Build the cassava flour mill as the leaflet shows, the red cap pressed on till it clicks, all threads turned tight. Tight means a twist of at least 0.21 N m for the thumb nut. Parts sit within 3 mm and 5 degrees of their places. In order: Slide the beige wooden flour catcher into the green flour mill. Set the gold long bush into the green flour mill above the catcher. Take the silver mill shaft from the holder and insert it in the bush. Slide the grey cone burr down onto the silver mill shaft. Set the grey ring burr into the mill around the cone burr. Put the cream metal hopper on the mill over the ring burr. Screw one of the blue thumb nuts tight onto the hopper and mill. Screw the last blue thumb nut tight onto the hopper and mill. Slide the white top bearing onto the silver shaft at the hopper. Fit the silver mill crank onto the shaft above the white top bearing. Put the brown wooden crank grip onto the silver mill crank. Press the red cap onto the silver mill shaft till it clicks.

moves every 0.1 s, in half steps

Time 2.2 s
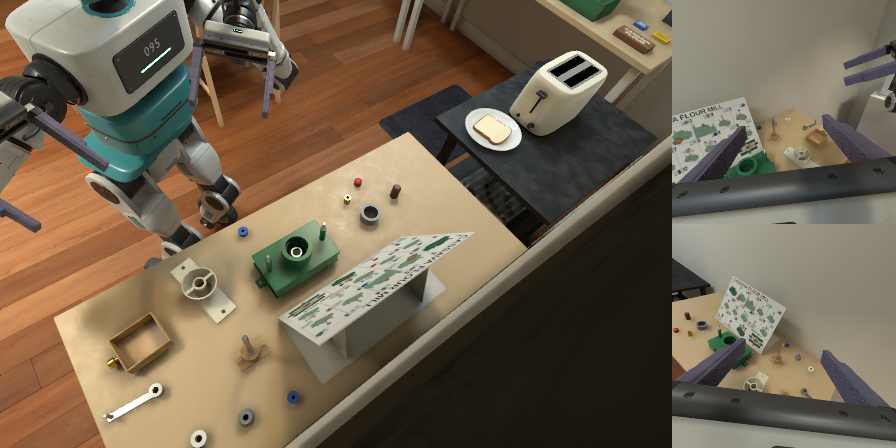C559 R412632335580546462463488408128e341665325 L462639394498529404401486498128e480687485

hold
B504500497
B514500491
B528500482
B541499474
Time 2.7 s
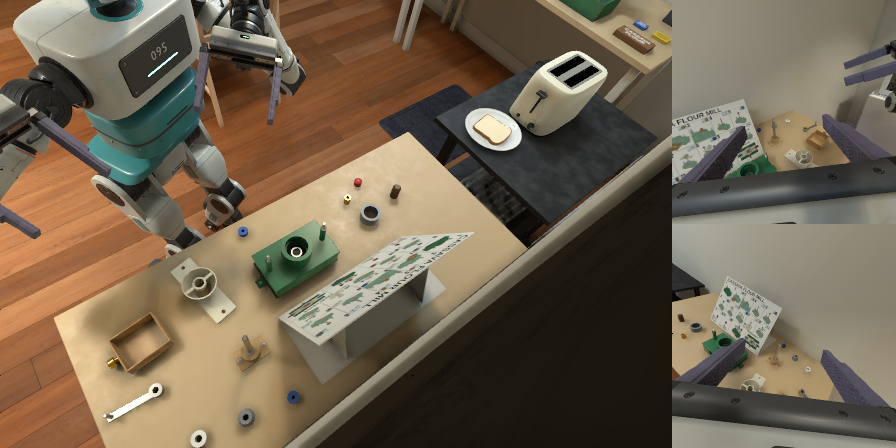C559 R414632330579546459459488409128e342665323 L467638387494529405401486502128e486687480

R503502497 B552498467
B558498463
B560498461
B559498461
L498500499 B555498464
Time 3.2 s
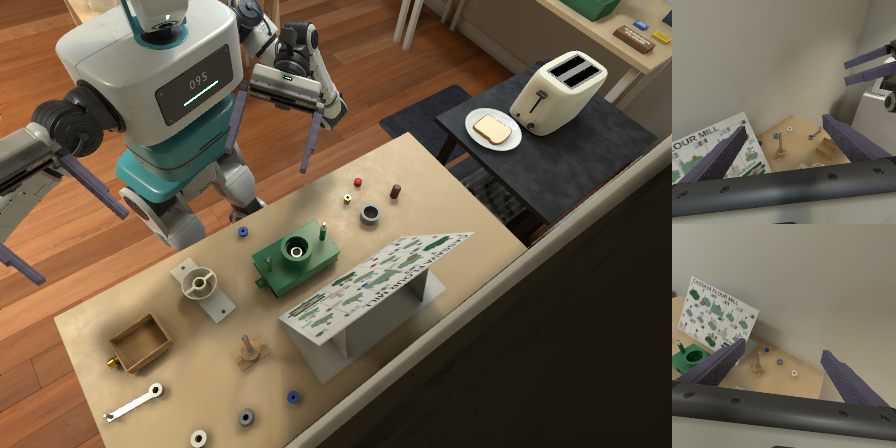C559 R424632311572546448447488416128e352665315 L484639360480529406402486516128e515687450

B548498469
B537499476
B523500485
R498498504 L497498505 B509500494
hold
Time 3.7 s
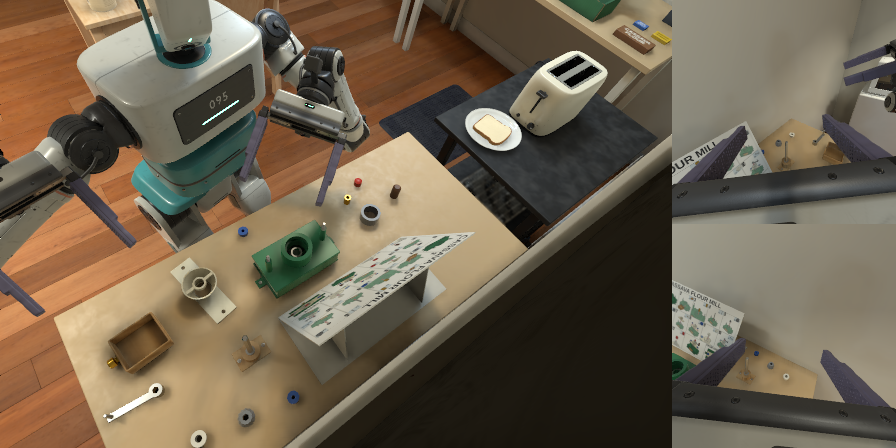C559 R428632301569546444442488420128e356665309 L491639346474529408404486522128e530687431

hold
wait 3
R500500500
hold
hold
hold
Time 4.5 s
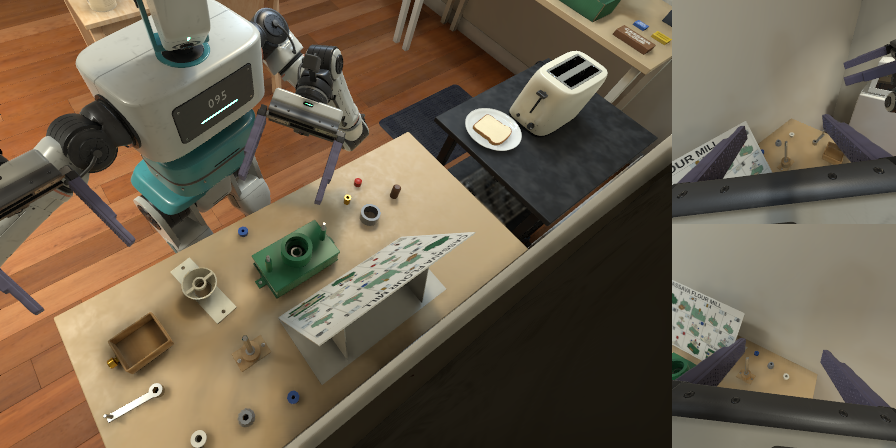C559 R427632302569546444442488419128e356665309 L490639347475529408403486522128e529687432

R498508499502496501460 L500484500
R496518498504490504460e501522507 L500468500
R492534498511484510460e495532513 L500448500
R488548496513478513460e497542519 L500436500
R487554495514474516460e495542522 L498446499
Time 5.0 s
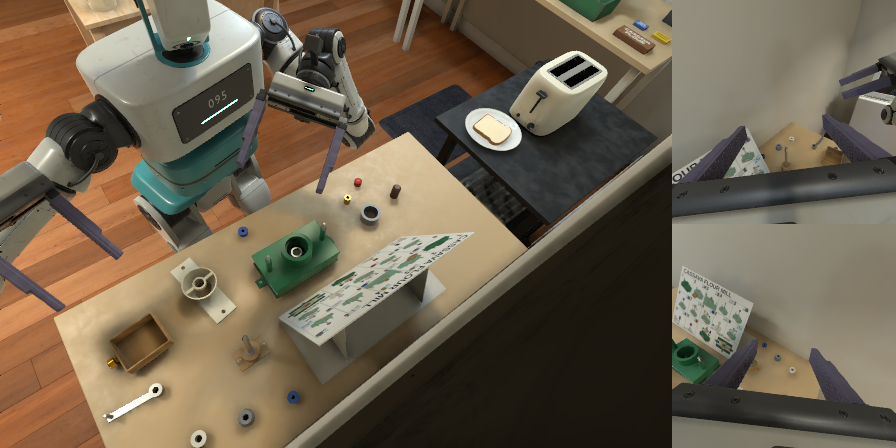C559 R426639301572554455452491413088e356672312 L490628347475529408403486522128e532677426

R485556495513474518460e487532525 L498466499
R484556496513474518467e483524525 L500484500
R483556498513472518500e484520523
R482558495512472520500e479510523 L500500500
R481560493510474521500e475502523
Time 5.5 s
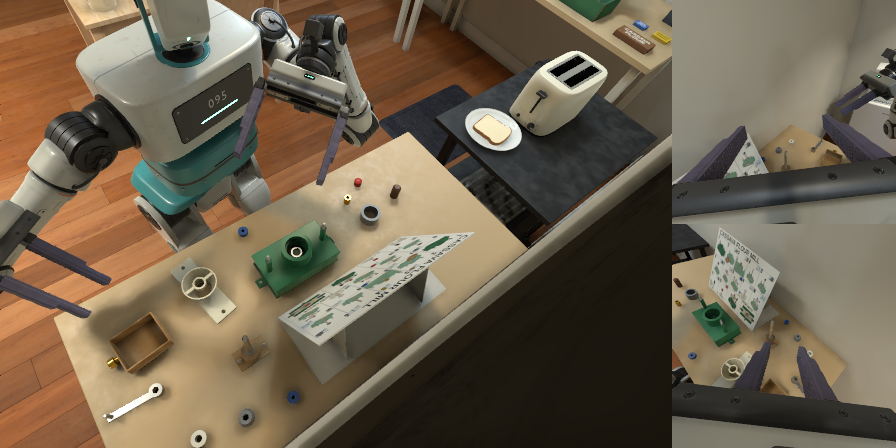C559 R421654300569570482478497402045e352679319 L490624347475529408403486522128e533673424

R480560495507474522500e473496522
R480558495507472522500e472488520
R480560495507472522500e474484516
R480562495507474522500e478484513
R479562494504474522500e479480510
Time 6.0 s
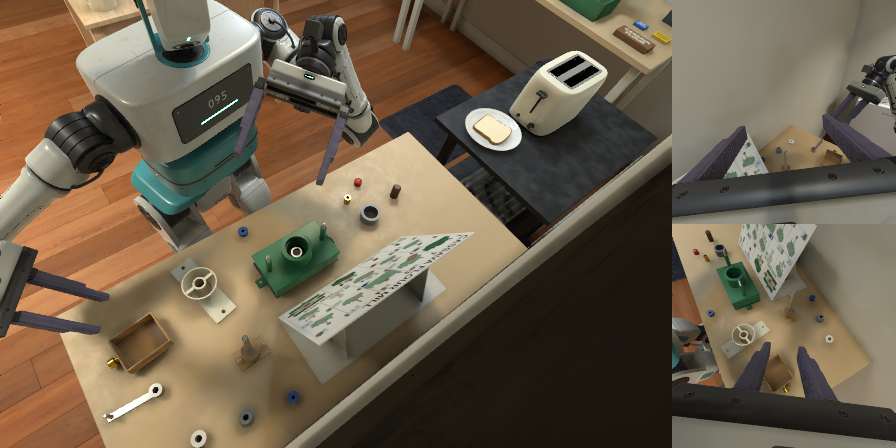C559 R416671299556583505505503400045e345676324 L490624347475529408403486522128e533673424

R477562493504472522500e478472507
R478564491502472523500e477466506
R478564491502474523500e483468503
R478564491500474522500e493476496
R478566491498472521500e499482493
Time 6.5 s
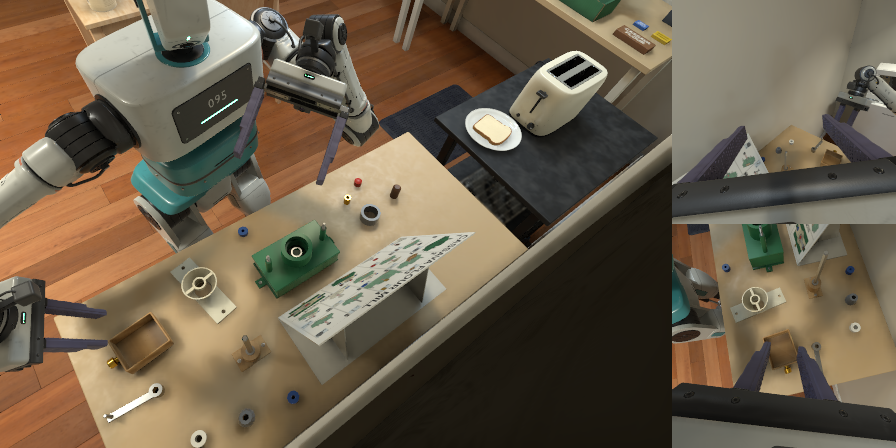C559 R410689296534592519529509405045e340668325 L490624347475529408403486522128e533673424

R477568488498472521500e500482491
R477568488497474523500
R477568488495474522500
R476566486494472521500
R476568486494472521500
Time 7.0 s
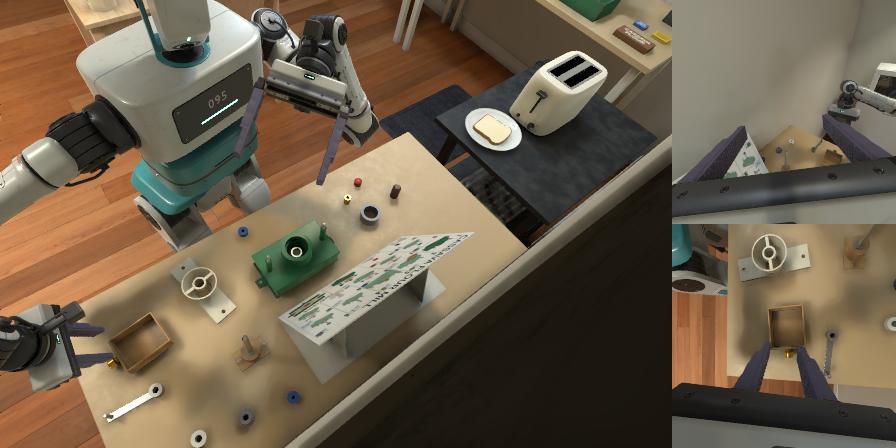C559 R403708293508597522551515415045e341663322 L490624347475529408403486522128e533673424

R478568486494474521500
R480562486493476519500
R482552486492480516500
R487536491495486511500
R493522496497492505500
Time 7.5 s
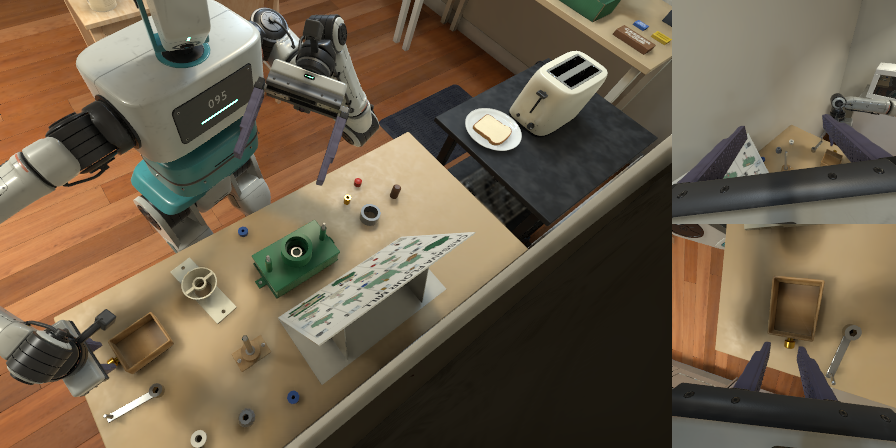C559 R398723290487598517564521426045e343658318 L490624347475529408403486522128e533673424

R497510496497496501500
hold
R502500501500500500500
hold
hold
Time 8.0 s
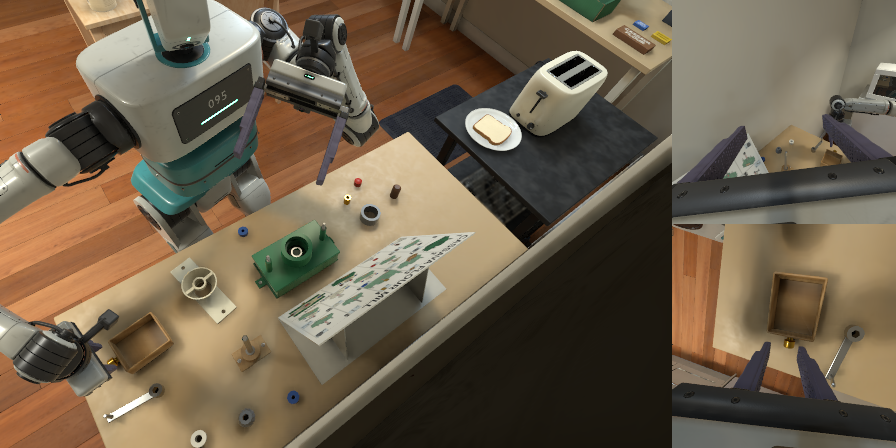C559 R398724290486598516566521428045e343658318 L490624347475529408403486522128e533673424

R500516500
R500534500
R500542500
R500542500
R500534500
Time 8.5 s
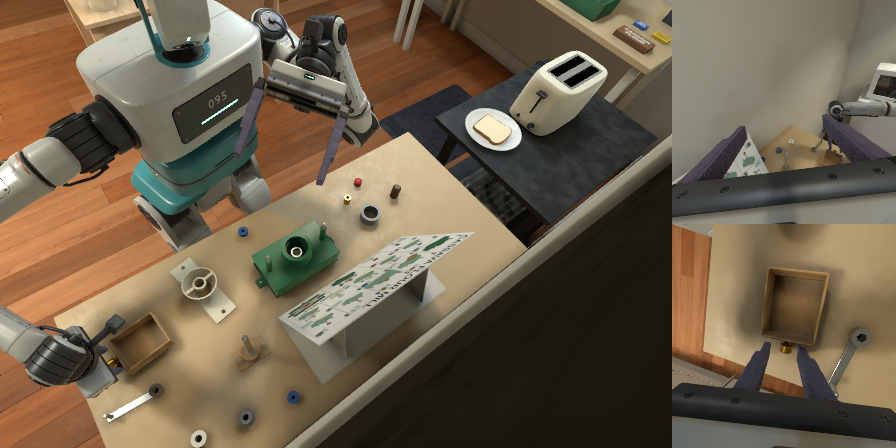C559 R398733290486598516566521428045e343657317 L490624347475529408403486522128e533673424

R500522500
R500510500
hold
hold
R502500501500500500460
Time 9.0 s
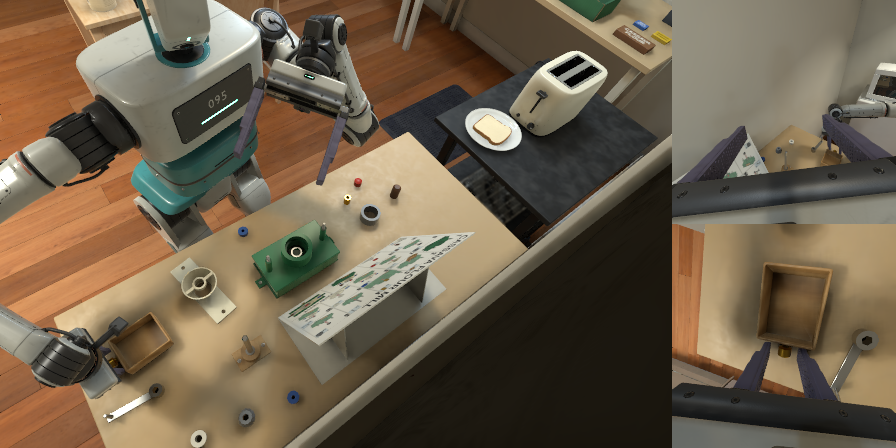C559 R398736290486598516566521427045e344657317 L490624347475529408403486522128e533673424

R502500501500500500460
R500500500500500500460
hold
R500502500500500500463
hold
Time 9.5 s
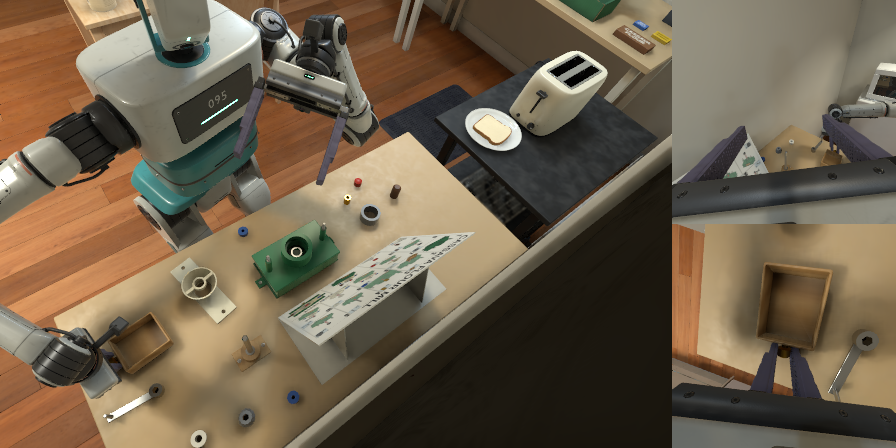C559 R398736290486598516566521428021e344657317 L490624347475529408403486522128e533673424

hold
L500500500
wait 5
Re500518504
Re500534509
Re501540512
Re503544513
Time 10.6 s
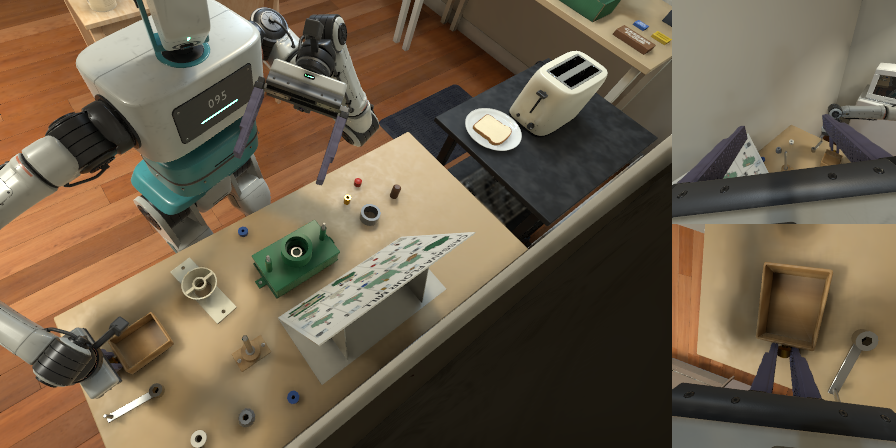C559 R398736290486598516566521428021e344663318 L490624347475529408403486522128e533673424

Re504548513
Re506548514
Re510552516
Re513554518
R500494500
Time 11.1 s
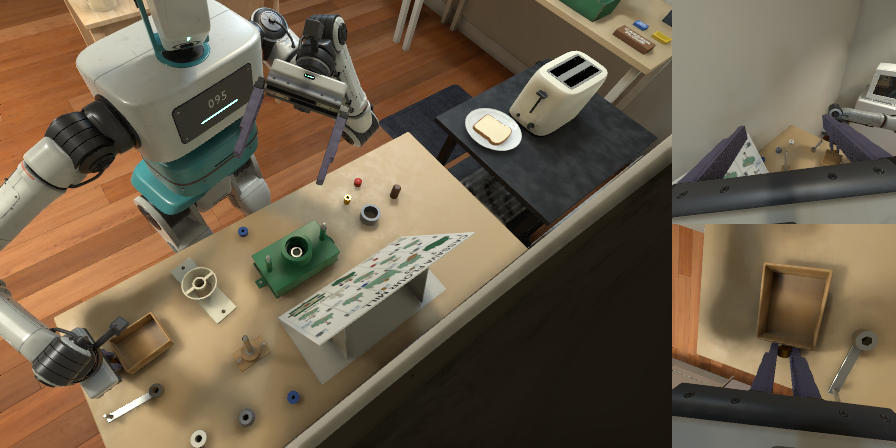C559 R398736290486598516566521428021e346676322 L490624347475529408403486522128e533673424

R500482500
R513460509500506500500e497472485
R536436523500514500500e506468474
R553426536500520500500e521474468
R566428547500526500500
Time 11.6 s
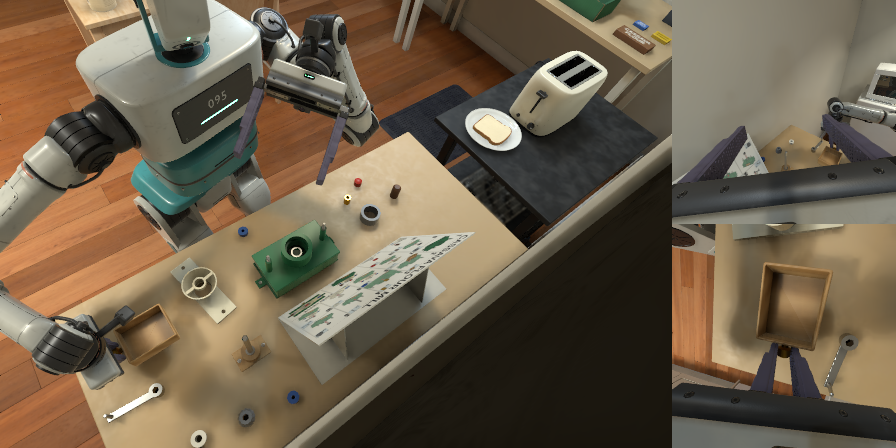C559 R405723294487598516559521422021e348671318 L490624347475529408403486522128e533673424

R569438553501528498500
R569450555501528498500
R567460554503530499500e526460466
R563462557504530497500e539494472
R566464560502530496500e556536477
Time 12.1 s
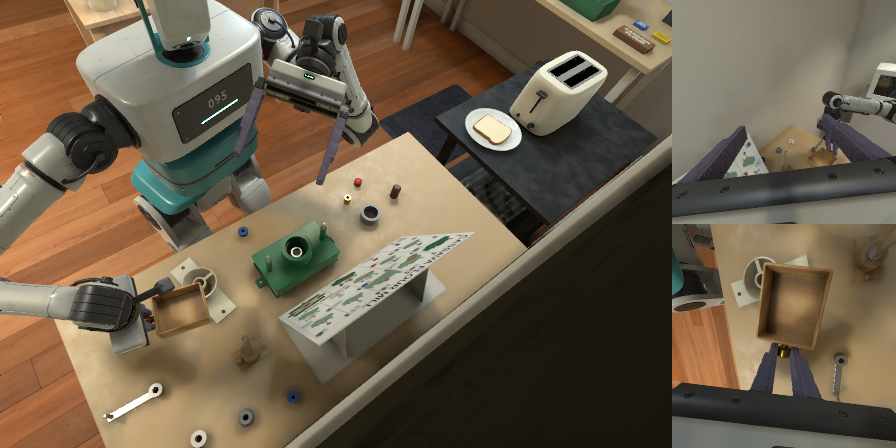C559 R422710309492598519535521409021e356662308 L490624347475529408403486522128e533673424

R568464566501532498500e568544476
R569460571503534499500e574524473
R568456577503536499500e574506470
R567456581501538498500e582500472
R562458585501538498500e586504476
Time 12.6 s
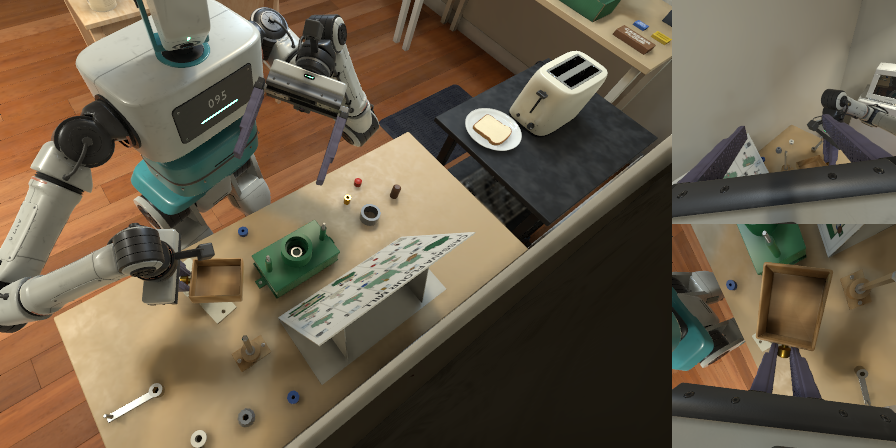C559 R441699329498598520505520402021e378669301 L490624347475529408403486522128e533673424

R560462589503538499500e597504482
R557474592503538499500
R553486594503538499500
R550494597501538498500
R545498597501540498500
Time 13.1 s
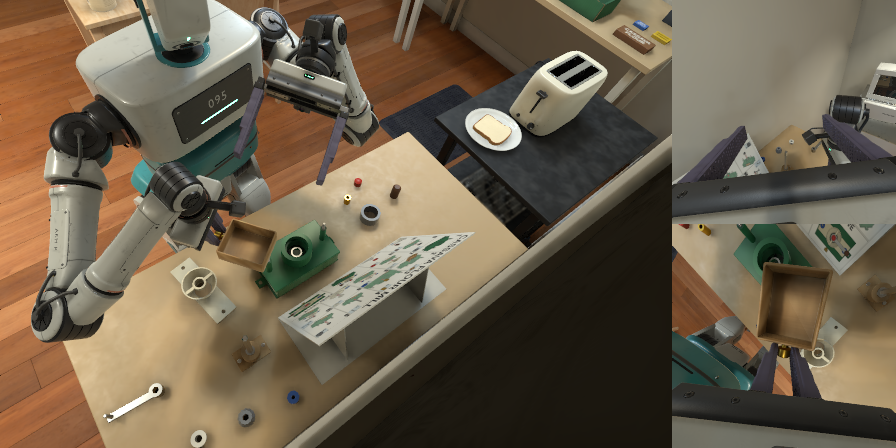C559 R456693354505598519471520406021e407669299 L490624347475529408403486522128e533673424

R541504600503540499500
R536512601503538499500
R531530599502536496500
R525550591502534496500e570508538
R521566582503530499500e554490527
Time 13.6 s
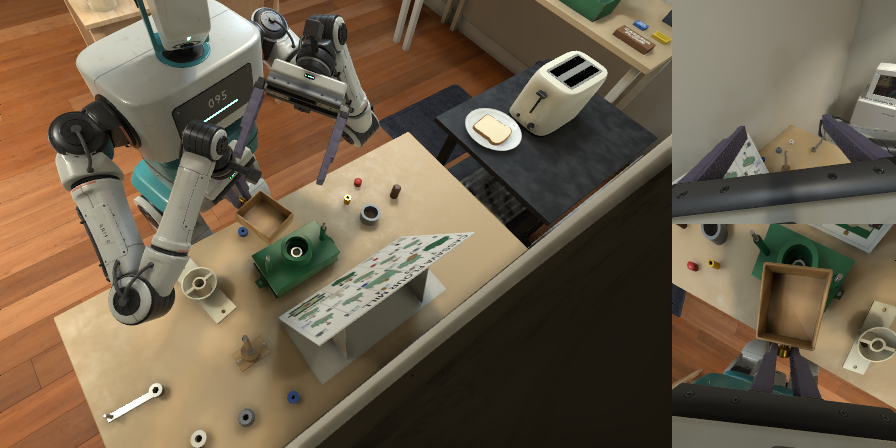C559 R465699380512598516441520422021e433670308 L490624347475529408403486522128e533673424

R517576573503526499500e543488522
R512586560503522499500e528520528
R509594549501518498500e514550530
R505594534501512498500
R503586517
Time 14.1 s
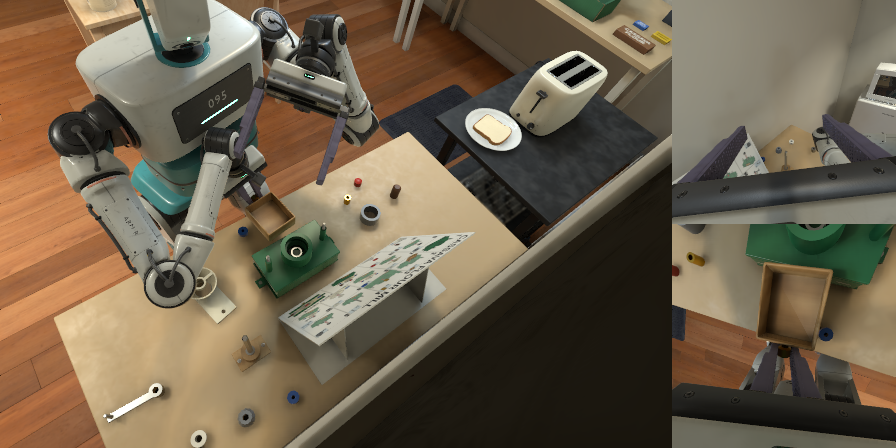C559 R468723396515598514428521434021e441676316 L490624347475529408403486522128e533673424

R502566505500504500500
R500542500
R502522496
R505508491
R505502491
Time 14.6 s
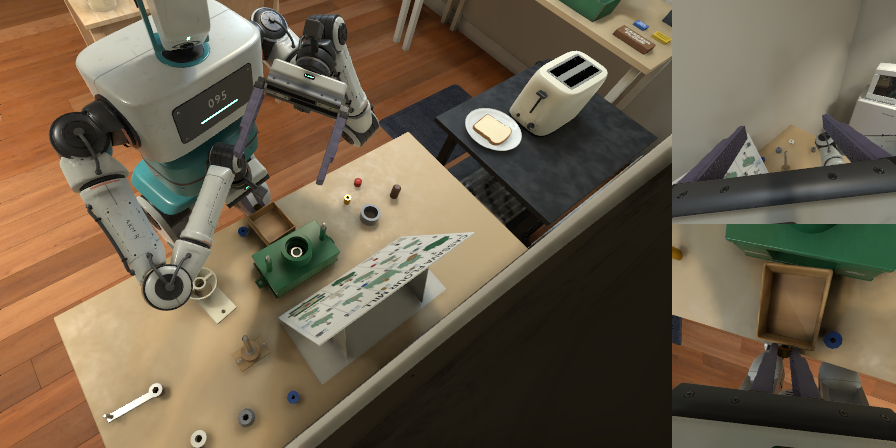C559 R468734396516598514427521435021e437681316 L490624347475529408403486522128e533673424

hold
hold
R503498495
R505498491
R503500486
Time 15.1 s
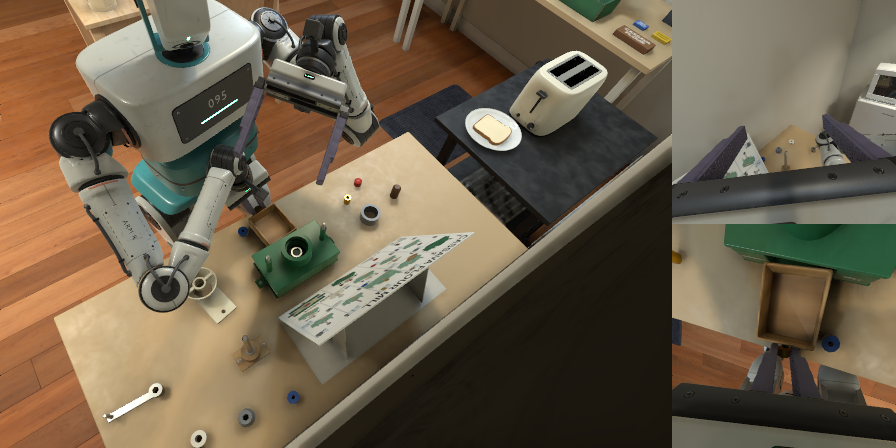C559 R469734394516598514427521435021e436681315 L490624347475529408403486522128e533673424

R502500483
R505498485500502500500
R510500489500504500500
R507500495
hold
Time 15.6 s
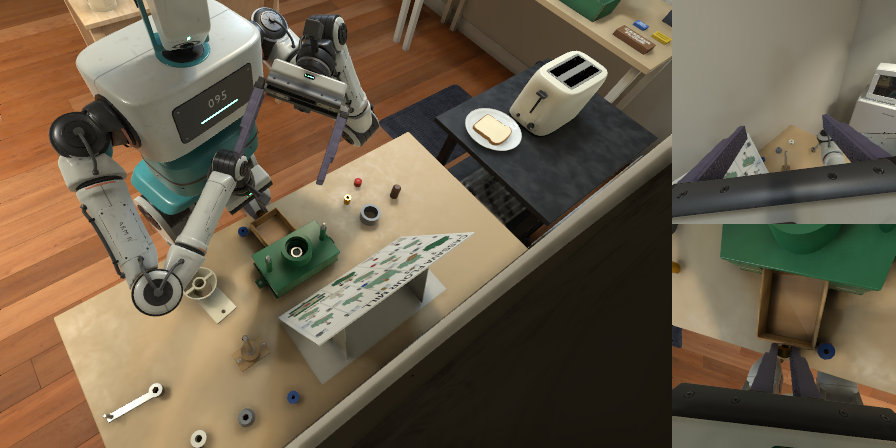C559 R471734391516598514426521436021e434680313 L490624347475529408403486522128e533673424

hold
R509500496500504500500
R519500489500508500500
R529500483500510500500
R535500475501510498500
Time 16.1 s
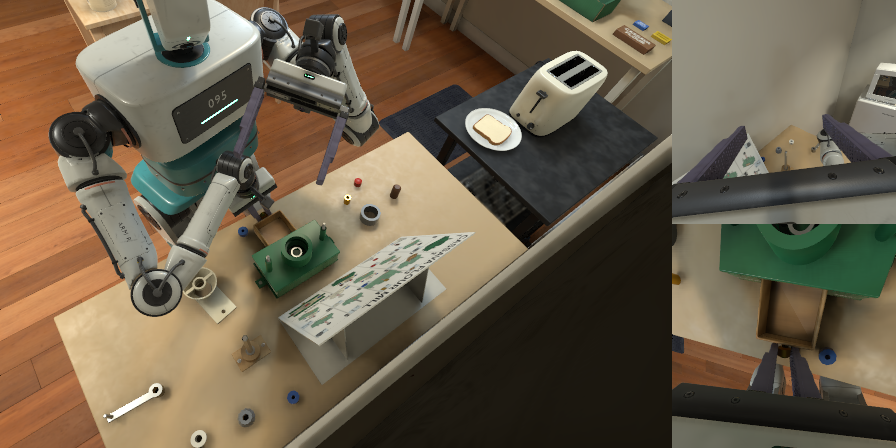C559 R474734389516598513423521440021e433679313 L490624347475529408403486522128e533673424

R539500459
R540500448
R538500447500500500500
R534500455e488480483
R526500466
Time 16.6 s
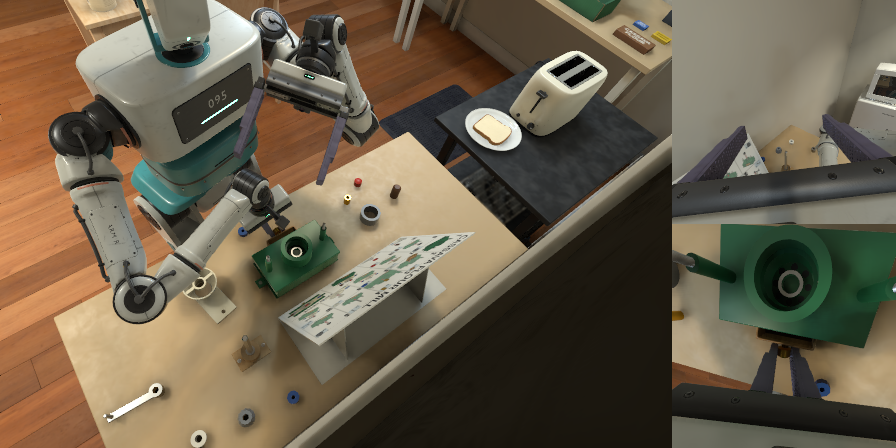C559 R485734377517598513422521442021e429675308 L490624347475529408403486522128e533673424

R516500477
R509500487
R506500492498500499500
hold
hold
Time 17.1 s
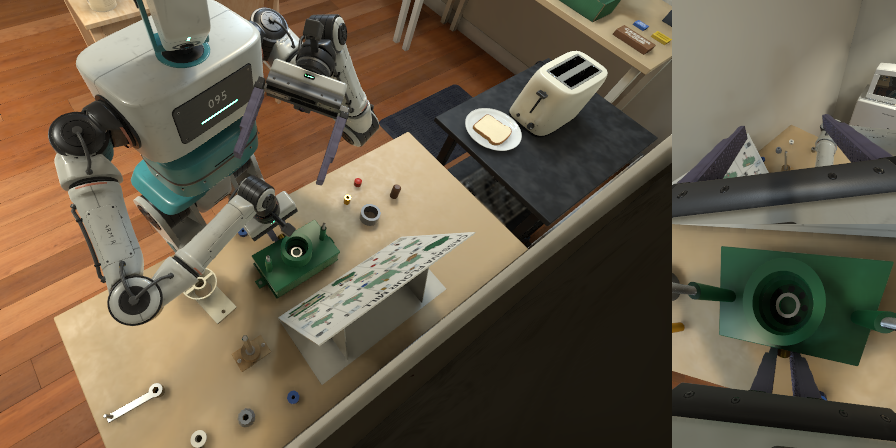C559 R487734373517598512422521442021e428674307 L490624347475529408403486522128e533673424

R500500500
hold
R500500500500500500510
hold
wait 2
L502502501500500500460
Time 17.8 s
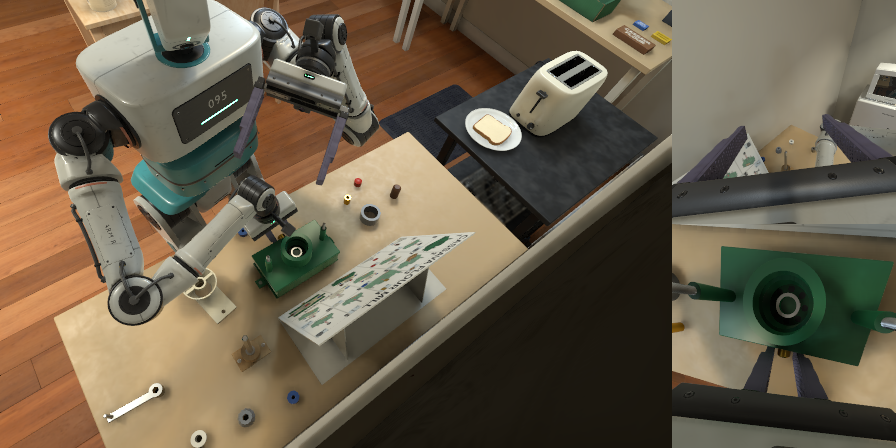C559 R487734373517598513422521442031e428674307 L490624347475529408403486522128e533673424

R495500506 L506510505504498500460
R491500513 L513522513510494498460
R486496518 L522542527518490496460
R486488518 L532560539523486494460e528486541
R492480512 L537568546528482494460e547472566
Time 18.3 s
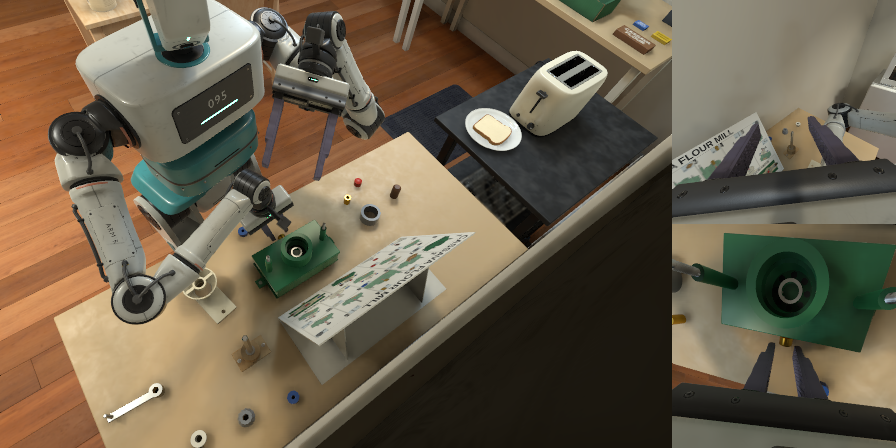C559 R485732377517598513422521442031e429675308 L496634354484543411402487511070e537672429

R497470501 L540572549531482496464e554456583
R497446487497500501500 L541574552531482496500e545458583
R494420472496498500500 L539574551530482497500e534462578
R488414453492494498500 L539576551532482498500e526464572
R483420436489494499500 L539578551533482501500e520474566
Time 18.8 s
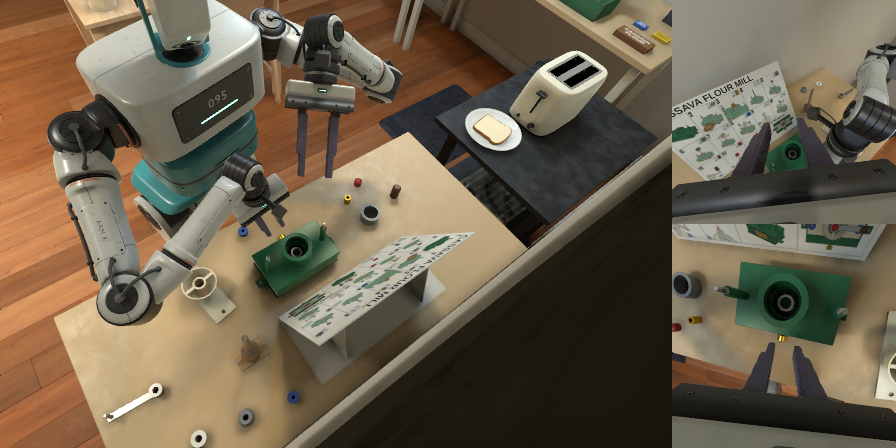C559 R483714369518598508423519439031e429665304 L507655368500567426401490490045e548662451

R483426424487494500500 L537580550533482501500e515480559
R481432418485492499500 L536584552532482503500e510488556
R479436413483492498500 L538584553530482502500e502498548
R478438410483492498500 L535586554532484503500e502500548
R478444406483490498500 L535588554531482505500e502498550
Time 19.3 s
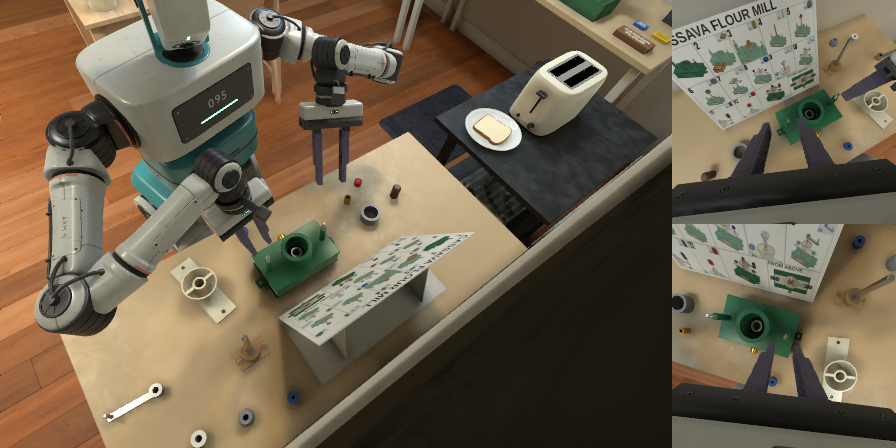C559 R477696346520598496429511431031e416652297 L517678382508586450404492471045e550659466

R477452403484490496500 L535590554530482506500e496508543
R476460401482492495500 L535590551530482506500
R479464400480492495500 L533590550528482507500
R480472407482492495500 L530590551528484507500
R482480421486492497500 L530588551527484509500
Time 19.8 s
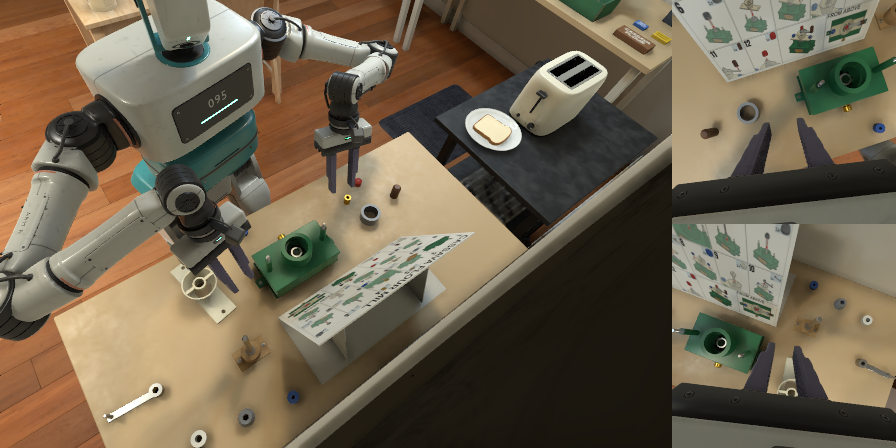C559 R471686320525595482435503424031e395646294 L526703396508597476411496455045e548664477

R487486442487494498500 L529588548527484509500
R493492465 L529588548527484509500
R497496485496500498500 L525580544522486509500
R500500496498500499500 L521568538519488507500
L514546525512490506500
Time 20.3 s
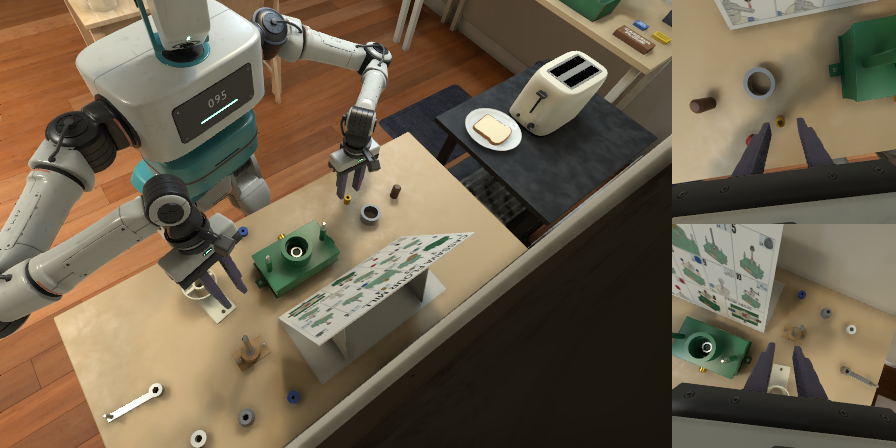C559 R469684313527594478437500422031e388646295 L533725408501600498418500443045e545670482

L509528513507494504500
L504512506
hold
L500500500
hold
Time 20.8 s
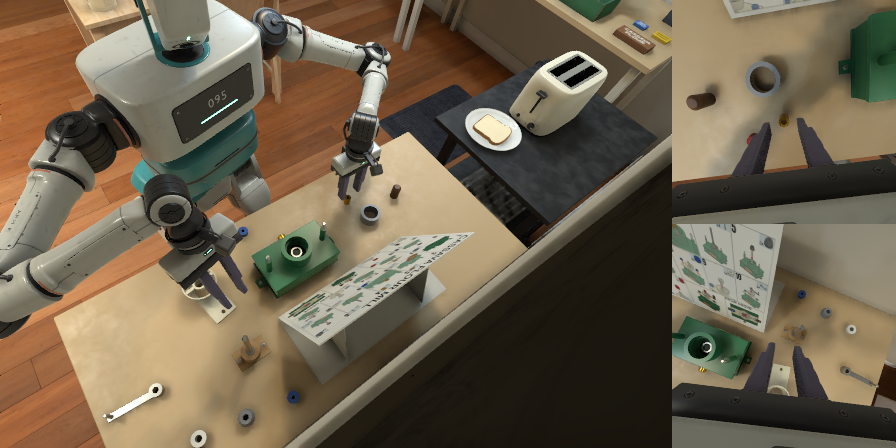C559 R469684313526594478437500423031e389646295 L534727409500600500419500441045e545671483

L500504500
L500520500
L500538500502500501500
L498538499
L501528498
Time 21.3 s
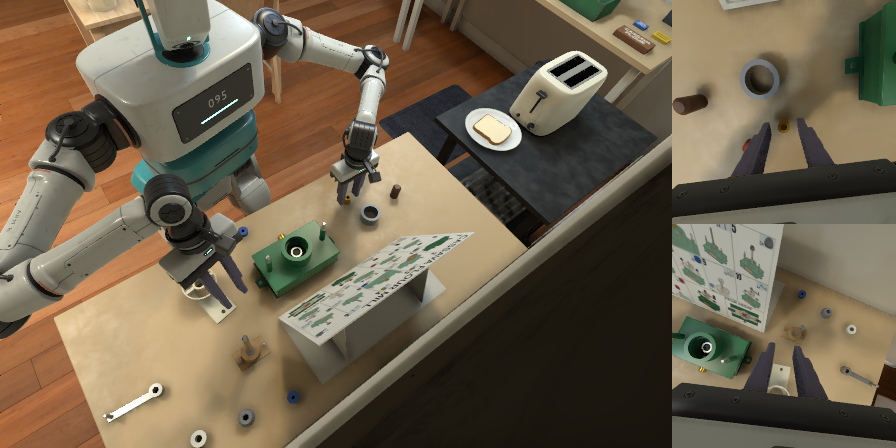C559 R469684313526594478437500423031e389646295 L534734409500600500419500441045e544673483

L500516500
hold
hold
L500498500500500500460
L500500500500500500460
L500500500500500500460
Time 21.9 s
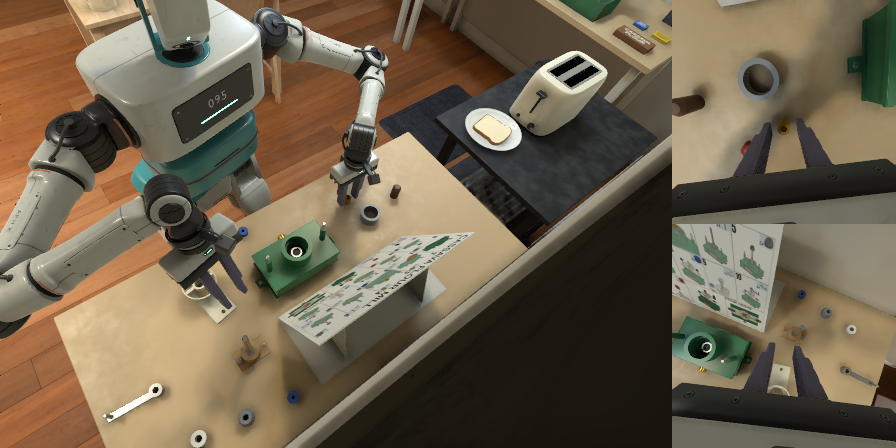C559 R469684313526594478437500423031e389646295 L534735409500600500419500441030e543674483

L500502500500500500470
L500500500
hold
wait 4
L500488500
L499472497
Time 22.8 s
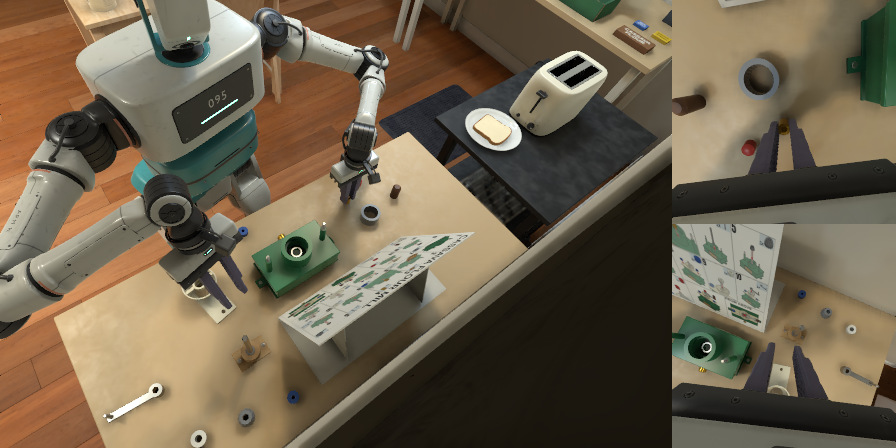C559 R469684313526594478437500423031e389646295 L534734409500600500419500441018e544673483

L488448483498500499500
L475432465e517482453
R498500499 L465426449e525464429
L457430438498500499500e526444419
L454436432e521432414
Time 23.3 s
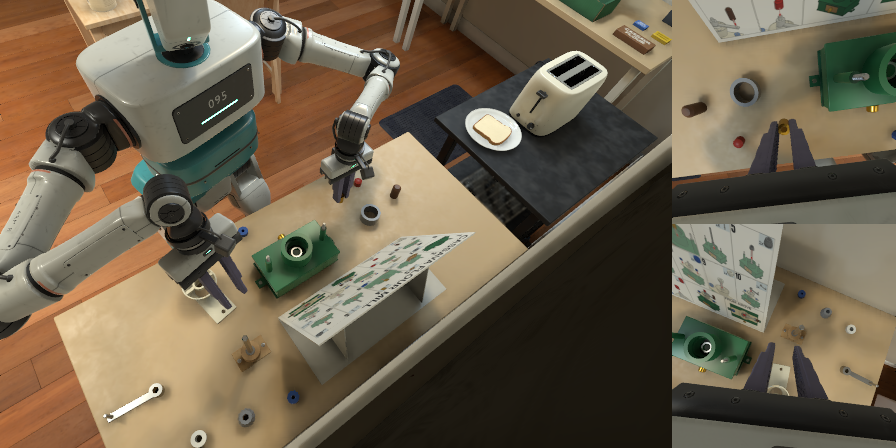C559 R469684313526594478437500423031e389646295 L525716397501600499419500441018e548665469

L452440431498500499500e513432412
L451442428498500499500e504436412
L451444428496500498500e494436414
L451444428e485446414
L451450428e478462415
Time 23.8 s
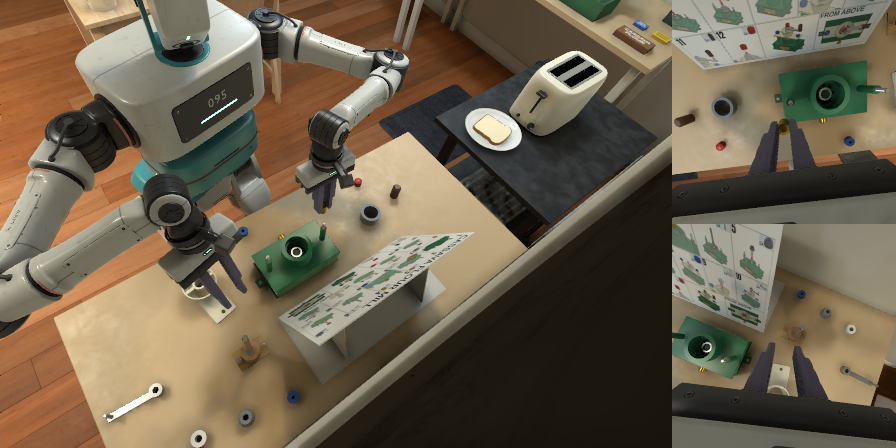C559 R469684313526594478437500423031e389646295 L512700377502600498419501441018e548648445

L449476425496500500500e471480416
L448504422
L451534428496500498500
L458558436
L473572460
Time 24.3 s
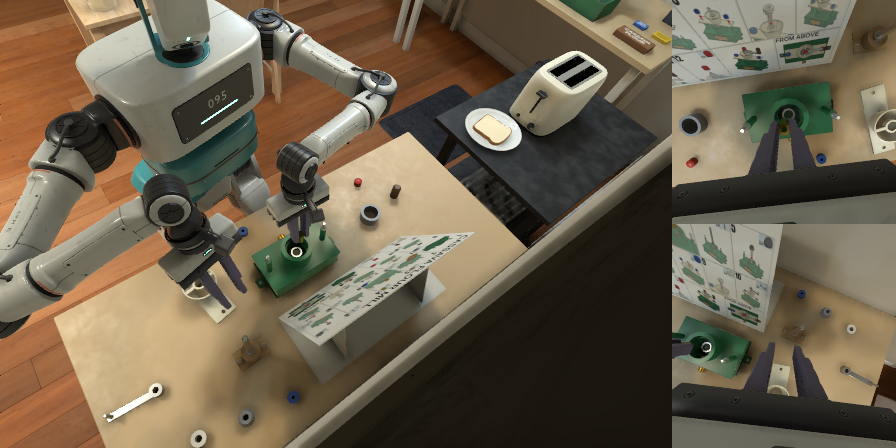C559 R469684313526594478437500423031e389646295 L499707358504600496419501441018e539648424

L490572484
L498556499
L501536503498500499500
L500516500
hold
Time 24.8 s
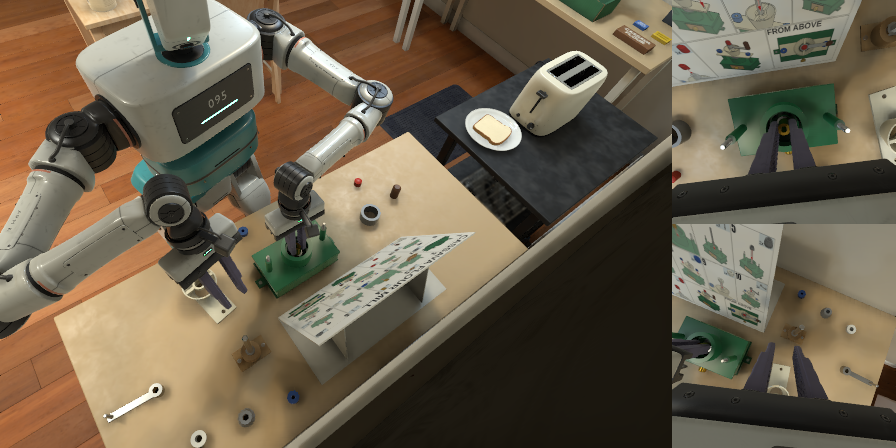C559 R469684313526594478437500423031e389646295 L498718357504600495419500441018e538654423

L500500500
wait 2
L499506502
L499512502
L500512500
L500508500
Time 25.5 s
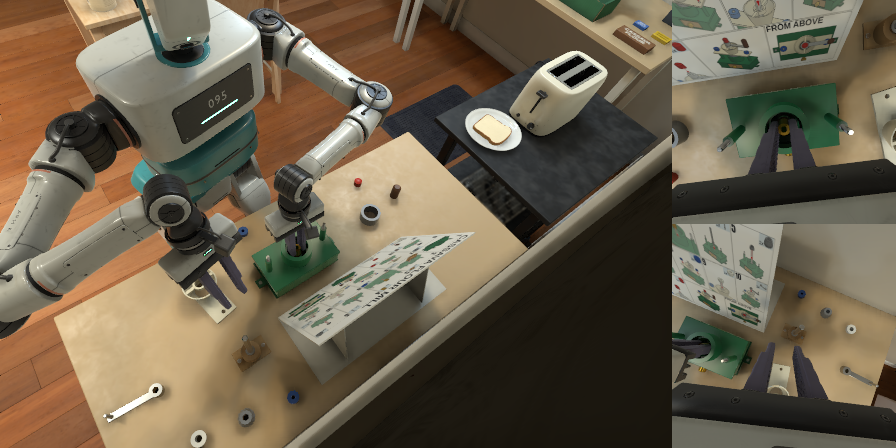C559 R469684313526594478437500423031e389646295 L498720358504600495419500441018e538655423

L499504502
hold
L498504504501500503500
L498504504503500504500
L499506502506500505500
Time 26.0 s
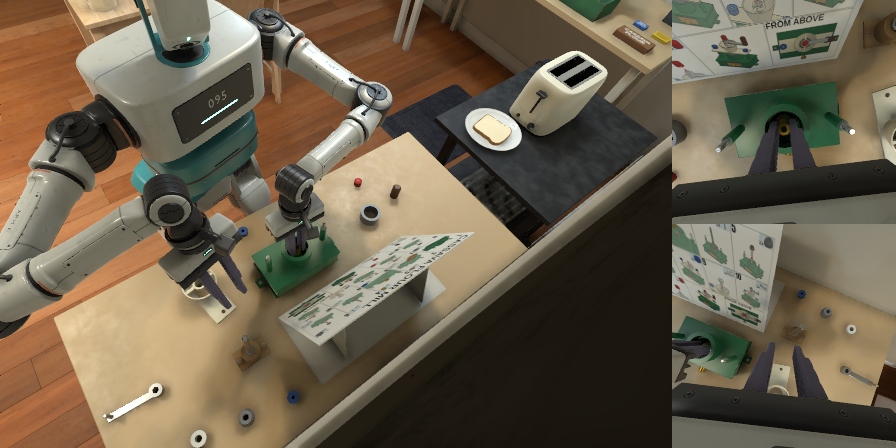C559 R469684313526594478437500423031e389646295 L498720358503600496419500441018e538656423

L501504498510500507500
L501504498
hold
hold
L500510500500510500500
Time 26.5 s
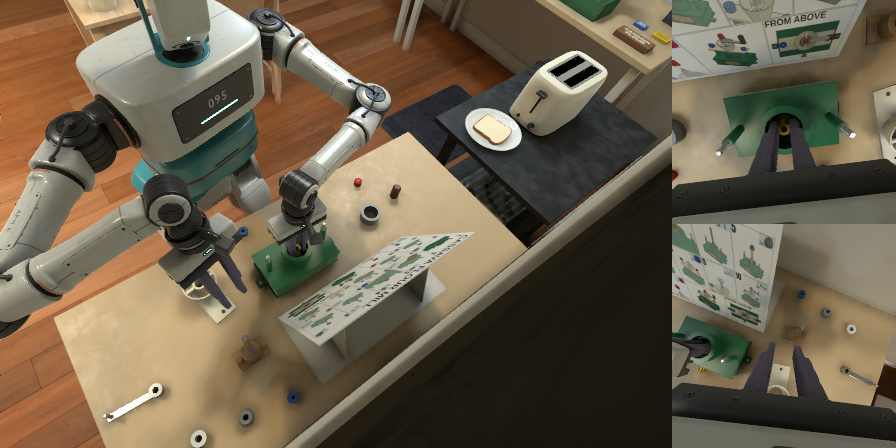C559 R469684313526594478437500423031e389646295 L498720358500600500419500442018e537656422

L500516500500522500500
L500520500500530500500
L499522502502534501500
L499522502502536501500
L499522502502538501500
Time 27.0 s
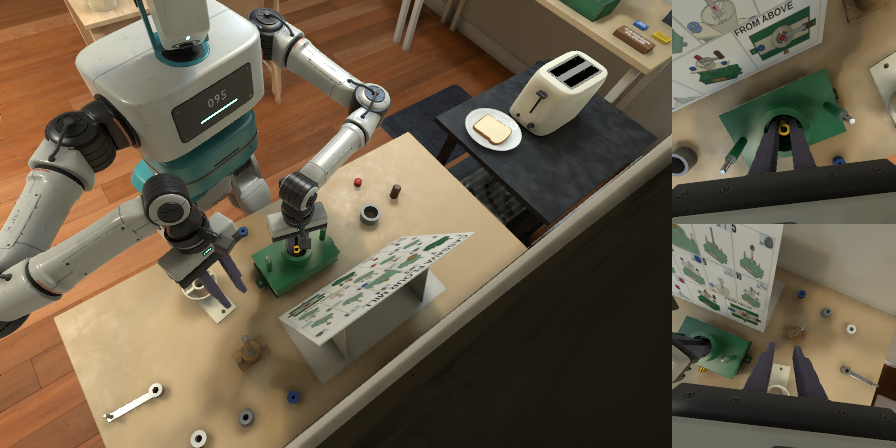C559 R469684313527594478437500423031e389646295 L498722358500600500405500467018e537656422

L499522502502538501500
L499522502502534501500
L498520504500520500500
L498518504500508500500
hold
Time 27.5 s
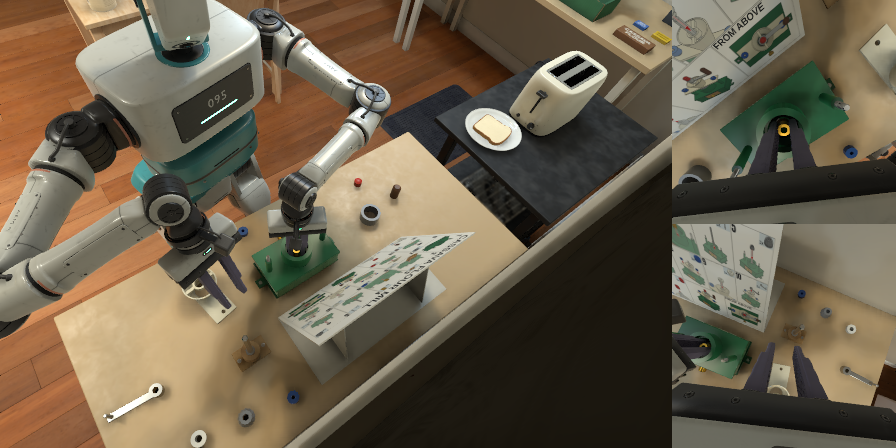C559 R469684313526594478437500423031e389646295 L498723358500600499401500485018e537656422

hold
L499510502
L498502504502502501510
L498500504502502501505
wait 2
L497500501
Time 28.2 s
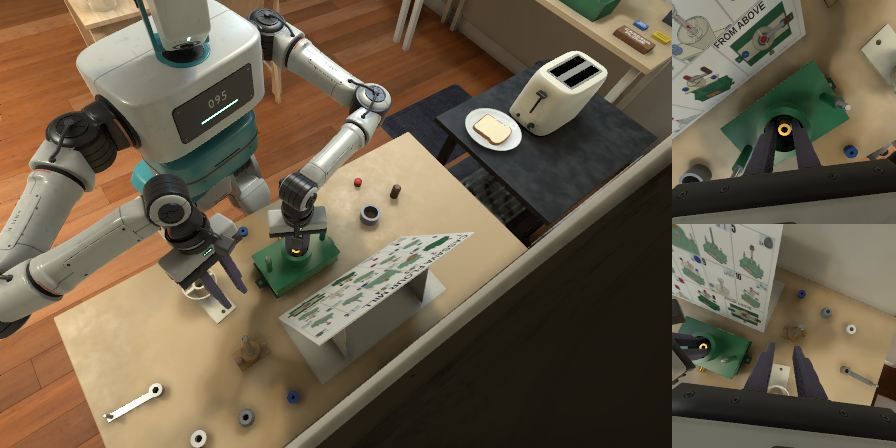C559 R469684313526594478437500423031e389646295 L498723358500600500401500485023e537656422

hold
R501500498500500500505 L500498500
R503500490500504500500 L499490502
R509502478502510501500 L499474502
R515512458502518501500 L501446503
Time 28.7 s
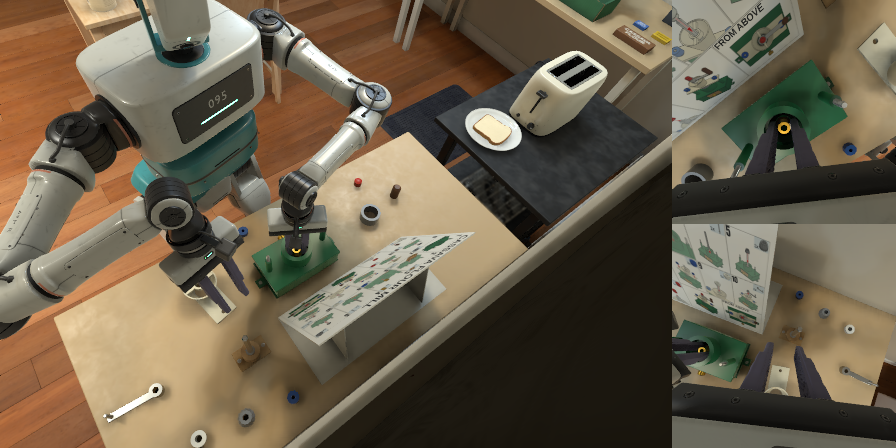C559 R470684311525594478434500425036e389646295 L498720358500600500401500486023e537654422

R520522443502526501500 L504422504500498500500
R521534441502526501500 L518418518496490498500
R517540448501522503500 L534424535494484499500
R511532465499514502500 L547434549491480500500
R507520481500508500500 L552446556490476497500
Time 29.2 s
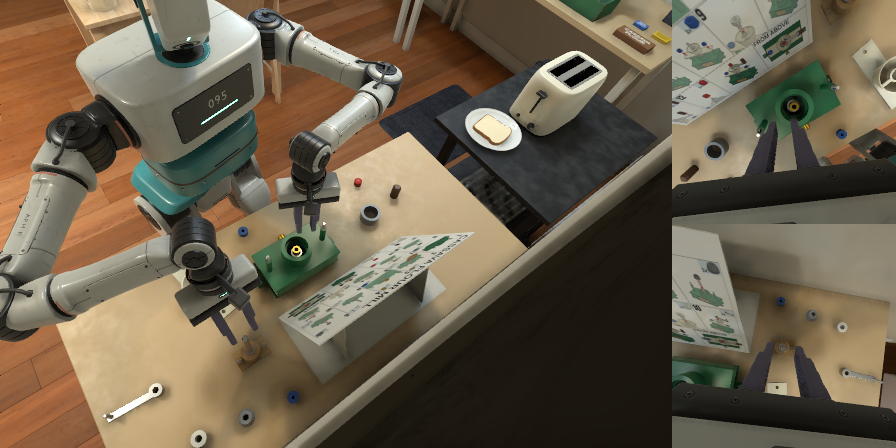C559 R475693297519595475420500440036e392650295 L505700365501600495403499476023e543645431

R504510493 L560470562489472495500
L565492567487470495500
R500500500498500499500 L567502567487470495500
L568506570490470493500
L568510568490470493500
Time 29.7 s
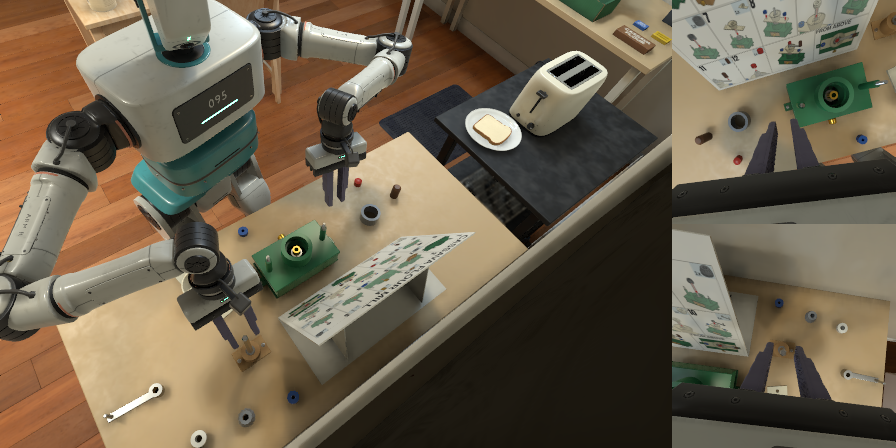C559 R475694296519595475419500441036e392650295 L522696383509598484413500450023e551645459

L567514567488470492500
L568520570489470490500
L565524567491470491500
L559526561493474492500
L550524552495478493500
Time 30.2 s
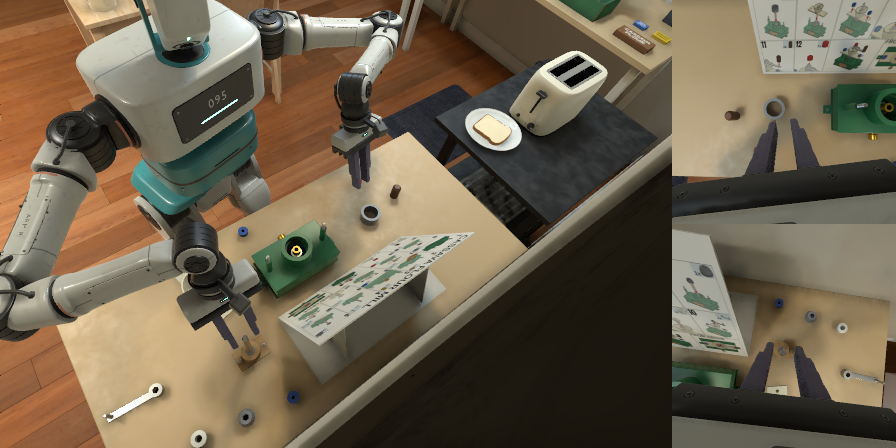C559 R475694296519595475419500441036e392650295 L540702401521595478430499428023e548649486

L536516536496484494500
L522510522497490496500
L511506510499496497500
hold
hold
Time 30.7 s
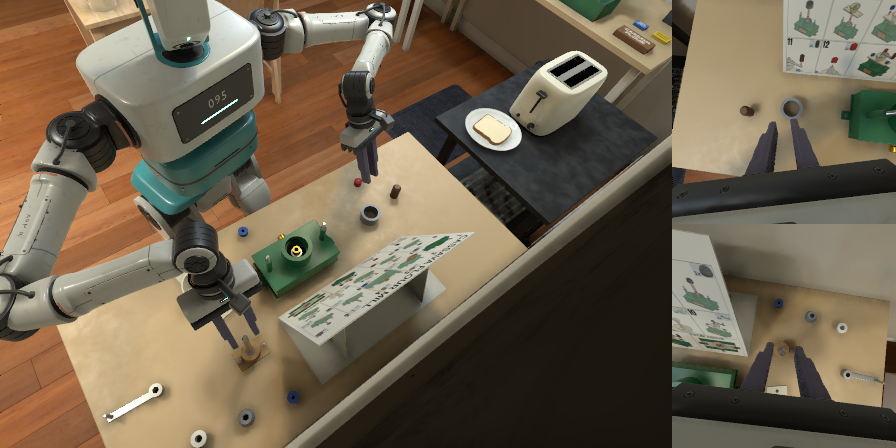C559 R475694296519595475419500441036e392650295 L546704407527594478437500423023e546649494

hold
R500518500
R500536500
R500552500
R500562500
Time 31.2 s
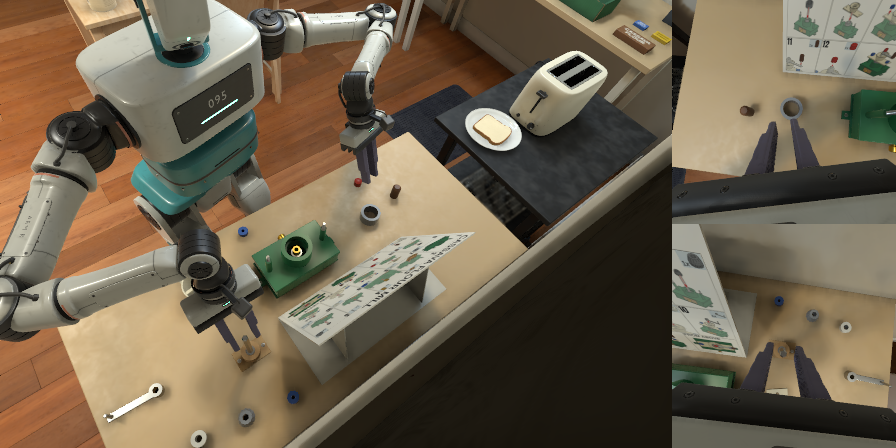C559 R475701296519595475419500441036e391653295 L546704407527594478436500423023e546649494

R499566502e487516503
R500562500
R500546500
R500532500
R500514500
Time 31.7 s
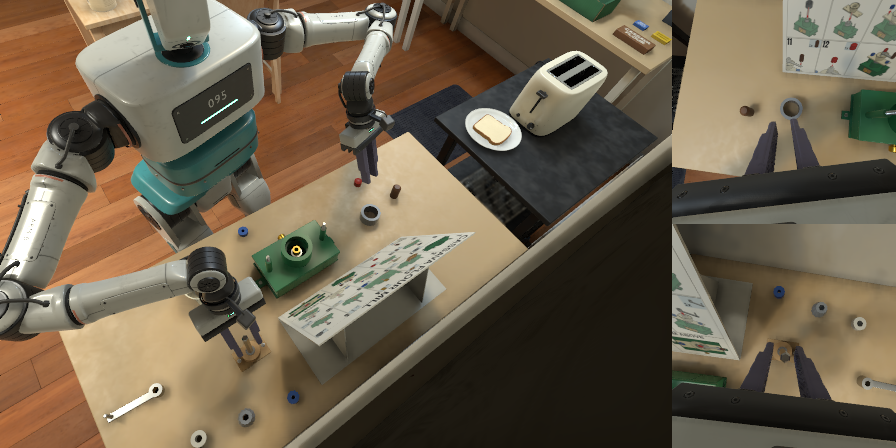C559 R475715296519595474419500441036e390657296 L546704407527594478436500423023e546649494

hold
hold
R500500500500500500464
R500502500
hold
hold
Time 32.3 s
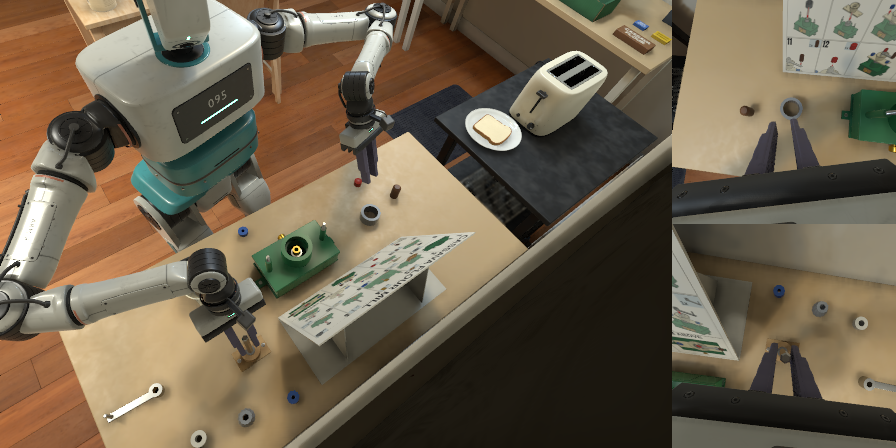C559 R475716296519595474419500441012e389657296 L545704407527594478436500423023e546649494

hold
hold
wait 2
R500490500
R500478500
R503454504
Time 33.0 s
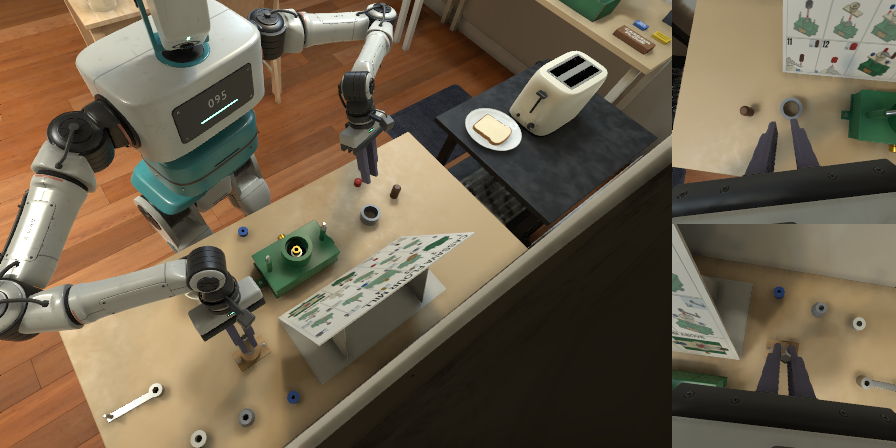C559 R475713296519595475419500441012e390656296 L546704407527594478436500423023e546649494

R504434509500496500500
R514428534500484500500
R524436559500472500500
R530450574500464500500
R532462574500464500500
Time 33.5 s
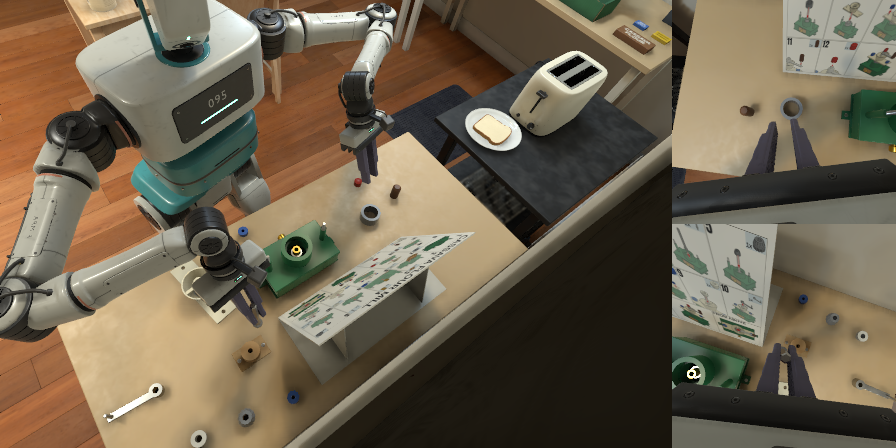C559 R481696309524595479434500425012e396652295 L546704407527594478436500423023e546649494

R530470574502464501500
R529474575502464501500e540484500
R529476575500464500500
R529476575501464498500
R529476575501464498500
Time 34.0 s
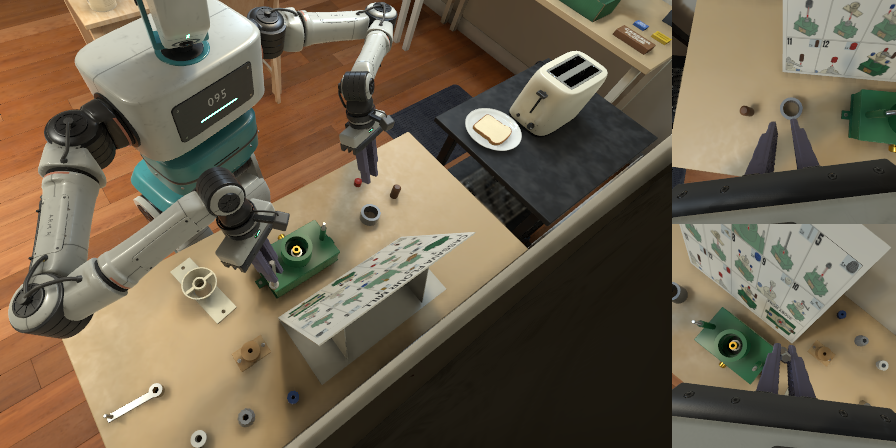C559 R489690330529595489463500407012e409648295 L545705407527594478436500423023e546649494

R529476575500464500500
R529476575500464500500
R529480575502464501500
R529494575501464498500
R528512573501464498500
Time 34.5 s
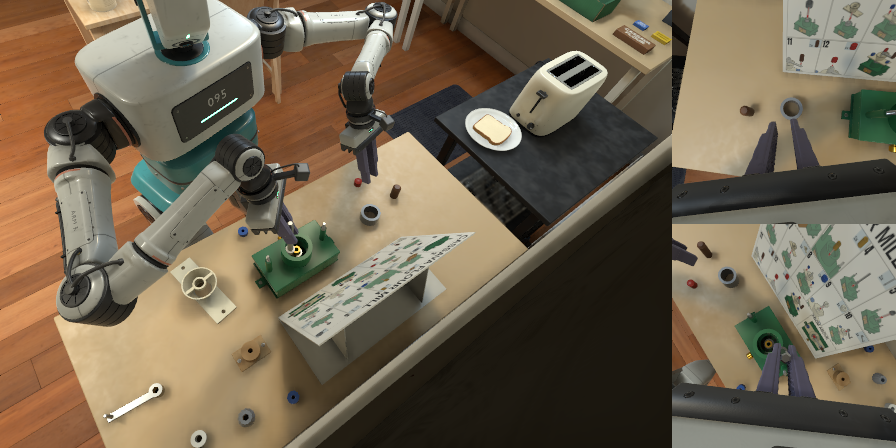C559 R497686351532595499497500400012e425646299 L546704407527594478436500423023e546649494

R522534558500472500500
R513548540500480500500
R505544521
R501530507
R500514500
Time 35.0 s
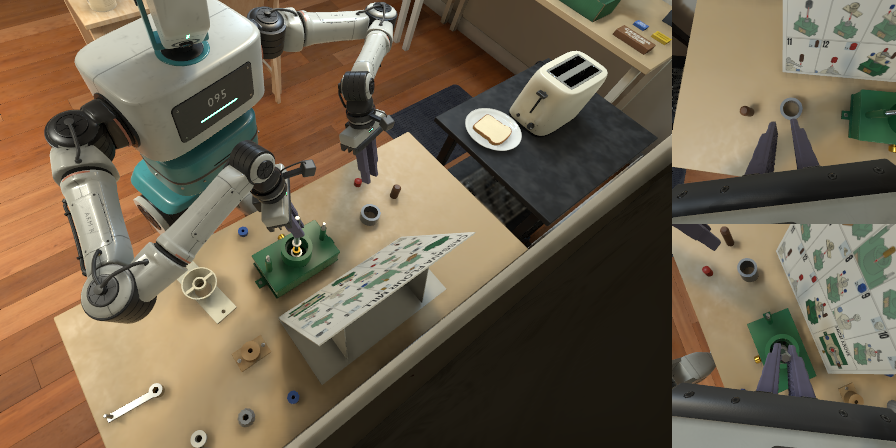C559 R499696358532595503510500400012e430652302 L545704407527594478436500423023e546649494

hold
hold
hold
R498506499
R499514497
R500526500502498501500
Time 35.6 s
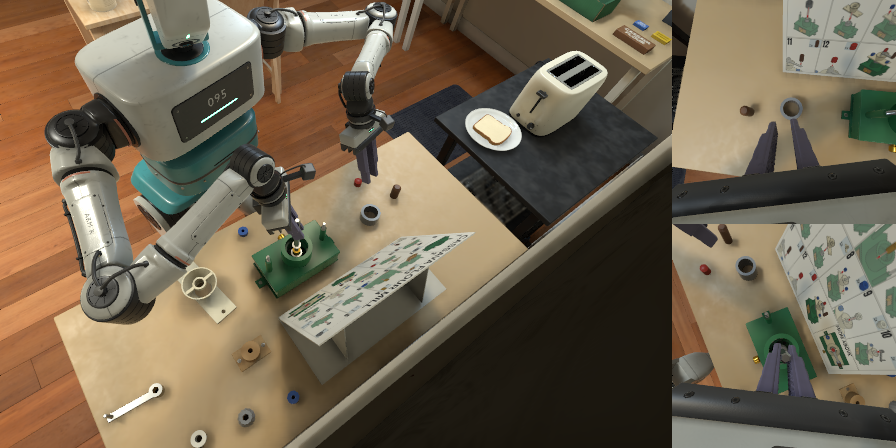C559 R499698358532595503510500400012e430653302 L545704407527594478436500423023e546649494

R500532500
R499528497
R498518499
R500508500
R500502500
hold
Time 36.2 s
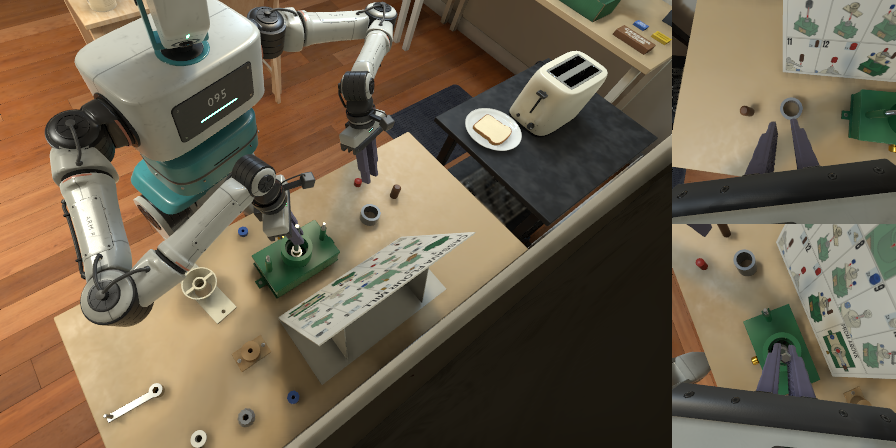C559 R499703358531595504510501401012e428657302 L546704407527594478436500423023e546649494

hold
R500502500500500500518
hold
hold
hold
hold
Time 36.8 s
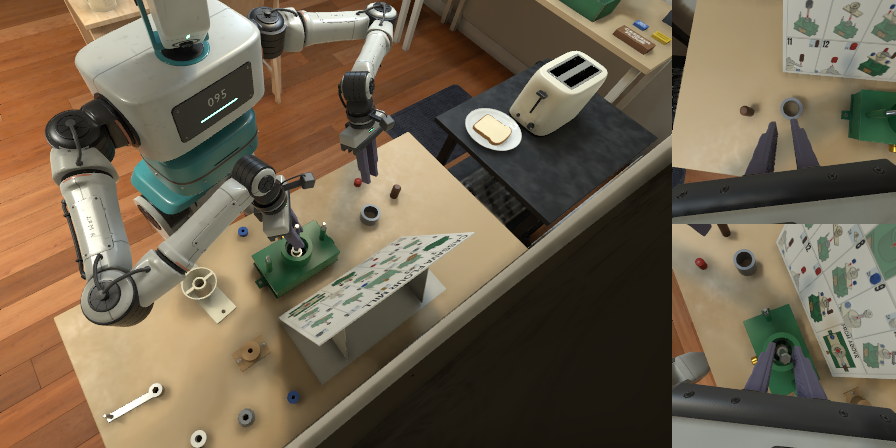C559 R499704358531595504510501401030e428657302 L546704407527594478436500423023e546649494

hold
R500492500
R500480500
R500458500
R502428501
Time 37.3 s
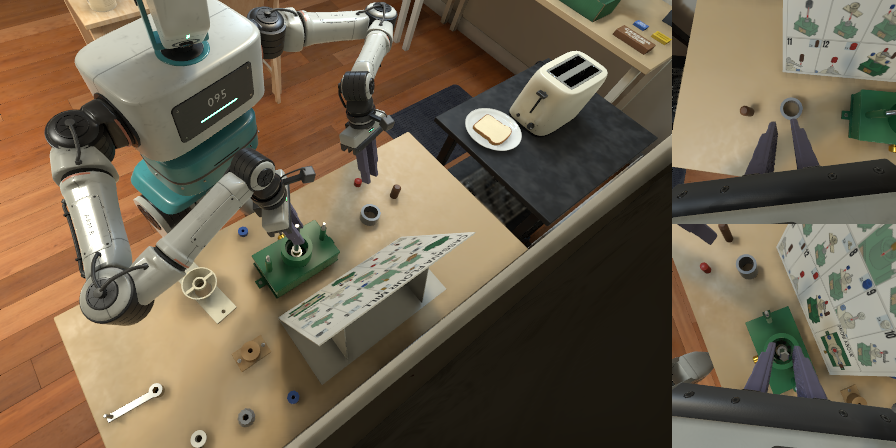C559 R499697358531595504510501401030e429654302 L545704407527594478436500423023e546649494

R499408493500504500531
R496406478500508500500
R489428452500514500500
R483466419500524500500
R478502401499530497500
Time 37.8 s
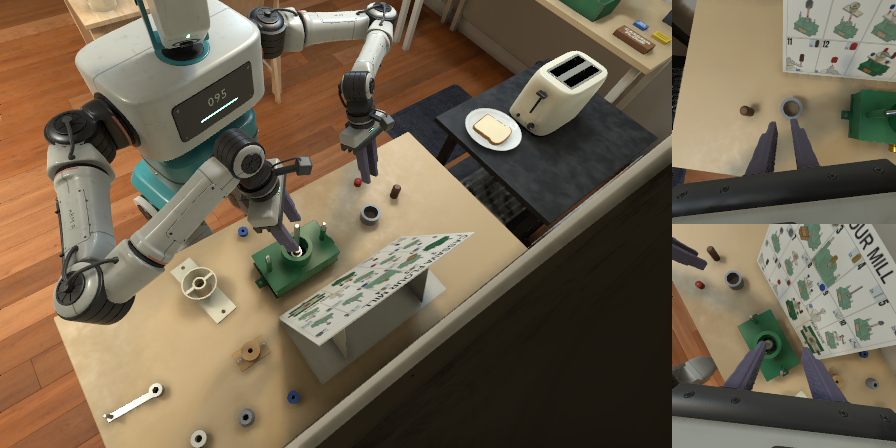C559 R496679344532595499496501400061e425644299 L546704407527594478436500423023e546649494

R477530399499532497500
R477544403500530500500
R479548404500530500500
R477548403498530499500
R477548403498530499500
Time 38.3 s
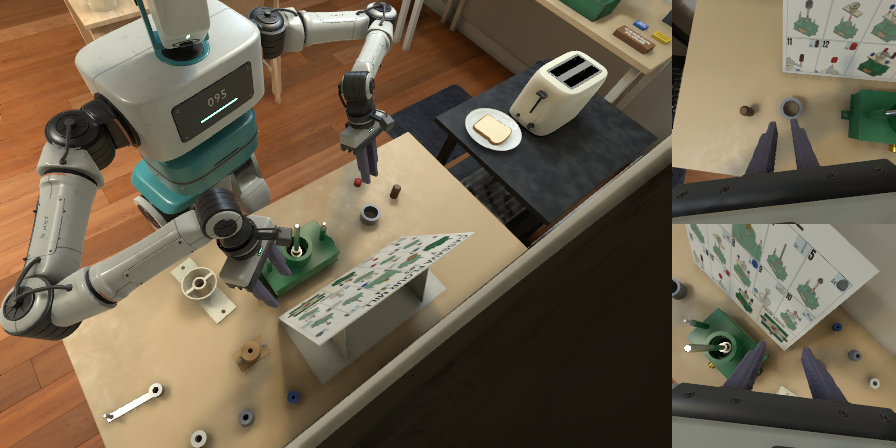C559 R490691318532594490468501405061e405650295 L545704407527594478436500423023e546649494

R477548403498530499500
R479548404498530499500
R478550406498530499500
R477554408498528499500
R477556408498528499500
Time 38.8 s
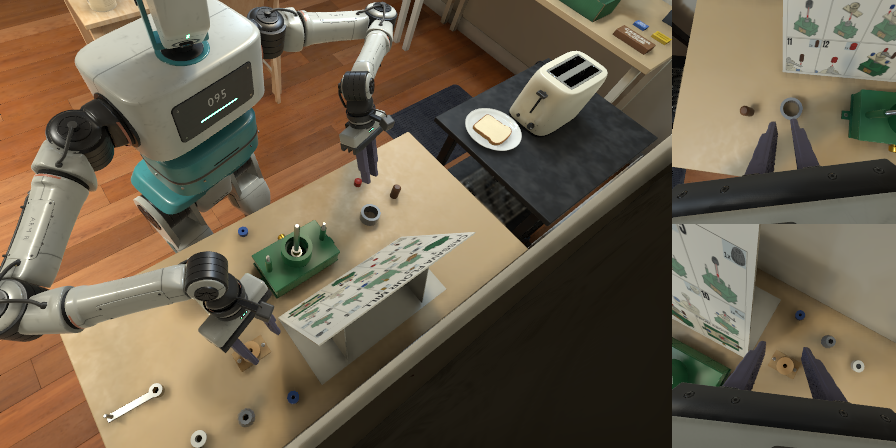C559 R484706292528594481443501418061e392655295 L545704407527594478436500423023e546649494

R478556410498528499500
R479558413498528499500e481508502
R477560412498528499500
R480556416498526499500
R483550427498522499500
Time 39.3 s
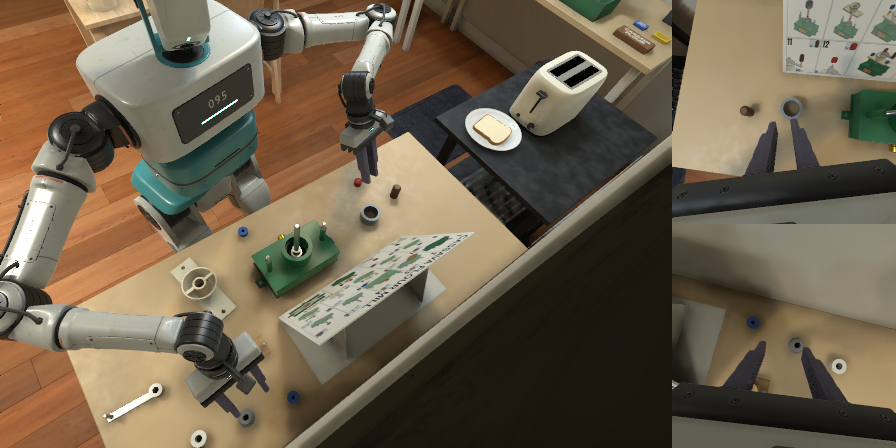C559 R478721268523594474424501435061e388658296 L546704407527594478436500423023e546650494

R487540446498518499500
R491526464498512499500
R496514482498506499500
R499504493
hold
hold
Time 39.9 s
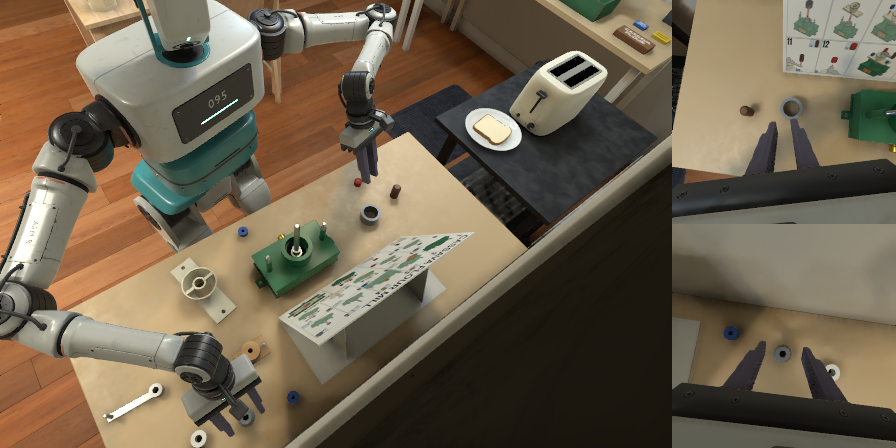C559 R476726261521594472419500441061e389660296 L546704407527594478436500423023e546650494

R500516500
R500532500
R500540500
R500536500
R500528500
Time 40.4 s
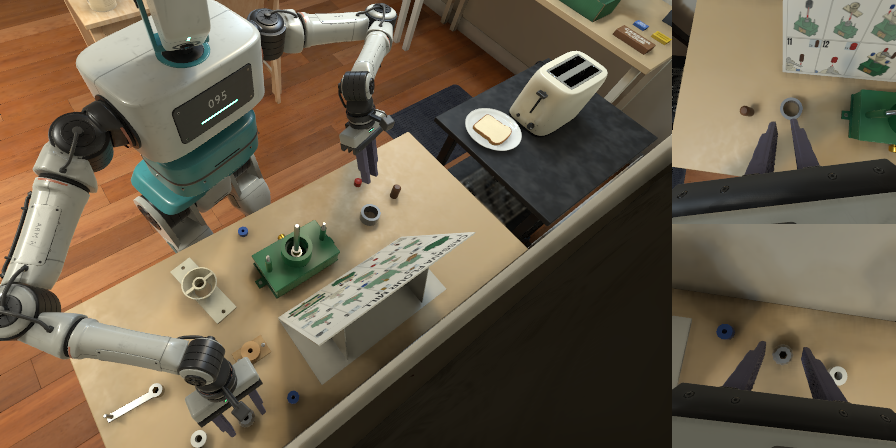C559 R476734261521594472419500441061e389663297 L545704407527594478436500423023e546650494

R500520500
R500510500
hold
hold
R500500500500500500460
R500500500500500500460
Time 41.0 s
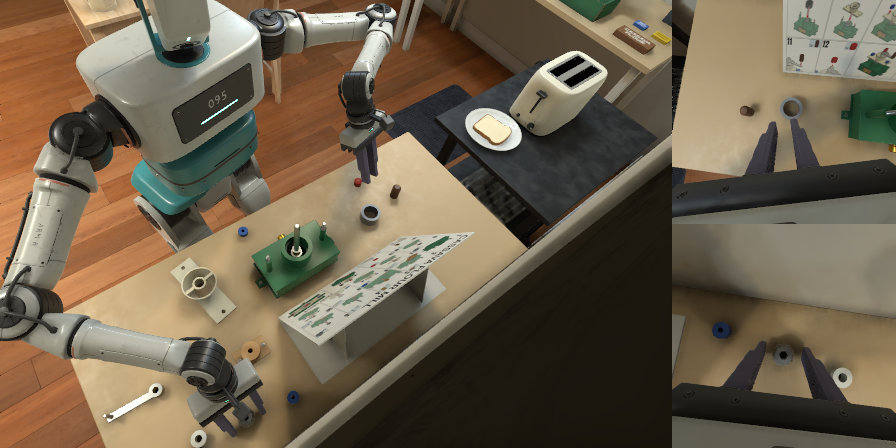C559 R476737261521593472419500441061e389664297 L545704407527594478436500423023e546650494

R500502500500500500460
R500502500500500500460
R500500500500500500490
R500500500500500500490
R500500500500500500490
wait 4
R500488500
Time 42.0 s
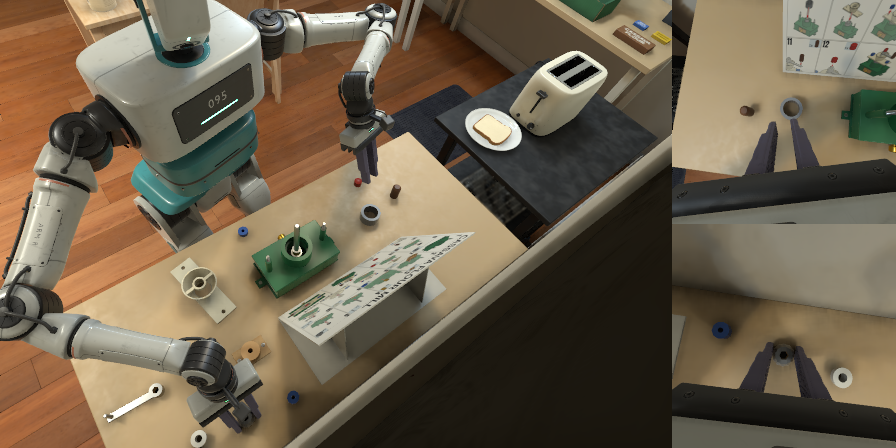C559 R476737261521594472419500441037e389664297 L546704407527594478436500423023e546650494

R502472505500498500500
R506446523500490500500
R510428546500480500500
R517428564500472500500
R521436578500466500500
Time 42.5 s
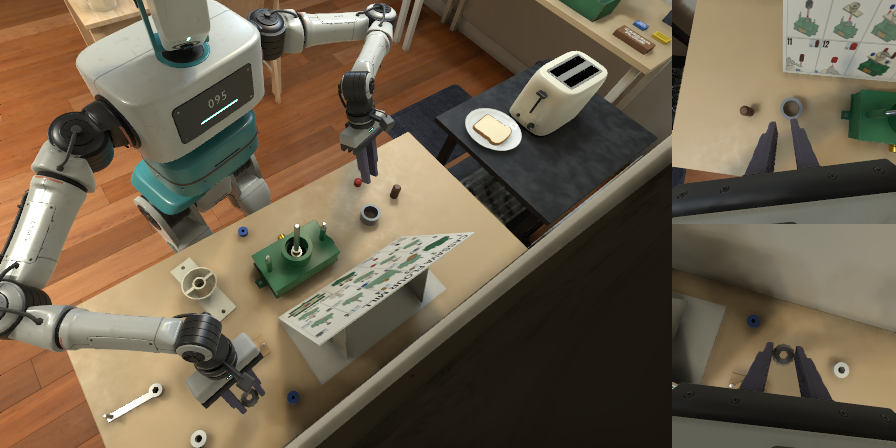C559 R479721272526593475430500428037e387660296 L545704407527594478436500423023e546650494

R521444582500464500500
R522448585502464501500e504478496
R522452585502464501500
R522452585502464501500
R521452587500464500500
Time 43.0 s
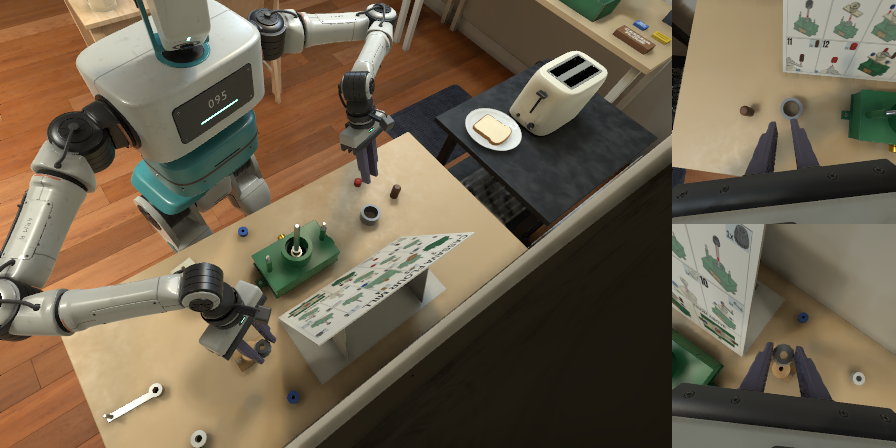C559 R485707295532593485458500409037e389655295 L546704407527594478436500423023e546650494

R521452587500462500500
R522452585500462500500
R520452584502464501500
R519452586502464501500
R519452586500464500500
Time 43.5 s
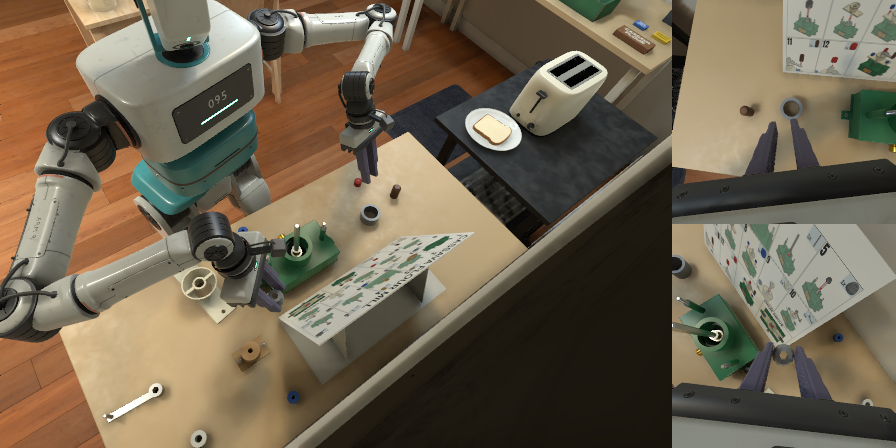C559 R491694319535594497492500400037e398652295 L546704407527594478436500423023e546650494

R520452584501464498500
R520452584503464499500
R519452586502464501500
R519454586500464500500
R517458585500464500500
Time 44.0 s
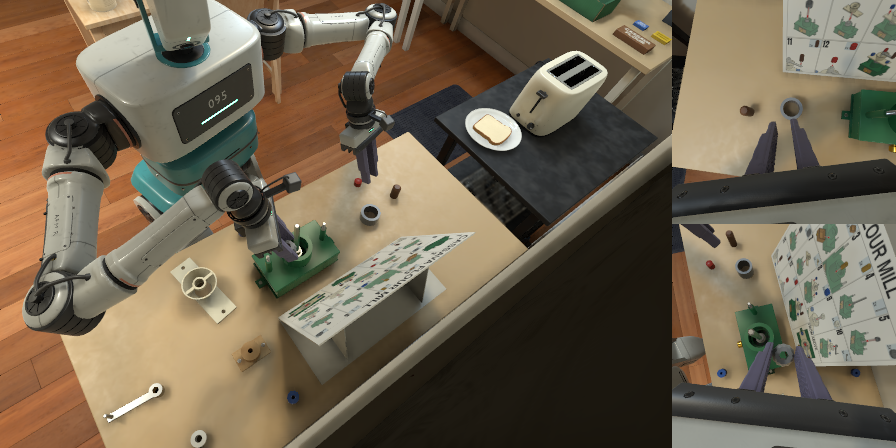C559 R496681343534594510527500404037e414647296 L546704407527594478436500423023e546650494

R517468582500464500500
R517494573500468500500
R514518561503474499500
R508528538503484499500e513512505
R503526517501492498500 Le500494504
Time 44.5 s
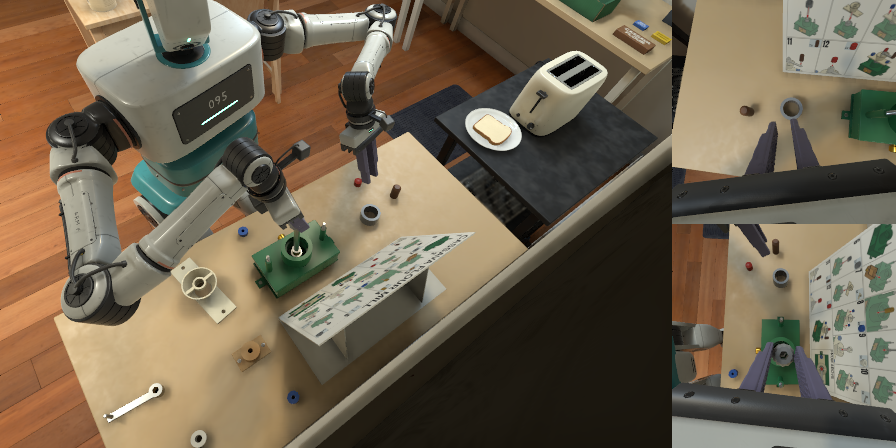C559 R499683358531593518549501413037e426647300 L545705407526594478436500423023e546650494

R500514504
R500504500500500500500
hold
hold
R498502499
R498506499499500502500
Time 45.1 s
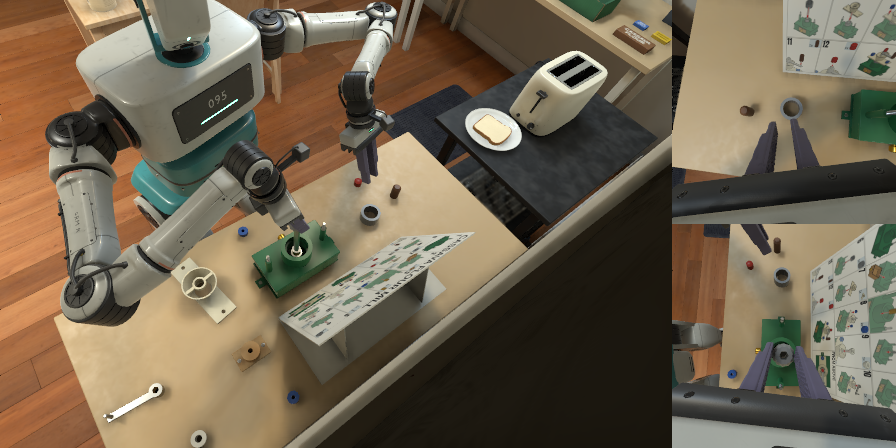C559 R499684358531593518549500413037e426648300 L546704407527594478436500423023e546649494

R498508499
R500508500
R500508500
R500506500
R500504500
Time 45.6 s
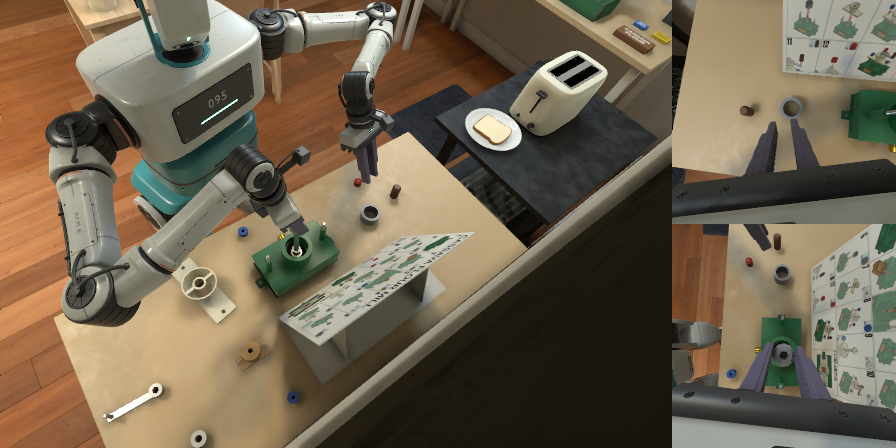C559 R499687358530594517549501413037e426649300 L545704407527594478436500423023e546649494

hold
hold
hold
R498524499
R500552500
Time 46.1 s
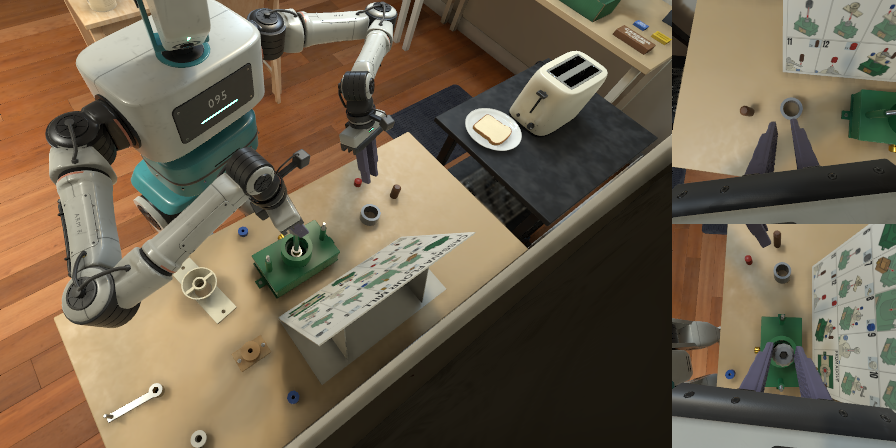C559 R499691358530594517549501413037e425650300 L545704407527594478436500423023e546649494

R500576500
R501588498
R498584499
R497570501
R500546500
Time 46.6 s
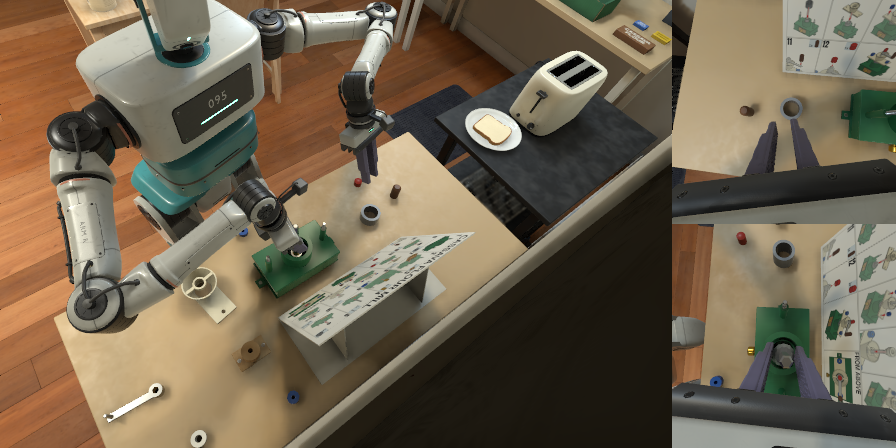C559 R499712358530594518549501413037e421661300 L545704407527594478436500423023e546649494

R501524498
R500508500
R498502499
hold
hold
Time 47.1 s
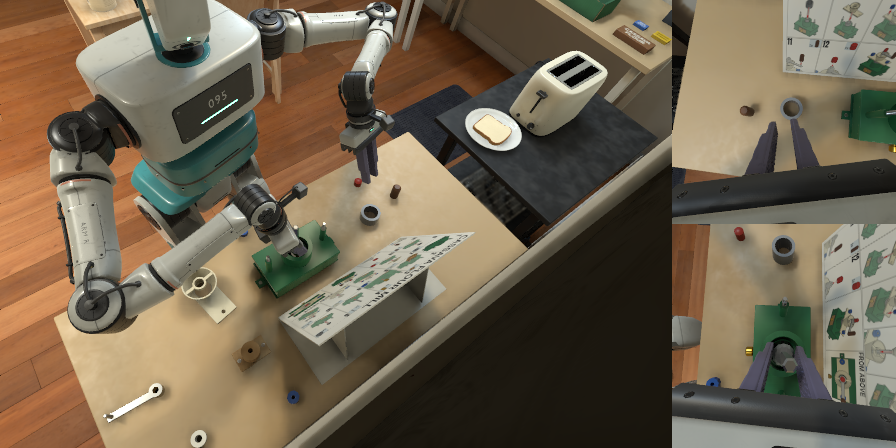C559 R499713358530594518549500413037e421663300 L546704407527594478436500423023e546649494

hold
R500500500500500500510
hold
hold
hold
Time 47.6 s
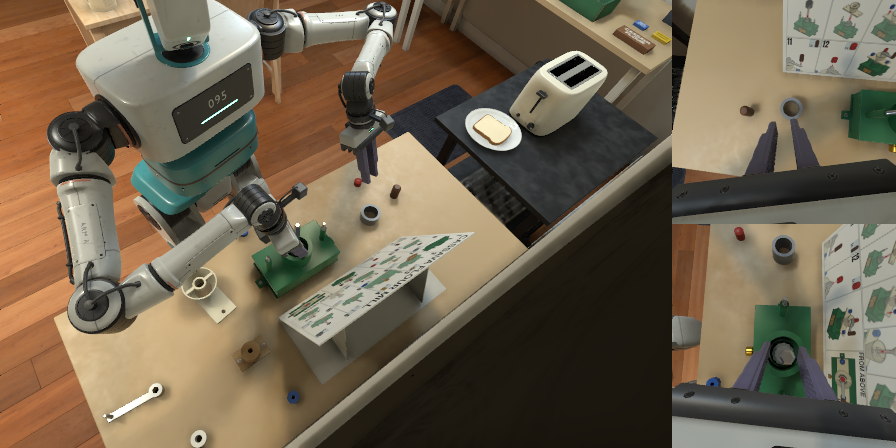C559 R499714358530594518549500413047e421663300 L545704407527594478436500423023e546649494

R500498500 L500500500500500500540
R500488500 L504508493500500500540
R498474499 L509522482501500503540
R488450492500506500500 L515544470503500504540
R475426483500514500500 L520564461504498502530
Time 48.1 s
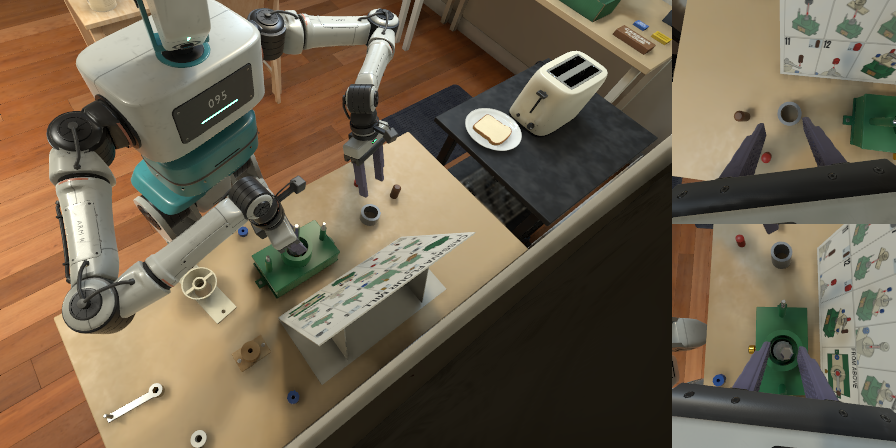C559 R497705357531594517546500411047e420660299 L548711402525595480437500423063e547651490

R459416470500522500500 L519570463502498501500
R448418460499530502500 L515566470
R446420452499534502500 L510550480499500502500
R450422448499536502500 L508532488
R455426443499538502500 L504514493500500500500
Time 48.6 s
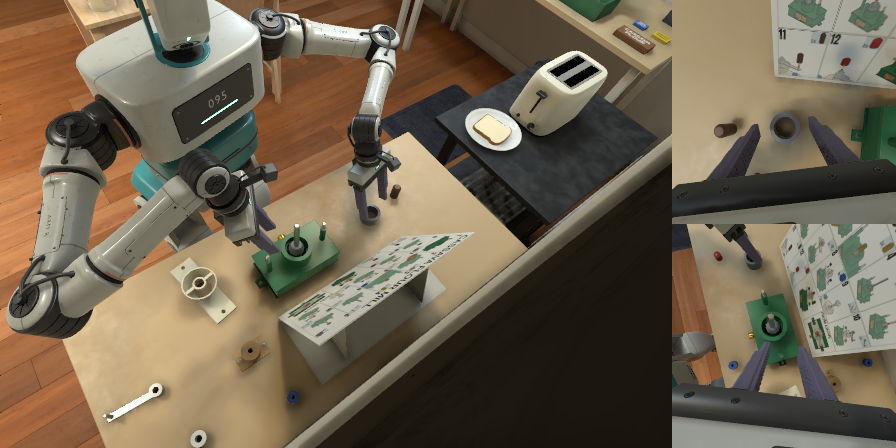C559 R484683345535594506518500402047e409648295 L551725396524595480437500422082e548658483

R462428443502538501500
R470430440502538501500
R478432437499538502500
R485434436499538502500e481458502
R492436436499538502500e482448504
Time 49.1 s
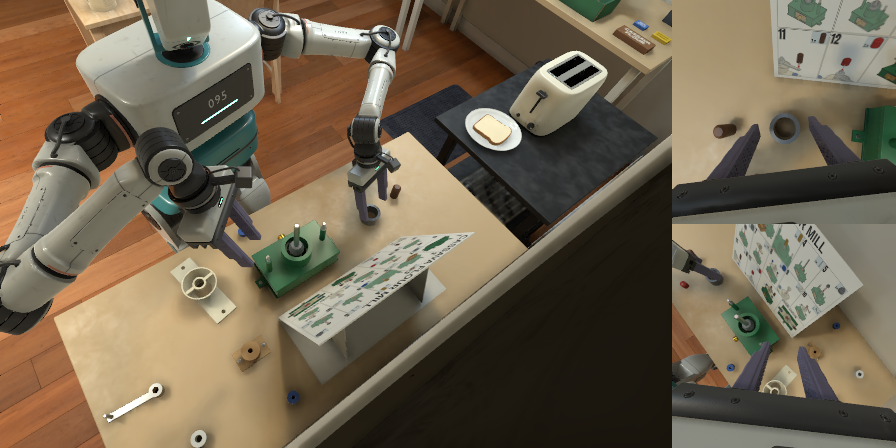C559 R477664328534594494482501402047e400638295 L551725395524595481437500422082e548658482

R499440432499538502500e486448506
R507444429500538500500e491450509
R517448428500538500500e498444513
R523450429497538501500e507448513
R525456434497534501500e515452514
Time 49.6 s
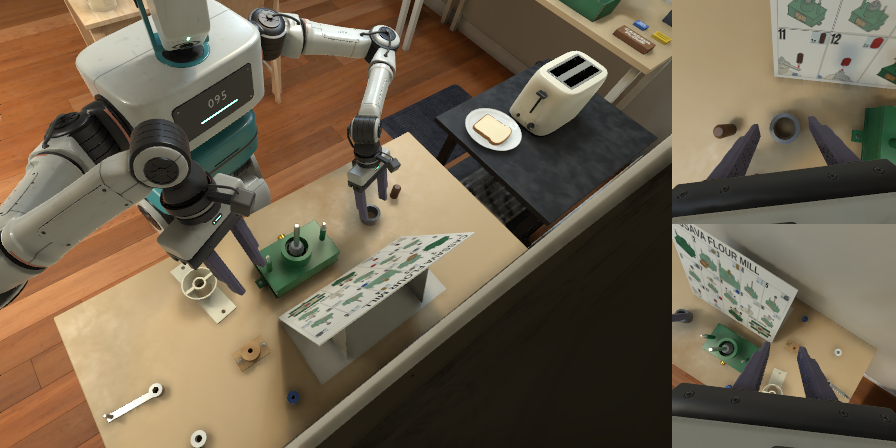C559 R481649309529594483448500414047e399623297 L551725395524595481437500422082e548658482

R525464441498530499500e517458515
R523474455498522499500e512468513
R515484474498512499500e509478509
R506492488
R502496496498502499500
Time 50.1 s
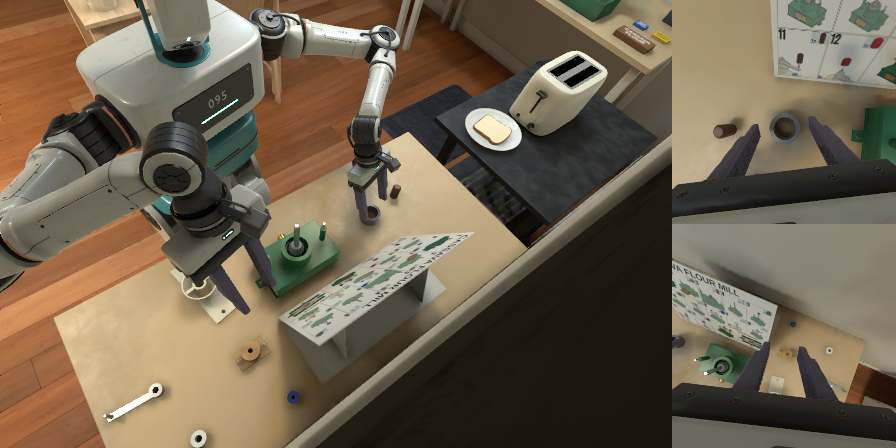C559 R485644300526594479437500422047e402616300 L551725395524595481437500422082e548658482

hold
R500500500500500500500
hold
L500502500
L499518502
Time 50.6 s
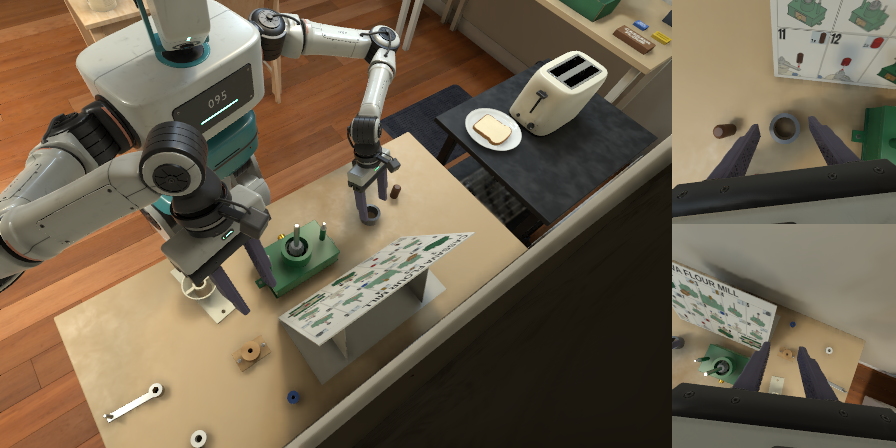C559 R485644300526594478437500423047e402616300 L551726395524595481437500422082e548658482

L501536503
L500540500
L500530500
L500516500
hold
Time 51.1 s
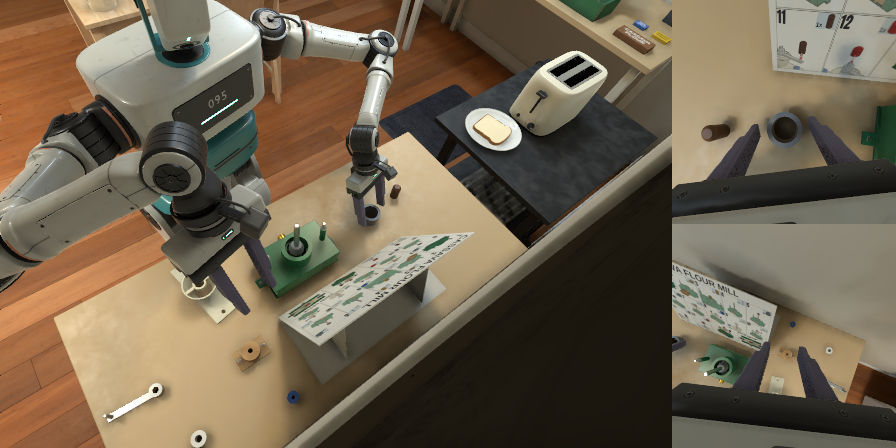C559 R485644300526594478437500423047e402616300 L551733396524595481437500422082e548661483

hold
L500500500500500500460
L500500500500500500460
L500500500500500500460
hold
L500500500500500500460
L500500500500500500490
L500500500500500500490
L500500500500500500490
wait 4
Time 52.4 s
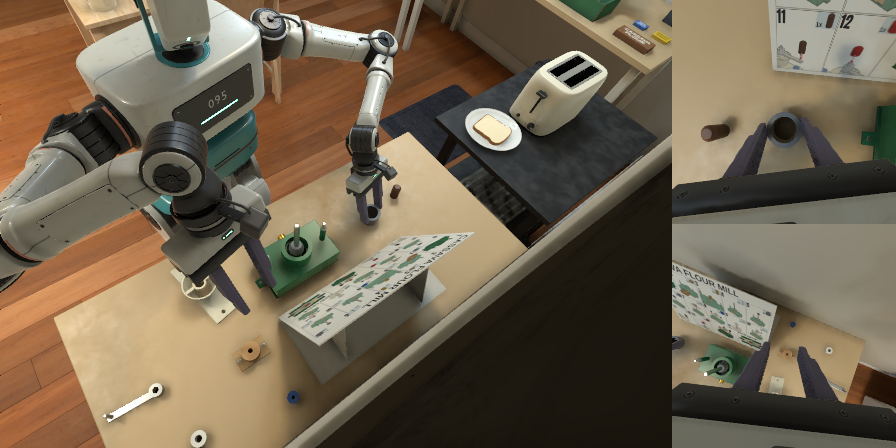C559 R485644300526594478437500423047e402616300 L551733396524595481437500422058e548661483

L500488500
L497470496500502500500e504482500
L485440486500506500500e508472488
L469418477500508500500
L455412466500512500500
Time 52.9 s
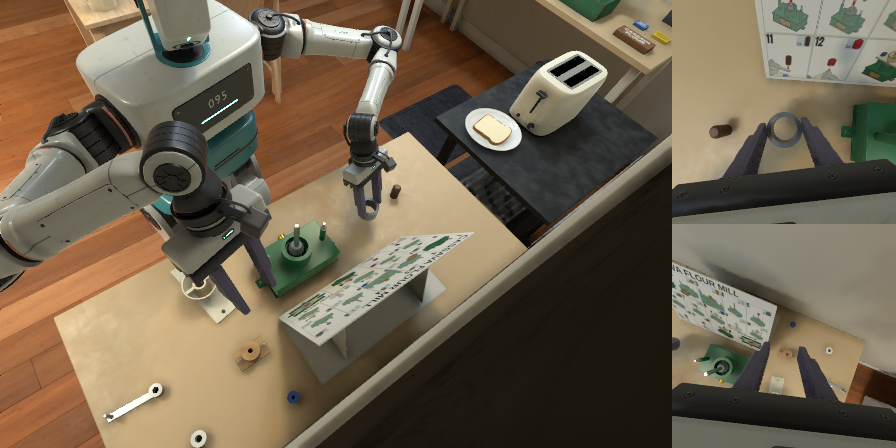C559 R485644300526594478437500423047e402615300 L547720392523595480434500425058e549657480

L447414459500516500500
L440418454500518500500
L437422452498518499500
L435424451498518499500
L435424451500518500500e501456427
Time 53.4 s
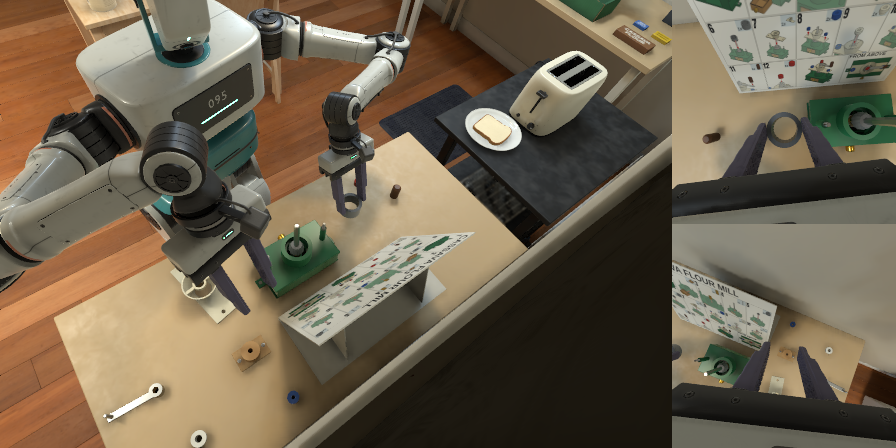C559 R485644300526594478437500423047e402616300 L530698380520595476422500437058e551649463

L435424451500518500500
R500500500 L435426451499518502500
L433426450499520502500
L434428449500520500500
L431438447498520499500
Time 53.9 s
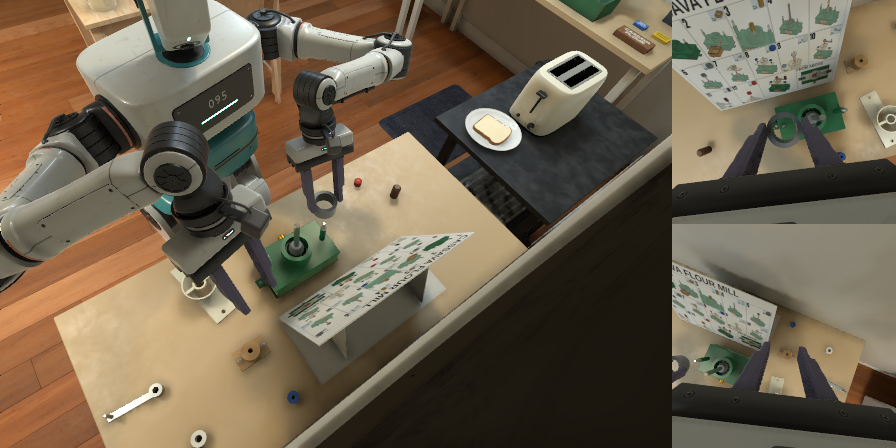C559 R485644300526594478437500423047e402616300 L512678366515595473412500452058e547637443

L428460448498520499500
L441514457500518500500
L458568468499512502500
L476598481499506502500
L487604491499504502500
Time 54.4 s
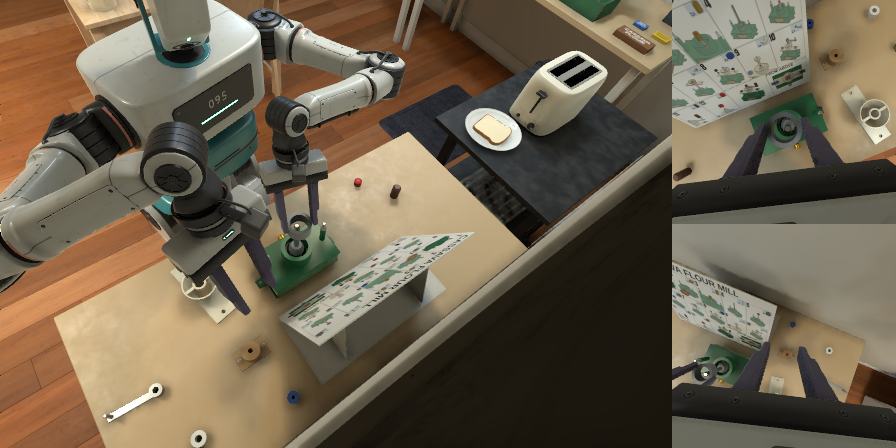C559 R485644300526594478437500423047e402616300 L499691357511595472407500463058e542639430

L493596496
L496582498498502499500
L497558501
L499534502500500500500
L500514500
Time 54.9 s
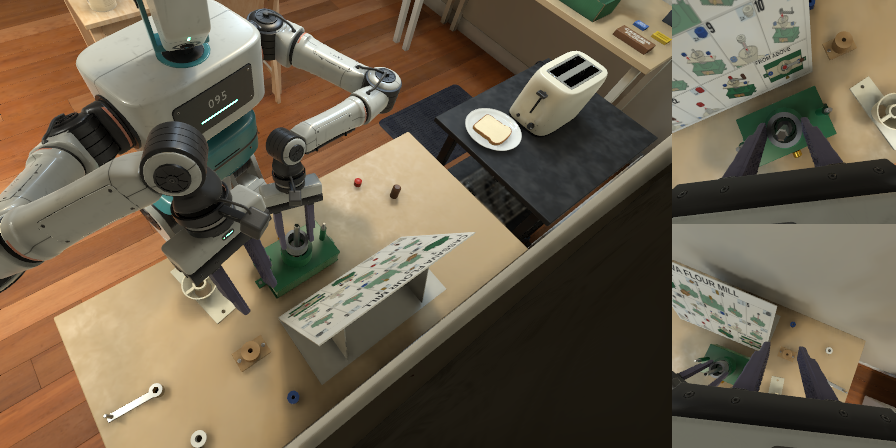C559 R485644300526594478437500423047e402616300 L498708357511595471407500464058e543650430

L500502500
hold
hold
L500504500
L502510501
L501518503
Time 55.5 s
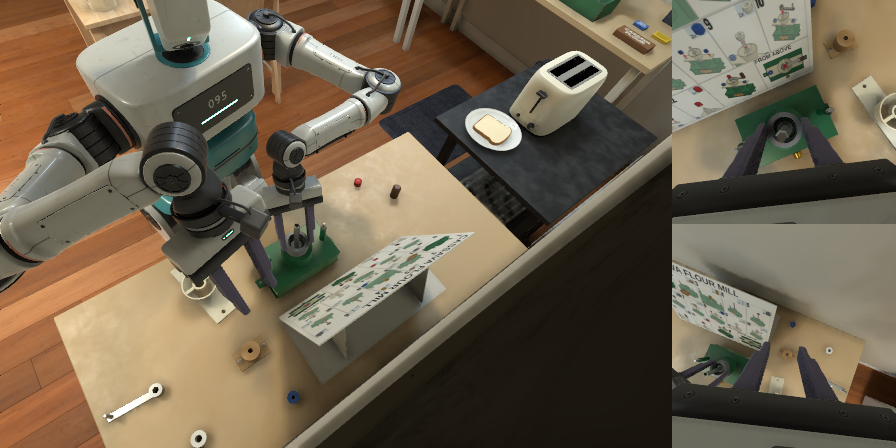C559 R485644300526594478437500423047e402616300 L499710357511595471407500464058e543651430

L499520502
L499518502
L500512500
hold
L500500500
hold
hold
L500500500500500500513
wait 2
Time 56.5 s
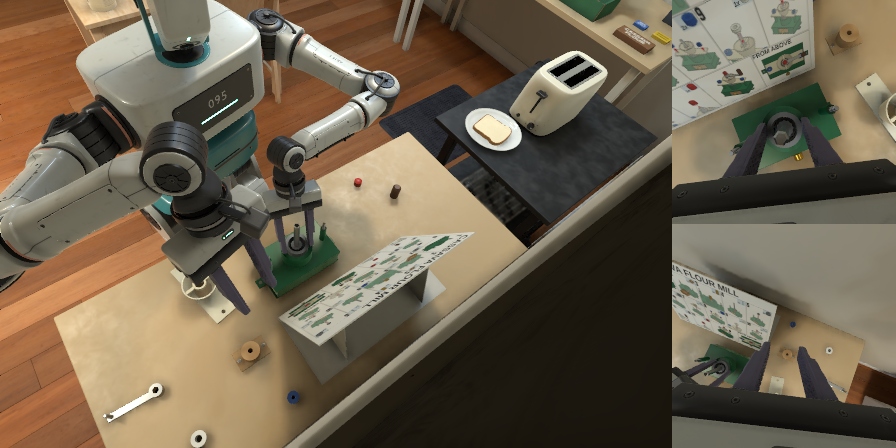C559 R485644300526594478437500423047e402616300 L498713357511595471407500464058e543654431

hold
hold
hold
L500494500
L500482500
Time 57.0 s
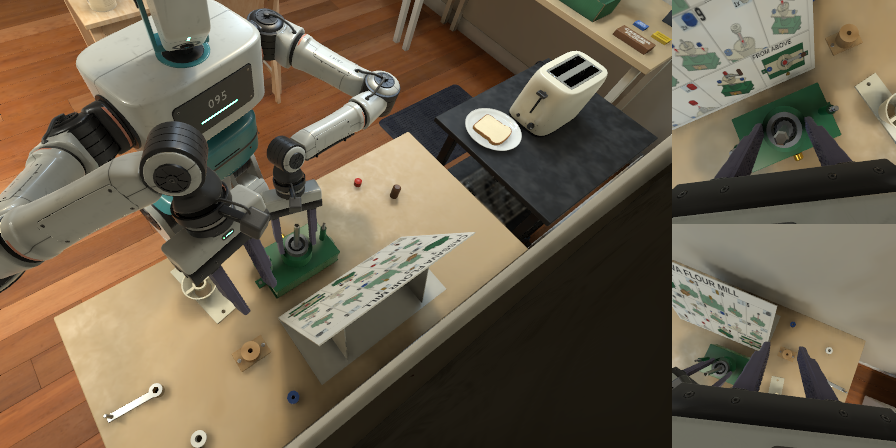C559 R485644300526594478437500423047e402616300 L498713357511595471407500464071e543653431

L498458499
L494428499500502500500
L490406497500506500537
L485398495500508500500
L476398490500512500500
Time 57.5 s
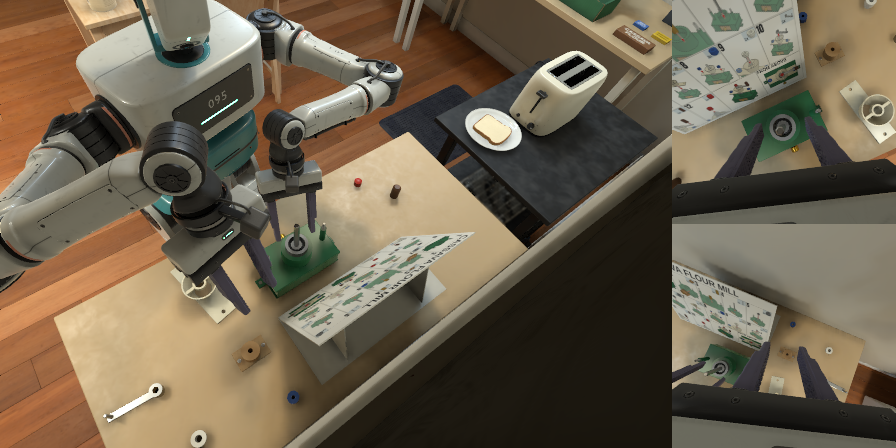C559 R485644300526594478437500423047e402616300 L496693356510595470405500468074e542643428

L467404486500518500500
L455426482500524500500
L442460477500532500500
L435496474498536499500
L431526472498536499500
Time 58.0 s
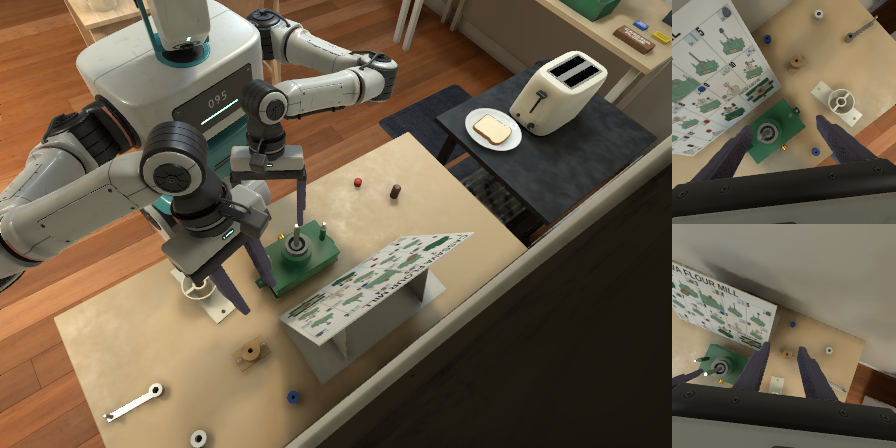C559 R485644300526594478437500423047e402616300 L483677351502595468400500492108e536634420

L433544473497536501500
L433552473497538501500
L432558475497538501500
L430560474497536501500
L430564474497536501500
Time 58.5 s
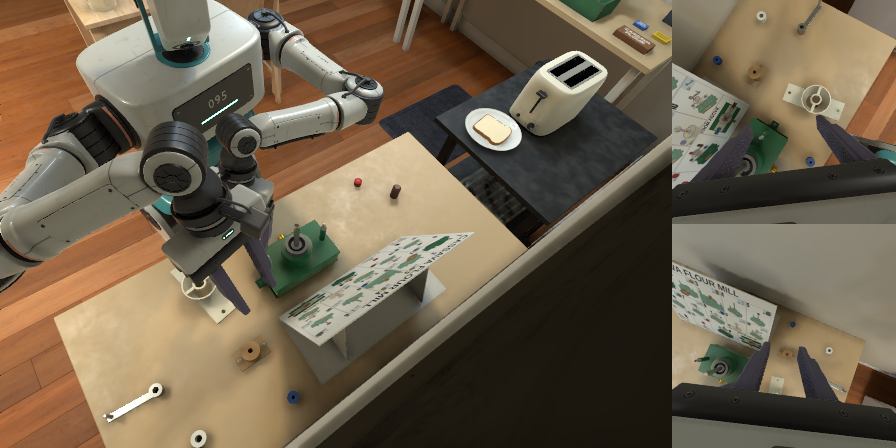C559 R485644300526594478437500423047e402616300 L464692344491594468404500527108e528643410

L432568475497536501500
L431572476497536501500
L431574476499538502500
L438572477499536502500
L445566481496530503500
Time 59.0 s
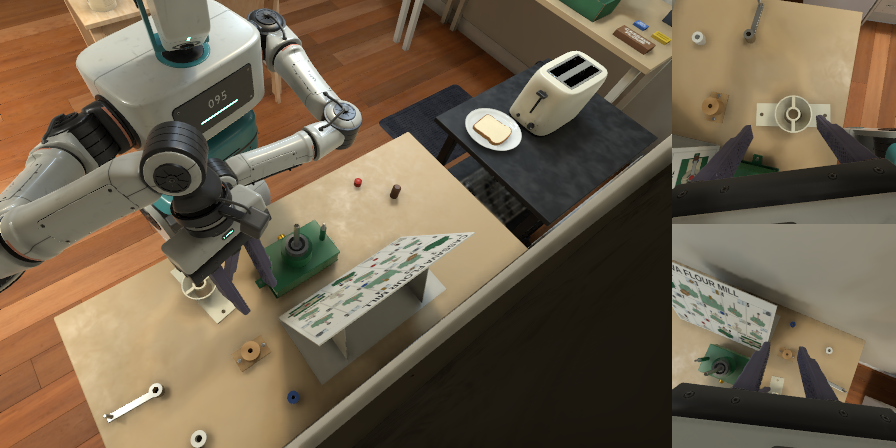C559 R485644300526594478437500423047e402616300 L446711337480594473419500559108e518654402

L456552485496522503500
L471534490499514502500
L485518495500508500500
hold
hold
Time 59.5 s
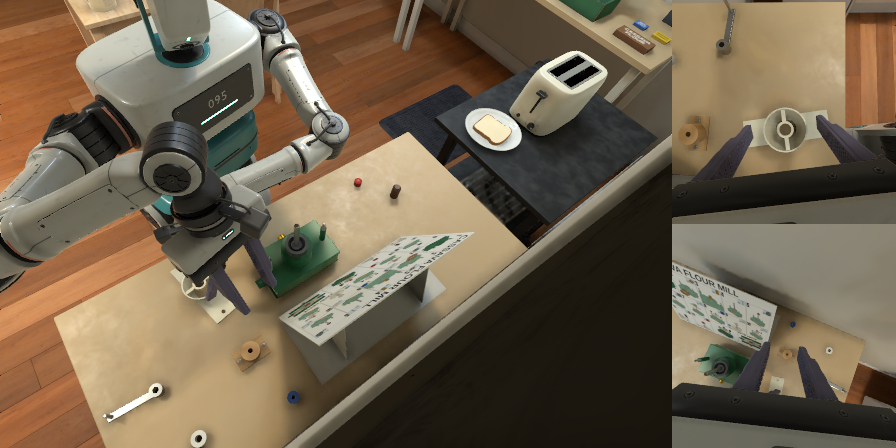C559 R485644300526594478437500423047e402616300 L439720335476594475427500569108e513658400

hold
L500514500
L500528500
L500534500
L502534501
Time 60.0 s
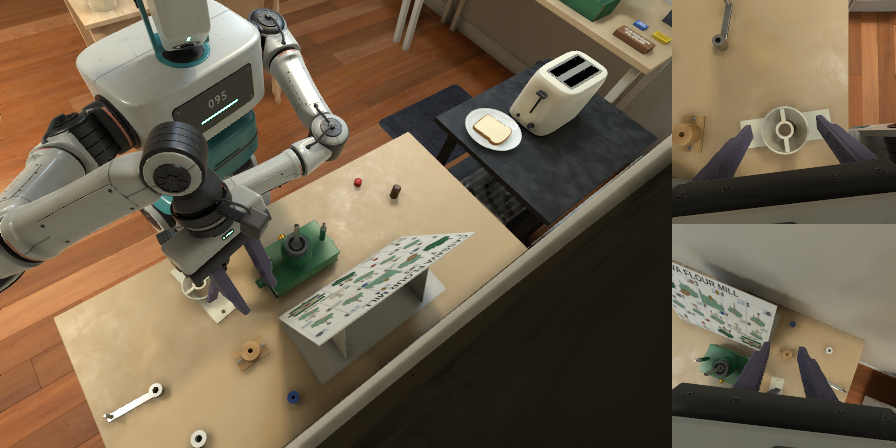C559 R485644300526594478437500423047e402616300 L439725335476594474427500568108e513661400

L502528501
L500518500
L500508500
hold
L500500500
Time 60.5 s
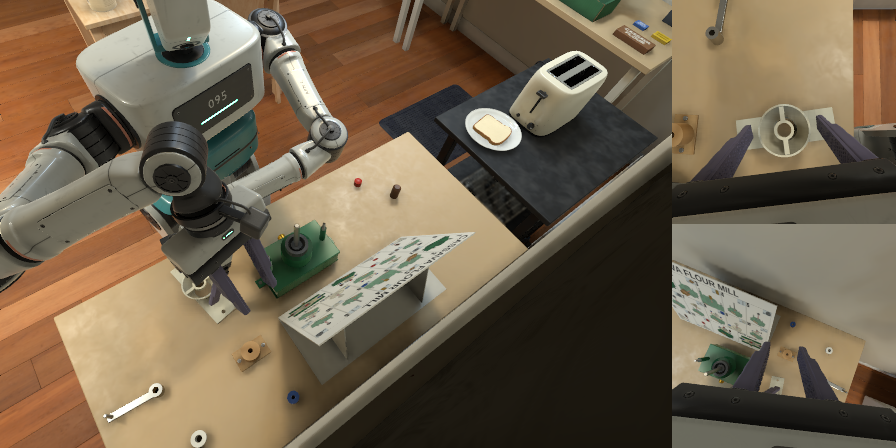C559 R485644300526594478437500423047e402616300 L439729335476594474427500568108e512663400

L500500500499500502460
L500500500499500502460
L500502500500500500460
hold
L500500500500500500460
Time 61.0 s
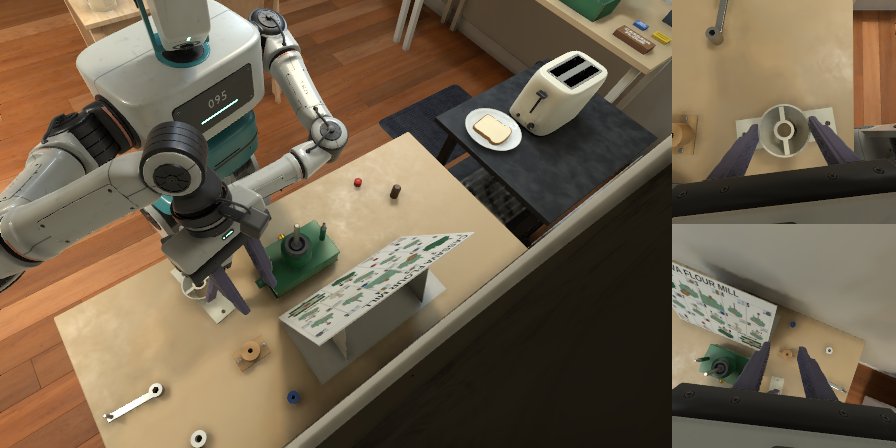C559 R485644300526594478437500423047e402616300 L439729335475593474427500568083e513663401

L500500500500500500490
L500500500500500500490
L500500500500500500490
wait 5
L500486500
L502468501
L513440505500492500500
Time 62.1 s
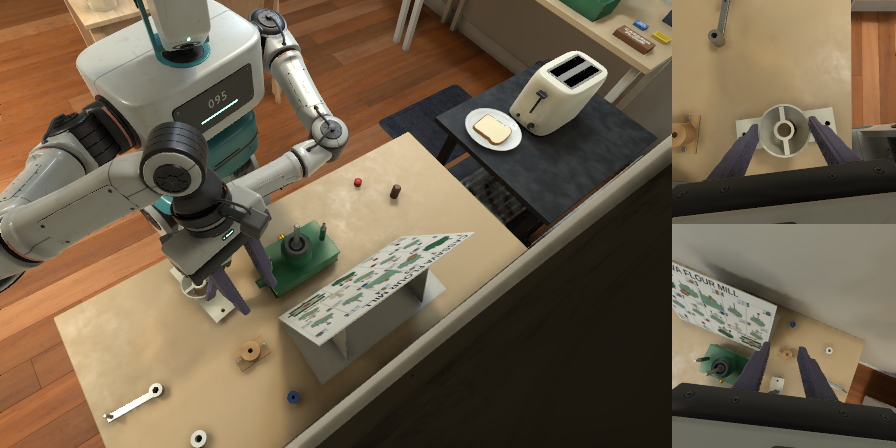C559 R485644300526594478437500423047e402616300 L439726335475593474427500568083e513662401

L527418509500482500500
L538406513500474500500
L544404515500470500500
L547404517500468500500
L550406516500466500500
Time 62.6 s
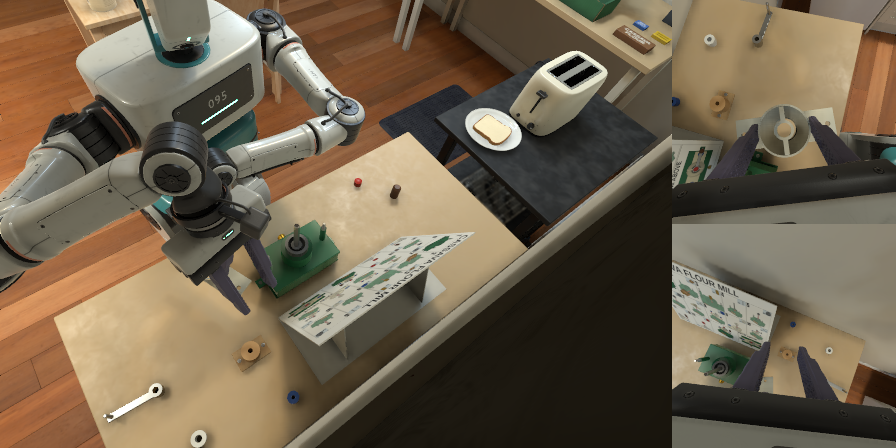C559 R485644300526594478437500423047e402616300 L449702338482593469413500549083e521649404

L554410518500466500500
L555414519500464500500
L555420519500464500500
L555424519501464498500
L555430519501462498500
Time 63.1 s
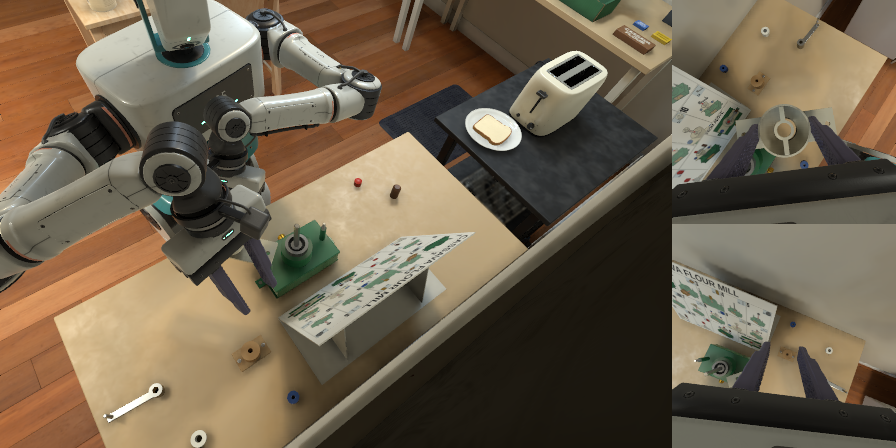C559 R485644300526594478437500423047e402616300 L464679344494593464401500517083e527635410

L555438519500462500500
L557454520500464500500
L556472522500464500500
L556490522500462500500
L556500522500462500500
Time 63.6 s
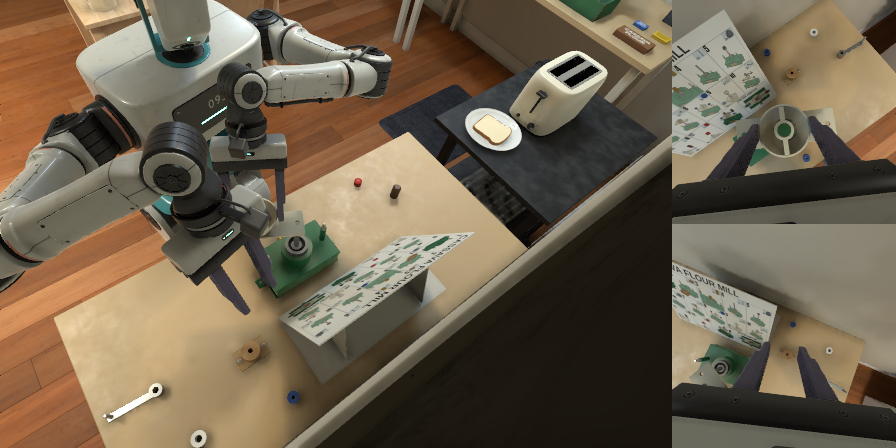C559 R485644300526594478437500423047e402616300 L479668349506593464402500481083e532628417

L556508522500464500500
L556512522500464500500e516480530
L556522522503464499500e519480534
L552534522501466498500
L540554518500472500500
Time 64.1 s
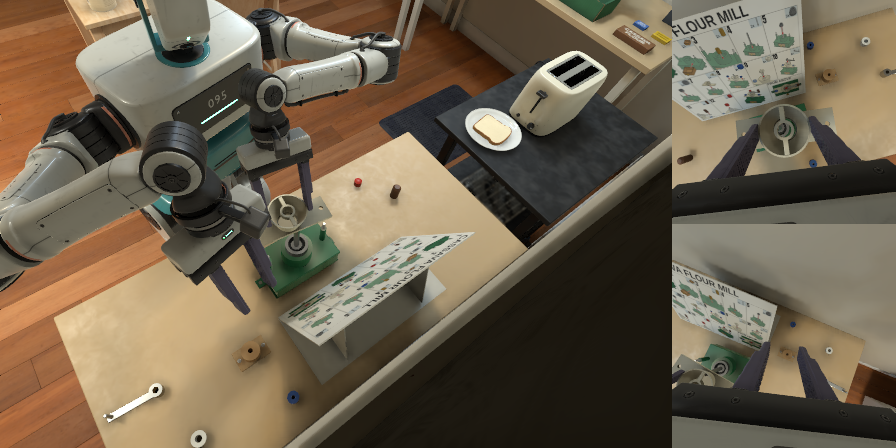C559 R485644300526594478437500423047e402616300 L495674355518593469414500449083e537626425

L529564513500480500500
L517552506500490500500
L505532503500496500500
L500514500
hold
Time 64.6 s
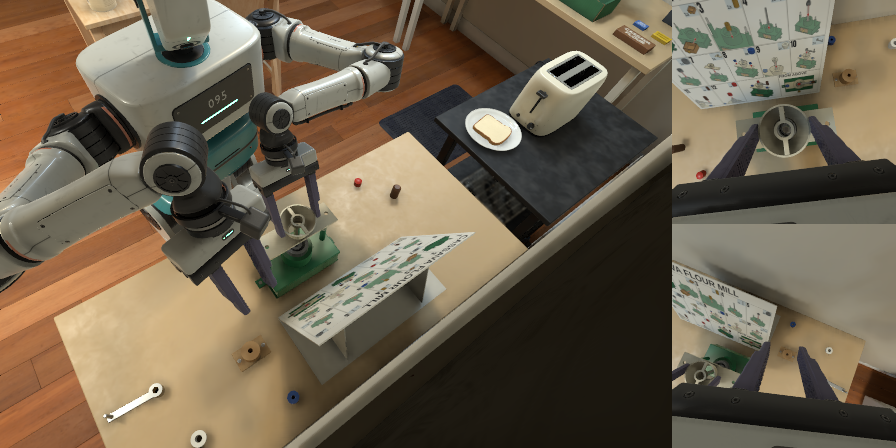C559 R485644300526594478437500423047e402616300 L499685357521593471419500441083e540632427

L500500500
hold
L499502502
L499514502
L500528500
L500538500
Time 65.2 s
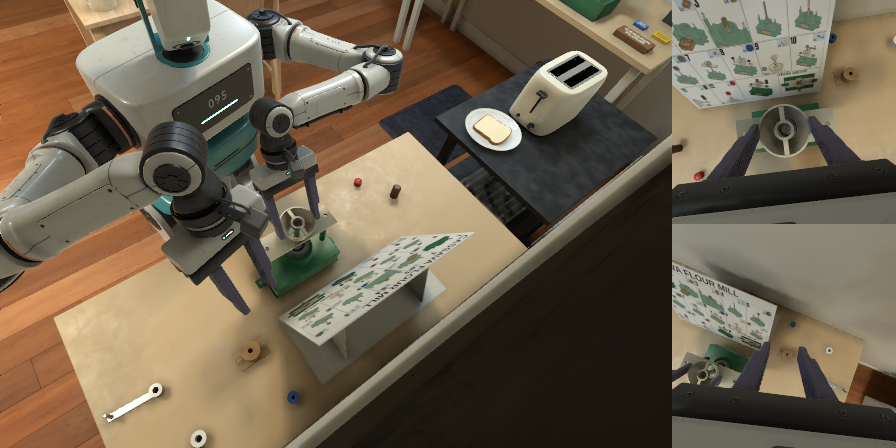C559 R485644300526594478437500423047e402616300 L499689357521593471419500441083e540634427

L498540499
L500532500
L500524500
L500526500
L499530502
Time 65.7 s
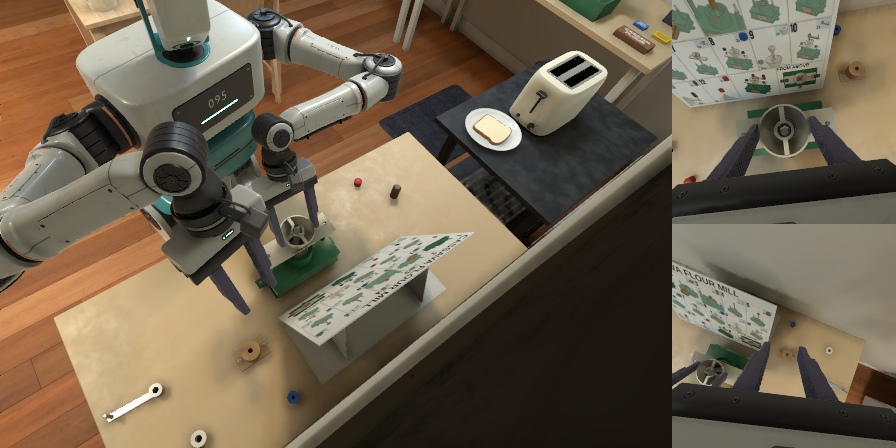C559 R485644300526594478437500423047e402616300 L499698357521593471419500441083e541639426

L500524500
L500516500
hold
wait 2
L500500500500500500515
hold
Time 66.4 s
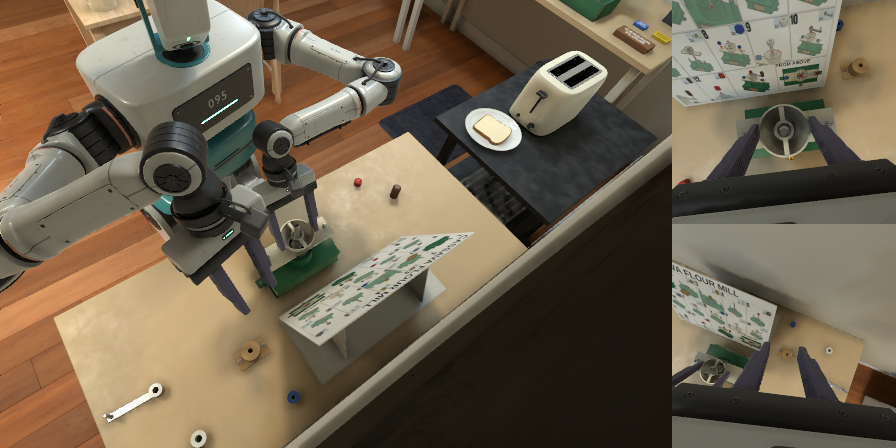C559 R485644300526594478437500423047e402616300 L499702357521593471419500441083e541641426

hold
hold
hold
hold
R498502504500498500504 L499494502
R497508510500492500500 L499482502
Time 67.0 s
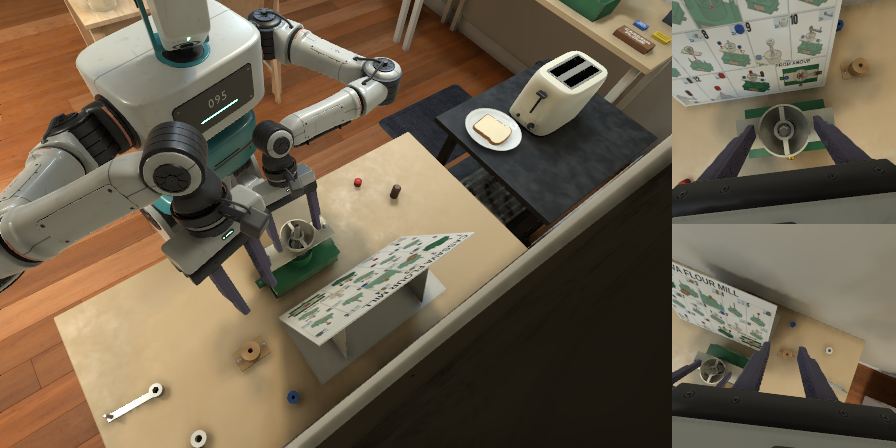C559 R484644301526594478437500422047e402616300 L499701357521593471419500441098e541641427

R495518522502484501500 L503460504
R491528536503474504500 L509430509500498500500
R489534544504466506500 L520414523500494500500
R487538547504464506500 L532412539500490500500
R486538549504464506500 L544434556502488501500
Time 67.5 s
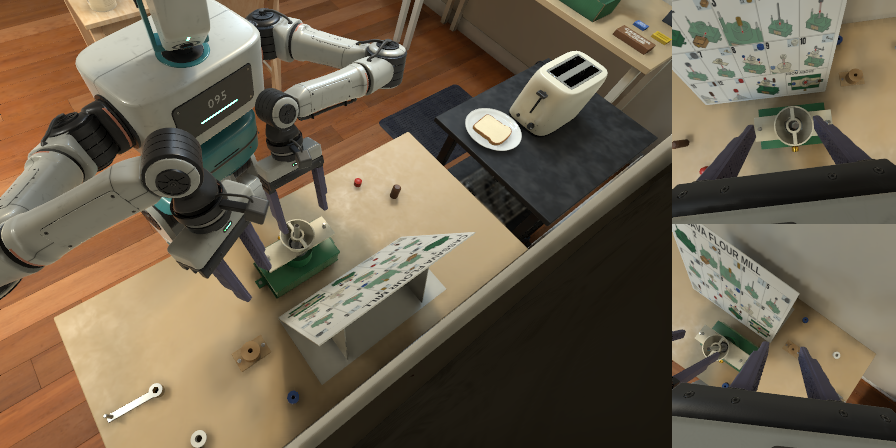C559 R482652310527595487458500409051e399620298 L503683362522593471422499438098e542632432

R486538549502464505500 L556466571502484501500
R486540549502462505500 L563496579503482499500
R486542549504462506500 L567516581501482498500
R485542548504464506500 L566524583502482501500
R485542548501464507500 L566526583502482501500
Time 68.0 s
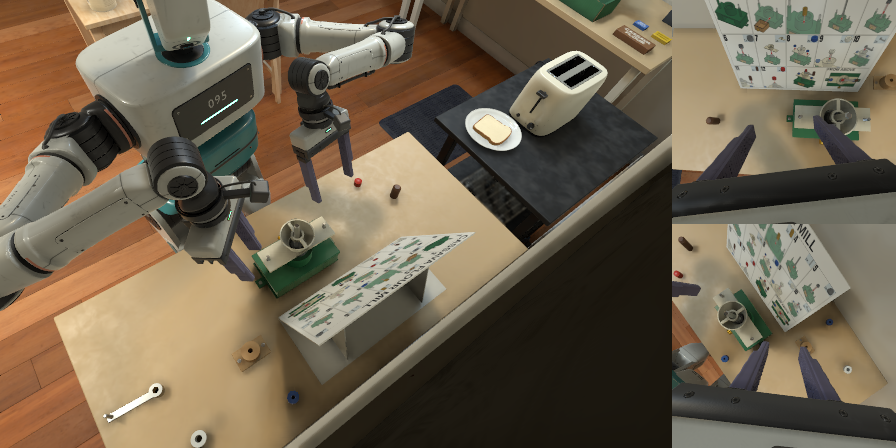C559 R478663324525597498492500400051e397625297 L520682383526593476433500426098e550634456

R485542548499464506500 L566526583502482501500e504516603
R485544546499464506500e504510497 L566526583503480499500
R485546546501462507500 L564526582501480498500
R485548548501462507500 L564530582502482501500
R485550548499464506500 L565532580502482501500
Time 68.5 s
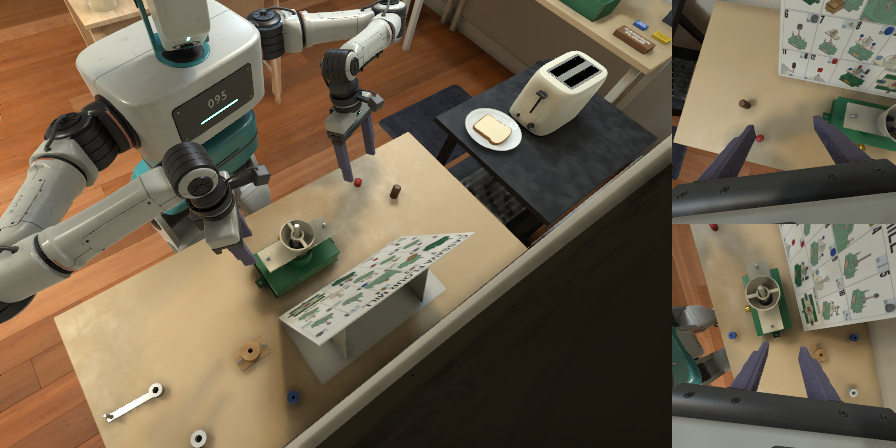C559 R474676337518598505527500404051e400629296 L538689405529594481447500415098e548640485

R484550546497464505500 L563536579500482500500
R484550546497464505500 L560538580500482500500
R484552546499464506500 L561540578503482499500
R485554544499462506500 L560540573503484499500
R485554544497462505500 L552536565500486500500
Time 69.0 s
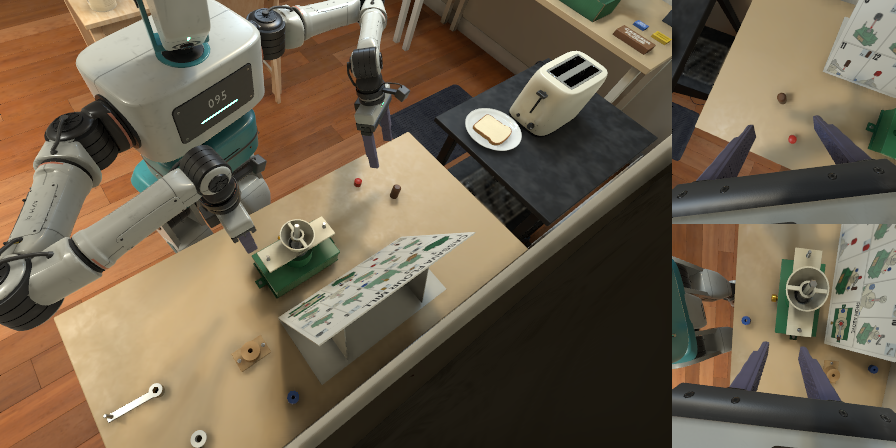C559 R470690349510599508559500419051e406634295 L555700427531594487461500408098e537645510

R484556546496464503500e532516503 L541528552500488500500
R484558546496464503500e536516505 L526518533
R485558544496464504500 L514510516501496498500
R485558542496464504500
R486560545496464503500
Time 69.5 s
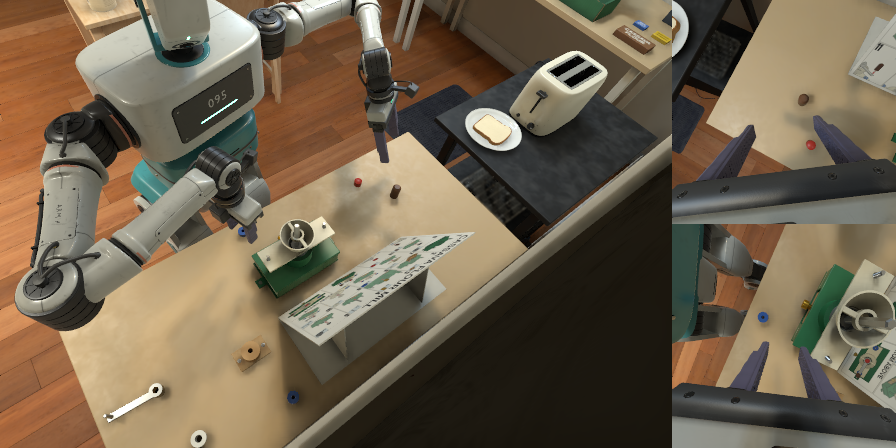C559 R465706361504600506583500444051e418640297 L561704435533594489467500406098e532645517

R485560544496464503500
R485560544495464502500
R487562543495464502500 L500500500
R486558540495466502500
R488552537496468500500
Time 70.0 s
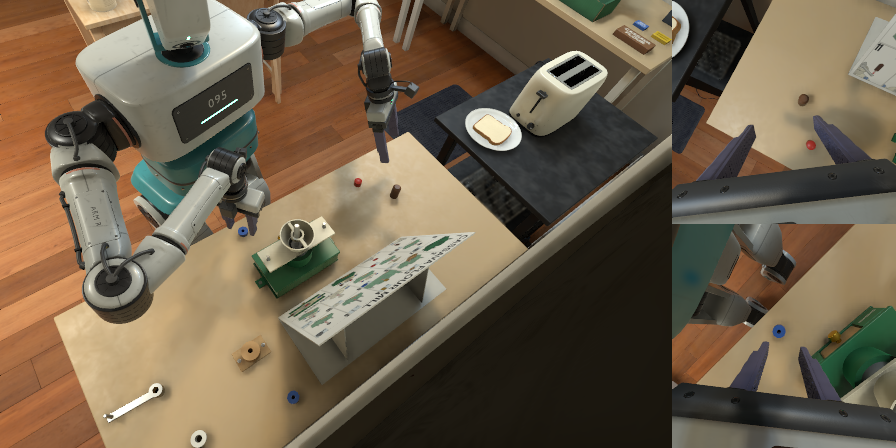C559 R462723373500600502597500475051e433649303 L561704435533594489467500406098e532645517

R490540529497476501500
R495528520497484501500
R497514510500492500500
Re502494501
R500500500
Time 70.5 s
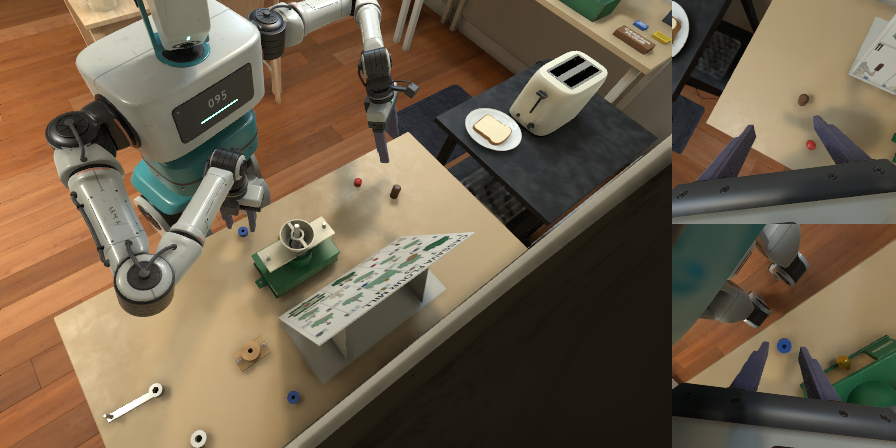C559 R460729378500600500599500489051e438653306 L561704435533594489467500406098e532645517

hold
R500500500500500500500
R500512500
R500530500
R500538500
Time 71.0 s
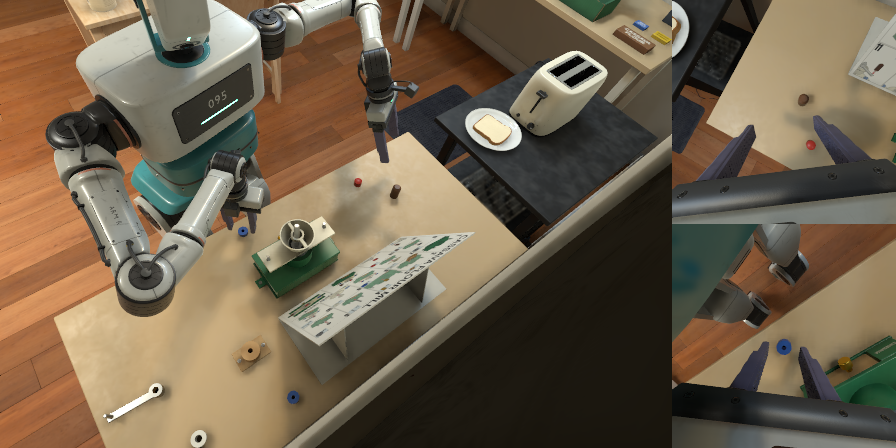C559 R460732378500600500599500489051e438654307 L561704435533594489467500406098e532645517

R501532498
R500520500
R500508500
hold
hold
R500500500500500500460
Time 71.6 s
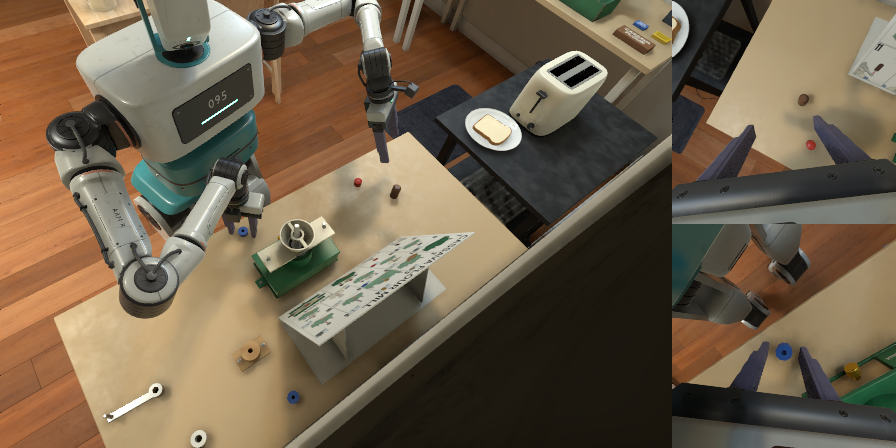C559 R460737378500600500599500489051e438657307 L561704435533594489467500406098e532645517

R500502500500500500460
R500502500500500500460
hold
R500500500500500500472
hold
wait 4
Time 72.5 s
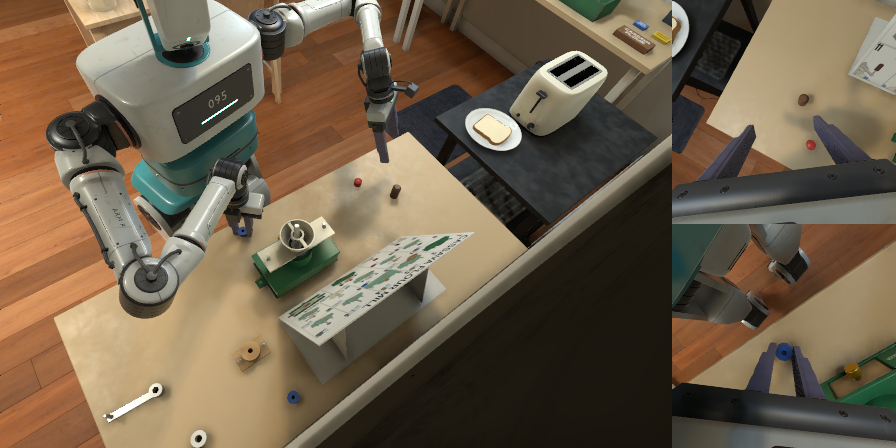C559 R460737378500600500599500489027e438657307 L561704435533594489467500406098e532645517

R500488500
R503472499
R517448497498494499500
R531426496500486500500
R546418494500482500500
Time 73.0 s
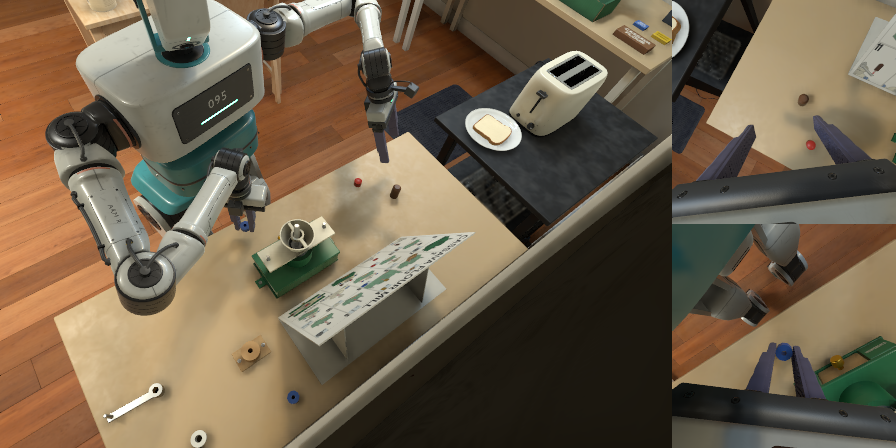C559 R464727377500600500600500494027e439650307 L561704435533594489467500406098e532645517

R554418491500480500500
R560420492500478500500
R563422491500476500500
R564424492500474500500
R565426491500474500500
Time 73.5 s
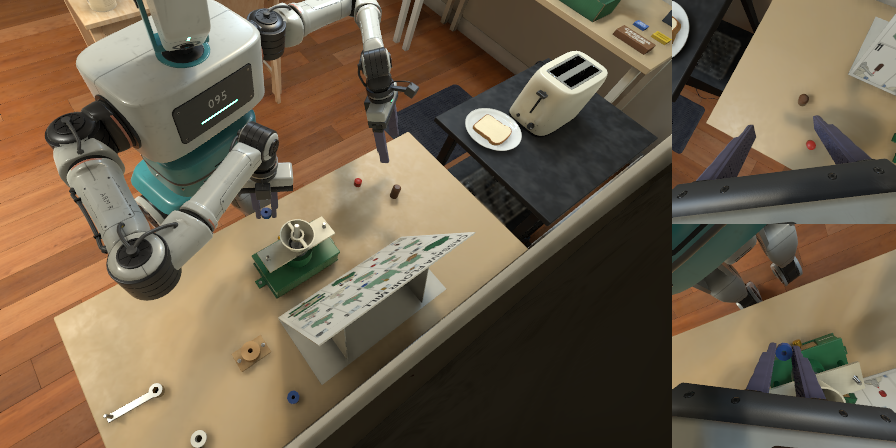C559 R480705375500600500599500516027e443638309 L561704435533594489467500406098e532645517

R566428489498474499500
R568430490498474499500
R575446489498470499500
R582470488500468500500
R588502486501466498500 L500500500
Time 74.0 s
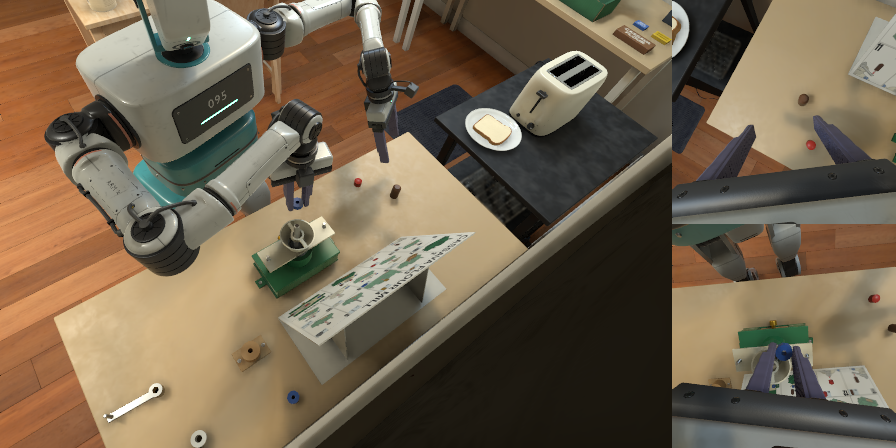C559 R500689372499600500591501541027e450631317 L561704435533594489467500406098e532645517

R585526487499466497500
R563550491499474497500
R540562496499484497500
R520552497
R508532497
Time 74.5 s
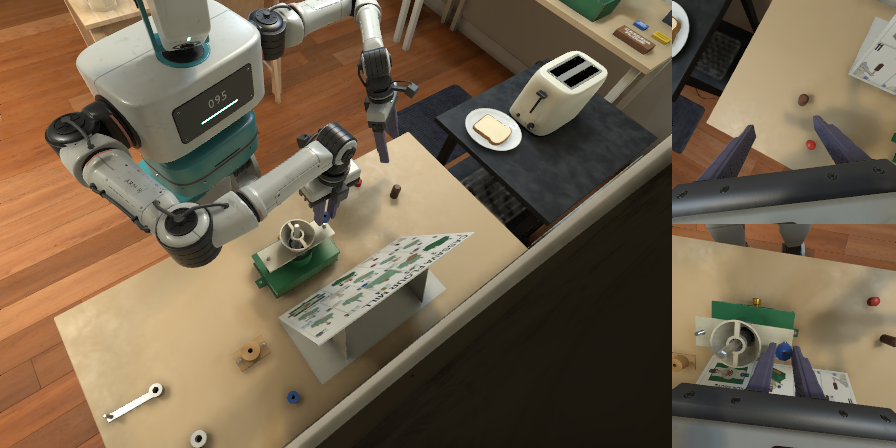C559 R514700370500600500581500559027e457638322 L561704435533594489467500406098e532645517

R501516498
hold
hold
hold
R499504502
R500510500
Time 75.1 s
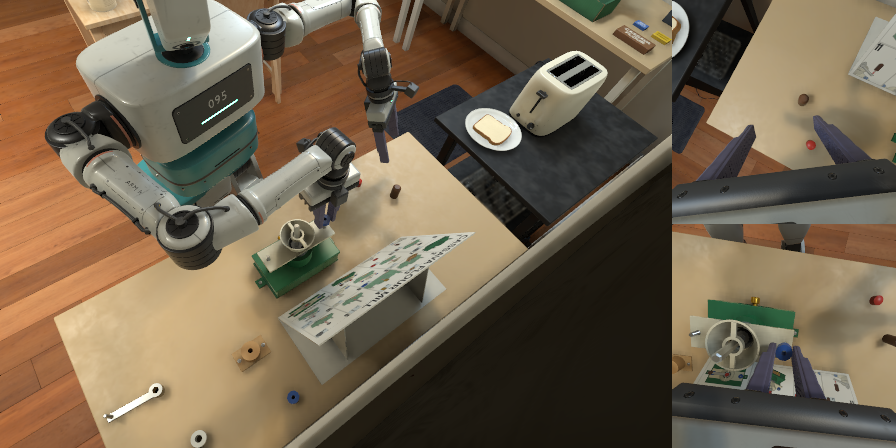C559 R515703370500600500581500559027e457639322 L561704435533594489467500406098e532645517

R500516500500498500500
R500518500
R500518500
R500514500
R500508500
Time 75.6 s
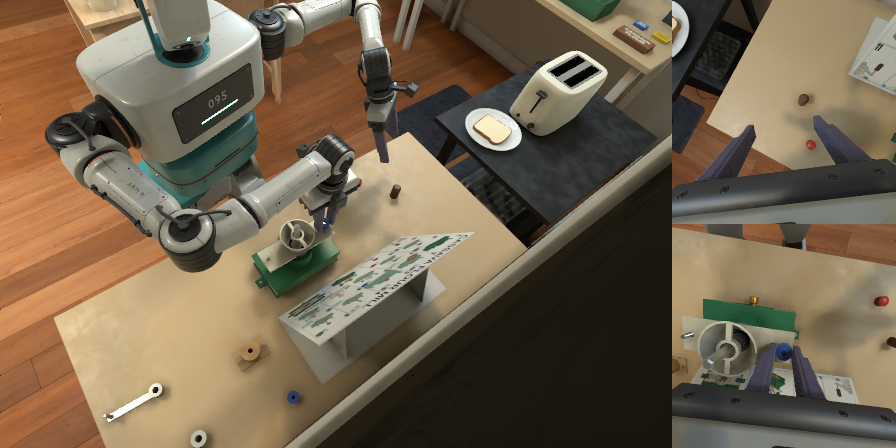C559 R515707370500600500581500559027e457642322 L561704435533594489467500406098e532645517

R500504500
R500502500
hold
hold
R500502500500544500500
R500502500500586500500
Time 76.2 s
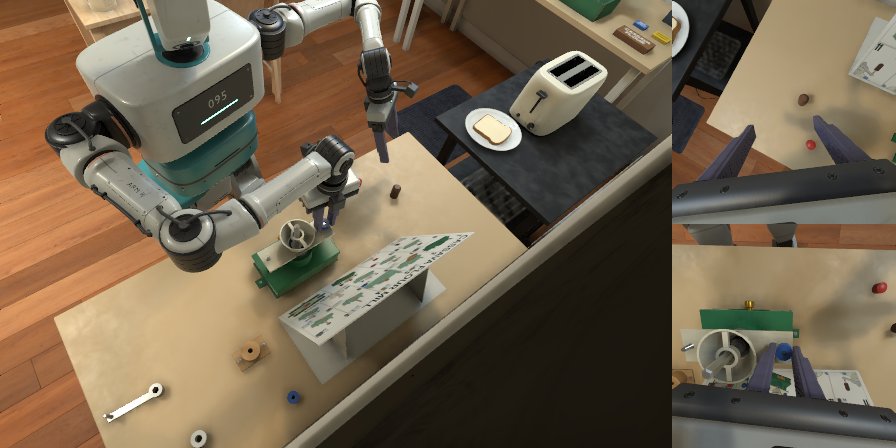C559 R515707370500600500592500540027e457642322 L561704435533594489467500406098e532645517

R500502500500602500500
R500502500500602500500
R500502500500602500500e498490499
R500502500500604500500
R500502500500604500500
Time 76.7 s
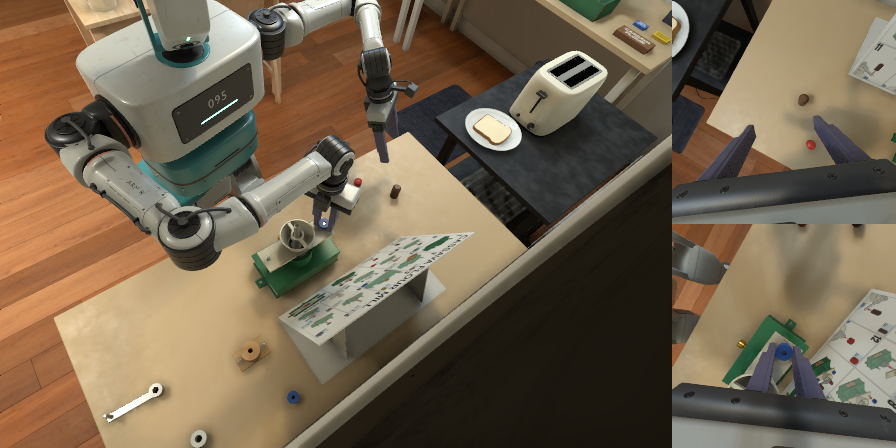C559 R514707370500600500585500448027e457640322 L561704435533594489467500406098e532645517

R502502501500602500500
R502502501500602500500
R502502501500602500500
R502502501500602500500
R502502501501602498500
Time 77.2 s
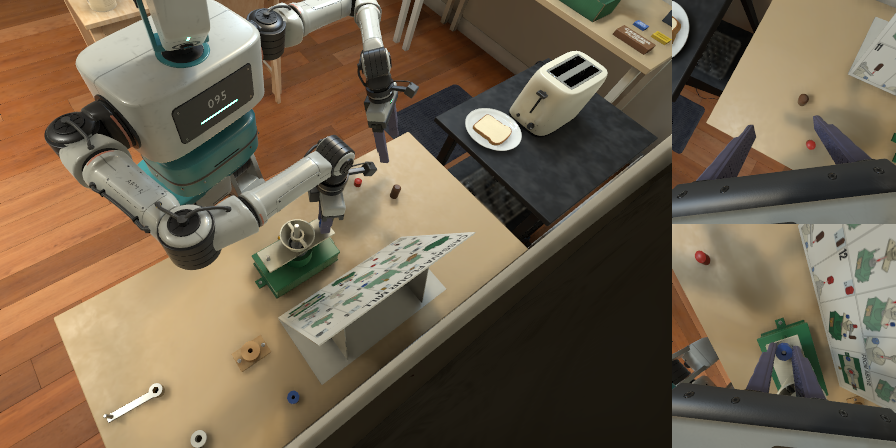C559 R514707370500600500506500400027e457639322 L561704435533594489467500406098e532645517

R503502499501604498500
R503502499500604500500
R503502499500602500500
R503502499500602500500
R501502498498602499500
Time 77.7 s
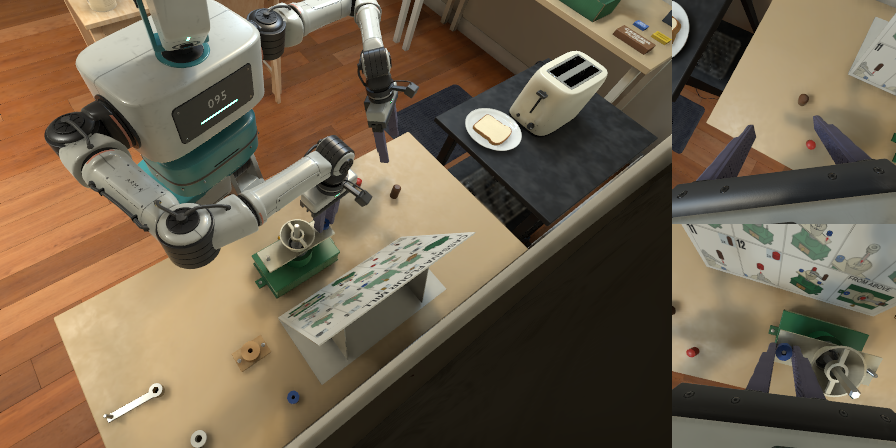C559 R514707370500600500421500438027e457638322 L561704435533594489467500406098e532645517

R501502498498602499500
R501502498500602500500
R501502498500602500500
R501502498500604500500
R501502498500598500510
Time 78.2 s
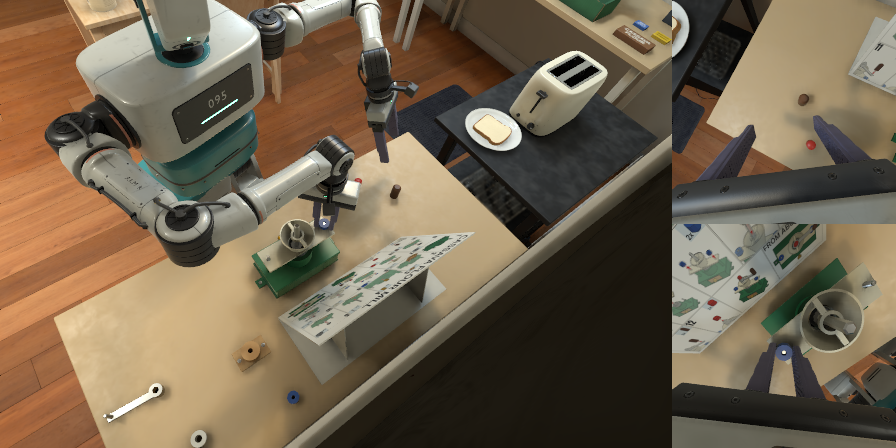C559 R515707370500600500404500530027e456637322 L561704435533594489467500406098e532645517

R501502498500568500507
R501502498500528500500
R501502498500472500500
R500500500500422500500
R499500502500400500500
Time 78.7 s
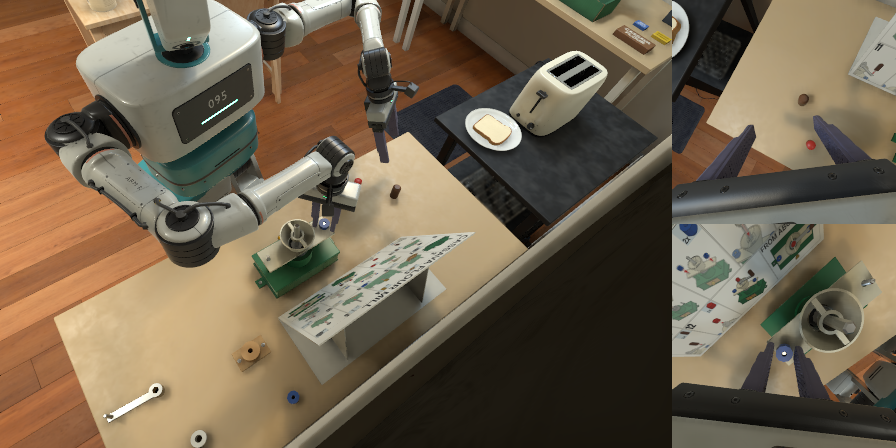C559 R515708370500600500401500514034e456637322 L561704435533594489467500406098e532645517

R500500500500398500500
R500500500500398500500
R500500500500398500500
R500500500500398500500
R500500500500398500500
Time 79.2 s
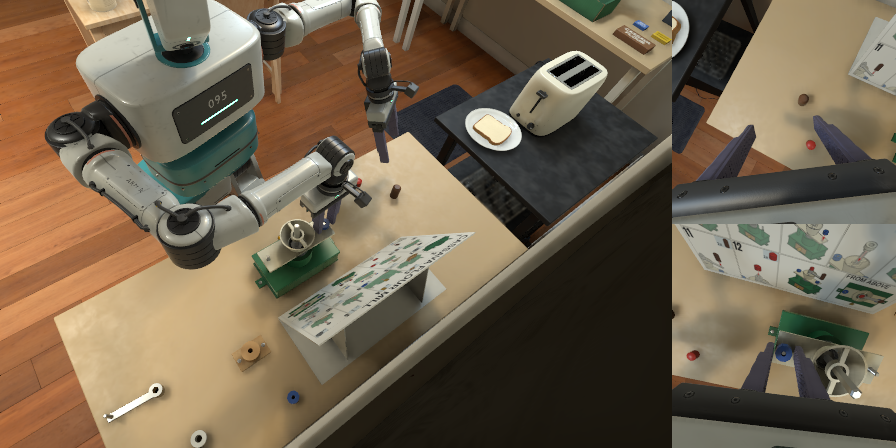C559 R515708370500600500432500426034e457638322 L561704435533594489467500406098e532645517

R500500500500398500500
R500500500500396500500
R500500500500396500500
R500500500500398500500
R500500500500398500500
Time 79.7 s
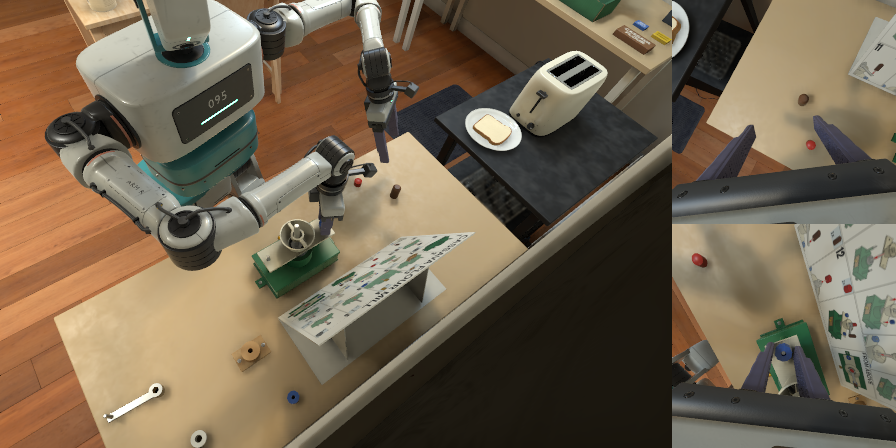C559 R515708370500600500522500403034e457640322 L561704435533594489467500406098e532645517

R500500500500398500500
R500500500502398501500
R500500500502398501500
R500500500500398500500
R500500500500398500500
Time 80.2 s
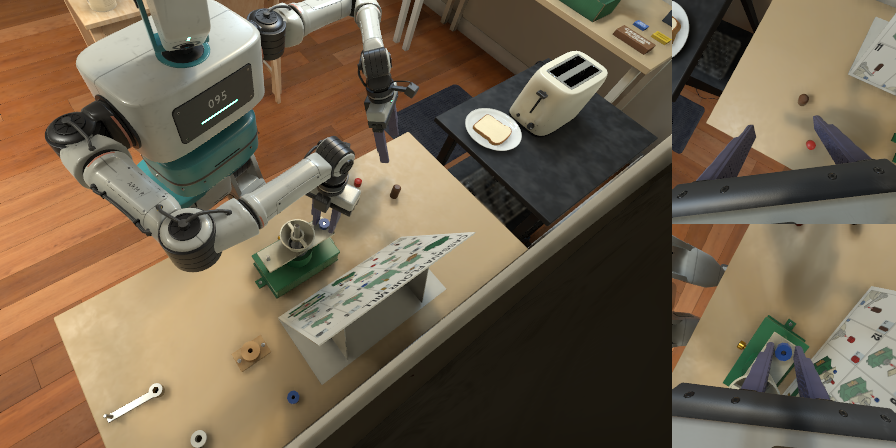C559 R515708370500600500593500463034e457641322 L561704435533594489467500406098e532645517

R499500502500398500500
R500500500500398500500
R500500500500396500500
R502500501500396500500
R500500500500398500500
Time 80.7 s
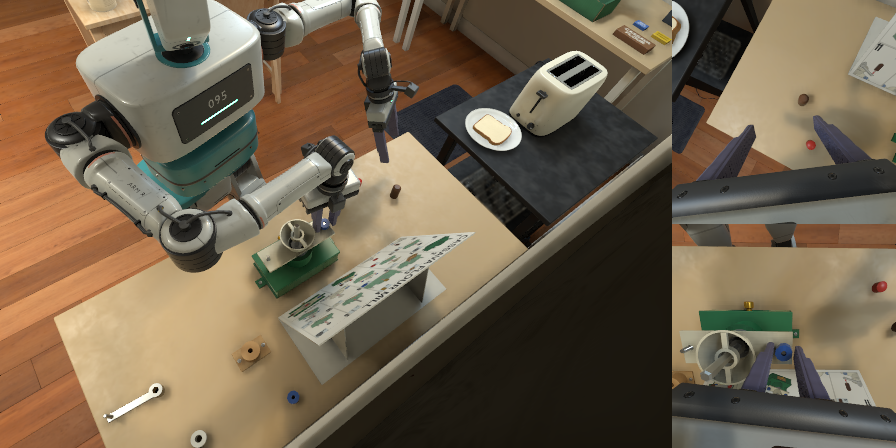C559 R515708370500600500583500556034e457642322 L561704435533594489467500406098e532645517

R500500500500398500500
R500500500500398500500
R500500500500404500466
R500502500500432500500
R500502500500464500500
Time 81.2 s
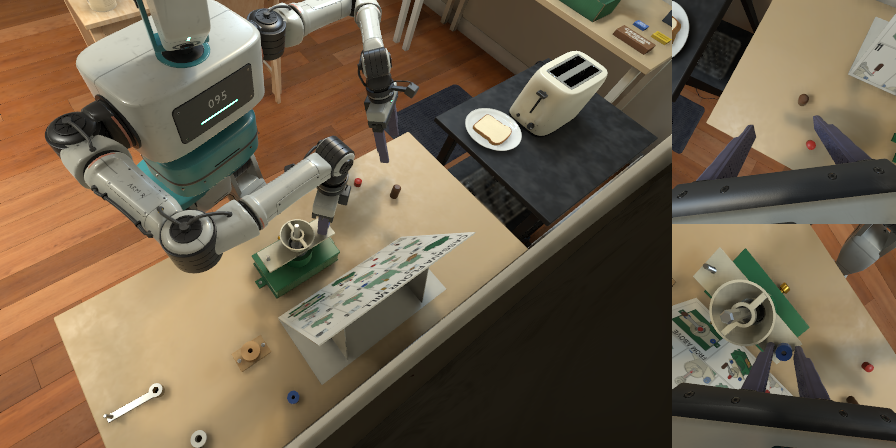C559 R515708370500600500519500598034e457642322 L561704435533594489467500406098e532645517

R500500500500486500500
hold
hold
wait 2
R500500500500544500500
R500500500500586500500
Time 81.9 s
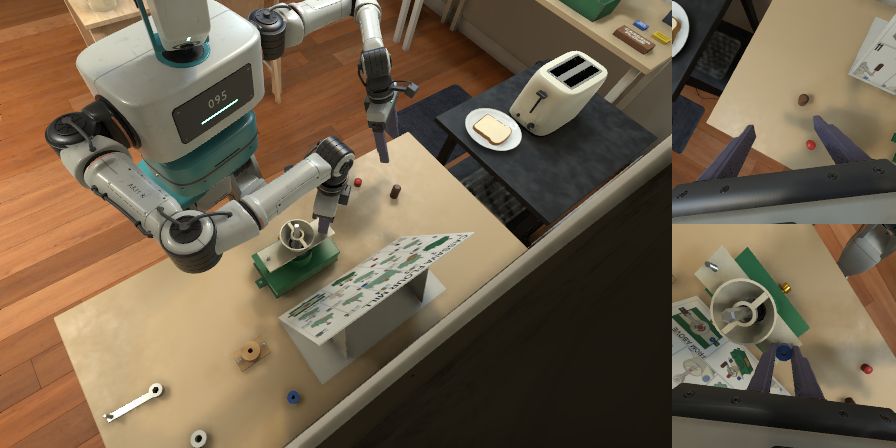C559 R515708370500600500528500596025e457643322 L561704435533594489467500406098e532645517

R500500500500600500500
R500500500500602500500
R500500500500604500500
R500500500500604500500
R500500500500602500500
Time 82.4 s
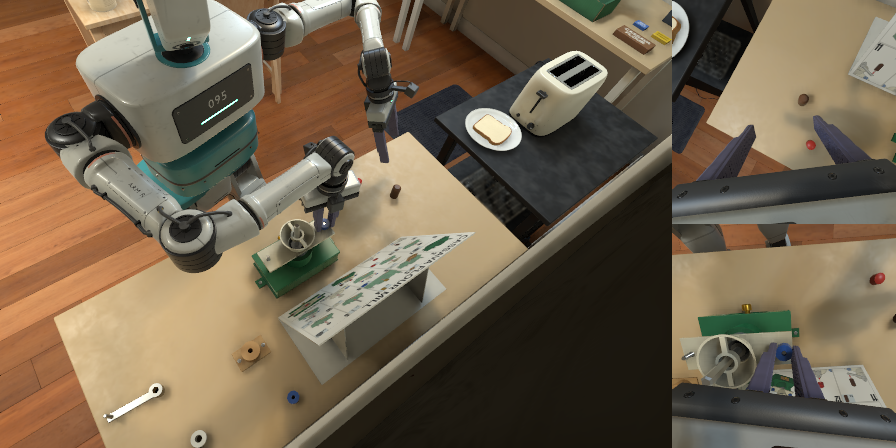C559 R515708370500600500595500532025e457642322 L561704435533594489467500406098e532645517

R500500500500602500500e498488499
R500500500500602500500
R500500500500602500500
R502500501500604500500
R502500501500604500500
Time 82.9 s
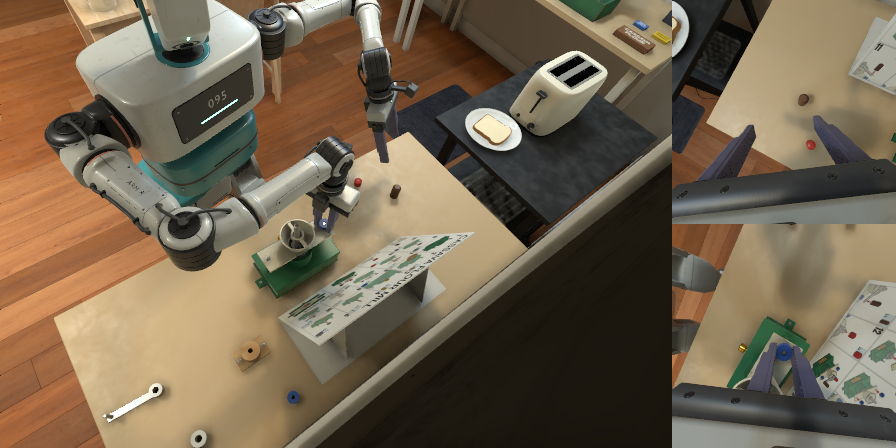C559 R514708370500600500580500440025e457640322 L561704435533594489467500406098e532645517

R502500501500602500500
R502500501500602500500
R502500501500604500500
R502500501500604500500
R503500499500602500500
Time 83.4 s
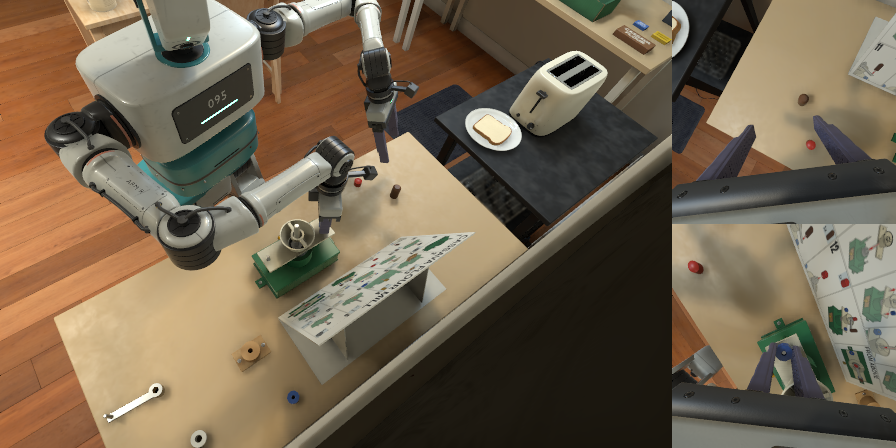C559 R514708370500600500496500400025e457639322 L561704435533594489467500406098e532645517

R503500499500602500500
R503500499498602499500
R503500499498604499500
R503500499500604500500
R501500498500602500500
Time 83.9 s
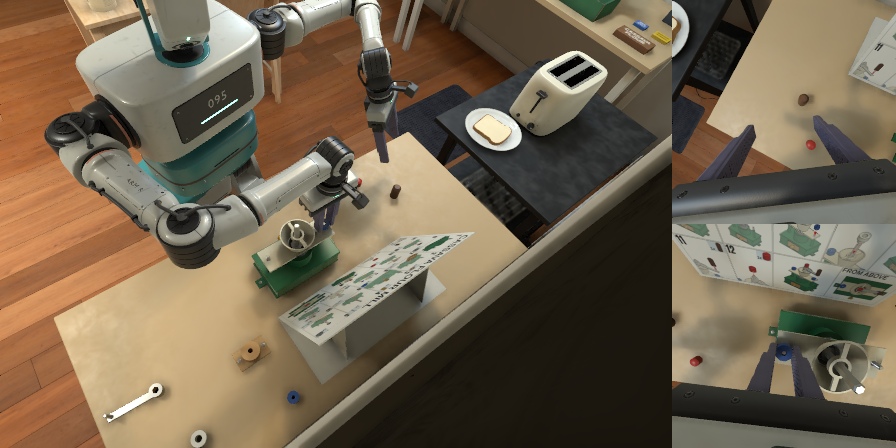C559 R514708370500600500415500447025e457638322 L561704435533594489467500406098e532645517

R501500498498602499500
R501500498498604499500
R501500498500604500500
R501500498500596500510
R501500498498568499509
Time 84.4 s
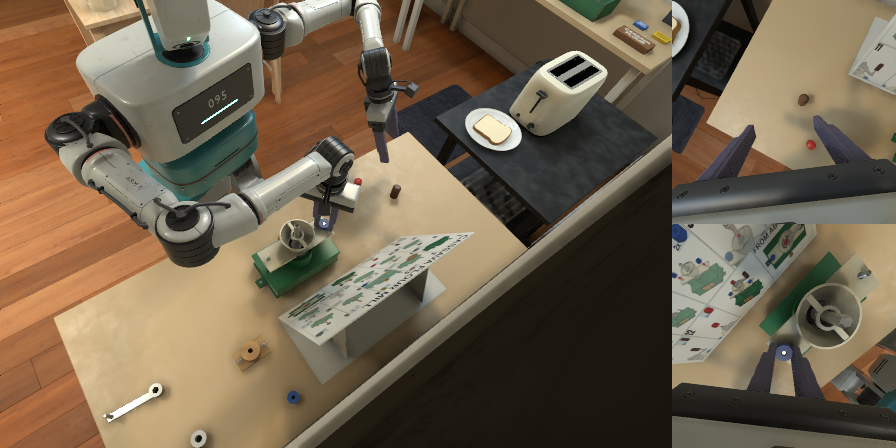C559 R515708370500600500408500538025e457637322 L561704435533594489467500406098e532645517

hold
R500500500500468500500
R500500500500416500500
R500500500500394500500
R500500500500390500500
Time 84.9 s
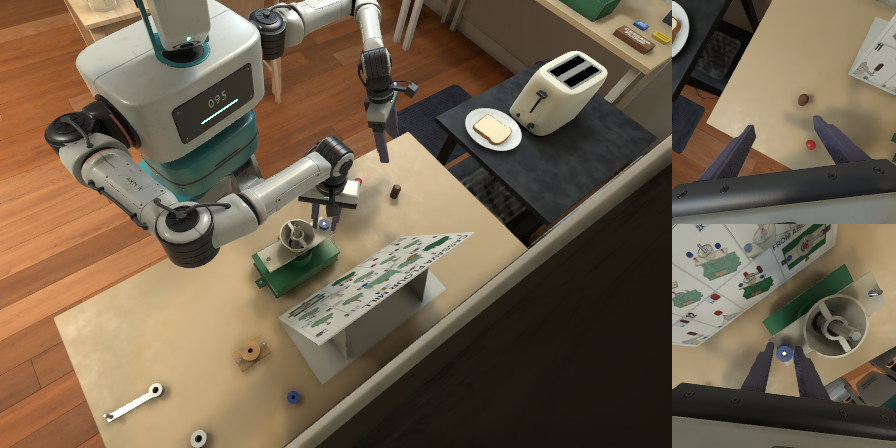C559 R515708370500600500400500501034e456637322 L561704435533594489467500406098e532645517

R500500500500390500500
R500500500500390500500
R500500500500388500500
R500500500500388500500
R500500500500390500500
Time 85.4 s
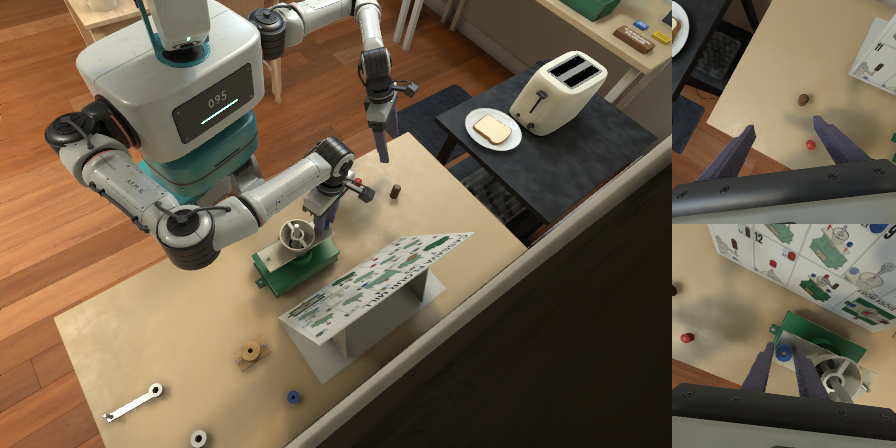C559 R515708370500600500449500414034e456639322 L561704435533594489467500406098e532645517

R500500500500390500500
R500500500500390500500
R500500500500390500500
R499500502500390500500
R499500502500390500500
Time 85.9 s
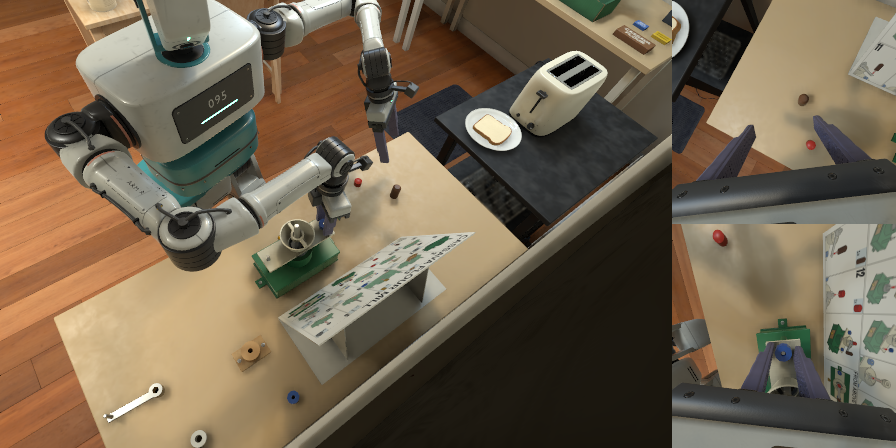C559 R515708370500600500548500412034e457640322 L561704435533594489467500406098e532645517

R500500500500388500500
R500500500500388500500
R500500500500390500500
R500500500500390500500
R500500500500390500500
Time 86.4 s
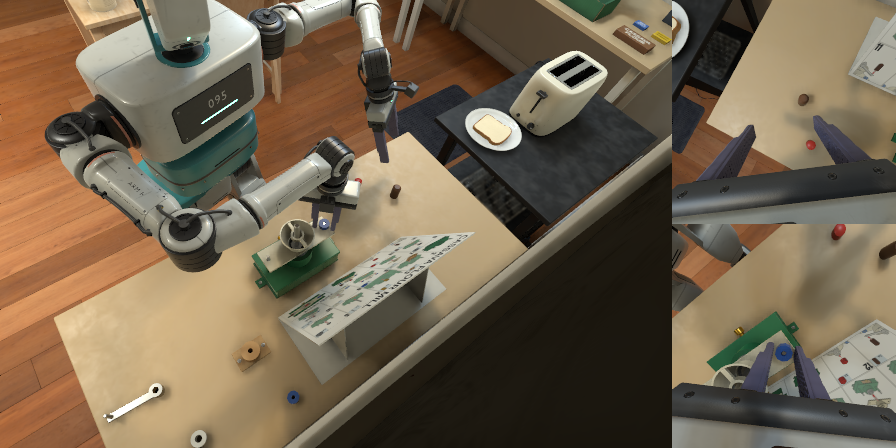C559 R515708370500600500600500497034e457641322 L561704435533594489467500406098e532645517

R500500500500390500500
R500500500500390500500
R500500500500390500500
R500500500500390500500
R500500500500388500500
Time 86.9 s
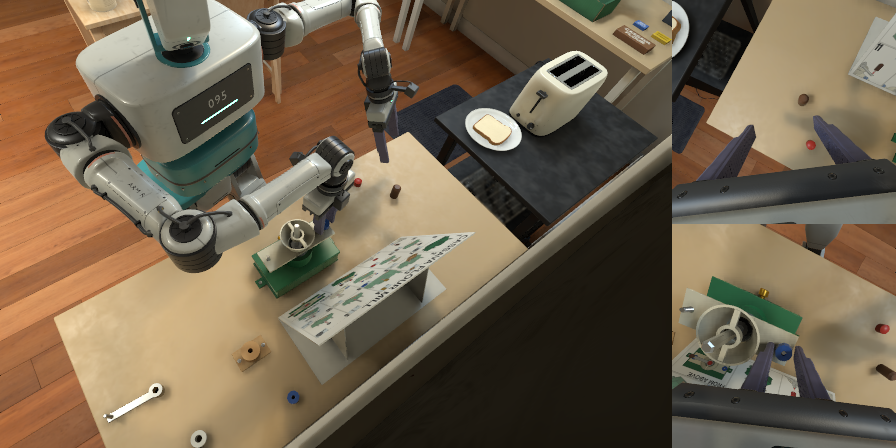C559 R515708370500600500553500585034e457642322 L561704435533594489467500406098e532645517

R500500500500388500500
R500500500500396500466
R500500500498428499500
R501500498498462499500
hold
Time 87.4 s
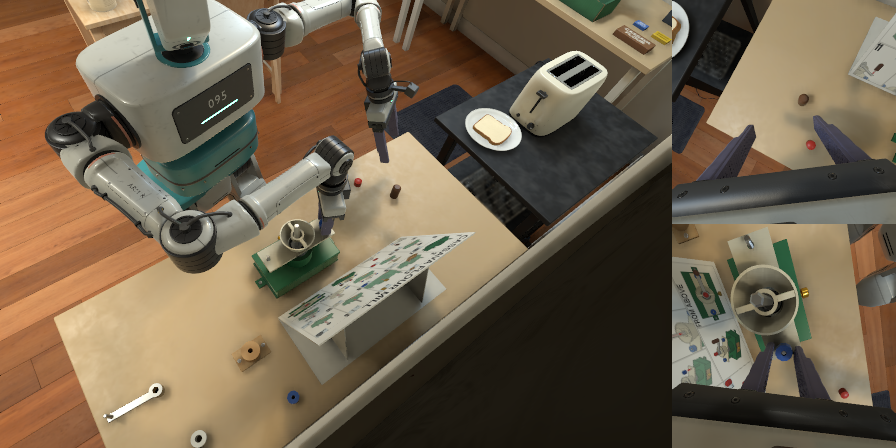C559 R515708370500600500479500598027e457643322 L561704435533594489467500406098e532645517

hold
R500500500499500502500
hold
R500500500500500500500
hold
hold
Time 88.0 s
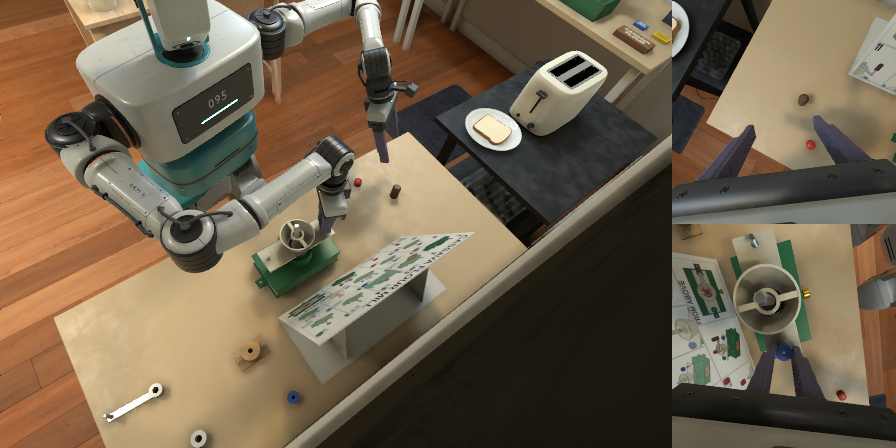C559 R515708370500600500478500597026e457643322 L561704435533594489467500406098e532645517

R500500500500544500500
R500500500500586500500
R500500500500600500500
R500500500500602500500
R500500500500604500500
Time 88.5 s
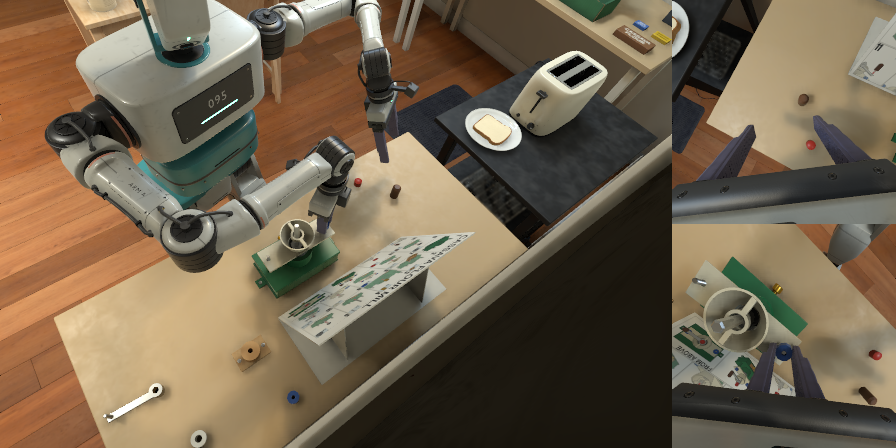C559 R515708370500600500546500589026e457642322 L561704435533594489467500406098e532645517

R500500500500604500500
R500500500500602500500
R500500500500602500500
R500500500500602500500
R500500500500602500500
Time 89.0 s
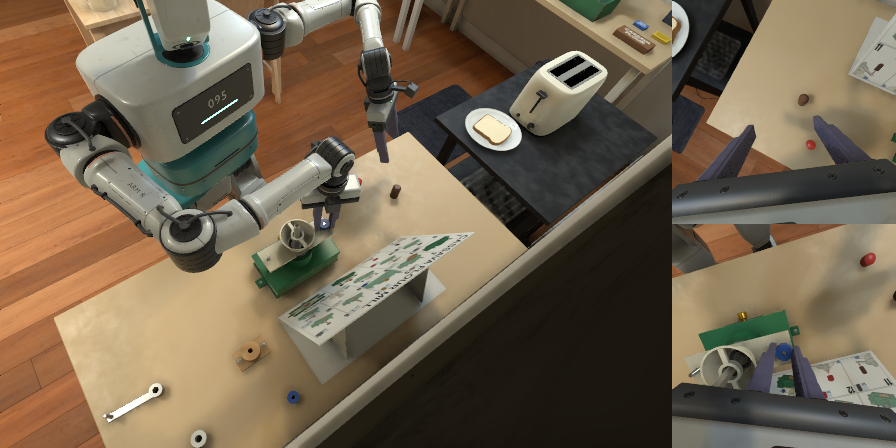C559 R515708370500600500599500513026e457642322 L561704435533594489467500406098e532645517

R500500500500604500500
R500500500500604500500
R502500501500602500500
R502500501500602500500e503488504
R502500501498602499500
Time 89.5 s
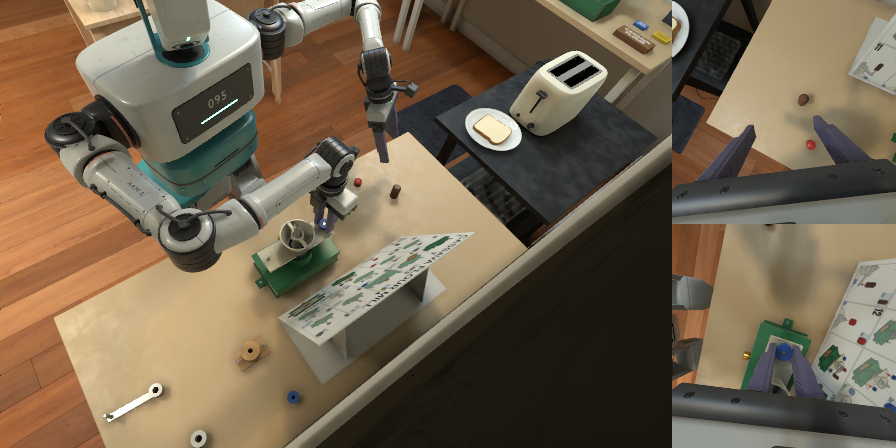C559 R514708370500600500567501425026e457641322 L561704435533594489467500406098e532645517

R502500501498604499500
R502500501500604500500
R502500501500602500500
R503500499498602499500
R503500499498602499500
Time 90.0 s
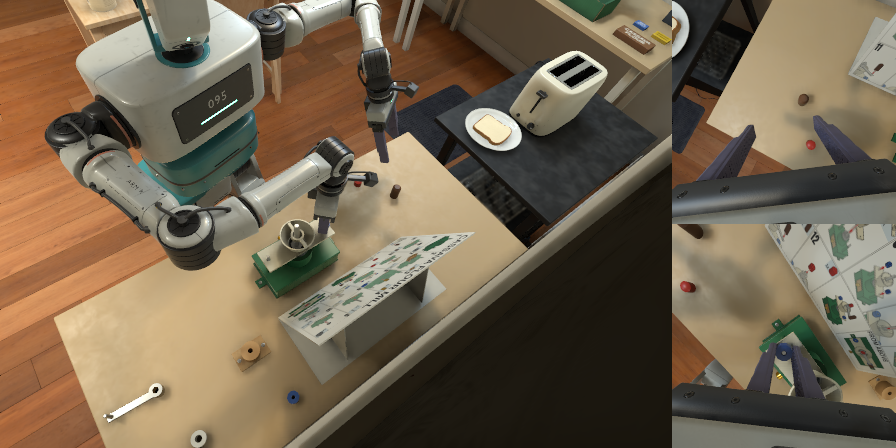C559 R514708370500600500476500403026e457639322 L561704435533594489467500406098e532646517

R503500499500604500500
R503500499500604500500
R501500498498602499500
R501500498498602499500
R501500498500604500500
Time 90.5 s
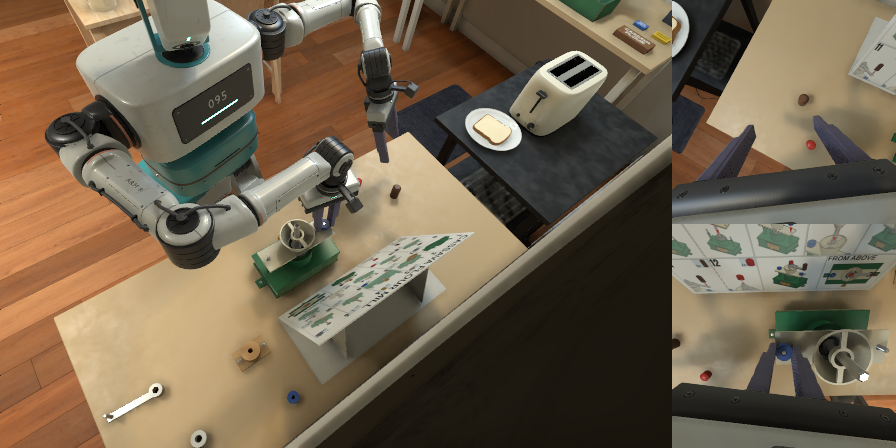C559 R515708370500600500407500464026e456638322 L561704435533594489467500406098e532646517

R501500498500604500500
R501500498500602500500
R501500498500596500510
R501500498500568500508
R501500498500530500500
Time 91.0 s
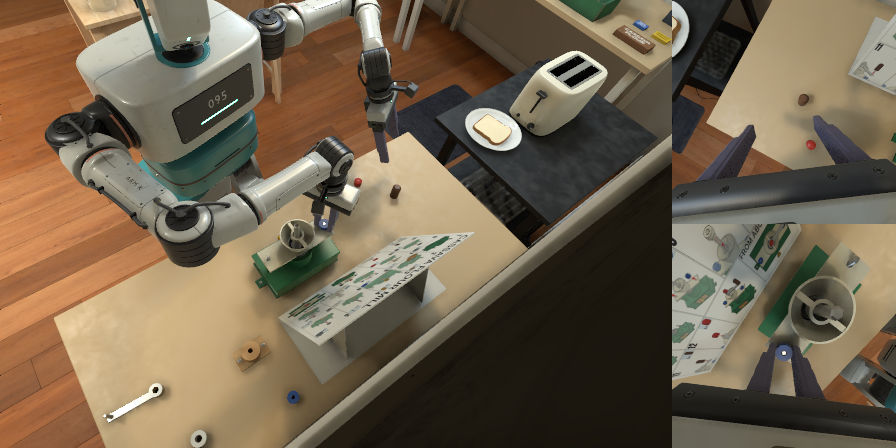C559 R515708370500600500412500548026e456637322 L561704435533594489467500406098e532646517

R501500498500470500500
R500500500500416500500
R499500502500392500500
R499500502500390500500
R500502500500390500500
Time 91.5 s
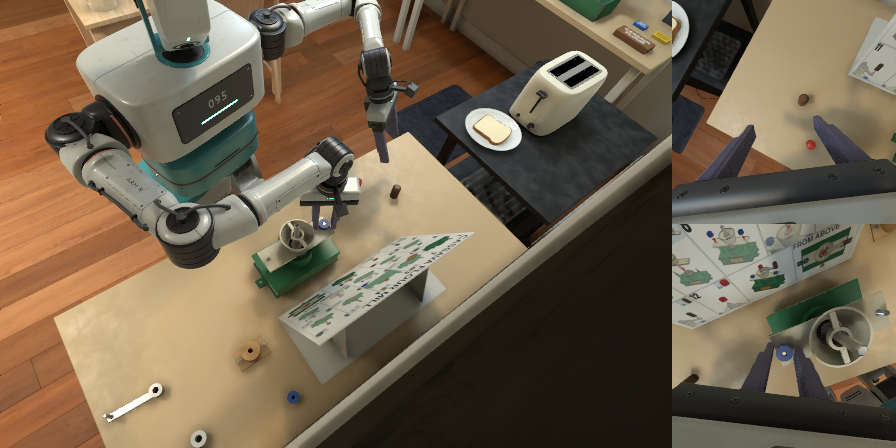C559 R515708370500600500402500481034e456638322 L561704435533594489467500406098e532646517

R500502500500388500500
R500500500500388500500
R500498500500390500500
R500500500500390500500
R500500500500390500500
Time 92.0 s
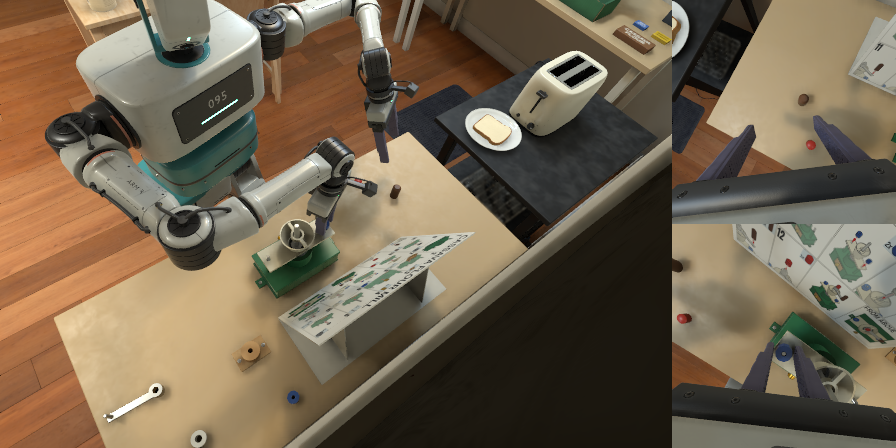C559 R515708370500600500467500406034e457640322 L561704435533594489467500406098e532646517

R500500500500390500500
R500500500500390500500
R499500502500388500500
R499500502500388500500
R500500500500390500500
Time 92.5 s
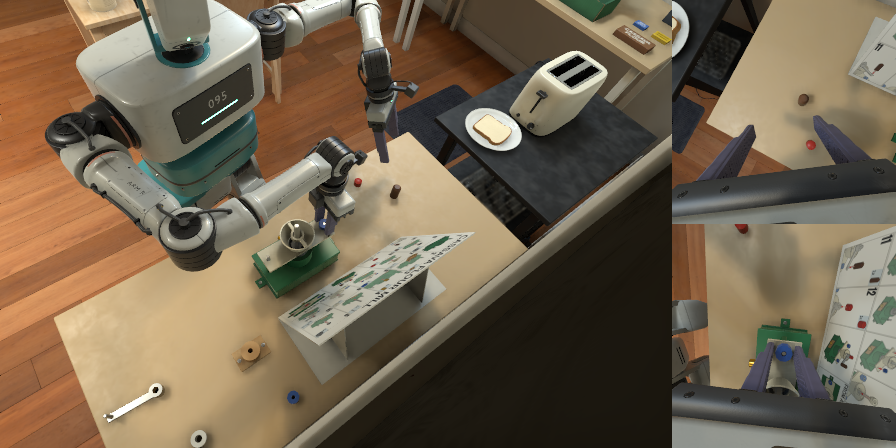C559 R515708370500600500565500424034e457641322 L561704435533594489467500406098e532646517

R500500500500390500500
R500500500500390500500
R500500500500390500500
R501500498500390500500
R501500498500390500500
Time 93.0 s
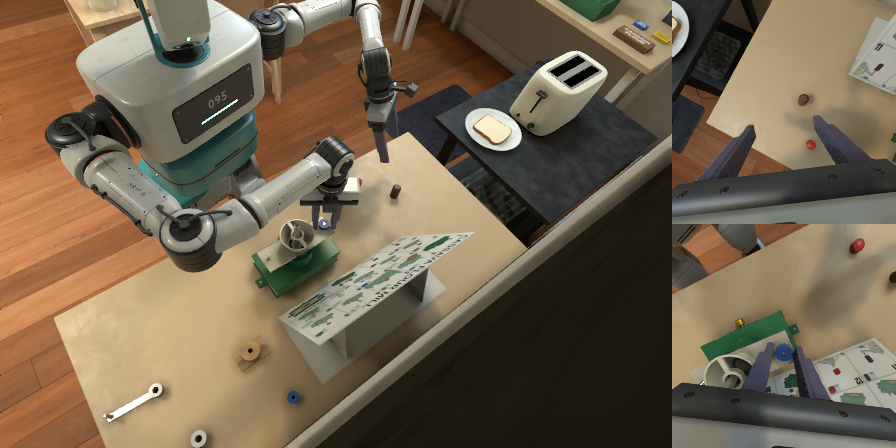C559 R515708370500600500598500518034e457642322 L561704435533594489467500406098e532646517

R500500500500390500500
R500500500500390500500
R500500500499388502500
R500500500499388502500
R499500502500390500500
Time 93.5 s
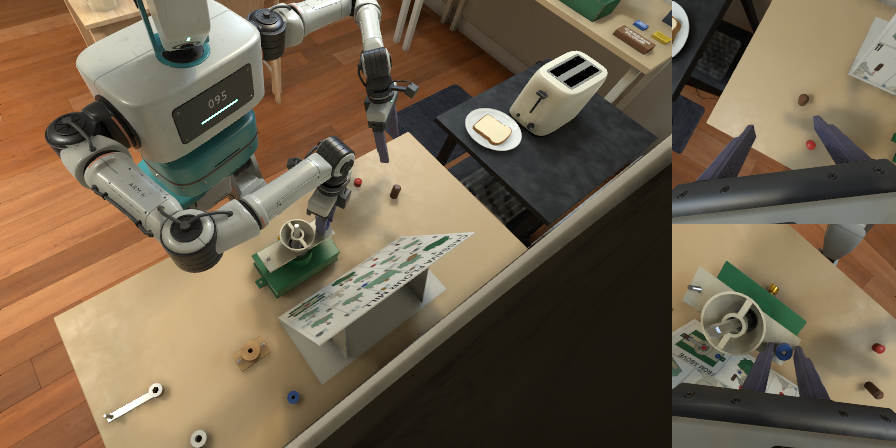C559 R515708370500600500534500594034e457642322 L561704435533594489467500406098e532646517

R500500500500396500466
R500500500500428500500
R500500500500462500500
hold
R498500499500496500500
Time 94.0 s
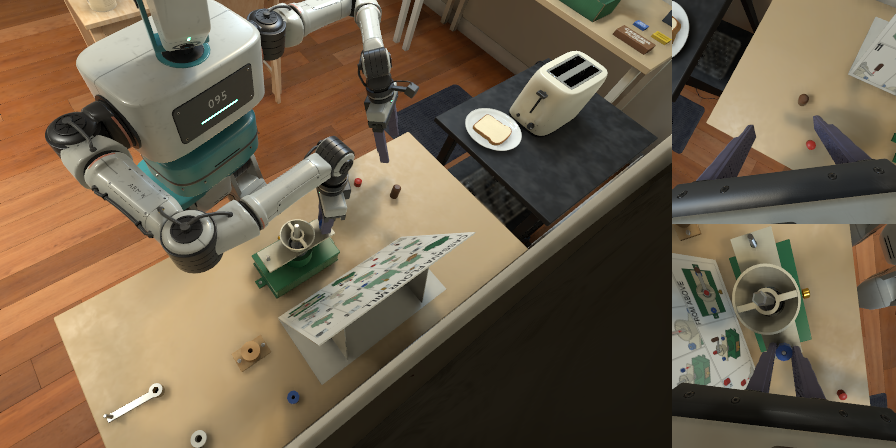C559 R515708370500600500478500598027e457643322 L561704435533594489467500406098e532646517

hold
hold
hold
hold
R500502500500544500500
R500502500500586500500
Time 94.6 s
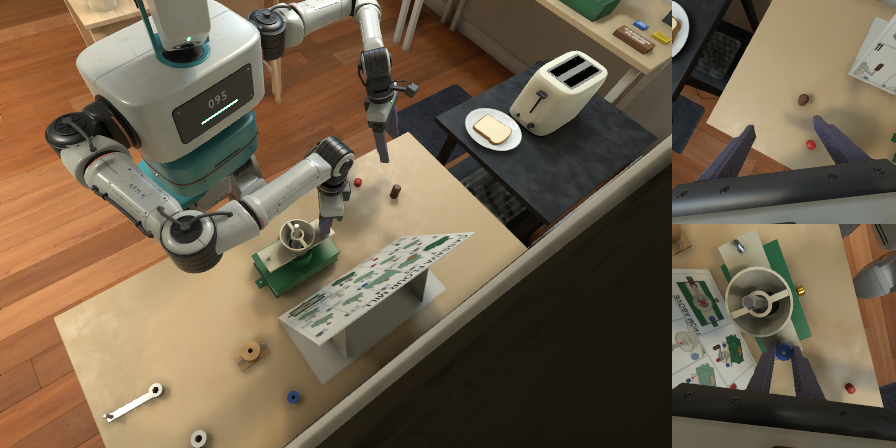C559 R515708370500600500500500600026e457643322 L561704435533594489467500406098e532646517

R498502499500602500500
R498502499500604500500
R500502500500602500500
R500502500500602500500
R500502500500602500500
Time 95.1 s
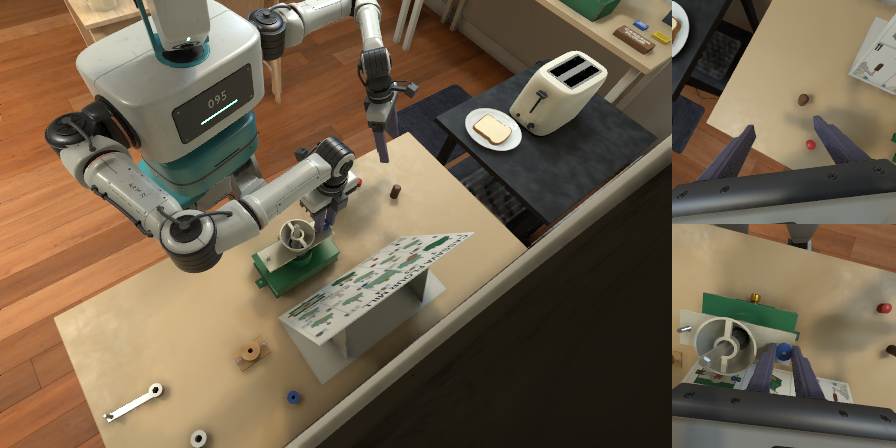C559 R515708370500600500582500557026e457642322 L561704435533594489467500406098e532646517

R500502500500602500500
R500502500500604500500
R500502500500604500500
R500502500500602500500e498488499
R502502501500602500500
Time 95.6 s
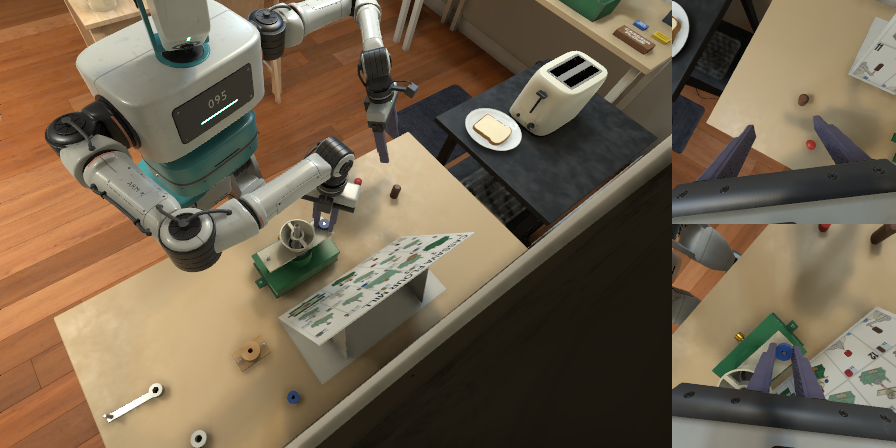C559 R514708370500600500594500465026e457641322 L561704435533594489467500406098e532646517

R502502501500604500500
R502502501500604500500
R502502501500602500500
R502502501500602500500
R502502501500602500500
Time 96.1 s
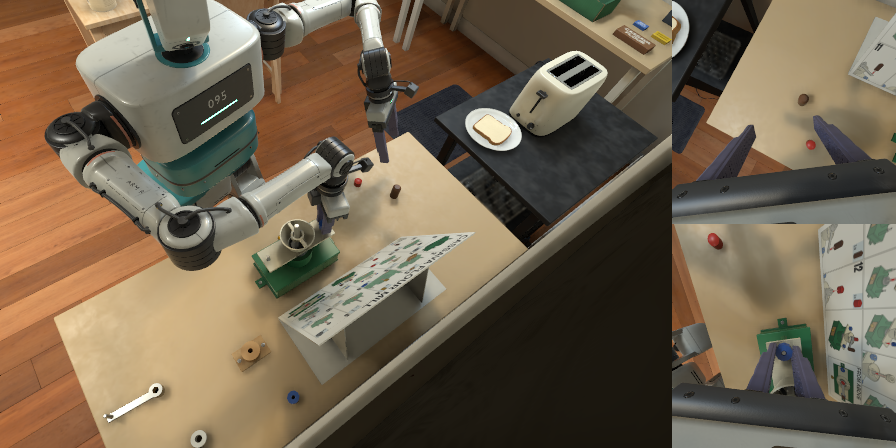C559 R514708370500600500524500403026e457640322 L561704435533594489467500406098e532646517

R502502501500602500500
R503502499498604499500
R503502499498604499500
R503502499498602499500
R503502499498602499500
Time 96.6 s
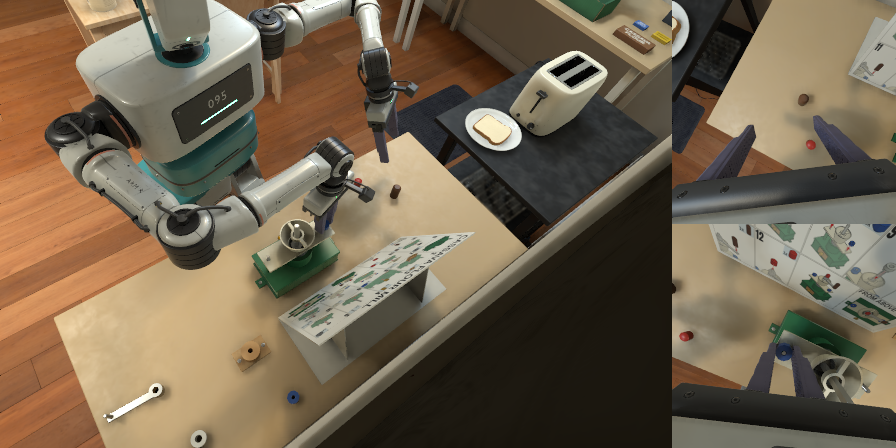C559 R514708370500600500434500425026e457639322 L561704435533594489467500406098e532646517

R503502499498602499500
R501502498498602499500
R501502498500604500500
R501502498500604500500
R501502498500602500500
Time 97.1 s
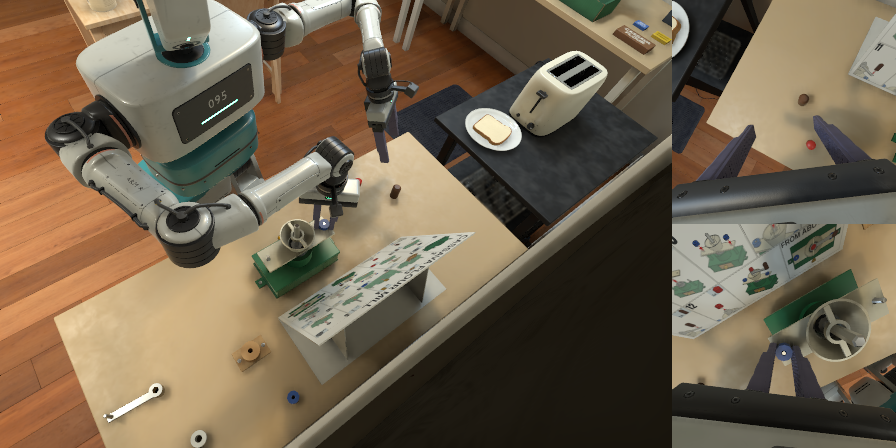C559 R515708370500600500401500512026e457637322 L561704435533594489467500406098e532646517

R501502498500596500510
R501502498500568500508
R501502498500530500500
R501502498498470499500
R500498500500416500500
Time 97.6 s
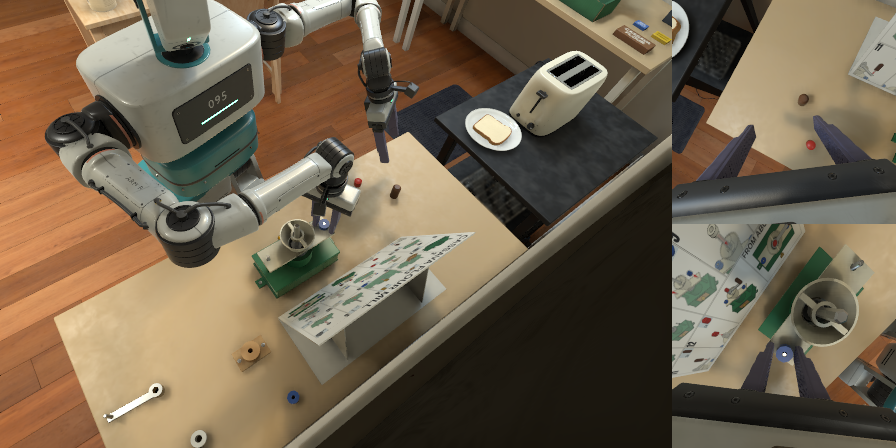C559 R515709370500600500405500533034e457637322 L561704435533594489467500406098e532646517

R499498502500392500500
R500500500500390500500
R500500500500390500500
R500500500500390500500
R500500500500388500500
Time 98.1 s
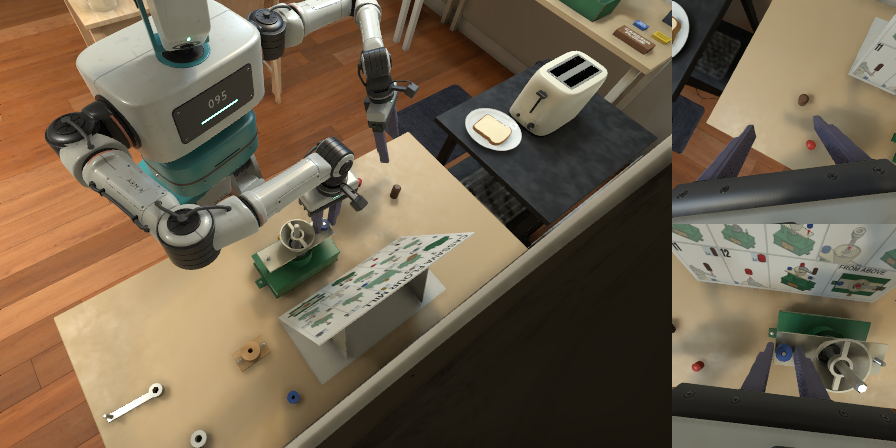C559 R515709370500600500424500435034e457639322 L561704435533594489467500406098e532646517

R500500500500388500500
R500500500500390500500
R500500500500390500500
R500500500500390500500
R500500500500390500500
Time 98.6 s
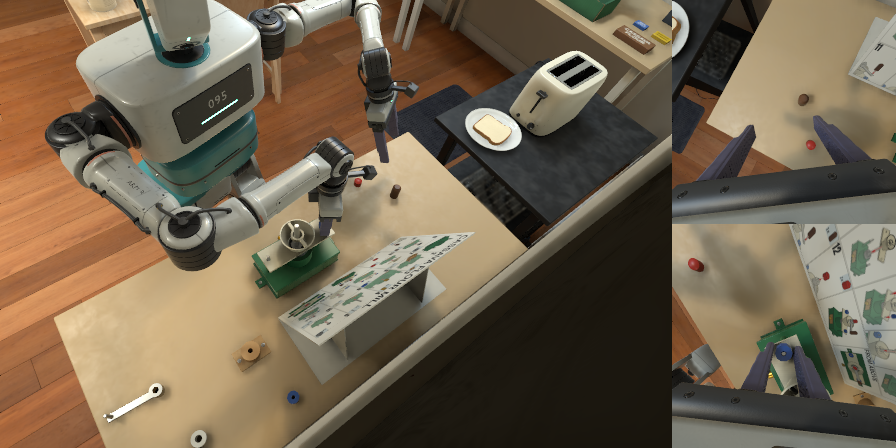C559 R515709370500600500518500402034e457640322 L561704435533594489467500406098e532646517

R500500500500390500500
R500500500500390500500
R500500500500390500500
R500500500500388500500
R500500500499388502500
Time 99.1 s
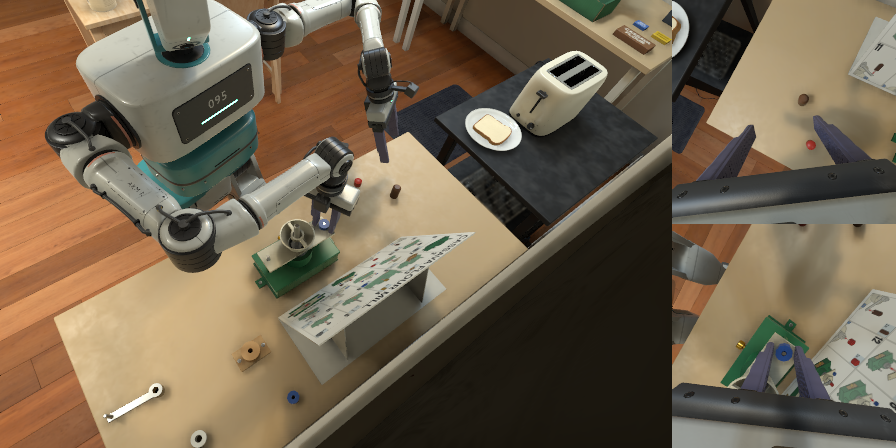C559 R514708370500600500594500466034e457641322 L561704435533594489467500406098e532646517

R500500500499390502500
R502500501500390500500
R500500500500390500500
R500500500500390500500
R500500500500390500500
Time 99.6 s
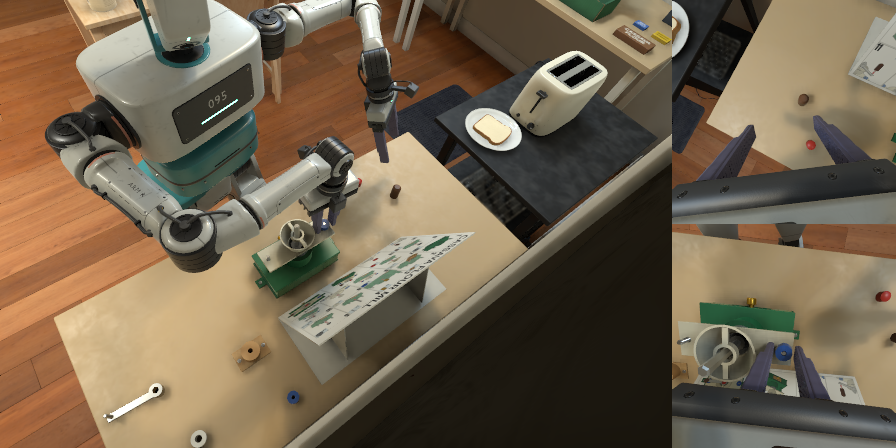C559 R515708370500600500577500564034e457642322 L561704435533594489467500406098e532646517

R500500500500390500500
R500500500499390502500
R500500500499388502500
R500500500500394500466
R500500500500428500500
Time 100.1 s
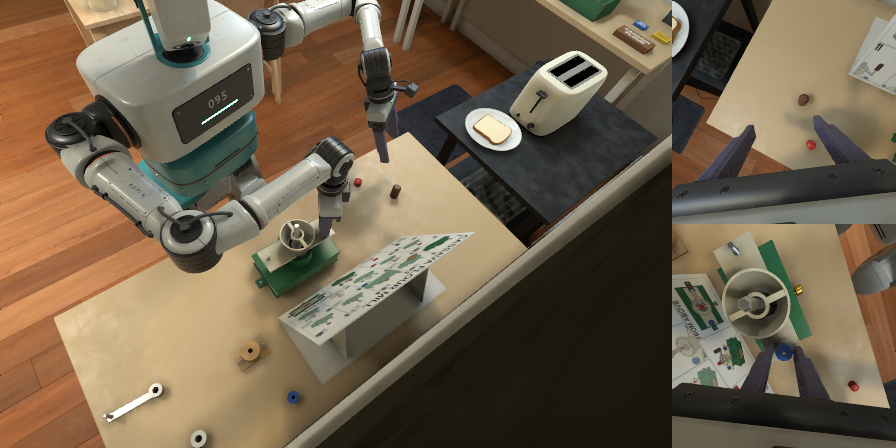C559 R515708370500600500488500599034e457643322 L561704435533594489467500406098e532646517

R500500500500464500500
R500500500500486500500
hold
hold
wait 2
R500502500500546500500
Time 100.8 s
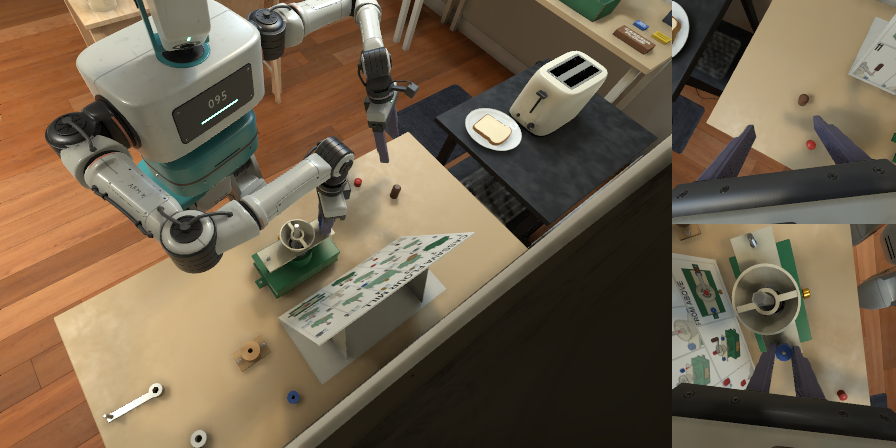C559 R515708370500600500478500598027e457643322 L561704435533594489467500406098e532646517

R500502500500592500500
R500502500500608500500
R500502500500608500500
R500502500500608500500
R500502500500608500500
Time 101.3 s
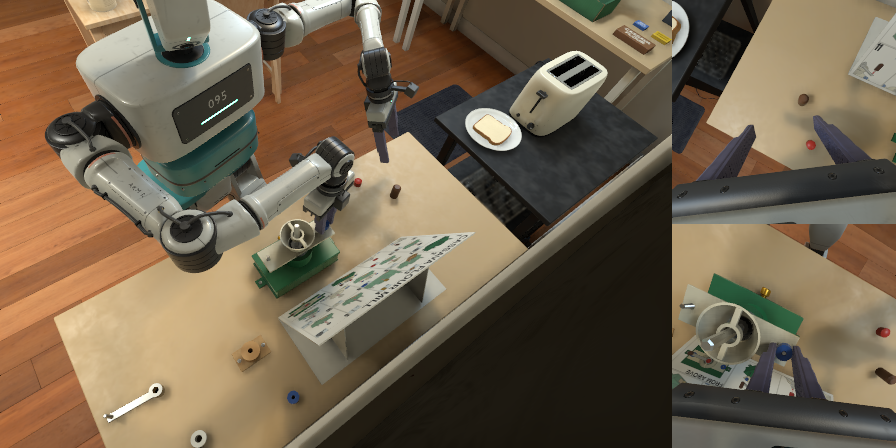C559 R515708370500600500567500574027e457642322 L561704435533594489467500406098e532645517

R500502500500610500500
R500502500500610500500
R500502500500608500500
R500502500500608500500
R500502500500610500500
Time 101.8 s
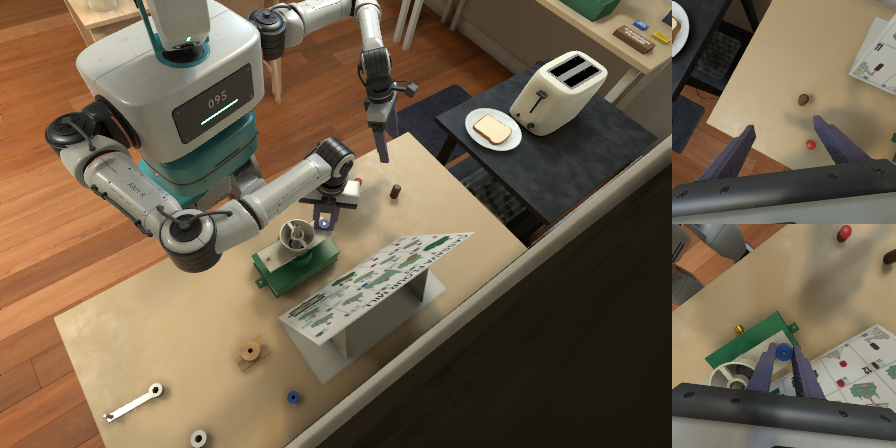C559 R515709370500600500598500482027e457642322 L561704435533594489467500406098e532646517

R500502500500610500500
R502502501500610500500
R502502501500608500500
R502502501500608500500e498490499
R502502501500610500500
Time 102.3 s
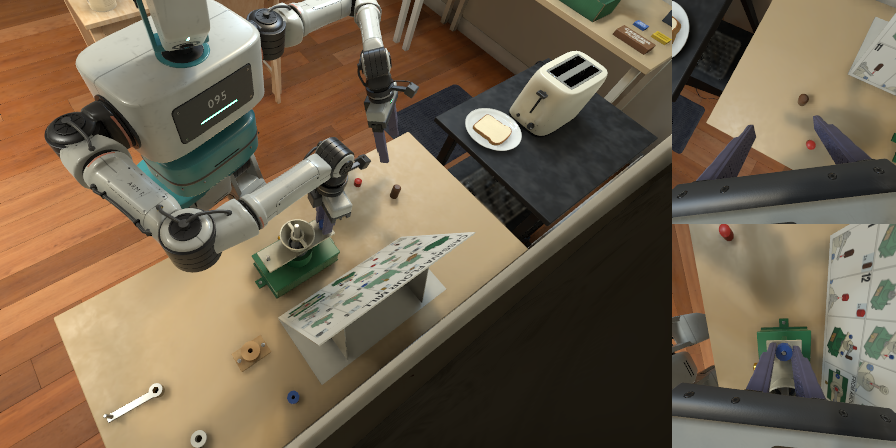C559 R514709370500600500535500406027e457641322 L561704435533594489467500406098e532645517

R502502501500610500500
R503502499500608500500
R503502499500608500500
R503502499500610500500
R503502499500610500500
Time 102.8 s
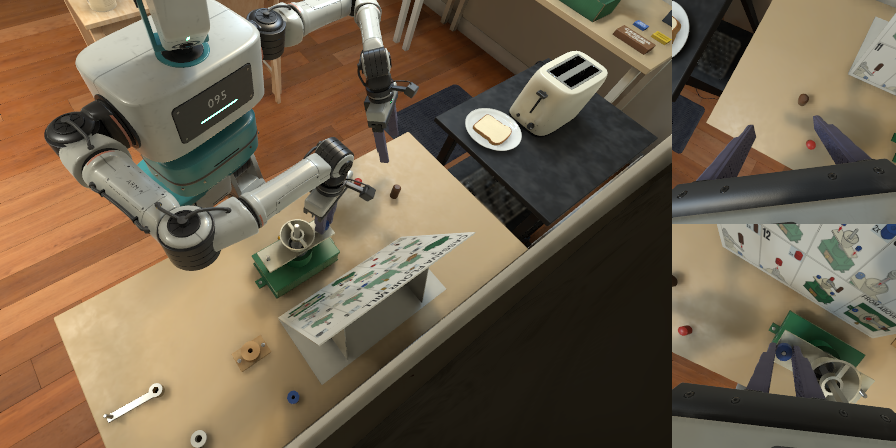C559 R514709370500600500438500422027e457639322 L561704435533594489467500406098e532645517

R501502498500610500500
R501502498500610500500
R501502498500602500500
R501502498500564500500
hold
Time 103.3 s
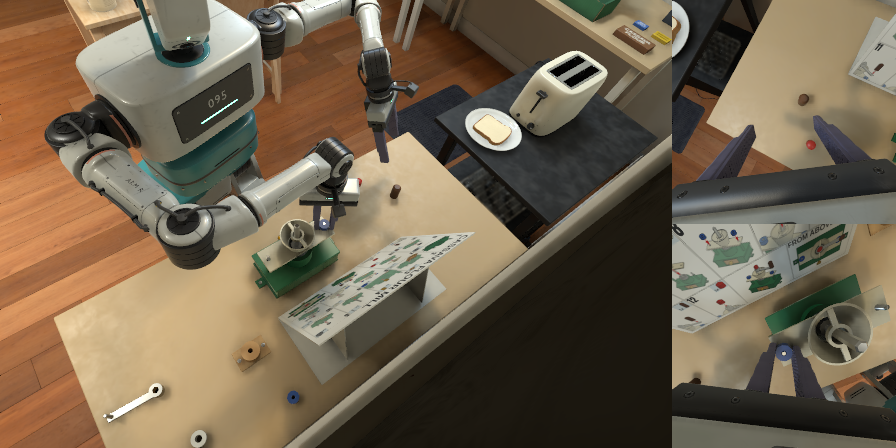C559 R515709370500600500400500499027e457638322 L561704435533594489467500406098e532645517

hold
hold
R501502498500526500500
R501500498500550500500
R501500498500560500500
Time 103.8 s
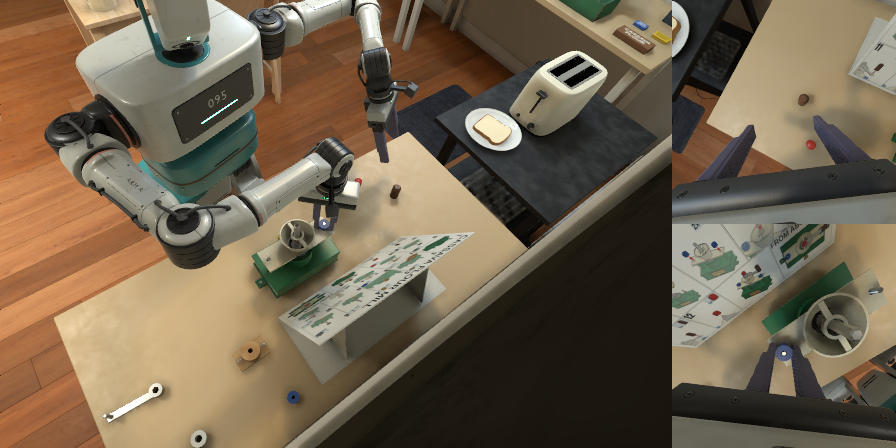C559 R515709370500600500402500518027e456638322 L561704435533594489467500406098e532645517

R501500498500556500500
R501500498500536500500
R500500500500516500500
hold
hold
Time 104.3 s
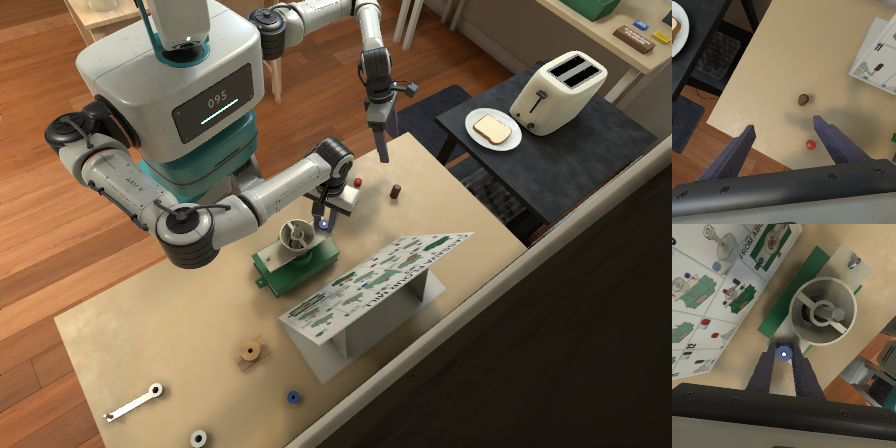C559 R514709370500600500410500543027e456638322 L561704435533594489467500406098e532645517

R502500501500502500510
R502500501500502500507
hold
hold
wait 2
R498502499500492500500
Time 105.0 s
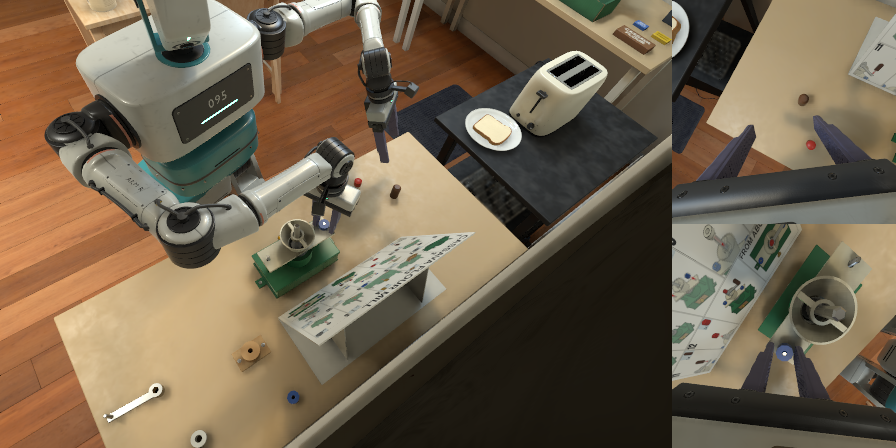C559 R515709370500600500410500544034e457638322 L561704435533594489467500406098e532645517

R500502500500458500500
R500500500500422500500
R500500500500406500500
R500500500500402500500
R500500500500400500500
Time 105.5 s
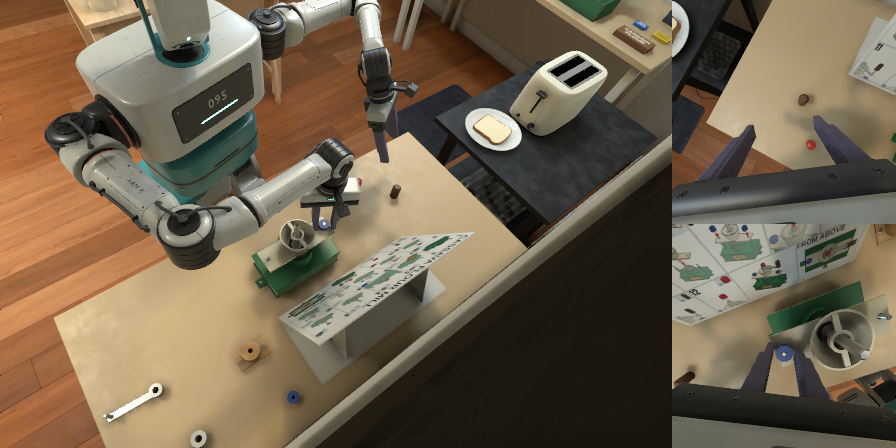C559 R515709370500600500402500478034e457639322 L561704435533594489467500406098e532645517

R500500500498400499500
R500500500498402499500
R500500500500406500466
R500500500502434501500
R500500500500466500500
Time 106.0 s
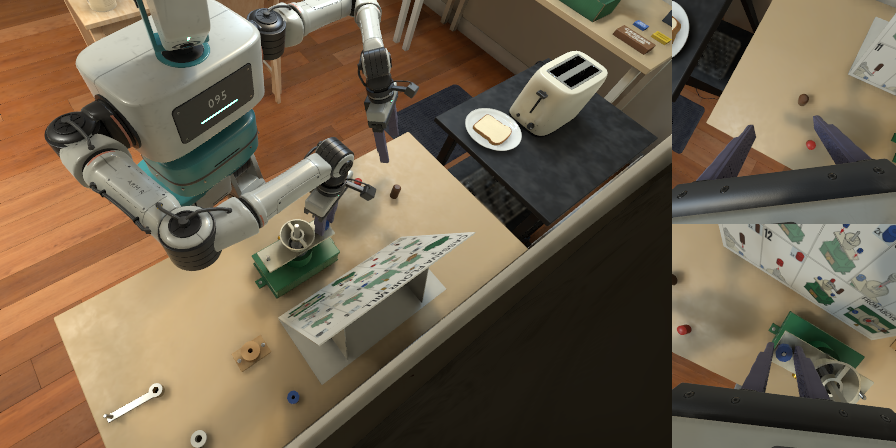C559 R515709370500600500451500413034e457640322 L561704435533594489467500406098e532645517

R500500500500486500500
hold
hold
hold
hold
R500500500500522500500
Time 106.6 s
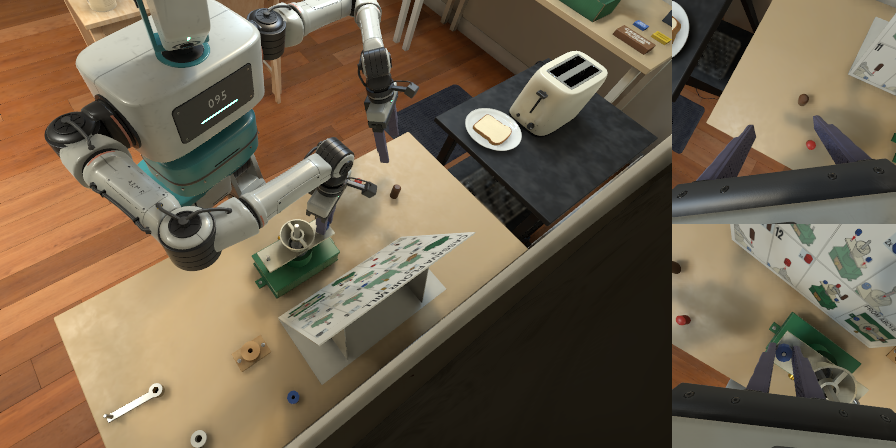C559 R515709370500600500455500411027e457640322 L561704435533594489467500406098e532645517

R500500500500542500500
R500500500500534500500
R500500500500514500500
hold
hold
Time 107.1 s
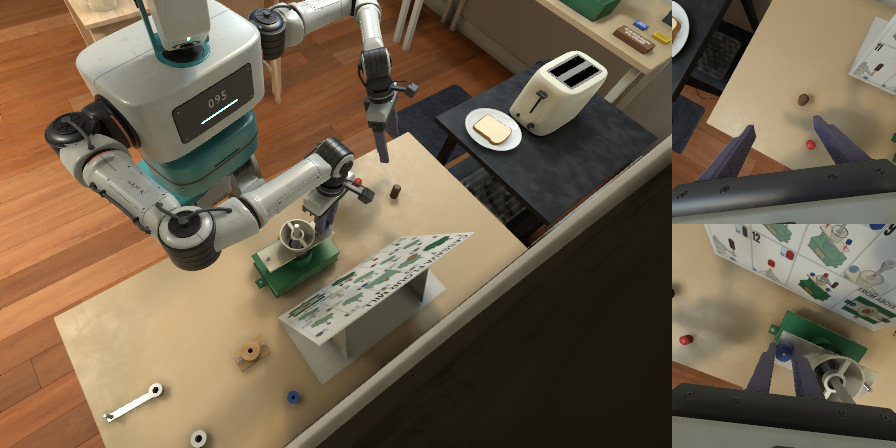C559 R515709370500600500439500421026e457640322 L561704435533594489467500406098e532645517

R500500500500524500500
R500500500500544500500
R500500500500532500500
R500500500500512500500
hold
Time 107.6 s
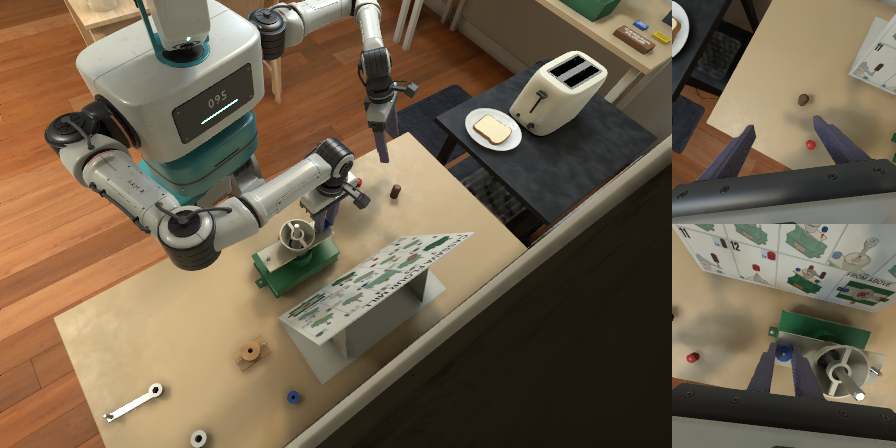C559 R515709370500600500424500435025e457640322 L561704435533594489467500406098e532645517

hold
R500500500500502500510
R500500500500502500509
hold
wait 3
R500498500
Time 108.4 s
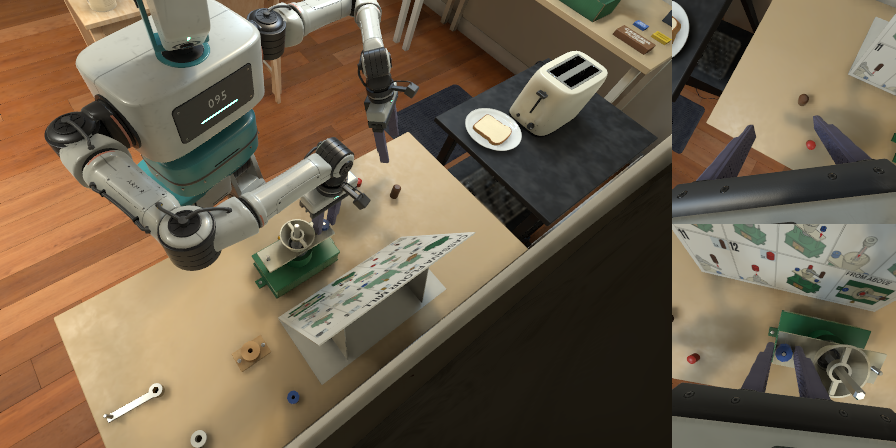C559 R515709370500600500424500436034e457640322 L561704435533594489467500406098e532645517

R500486500
R500468500
R500440500
R497414496500498500517
R485402486500486500500
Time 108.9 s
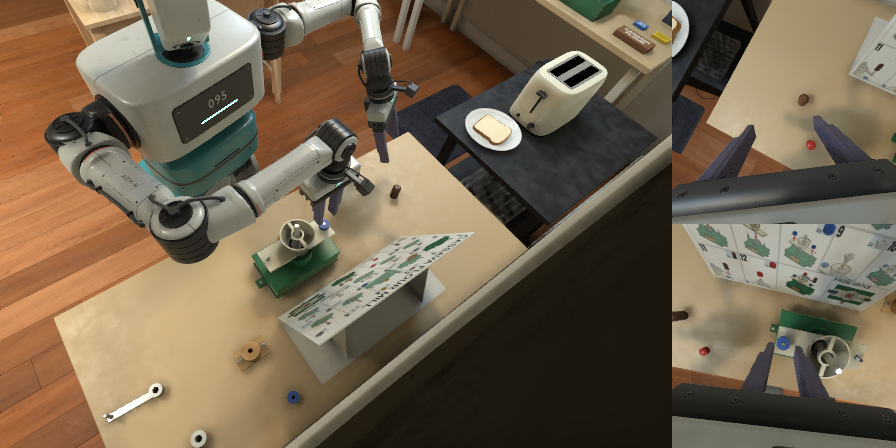C559 R514694369500600500425500434034e456633322 L561704435533594489467500406098e532645517

R470404476500474500500
R463422468500466500500
R460442464500464500500
R461466462499462502500
R464484461499462502500
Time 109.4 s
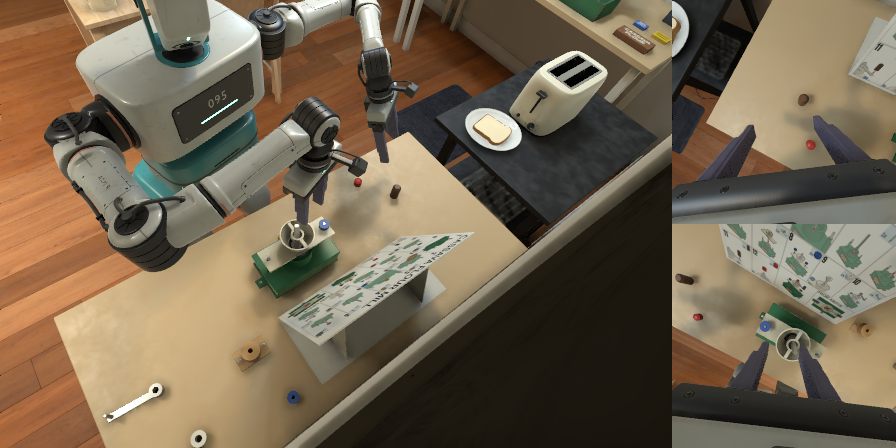C559 R504677360501600500450500413051e447625315 L561704435533594489467500406098e532645517

R465494462499462502500e460486473
R468498461500462500500e457482474
R470498462500462500500
R470502462501462503500
R473504460501464503500
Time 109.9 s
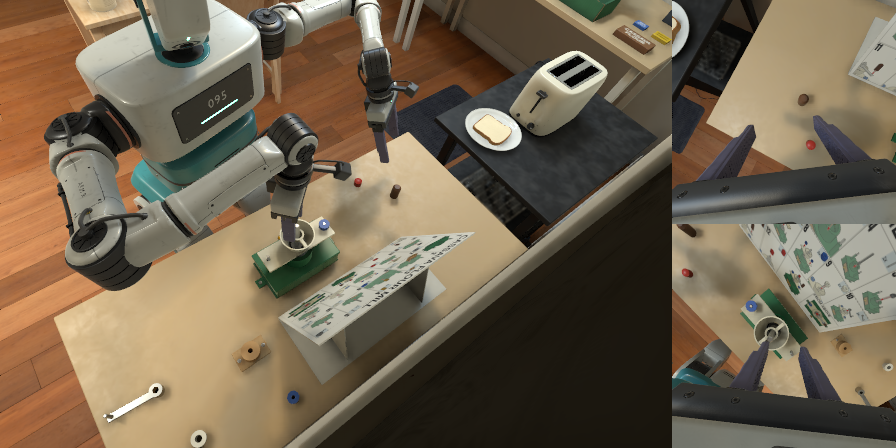C559 R495677349500600500484500401051e436625308 L561704435533594489467500406098e532645517

R475504461500464500500
R477506461500462500500
R478510460499462502500
R481512459499462502500e463498484
R482510460500462500500e462488487
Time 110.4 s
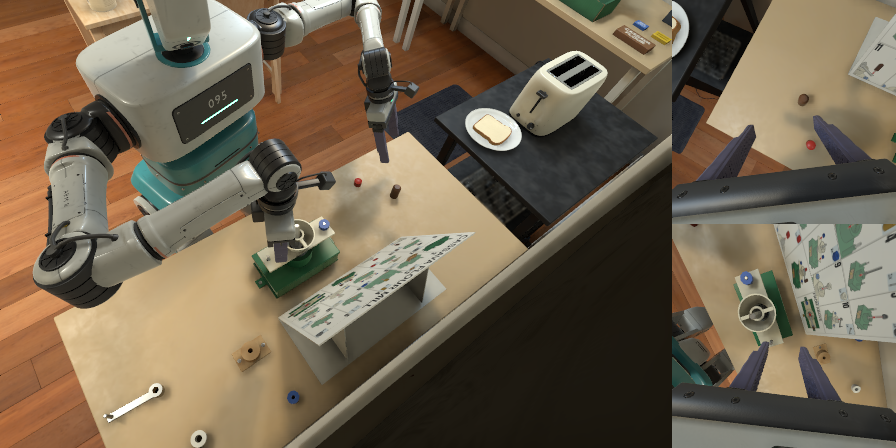C559 R489679338500600500520500402051e427628302 L561704435533594489467500406098e532645517

R484508461500462500500
R485512459500462500500
R488512458500462500500
R489512459500462500500
R492510458498462499500
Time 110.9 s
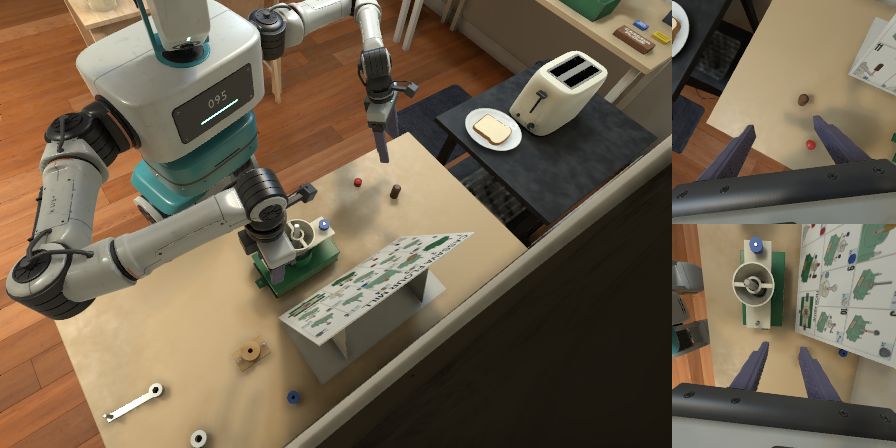C559 R486682327500600501553501416051e418630299 L561704435533594489467500406098e532645517

R495512457498462499500
R495512457500462500500
R497512458500462500500
R499514457499462502500
R499514457499462502500
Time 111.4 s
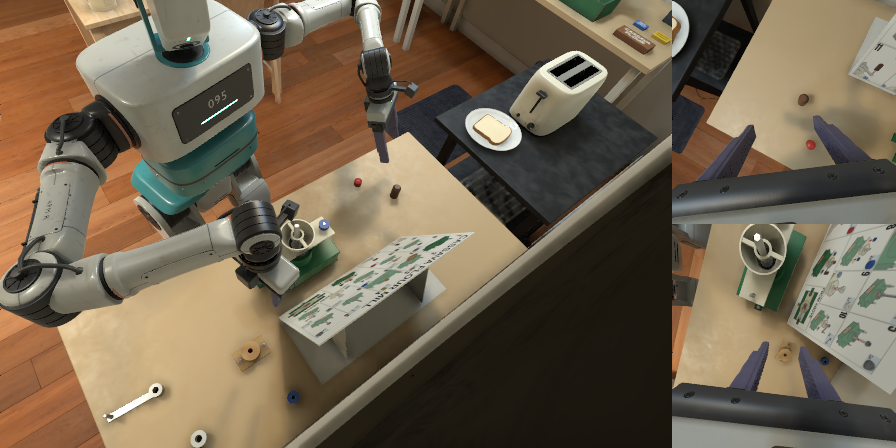C559 R485685315500600500580501440051e414634297 L561704435533594489467500406098e532645517

R502514456500462500500
R504516457498462499500
R507518456498462499500
R509518455500462500500
R510518454500464500500
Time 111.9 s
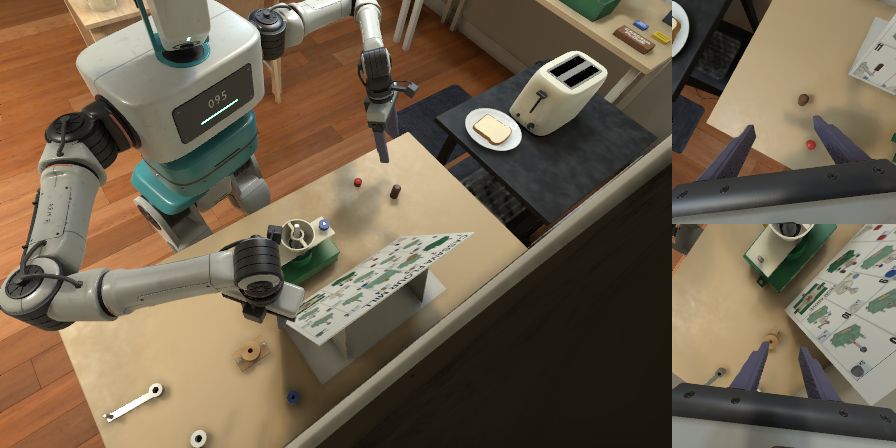C559 R486690303500600501596501472051e413637296 L561704435533594489467500406098e532645517

R512518454500462500500
R514518455498462499500
R515520456498462499500
R518520455500462500500
R521520454500462500500
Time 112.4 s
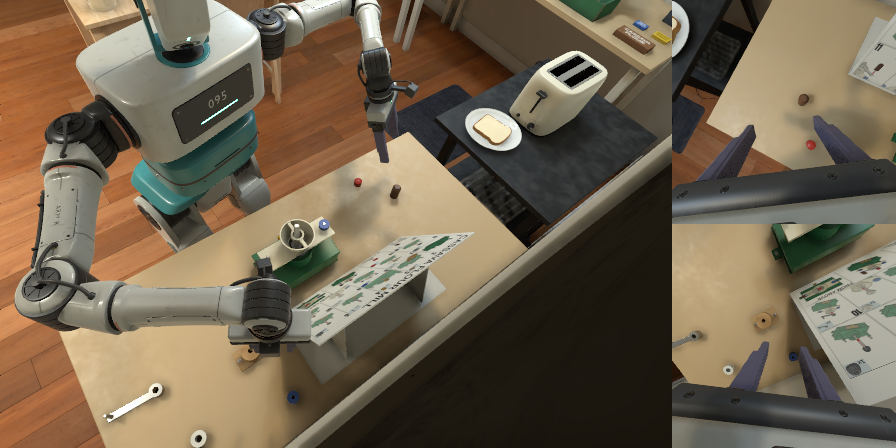C559 R490695291499600501600501507051e416640297 L561704435533594489467500406098e532645517

R521520454498462499500
R523526455498462499500
R524542454498462499500
R525562455498464499500
R522582462498470499500
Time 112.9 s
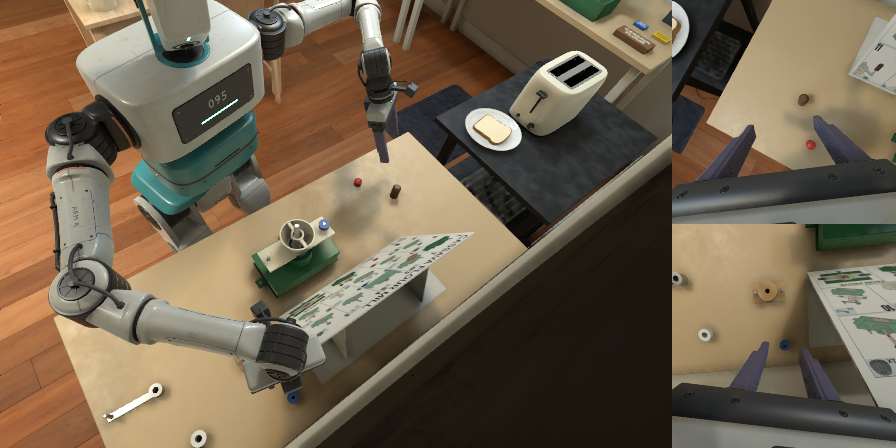C559 R497707278499600500591500541051e424644299 L561704435533594489467500406098e532645517

R520596470498476499500
R516594477498480499500
R513580479498484499500
R509556487498490499500
R505534494500494500500
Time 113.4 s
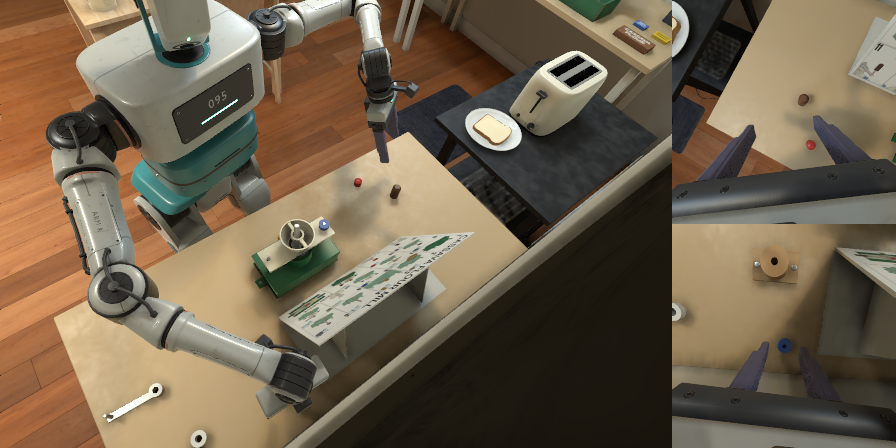C559 R500728273499600500584500554051e431653303 L561704435533594489467500406098e532645517

R504514497
R501504498
hold
R500500500
R500504500
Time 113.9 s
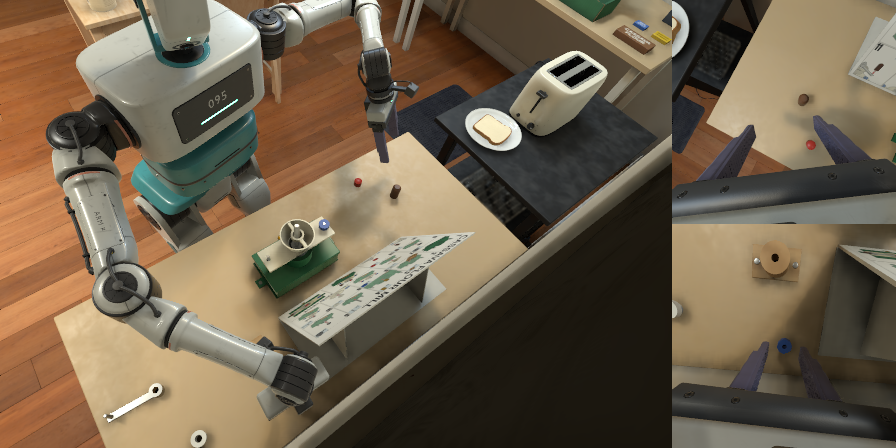C559 R500729273499600500584500555051e432654303 L561704435533594489467500406098e532645517

R502520501
R502536501498500499500
R500536500
R500526500
R500514500
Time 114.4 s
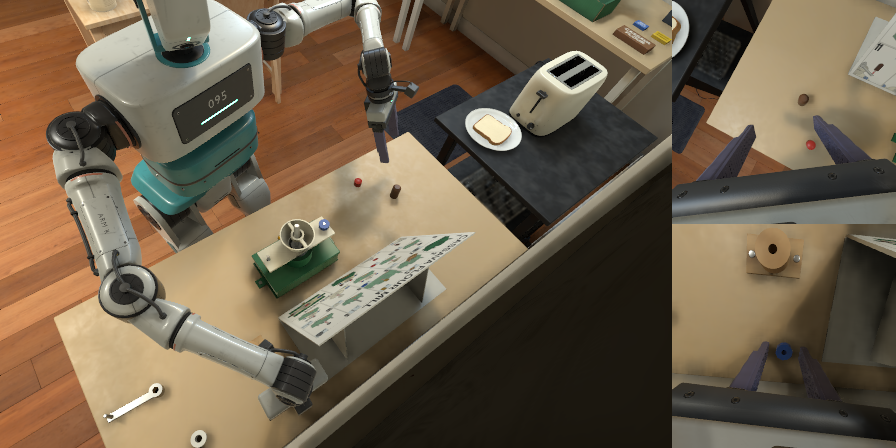C559 R500737273500600500584500555051e433658304 L561704435533594489467500406098e532645517

hold
hold
R500500500501500498460
R500500500501500498460
R500502500500500500460
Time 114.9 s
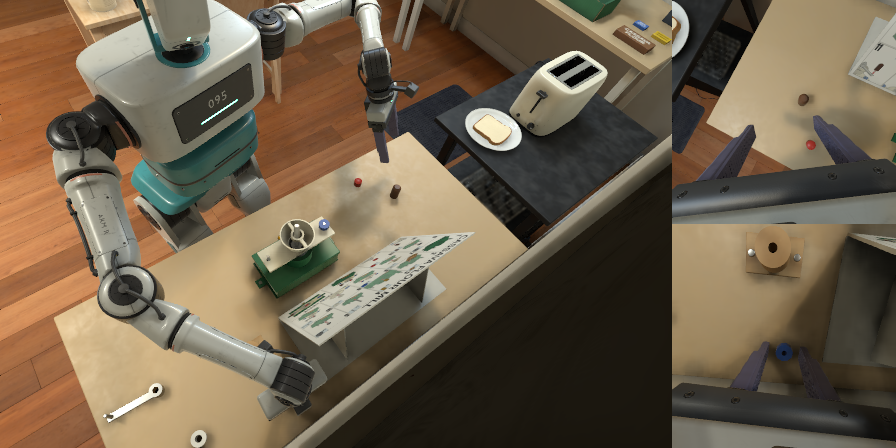C559 R500737273501600500584500555039e432658304 L561704435533594489467500406098e532645517

hold
R500500500500500500472
hold
hold
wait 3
R500486500
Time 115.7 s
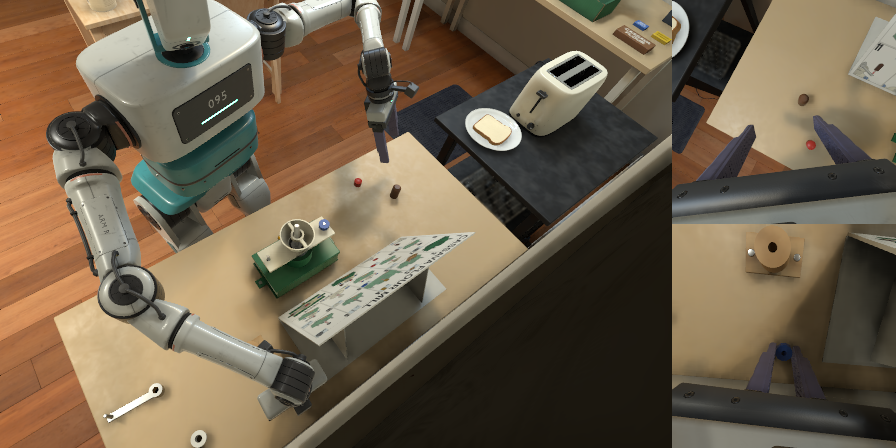C559 R500737273501600500584500555027e432658304 L561704435533594489467500406098e532645517

R500466500
R502436501
R500414500
R500400500
R500396500
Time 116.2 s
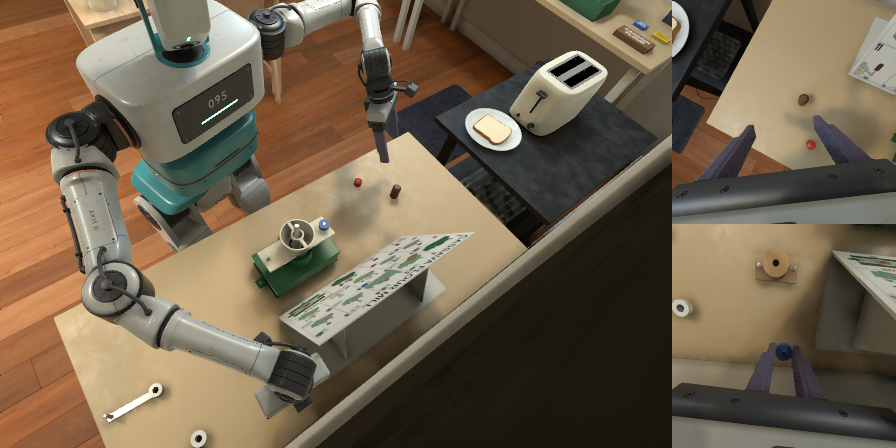C559 R500719273501600499584500555027e430650302 L561704435533594489467500406098e532645517

R498396504
R492402512
R474424538e461460485
R455452567502498501500
R448476586
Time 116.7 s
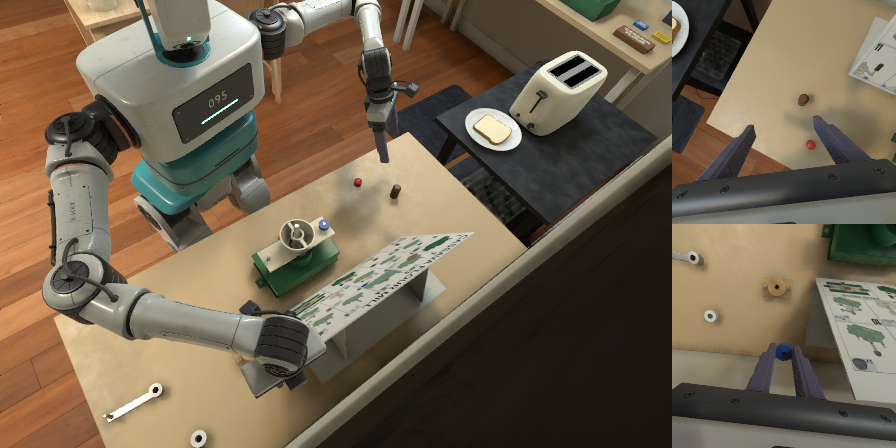C559 R495696281501600499583500555027e422639299 L561704435533594489467500406098e532645517

R450488594502498501500
R457496597
R463498600502498501500
R466500602
R472500604502498501500
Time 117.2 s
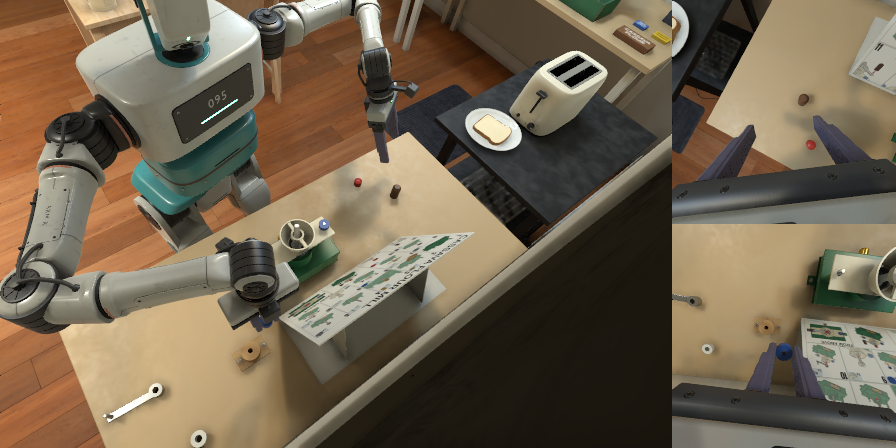C559 R484694307501600498582500557027e410639296 L561704435533594489467500406098e532645517

R480500606
R489500606504498502500
R495504607504496502500
R499512605e544494511
R501522590
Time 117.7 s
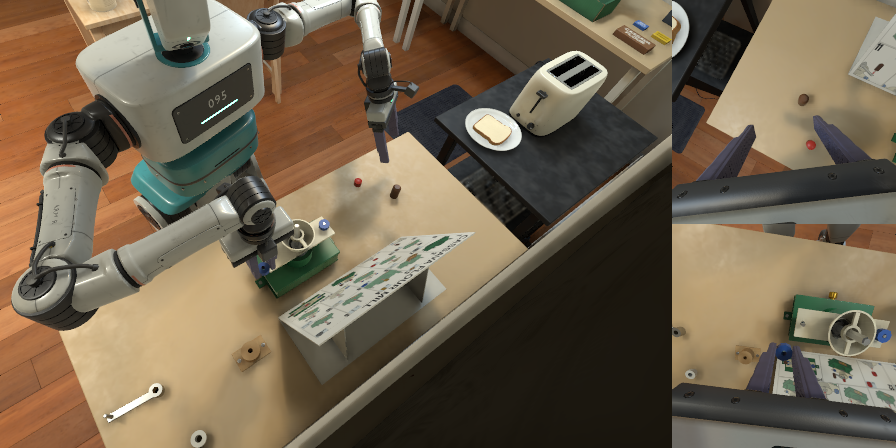C559 R481695335500600499581500558027e417638297 L561704435533594489467500406098e532645517

R504532572
R503532542501498498500
R503526517501498498500
R501514503
R500506500
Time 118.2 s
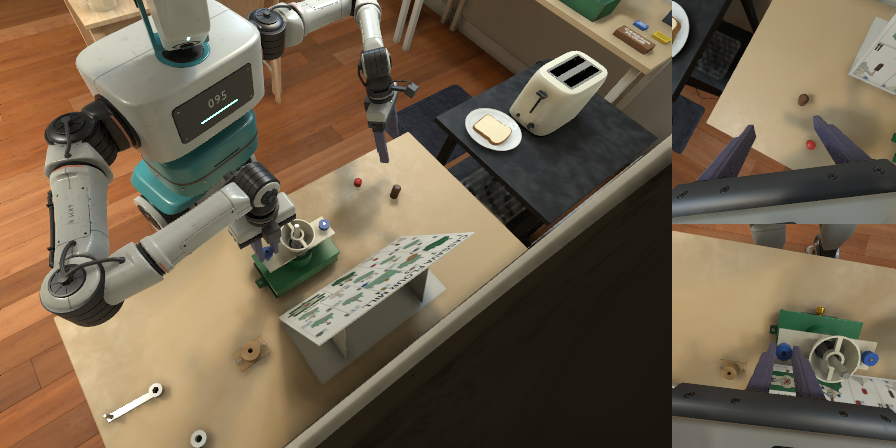C559 R481702346501600499581500559027e423641299 L561704435533594489467500406098e532645517

hold
hold
R500504500
R500510500
R500516500
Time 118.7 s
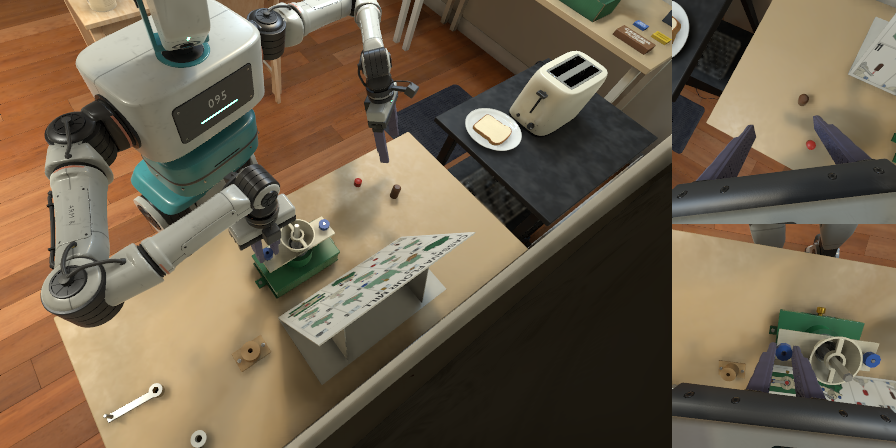C559 R481704346501600499581500559027e423641299 L561704435533594489467500406098e532645517

R500518500
R500516500
R500514500
R500510500
hold
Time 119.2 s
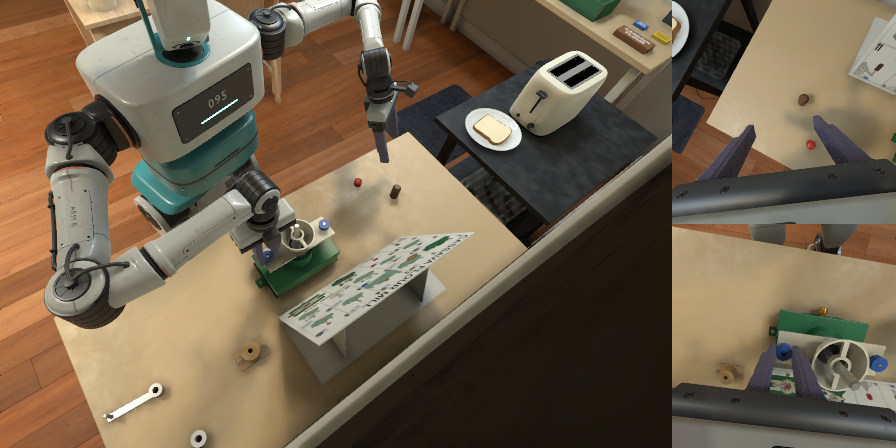C559 R481707346501600499581500559027e423643299 L561704435533594489467500406098e532645517

R500502500
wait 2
R500502500500544500500
R500502500500586500500
R500502500501602498500
R500502500501604498500e496496498
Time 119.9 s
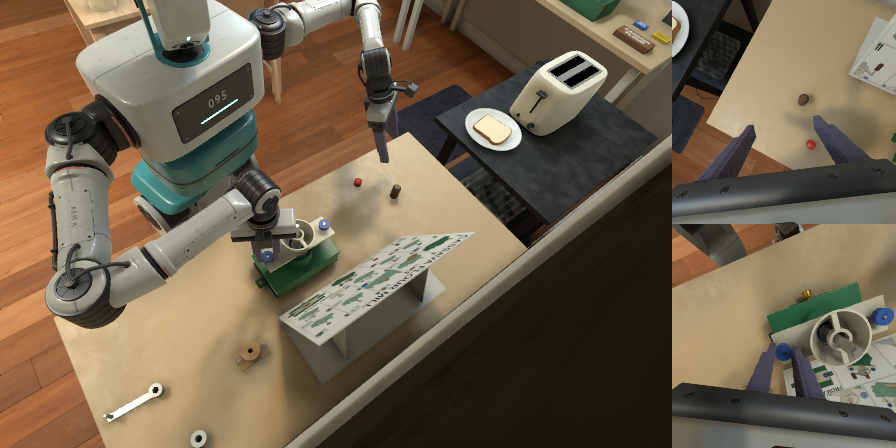C559 R481707346500600499600500503027e423643299 L561704435533594489467500406098e532645517

R500502500501604498500
R500502500501602498500
R500502500501602498500
R500502500501602498500e495496497
R500502500501602498500
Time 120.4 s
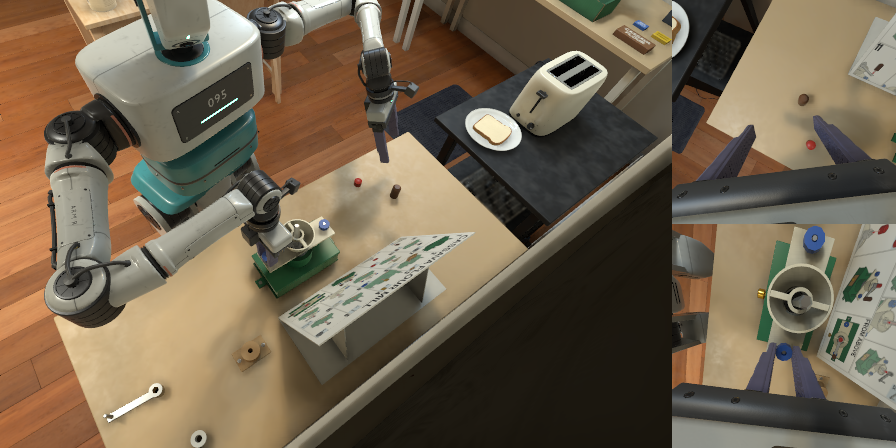C559 R481707346500600499559499420027e423642299 L561704435533594489467500406098e532645517

R500502500501602498500
R500502500501604498500
R500502500501604498500e495496497
R500502500501602498500 Le500504500
R500502500501602498500e499496502
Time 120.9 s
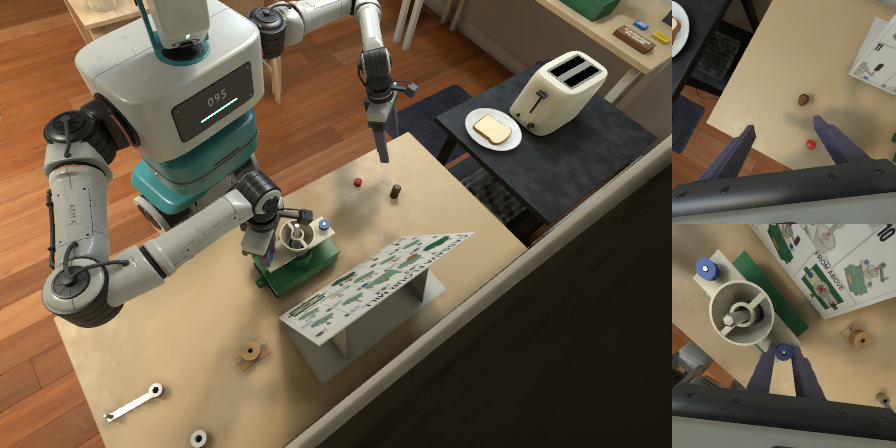C559 R481707346501600499467500406027e423642299 L561704435533594489467500406098e532645517

R500502500501602498500 Le500504500
R500502500501602498500
R500502500501602498500
R500502500503602499500
R500502500503602499500
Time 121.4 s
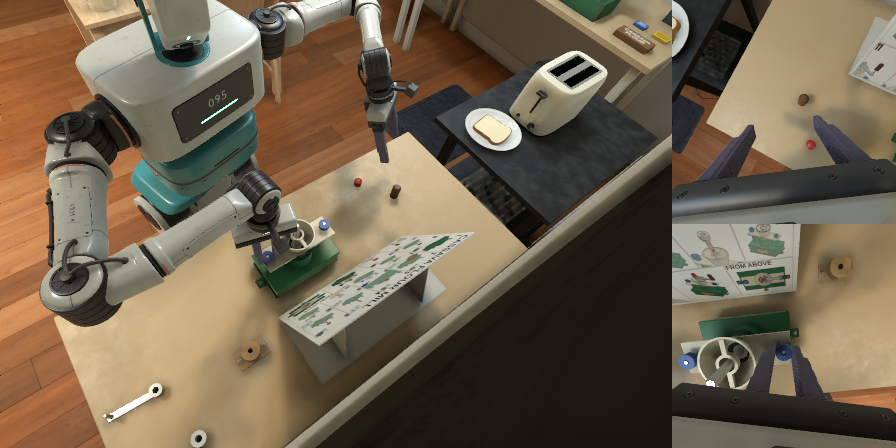C559 R481707346500600499404500473027e423640299 L561704435533594489467500406098e532645517

R500502500501604498500
R500502500501604498500
R500502500501596498510
R500502500501568498507
hold
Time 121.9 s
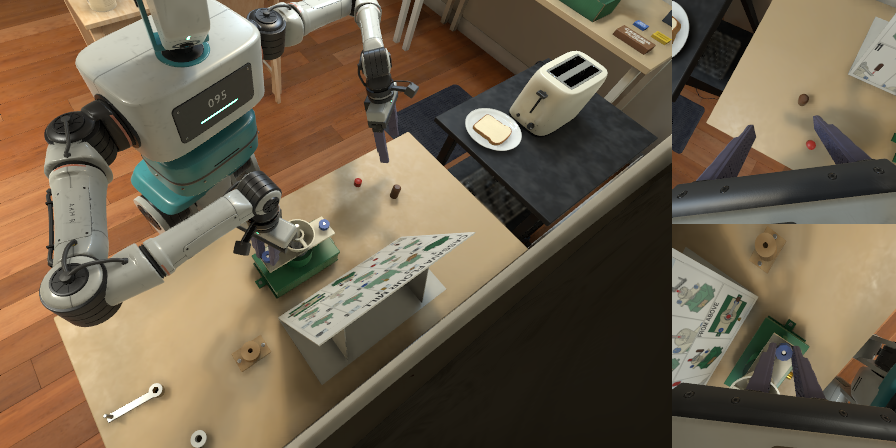C559 R481707346500600500413500549027e423640299 L561704435533594489467500406098e532645517

R500502500501472498500
R500502500498422499500
R500500500498400499500
R502500501500398500500
R500500500500398500500e498498499
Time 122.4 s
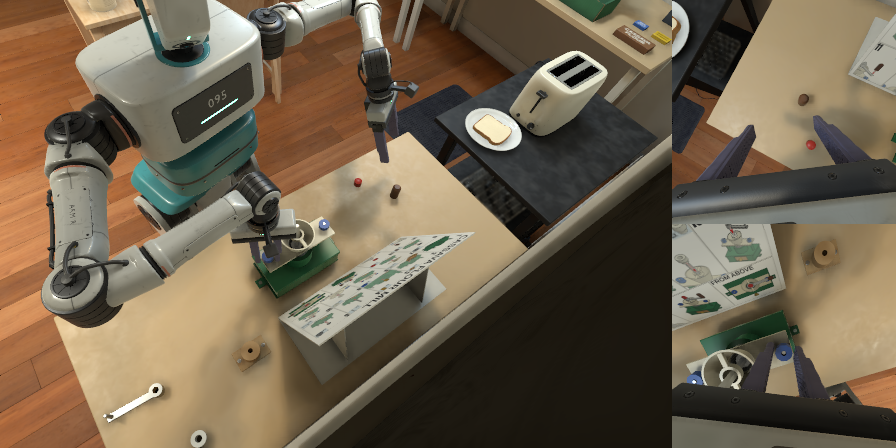C559 R481708346500600500403500476034e423641299 L561704435533594489467500406098e532645517

R500498500500398500500
R500498500498398499500
R500500500498398499500
R500500500500398500500
R500500500499398502500
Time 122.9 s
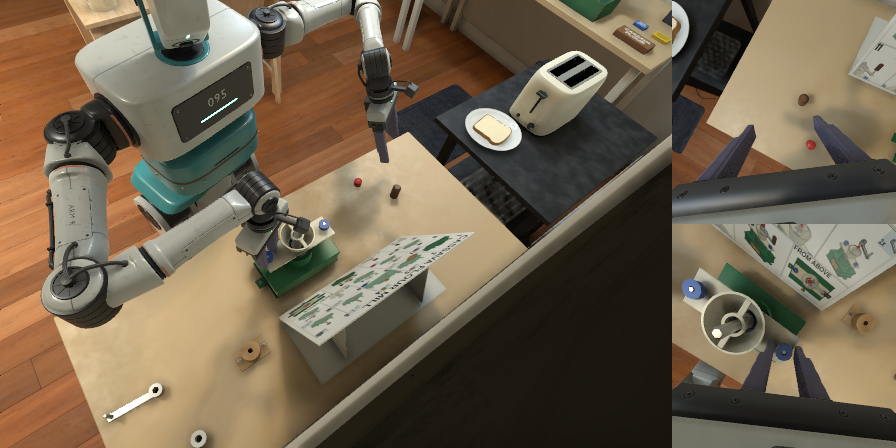C559 R481707346501600500464500407034e423642298 L561704435533594489467500406098e532645517

R500502500499398502500
R500500500500396500500
R500500500500396500500e496498498
R500500500498398499500
R500500500497398501500
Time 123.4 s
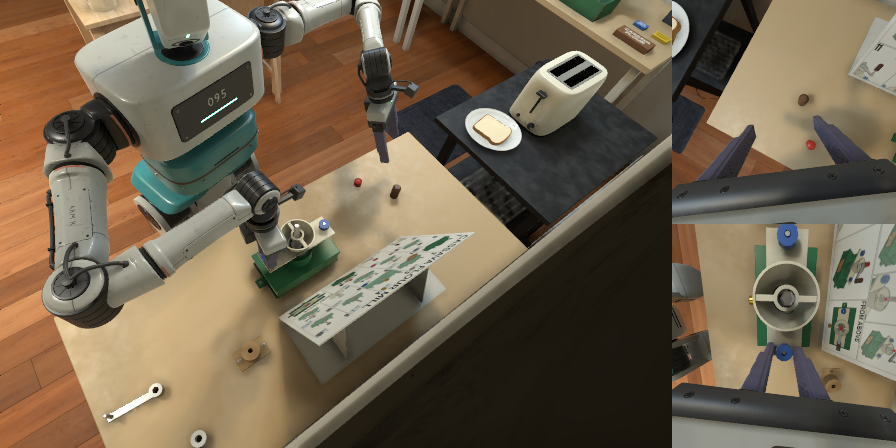C559 R481707346501600499557499418034e423642299 L561704435533594489467500406098e532644517

R500500500499398502500
R500500500500398500500
R500500500500398500500
R500500500499398502500
R500500500499398502500
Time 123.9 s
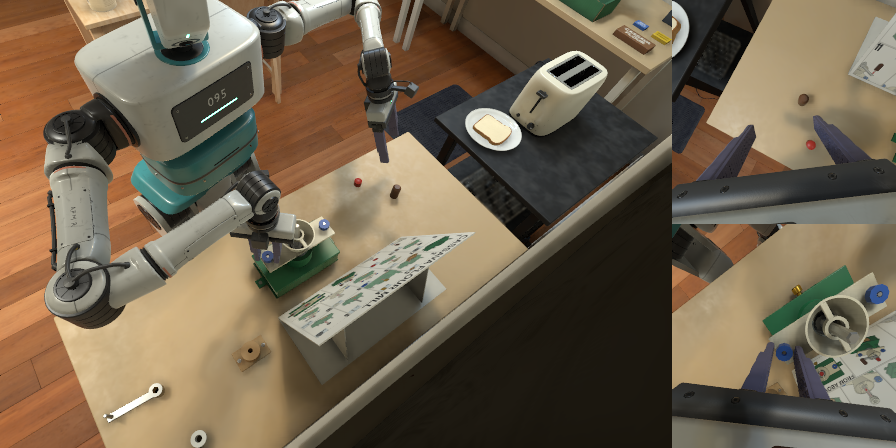C559 R481707346500600499600500500034e423643299 L561704435533594489467500406098e532644517

R500500500500398500500e498496499 Le500502500
R500500500500398500500
R500500500498398499500
R500500500498396499500
R500500500499396502500
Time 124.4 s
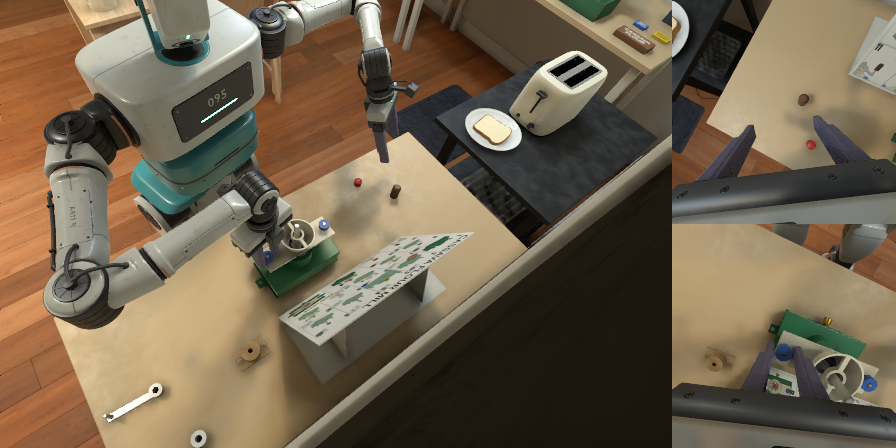C559 R481707346501600500556500583034e422643298 L561704435533594489467500406098e532645517

R500500500499404502466
R500500500500432500500
R500500500500464500500
R500500500500486500500
hold
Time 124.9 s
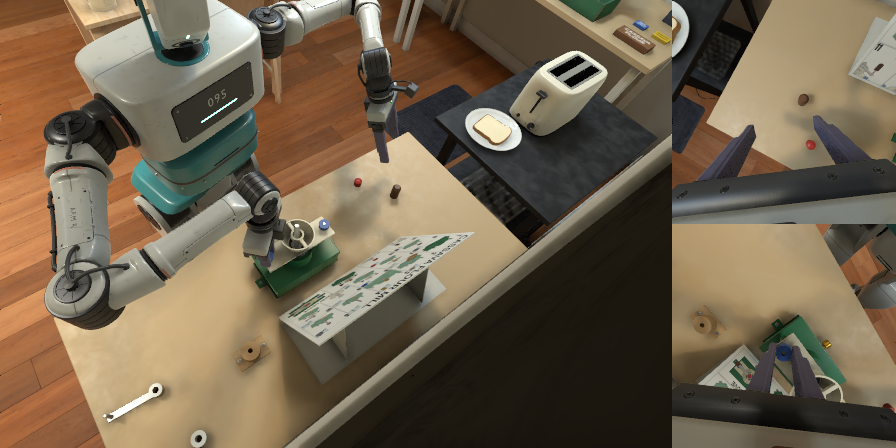C559 R481707346501600500516500599025e423644298 L561704435533594489467500406098e532645517

hold
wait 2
R500500500500544500500
R500500500500586500500e502494501 Le500502500
R500500500500602500500
R500500500500602500500
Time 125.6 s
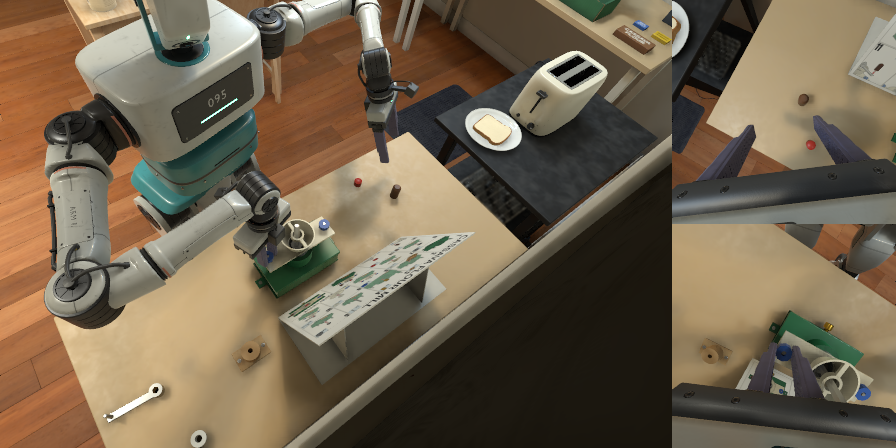C559 R481707346501600499562500578025e423643299 L561704435533594489467500406098e532645517

R500500500501602498500
R500500500501604498500
R500500500501604498500e500494500 Le500502500
R500500500501602498500
R500500500501602498500
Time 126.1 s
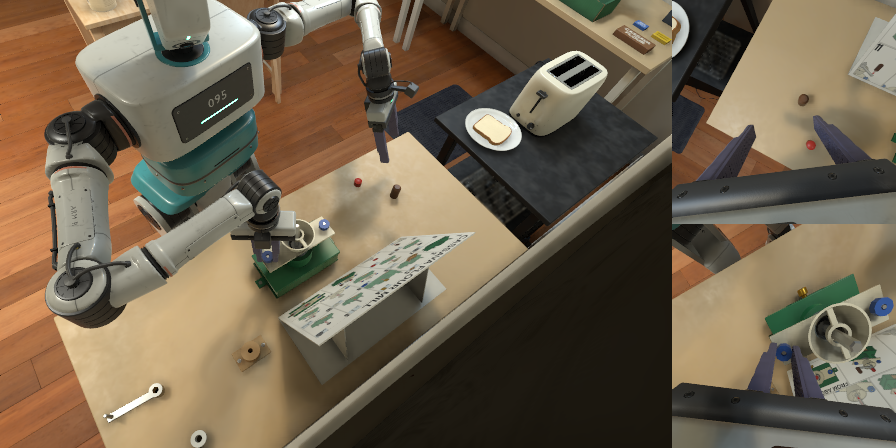C559 R481707346500600499600500493025e423643299 L561704435533594489467500406098e532645517

R500500500501604498500
R500500500501604498500
R500500500501602498500e493496496
R500500500502602496500
R500500500502604496500
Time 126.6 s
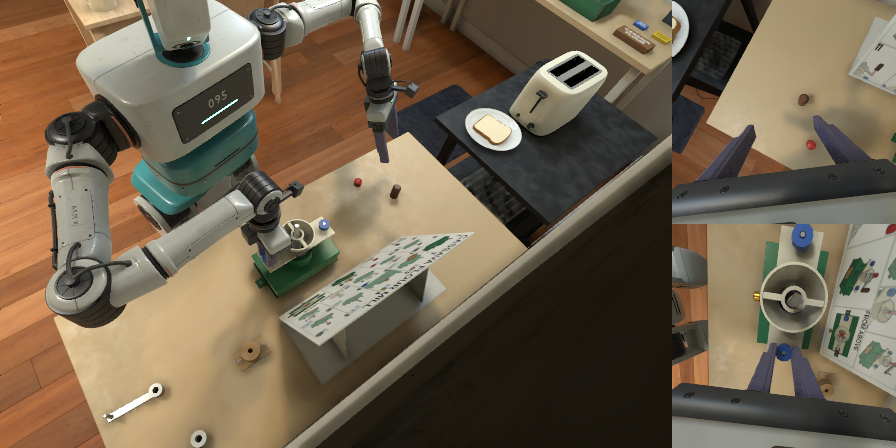C559 R482708346500600499551500414025e423642299 L561704435533594489467500406098e532645517

R500500500501604498500
R500500500501602498500e499492502
R500500500501602498500 Le500500500
R500500500501602498500
R499500502501602498500
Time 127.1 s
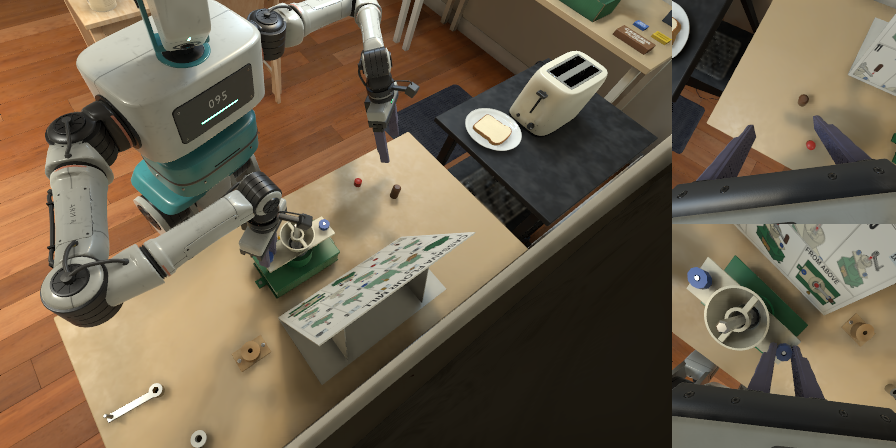C559 R482708346500600500458500409025e423640299 L561704435533594489467500406098e532645517

R499500502501604498500
R499500502501604498500
R499500502501602498500
R499500502501602498500
R499500502501604498500
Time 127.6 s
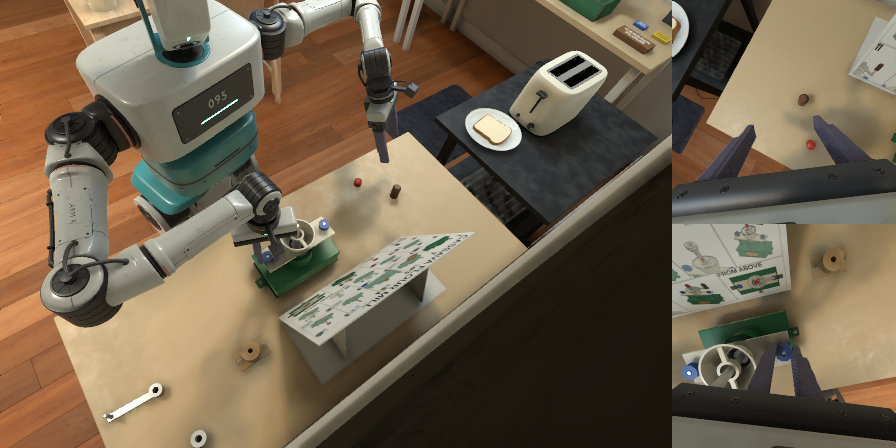C559 R481708346500600500401500484025e423640299 L561704435533594489467500406098e532645517

R499500502501604498500
R499500502501596498510
R499500502499568497509
hold
R500500500501468498500
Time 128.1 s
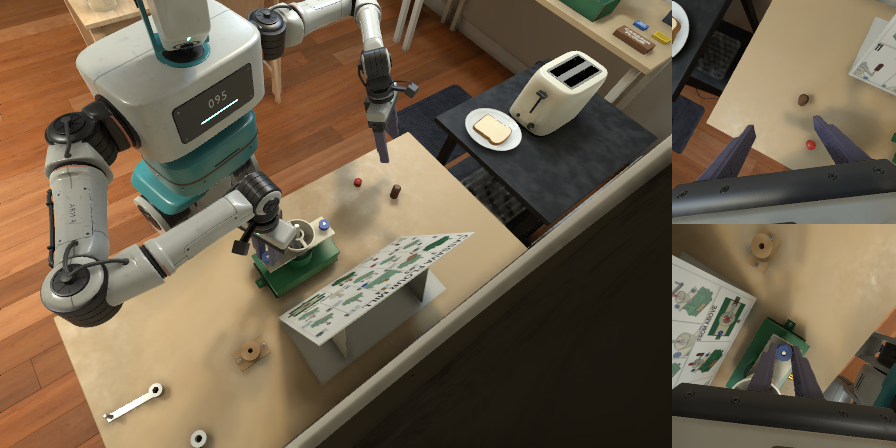C559 R481708346500600499414500551025e423640299 L561704435533594489467500406098e532645517

R500500500501416498500
R499500502498392499500
R500500500498390499500e498498499
R502500501500390500500
R503500499500390500500
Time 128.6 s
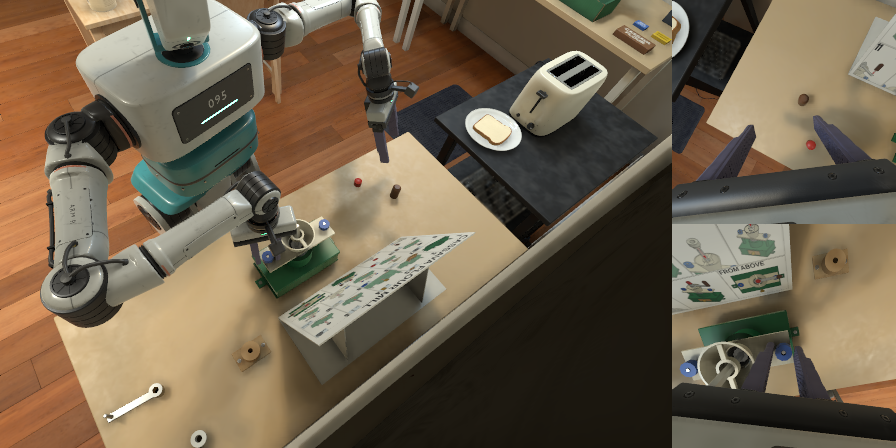C559 R481708346500600500408500462034e423641299 L561704435533594489467500406098e532645517

R500500500500390500500
R500500500498390499500
R500500500498388499500
R500500500499388502500e502496501
R500500500499390502500
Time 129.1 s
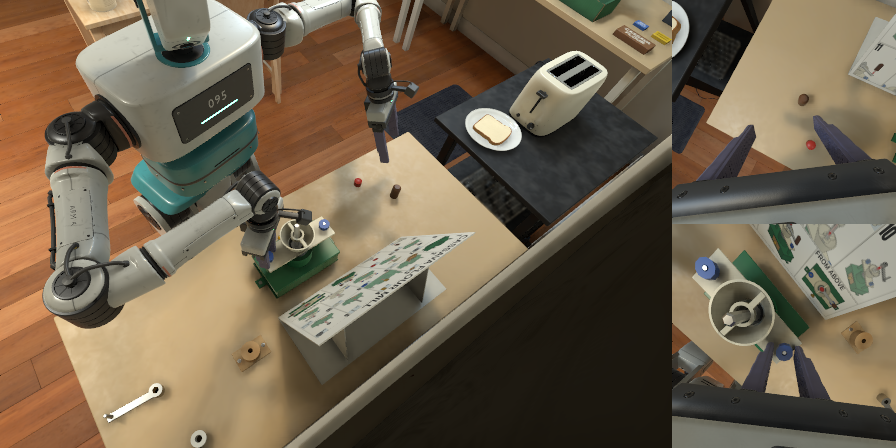C559 R481708346501600499487499401034e423642299 L561704435533594489467500406098e532645517

R500500500500390500500
R500500500500390500500
R500500500499390502500
R500500500499390502500
R500500500500390500500
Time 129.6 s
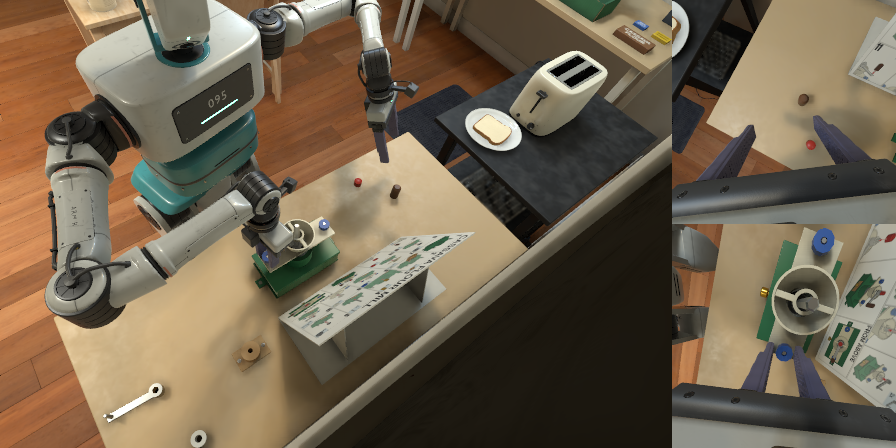C559 R481708346500600499579499438034e423643299 L561704435533594489467500406098e532645517

R500500500500390500500e496498498
R500500500498388499500
R500500500498388499500
R500500500499390502500
R501500498499390502500
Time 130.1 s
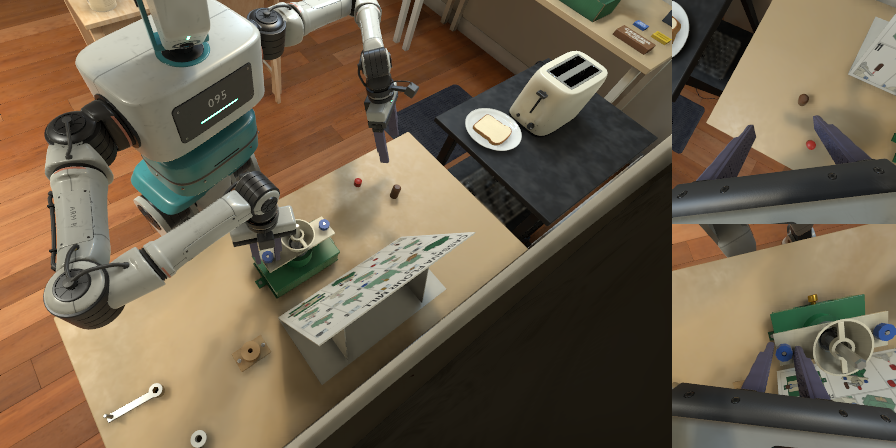C559 R481708346501600500593499537034e423644299 L561704435533594489467500406098e532645517

R500500500499390502500
R500500500500390500500e498498499
R500500500500390500500
R500500500497390501500
R500500500497396501466
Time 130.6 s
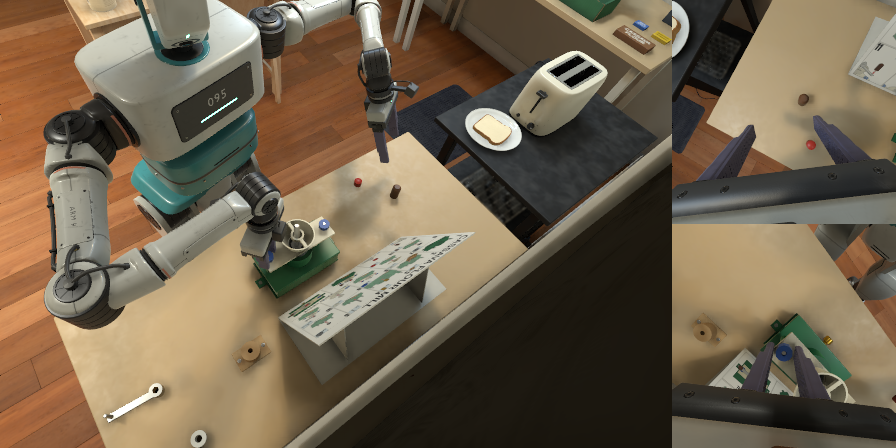C559 R481708346501600500515500599034e423644299 L561704435533594489467500406098e532645517

R500500500500426500500
R500500500500462500500
R500500500500486500500
hold
hold
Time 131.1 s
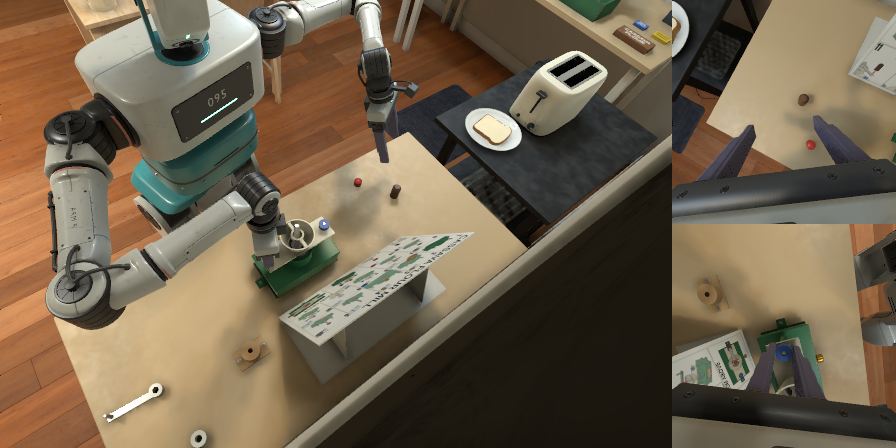C559 R481708346501600500479500598027e423644299 L561704435533594489467500406098e532645517

hold
hold
R500500500500542500500
R500500500500586500500
R500500500500602500500e500492500 Le500502500
R500500500501602498500
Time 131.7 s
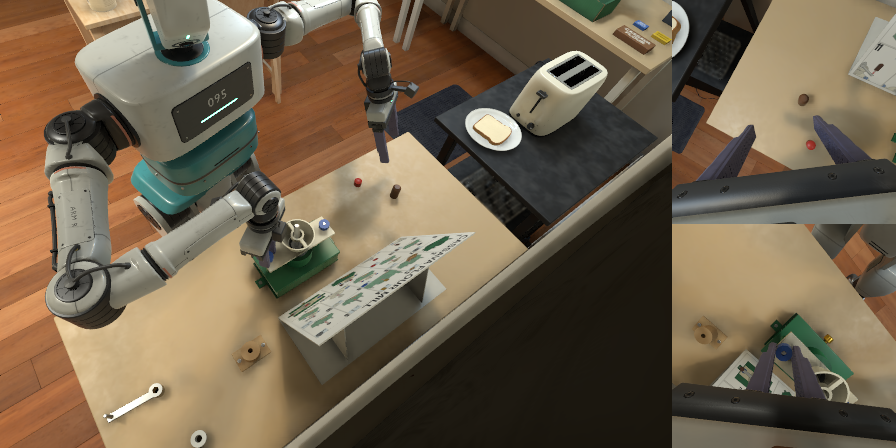C559 R481708346501600499538500593027e423644299 L561704435533594489467500406098e532645517

R500500500501602498500
R500500500501602498500
R500500500501604498500
R500500500501604498500
R500500500501602498500e496494498 Le500502500
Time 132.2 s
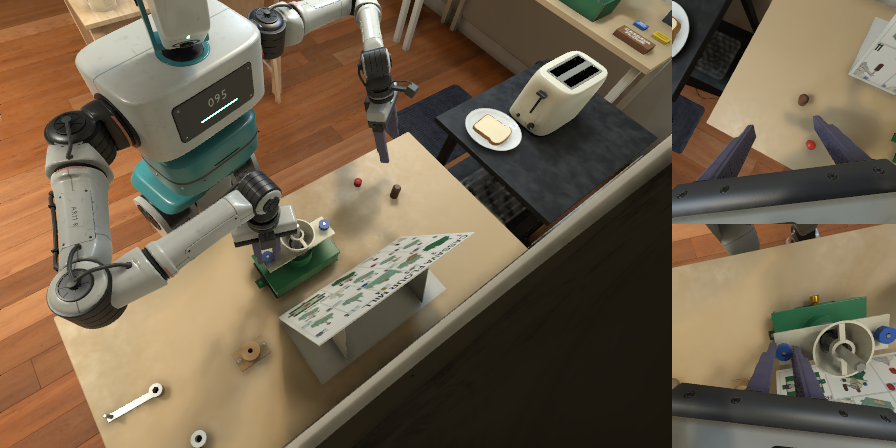C559 R481708346500600499598500521027e423644299 L561704435533594489467500406098e532645517

R500500500501602498500
R500500500501604498500
R500500500502604496500
R500500500502602496500
R500500500501602498500e496496498
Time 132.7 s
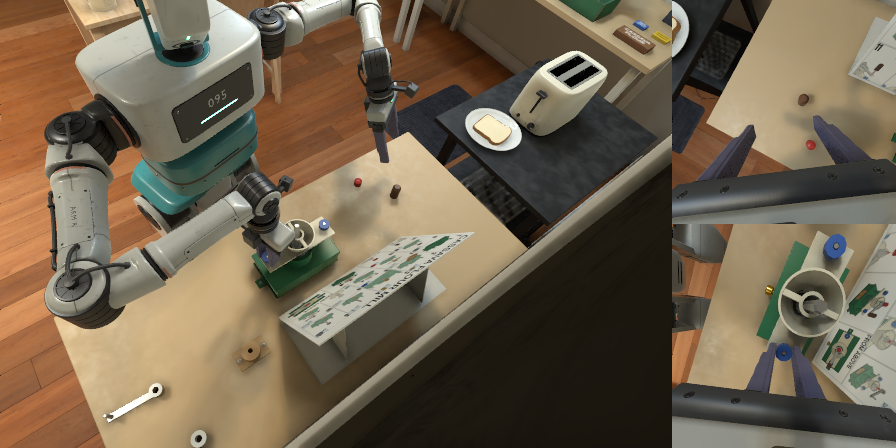C559 R481708346500600500573500432027e423643299 L561704435533594489467500406098e532645517

R500500500500602500500
R500500500500602500500
R500500500501602498500
R500500500501604498500e499492502
R500500500500604500500
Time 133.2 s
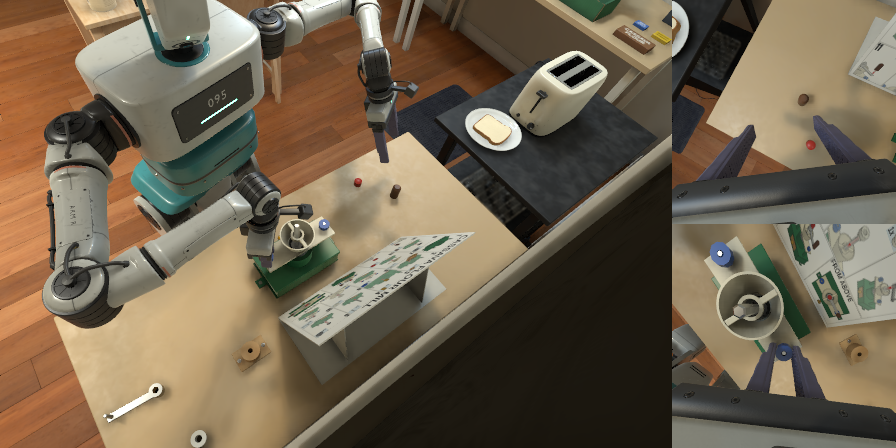C559 R481708346501600500485500401027e423642299 L561704435533594489467500406098e532645517

R500500500500602500500
R500500500501602498500
R500500500501604498500
R500500500501604498500
R500500500501602498500
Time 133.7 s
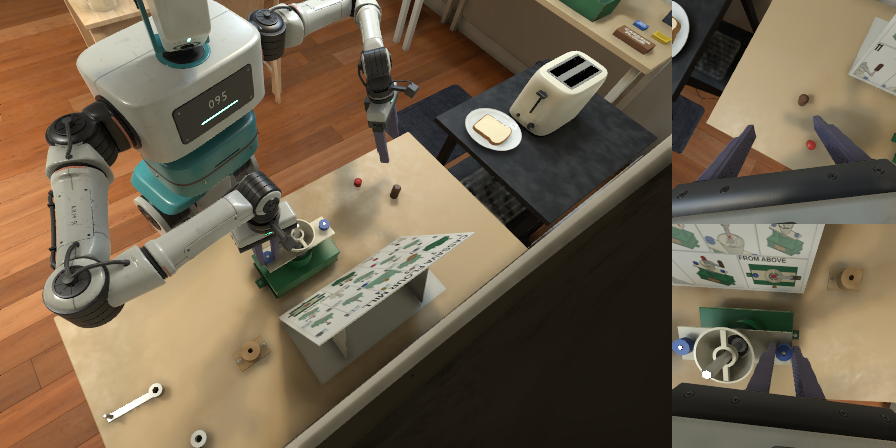C559 R481708346500600499410500457027e423642299 L561704435533594489467500406098e532646517

R500500500501602498500e496496498
R500500500501602498500
R500500500501602498500
R500500500501598498510
R500500500501570498508e497492501
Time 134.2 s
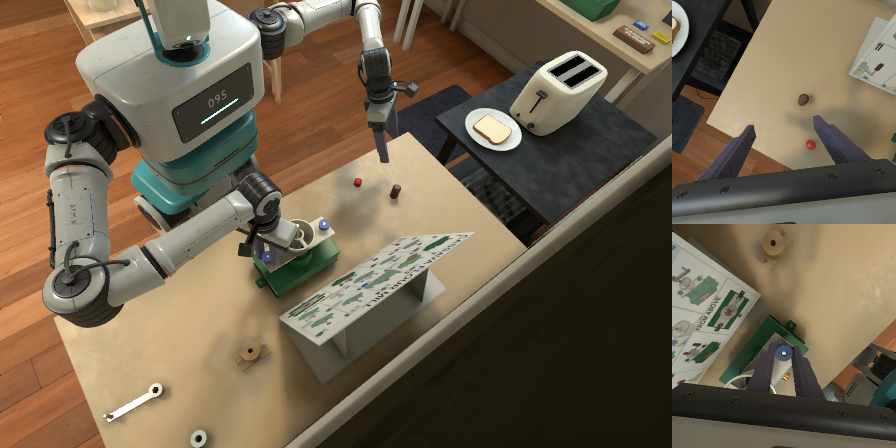C559 R481708346500600500411500545027e423641299 L561704435533594489467500406098e532645517

Le502500501
R500500500499470497500
R500500500498422499500
R499502502500402500500
R502500501500398500500
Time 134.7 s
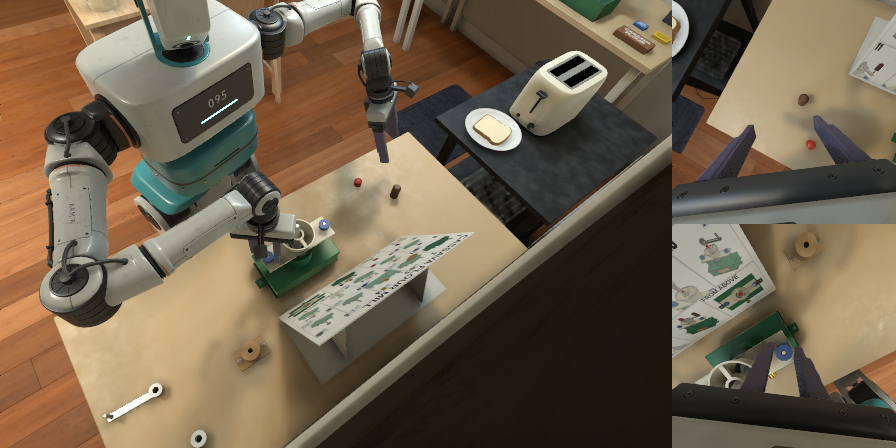C559 R481708346501600500400501497035e423640299 L561704435533594489467500406098e532645517

R500500500500398500500
R500500500499398502500
R501500498497398501500
R500500500498396499500
R500500500500396500500
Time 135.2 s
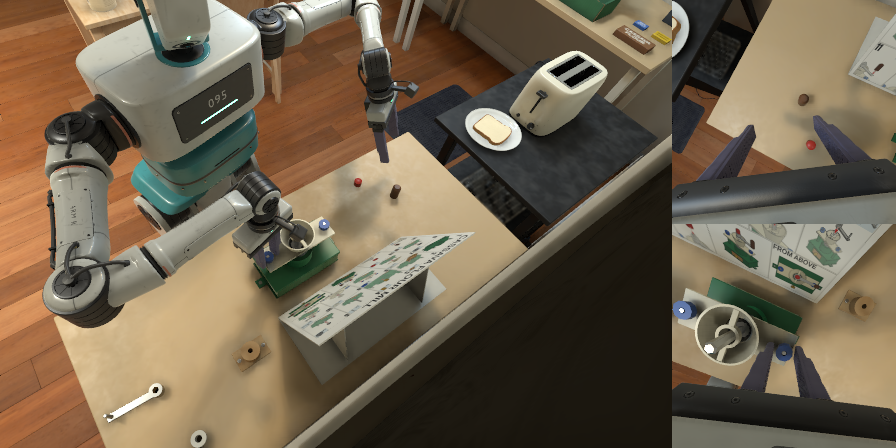C559 R481708346501600499446500416035e423642299 L561704435533594489467500406098e532645517

R500500500500398500500
R500500500500398500500
R498500499499398502500e498494499
R500500500499398502500
R502500501500398500500
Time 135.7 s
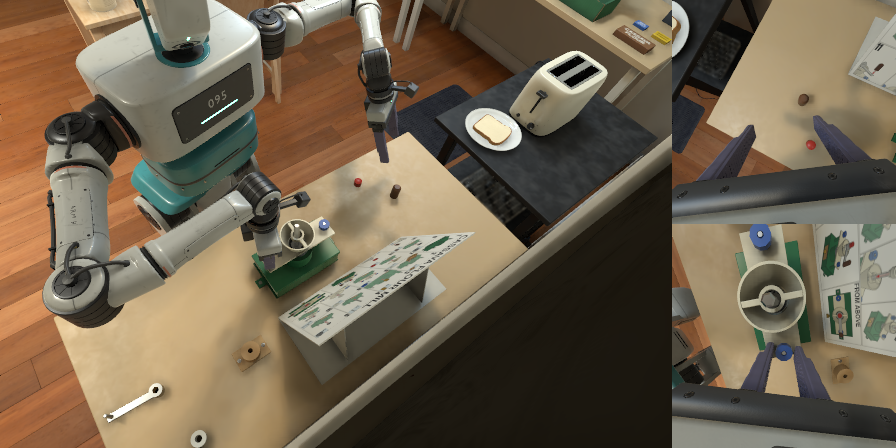C559 R482708346500600500539499408035e423642299 L561704435533594489467500406098e532645517

R500500500500398500500
R498500499498398499500
R500500500498398499500
R500500500499398502500
R500500500499398502500
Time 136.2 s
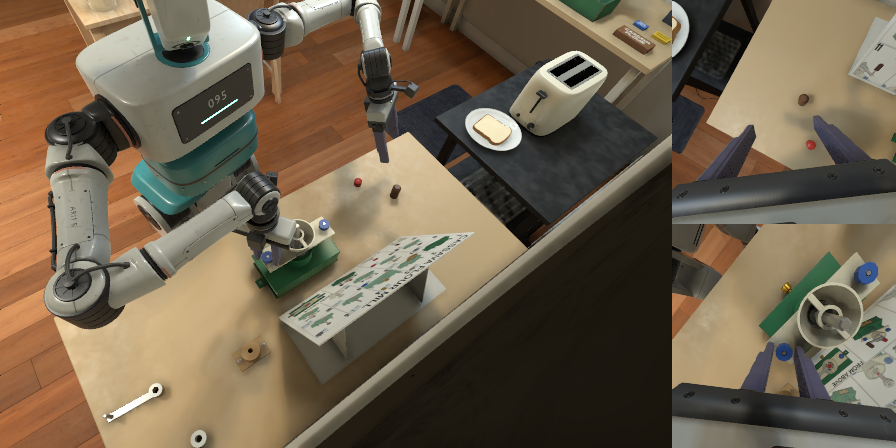C559 R481708346501600499598499479035e423643299 L561704435533594489467500406098e532645517

R500500500499396502500
R500500500500396500500e498498499
R502500501500398500500
R500500500498398499500
R500500500497398501500
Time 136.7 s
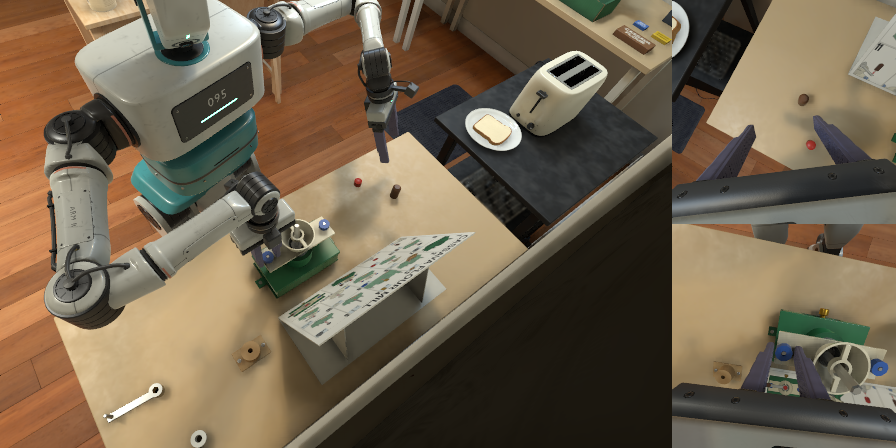C559 R481708346501600499572499569035e423644298 L561704435533594489467500406098e532645517

R500500500499398502500
R500500500499404502466
R500500500500432500500
R500500500500464500500
R500500500500486500500
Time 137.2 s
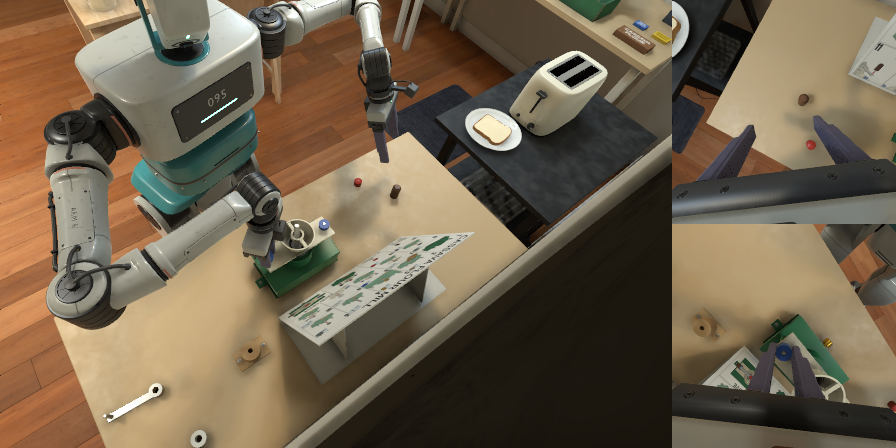C559 R481708346501600500518500598025e423644299 L561704435533594489467500406098e532645517

hold
hold
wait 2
R500500500500542500500e499492502
R500500500500586500500
R500500500501602498500
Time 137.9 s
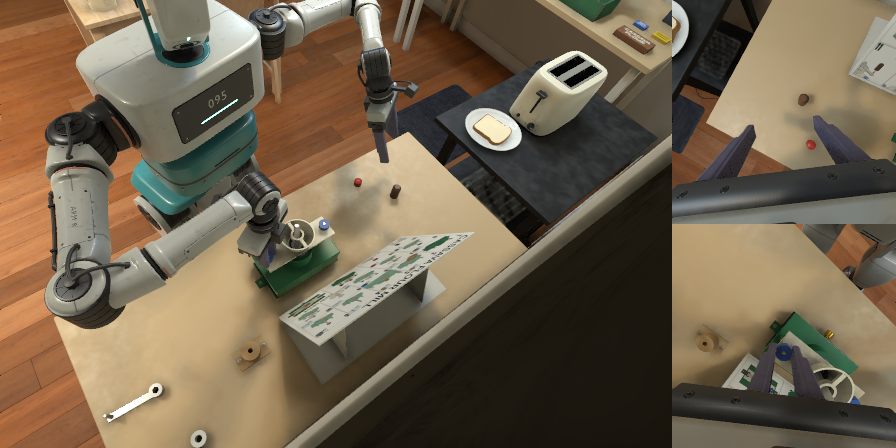C559 R481708346501600499547500588025e423643299 L561704435533594489467500406098e532646517

R500500500501602498500
R500500500501602498500
R500500500501602498500
R500500500501602498500e496496498
R500500500501602498500
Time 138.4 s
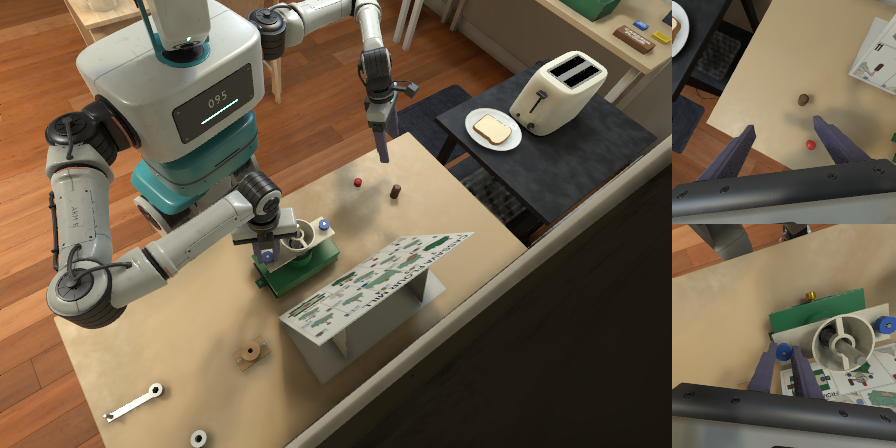C559 R481708346500600499599500511025e423643299 L561704435533594489467500406098e532645517

R500500500501602498500
R500500500502604496500
R500500500502604496500e496494500
R500500500502602496500
R500500500499602497500
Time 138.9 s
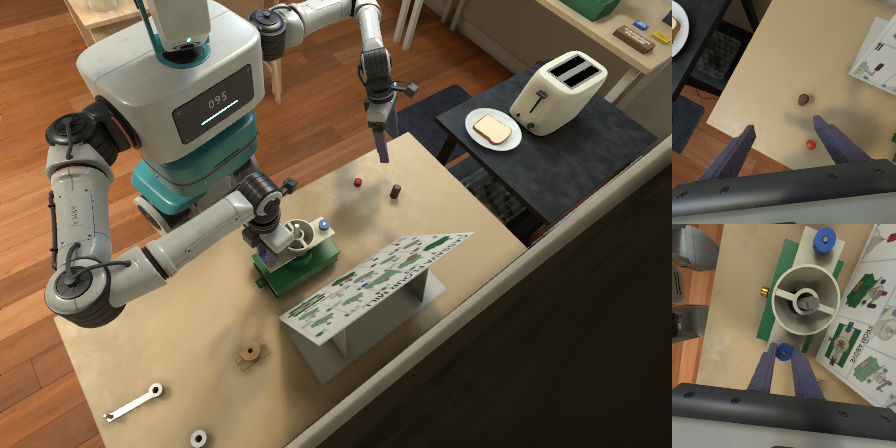C559 R481708346500600500566500425025e423642299 L561704435533594489467500406098e532646517

R500500500499602497500
R500500500499602497500
R500500500499602497500
R500500500499602497500
R500500500499602497500e496494498
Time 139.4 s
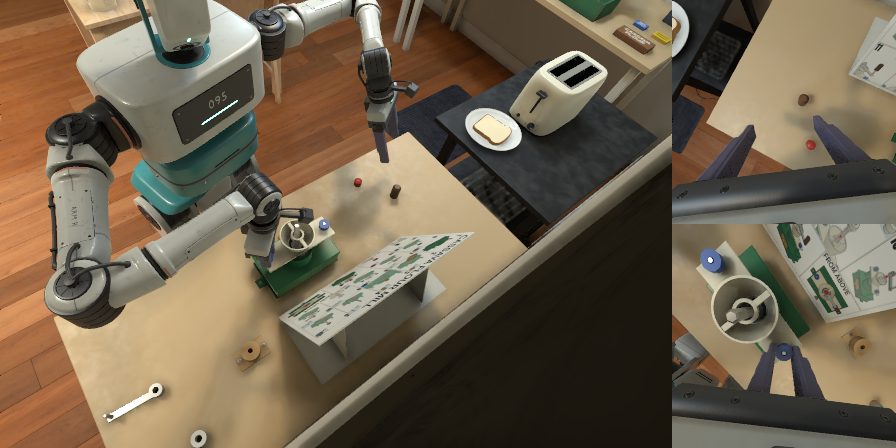C559 R481708346500600500476500403025e423643299 L561704435533594489467500406098e532646517

R500500500499602497500
R500500500499604497500
R500500500501604498500
R500500500501602498500e501494503
R500500500501602498500 Le500504500
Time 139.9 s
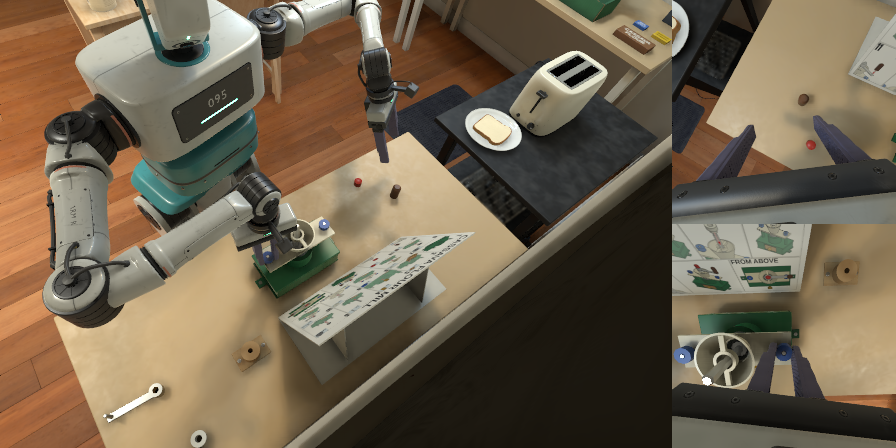C559 R481708346500600500406500465025e423642299 L561704435533594489467500406098e532646517

R500500500501602498500
R500500500501602498500
R500500500501598498510
R500500500501568498509
R500500500501528498500
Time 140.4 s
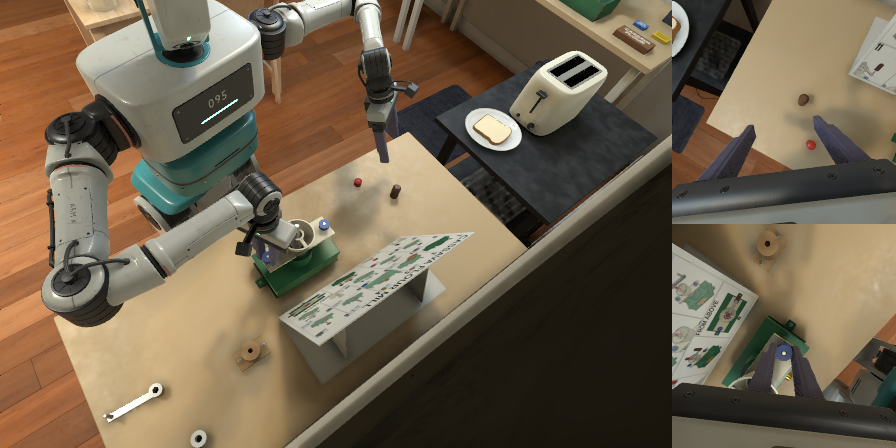C559 R481708346500600500412500548031e423641299 L561704435533594489467500406098e532645517

R500500500501468498500
R500500500500416500500
R500500500498394499500
R500500500498390499500
R500500500500390500500
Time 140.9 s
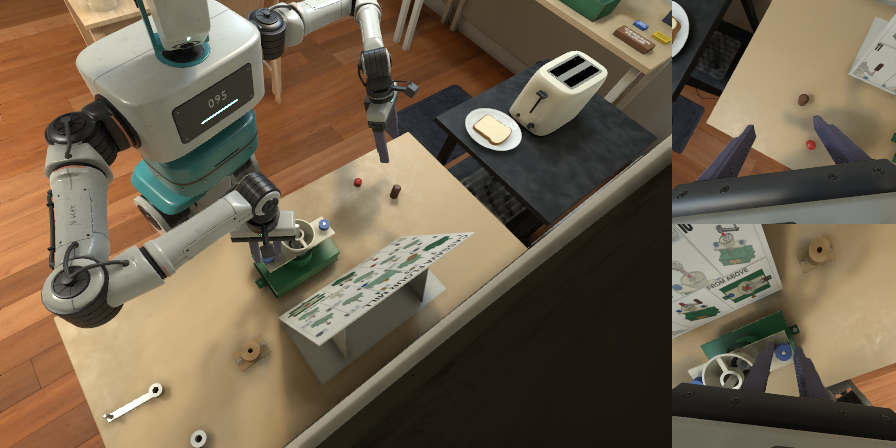C559 R481708346501600499402501481034e423642299 L561704435533594489467500406098e532645517

R500500500500390500500
R500500500500390500500e498498499
R500500500497388501500
R502500501497388501500
R500500500500390500500
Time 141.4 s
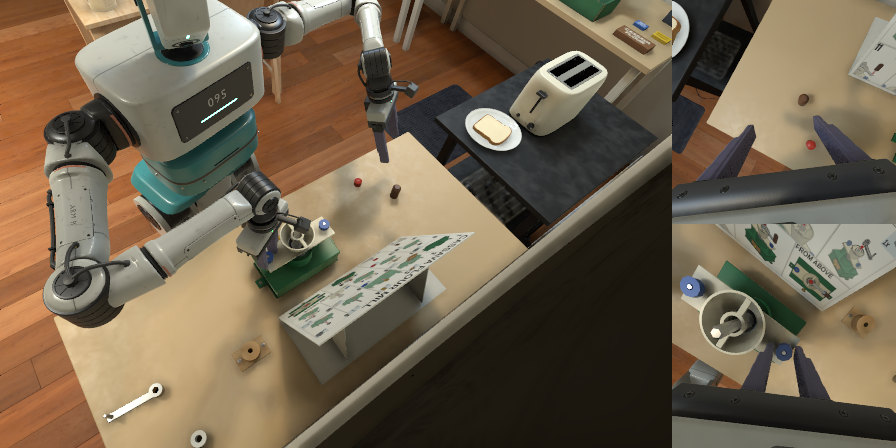C559 R481708346500600499467499406034e423642299 L561704435533594489467500406098e532645517

R500500500500390500500
R500500500500390500500
R500500500499390502500
R501500498499390502500e500496500
R500500500500390500500
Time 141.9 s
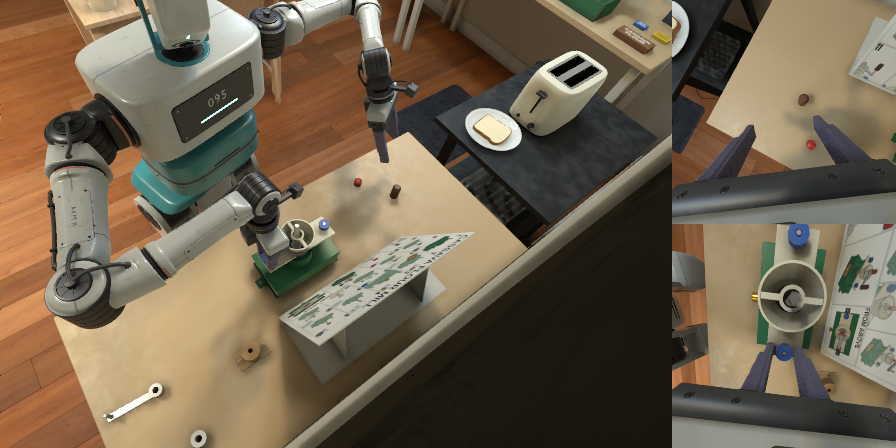C559 R482708346500600500565499424034e423643299 L561704435533594489467500406098e532645517

R500500500498390499500
R500500500498388499500
R500500500499388502500
R500500500499390502500
R500500500499390502500e502496501
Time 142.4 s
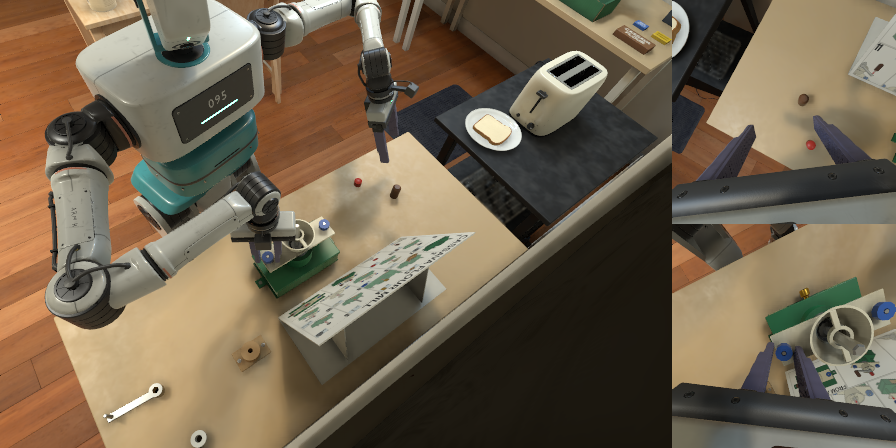C559 R481708346501600500598499517034e423644299 L561704435533594489467500406098e532645517

R500500500500390500500
R500500500500390500500
R500500500497390501500
R500500500497390501500
R500500500500388500500
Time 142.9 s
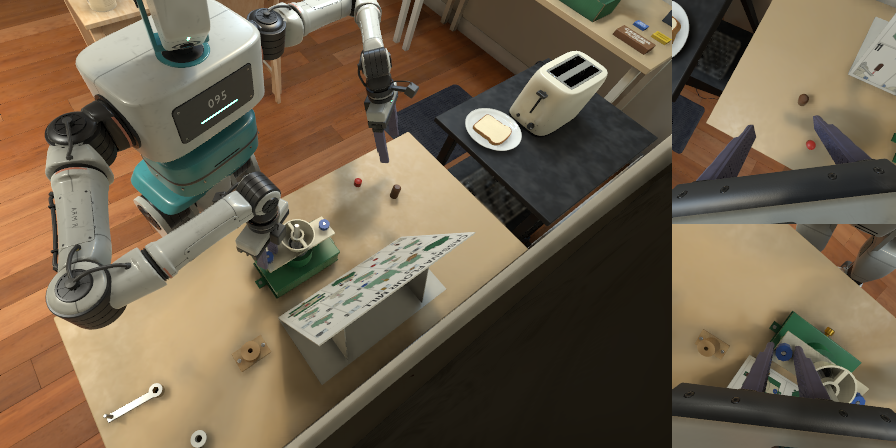C559 R481708346501600499535500594034e423644299 L561704435533594489467500406098e532645517

R500500500500396500466
R500500500500428500500e498496499
R500500500500462500500
R500500500498486499500
hold
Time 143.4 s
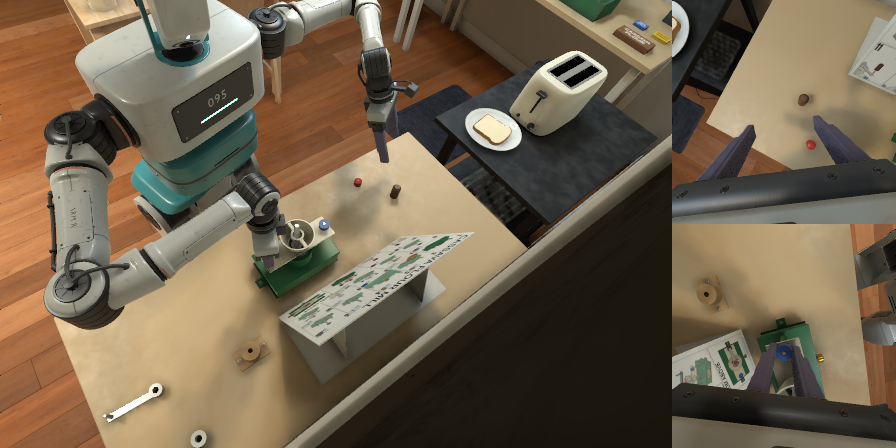C559 R481708346501600500479500598026e422644298 L561704435533594489467500406098e532645517

R500502500499500502500
hold
R500502500500500500500
hold
hold
R500502500500546500500
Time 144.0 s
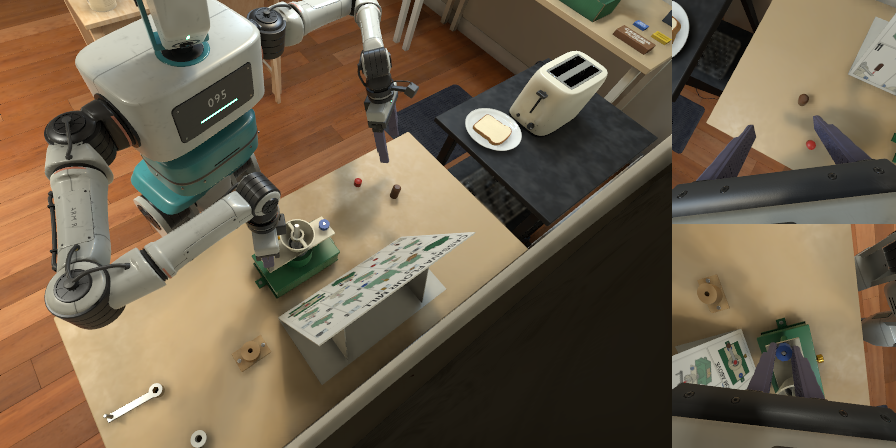C559 R481708346501600500478501598026e423644299 L561704435533594489467500406098e532645517

R500502500500590500500
R500502500500606500500
R500502500501608498500e498496499
R500502500501608498500
R500502500503608499500
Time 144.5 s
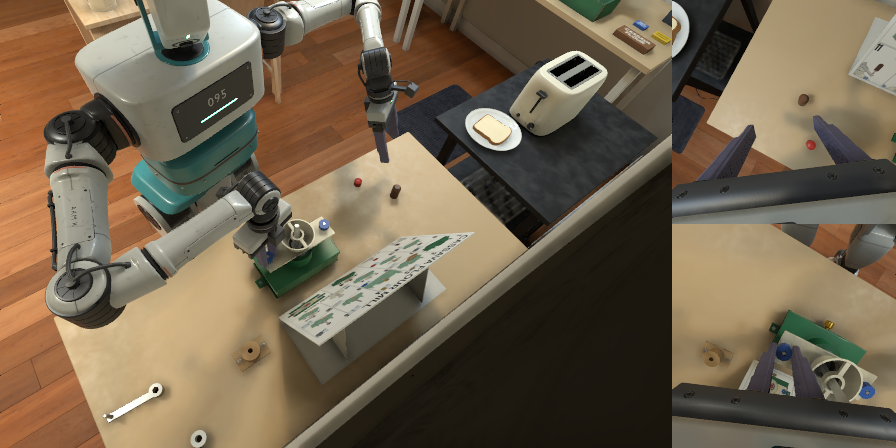C559 R481708346501600499566500575025e423643299 L561704435533594489467500406098e532645517

R500502500503608499500
R500502500501608498500
R500502500501608498500e498494499 Le500502500
R500502500501608498500
R500502500501608498500
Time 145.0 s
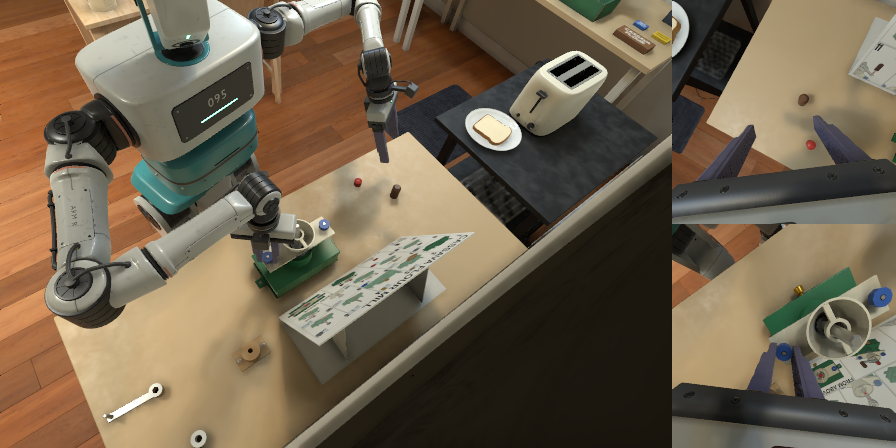C559 R481708346500600499599500484025e423643299 L561704435533594489467500406098e532645517

R500502500501608498500
R500502500501608498500
R500502500501608498500e496494498 Le500502500
R500502500501608498500
R500500500501608498500
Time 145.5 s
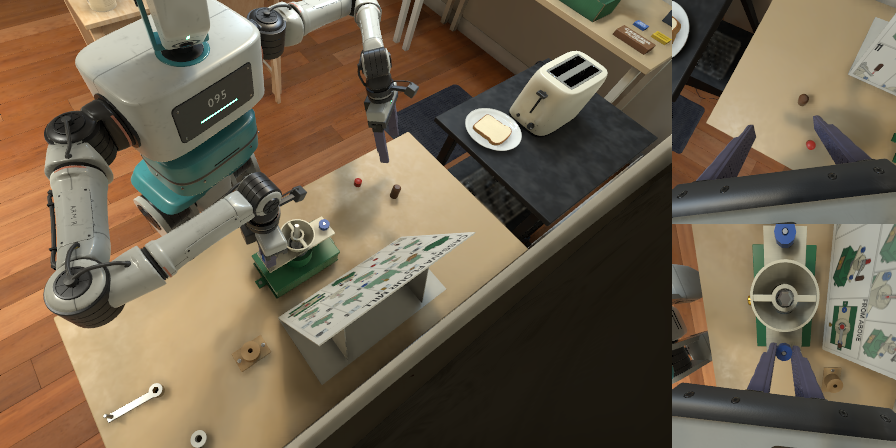C559 R481708346500600499538499408025e423642299 L561704435533594489467500406098e532645517

R500500500501608498500
R500500500501608498500
R500500500501608498500
R500502500501608498500e496496498
R500502500501608498500
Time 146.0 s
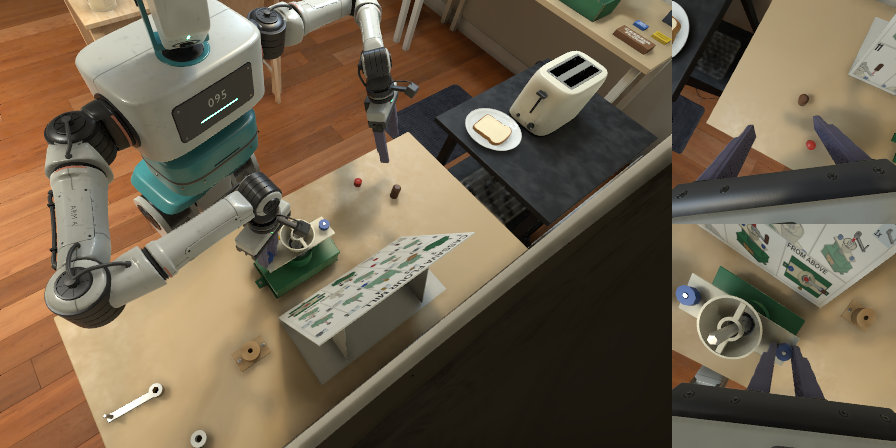C559 R481708346500600499441499419025e423642299 L561704435533594489467500406098e532645517

R500502500501602498510
R500500500501572498509
hold
R500500500499474497500
R500500500499430497500
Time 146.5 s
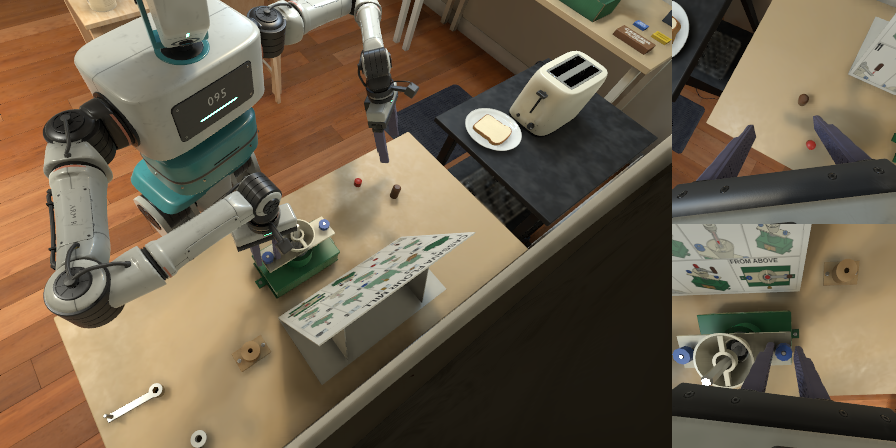C559 R481708346500600499413500451034e423642299 L561704435533594489467500406098e532644517

R500500500500410500500
R500500500500412500466
R500500500500436500500
R500500500500466500500e499494502
R500500500500486500500 Le500510500
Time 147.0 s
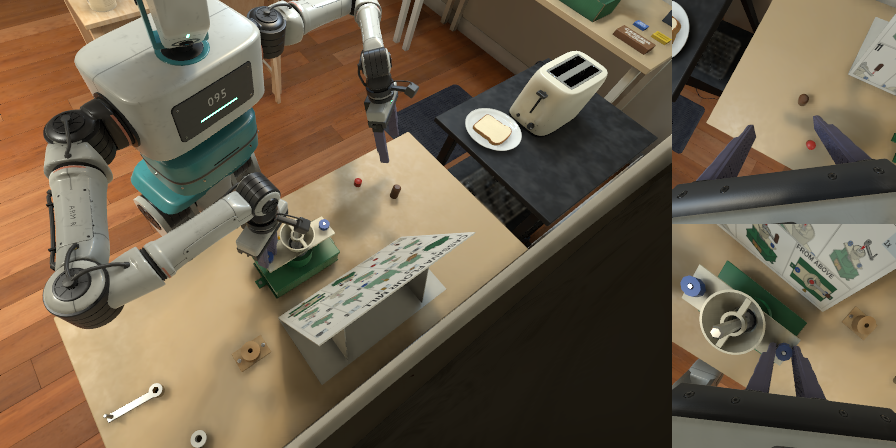C559 R481708346501600500459500409027e423642299 L561704435533594489467500406098e532645517

hold
hold
hold
R500500500500544500500
R500500500500588500500
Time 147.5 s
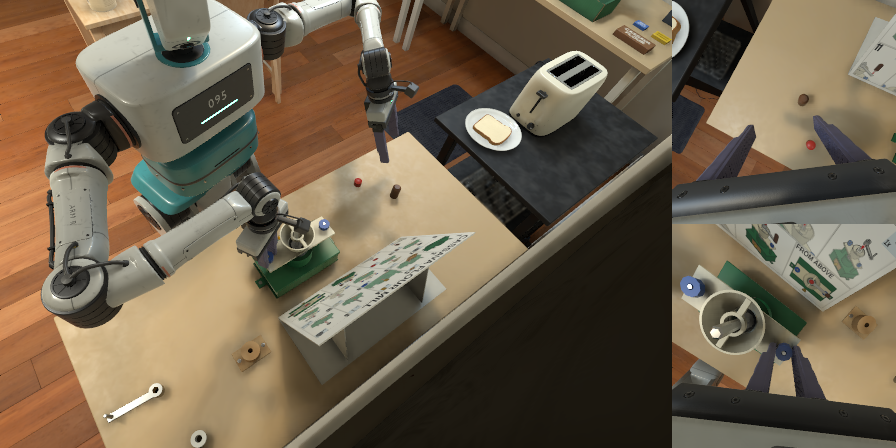C559 R481708346501600500450500414027e423642299 L561704435533594489467500406098e532645517

R500500500500604500500
R500500500500596500500
R500500500501560498500
R500500500501522498500
hold
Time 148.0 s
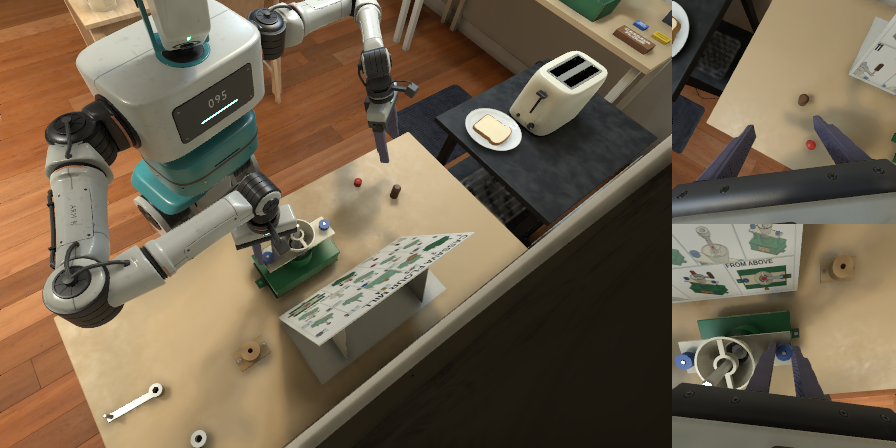C559 R481708346500600499407500462027e423642299 L561704435533594489467500406098e532645517

hold
R500500500501524498500
R500500500501550498500
R500500500501560498500
R500500500501556498500
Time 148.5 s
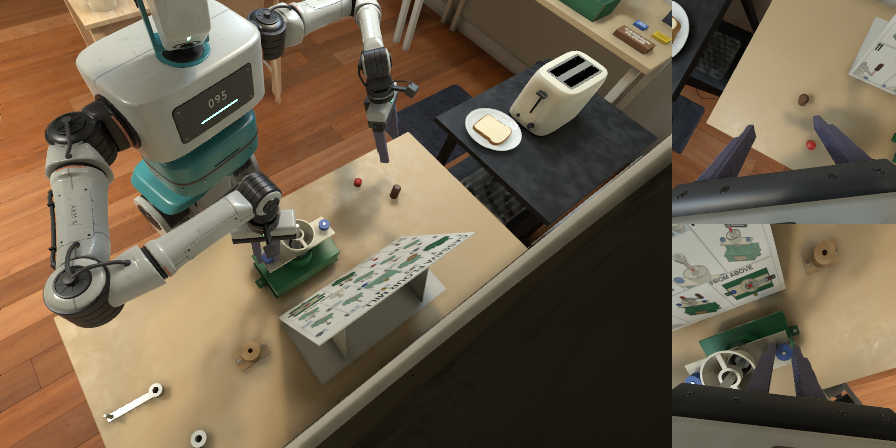C559 R481708346500600499400500491027e423642299 L561704435533594489467500406098e532645517

R500500500501534498500
R500500500501512498500
hold
hold
R500500500501528498500
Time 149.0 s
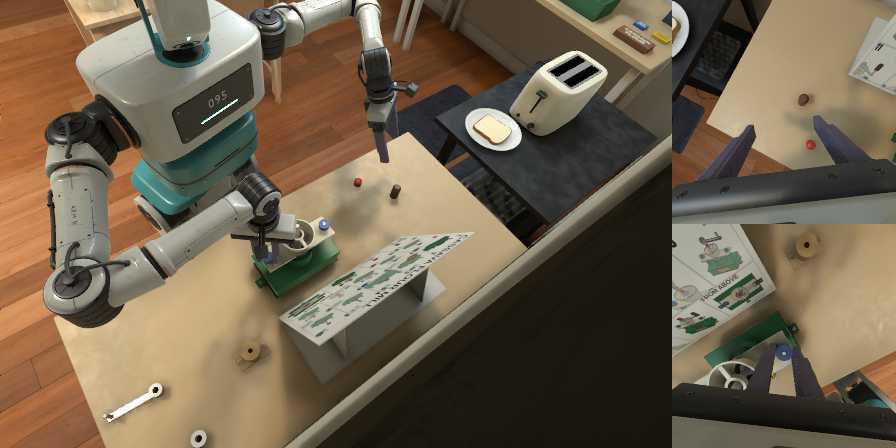C559 R481708346500600499400500506027e423642299 L561704435533594489467500406098e532645517

R500500500501548498500
R500500500501536498500
hold
R500500500500504500500
hold
R500500500500504500500
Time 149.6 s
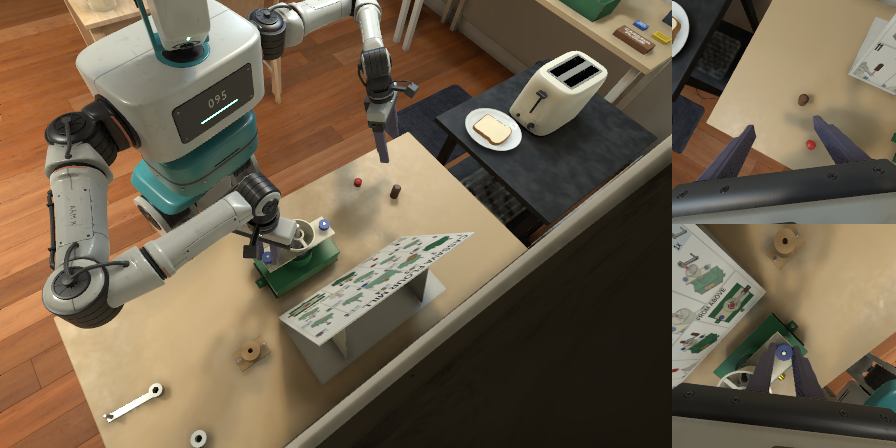C559 R481708346501600500404501528027e423642299 L561704435533594489467500406098e532645517

R500500500500520500500
R500500500500534500500e498492499
R500500500500526500500
hold
hold
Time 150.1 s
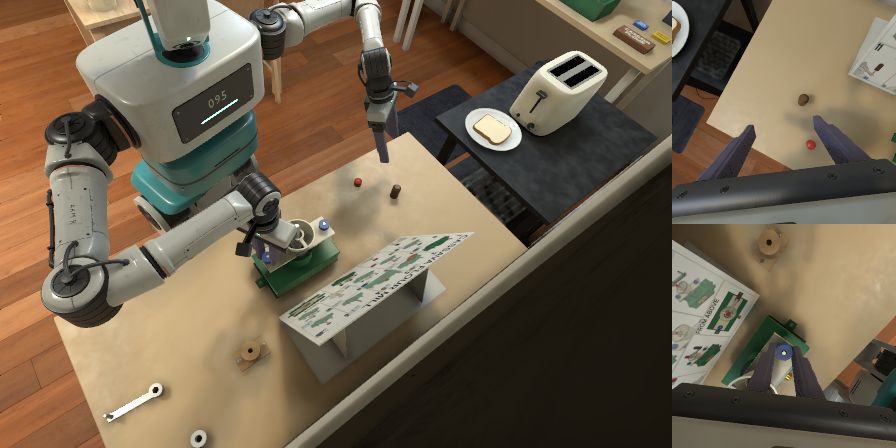C559 R482708346501600500410501544027e423641299 L561704435533594489467500406098e532645517

R498500499500500500510
R498500499500500500507
hold
hold
R500500500500494500500
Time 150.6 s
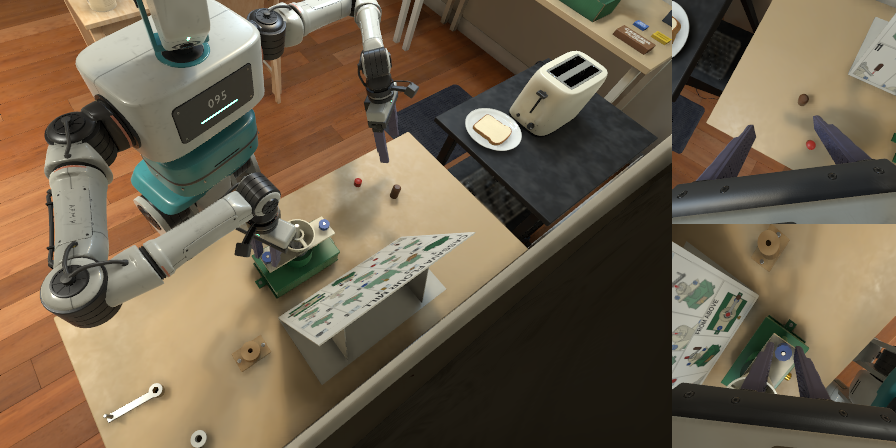C559 R481708346501600500410501544034e423641299 L561704435533594489467500406098e532645517

R502500501500460500500
R500500500500422500500
R500500500498404499500
R500500500498402499500
R500500500499400502500
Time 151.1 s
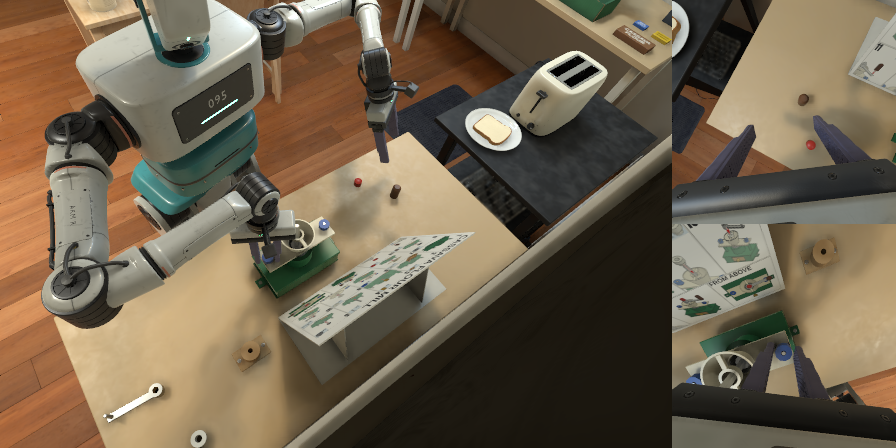C559 R481708346501600499402501478034e423642299 L561704435533594489467500406098e532645517

R500500500499400502500
R500500500500402500500e498498499
R500500500500406500466
R500500500500434500500
R502502501500466500500
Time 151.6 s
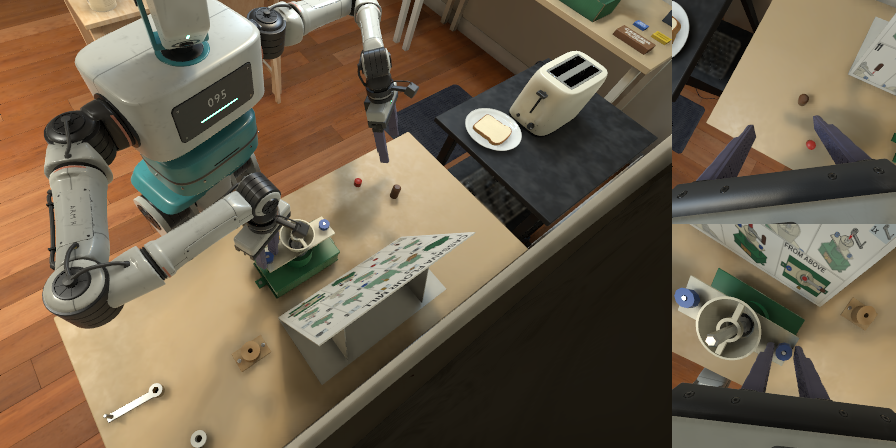C559 R481709346500600500451500413027e423642299 L561704435533594489467500406098e532645517

R500500500500486500500
hold
hold
hold
hold
R500500500500524500500
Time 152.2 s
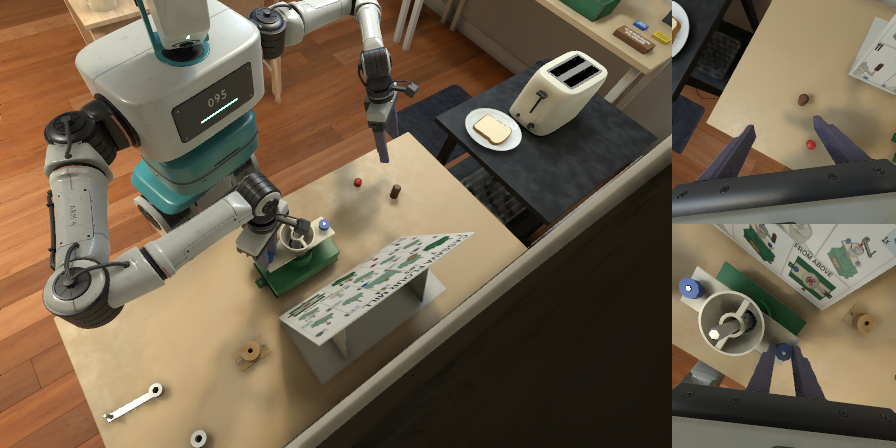C559 R481709346500600500454500411026e423643299 L561704435533594489467500406098e532645517

R500500500500546500500
R500500500500536500500
hold
hold
R500500500500516500500
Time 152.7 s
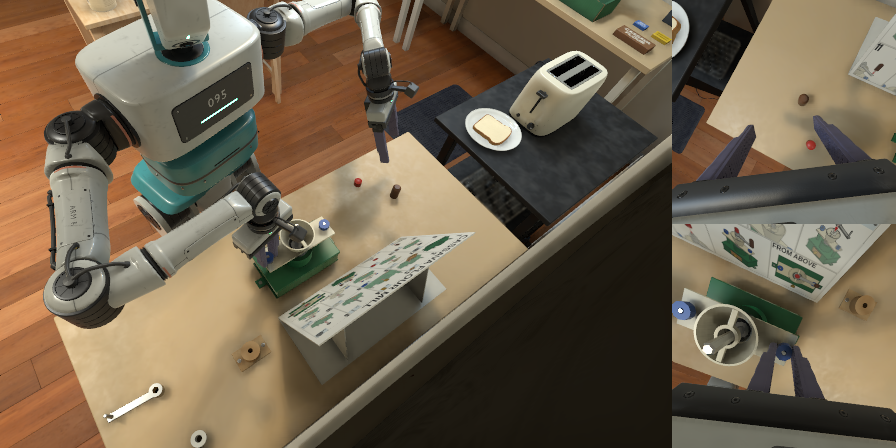C559 R481709346500600500437500422025e423643299 L561704435533594489467500406098e532645517

R500500500500526500500
R500500500500520500500
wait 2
R500500500500504500510
R500500500500504500509
hold
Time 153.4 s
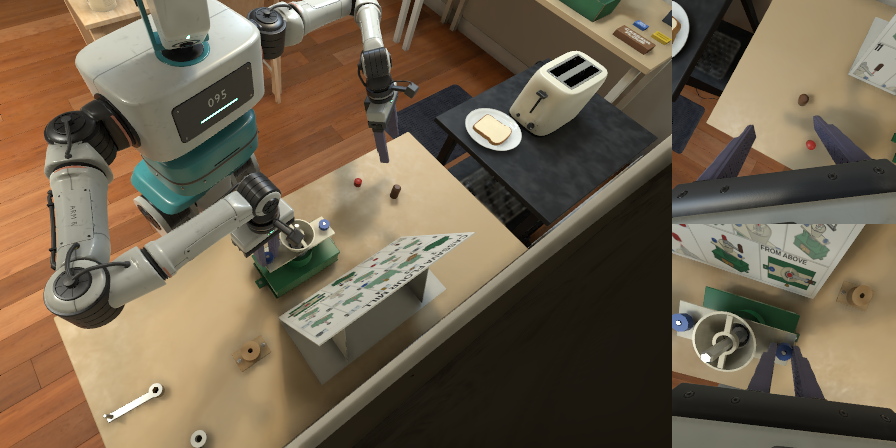C559 R481709346500600500429500430025e423643299 L561704435533594489467500406098e532645517

hold
R500498500
R500488500
R501470498
R501442498
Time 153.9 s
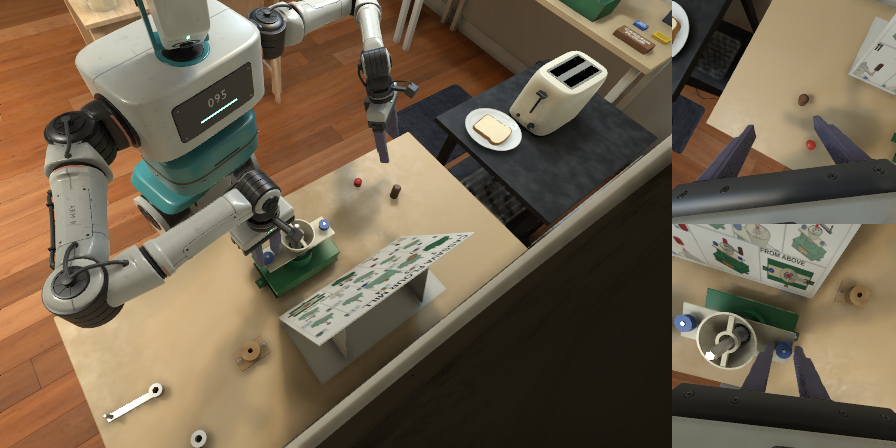C559 R481705346500600500428500430034e423641299 L561704435533594489467500406098e532645517

R497422492498500499521e491458500
R488440458497504496500e462466492
R477472421494510495500
R469504401492512494500
R470522400492512494500
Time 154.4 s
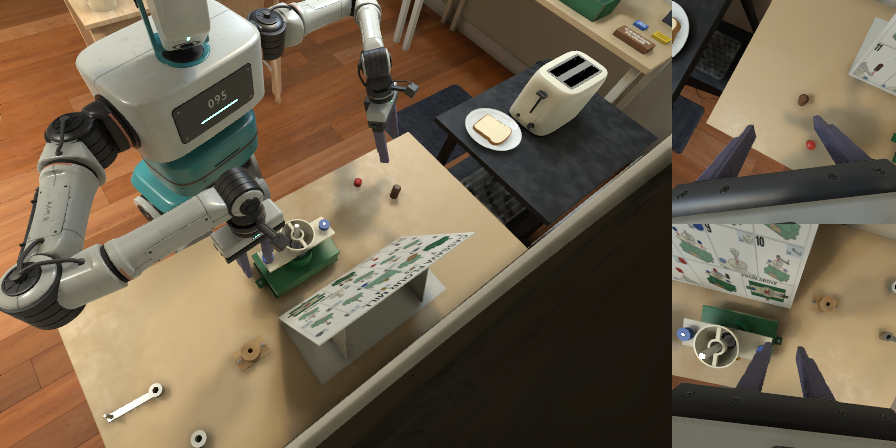C559 R477694331504600495424500435053e410636296 L561704435533594489467500406098e532645517

R471532402492512494500
R471534402492512494500
R471534402489512495500
R471532402489512495500
R471532402489512495500
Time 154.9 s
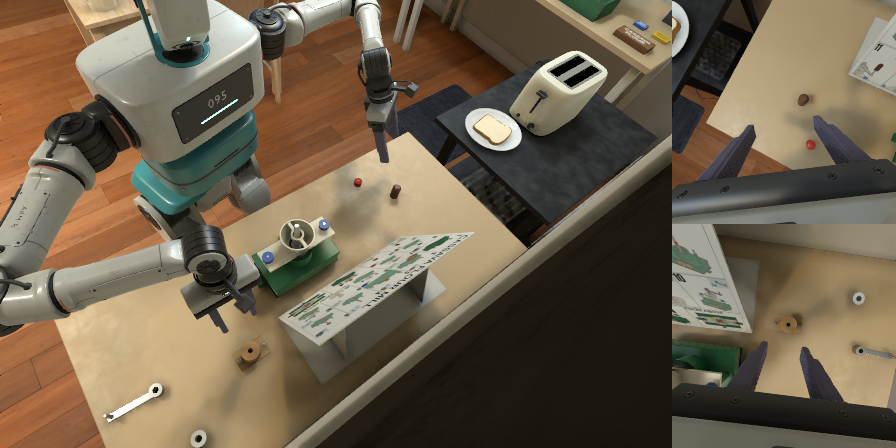C559 R469703304509599487417500444055e390642295 L561704435533594489467500406098e532645517

R469534401491512495500
R471536402491512495500
R472540405489512495500e459508506
R471542407489512495500e462506508
R471544407489512495500e469510509
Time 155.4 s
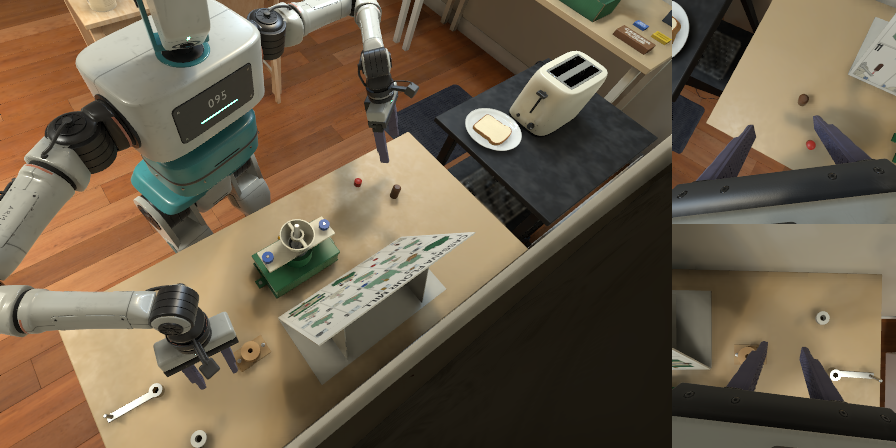C559 R461713278512597478411500454055e378645297 L561704435533594489467500406098e532645517

R473546408489512495500e477510506
R474546410491512495500
R476542418491510495500
R479538431493508496500
R484526452495506497500
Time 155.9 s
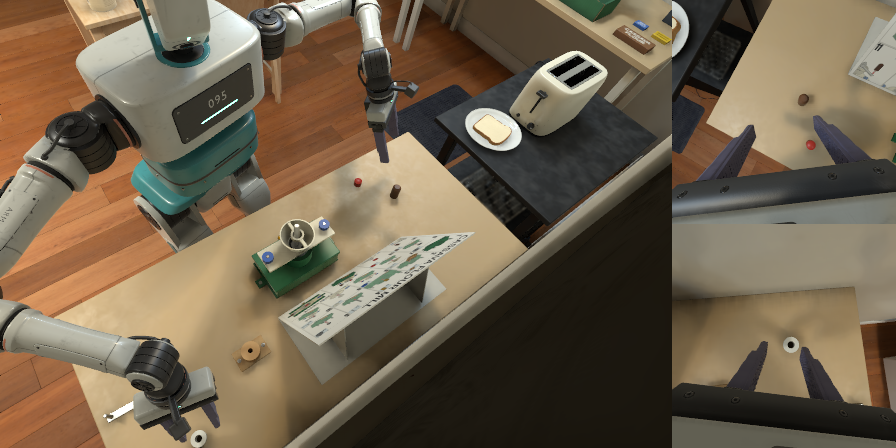C559 R454726255512594469407500463055e375648298 L561704435533594489467500406098e532645517

R489516472496504498500
R496506487
R500502496497500501500
hold
hold
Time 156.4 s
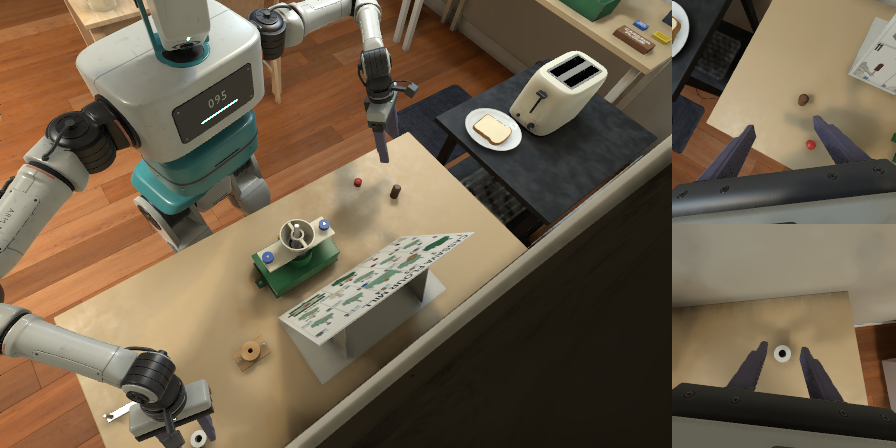C559 R452728251512594467407500464055e375649298 L561704435533594489467500406098e532645517

R501518503
R501534503501500498500
R502536501
R502526501
R500512500
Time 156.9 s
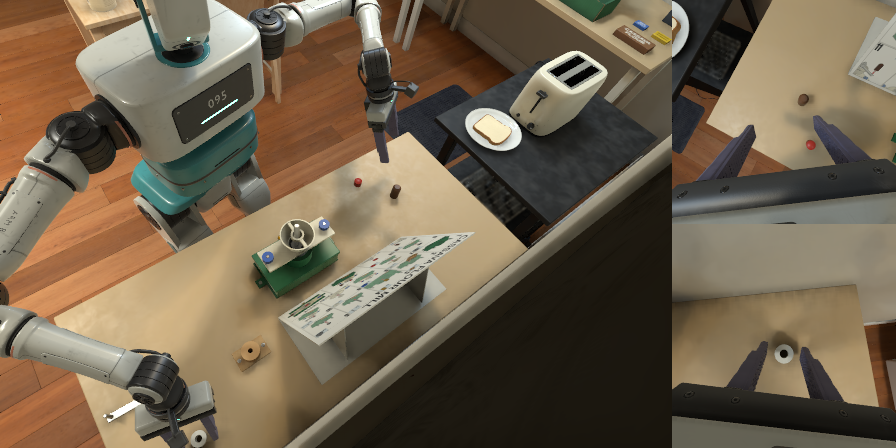C559 R453734251513594468407500464055e376651298 L561704435533594489467500406098e532645517

hold
hold
R500500500500500500460
R500502500500500500460
R500502500500500500460
R500502500500500500460
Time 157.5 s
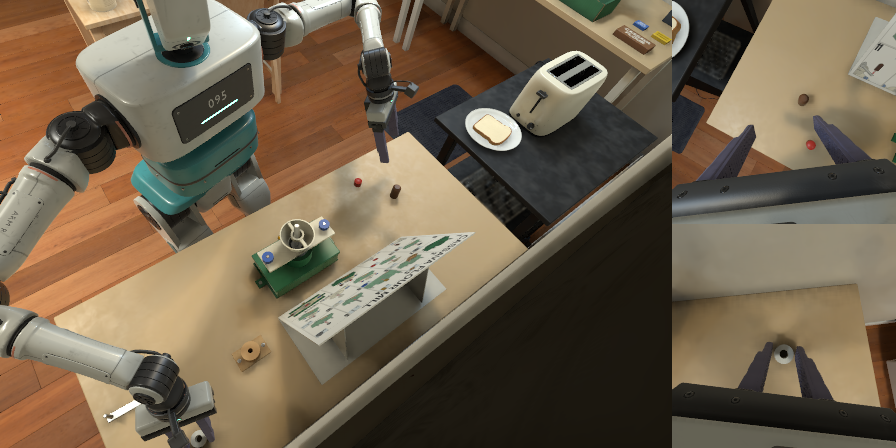C559 R453735251513594467407501464030e376651298 L561704435533594489467500406098e532645517

R500500500500500500470
hold
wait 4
R500486500
R503470504
R512448524500494500500
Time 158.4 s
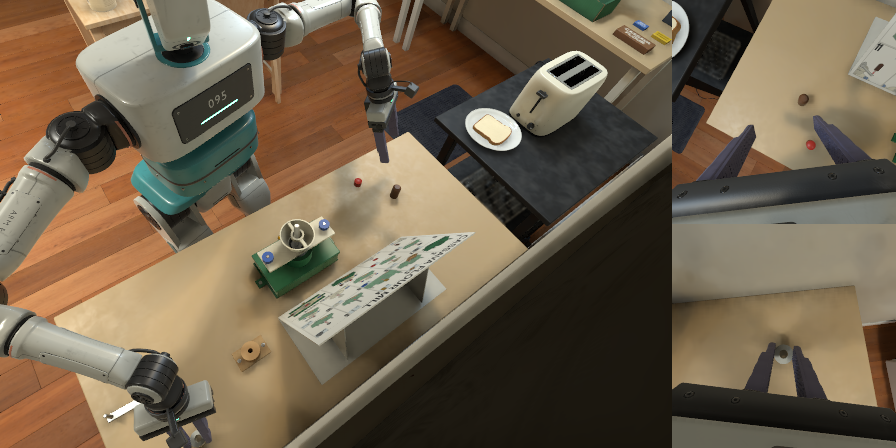C559 R453732252513594467407501464029e375650298 L561704435533594489467500406098e532645517

R522432549500486500500
R530432569500480500500
R536440583502476501500
R540448590502474501500
R543452591502474501500e517484493
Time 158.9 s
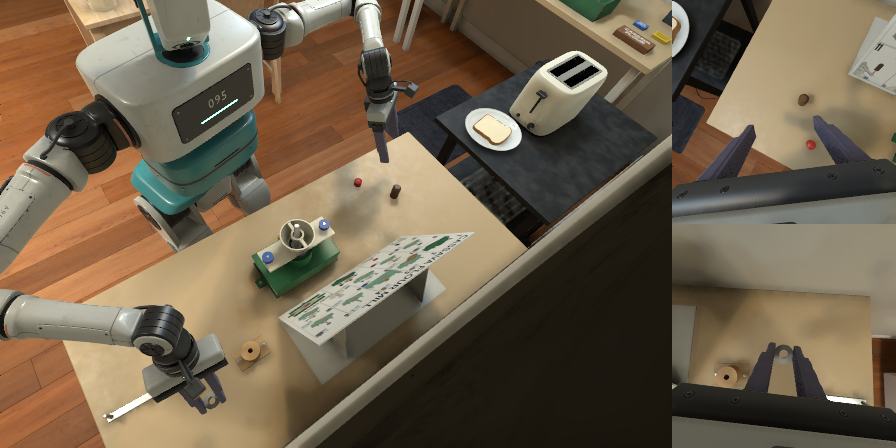C559 R461715271519594470415500447029e374647298 L561704435533594489467500406098e532645517

R542454593500474500500e524484492
R542454593500474500500e528484494
R542454593502474501500
R542454593502472501500
R542456595502472501500
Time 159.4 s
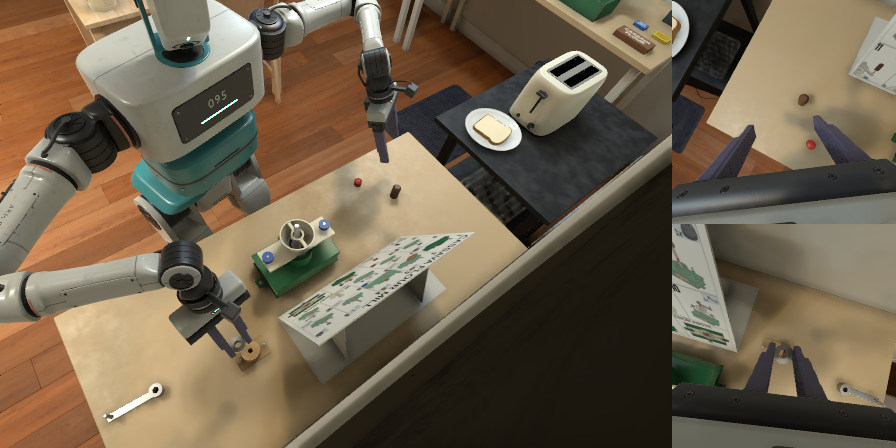C559 R473702296525594476431500427029e383643296 L561704435533594489467500406098e532645517

R540454594503474499500
R541454592501474498500
R542454593500474500500e564472497
R542454595502474501500e571466502
R541454592502474501500e571466507
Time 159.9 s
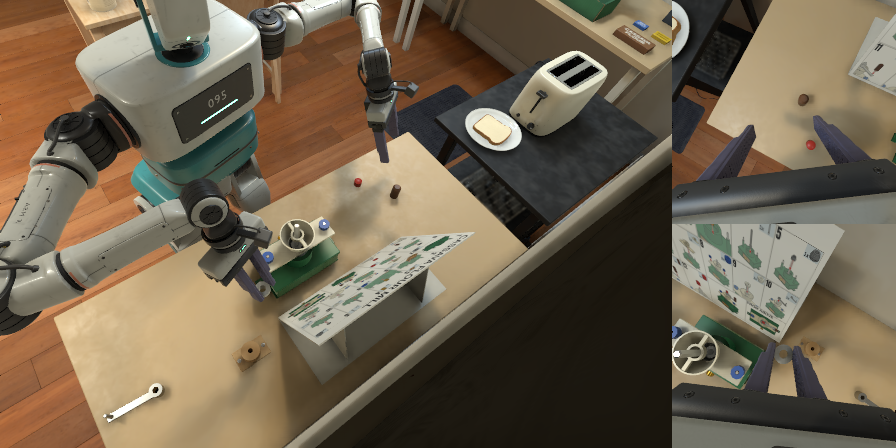C559 R484689322531594483451500413029e400636295 L561704435533594489467500406098e532645517

R541454592500474500500
R540454594501472498500
R541456597503472499500
R542464595503474499500
R538488584500476500500
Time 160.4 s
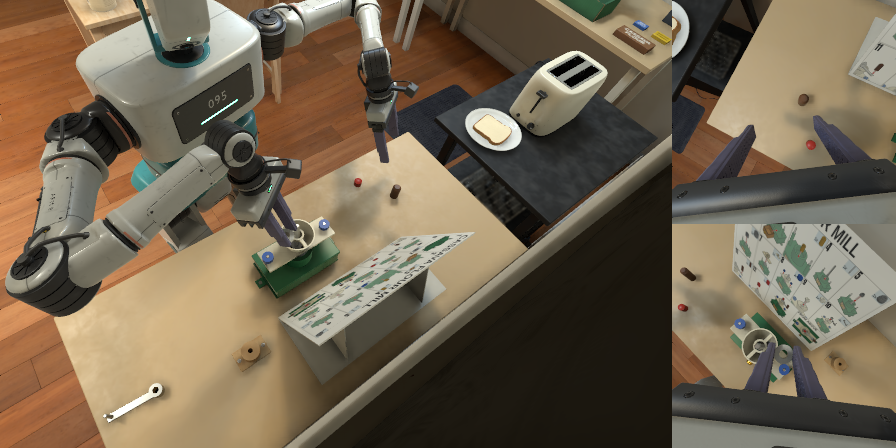C559 R495678348534594492475501403029e421628300 L561704435533594489467500406098e532646517

R530512569500480500500
R517526542501488498500
R505526516
R501516503
hold
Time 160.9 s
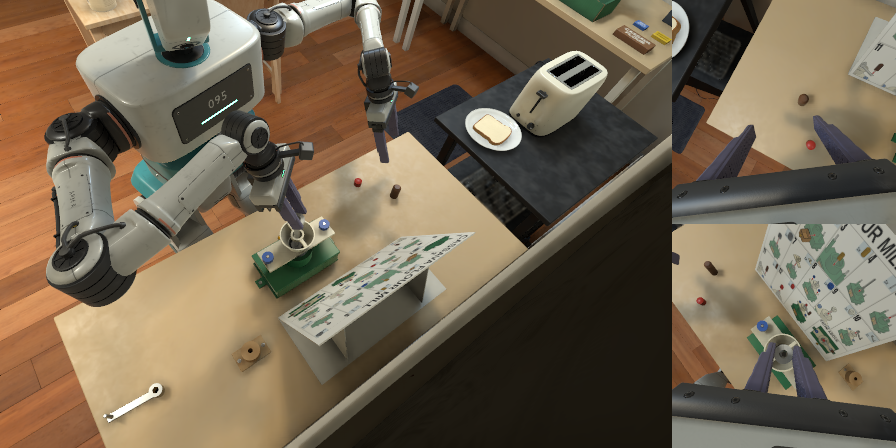C559 R500682358535594495484501401029e429629303 L561704435533594489467500406098e532646517

hold
hold
R498504499
R498510499
R498516499500498500500
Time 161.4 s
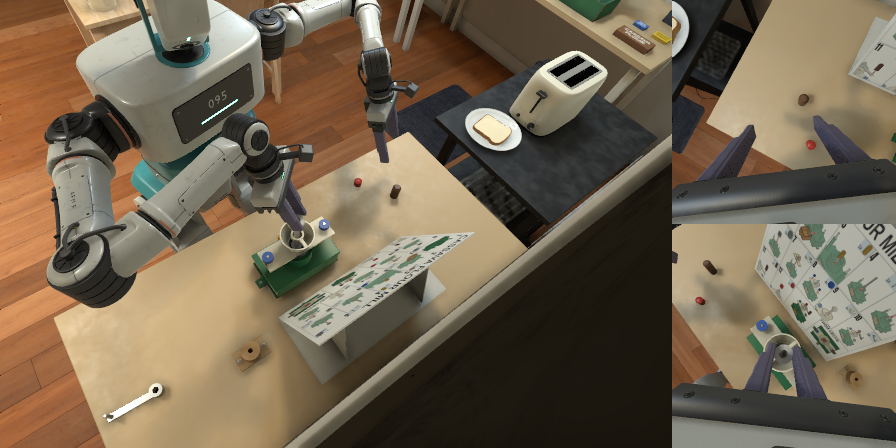C559 R499684358535594495484501401029e429630303 L561704435533594489467500406098e532646517

R498522499
R500536500e499510497
R502544501
R502538501
R500526500
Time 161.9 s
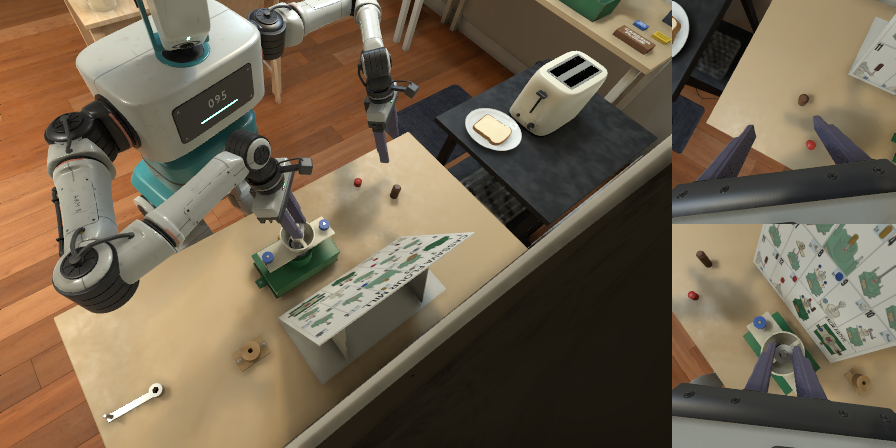C559 R499693358535594495485501401029e429634302 L561704435533594489467500406098e532645517

R500516500
R500512500
R500510500
R500510500
hold
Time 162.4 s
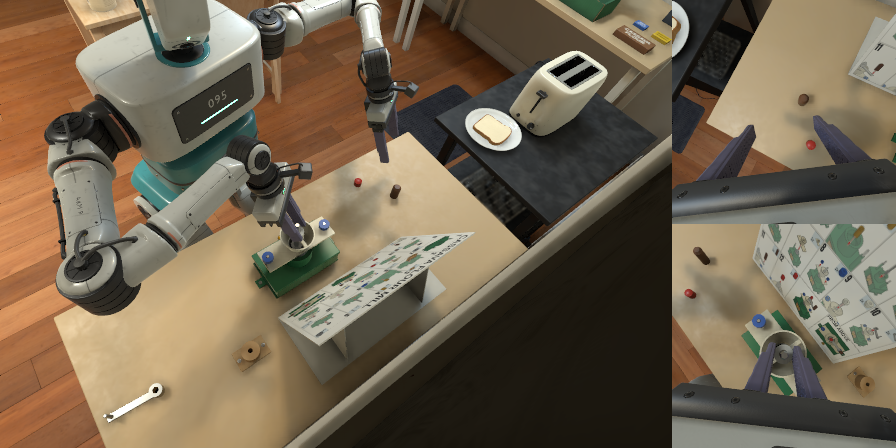C559 R499696358535594495485501401029e429636302 L561704435533594489467500406098e532645517

hold
hold
R500506500499490502500
R500514500499480502500
R499518502500472500500
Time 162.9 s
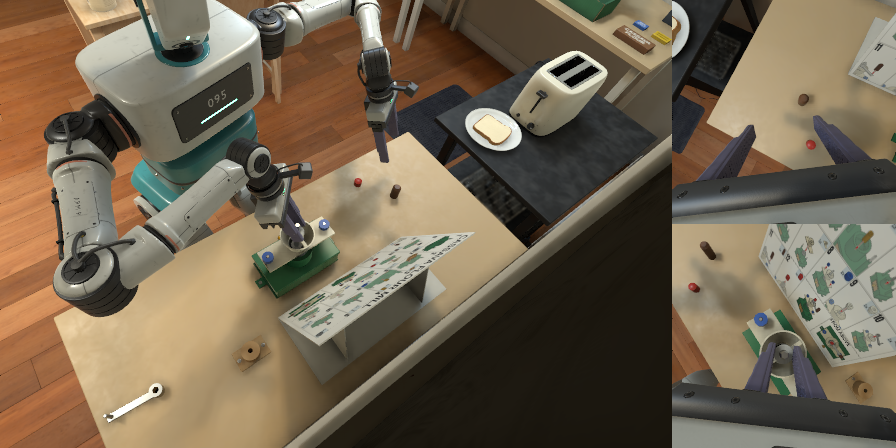C559 R500696358536593498494500400029e429636301 L561704435533594489467500406098e532645517

R499524502502466501500
R498526504501462503500
R498528504500460504500
R498526504500462504500
R496524503500468504500
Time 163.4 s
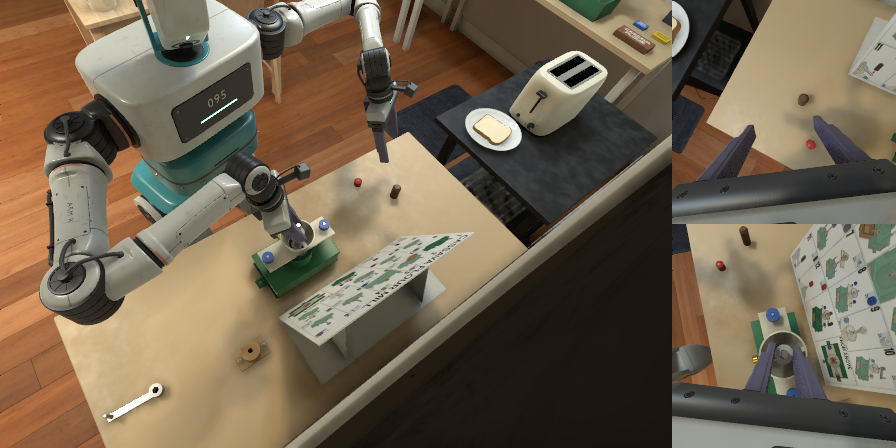C559 R500698358535593510527500404029e423640299 L561704435533594489467500406098e532645517

R496522503498480504500
hold
hold
R497510501
R497502501501498503511
R497500501
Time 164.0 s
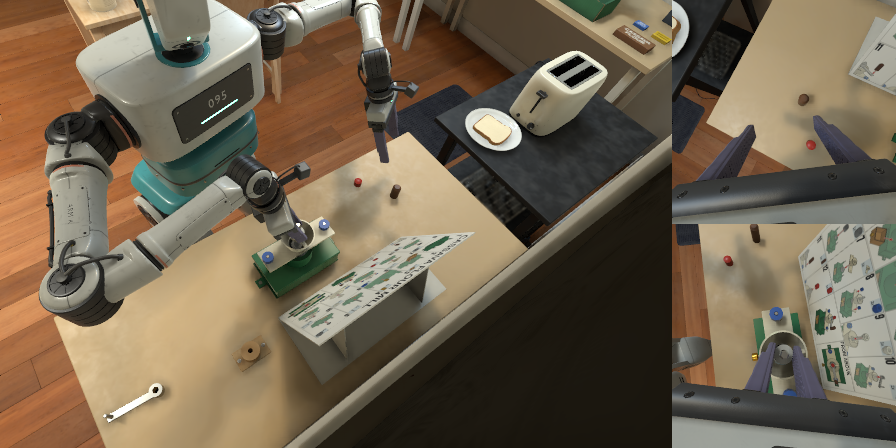C559 R500698359534593512533501405029e423640299 L561704435533594489467500406098e532645517

hold
hold
hold
hold
R500498500
R500488500
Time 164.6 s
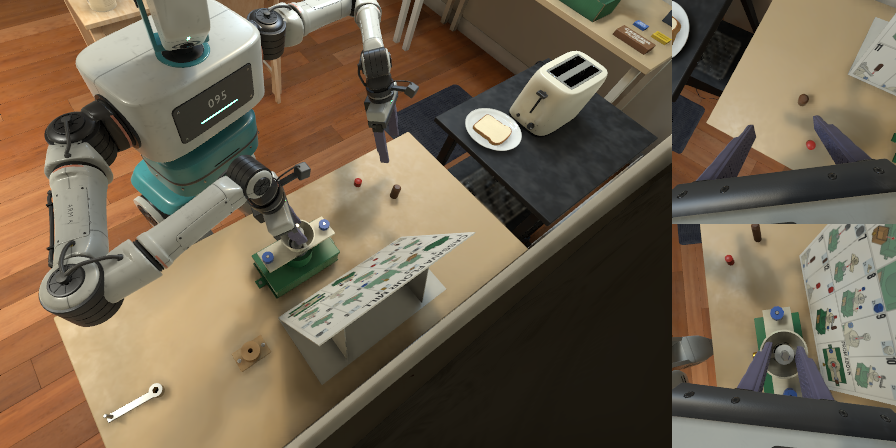C559 R499697359533594512533501406040e423640299 L561704435533594489467500406098e532645517

R498472499499500502509
R496442494499502502500
R488422485500506500500e486456502
R466436460499518502500e457462492
R447466437498528504500e434482484
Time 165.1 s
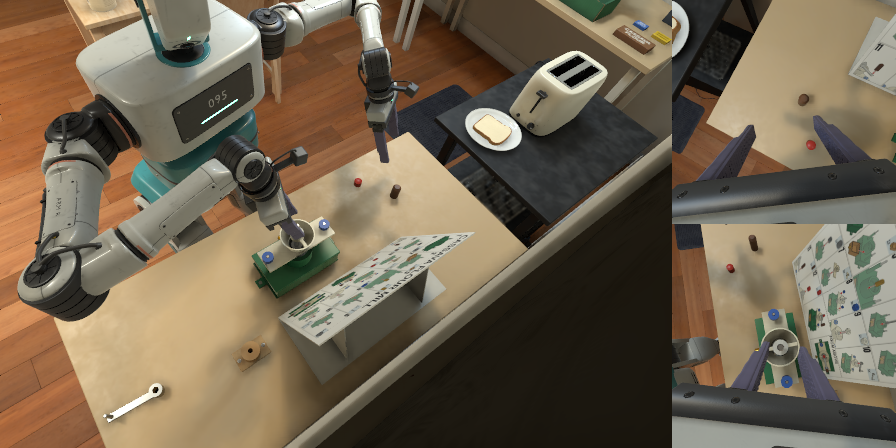C559 R496683354533594510527501404049e418632298 L561704435533594489467500406098e532645517

R435502424499534506500e420502482
R432528421499536506500e414518483
R432540421499536506500e412520489
R432544421499536506500
R432542421499536506500
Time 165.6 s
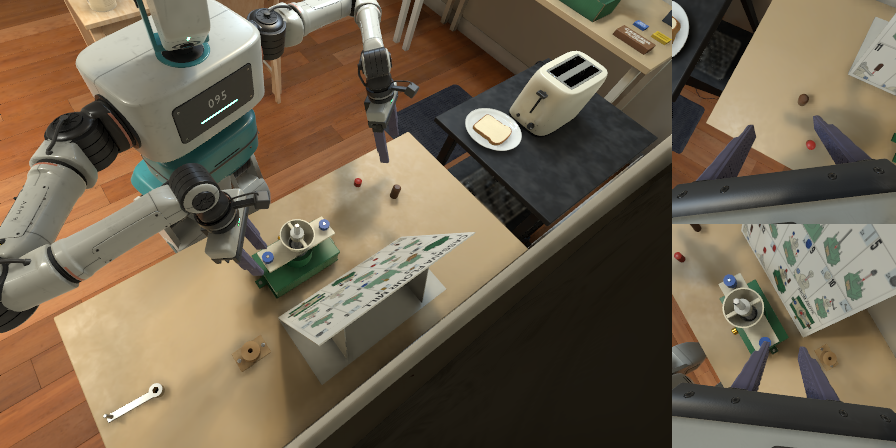C559 R478689333530595499494501400049e394636295 L561704435533594489467500406098e532645517

R432542423501536507500
R432542423501536507500
R432542423501536507500
R432544423502536505500
R433546424500536504500
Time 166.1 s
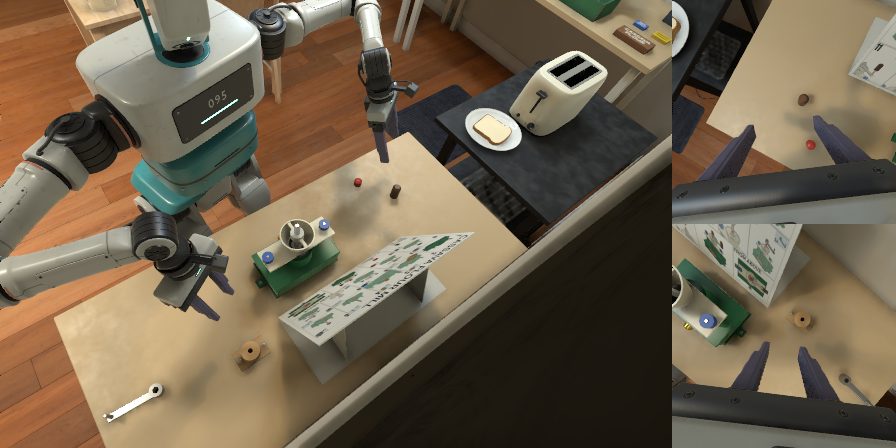C559 R459701312523597492460501408049e371643299 L561704435533594489467500406098e532645517

R433548424500534504500
R434548426502534505500
R436550427502534505500
R436552427502534505500
R435554429502534505500
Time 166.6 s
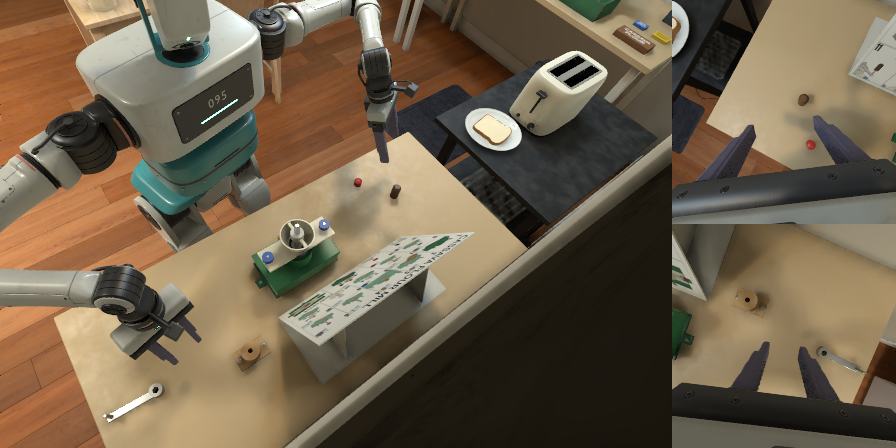C559 R441715292515598487433501426049e356645306 L561704435533594489467500406098e532645517

R436554432503532504500
R444550438503530504500
R453542447503526504500
R467530463502518501500
R478518478500510500500
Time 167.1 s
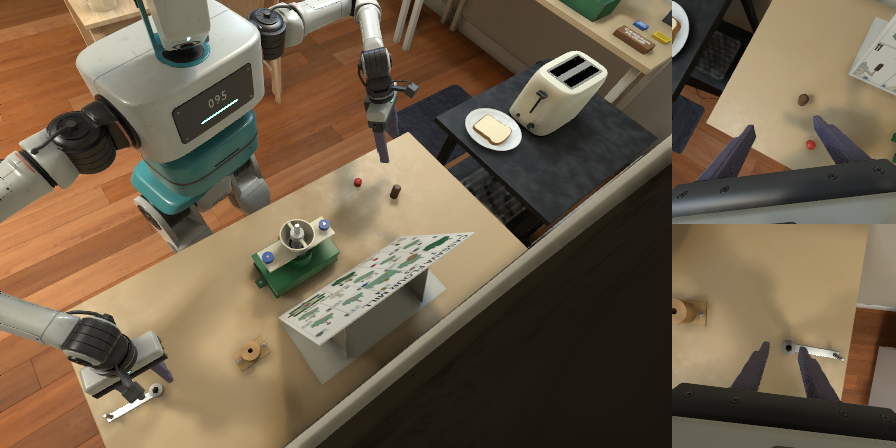C559 R427727277509599488416501445049e351646309 L561704435533594489467500406098e532645517

R489508490
hold
hold
hold
R502520501
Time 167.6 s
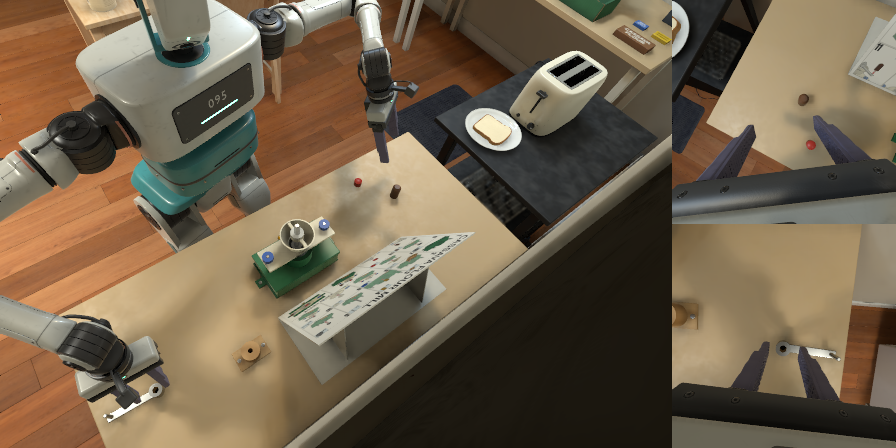C559 R425728275509599487415500447049e351646310 L561704435533594489467500406098e532645517

R502540501
R503540499500502500500
R501528498
R500514500
R500504500
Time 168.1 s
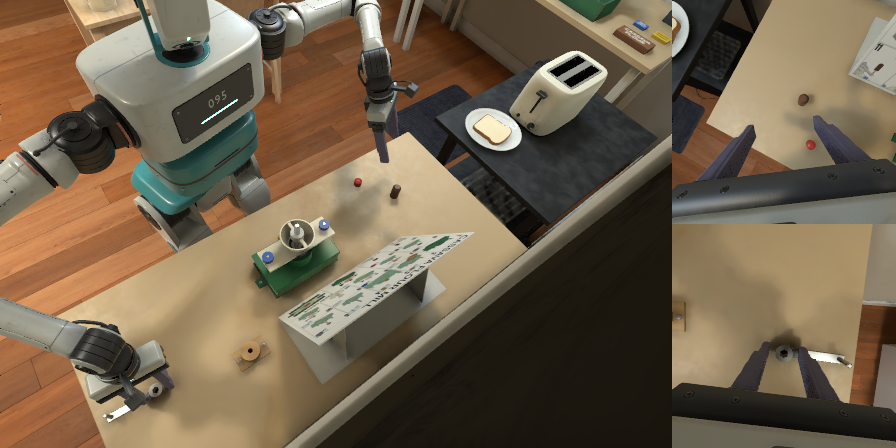C559 R425736275508599487415500447049e352647308 L561704435533594489467500406098e532645517

hold
R500500500500500500460
R500500500500500500460
R500502500500500500460
hold
R500500500500500500470
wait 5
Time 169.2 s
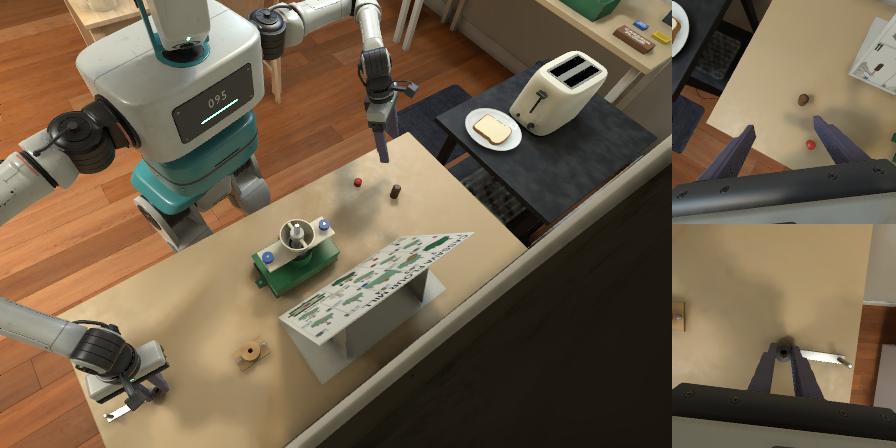C559 R425736275508599487415500447025e353647308 L561704435533594489467500406098e532645517

R500486500
R503470504
R517448520
R535432538
R549432554499498502500
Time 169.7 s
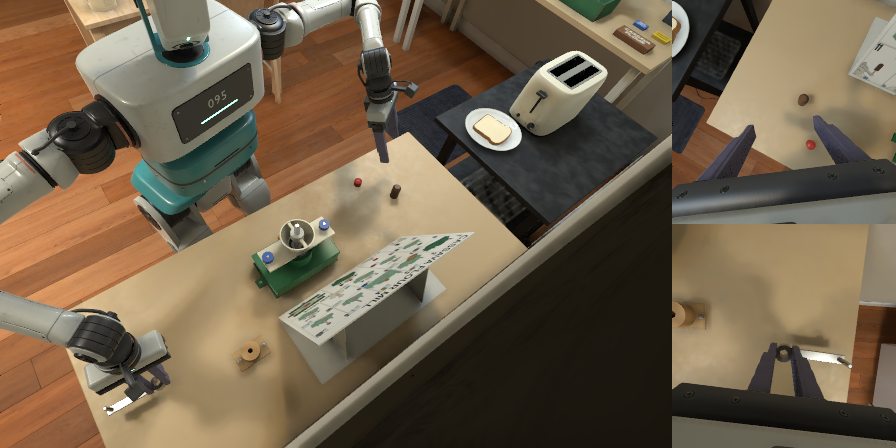C559 R429726279509599487415500447025e352646309 L561704435533594489467500406098e532645517

R557440565
R561448569500498500500e545494473 Le500502500
R563452570e555492467
R565452571502498501500e565492465
R564454573e574488470
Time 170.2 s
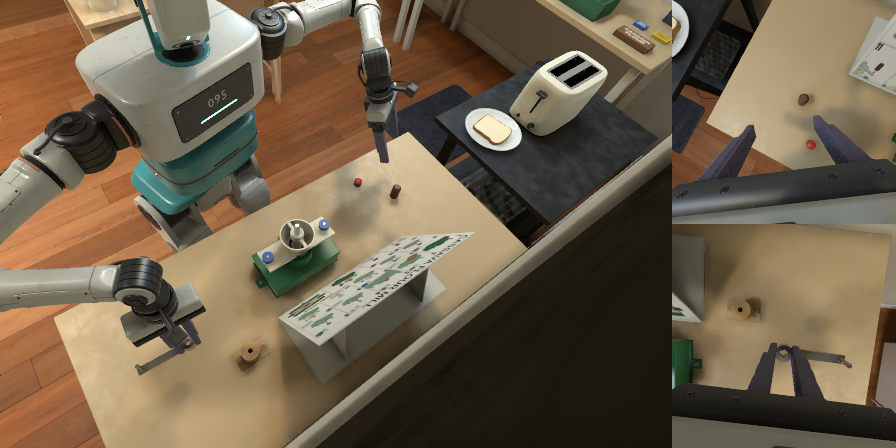C559 R446711298508599486416499446025e365645301 L561704435533594489467500406098e532646517

R566454574503498499500e582484472
R564454573501498498500e586480476
R564454573500498500500e592478482 Le500494500
R564452573e599476485
R564454573e599468494
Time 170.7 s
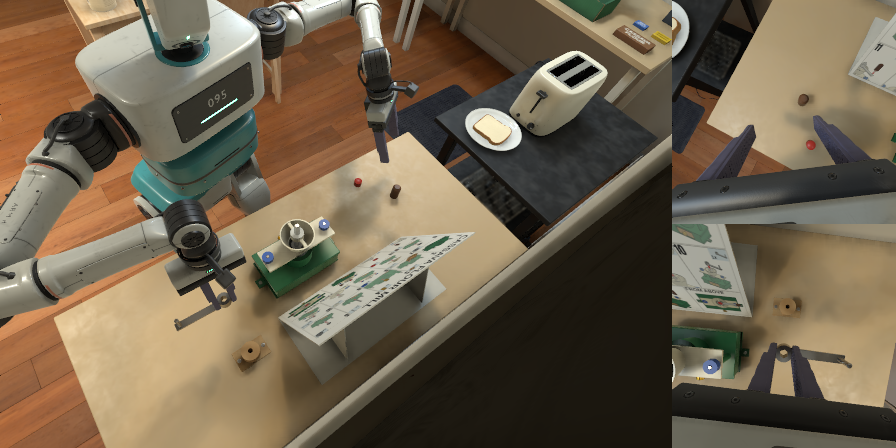C559 R463698318508599487417500445025e390639295 L561704435533594489467500406098e532645517

R565454571501498498500e597470502
R565452571e600470510
R566452574501498498500e600464519
R564454573500498500500e599460530
R564454573
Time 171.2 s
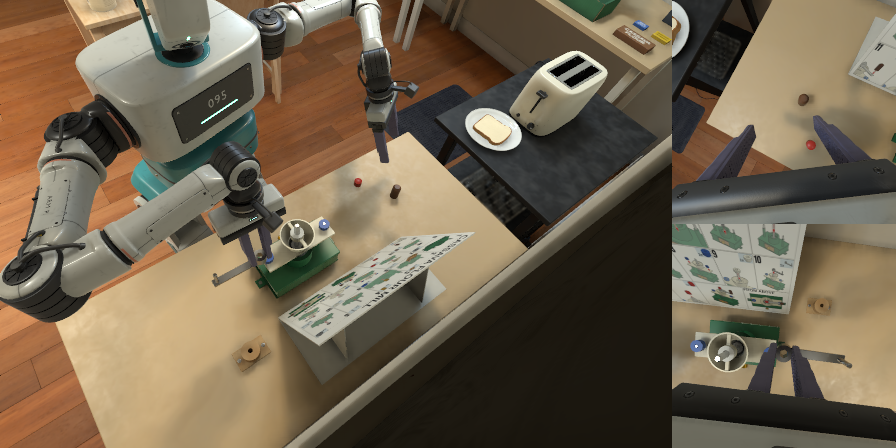C559 R481686338509599487417500444025e418629299 L561704435533594489467501406098e532646517

R566456574503498499500
R564464573501496498500
R557490565
R547514553
R529526531
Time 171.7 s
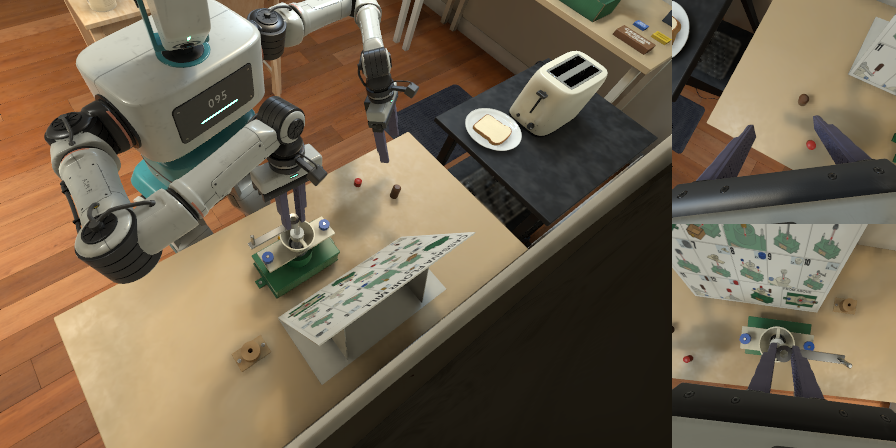C559 R497680356509599487418500442025e440624311 L561704435533594489467500406098e532646517

R512524513
R504514502
R500506500
hold
hold
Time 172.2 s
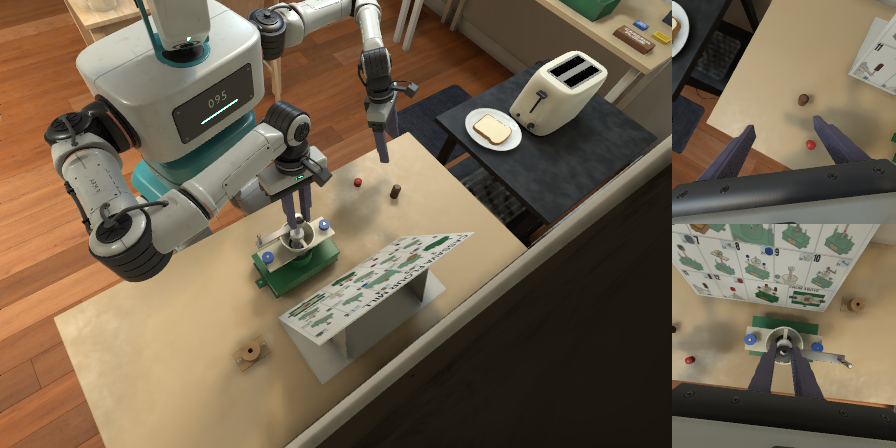C559 R499684358509599487418500442025e442625311 L561704435533594489467500406098e532646517

R500502500
R500506500
R500510500
R498510499
R498508499
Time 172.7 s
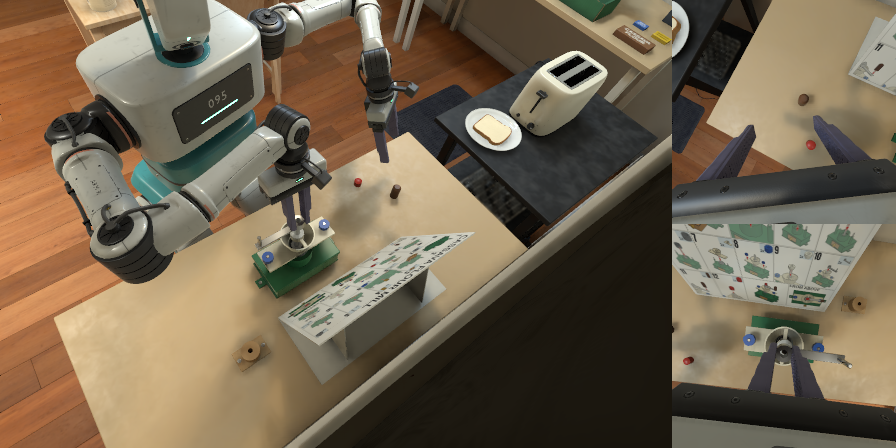C559 R499685358509599488418501442025e442626311 L561704435533594489467500406098e532646517

R500506500
R500508500
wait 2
R501502498
R499496497
hold
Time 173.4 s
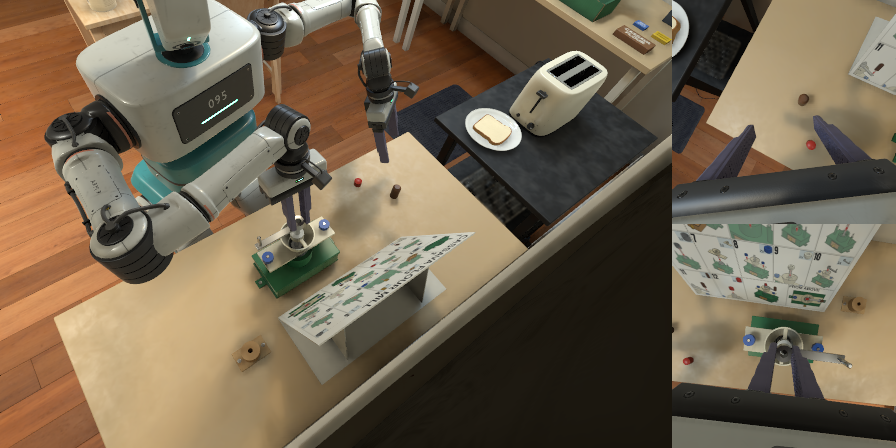C559 R499685357509599488418500442025e442626311 L561704435533594489467500406098e532646517

hold
R497500501
R498504499
R500506500
R500506500
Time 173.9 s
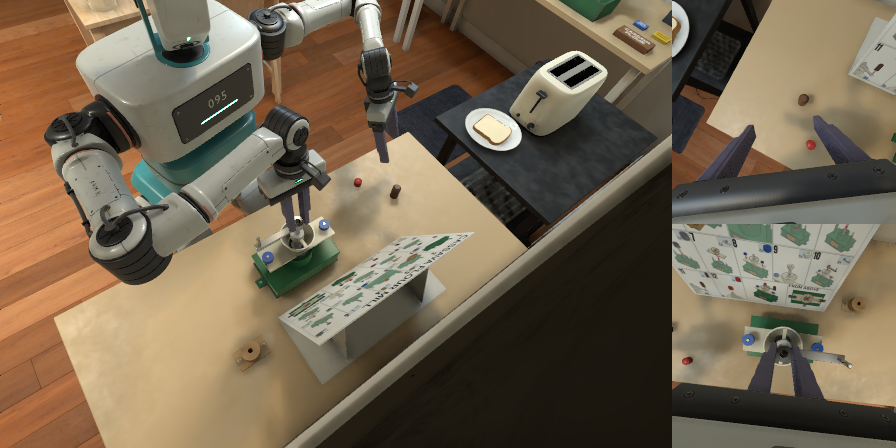C559 R499686357509599488418500442025e441627311 L561704435533594489467500406098e532646517

R500504500
hold
hold
R500516500502498501500
R500534500
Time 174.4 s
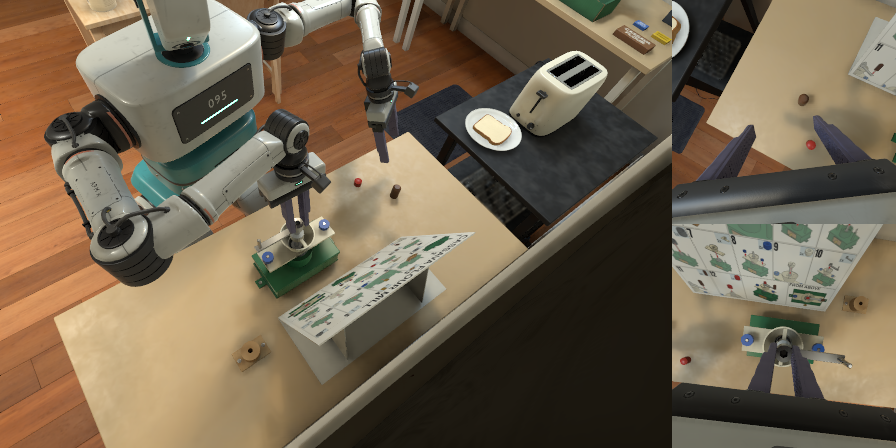C559 R498689357509599488419500441025e441628310 L561704435533594489467500406098e532646517

R500536500
R500528500
R500516500
hold
hold
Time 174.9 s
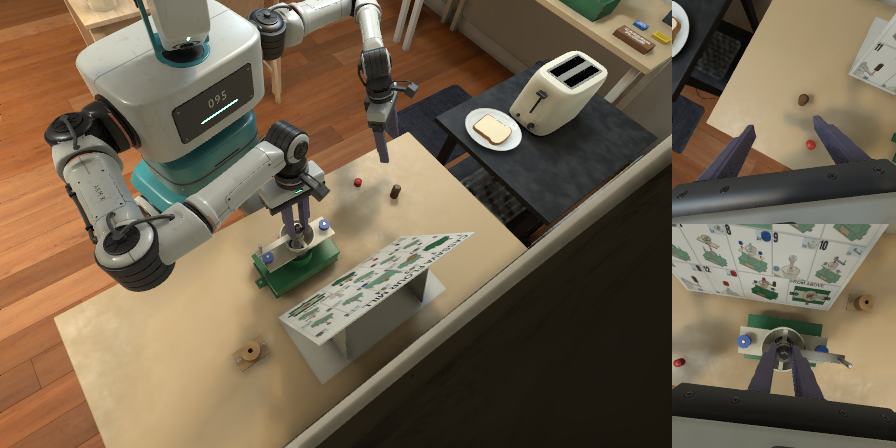C559 R499694357509599488419500441025e442631310 L561704435533594489467500406098e532646517

R500500500500500500515
hold
hold
hold
R500498500 L501500498500500500460
R500488500 L509504487499502502460
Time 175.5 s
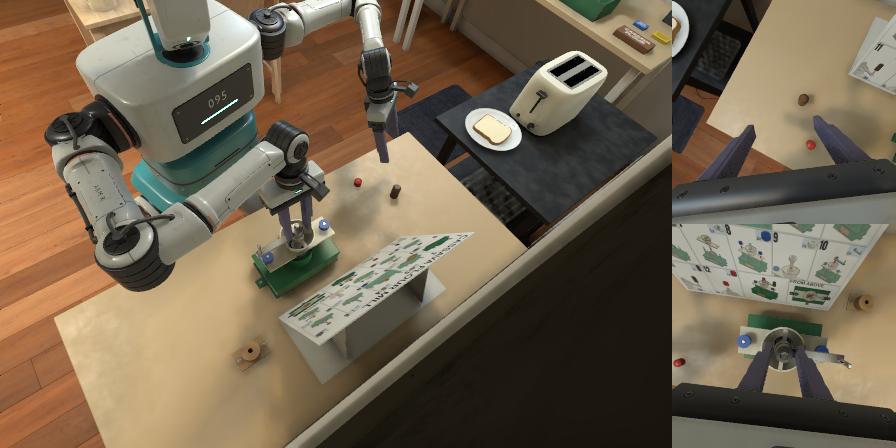C559 R498694357509599488419500441040e442631310 L561704435533594489467500406098e532646517

R500474500 L516512472499504502460
R495448493 L529530452501506503500e536504455
R487428482498500499500 L539546437501508503470e543508441
R469434460496502498500 L537556440502508501500
R450454439495502497500 L529558452500506500500
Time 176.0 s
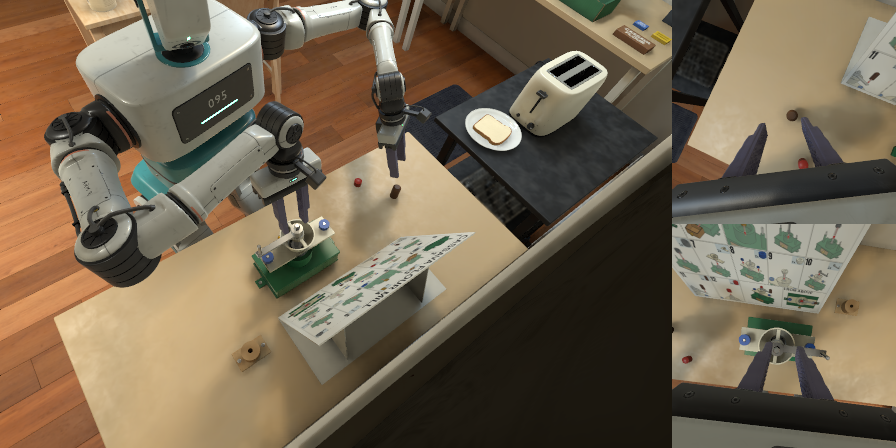C559 R495680353510599487419500442040e436624308 L569714422530595488462500408058e540648505

R439478426495502497500 L519546467500504500500
R435500424495504497500 L512528481500504500500
R438518424495504497500 L505514491
R439528426495502497500 L501504498498500499500
R437532425494502499500 L500500500
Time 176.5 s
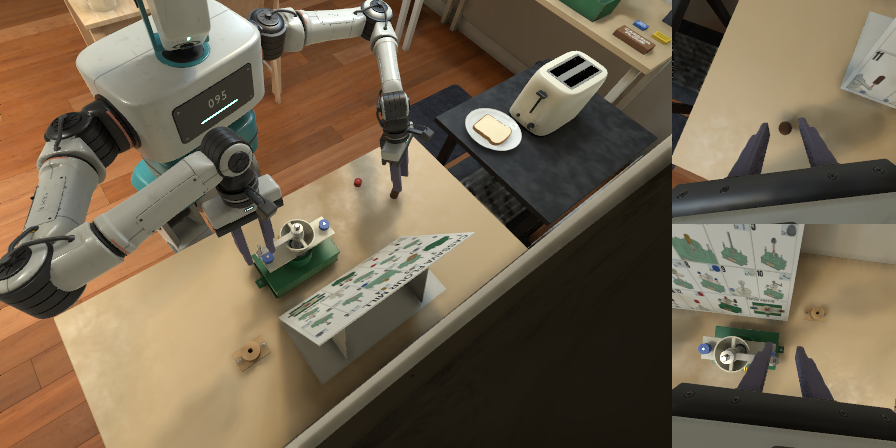C559 R478681332513597482417501444040e412628297 L572721417529595487459500409050e543651500

R438530424494504499500e401524483
R440534425495504497500e398522493
R440536427495504497500e400530499
R441538430495504497500
R441542430495502497500
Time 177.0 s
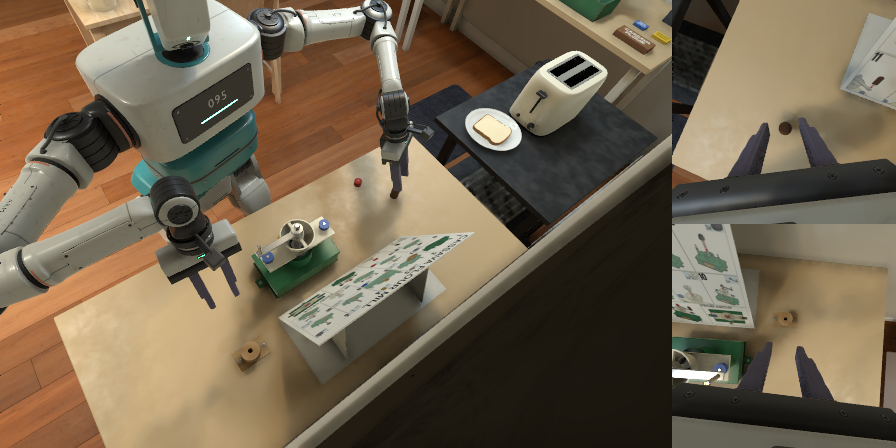C559 R461690312515596477416501446040e384637296 L572721417529595487459500409050e543650500

R443546431492502498500
R445546432492504498500
R450542439495504497500
R457536447496502498500
R470526462
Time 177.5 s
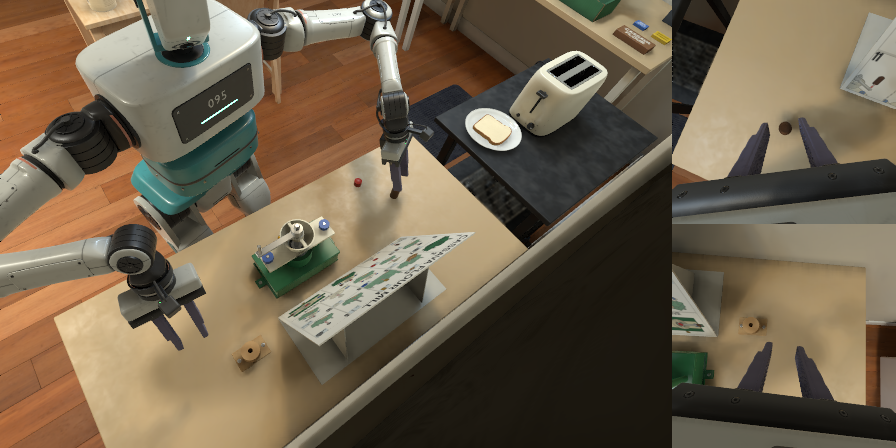C559 R447702295517594472414500448040e362644303 L572721417529595487459500409050e543651500

R482516478498502499500
R491508491
hold
hold
hold
hold
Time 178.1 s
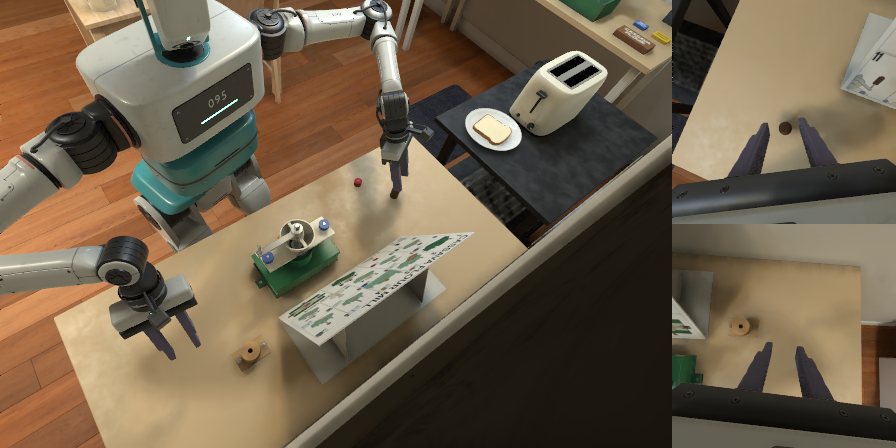C559 R445704292517594471414500449040e358644305 L572721417529595487460500409050e543651500

L500518500
L500536500
L501544498
L499542497
L498534499
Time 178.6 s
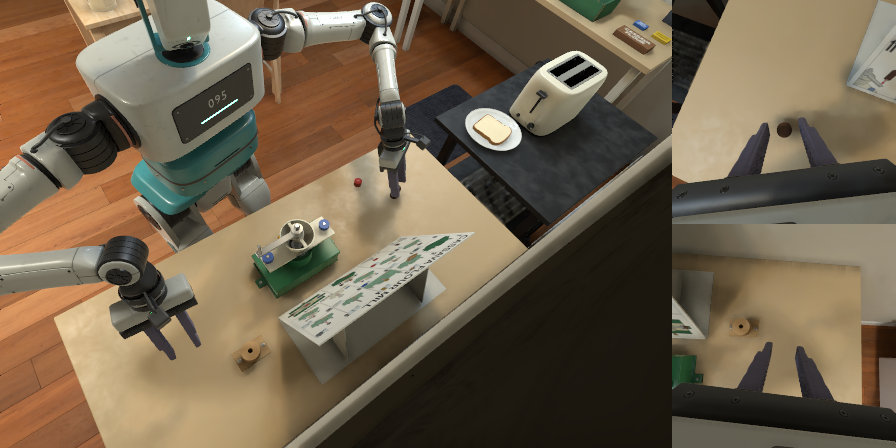C559 R445704292517594471414500449040e358644305 L572729417529595487459500409050e543653499

L499522502
L502510501
hold
hold
L500500500500500500460
L500500500500500500460
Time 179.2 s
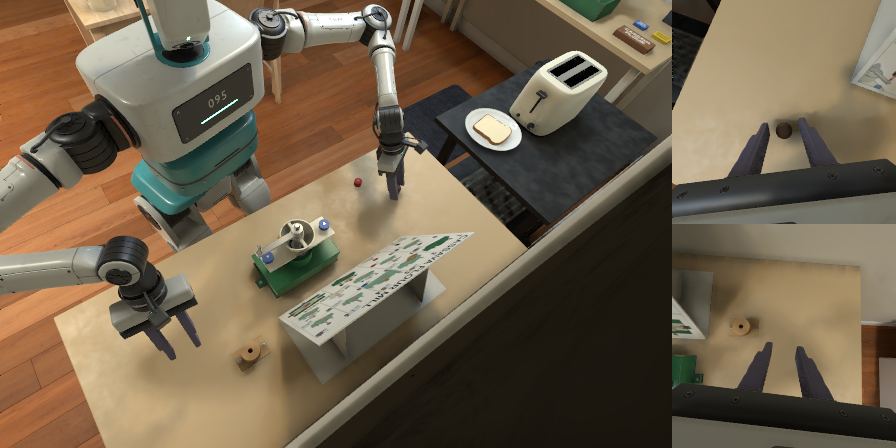C559 R445704292517594471414500449040e358644305 L572732417529595487459500409050e543654499

L500500500500500500460
hold
L500500500500500500473
hold
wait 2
L500488500
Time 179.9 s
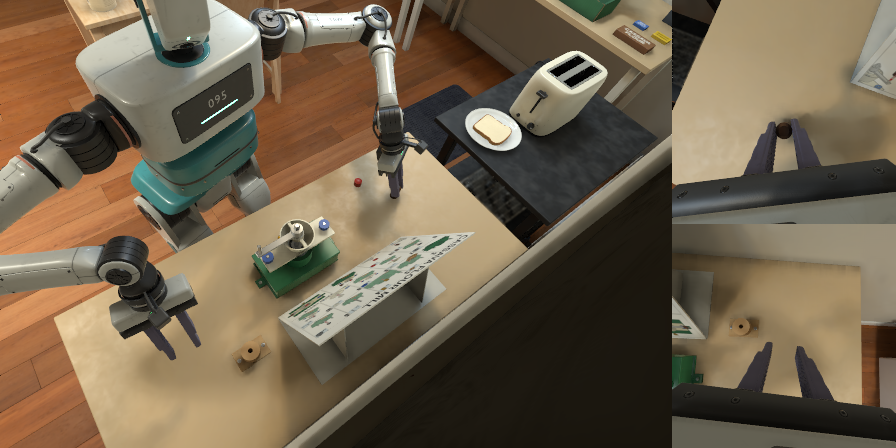C559 R445704292517594471414500449040e358644305 L572732417529595487459500409025e543654499

L497472496
L481448484500506500500
L463430470502512501500
L446428457502518501500e514480471
L437434448502520501500e519476463
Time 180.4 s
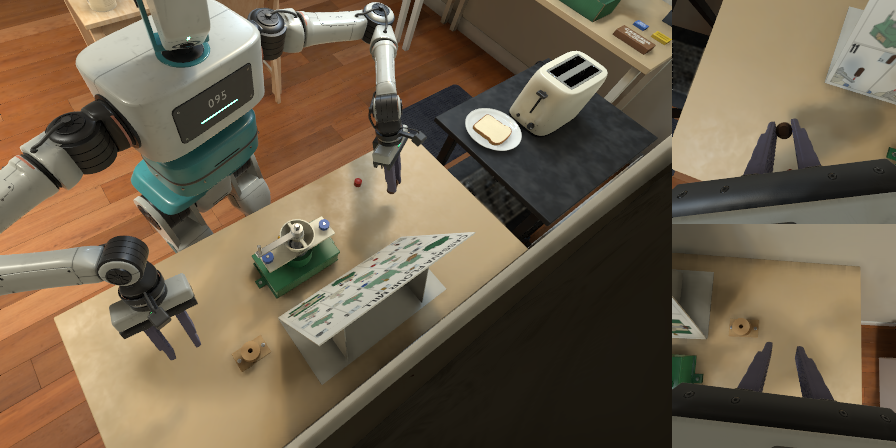C559 R445704292517594471414500449040e358644305 L565718411528595485452500412025e545651496

L431440442500522500500
L427444441500524500500
L427448441501524503500
L427448441501522503500
L427448441500524500500
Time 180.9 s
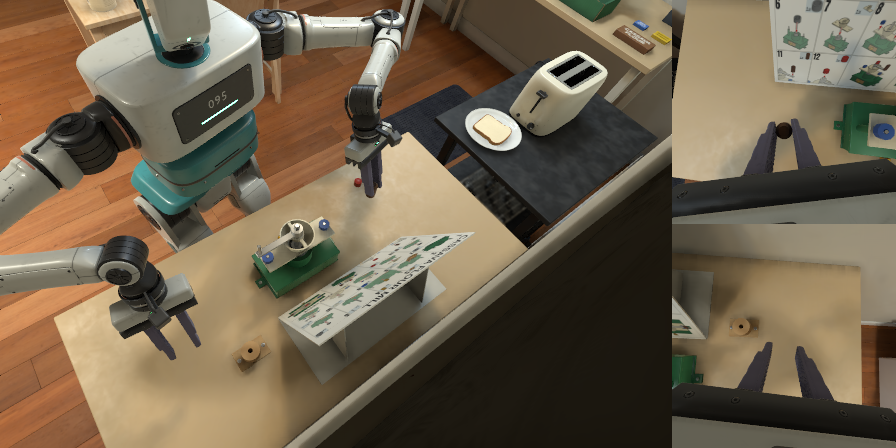C559 R445704292517594471414500449040e358645305 L545703395524595480435501424025e550646480

L427446441500524500500
L428446439500524500500
L427448441500524500500e500468420
L427448441500522500500e494460419
L427446441500522500500
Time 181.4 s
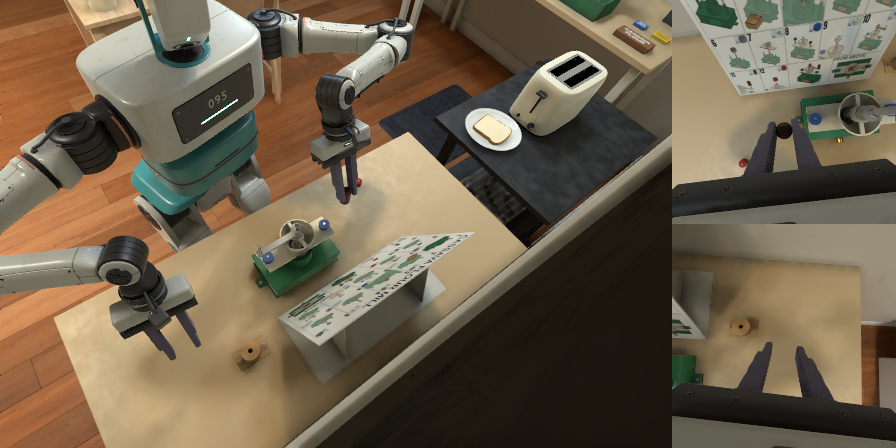C559 R445704292517594471414500449040e358644305 L525688379520595476419502441025e551637458

L427446441500524500500
L427448441500524500500
L425450440499524502500
L423452439499524502500
L423464436500526500500
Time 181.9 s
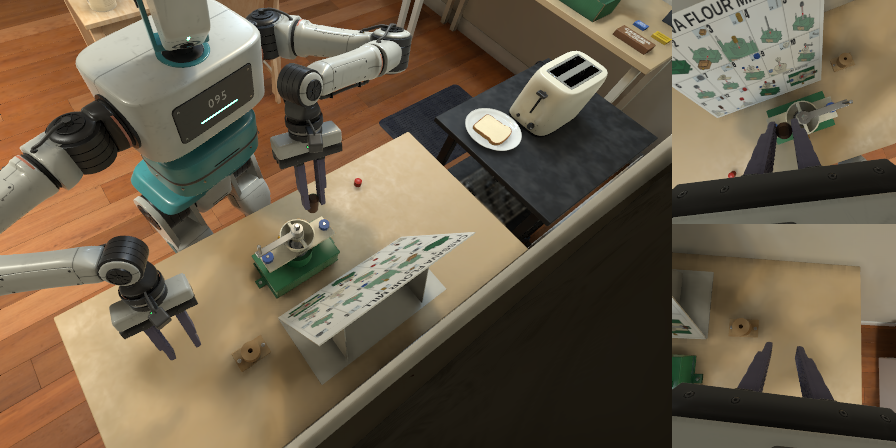C559 R445704292517594471414500449040e358644305 L504674363514595473408502460025e543628436

L419480434500526500500
L417494433500526500500
L419506434498526499500
L428520443498524499500
L444532456497518501500
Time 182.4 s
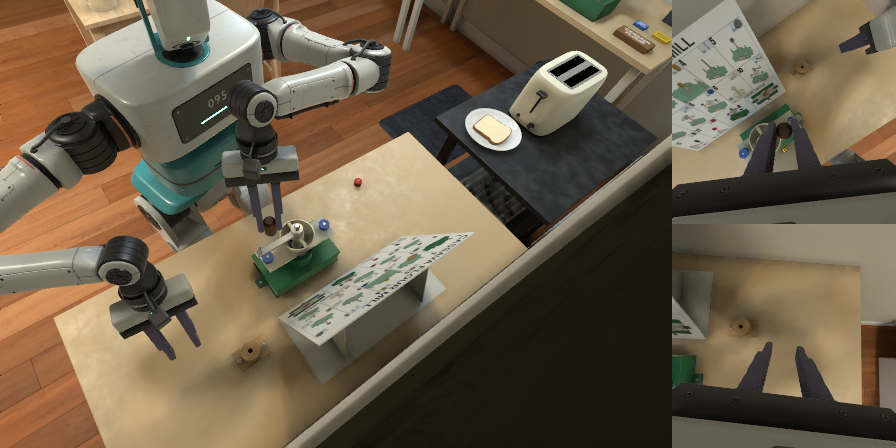C559 R445704292517594471414500449040e358644305 L483673345508595471401503484025e530626416

L467534472499510502500
L488526489499506502500
L498514499
hold
hold
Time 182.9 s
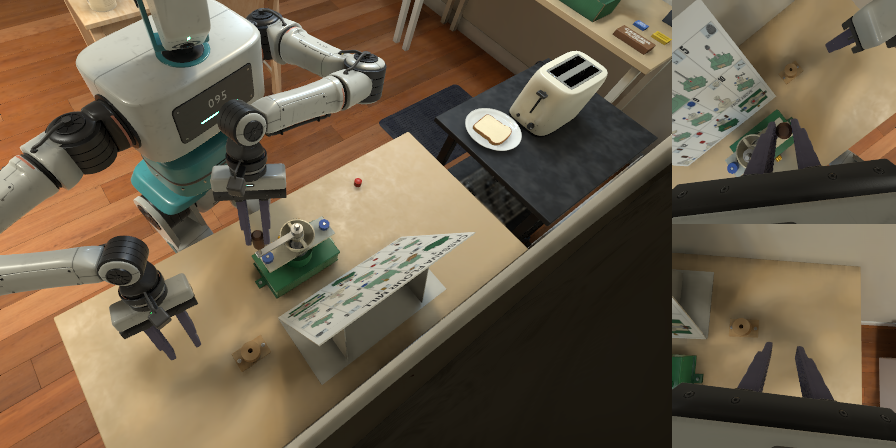C559 R445704292517594471414500449040e358644305 L478679342505595470401502489025e528629413

L500500500
hold
L499504497
L497508496499498497500
L498510499
L500508500
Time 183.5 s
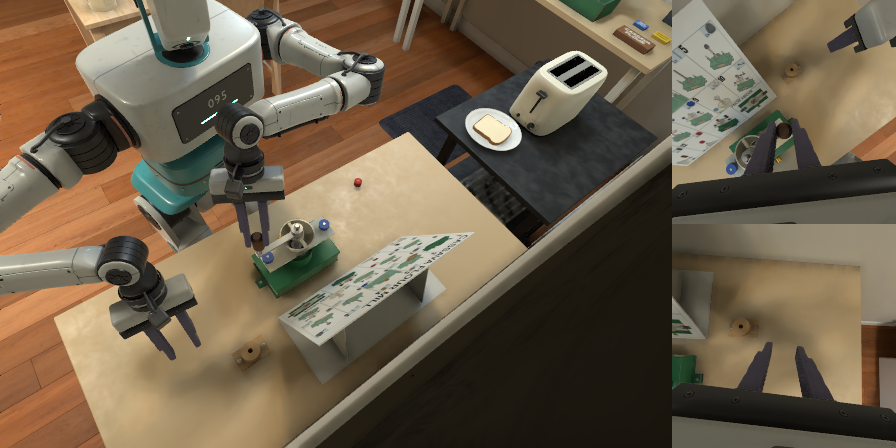C559 R445704292517594471414500449040e358644305 L478680342507595470401503488025e528629412

L500508500
L500508500
hold
L500502500
hold
hold
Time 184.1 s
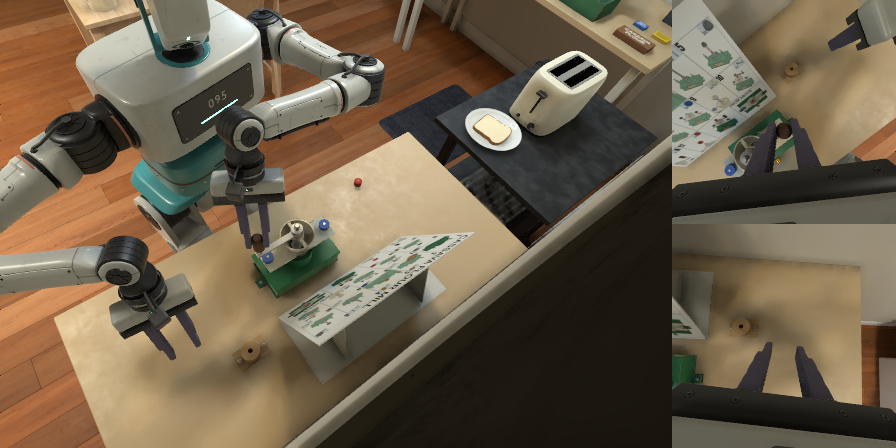C559 R445704292517594471414500449040e358644305 L478682342507595470401503488025e528630412

L500516500
L502534501
L502536501
L499528502
L500516500
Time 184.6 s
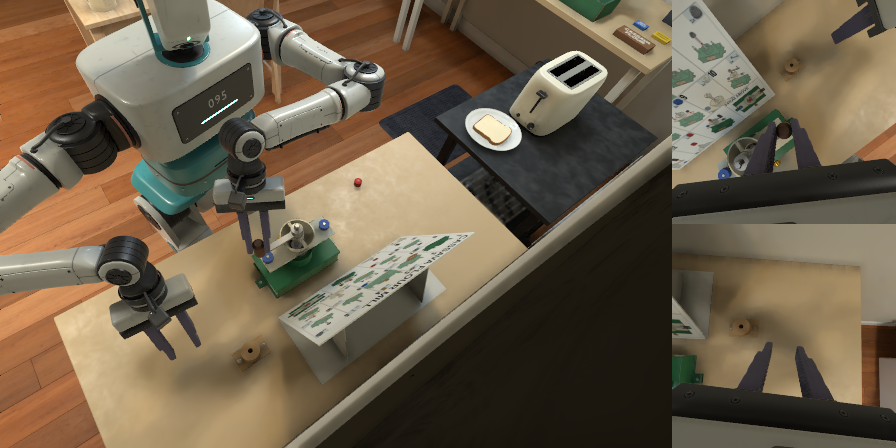C559 R445704292517594471414500449040e358644305 L478689342507595470401503488025e529633412

hold
hold
hold
L500500500500500500515
hold
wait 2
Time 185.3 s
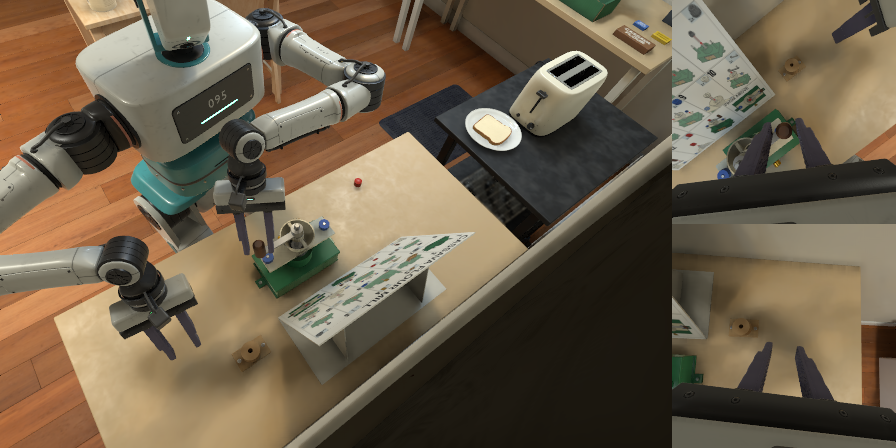C559 R445704292517594471414500449040e358644305 L478689342507595470401503488040e529634412

L500492500
L500482500
L504460504500498500508
L512434513
L526434533502492501500
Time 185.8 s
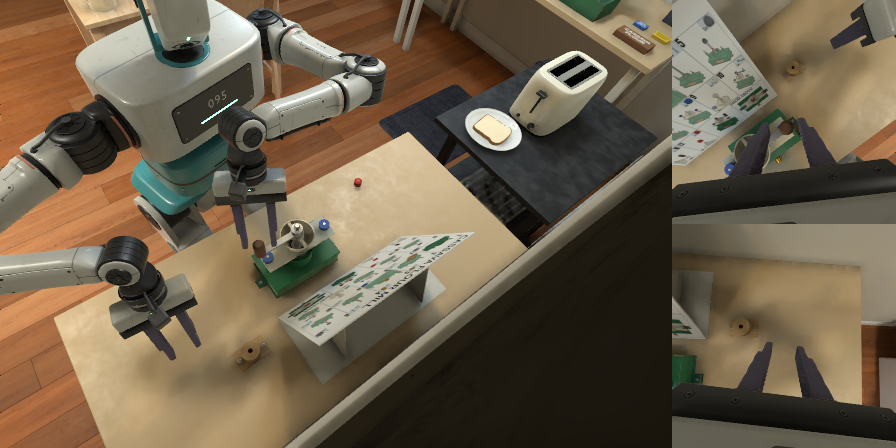C559 R445704292517594471414500449040e358644305 L479681343507595470401503487048e529629413

L545462561502484501500
L561494578502478501500
L566518583502478501500
L562536581502478501500
L559546577502478501500
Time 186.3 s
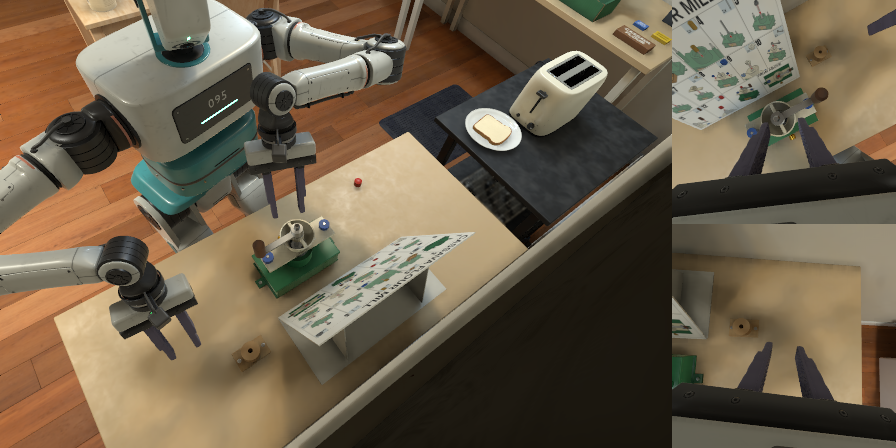C559 R445704292517594471414500449040e358644305 L494679362511595472405502470048e542630431

L559550577502480501500
L558550576502480501500
L558550576502480501500
L559550575502480501500
L559550575502480501500
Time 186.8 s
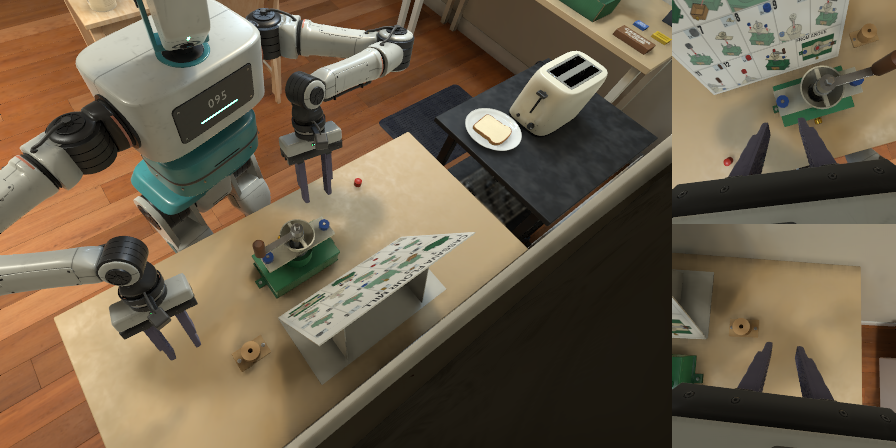C559 R445704292517594471414500449040e358644305 L511693383515596475412501452048e550639456

L558550576502480501500
L557552574502480501500
L555556573502480501500
L555558573502480501500e480522602
L554558570500482500500e472516600
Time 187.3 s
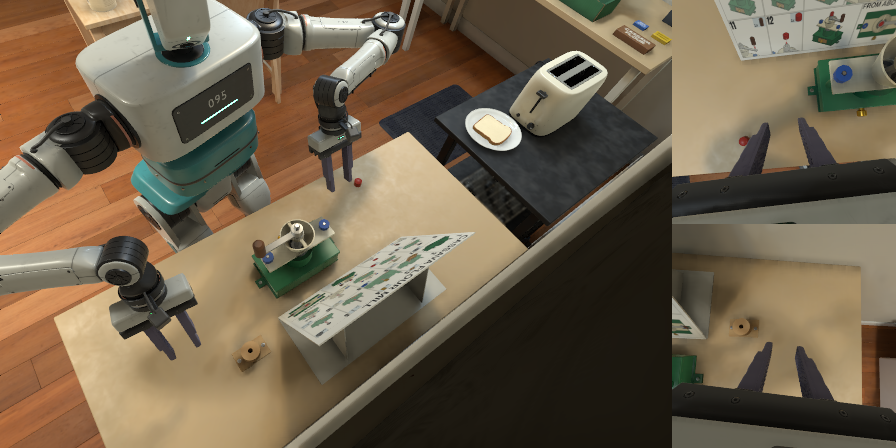C559 R445704292517594471414500449040e358644305 L526708403518596479423500436048e549648484

L554558570501482498500e467512591
L554560570502480501500
L550556566502482501500
L543552560500484500500
L535540547500488500500
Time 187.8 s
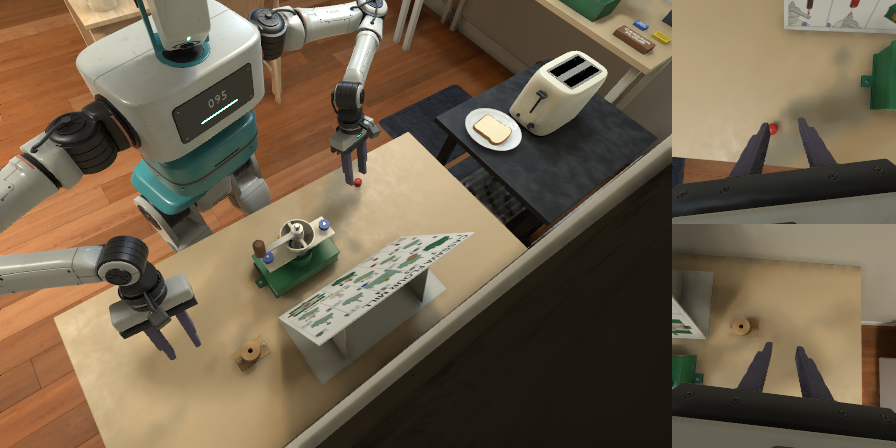C559 R445704292517594471414500449040e358644305 L540724421521596482435500424048e539650507

L523526530500492500500
L512514515
hold
hold
hold
hold
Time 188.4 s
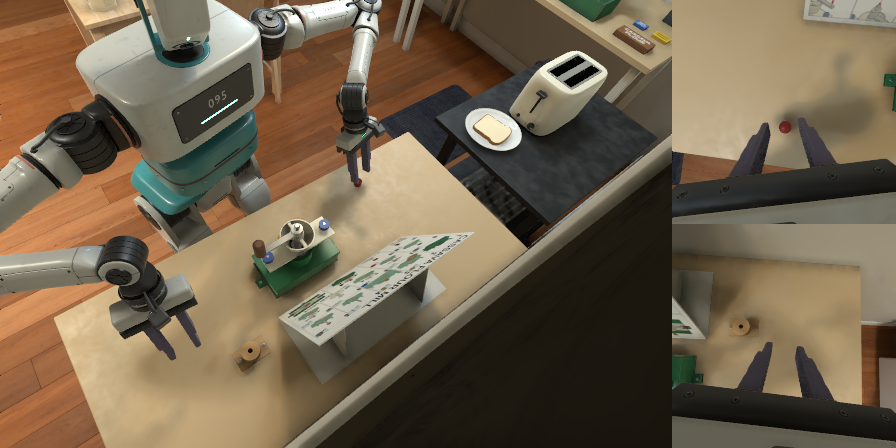C559 R445704292517594471414500449040e358644305 L543727426521596483437500422048e536650511

hold
hold
L501500498
hold
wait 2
L500520500
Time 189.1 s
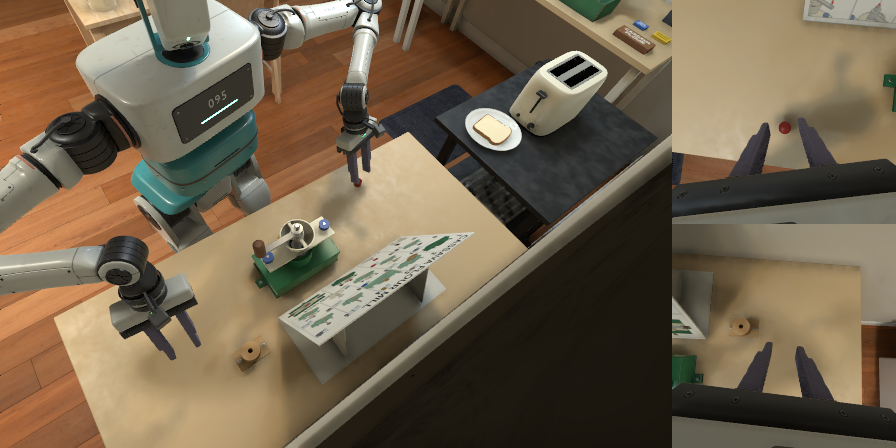C559 R445704292517594471414500449040e358644305 L544728425522596483437500422048e536650511

L500542500
L498544499
L500530500
L500514500
hold
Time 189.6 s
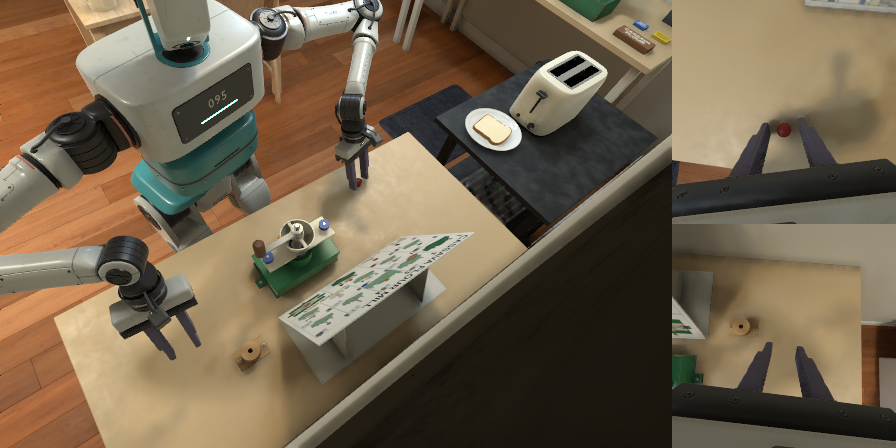C559 R445704292517594471414500449040e358644305 L543736425521596483437500422048e537653509

hold
L500500500500500500460
L500502500500500500460
L500502500500500500460
hold
L500500500500500500473
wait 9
L502500501
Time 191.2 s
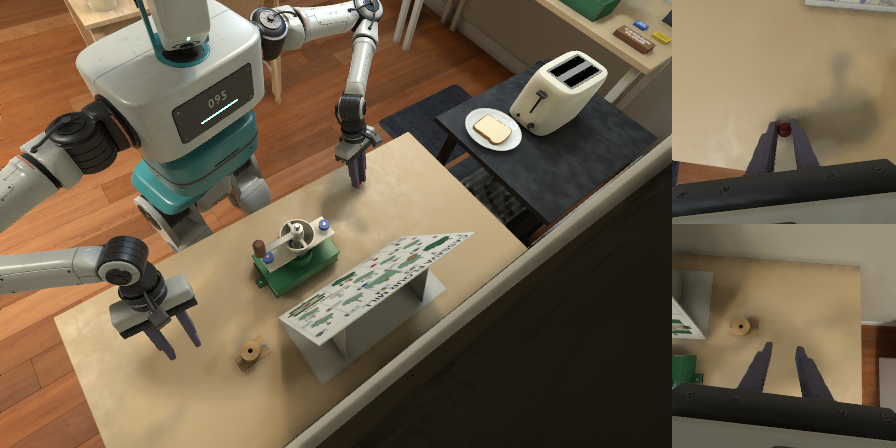C559 R445704292517594471414500449040e358644305 L543736425521596483437500422023e537653509

hold
hold
hold
L500488500
L497472496
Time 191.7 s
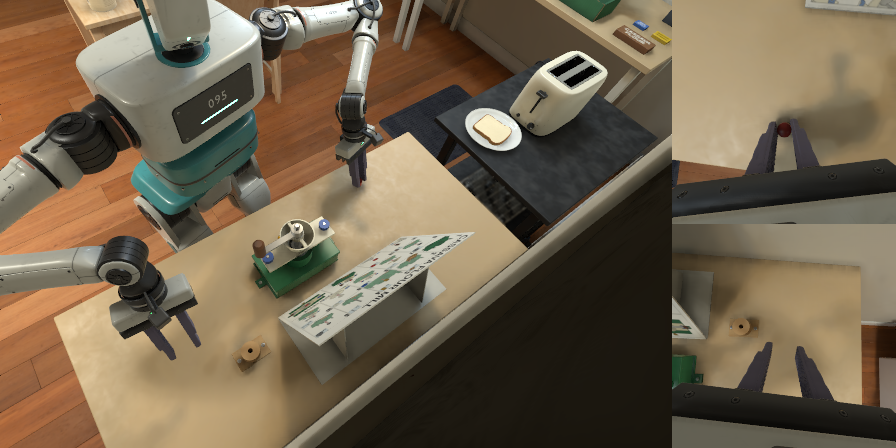C559 R445704292517594471414500449040e358644305 L544734425522596483437500422023e537653510

L487448482500506500500
L474428462500512500500
L465424446500518500500e531488448
L459430434502522501500e541484429
L454436427500524500500
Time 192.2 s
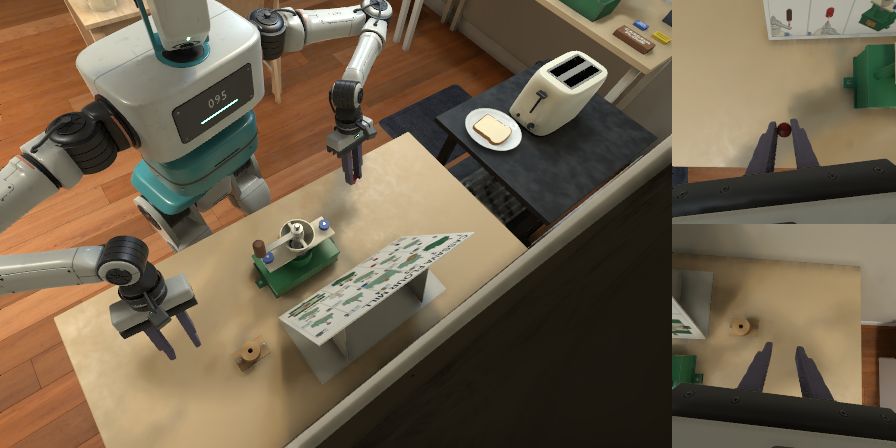C559 R445704292517594471414500449040e358644305 L535716412519596480426500432023e543649500

L451440424500524500500
L450442425500524500500
L451440424500524500500
L451440424499524502500
L451442424499524502500
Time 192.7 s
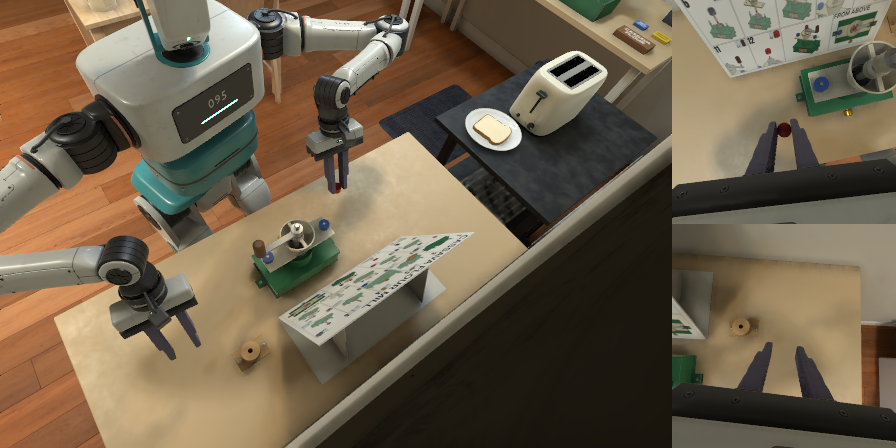C559 R445704292517594471414500449040e358644305 L521699392514596477413500451023e551645474

L451442424500524500500e504464408
L450442425500526500500e496460411
L450440425497526501500
L451442424497524501500
L451444424500524500500
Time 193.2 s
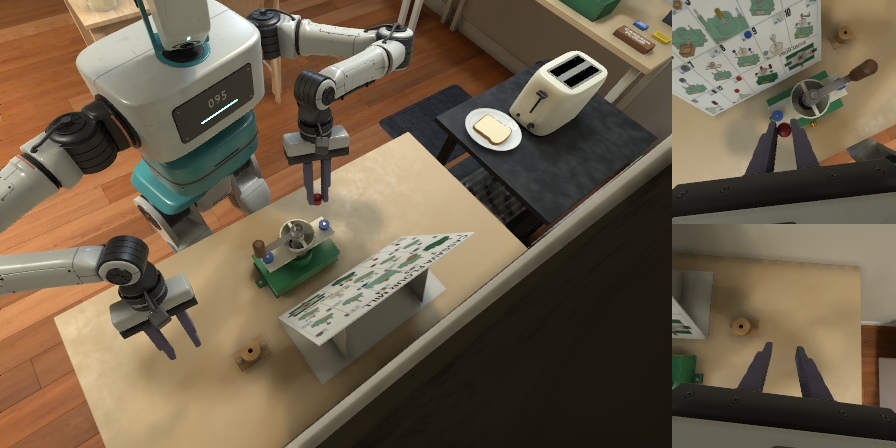C559 R445704292517594471414500449040e358644305 L508683371508596474404500472023e549635449

L449452423500524500500
L453480429497524501500
L462510443497520501500
L480524465497512501500
L491524487
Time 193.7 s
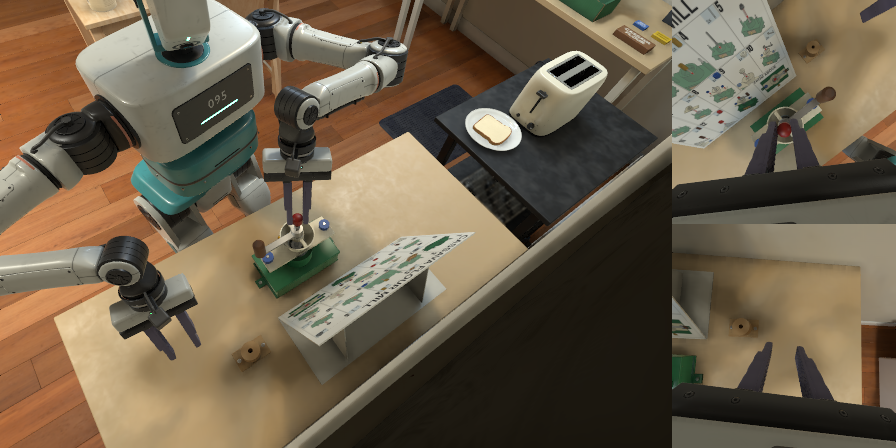C559 R445704292517594471414500449040e358644305 L498682356503596473401500489023e543633432

L499516497
L500506500500500500500
hold
hold
L500504500
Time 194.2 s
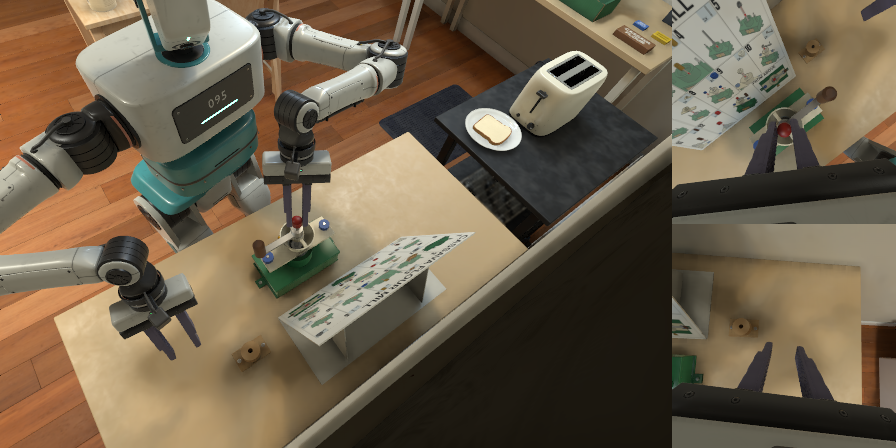C559 R445704292517594471414500449040e358644305 L498683356503596473401500489023e543634432

L502508501
L502510501
L500510500
L500510500
L500510500
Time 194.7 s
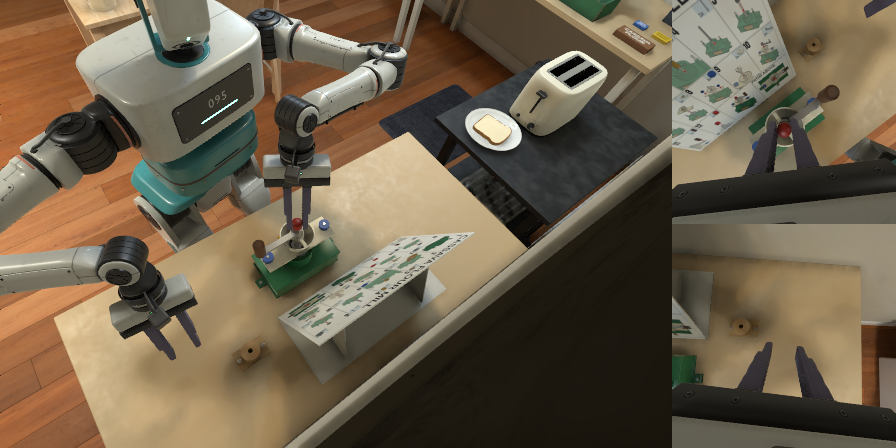C559 R445704292517594471414500449040e358644305 L498686356503596473401500489023e543635432

L500510500
L500508500
hold
hold
hold
L500504500
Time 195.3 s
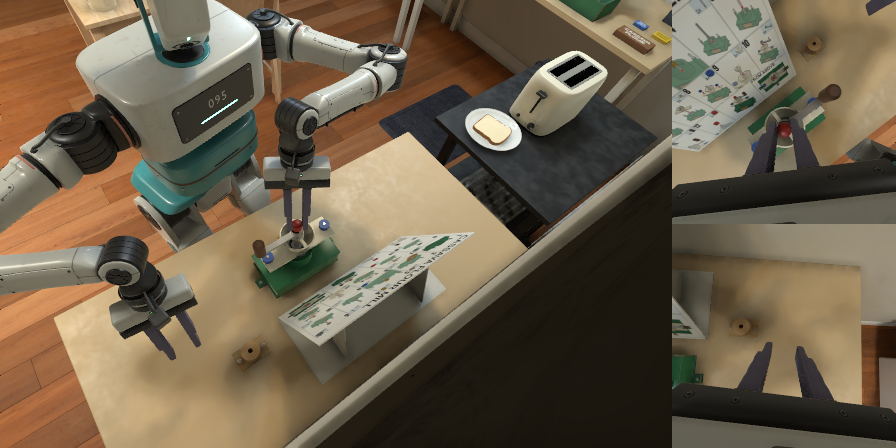C559 R445704292517594471414500449040e358644305 L498688356503596473401500489023e543636432

L500510500
L500514500
L500520500
L500524500
L499530502
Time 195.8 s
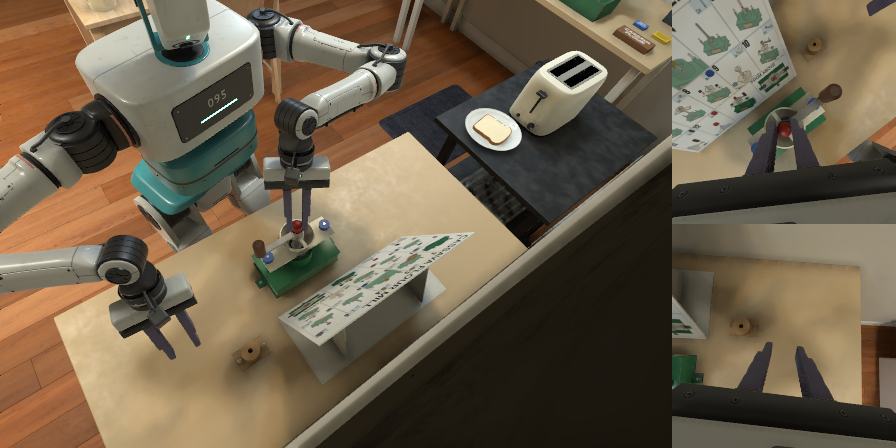C559 R445704292517594471414500449040e358644305 L498688356503596471401500489023e543637432

L500530500
L501532503
hold
hold
hold
L500520500
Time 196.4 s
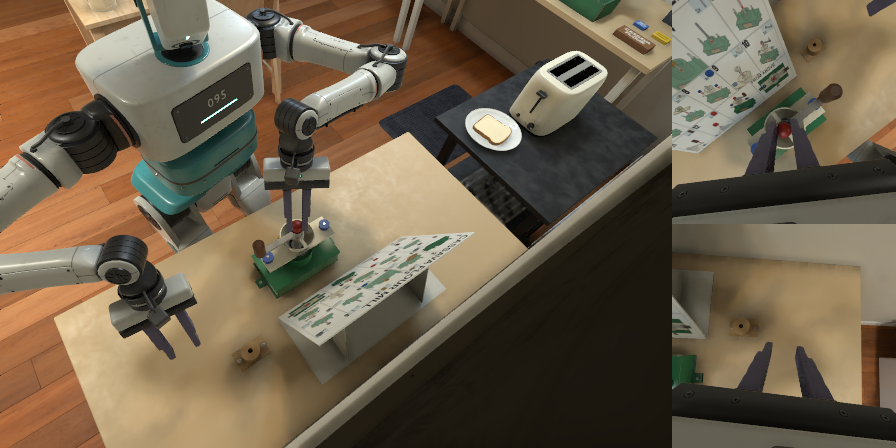C559 R444704292517594471414500449040e358644305 L498689356503596471401500489023e544637433

L500512500
L499504502
R501500498 L499496502
L500492500
L500490500
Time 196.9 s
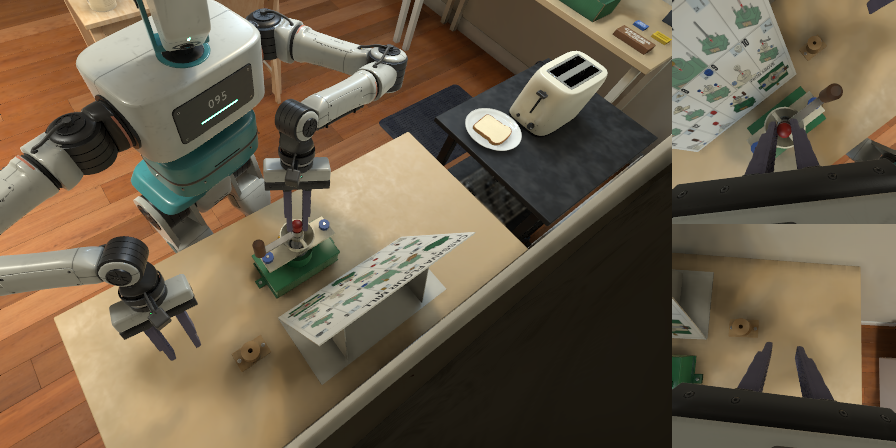C559 R445704292517594471414500449040e358644305 L498688356503596473401500489023e543637432

hold
hold
L500496500
hold
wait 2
L502502501499500502500
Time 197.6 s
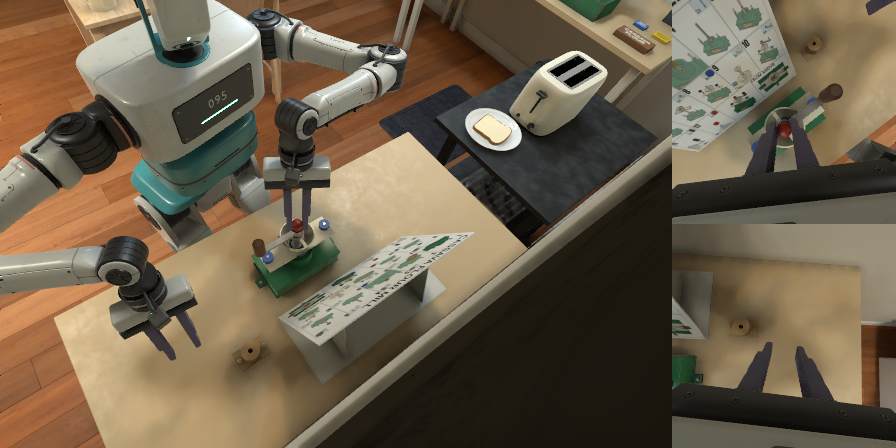C559 R445704292517594471414500449040e358644305 L498688356503596473401500489023e543636432

L501504503498500504500
L501506503498500504500
hold
L500502500
hold
hold
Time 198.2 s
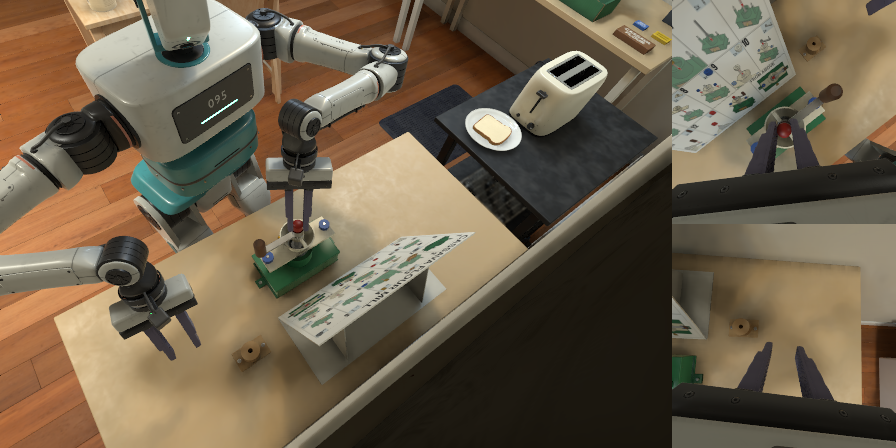C559 R445704292517594471414500449040e358644305 L498689357501596472401498489023e544638433

L499500502500500500516
hold
hold
L500500500
hold
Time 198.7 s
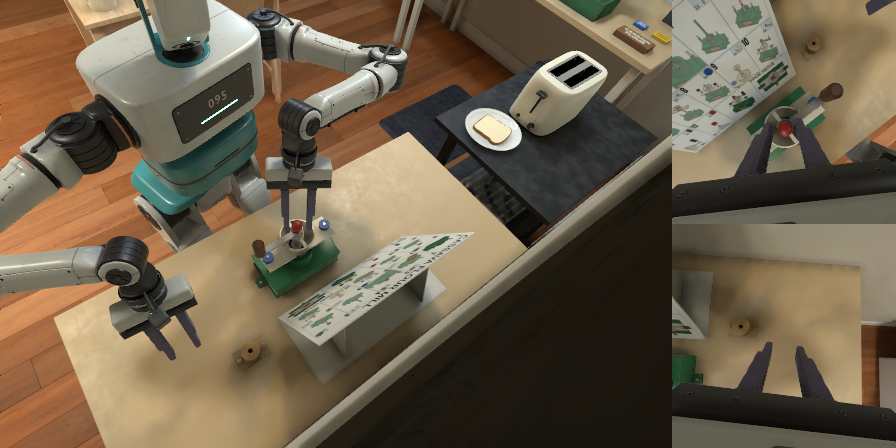C559 R445704292517594471414500449040e358644305 L498689357501596472401498489039e544637433

L500490500
L502476501
L512452504498496499500
L525434508498490499500
L546430515498482499500
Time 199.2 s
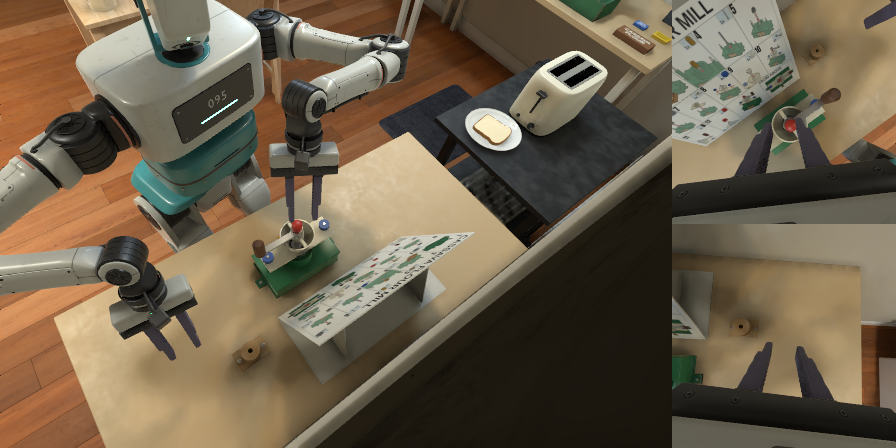C559 R445704292517594471414500449040e358644305 L502677358503596471401499484039e544633435

L566436520496474498500
L577446525496470498500
L580456527497470496500
L575470525497472496500
L563480521497474496500
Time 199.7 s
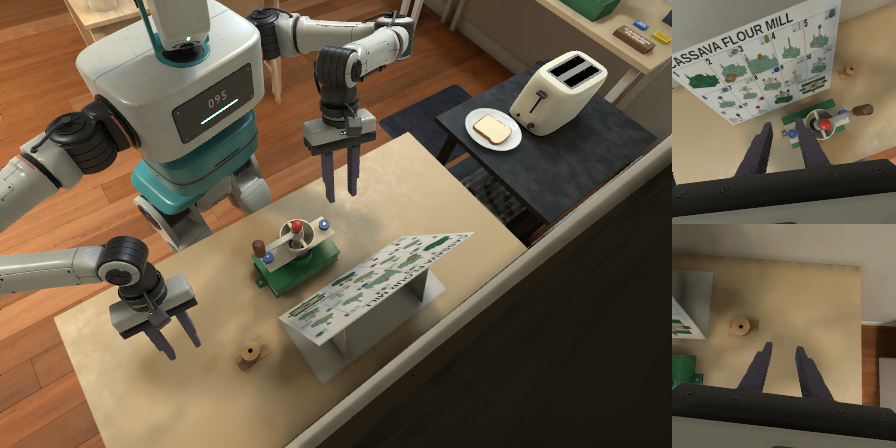C559 R445704292517594471414500449040e358644305 L522665365513594470409499458039e547627446

L546490516497482496500
L529496510499488497500
L513500505
L504500500
hold
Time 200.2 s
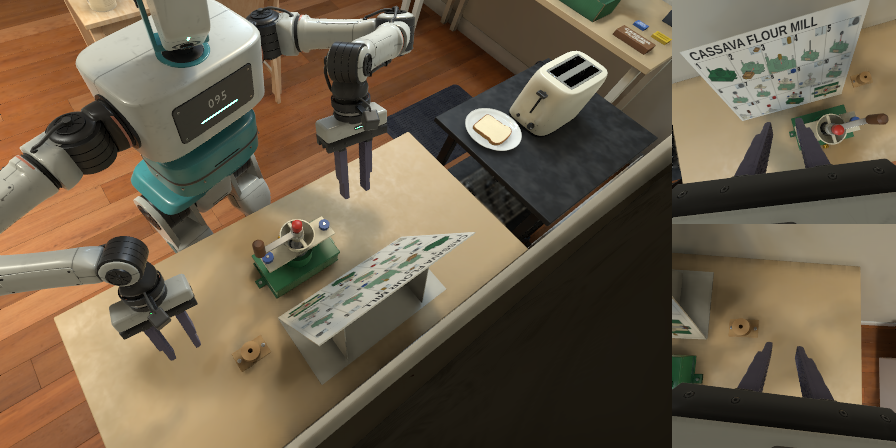C559 R445704292517594471414500449040e358644305 L528664366517594471413500452039e547627450

hold
hold
hold
hold
hold
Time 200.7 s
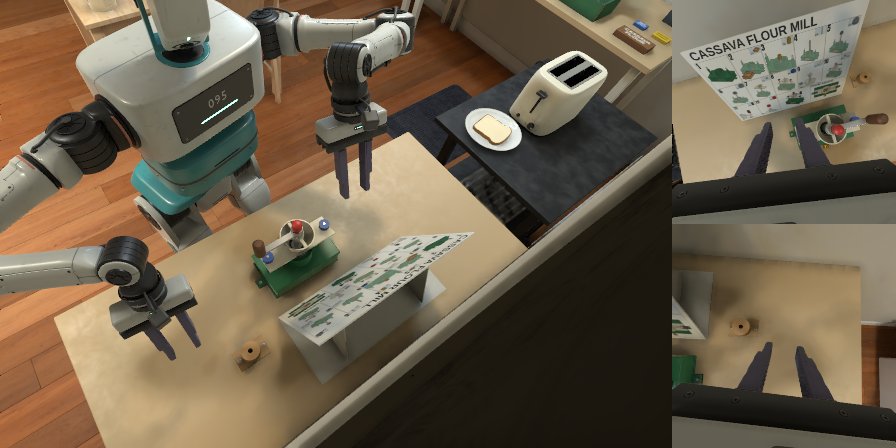C559 R445704292517594471414500449040e358644305 L528664366517594471412500452039e547627450

hold
hold
hold
hold
hold
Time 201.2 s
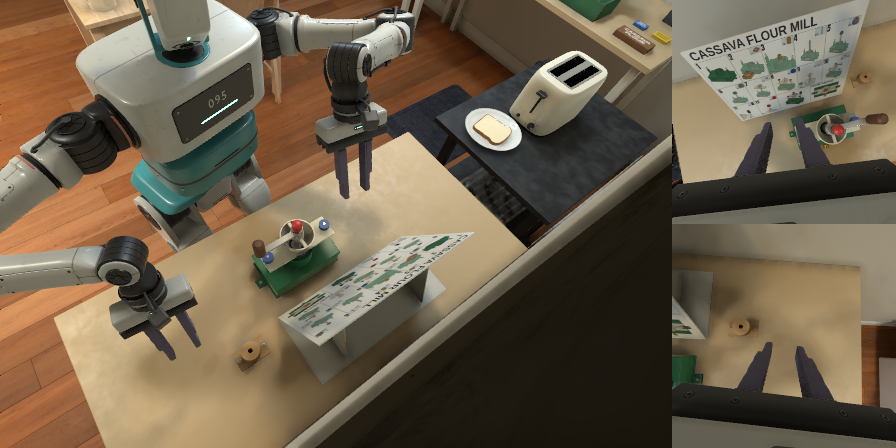C559 R445704292517594471414500449040e358644305 L528664366517594471412500452039e547627450

done
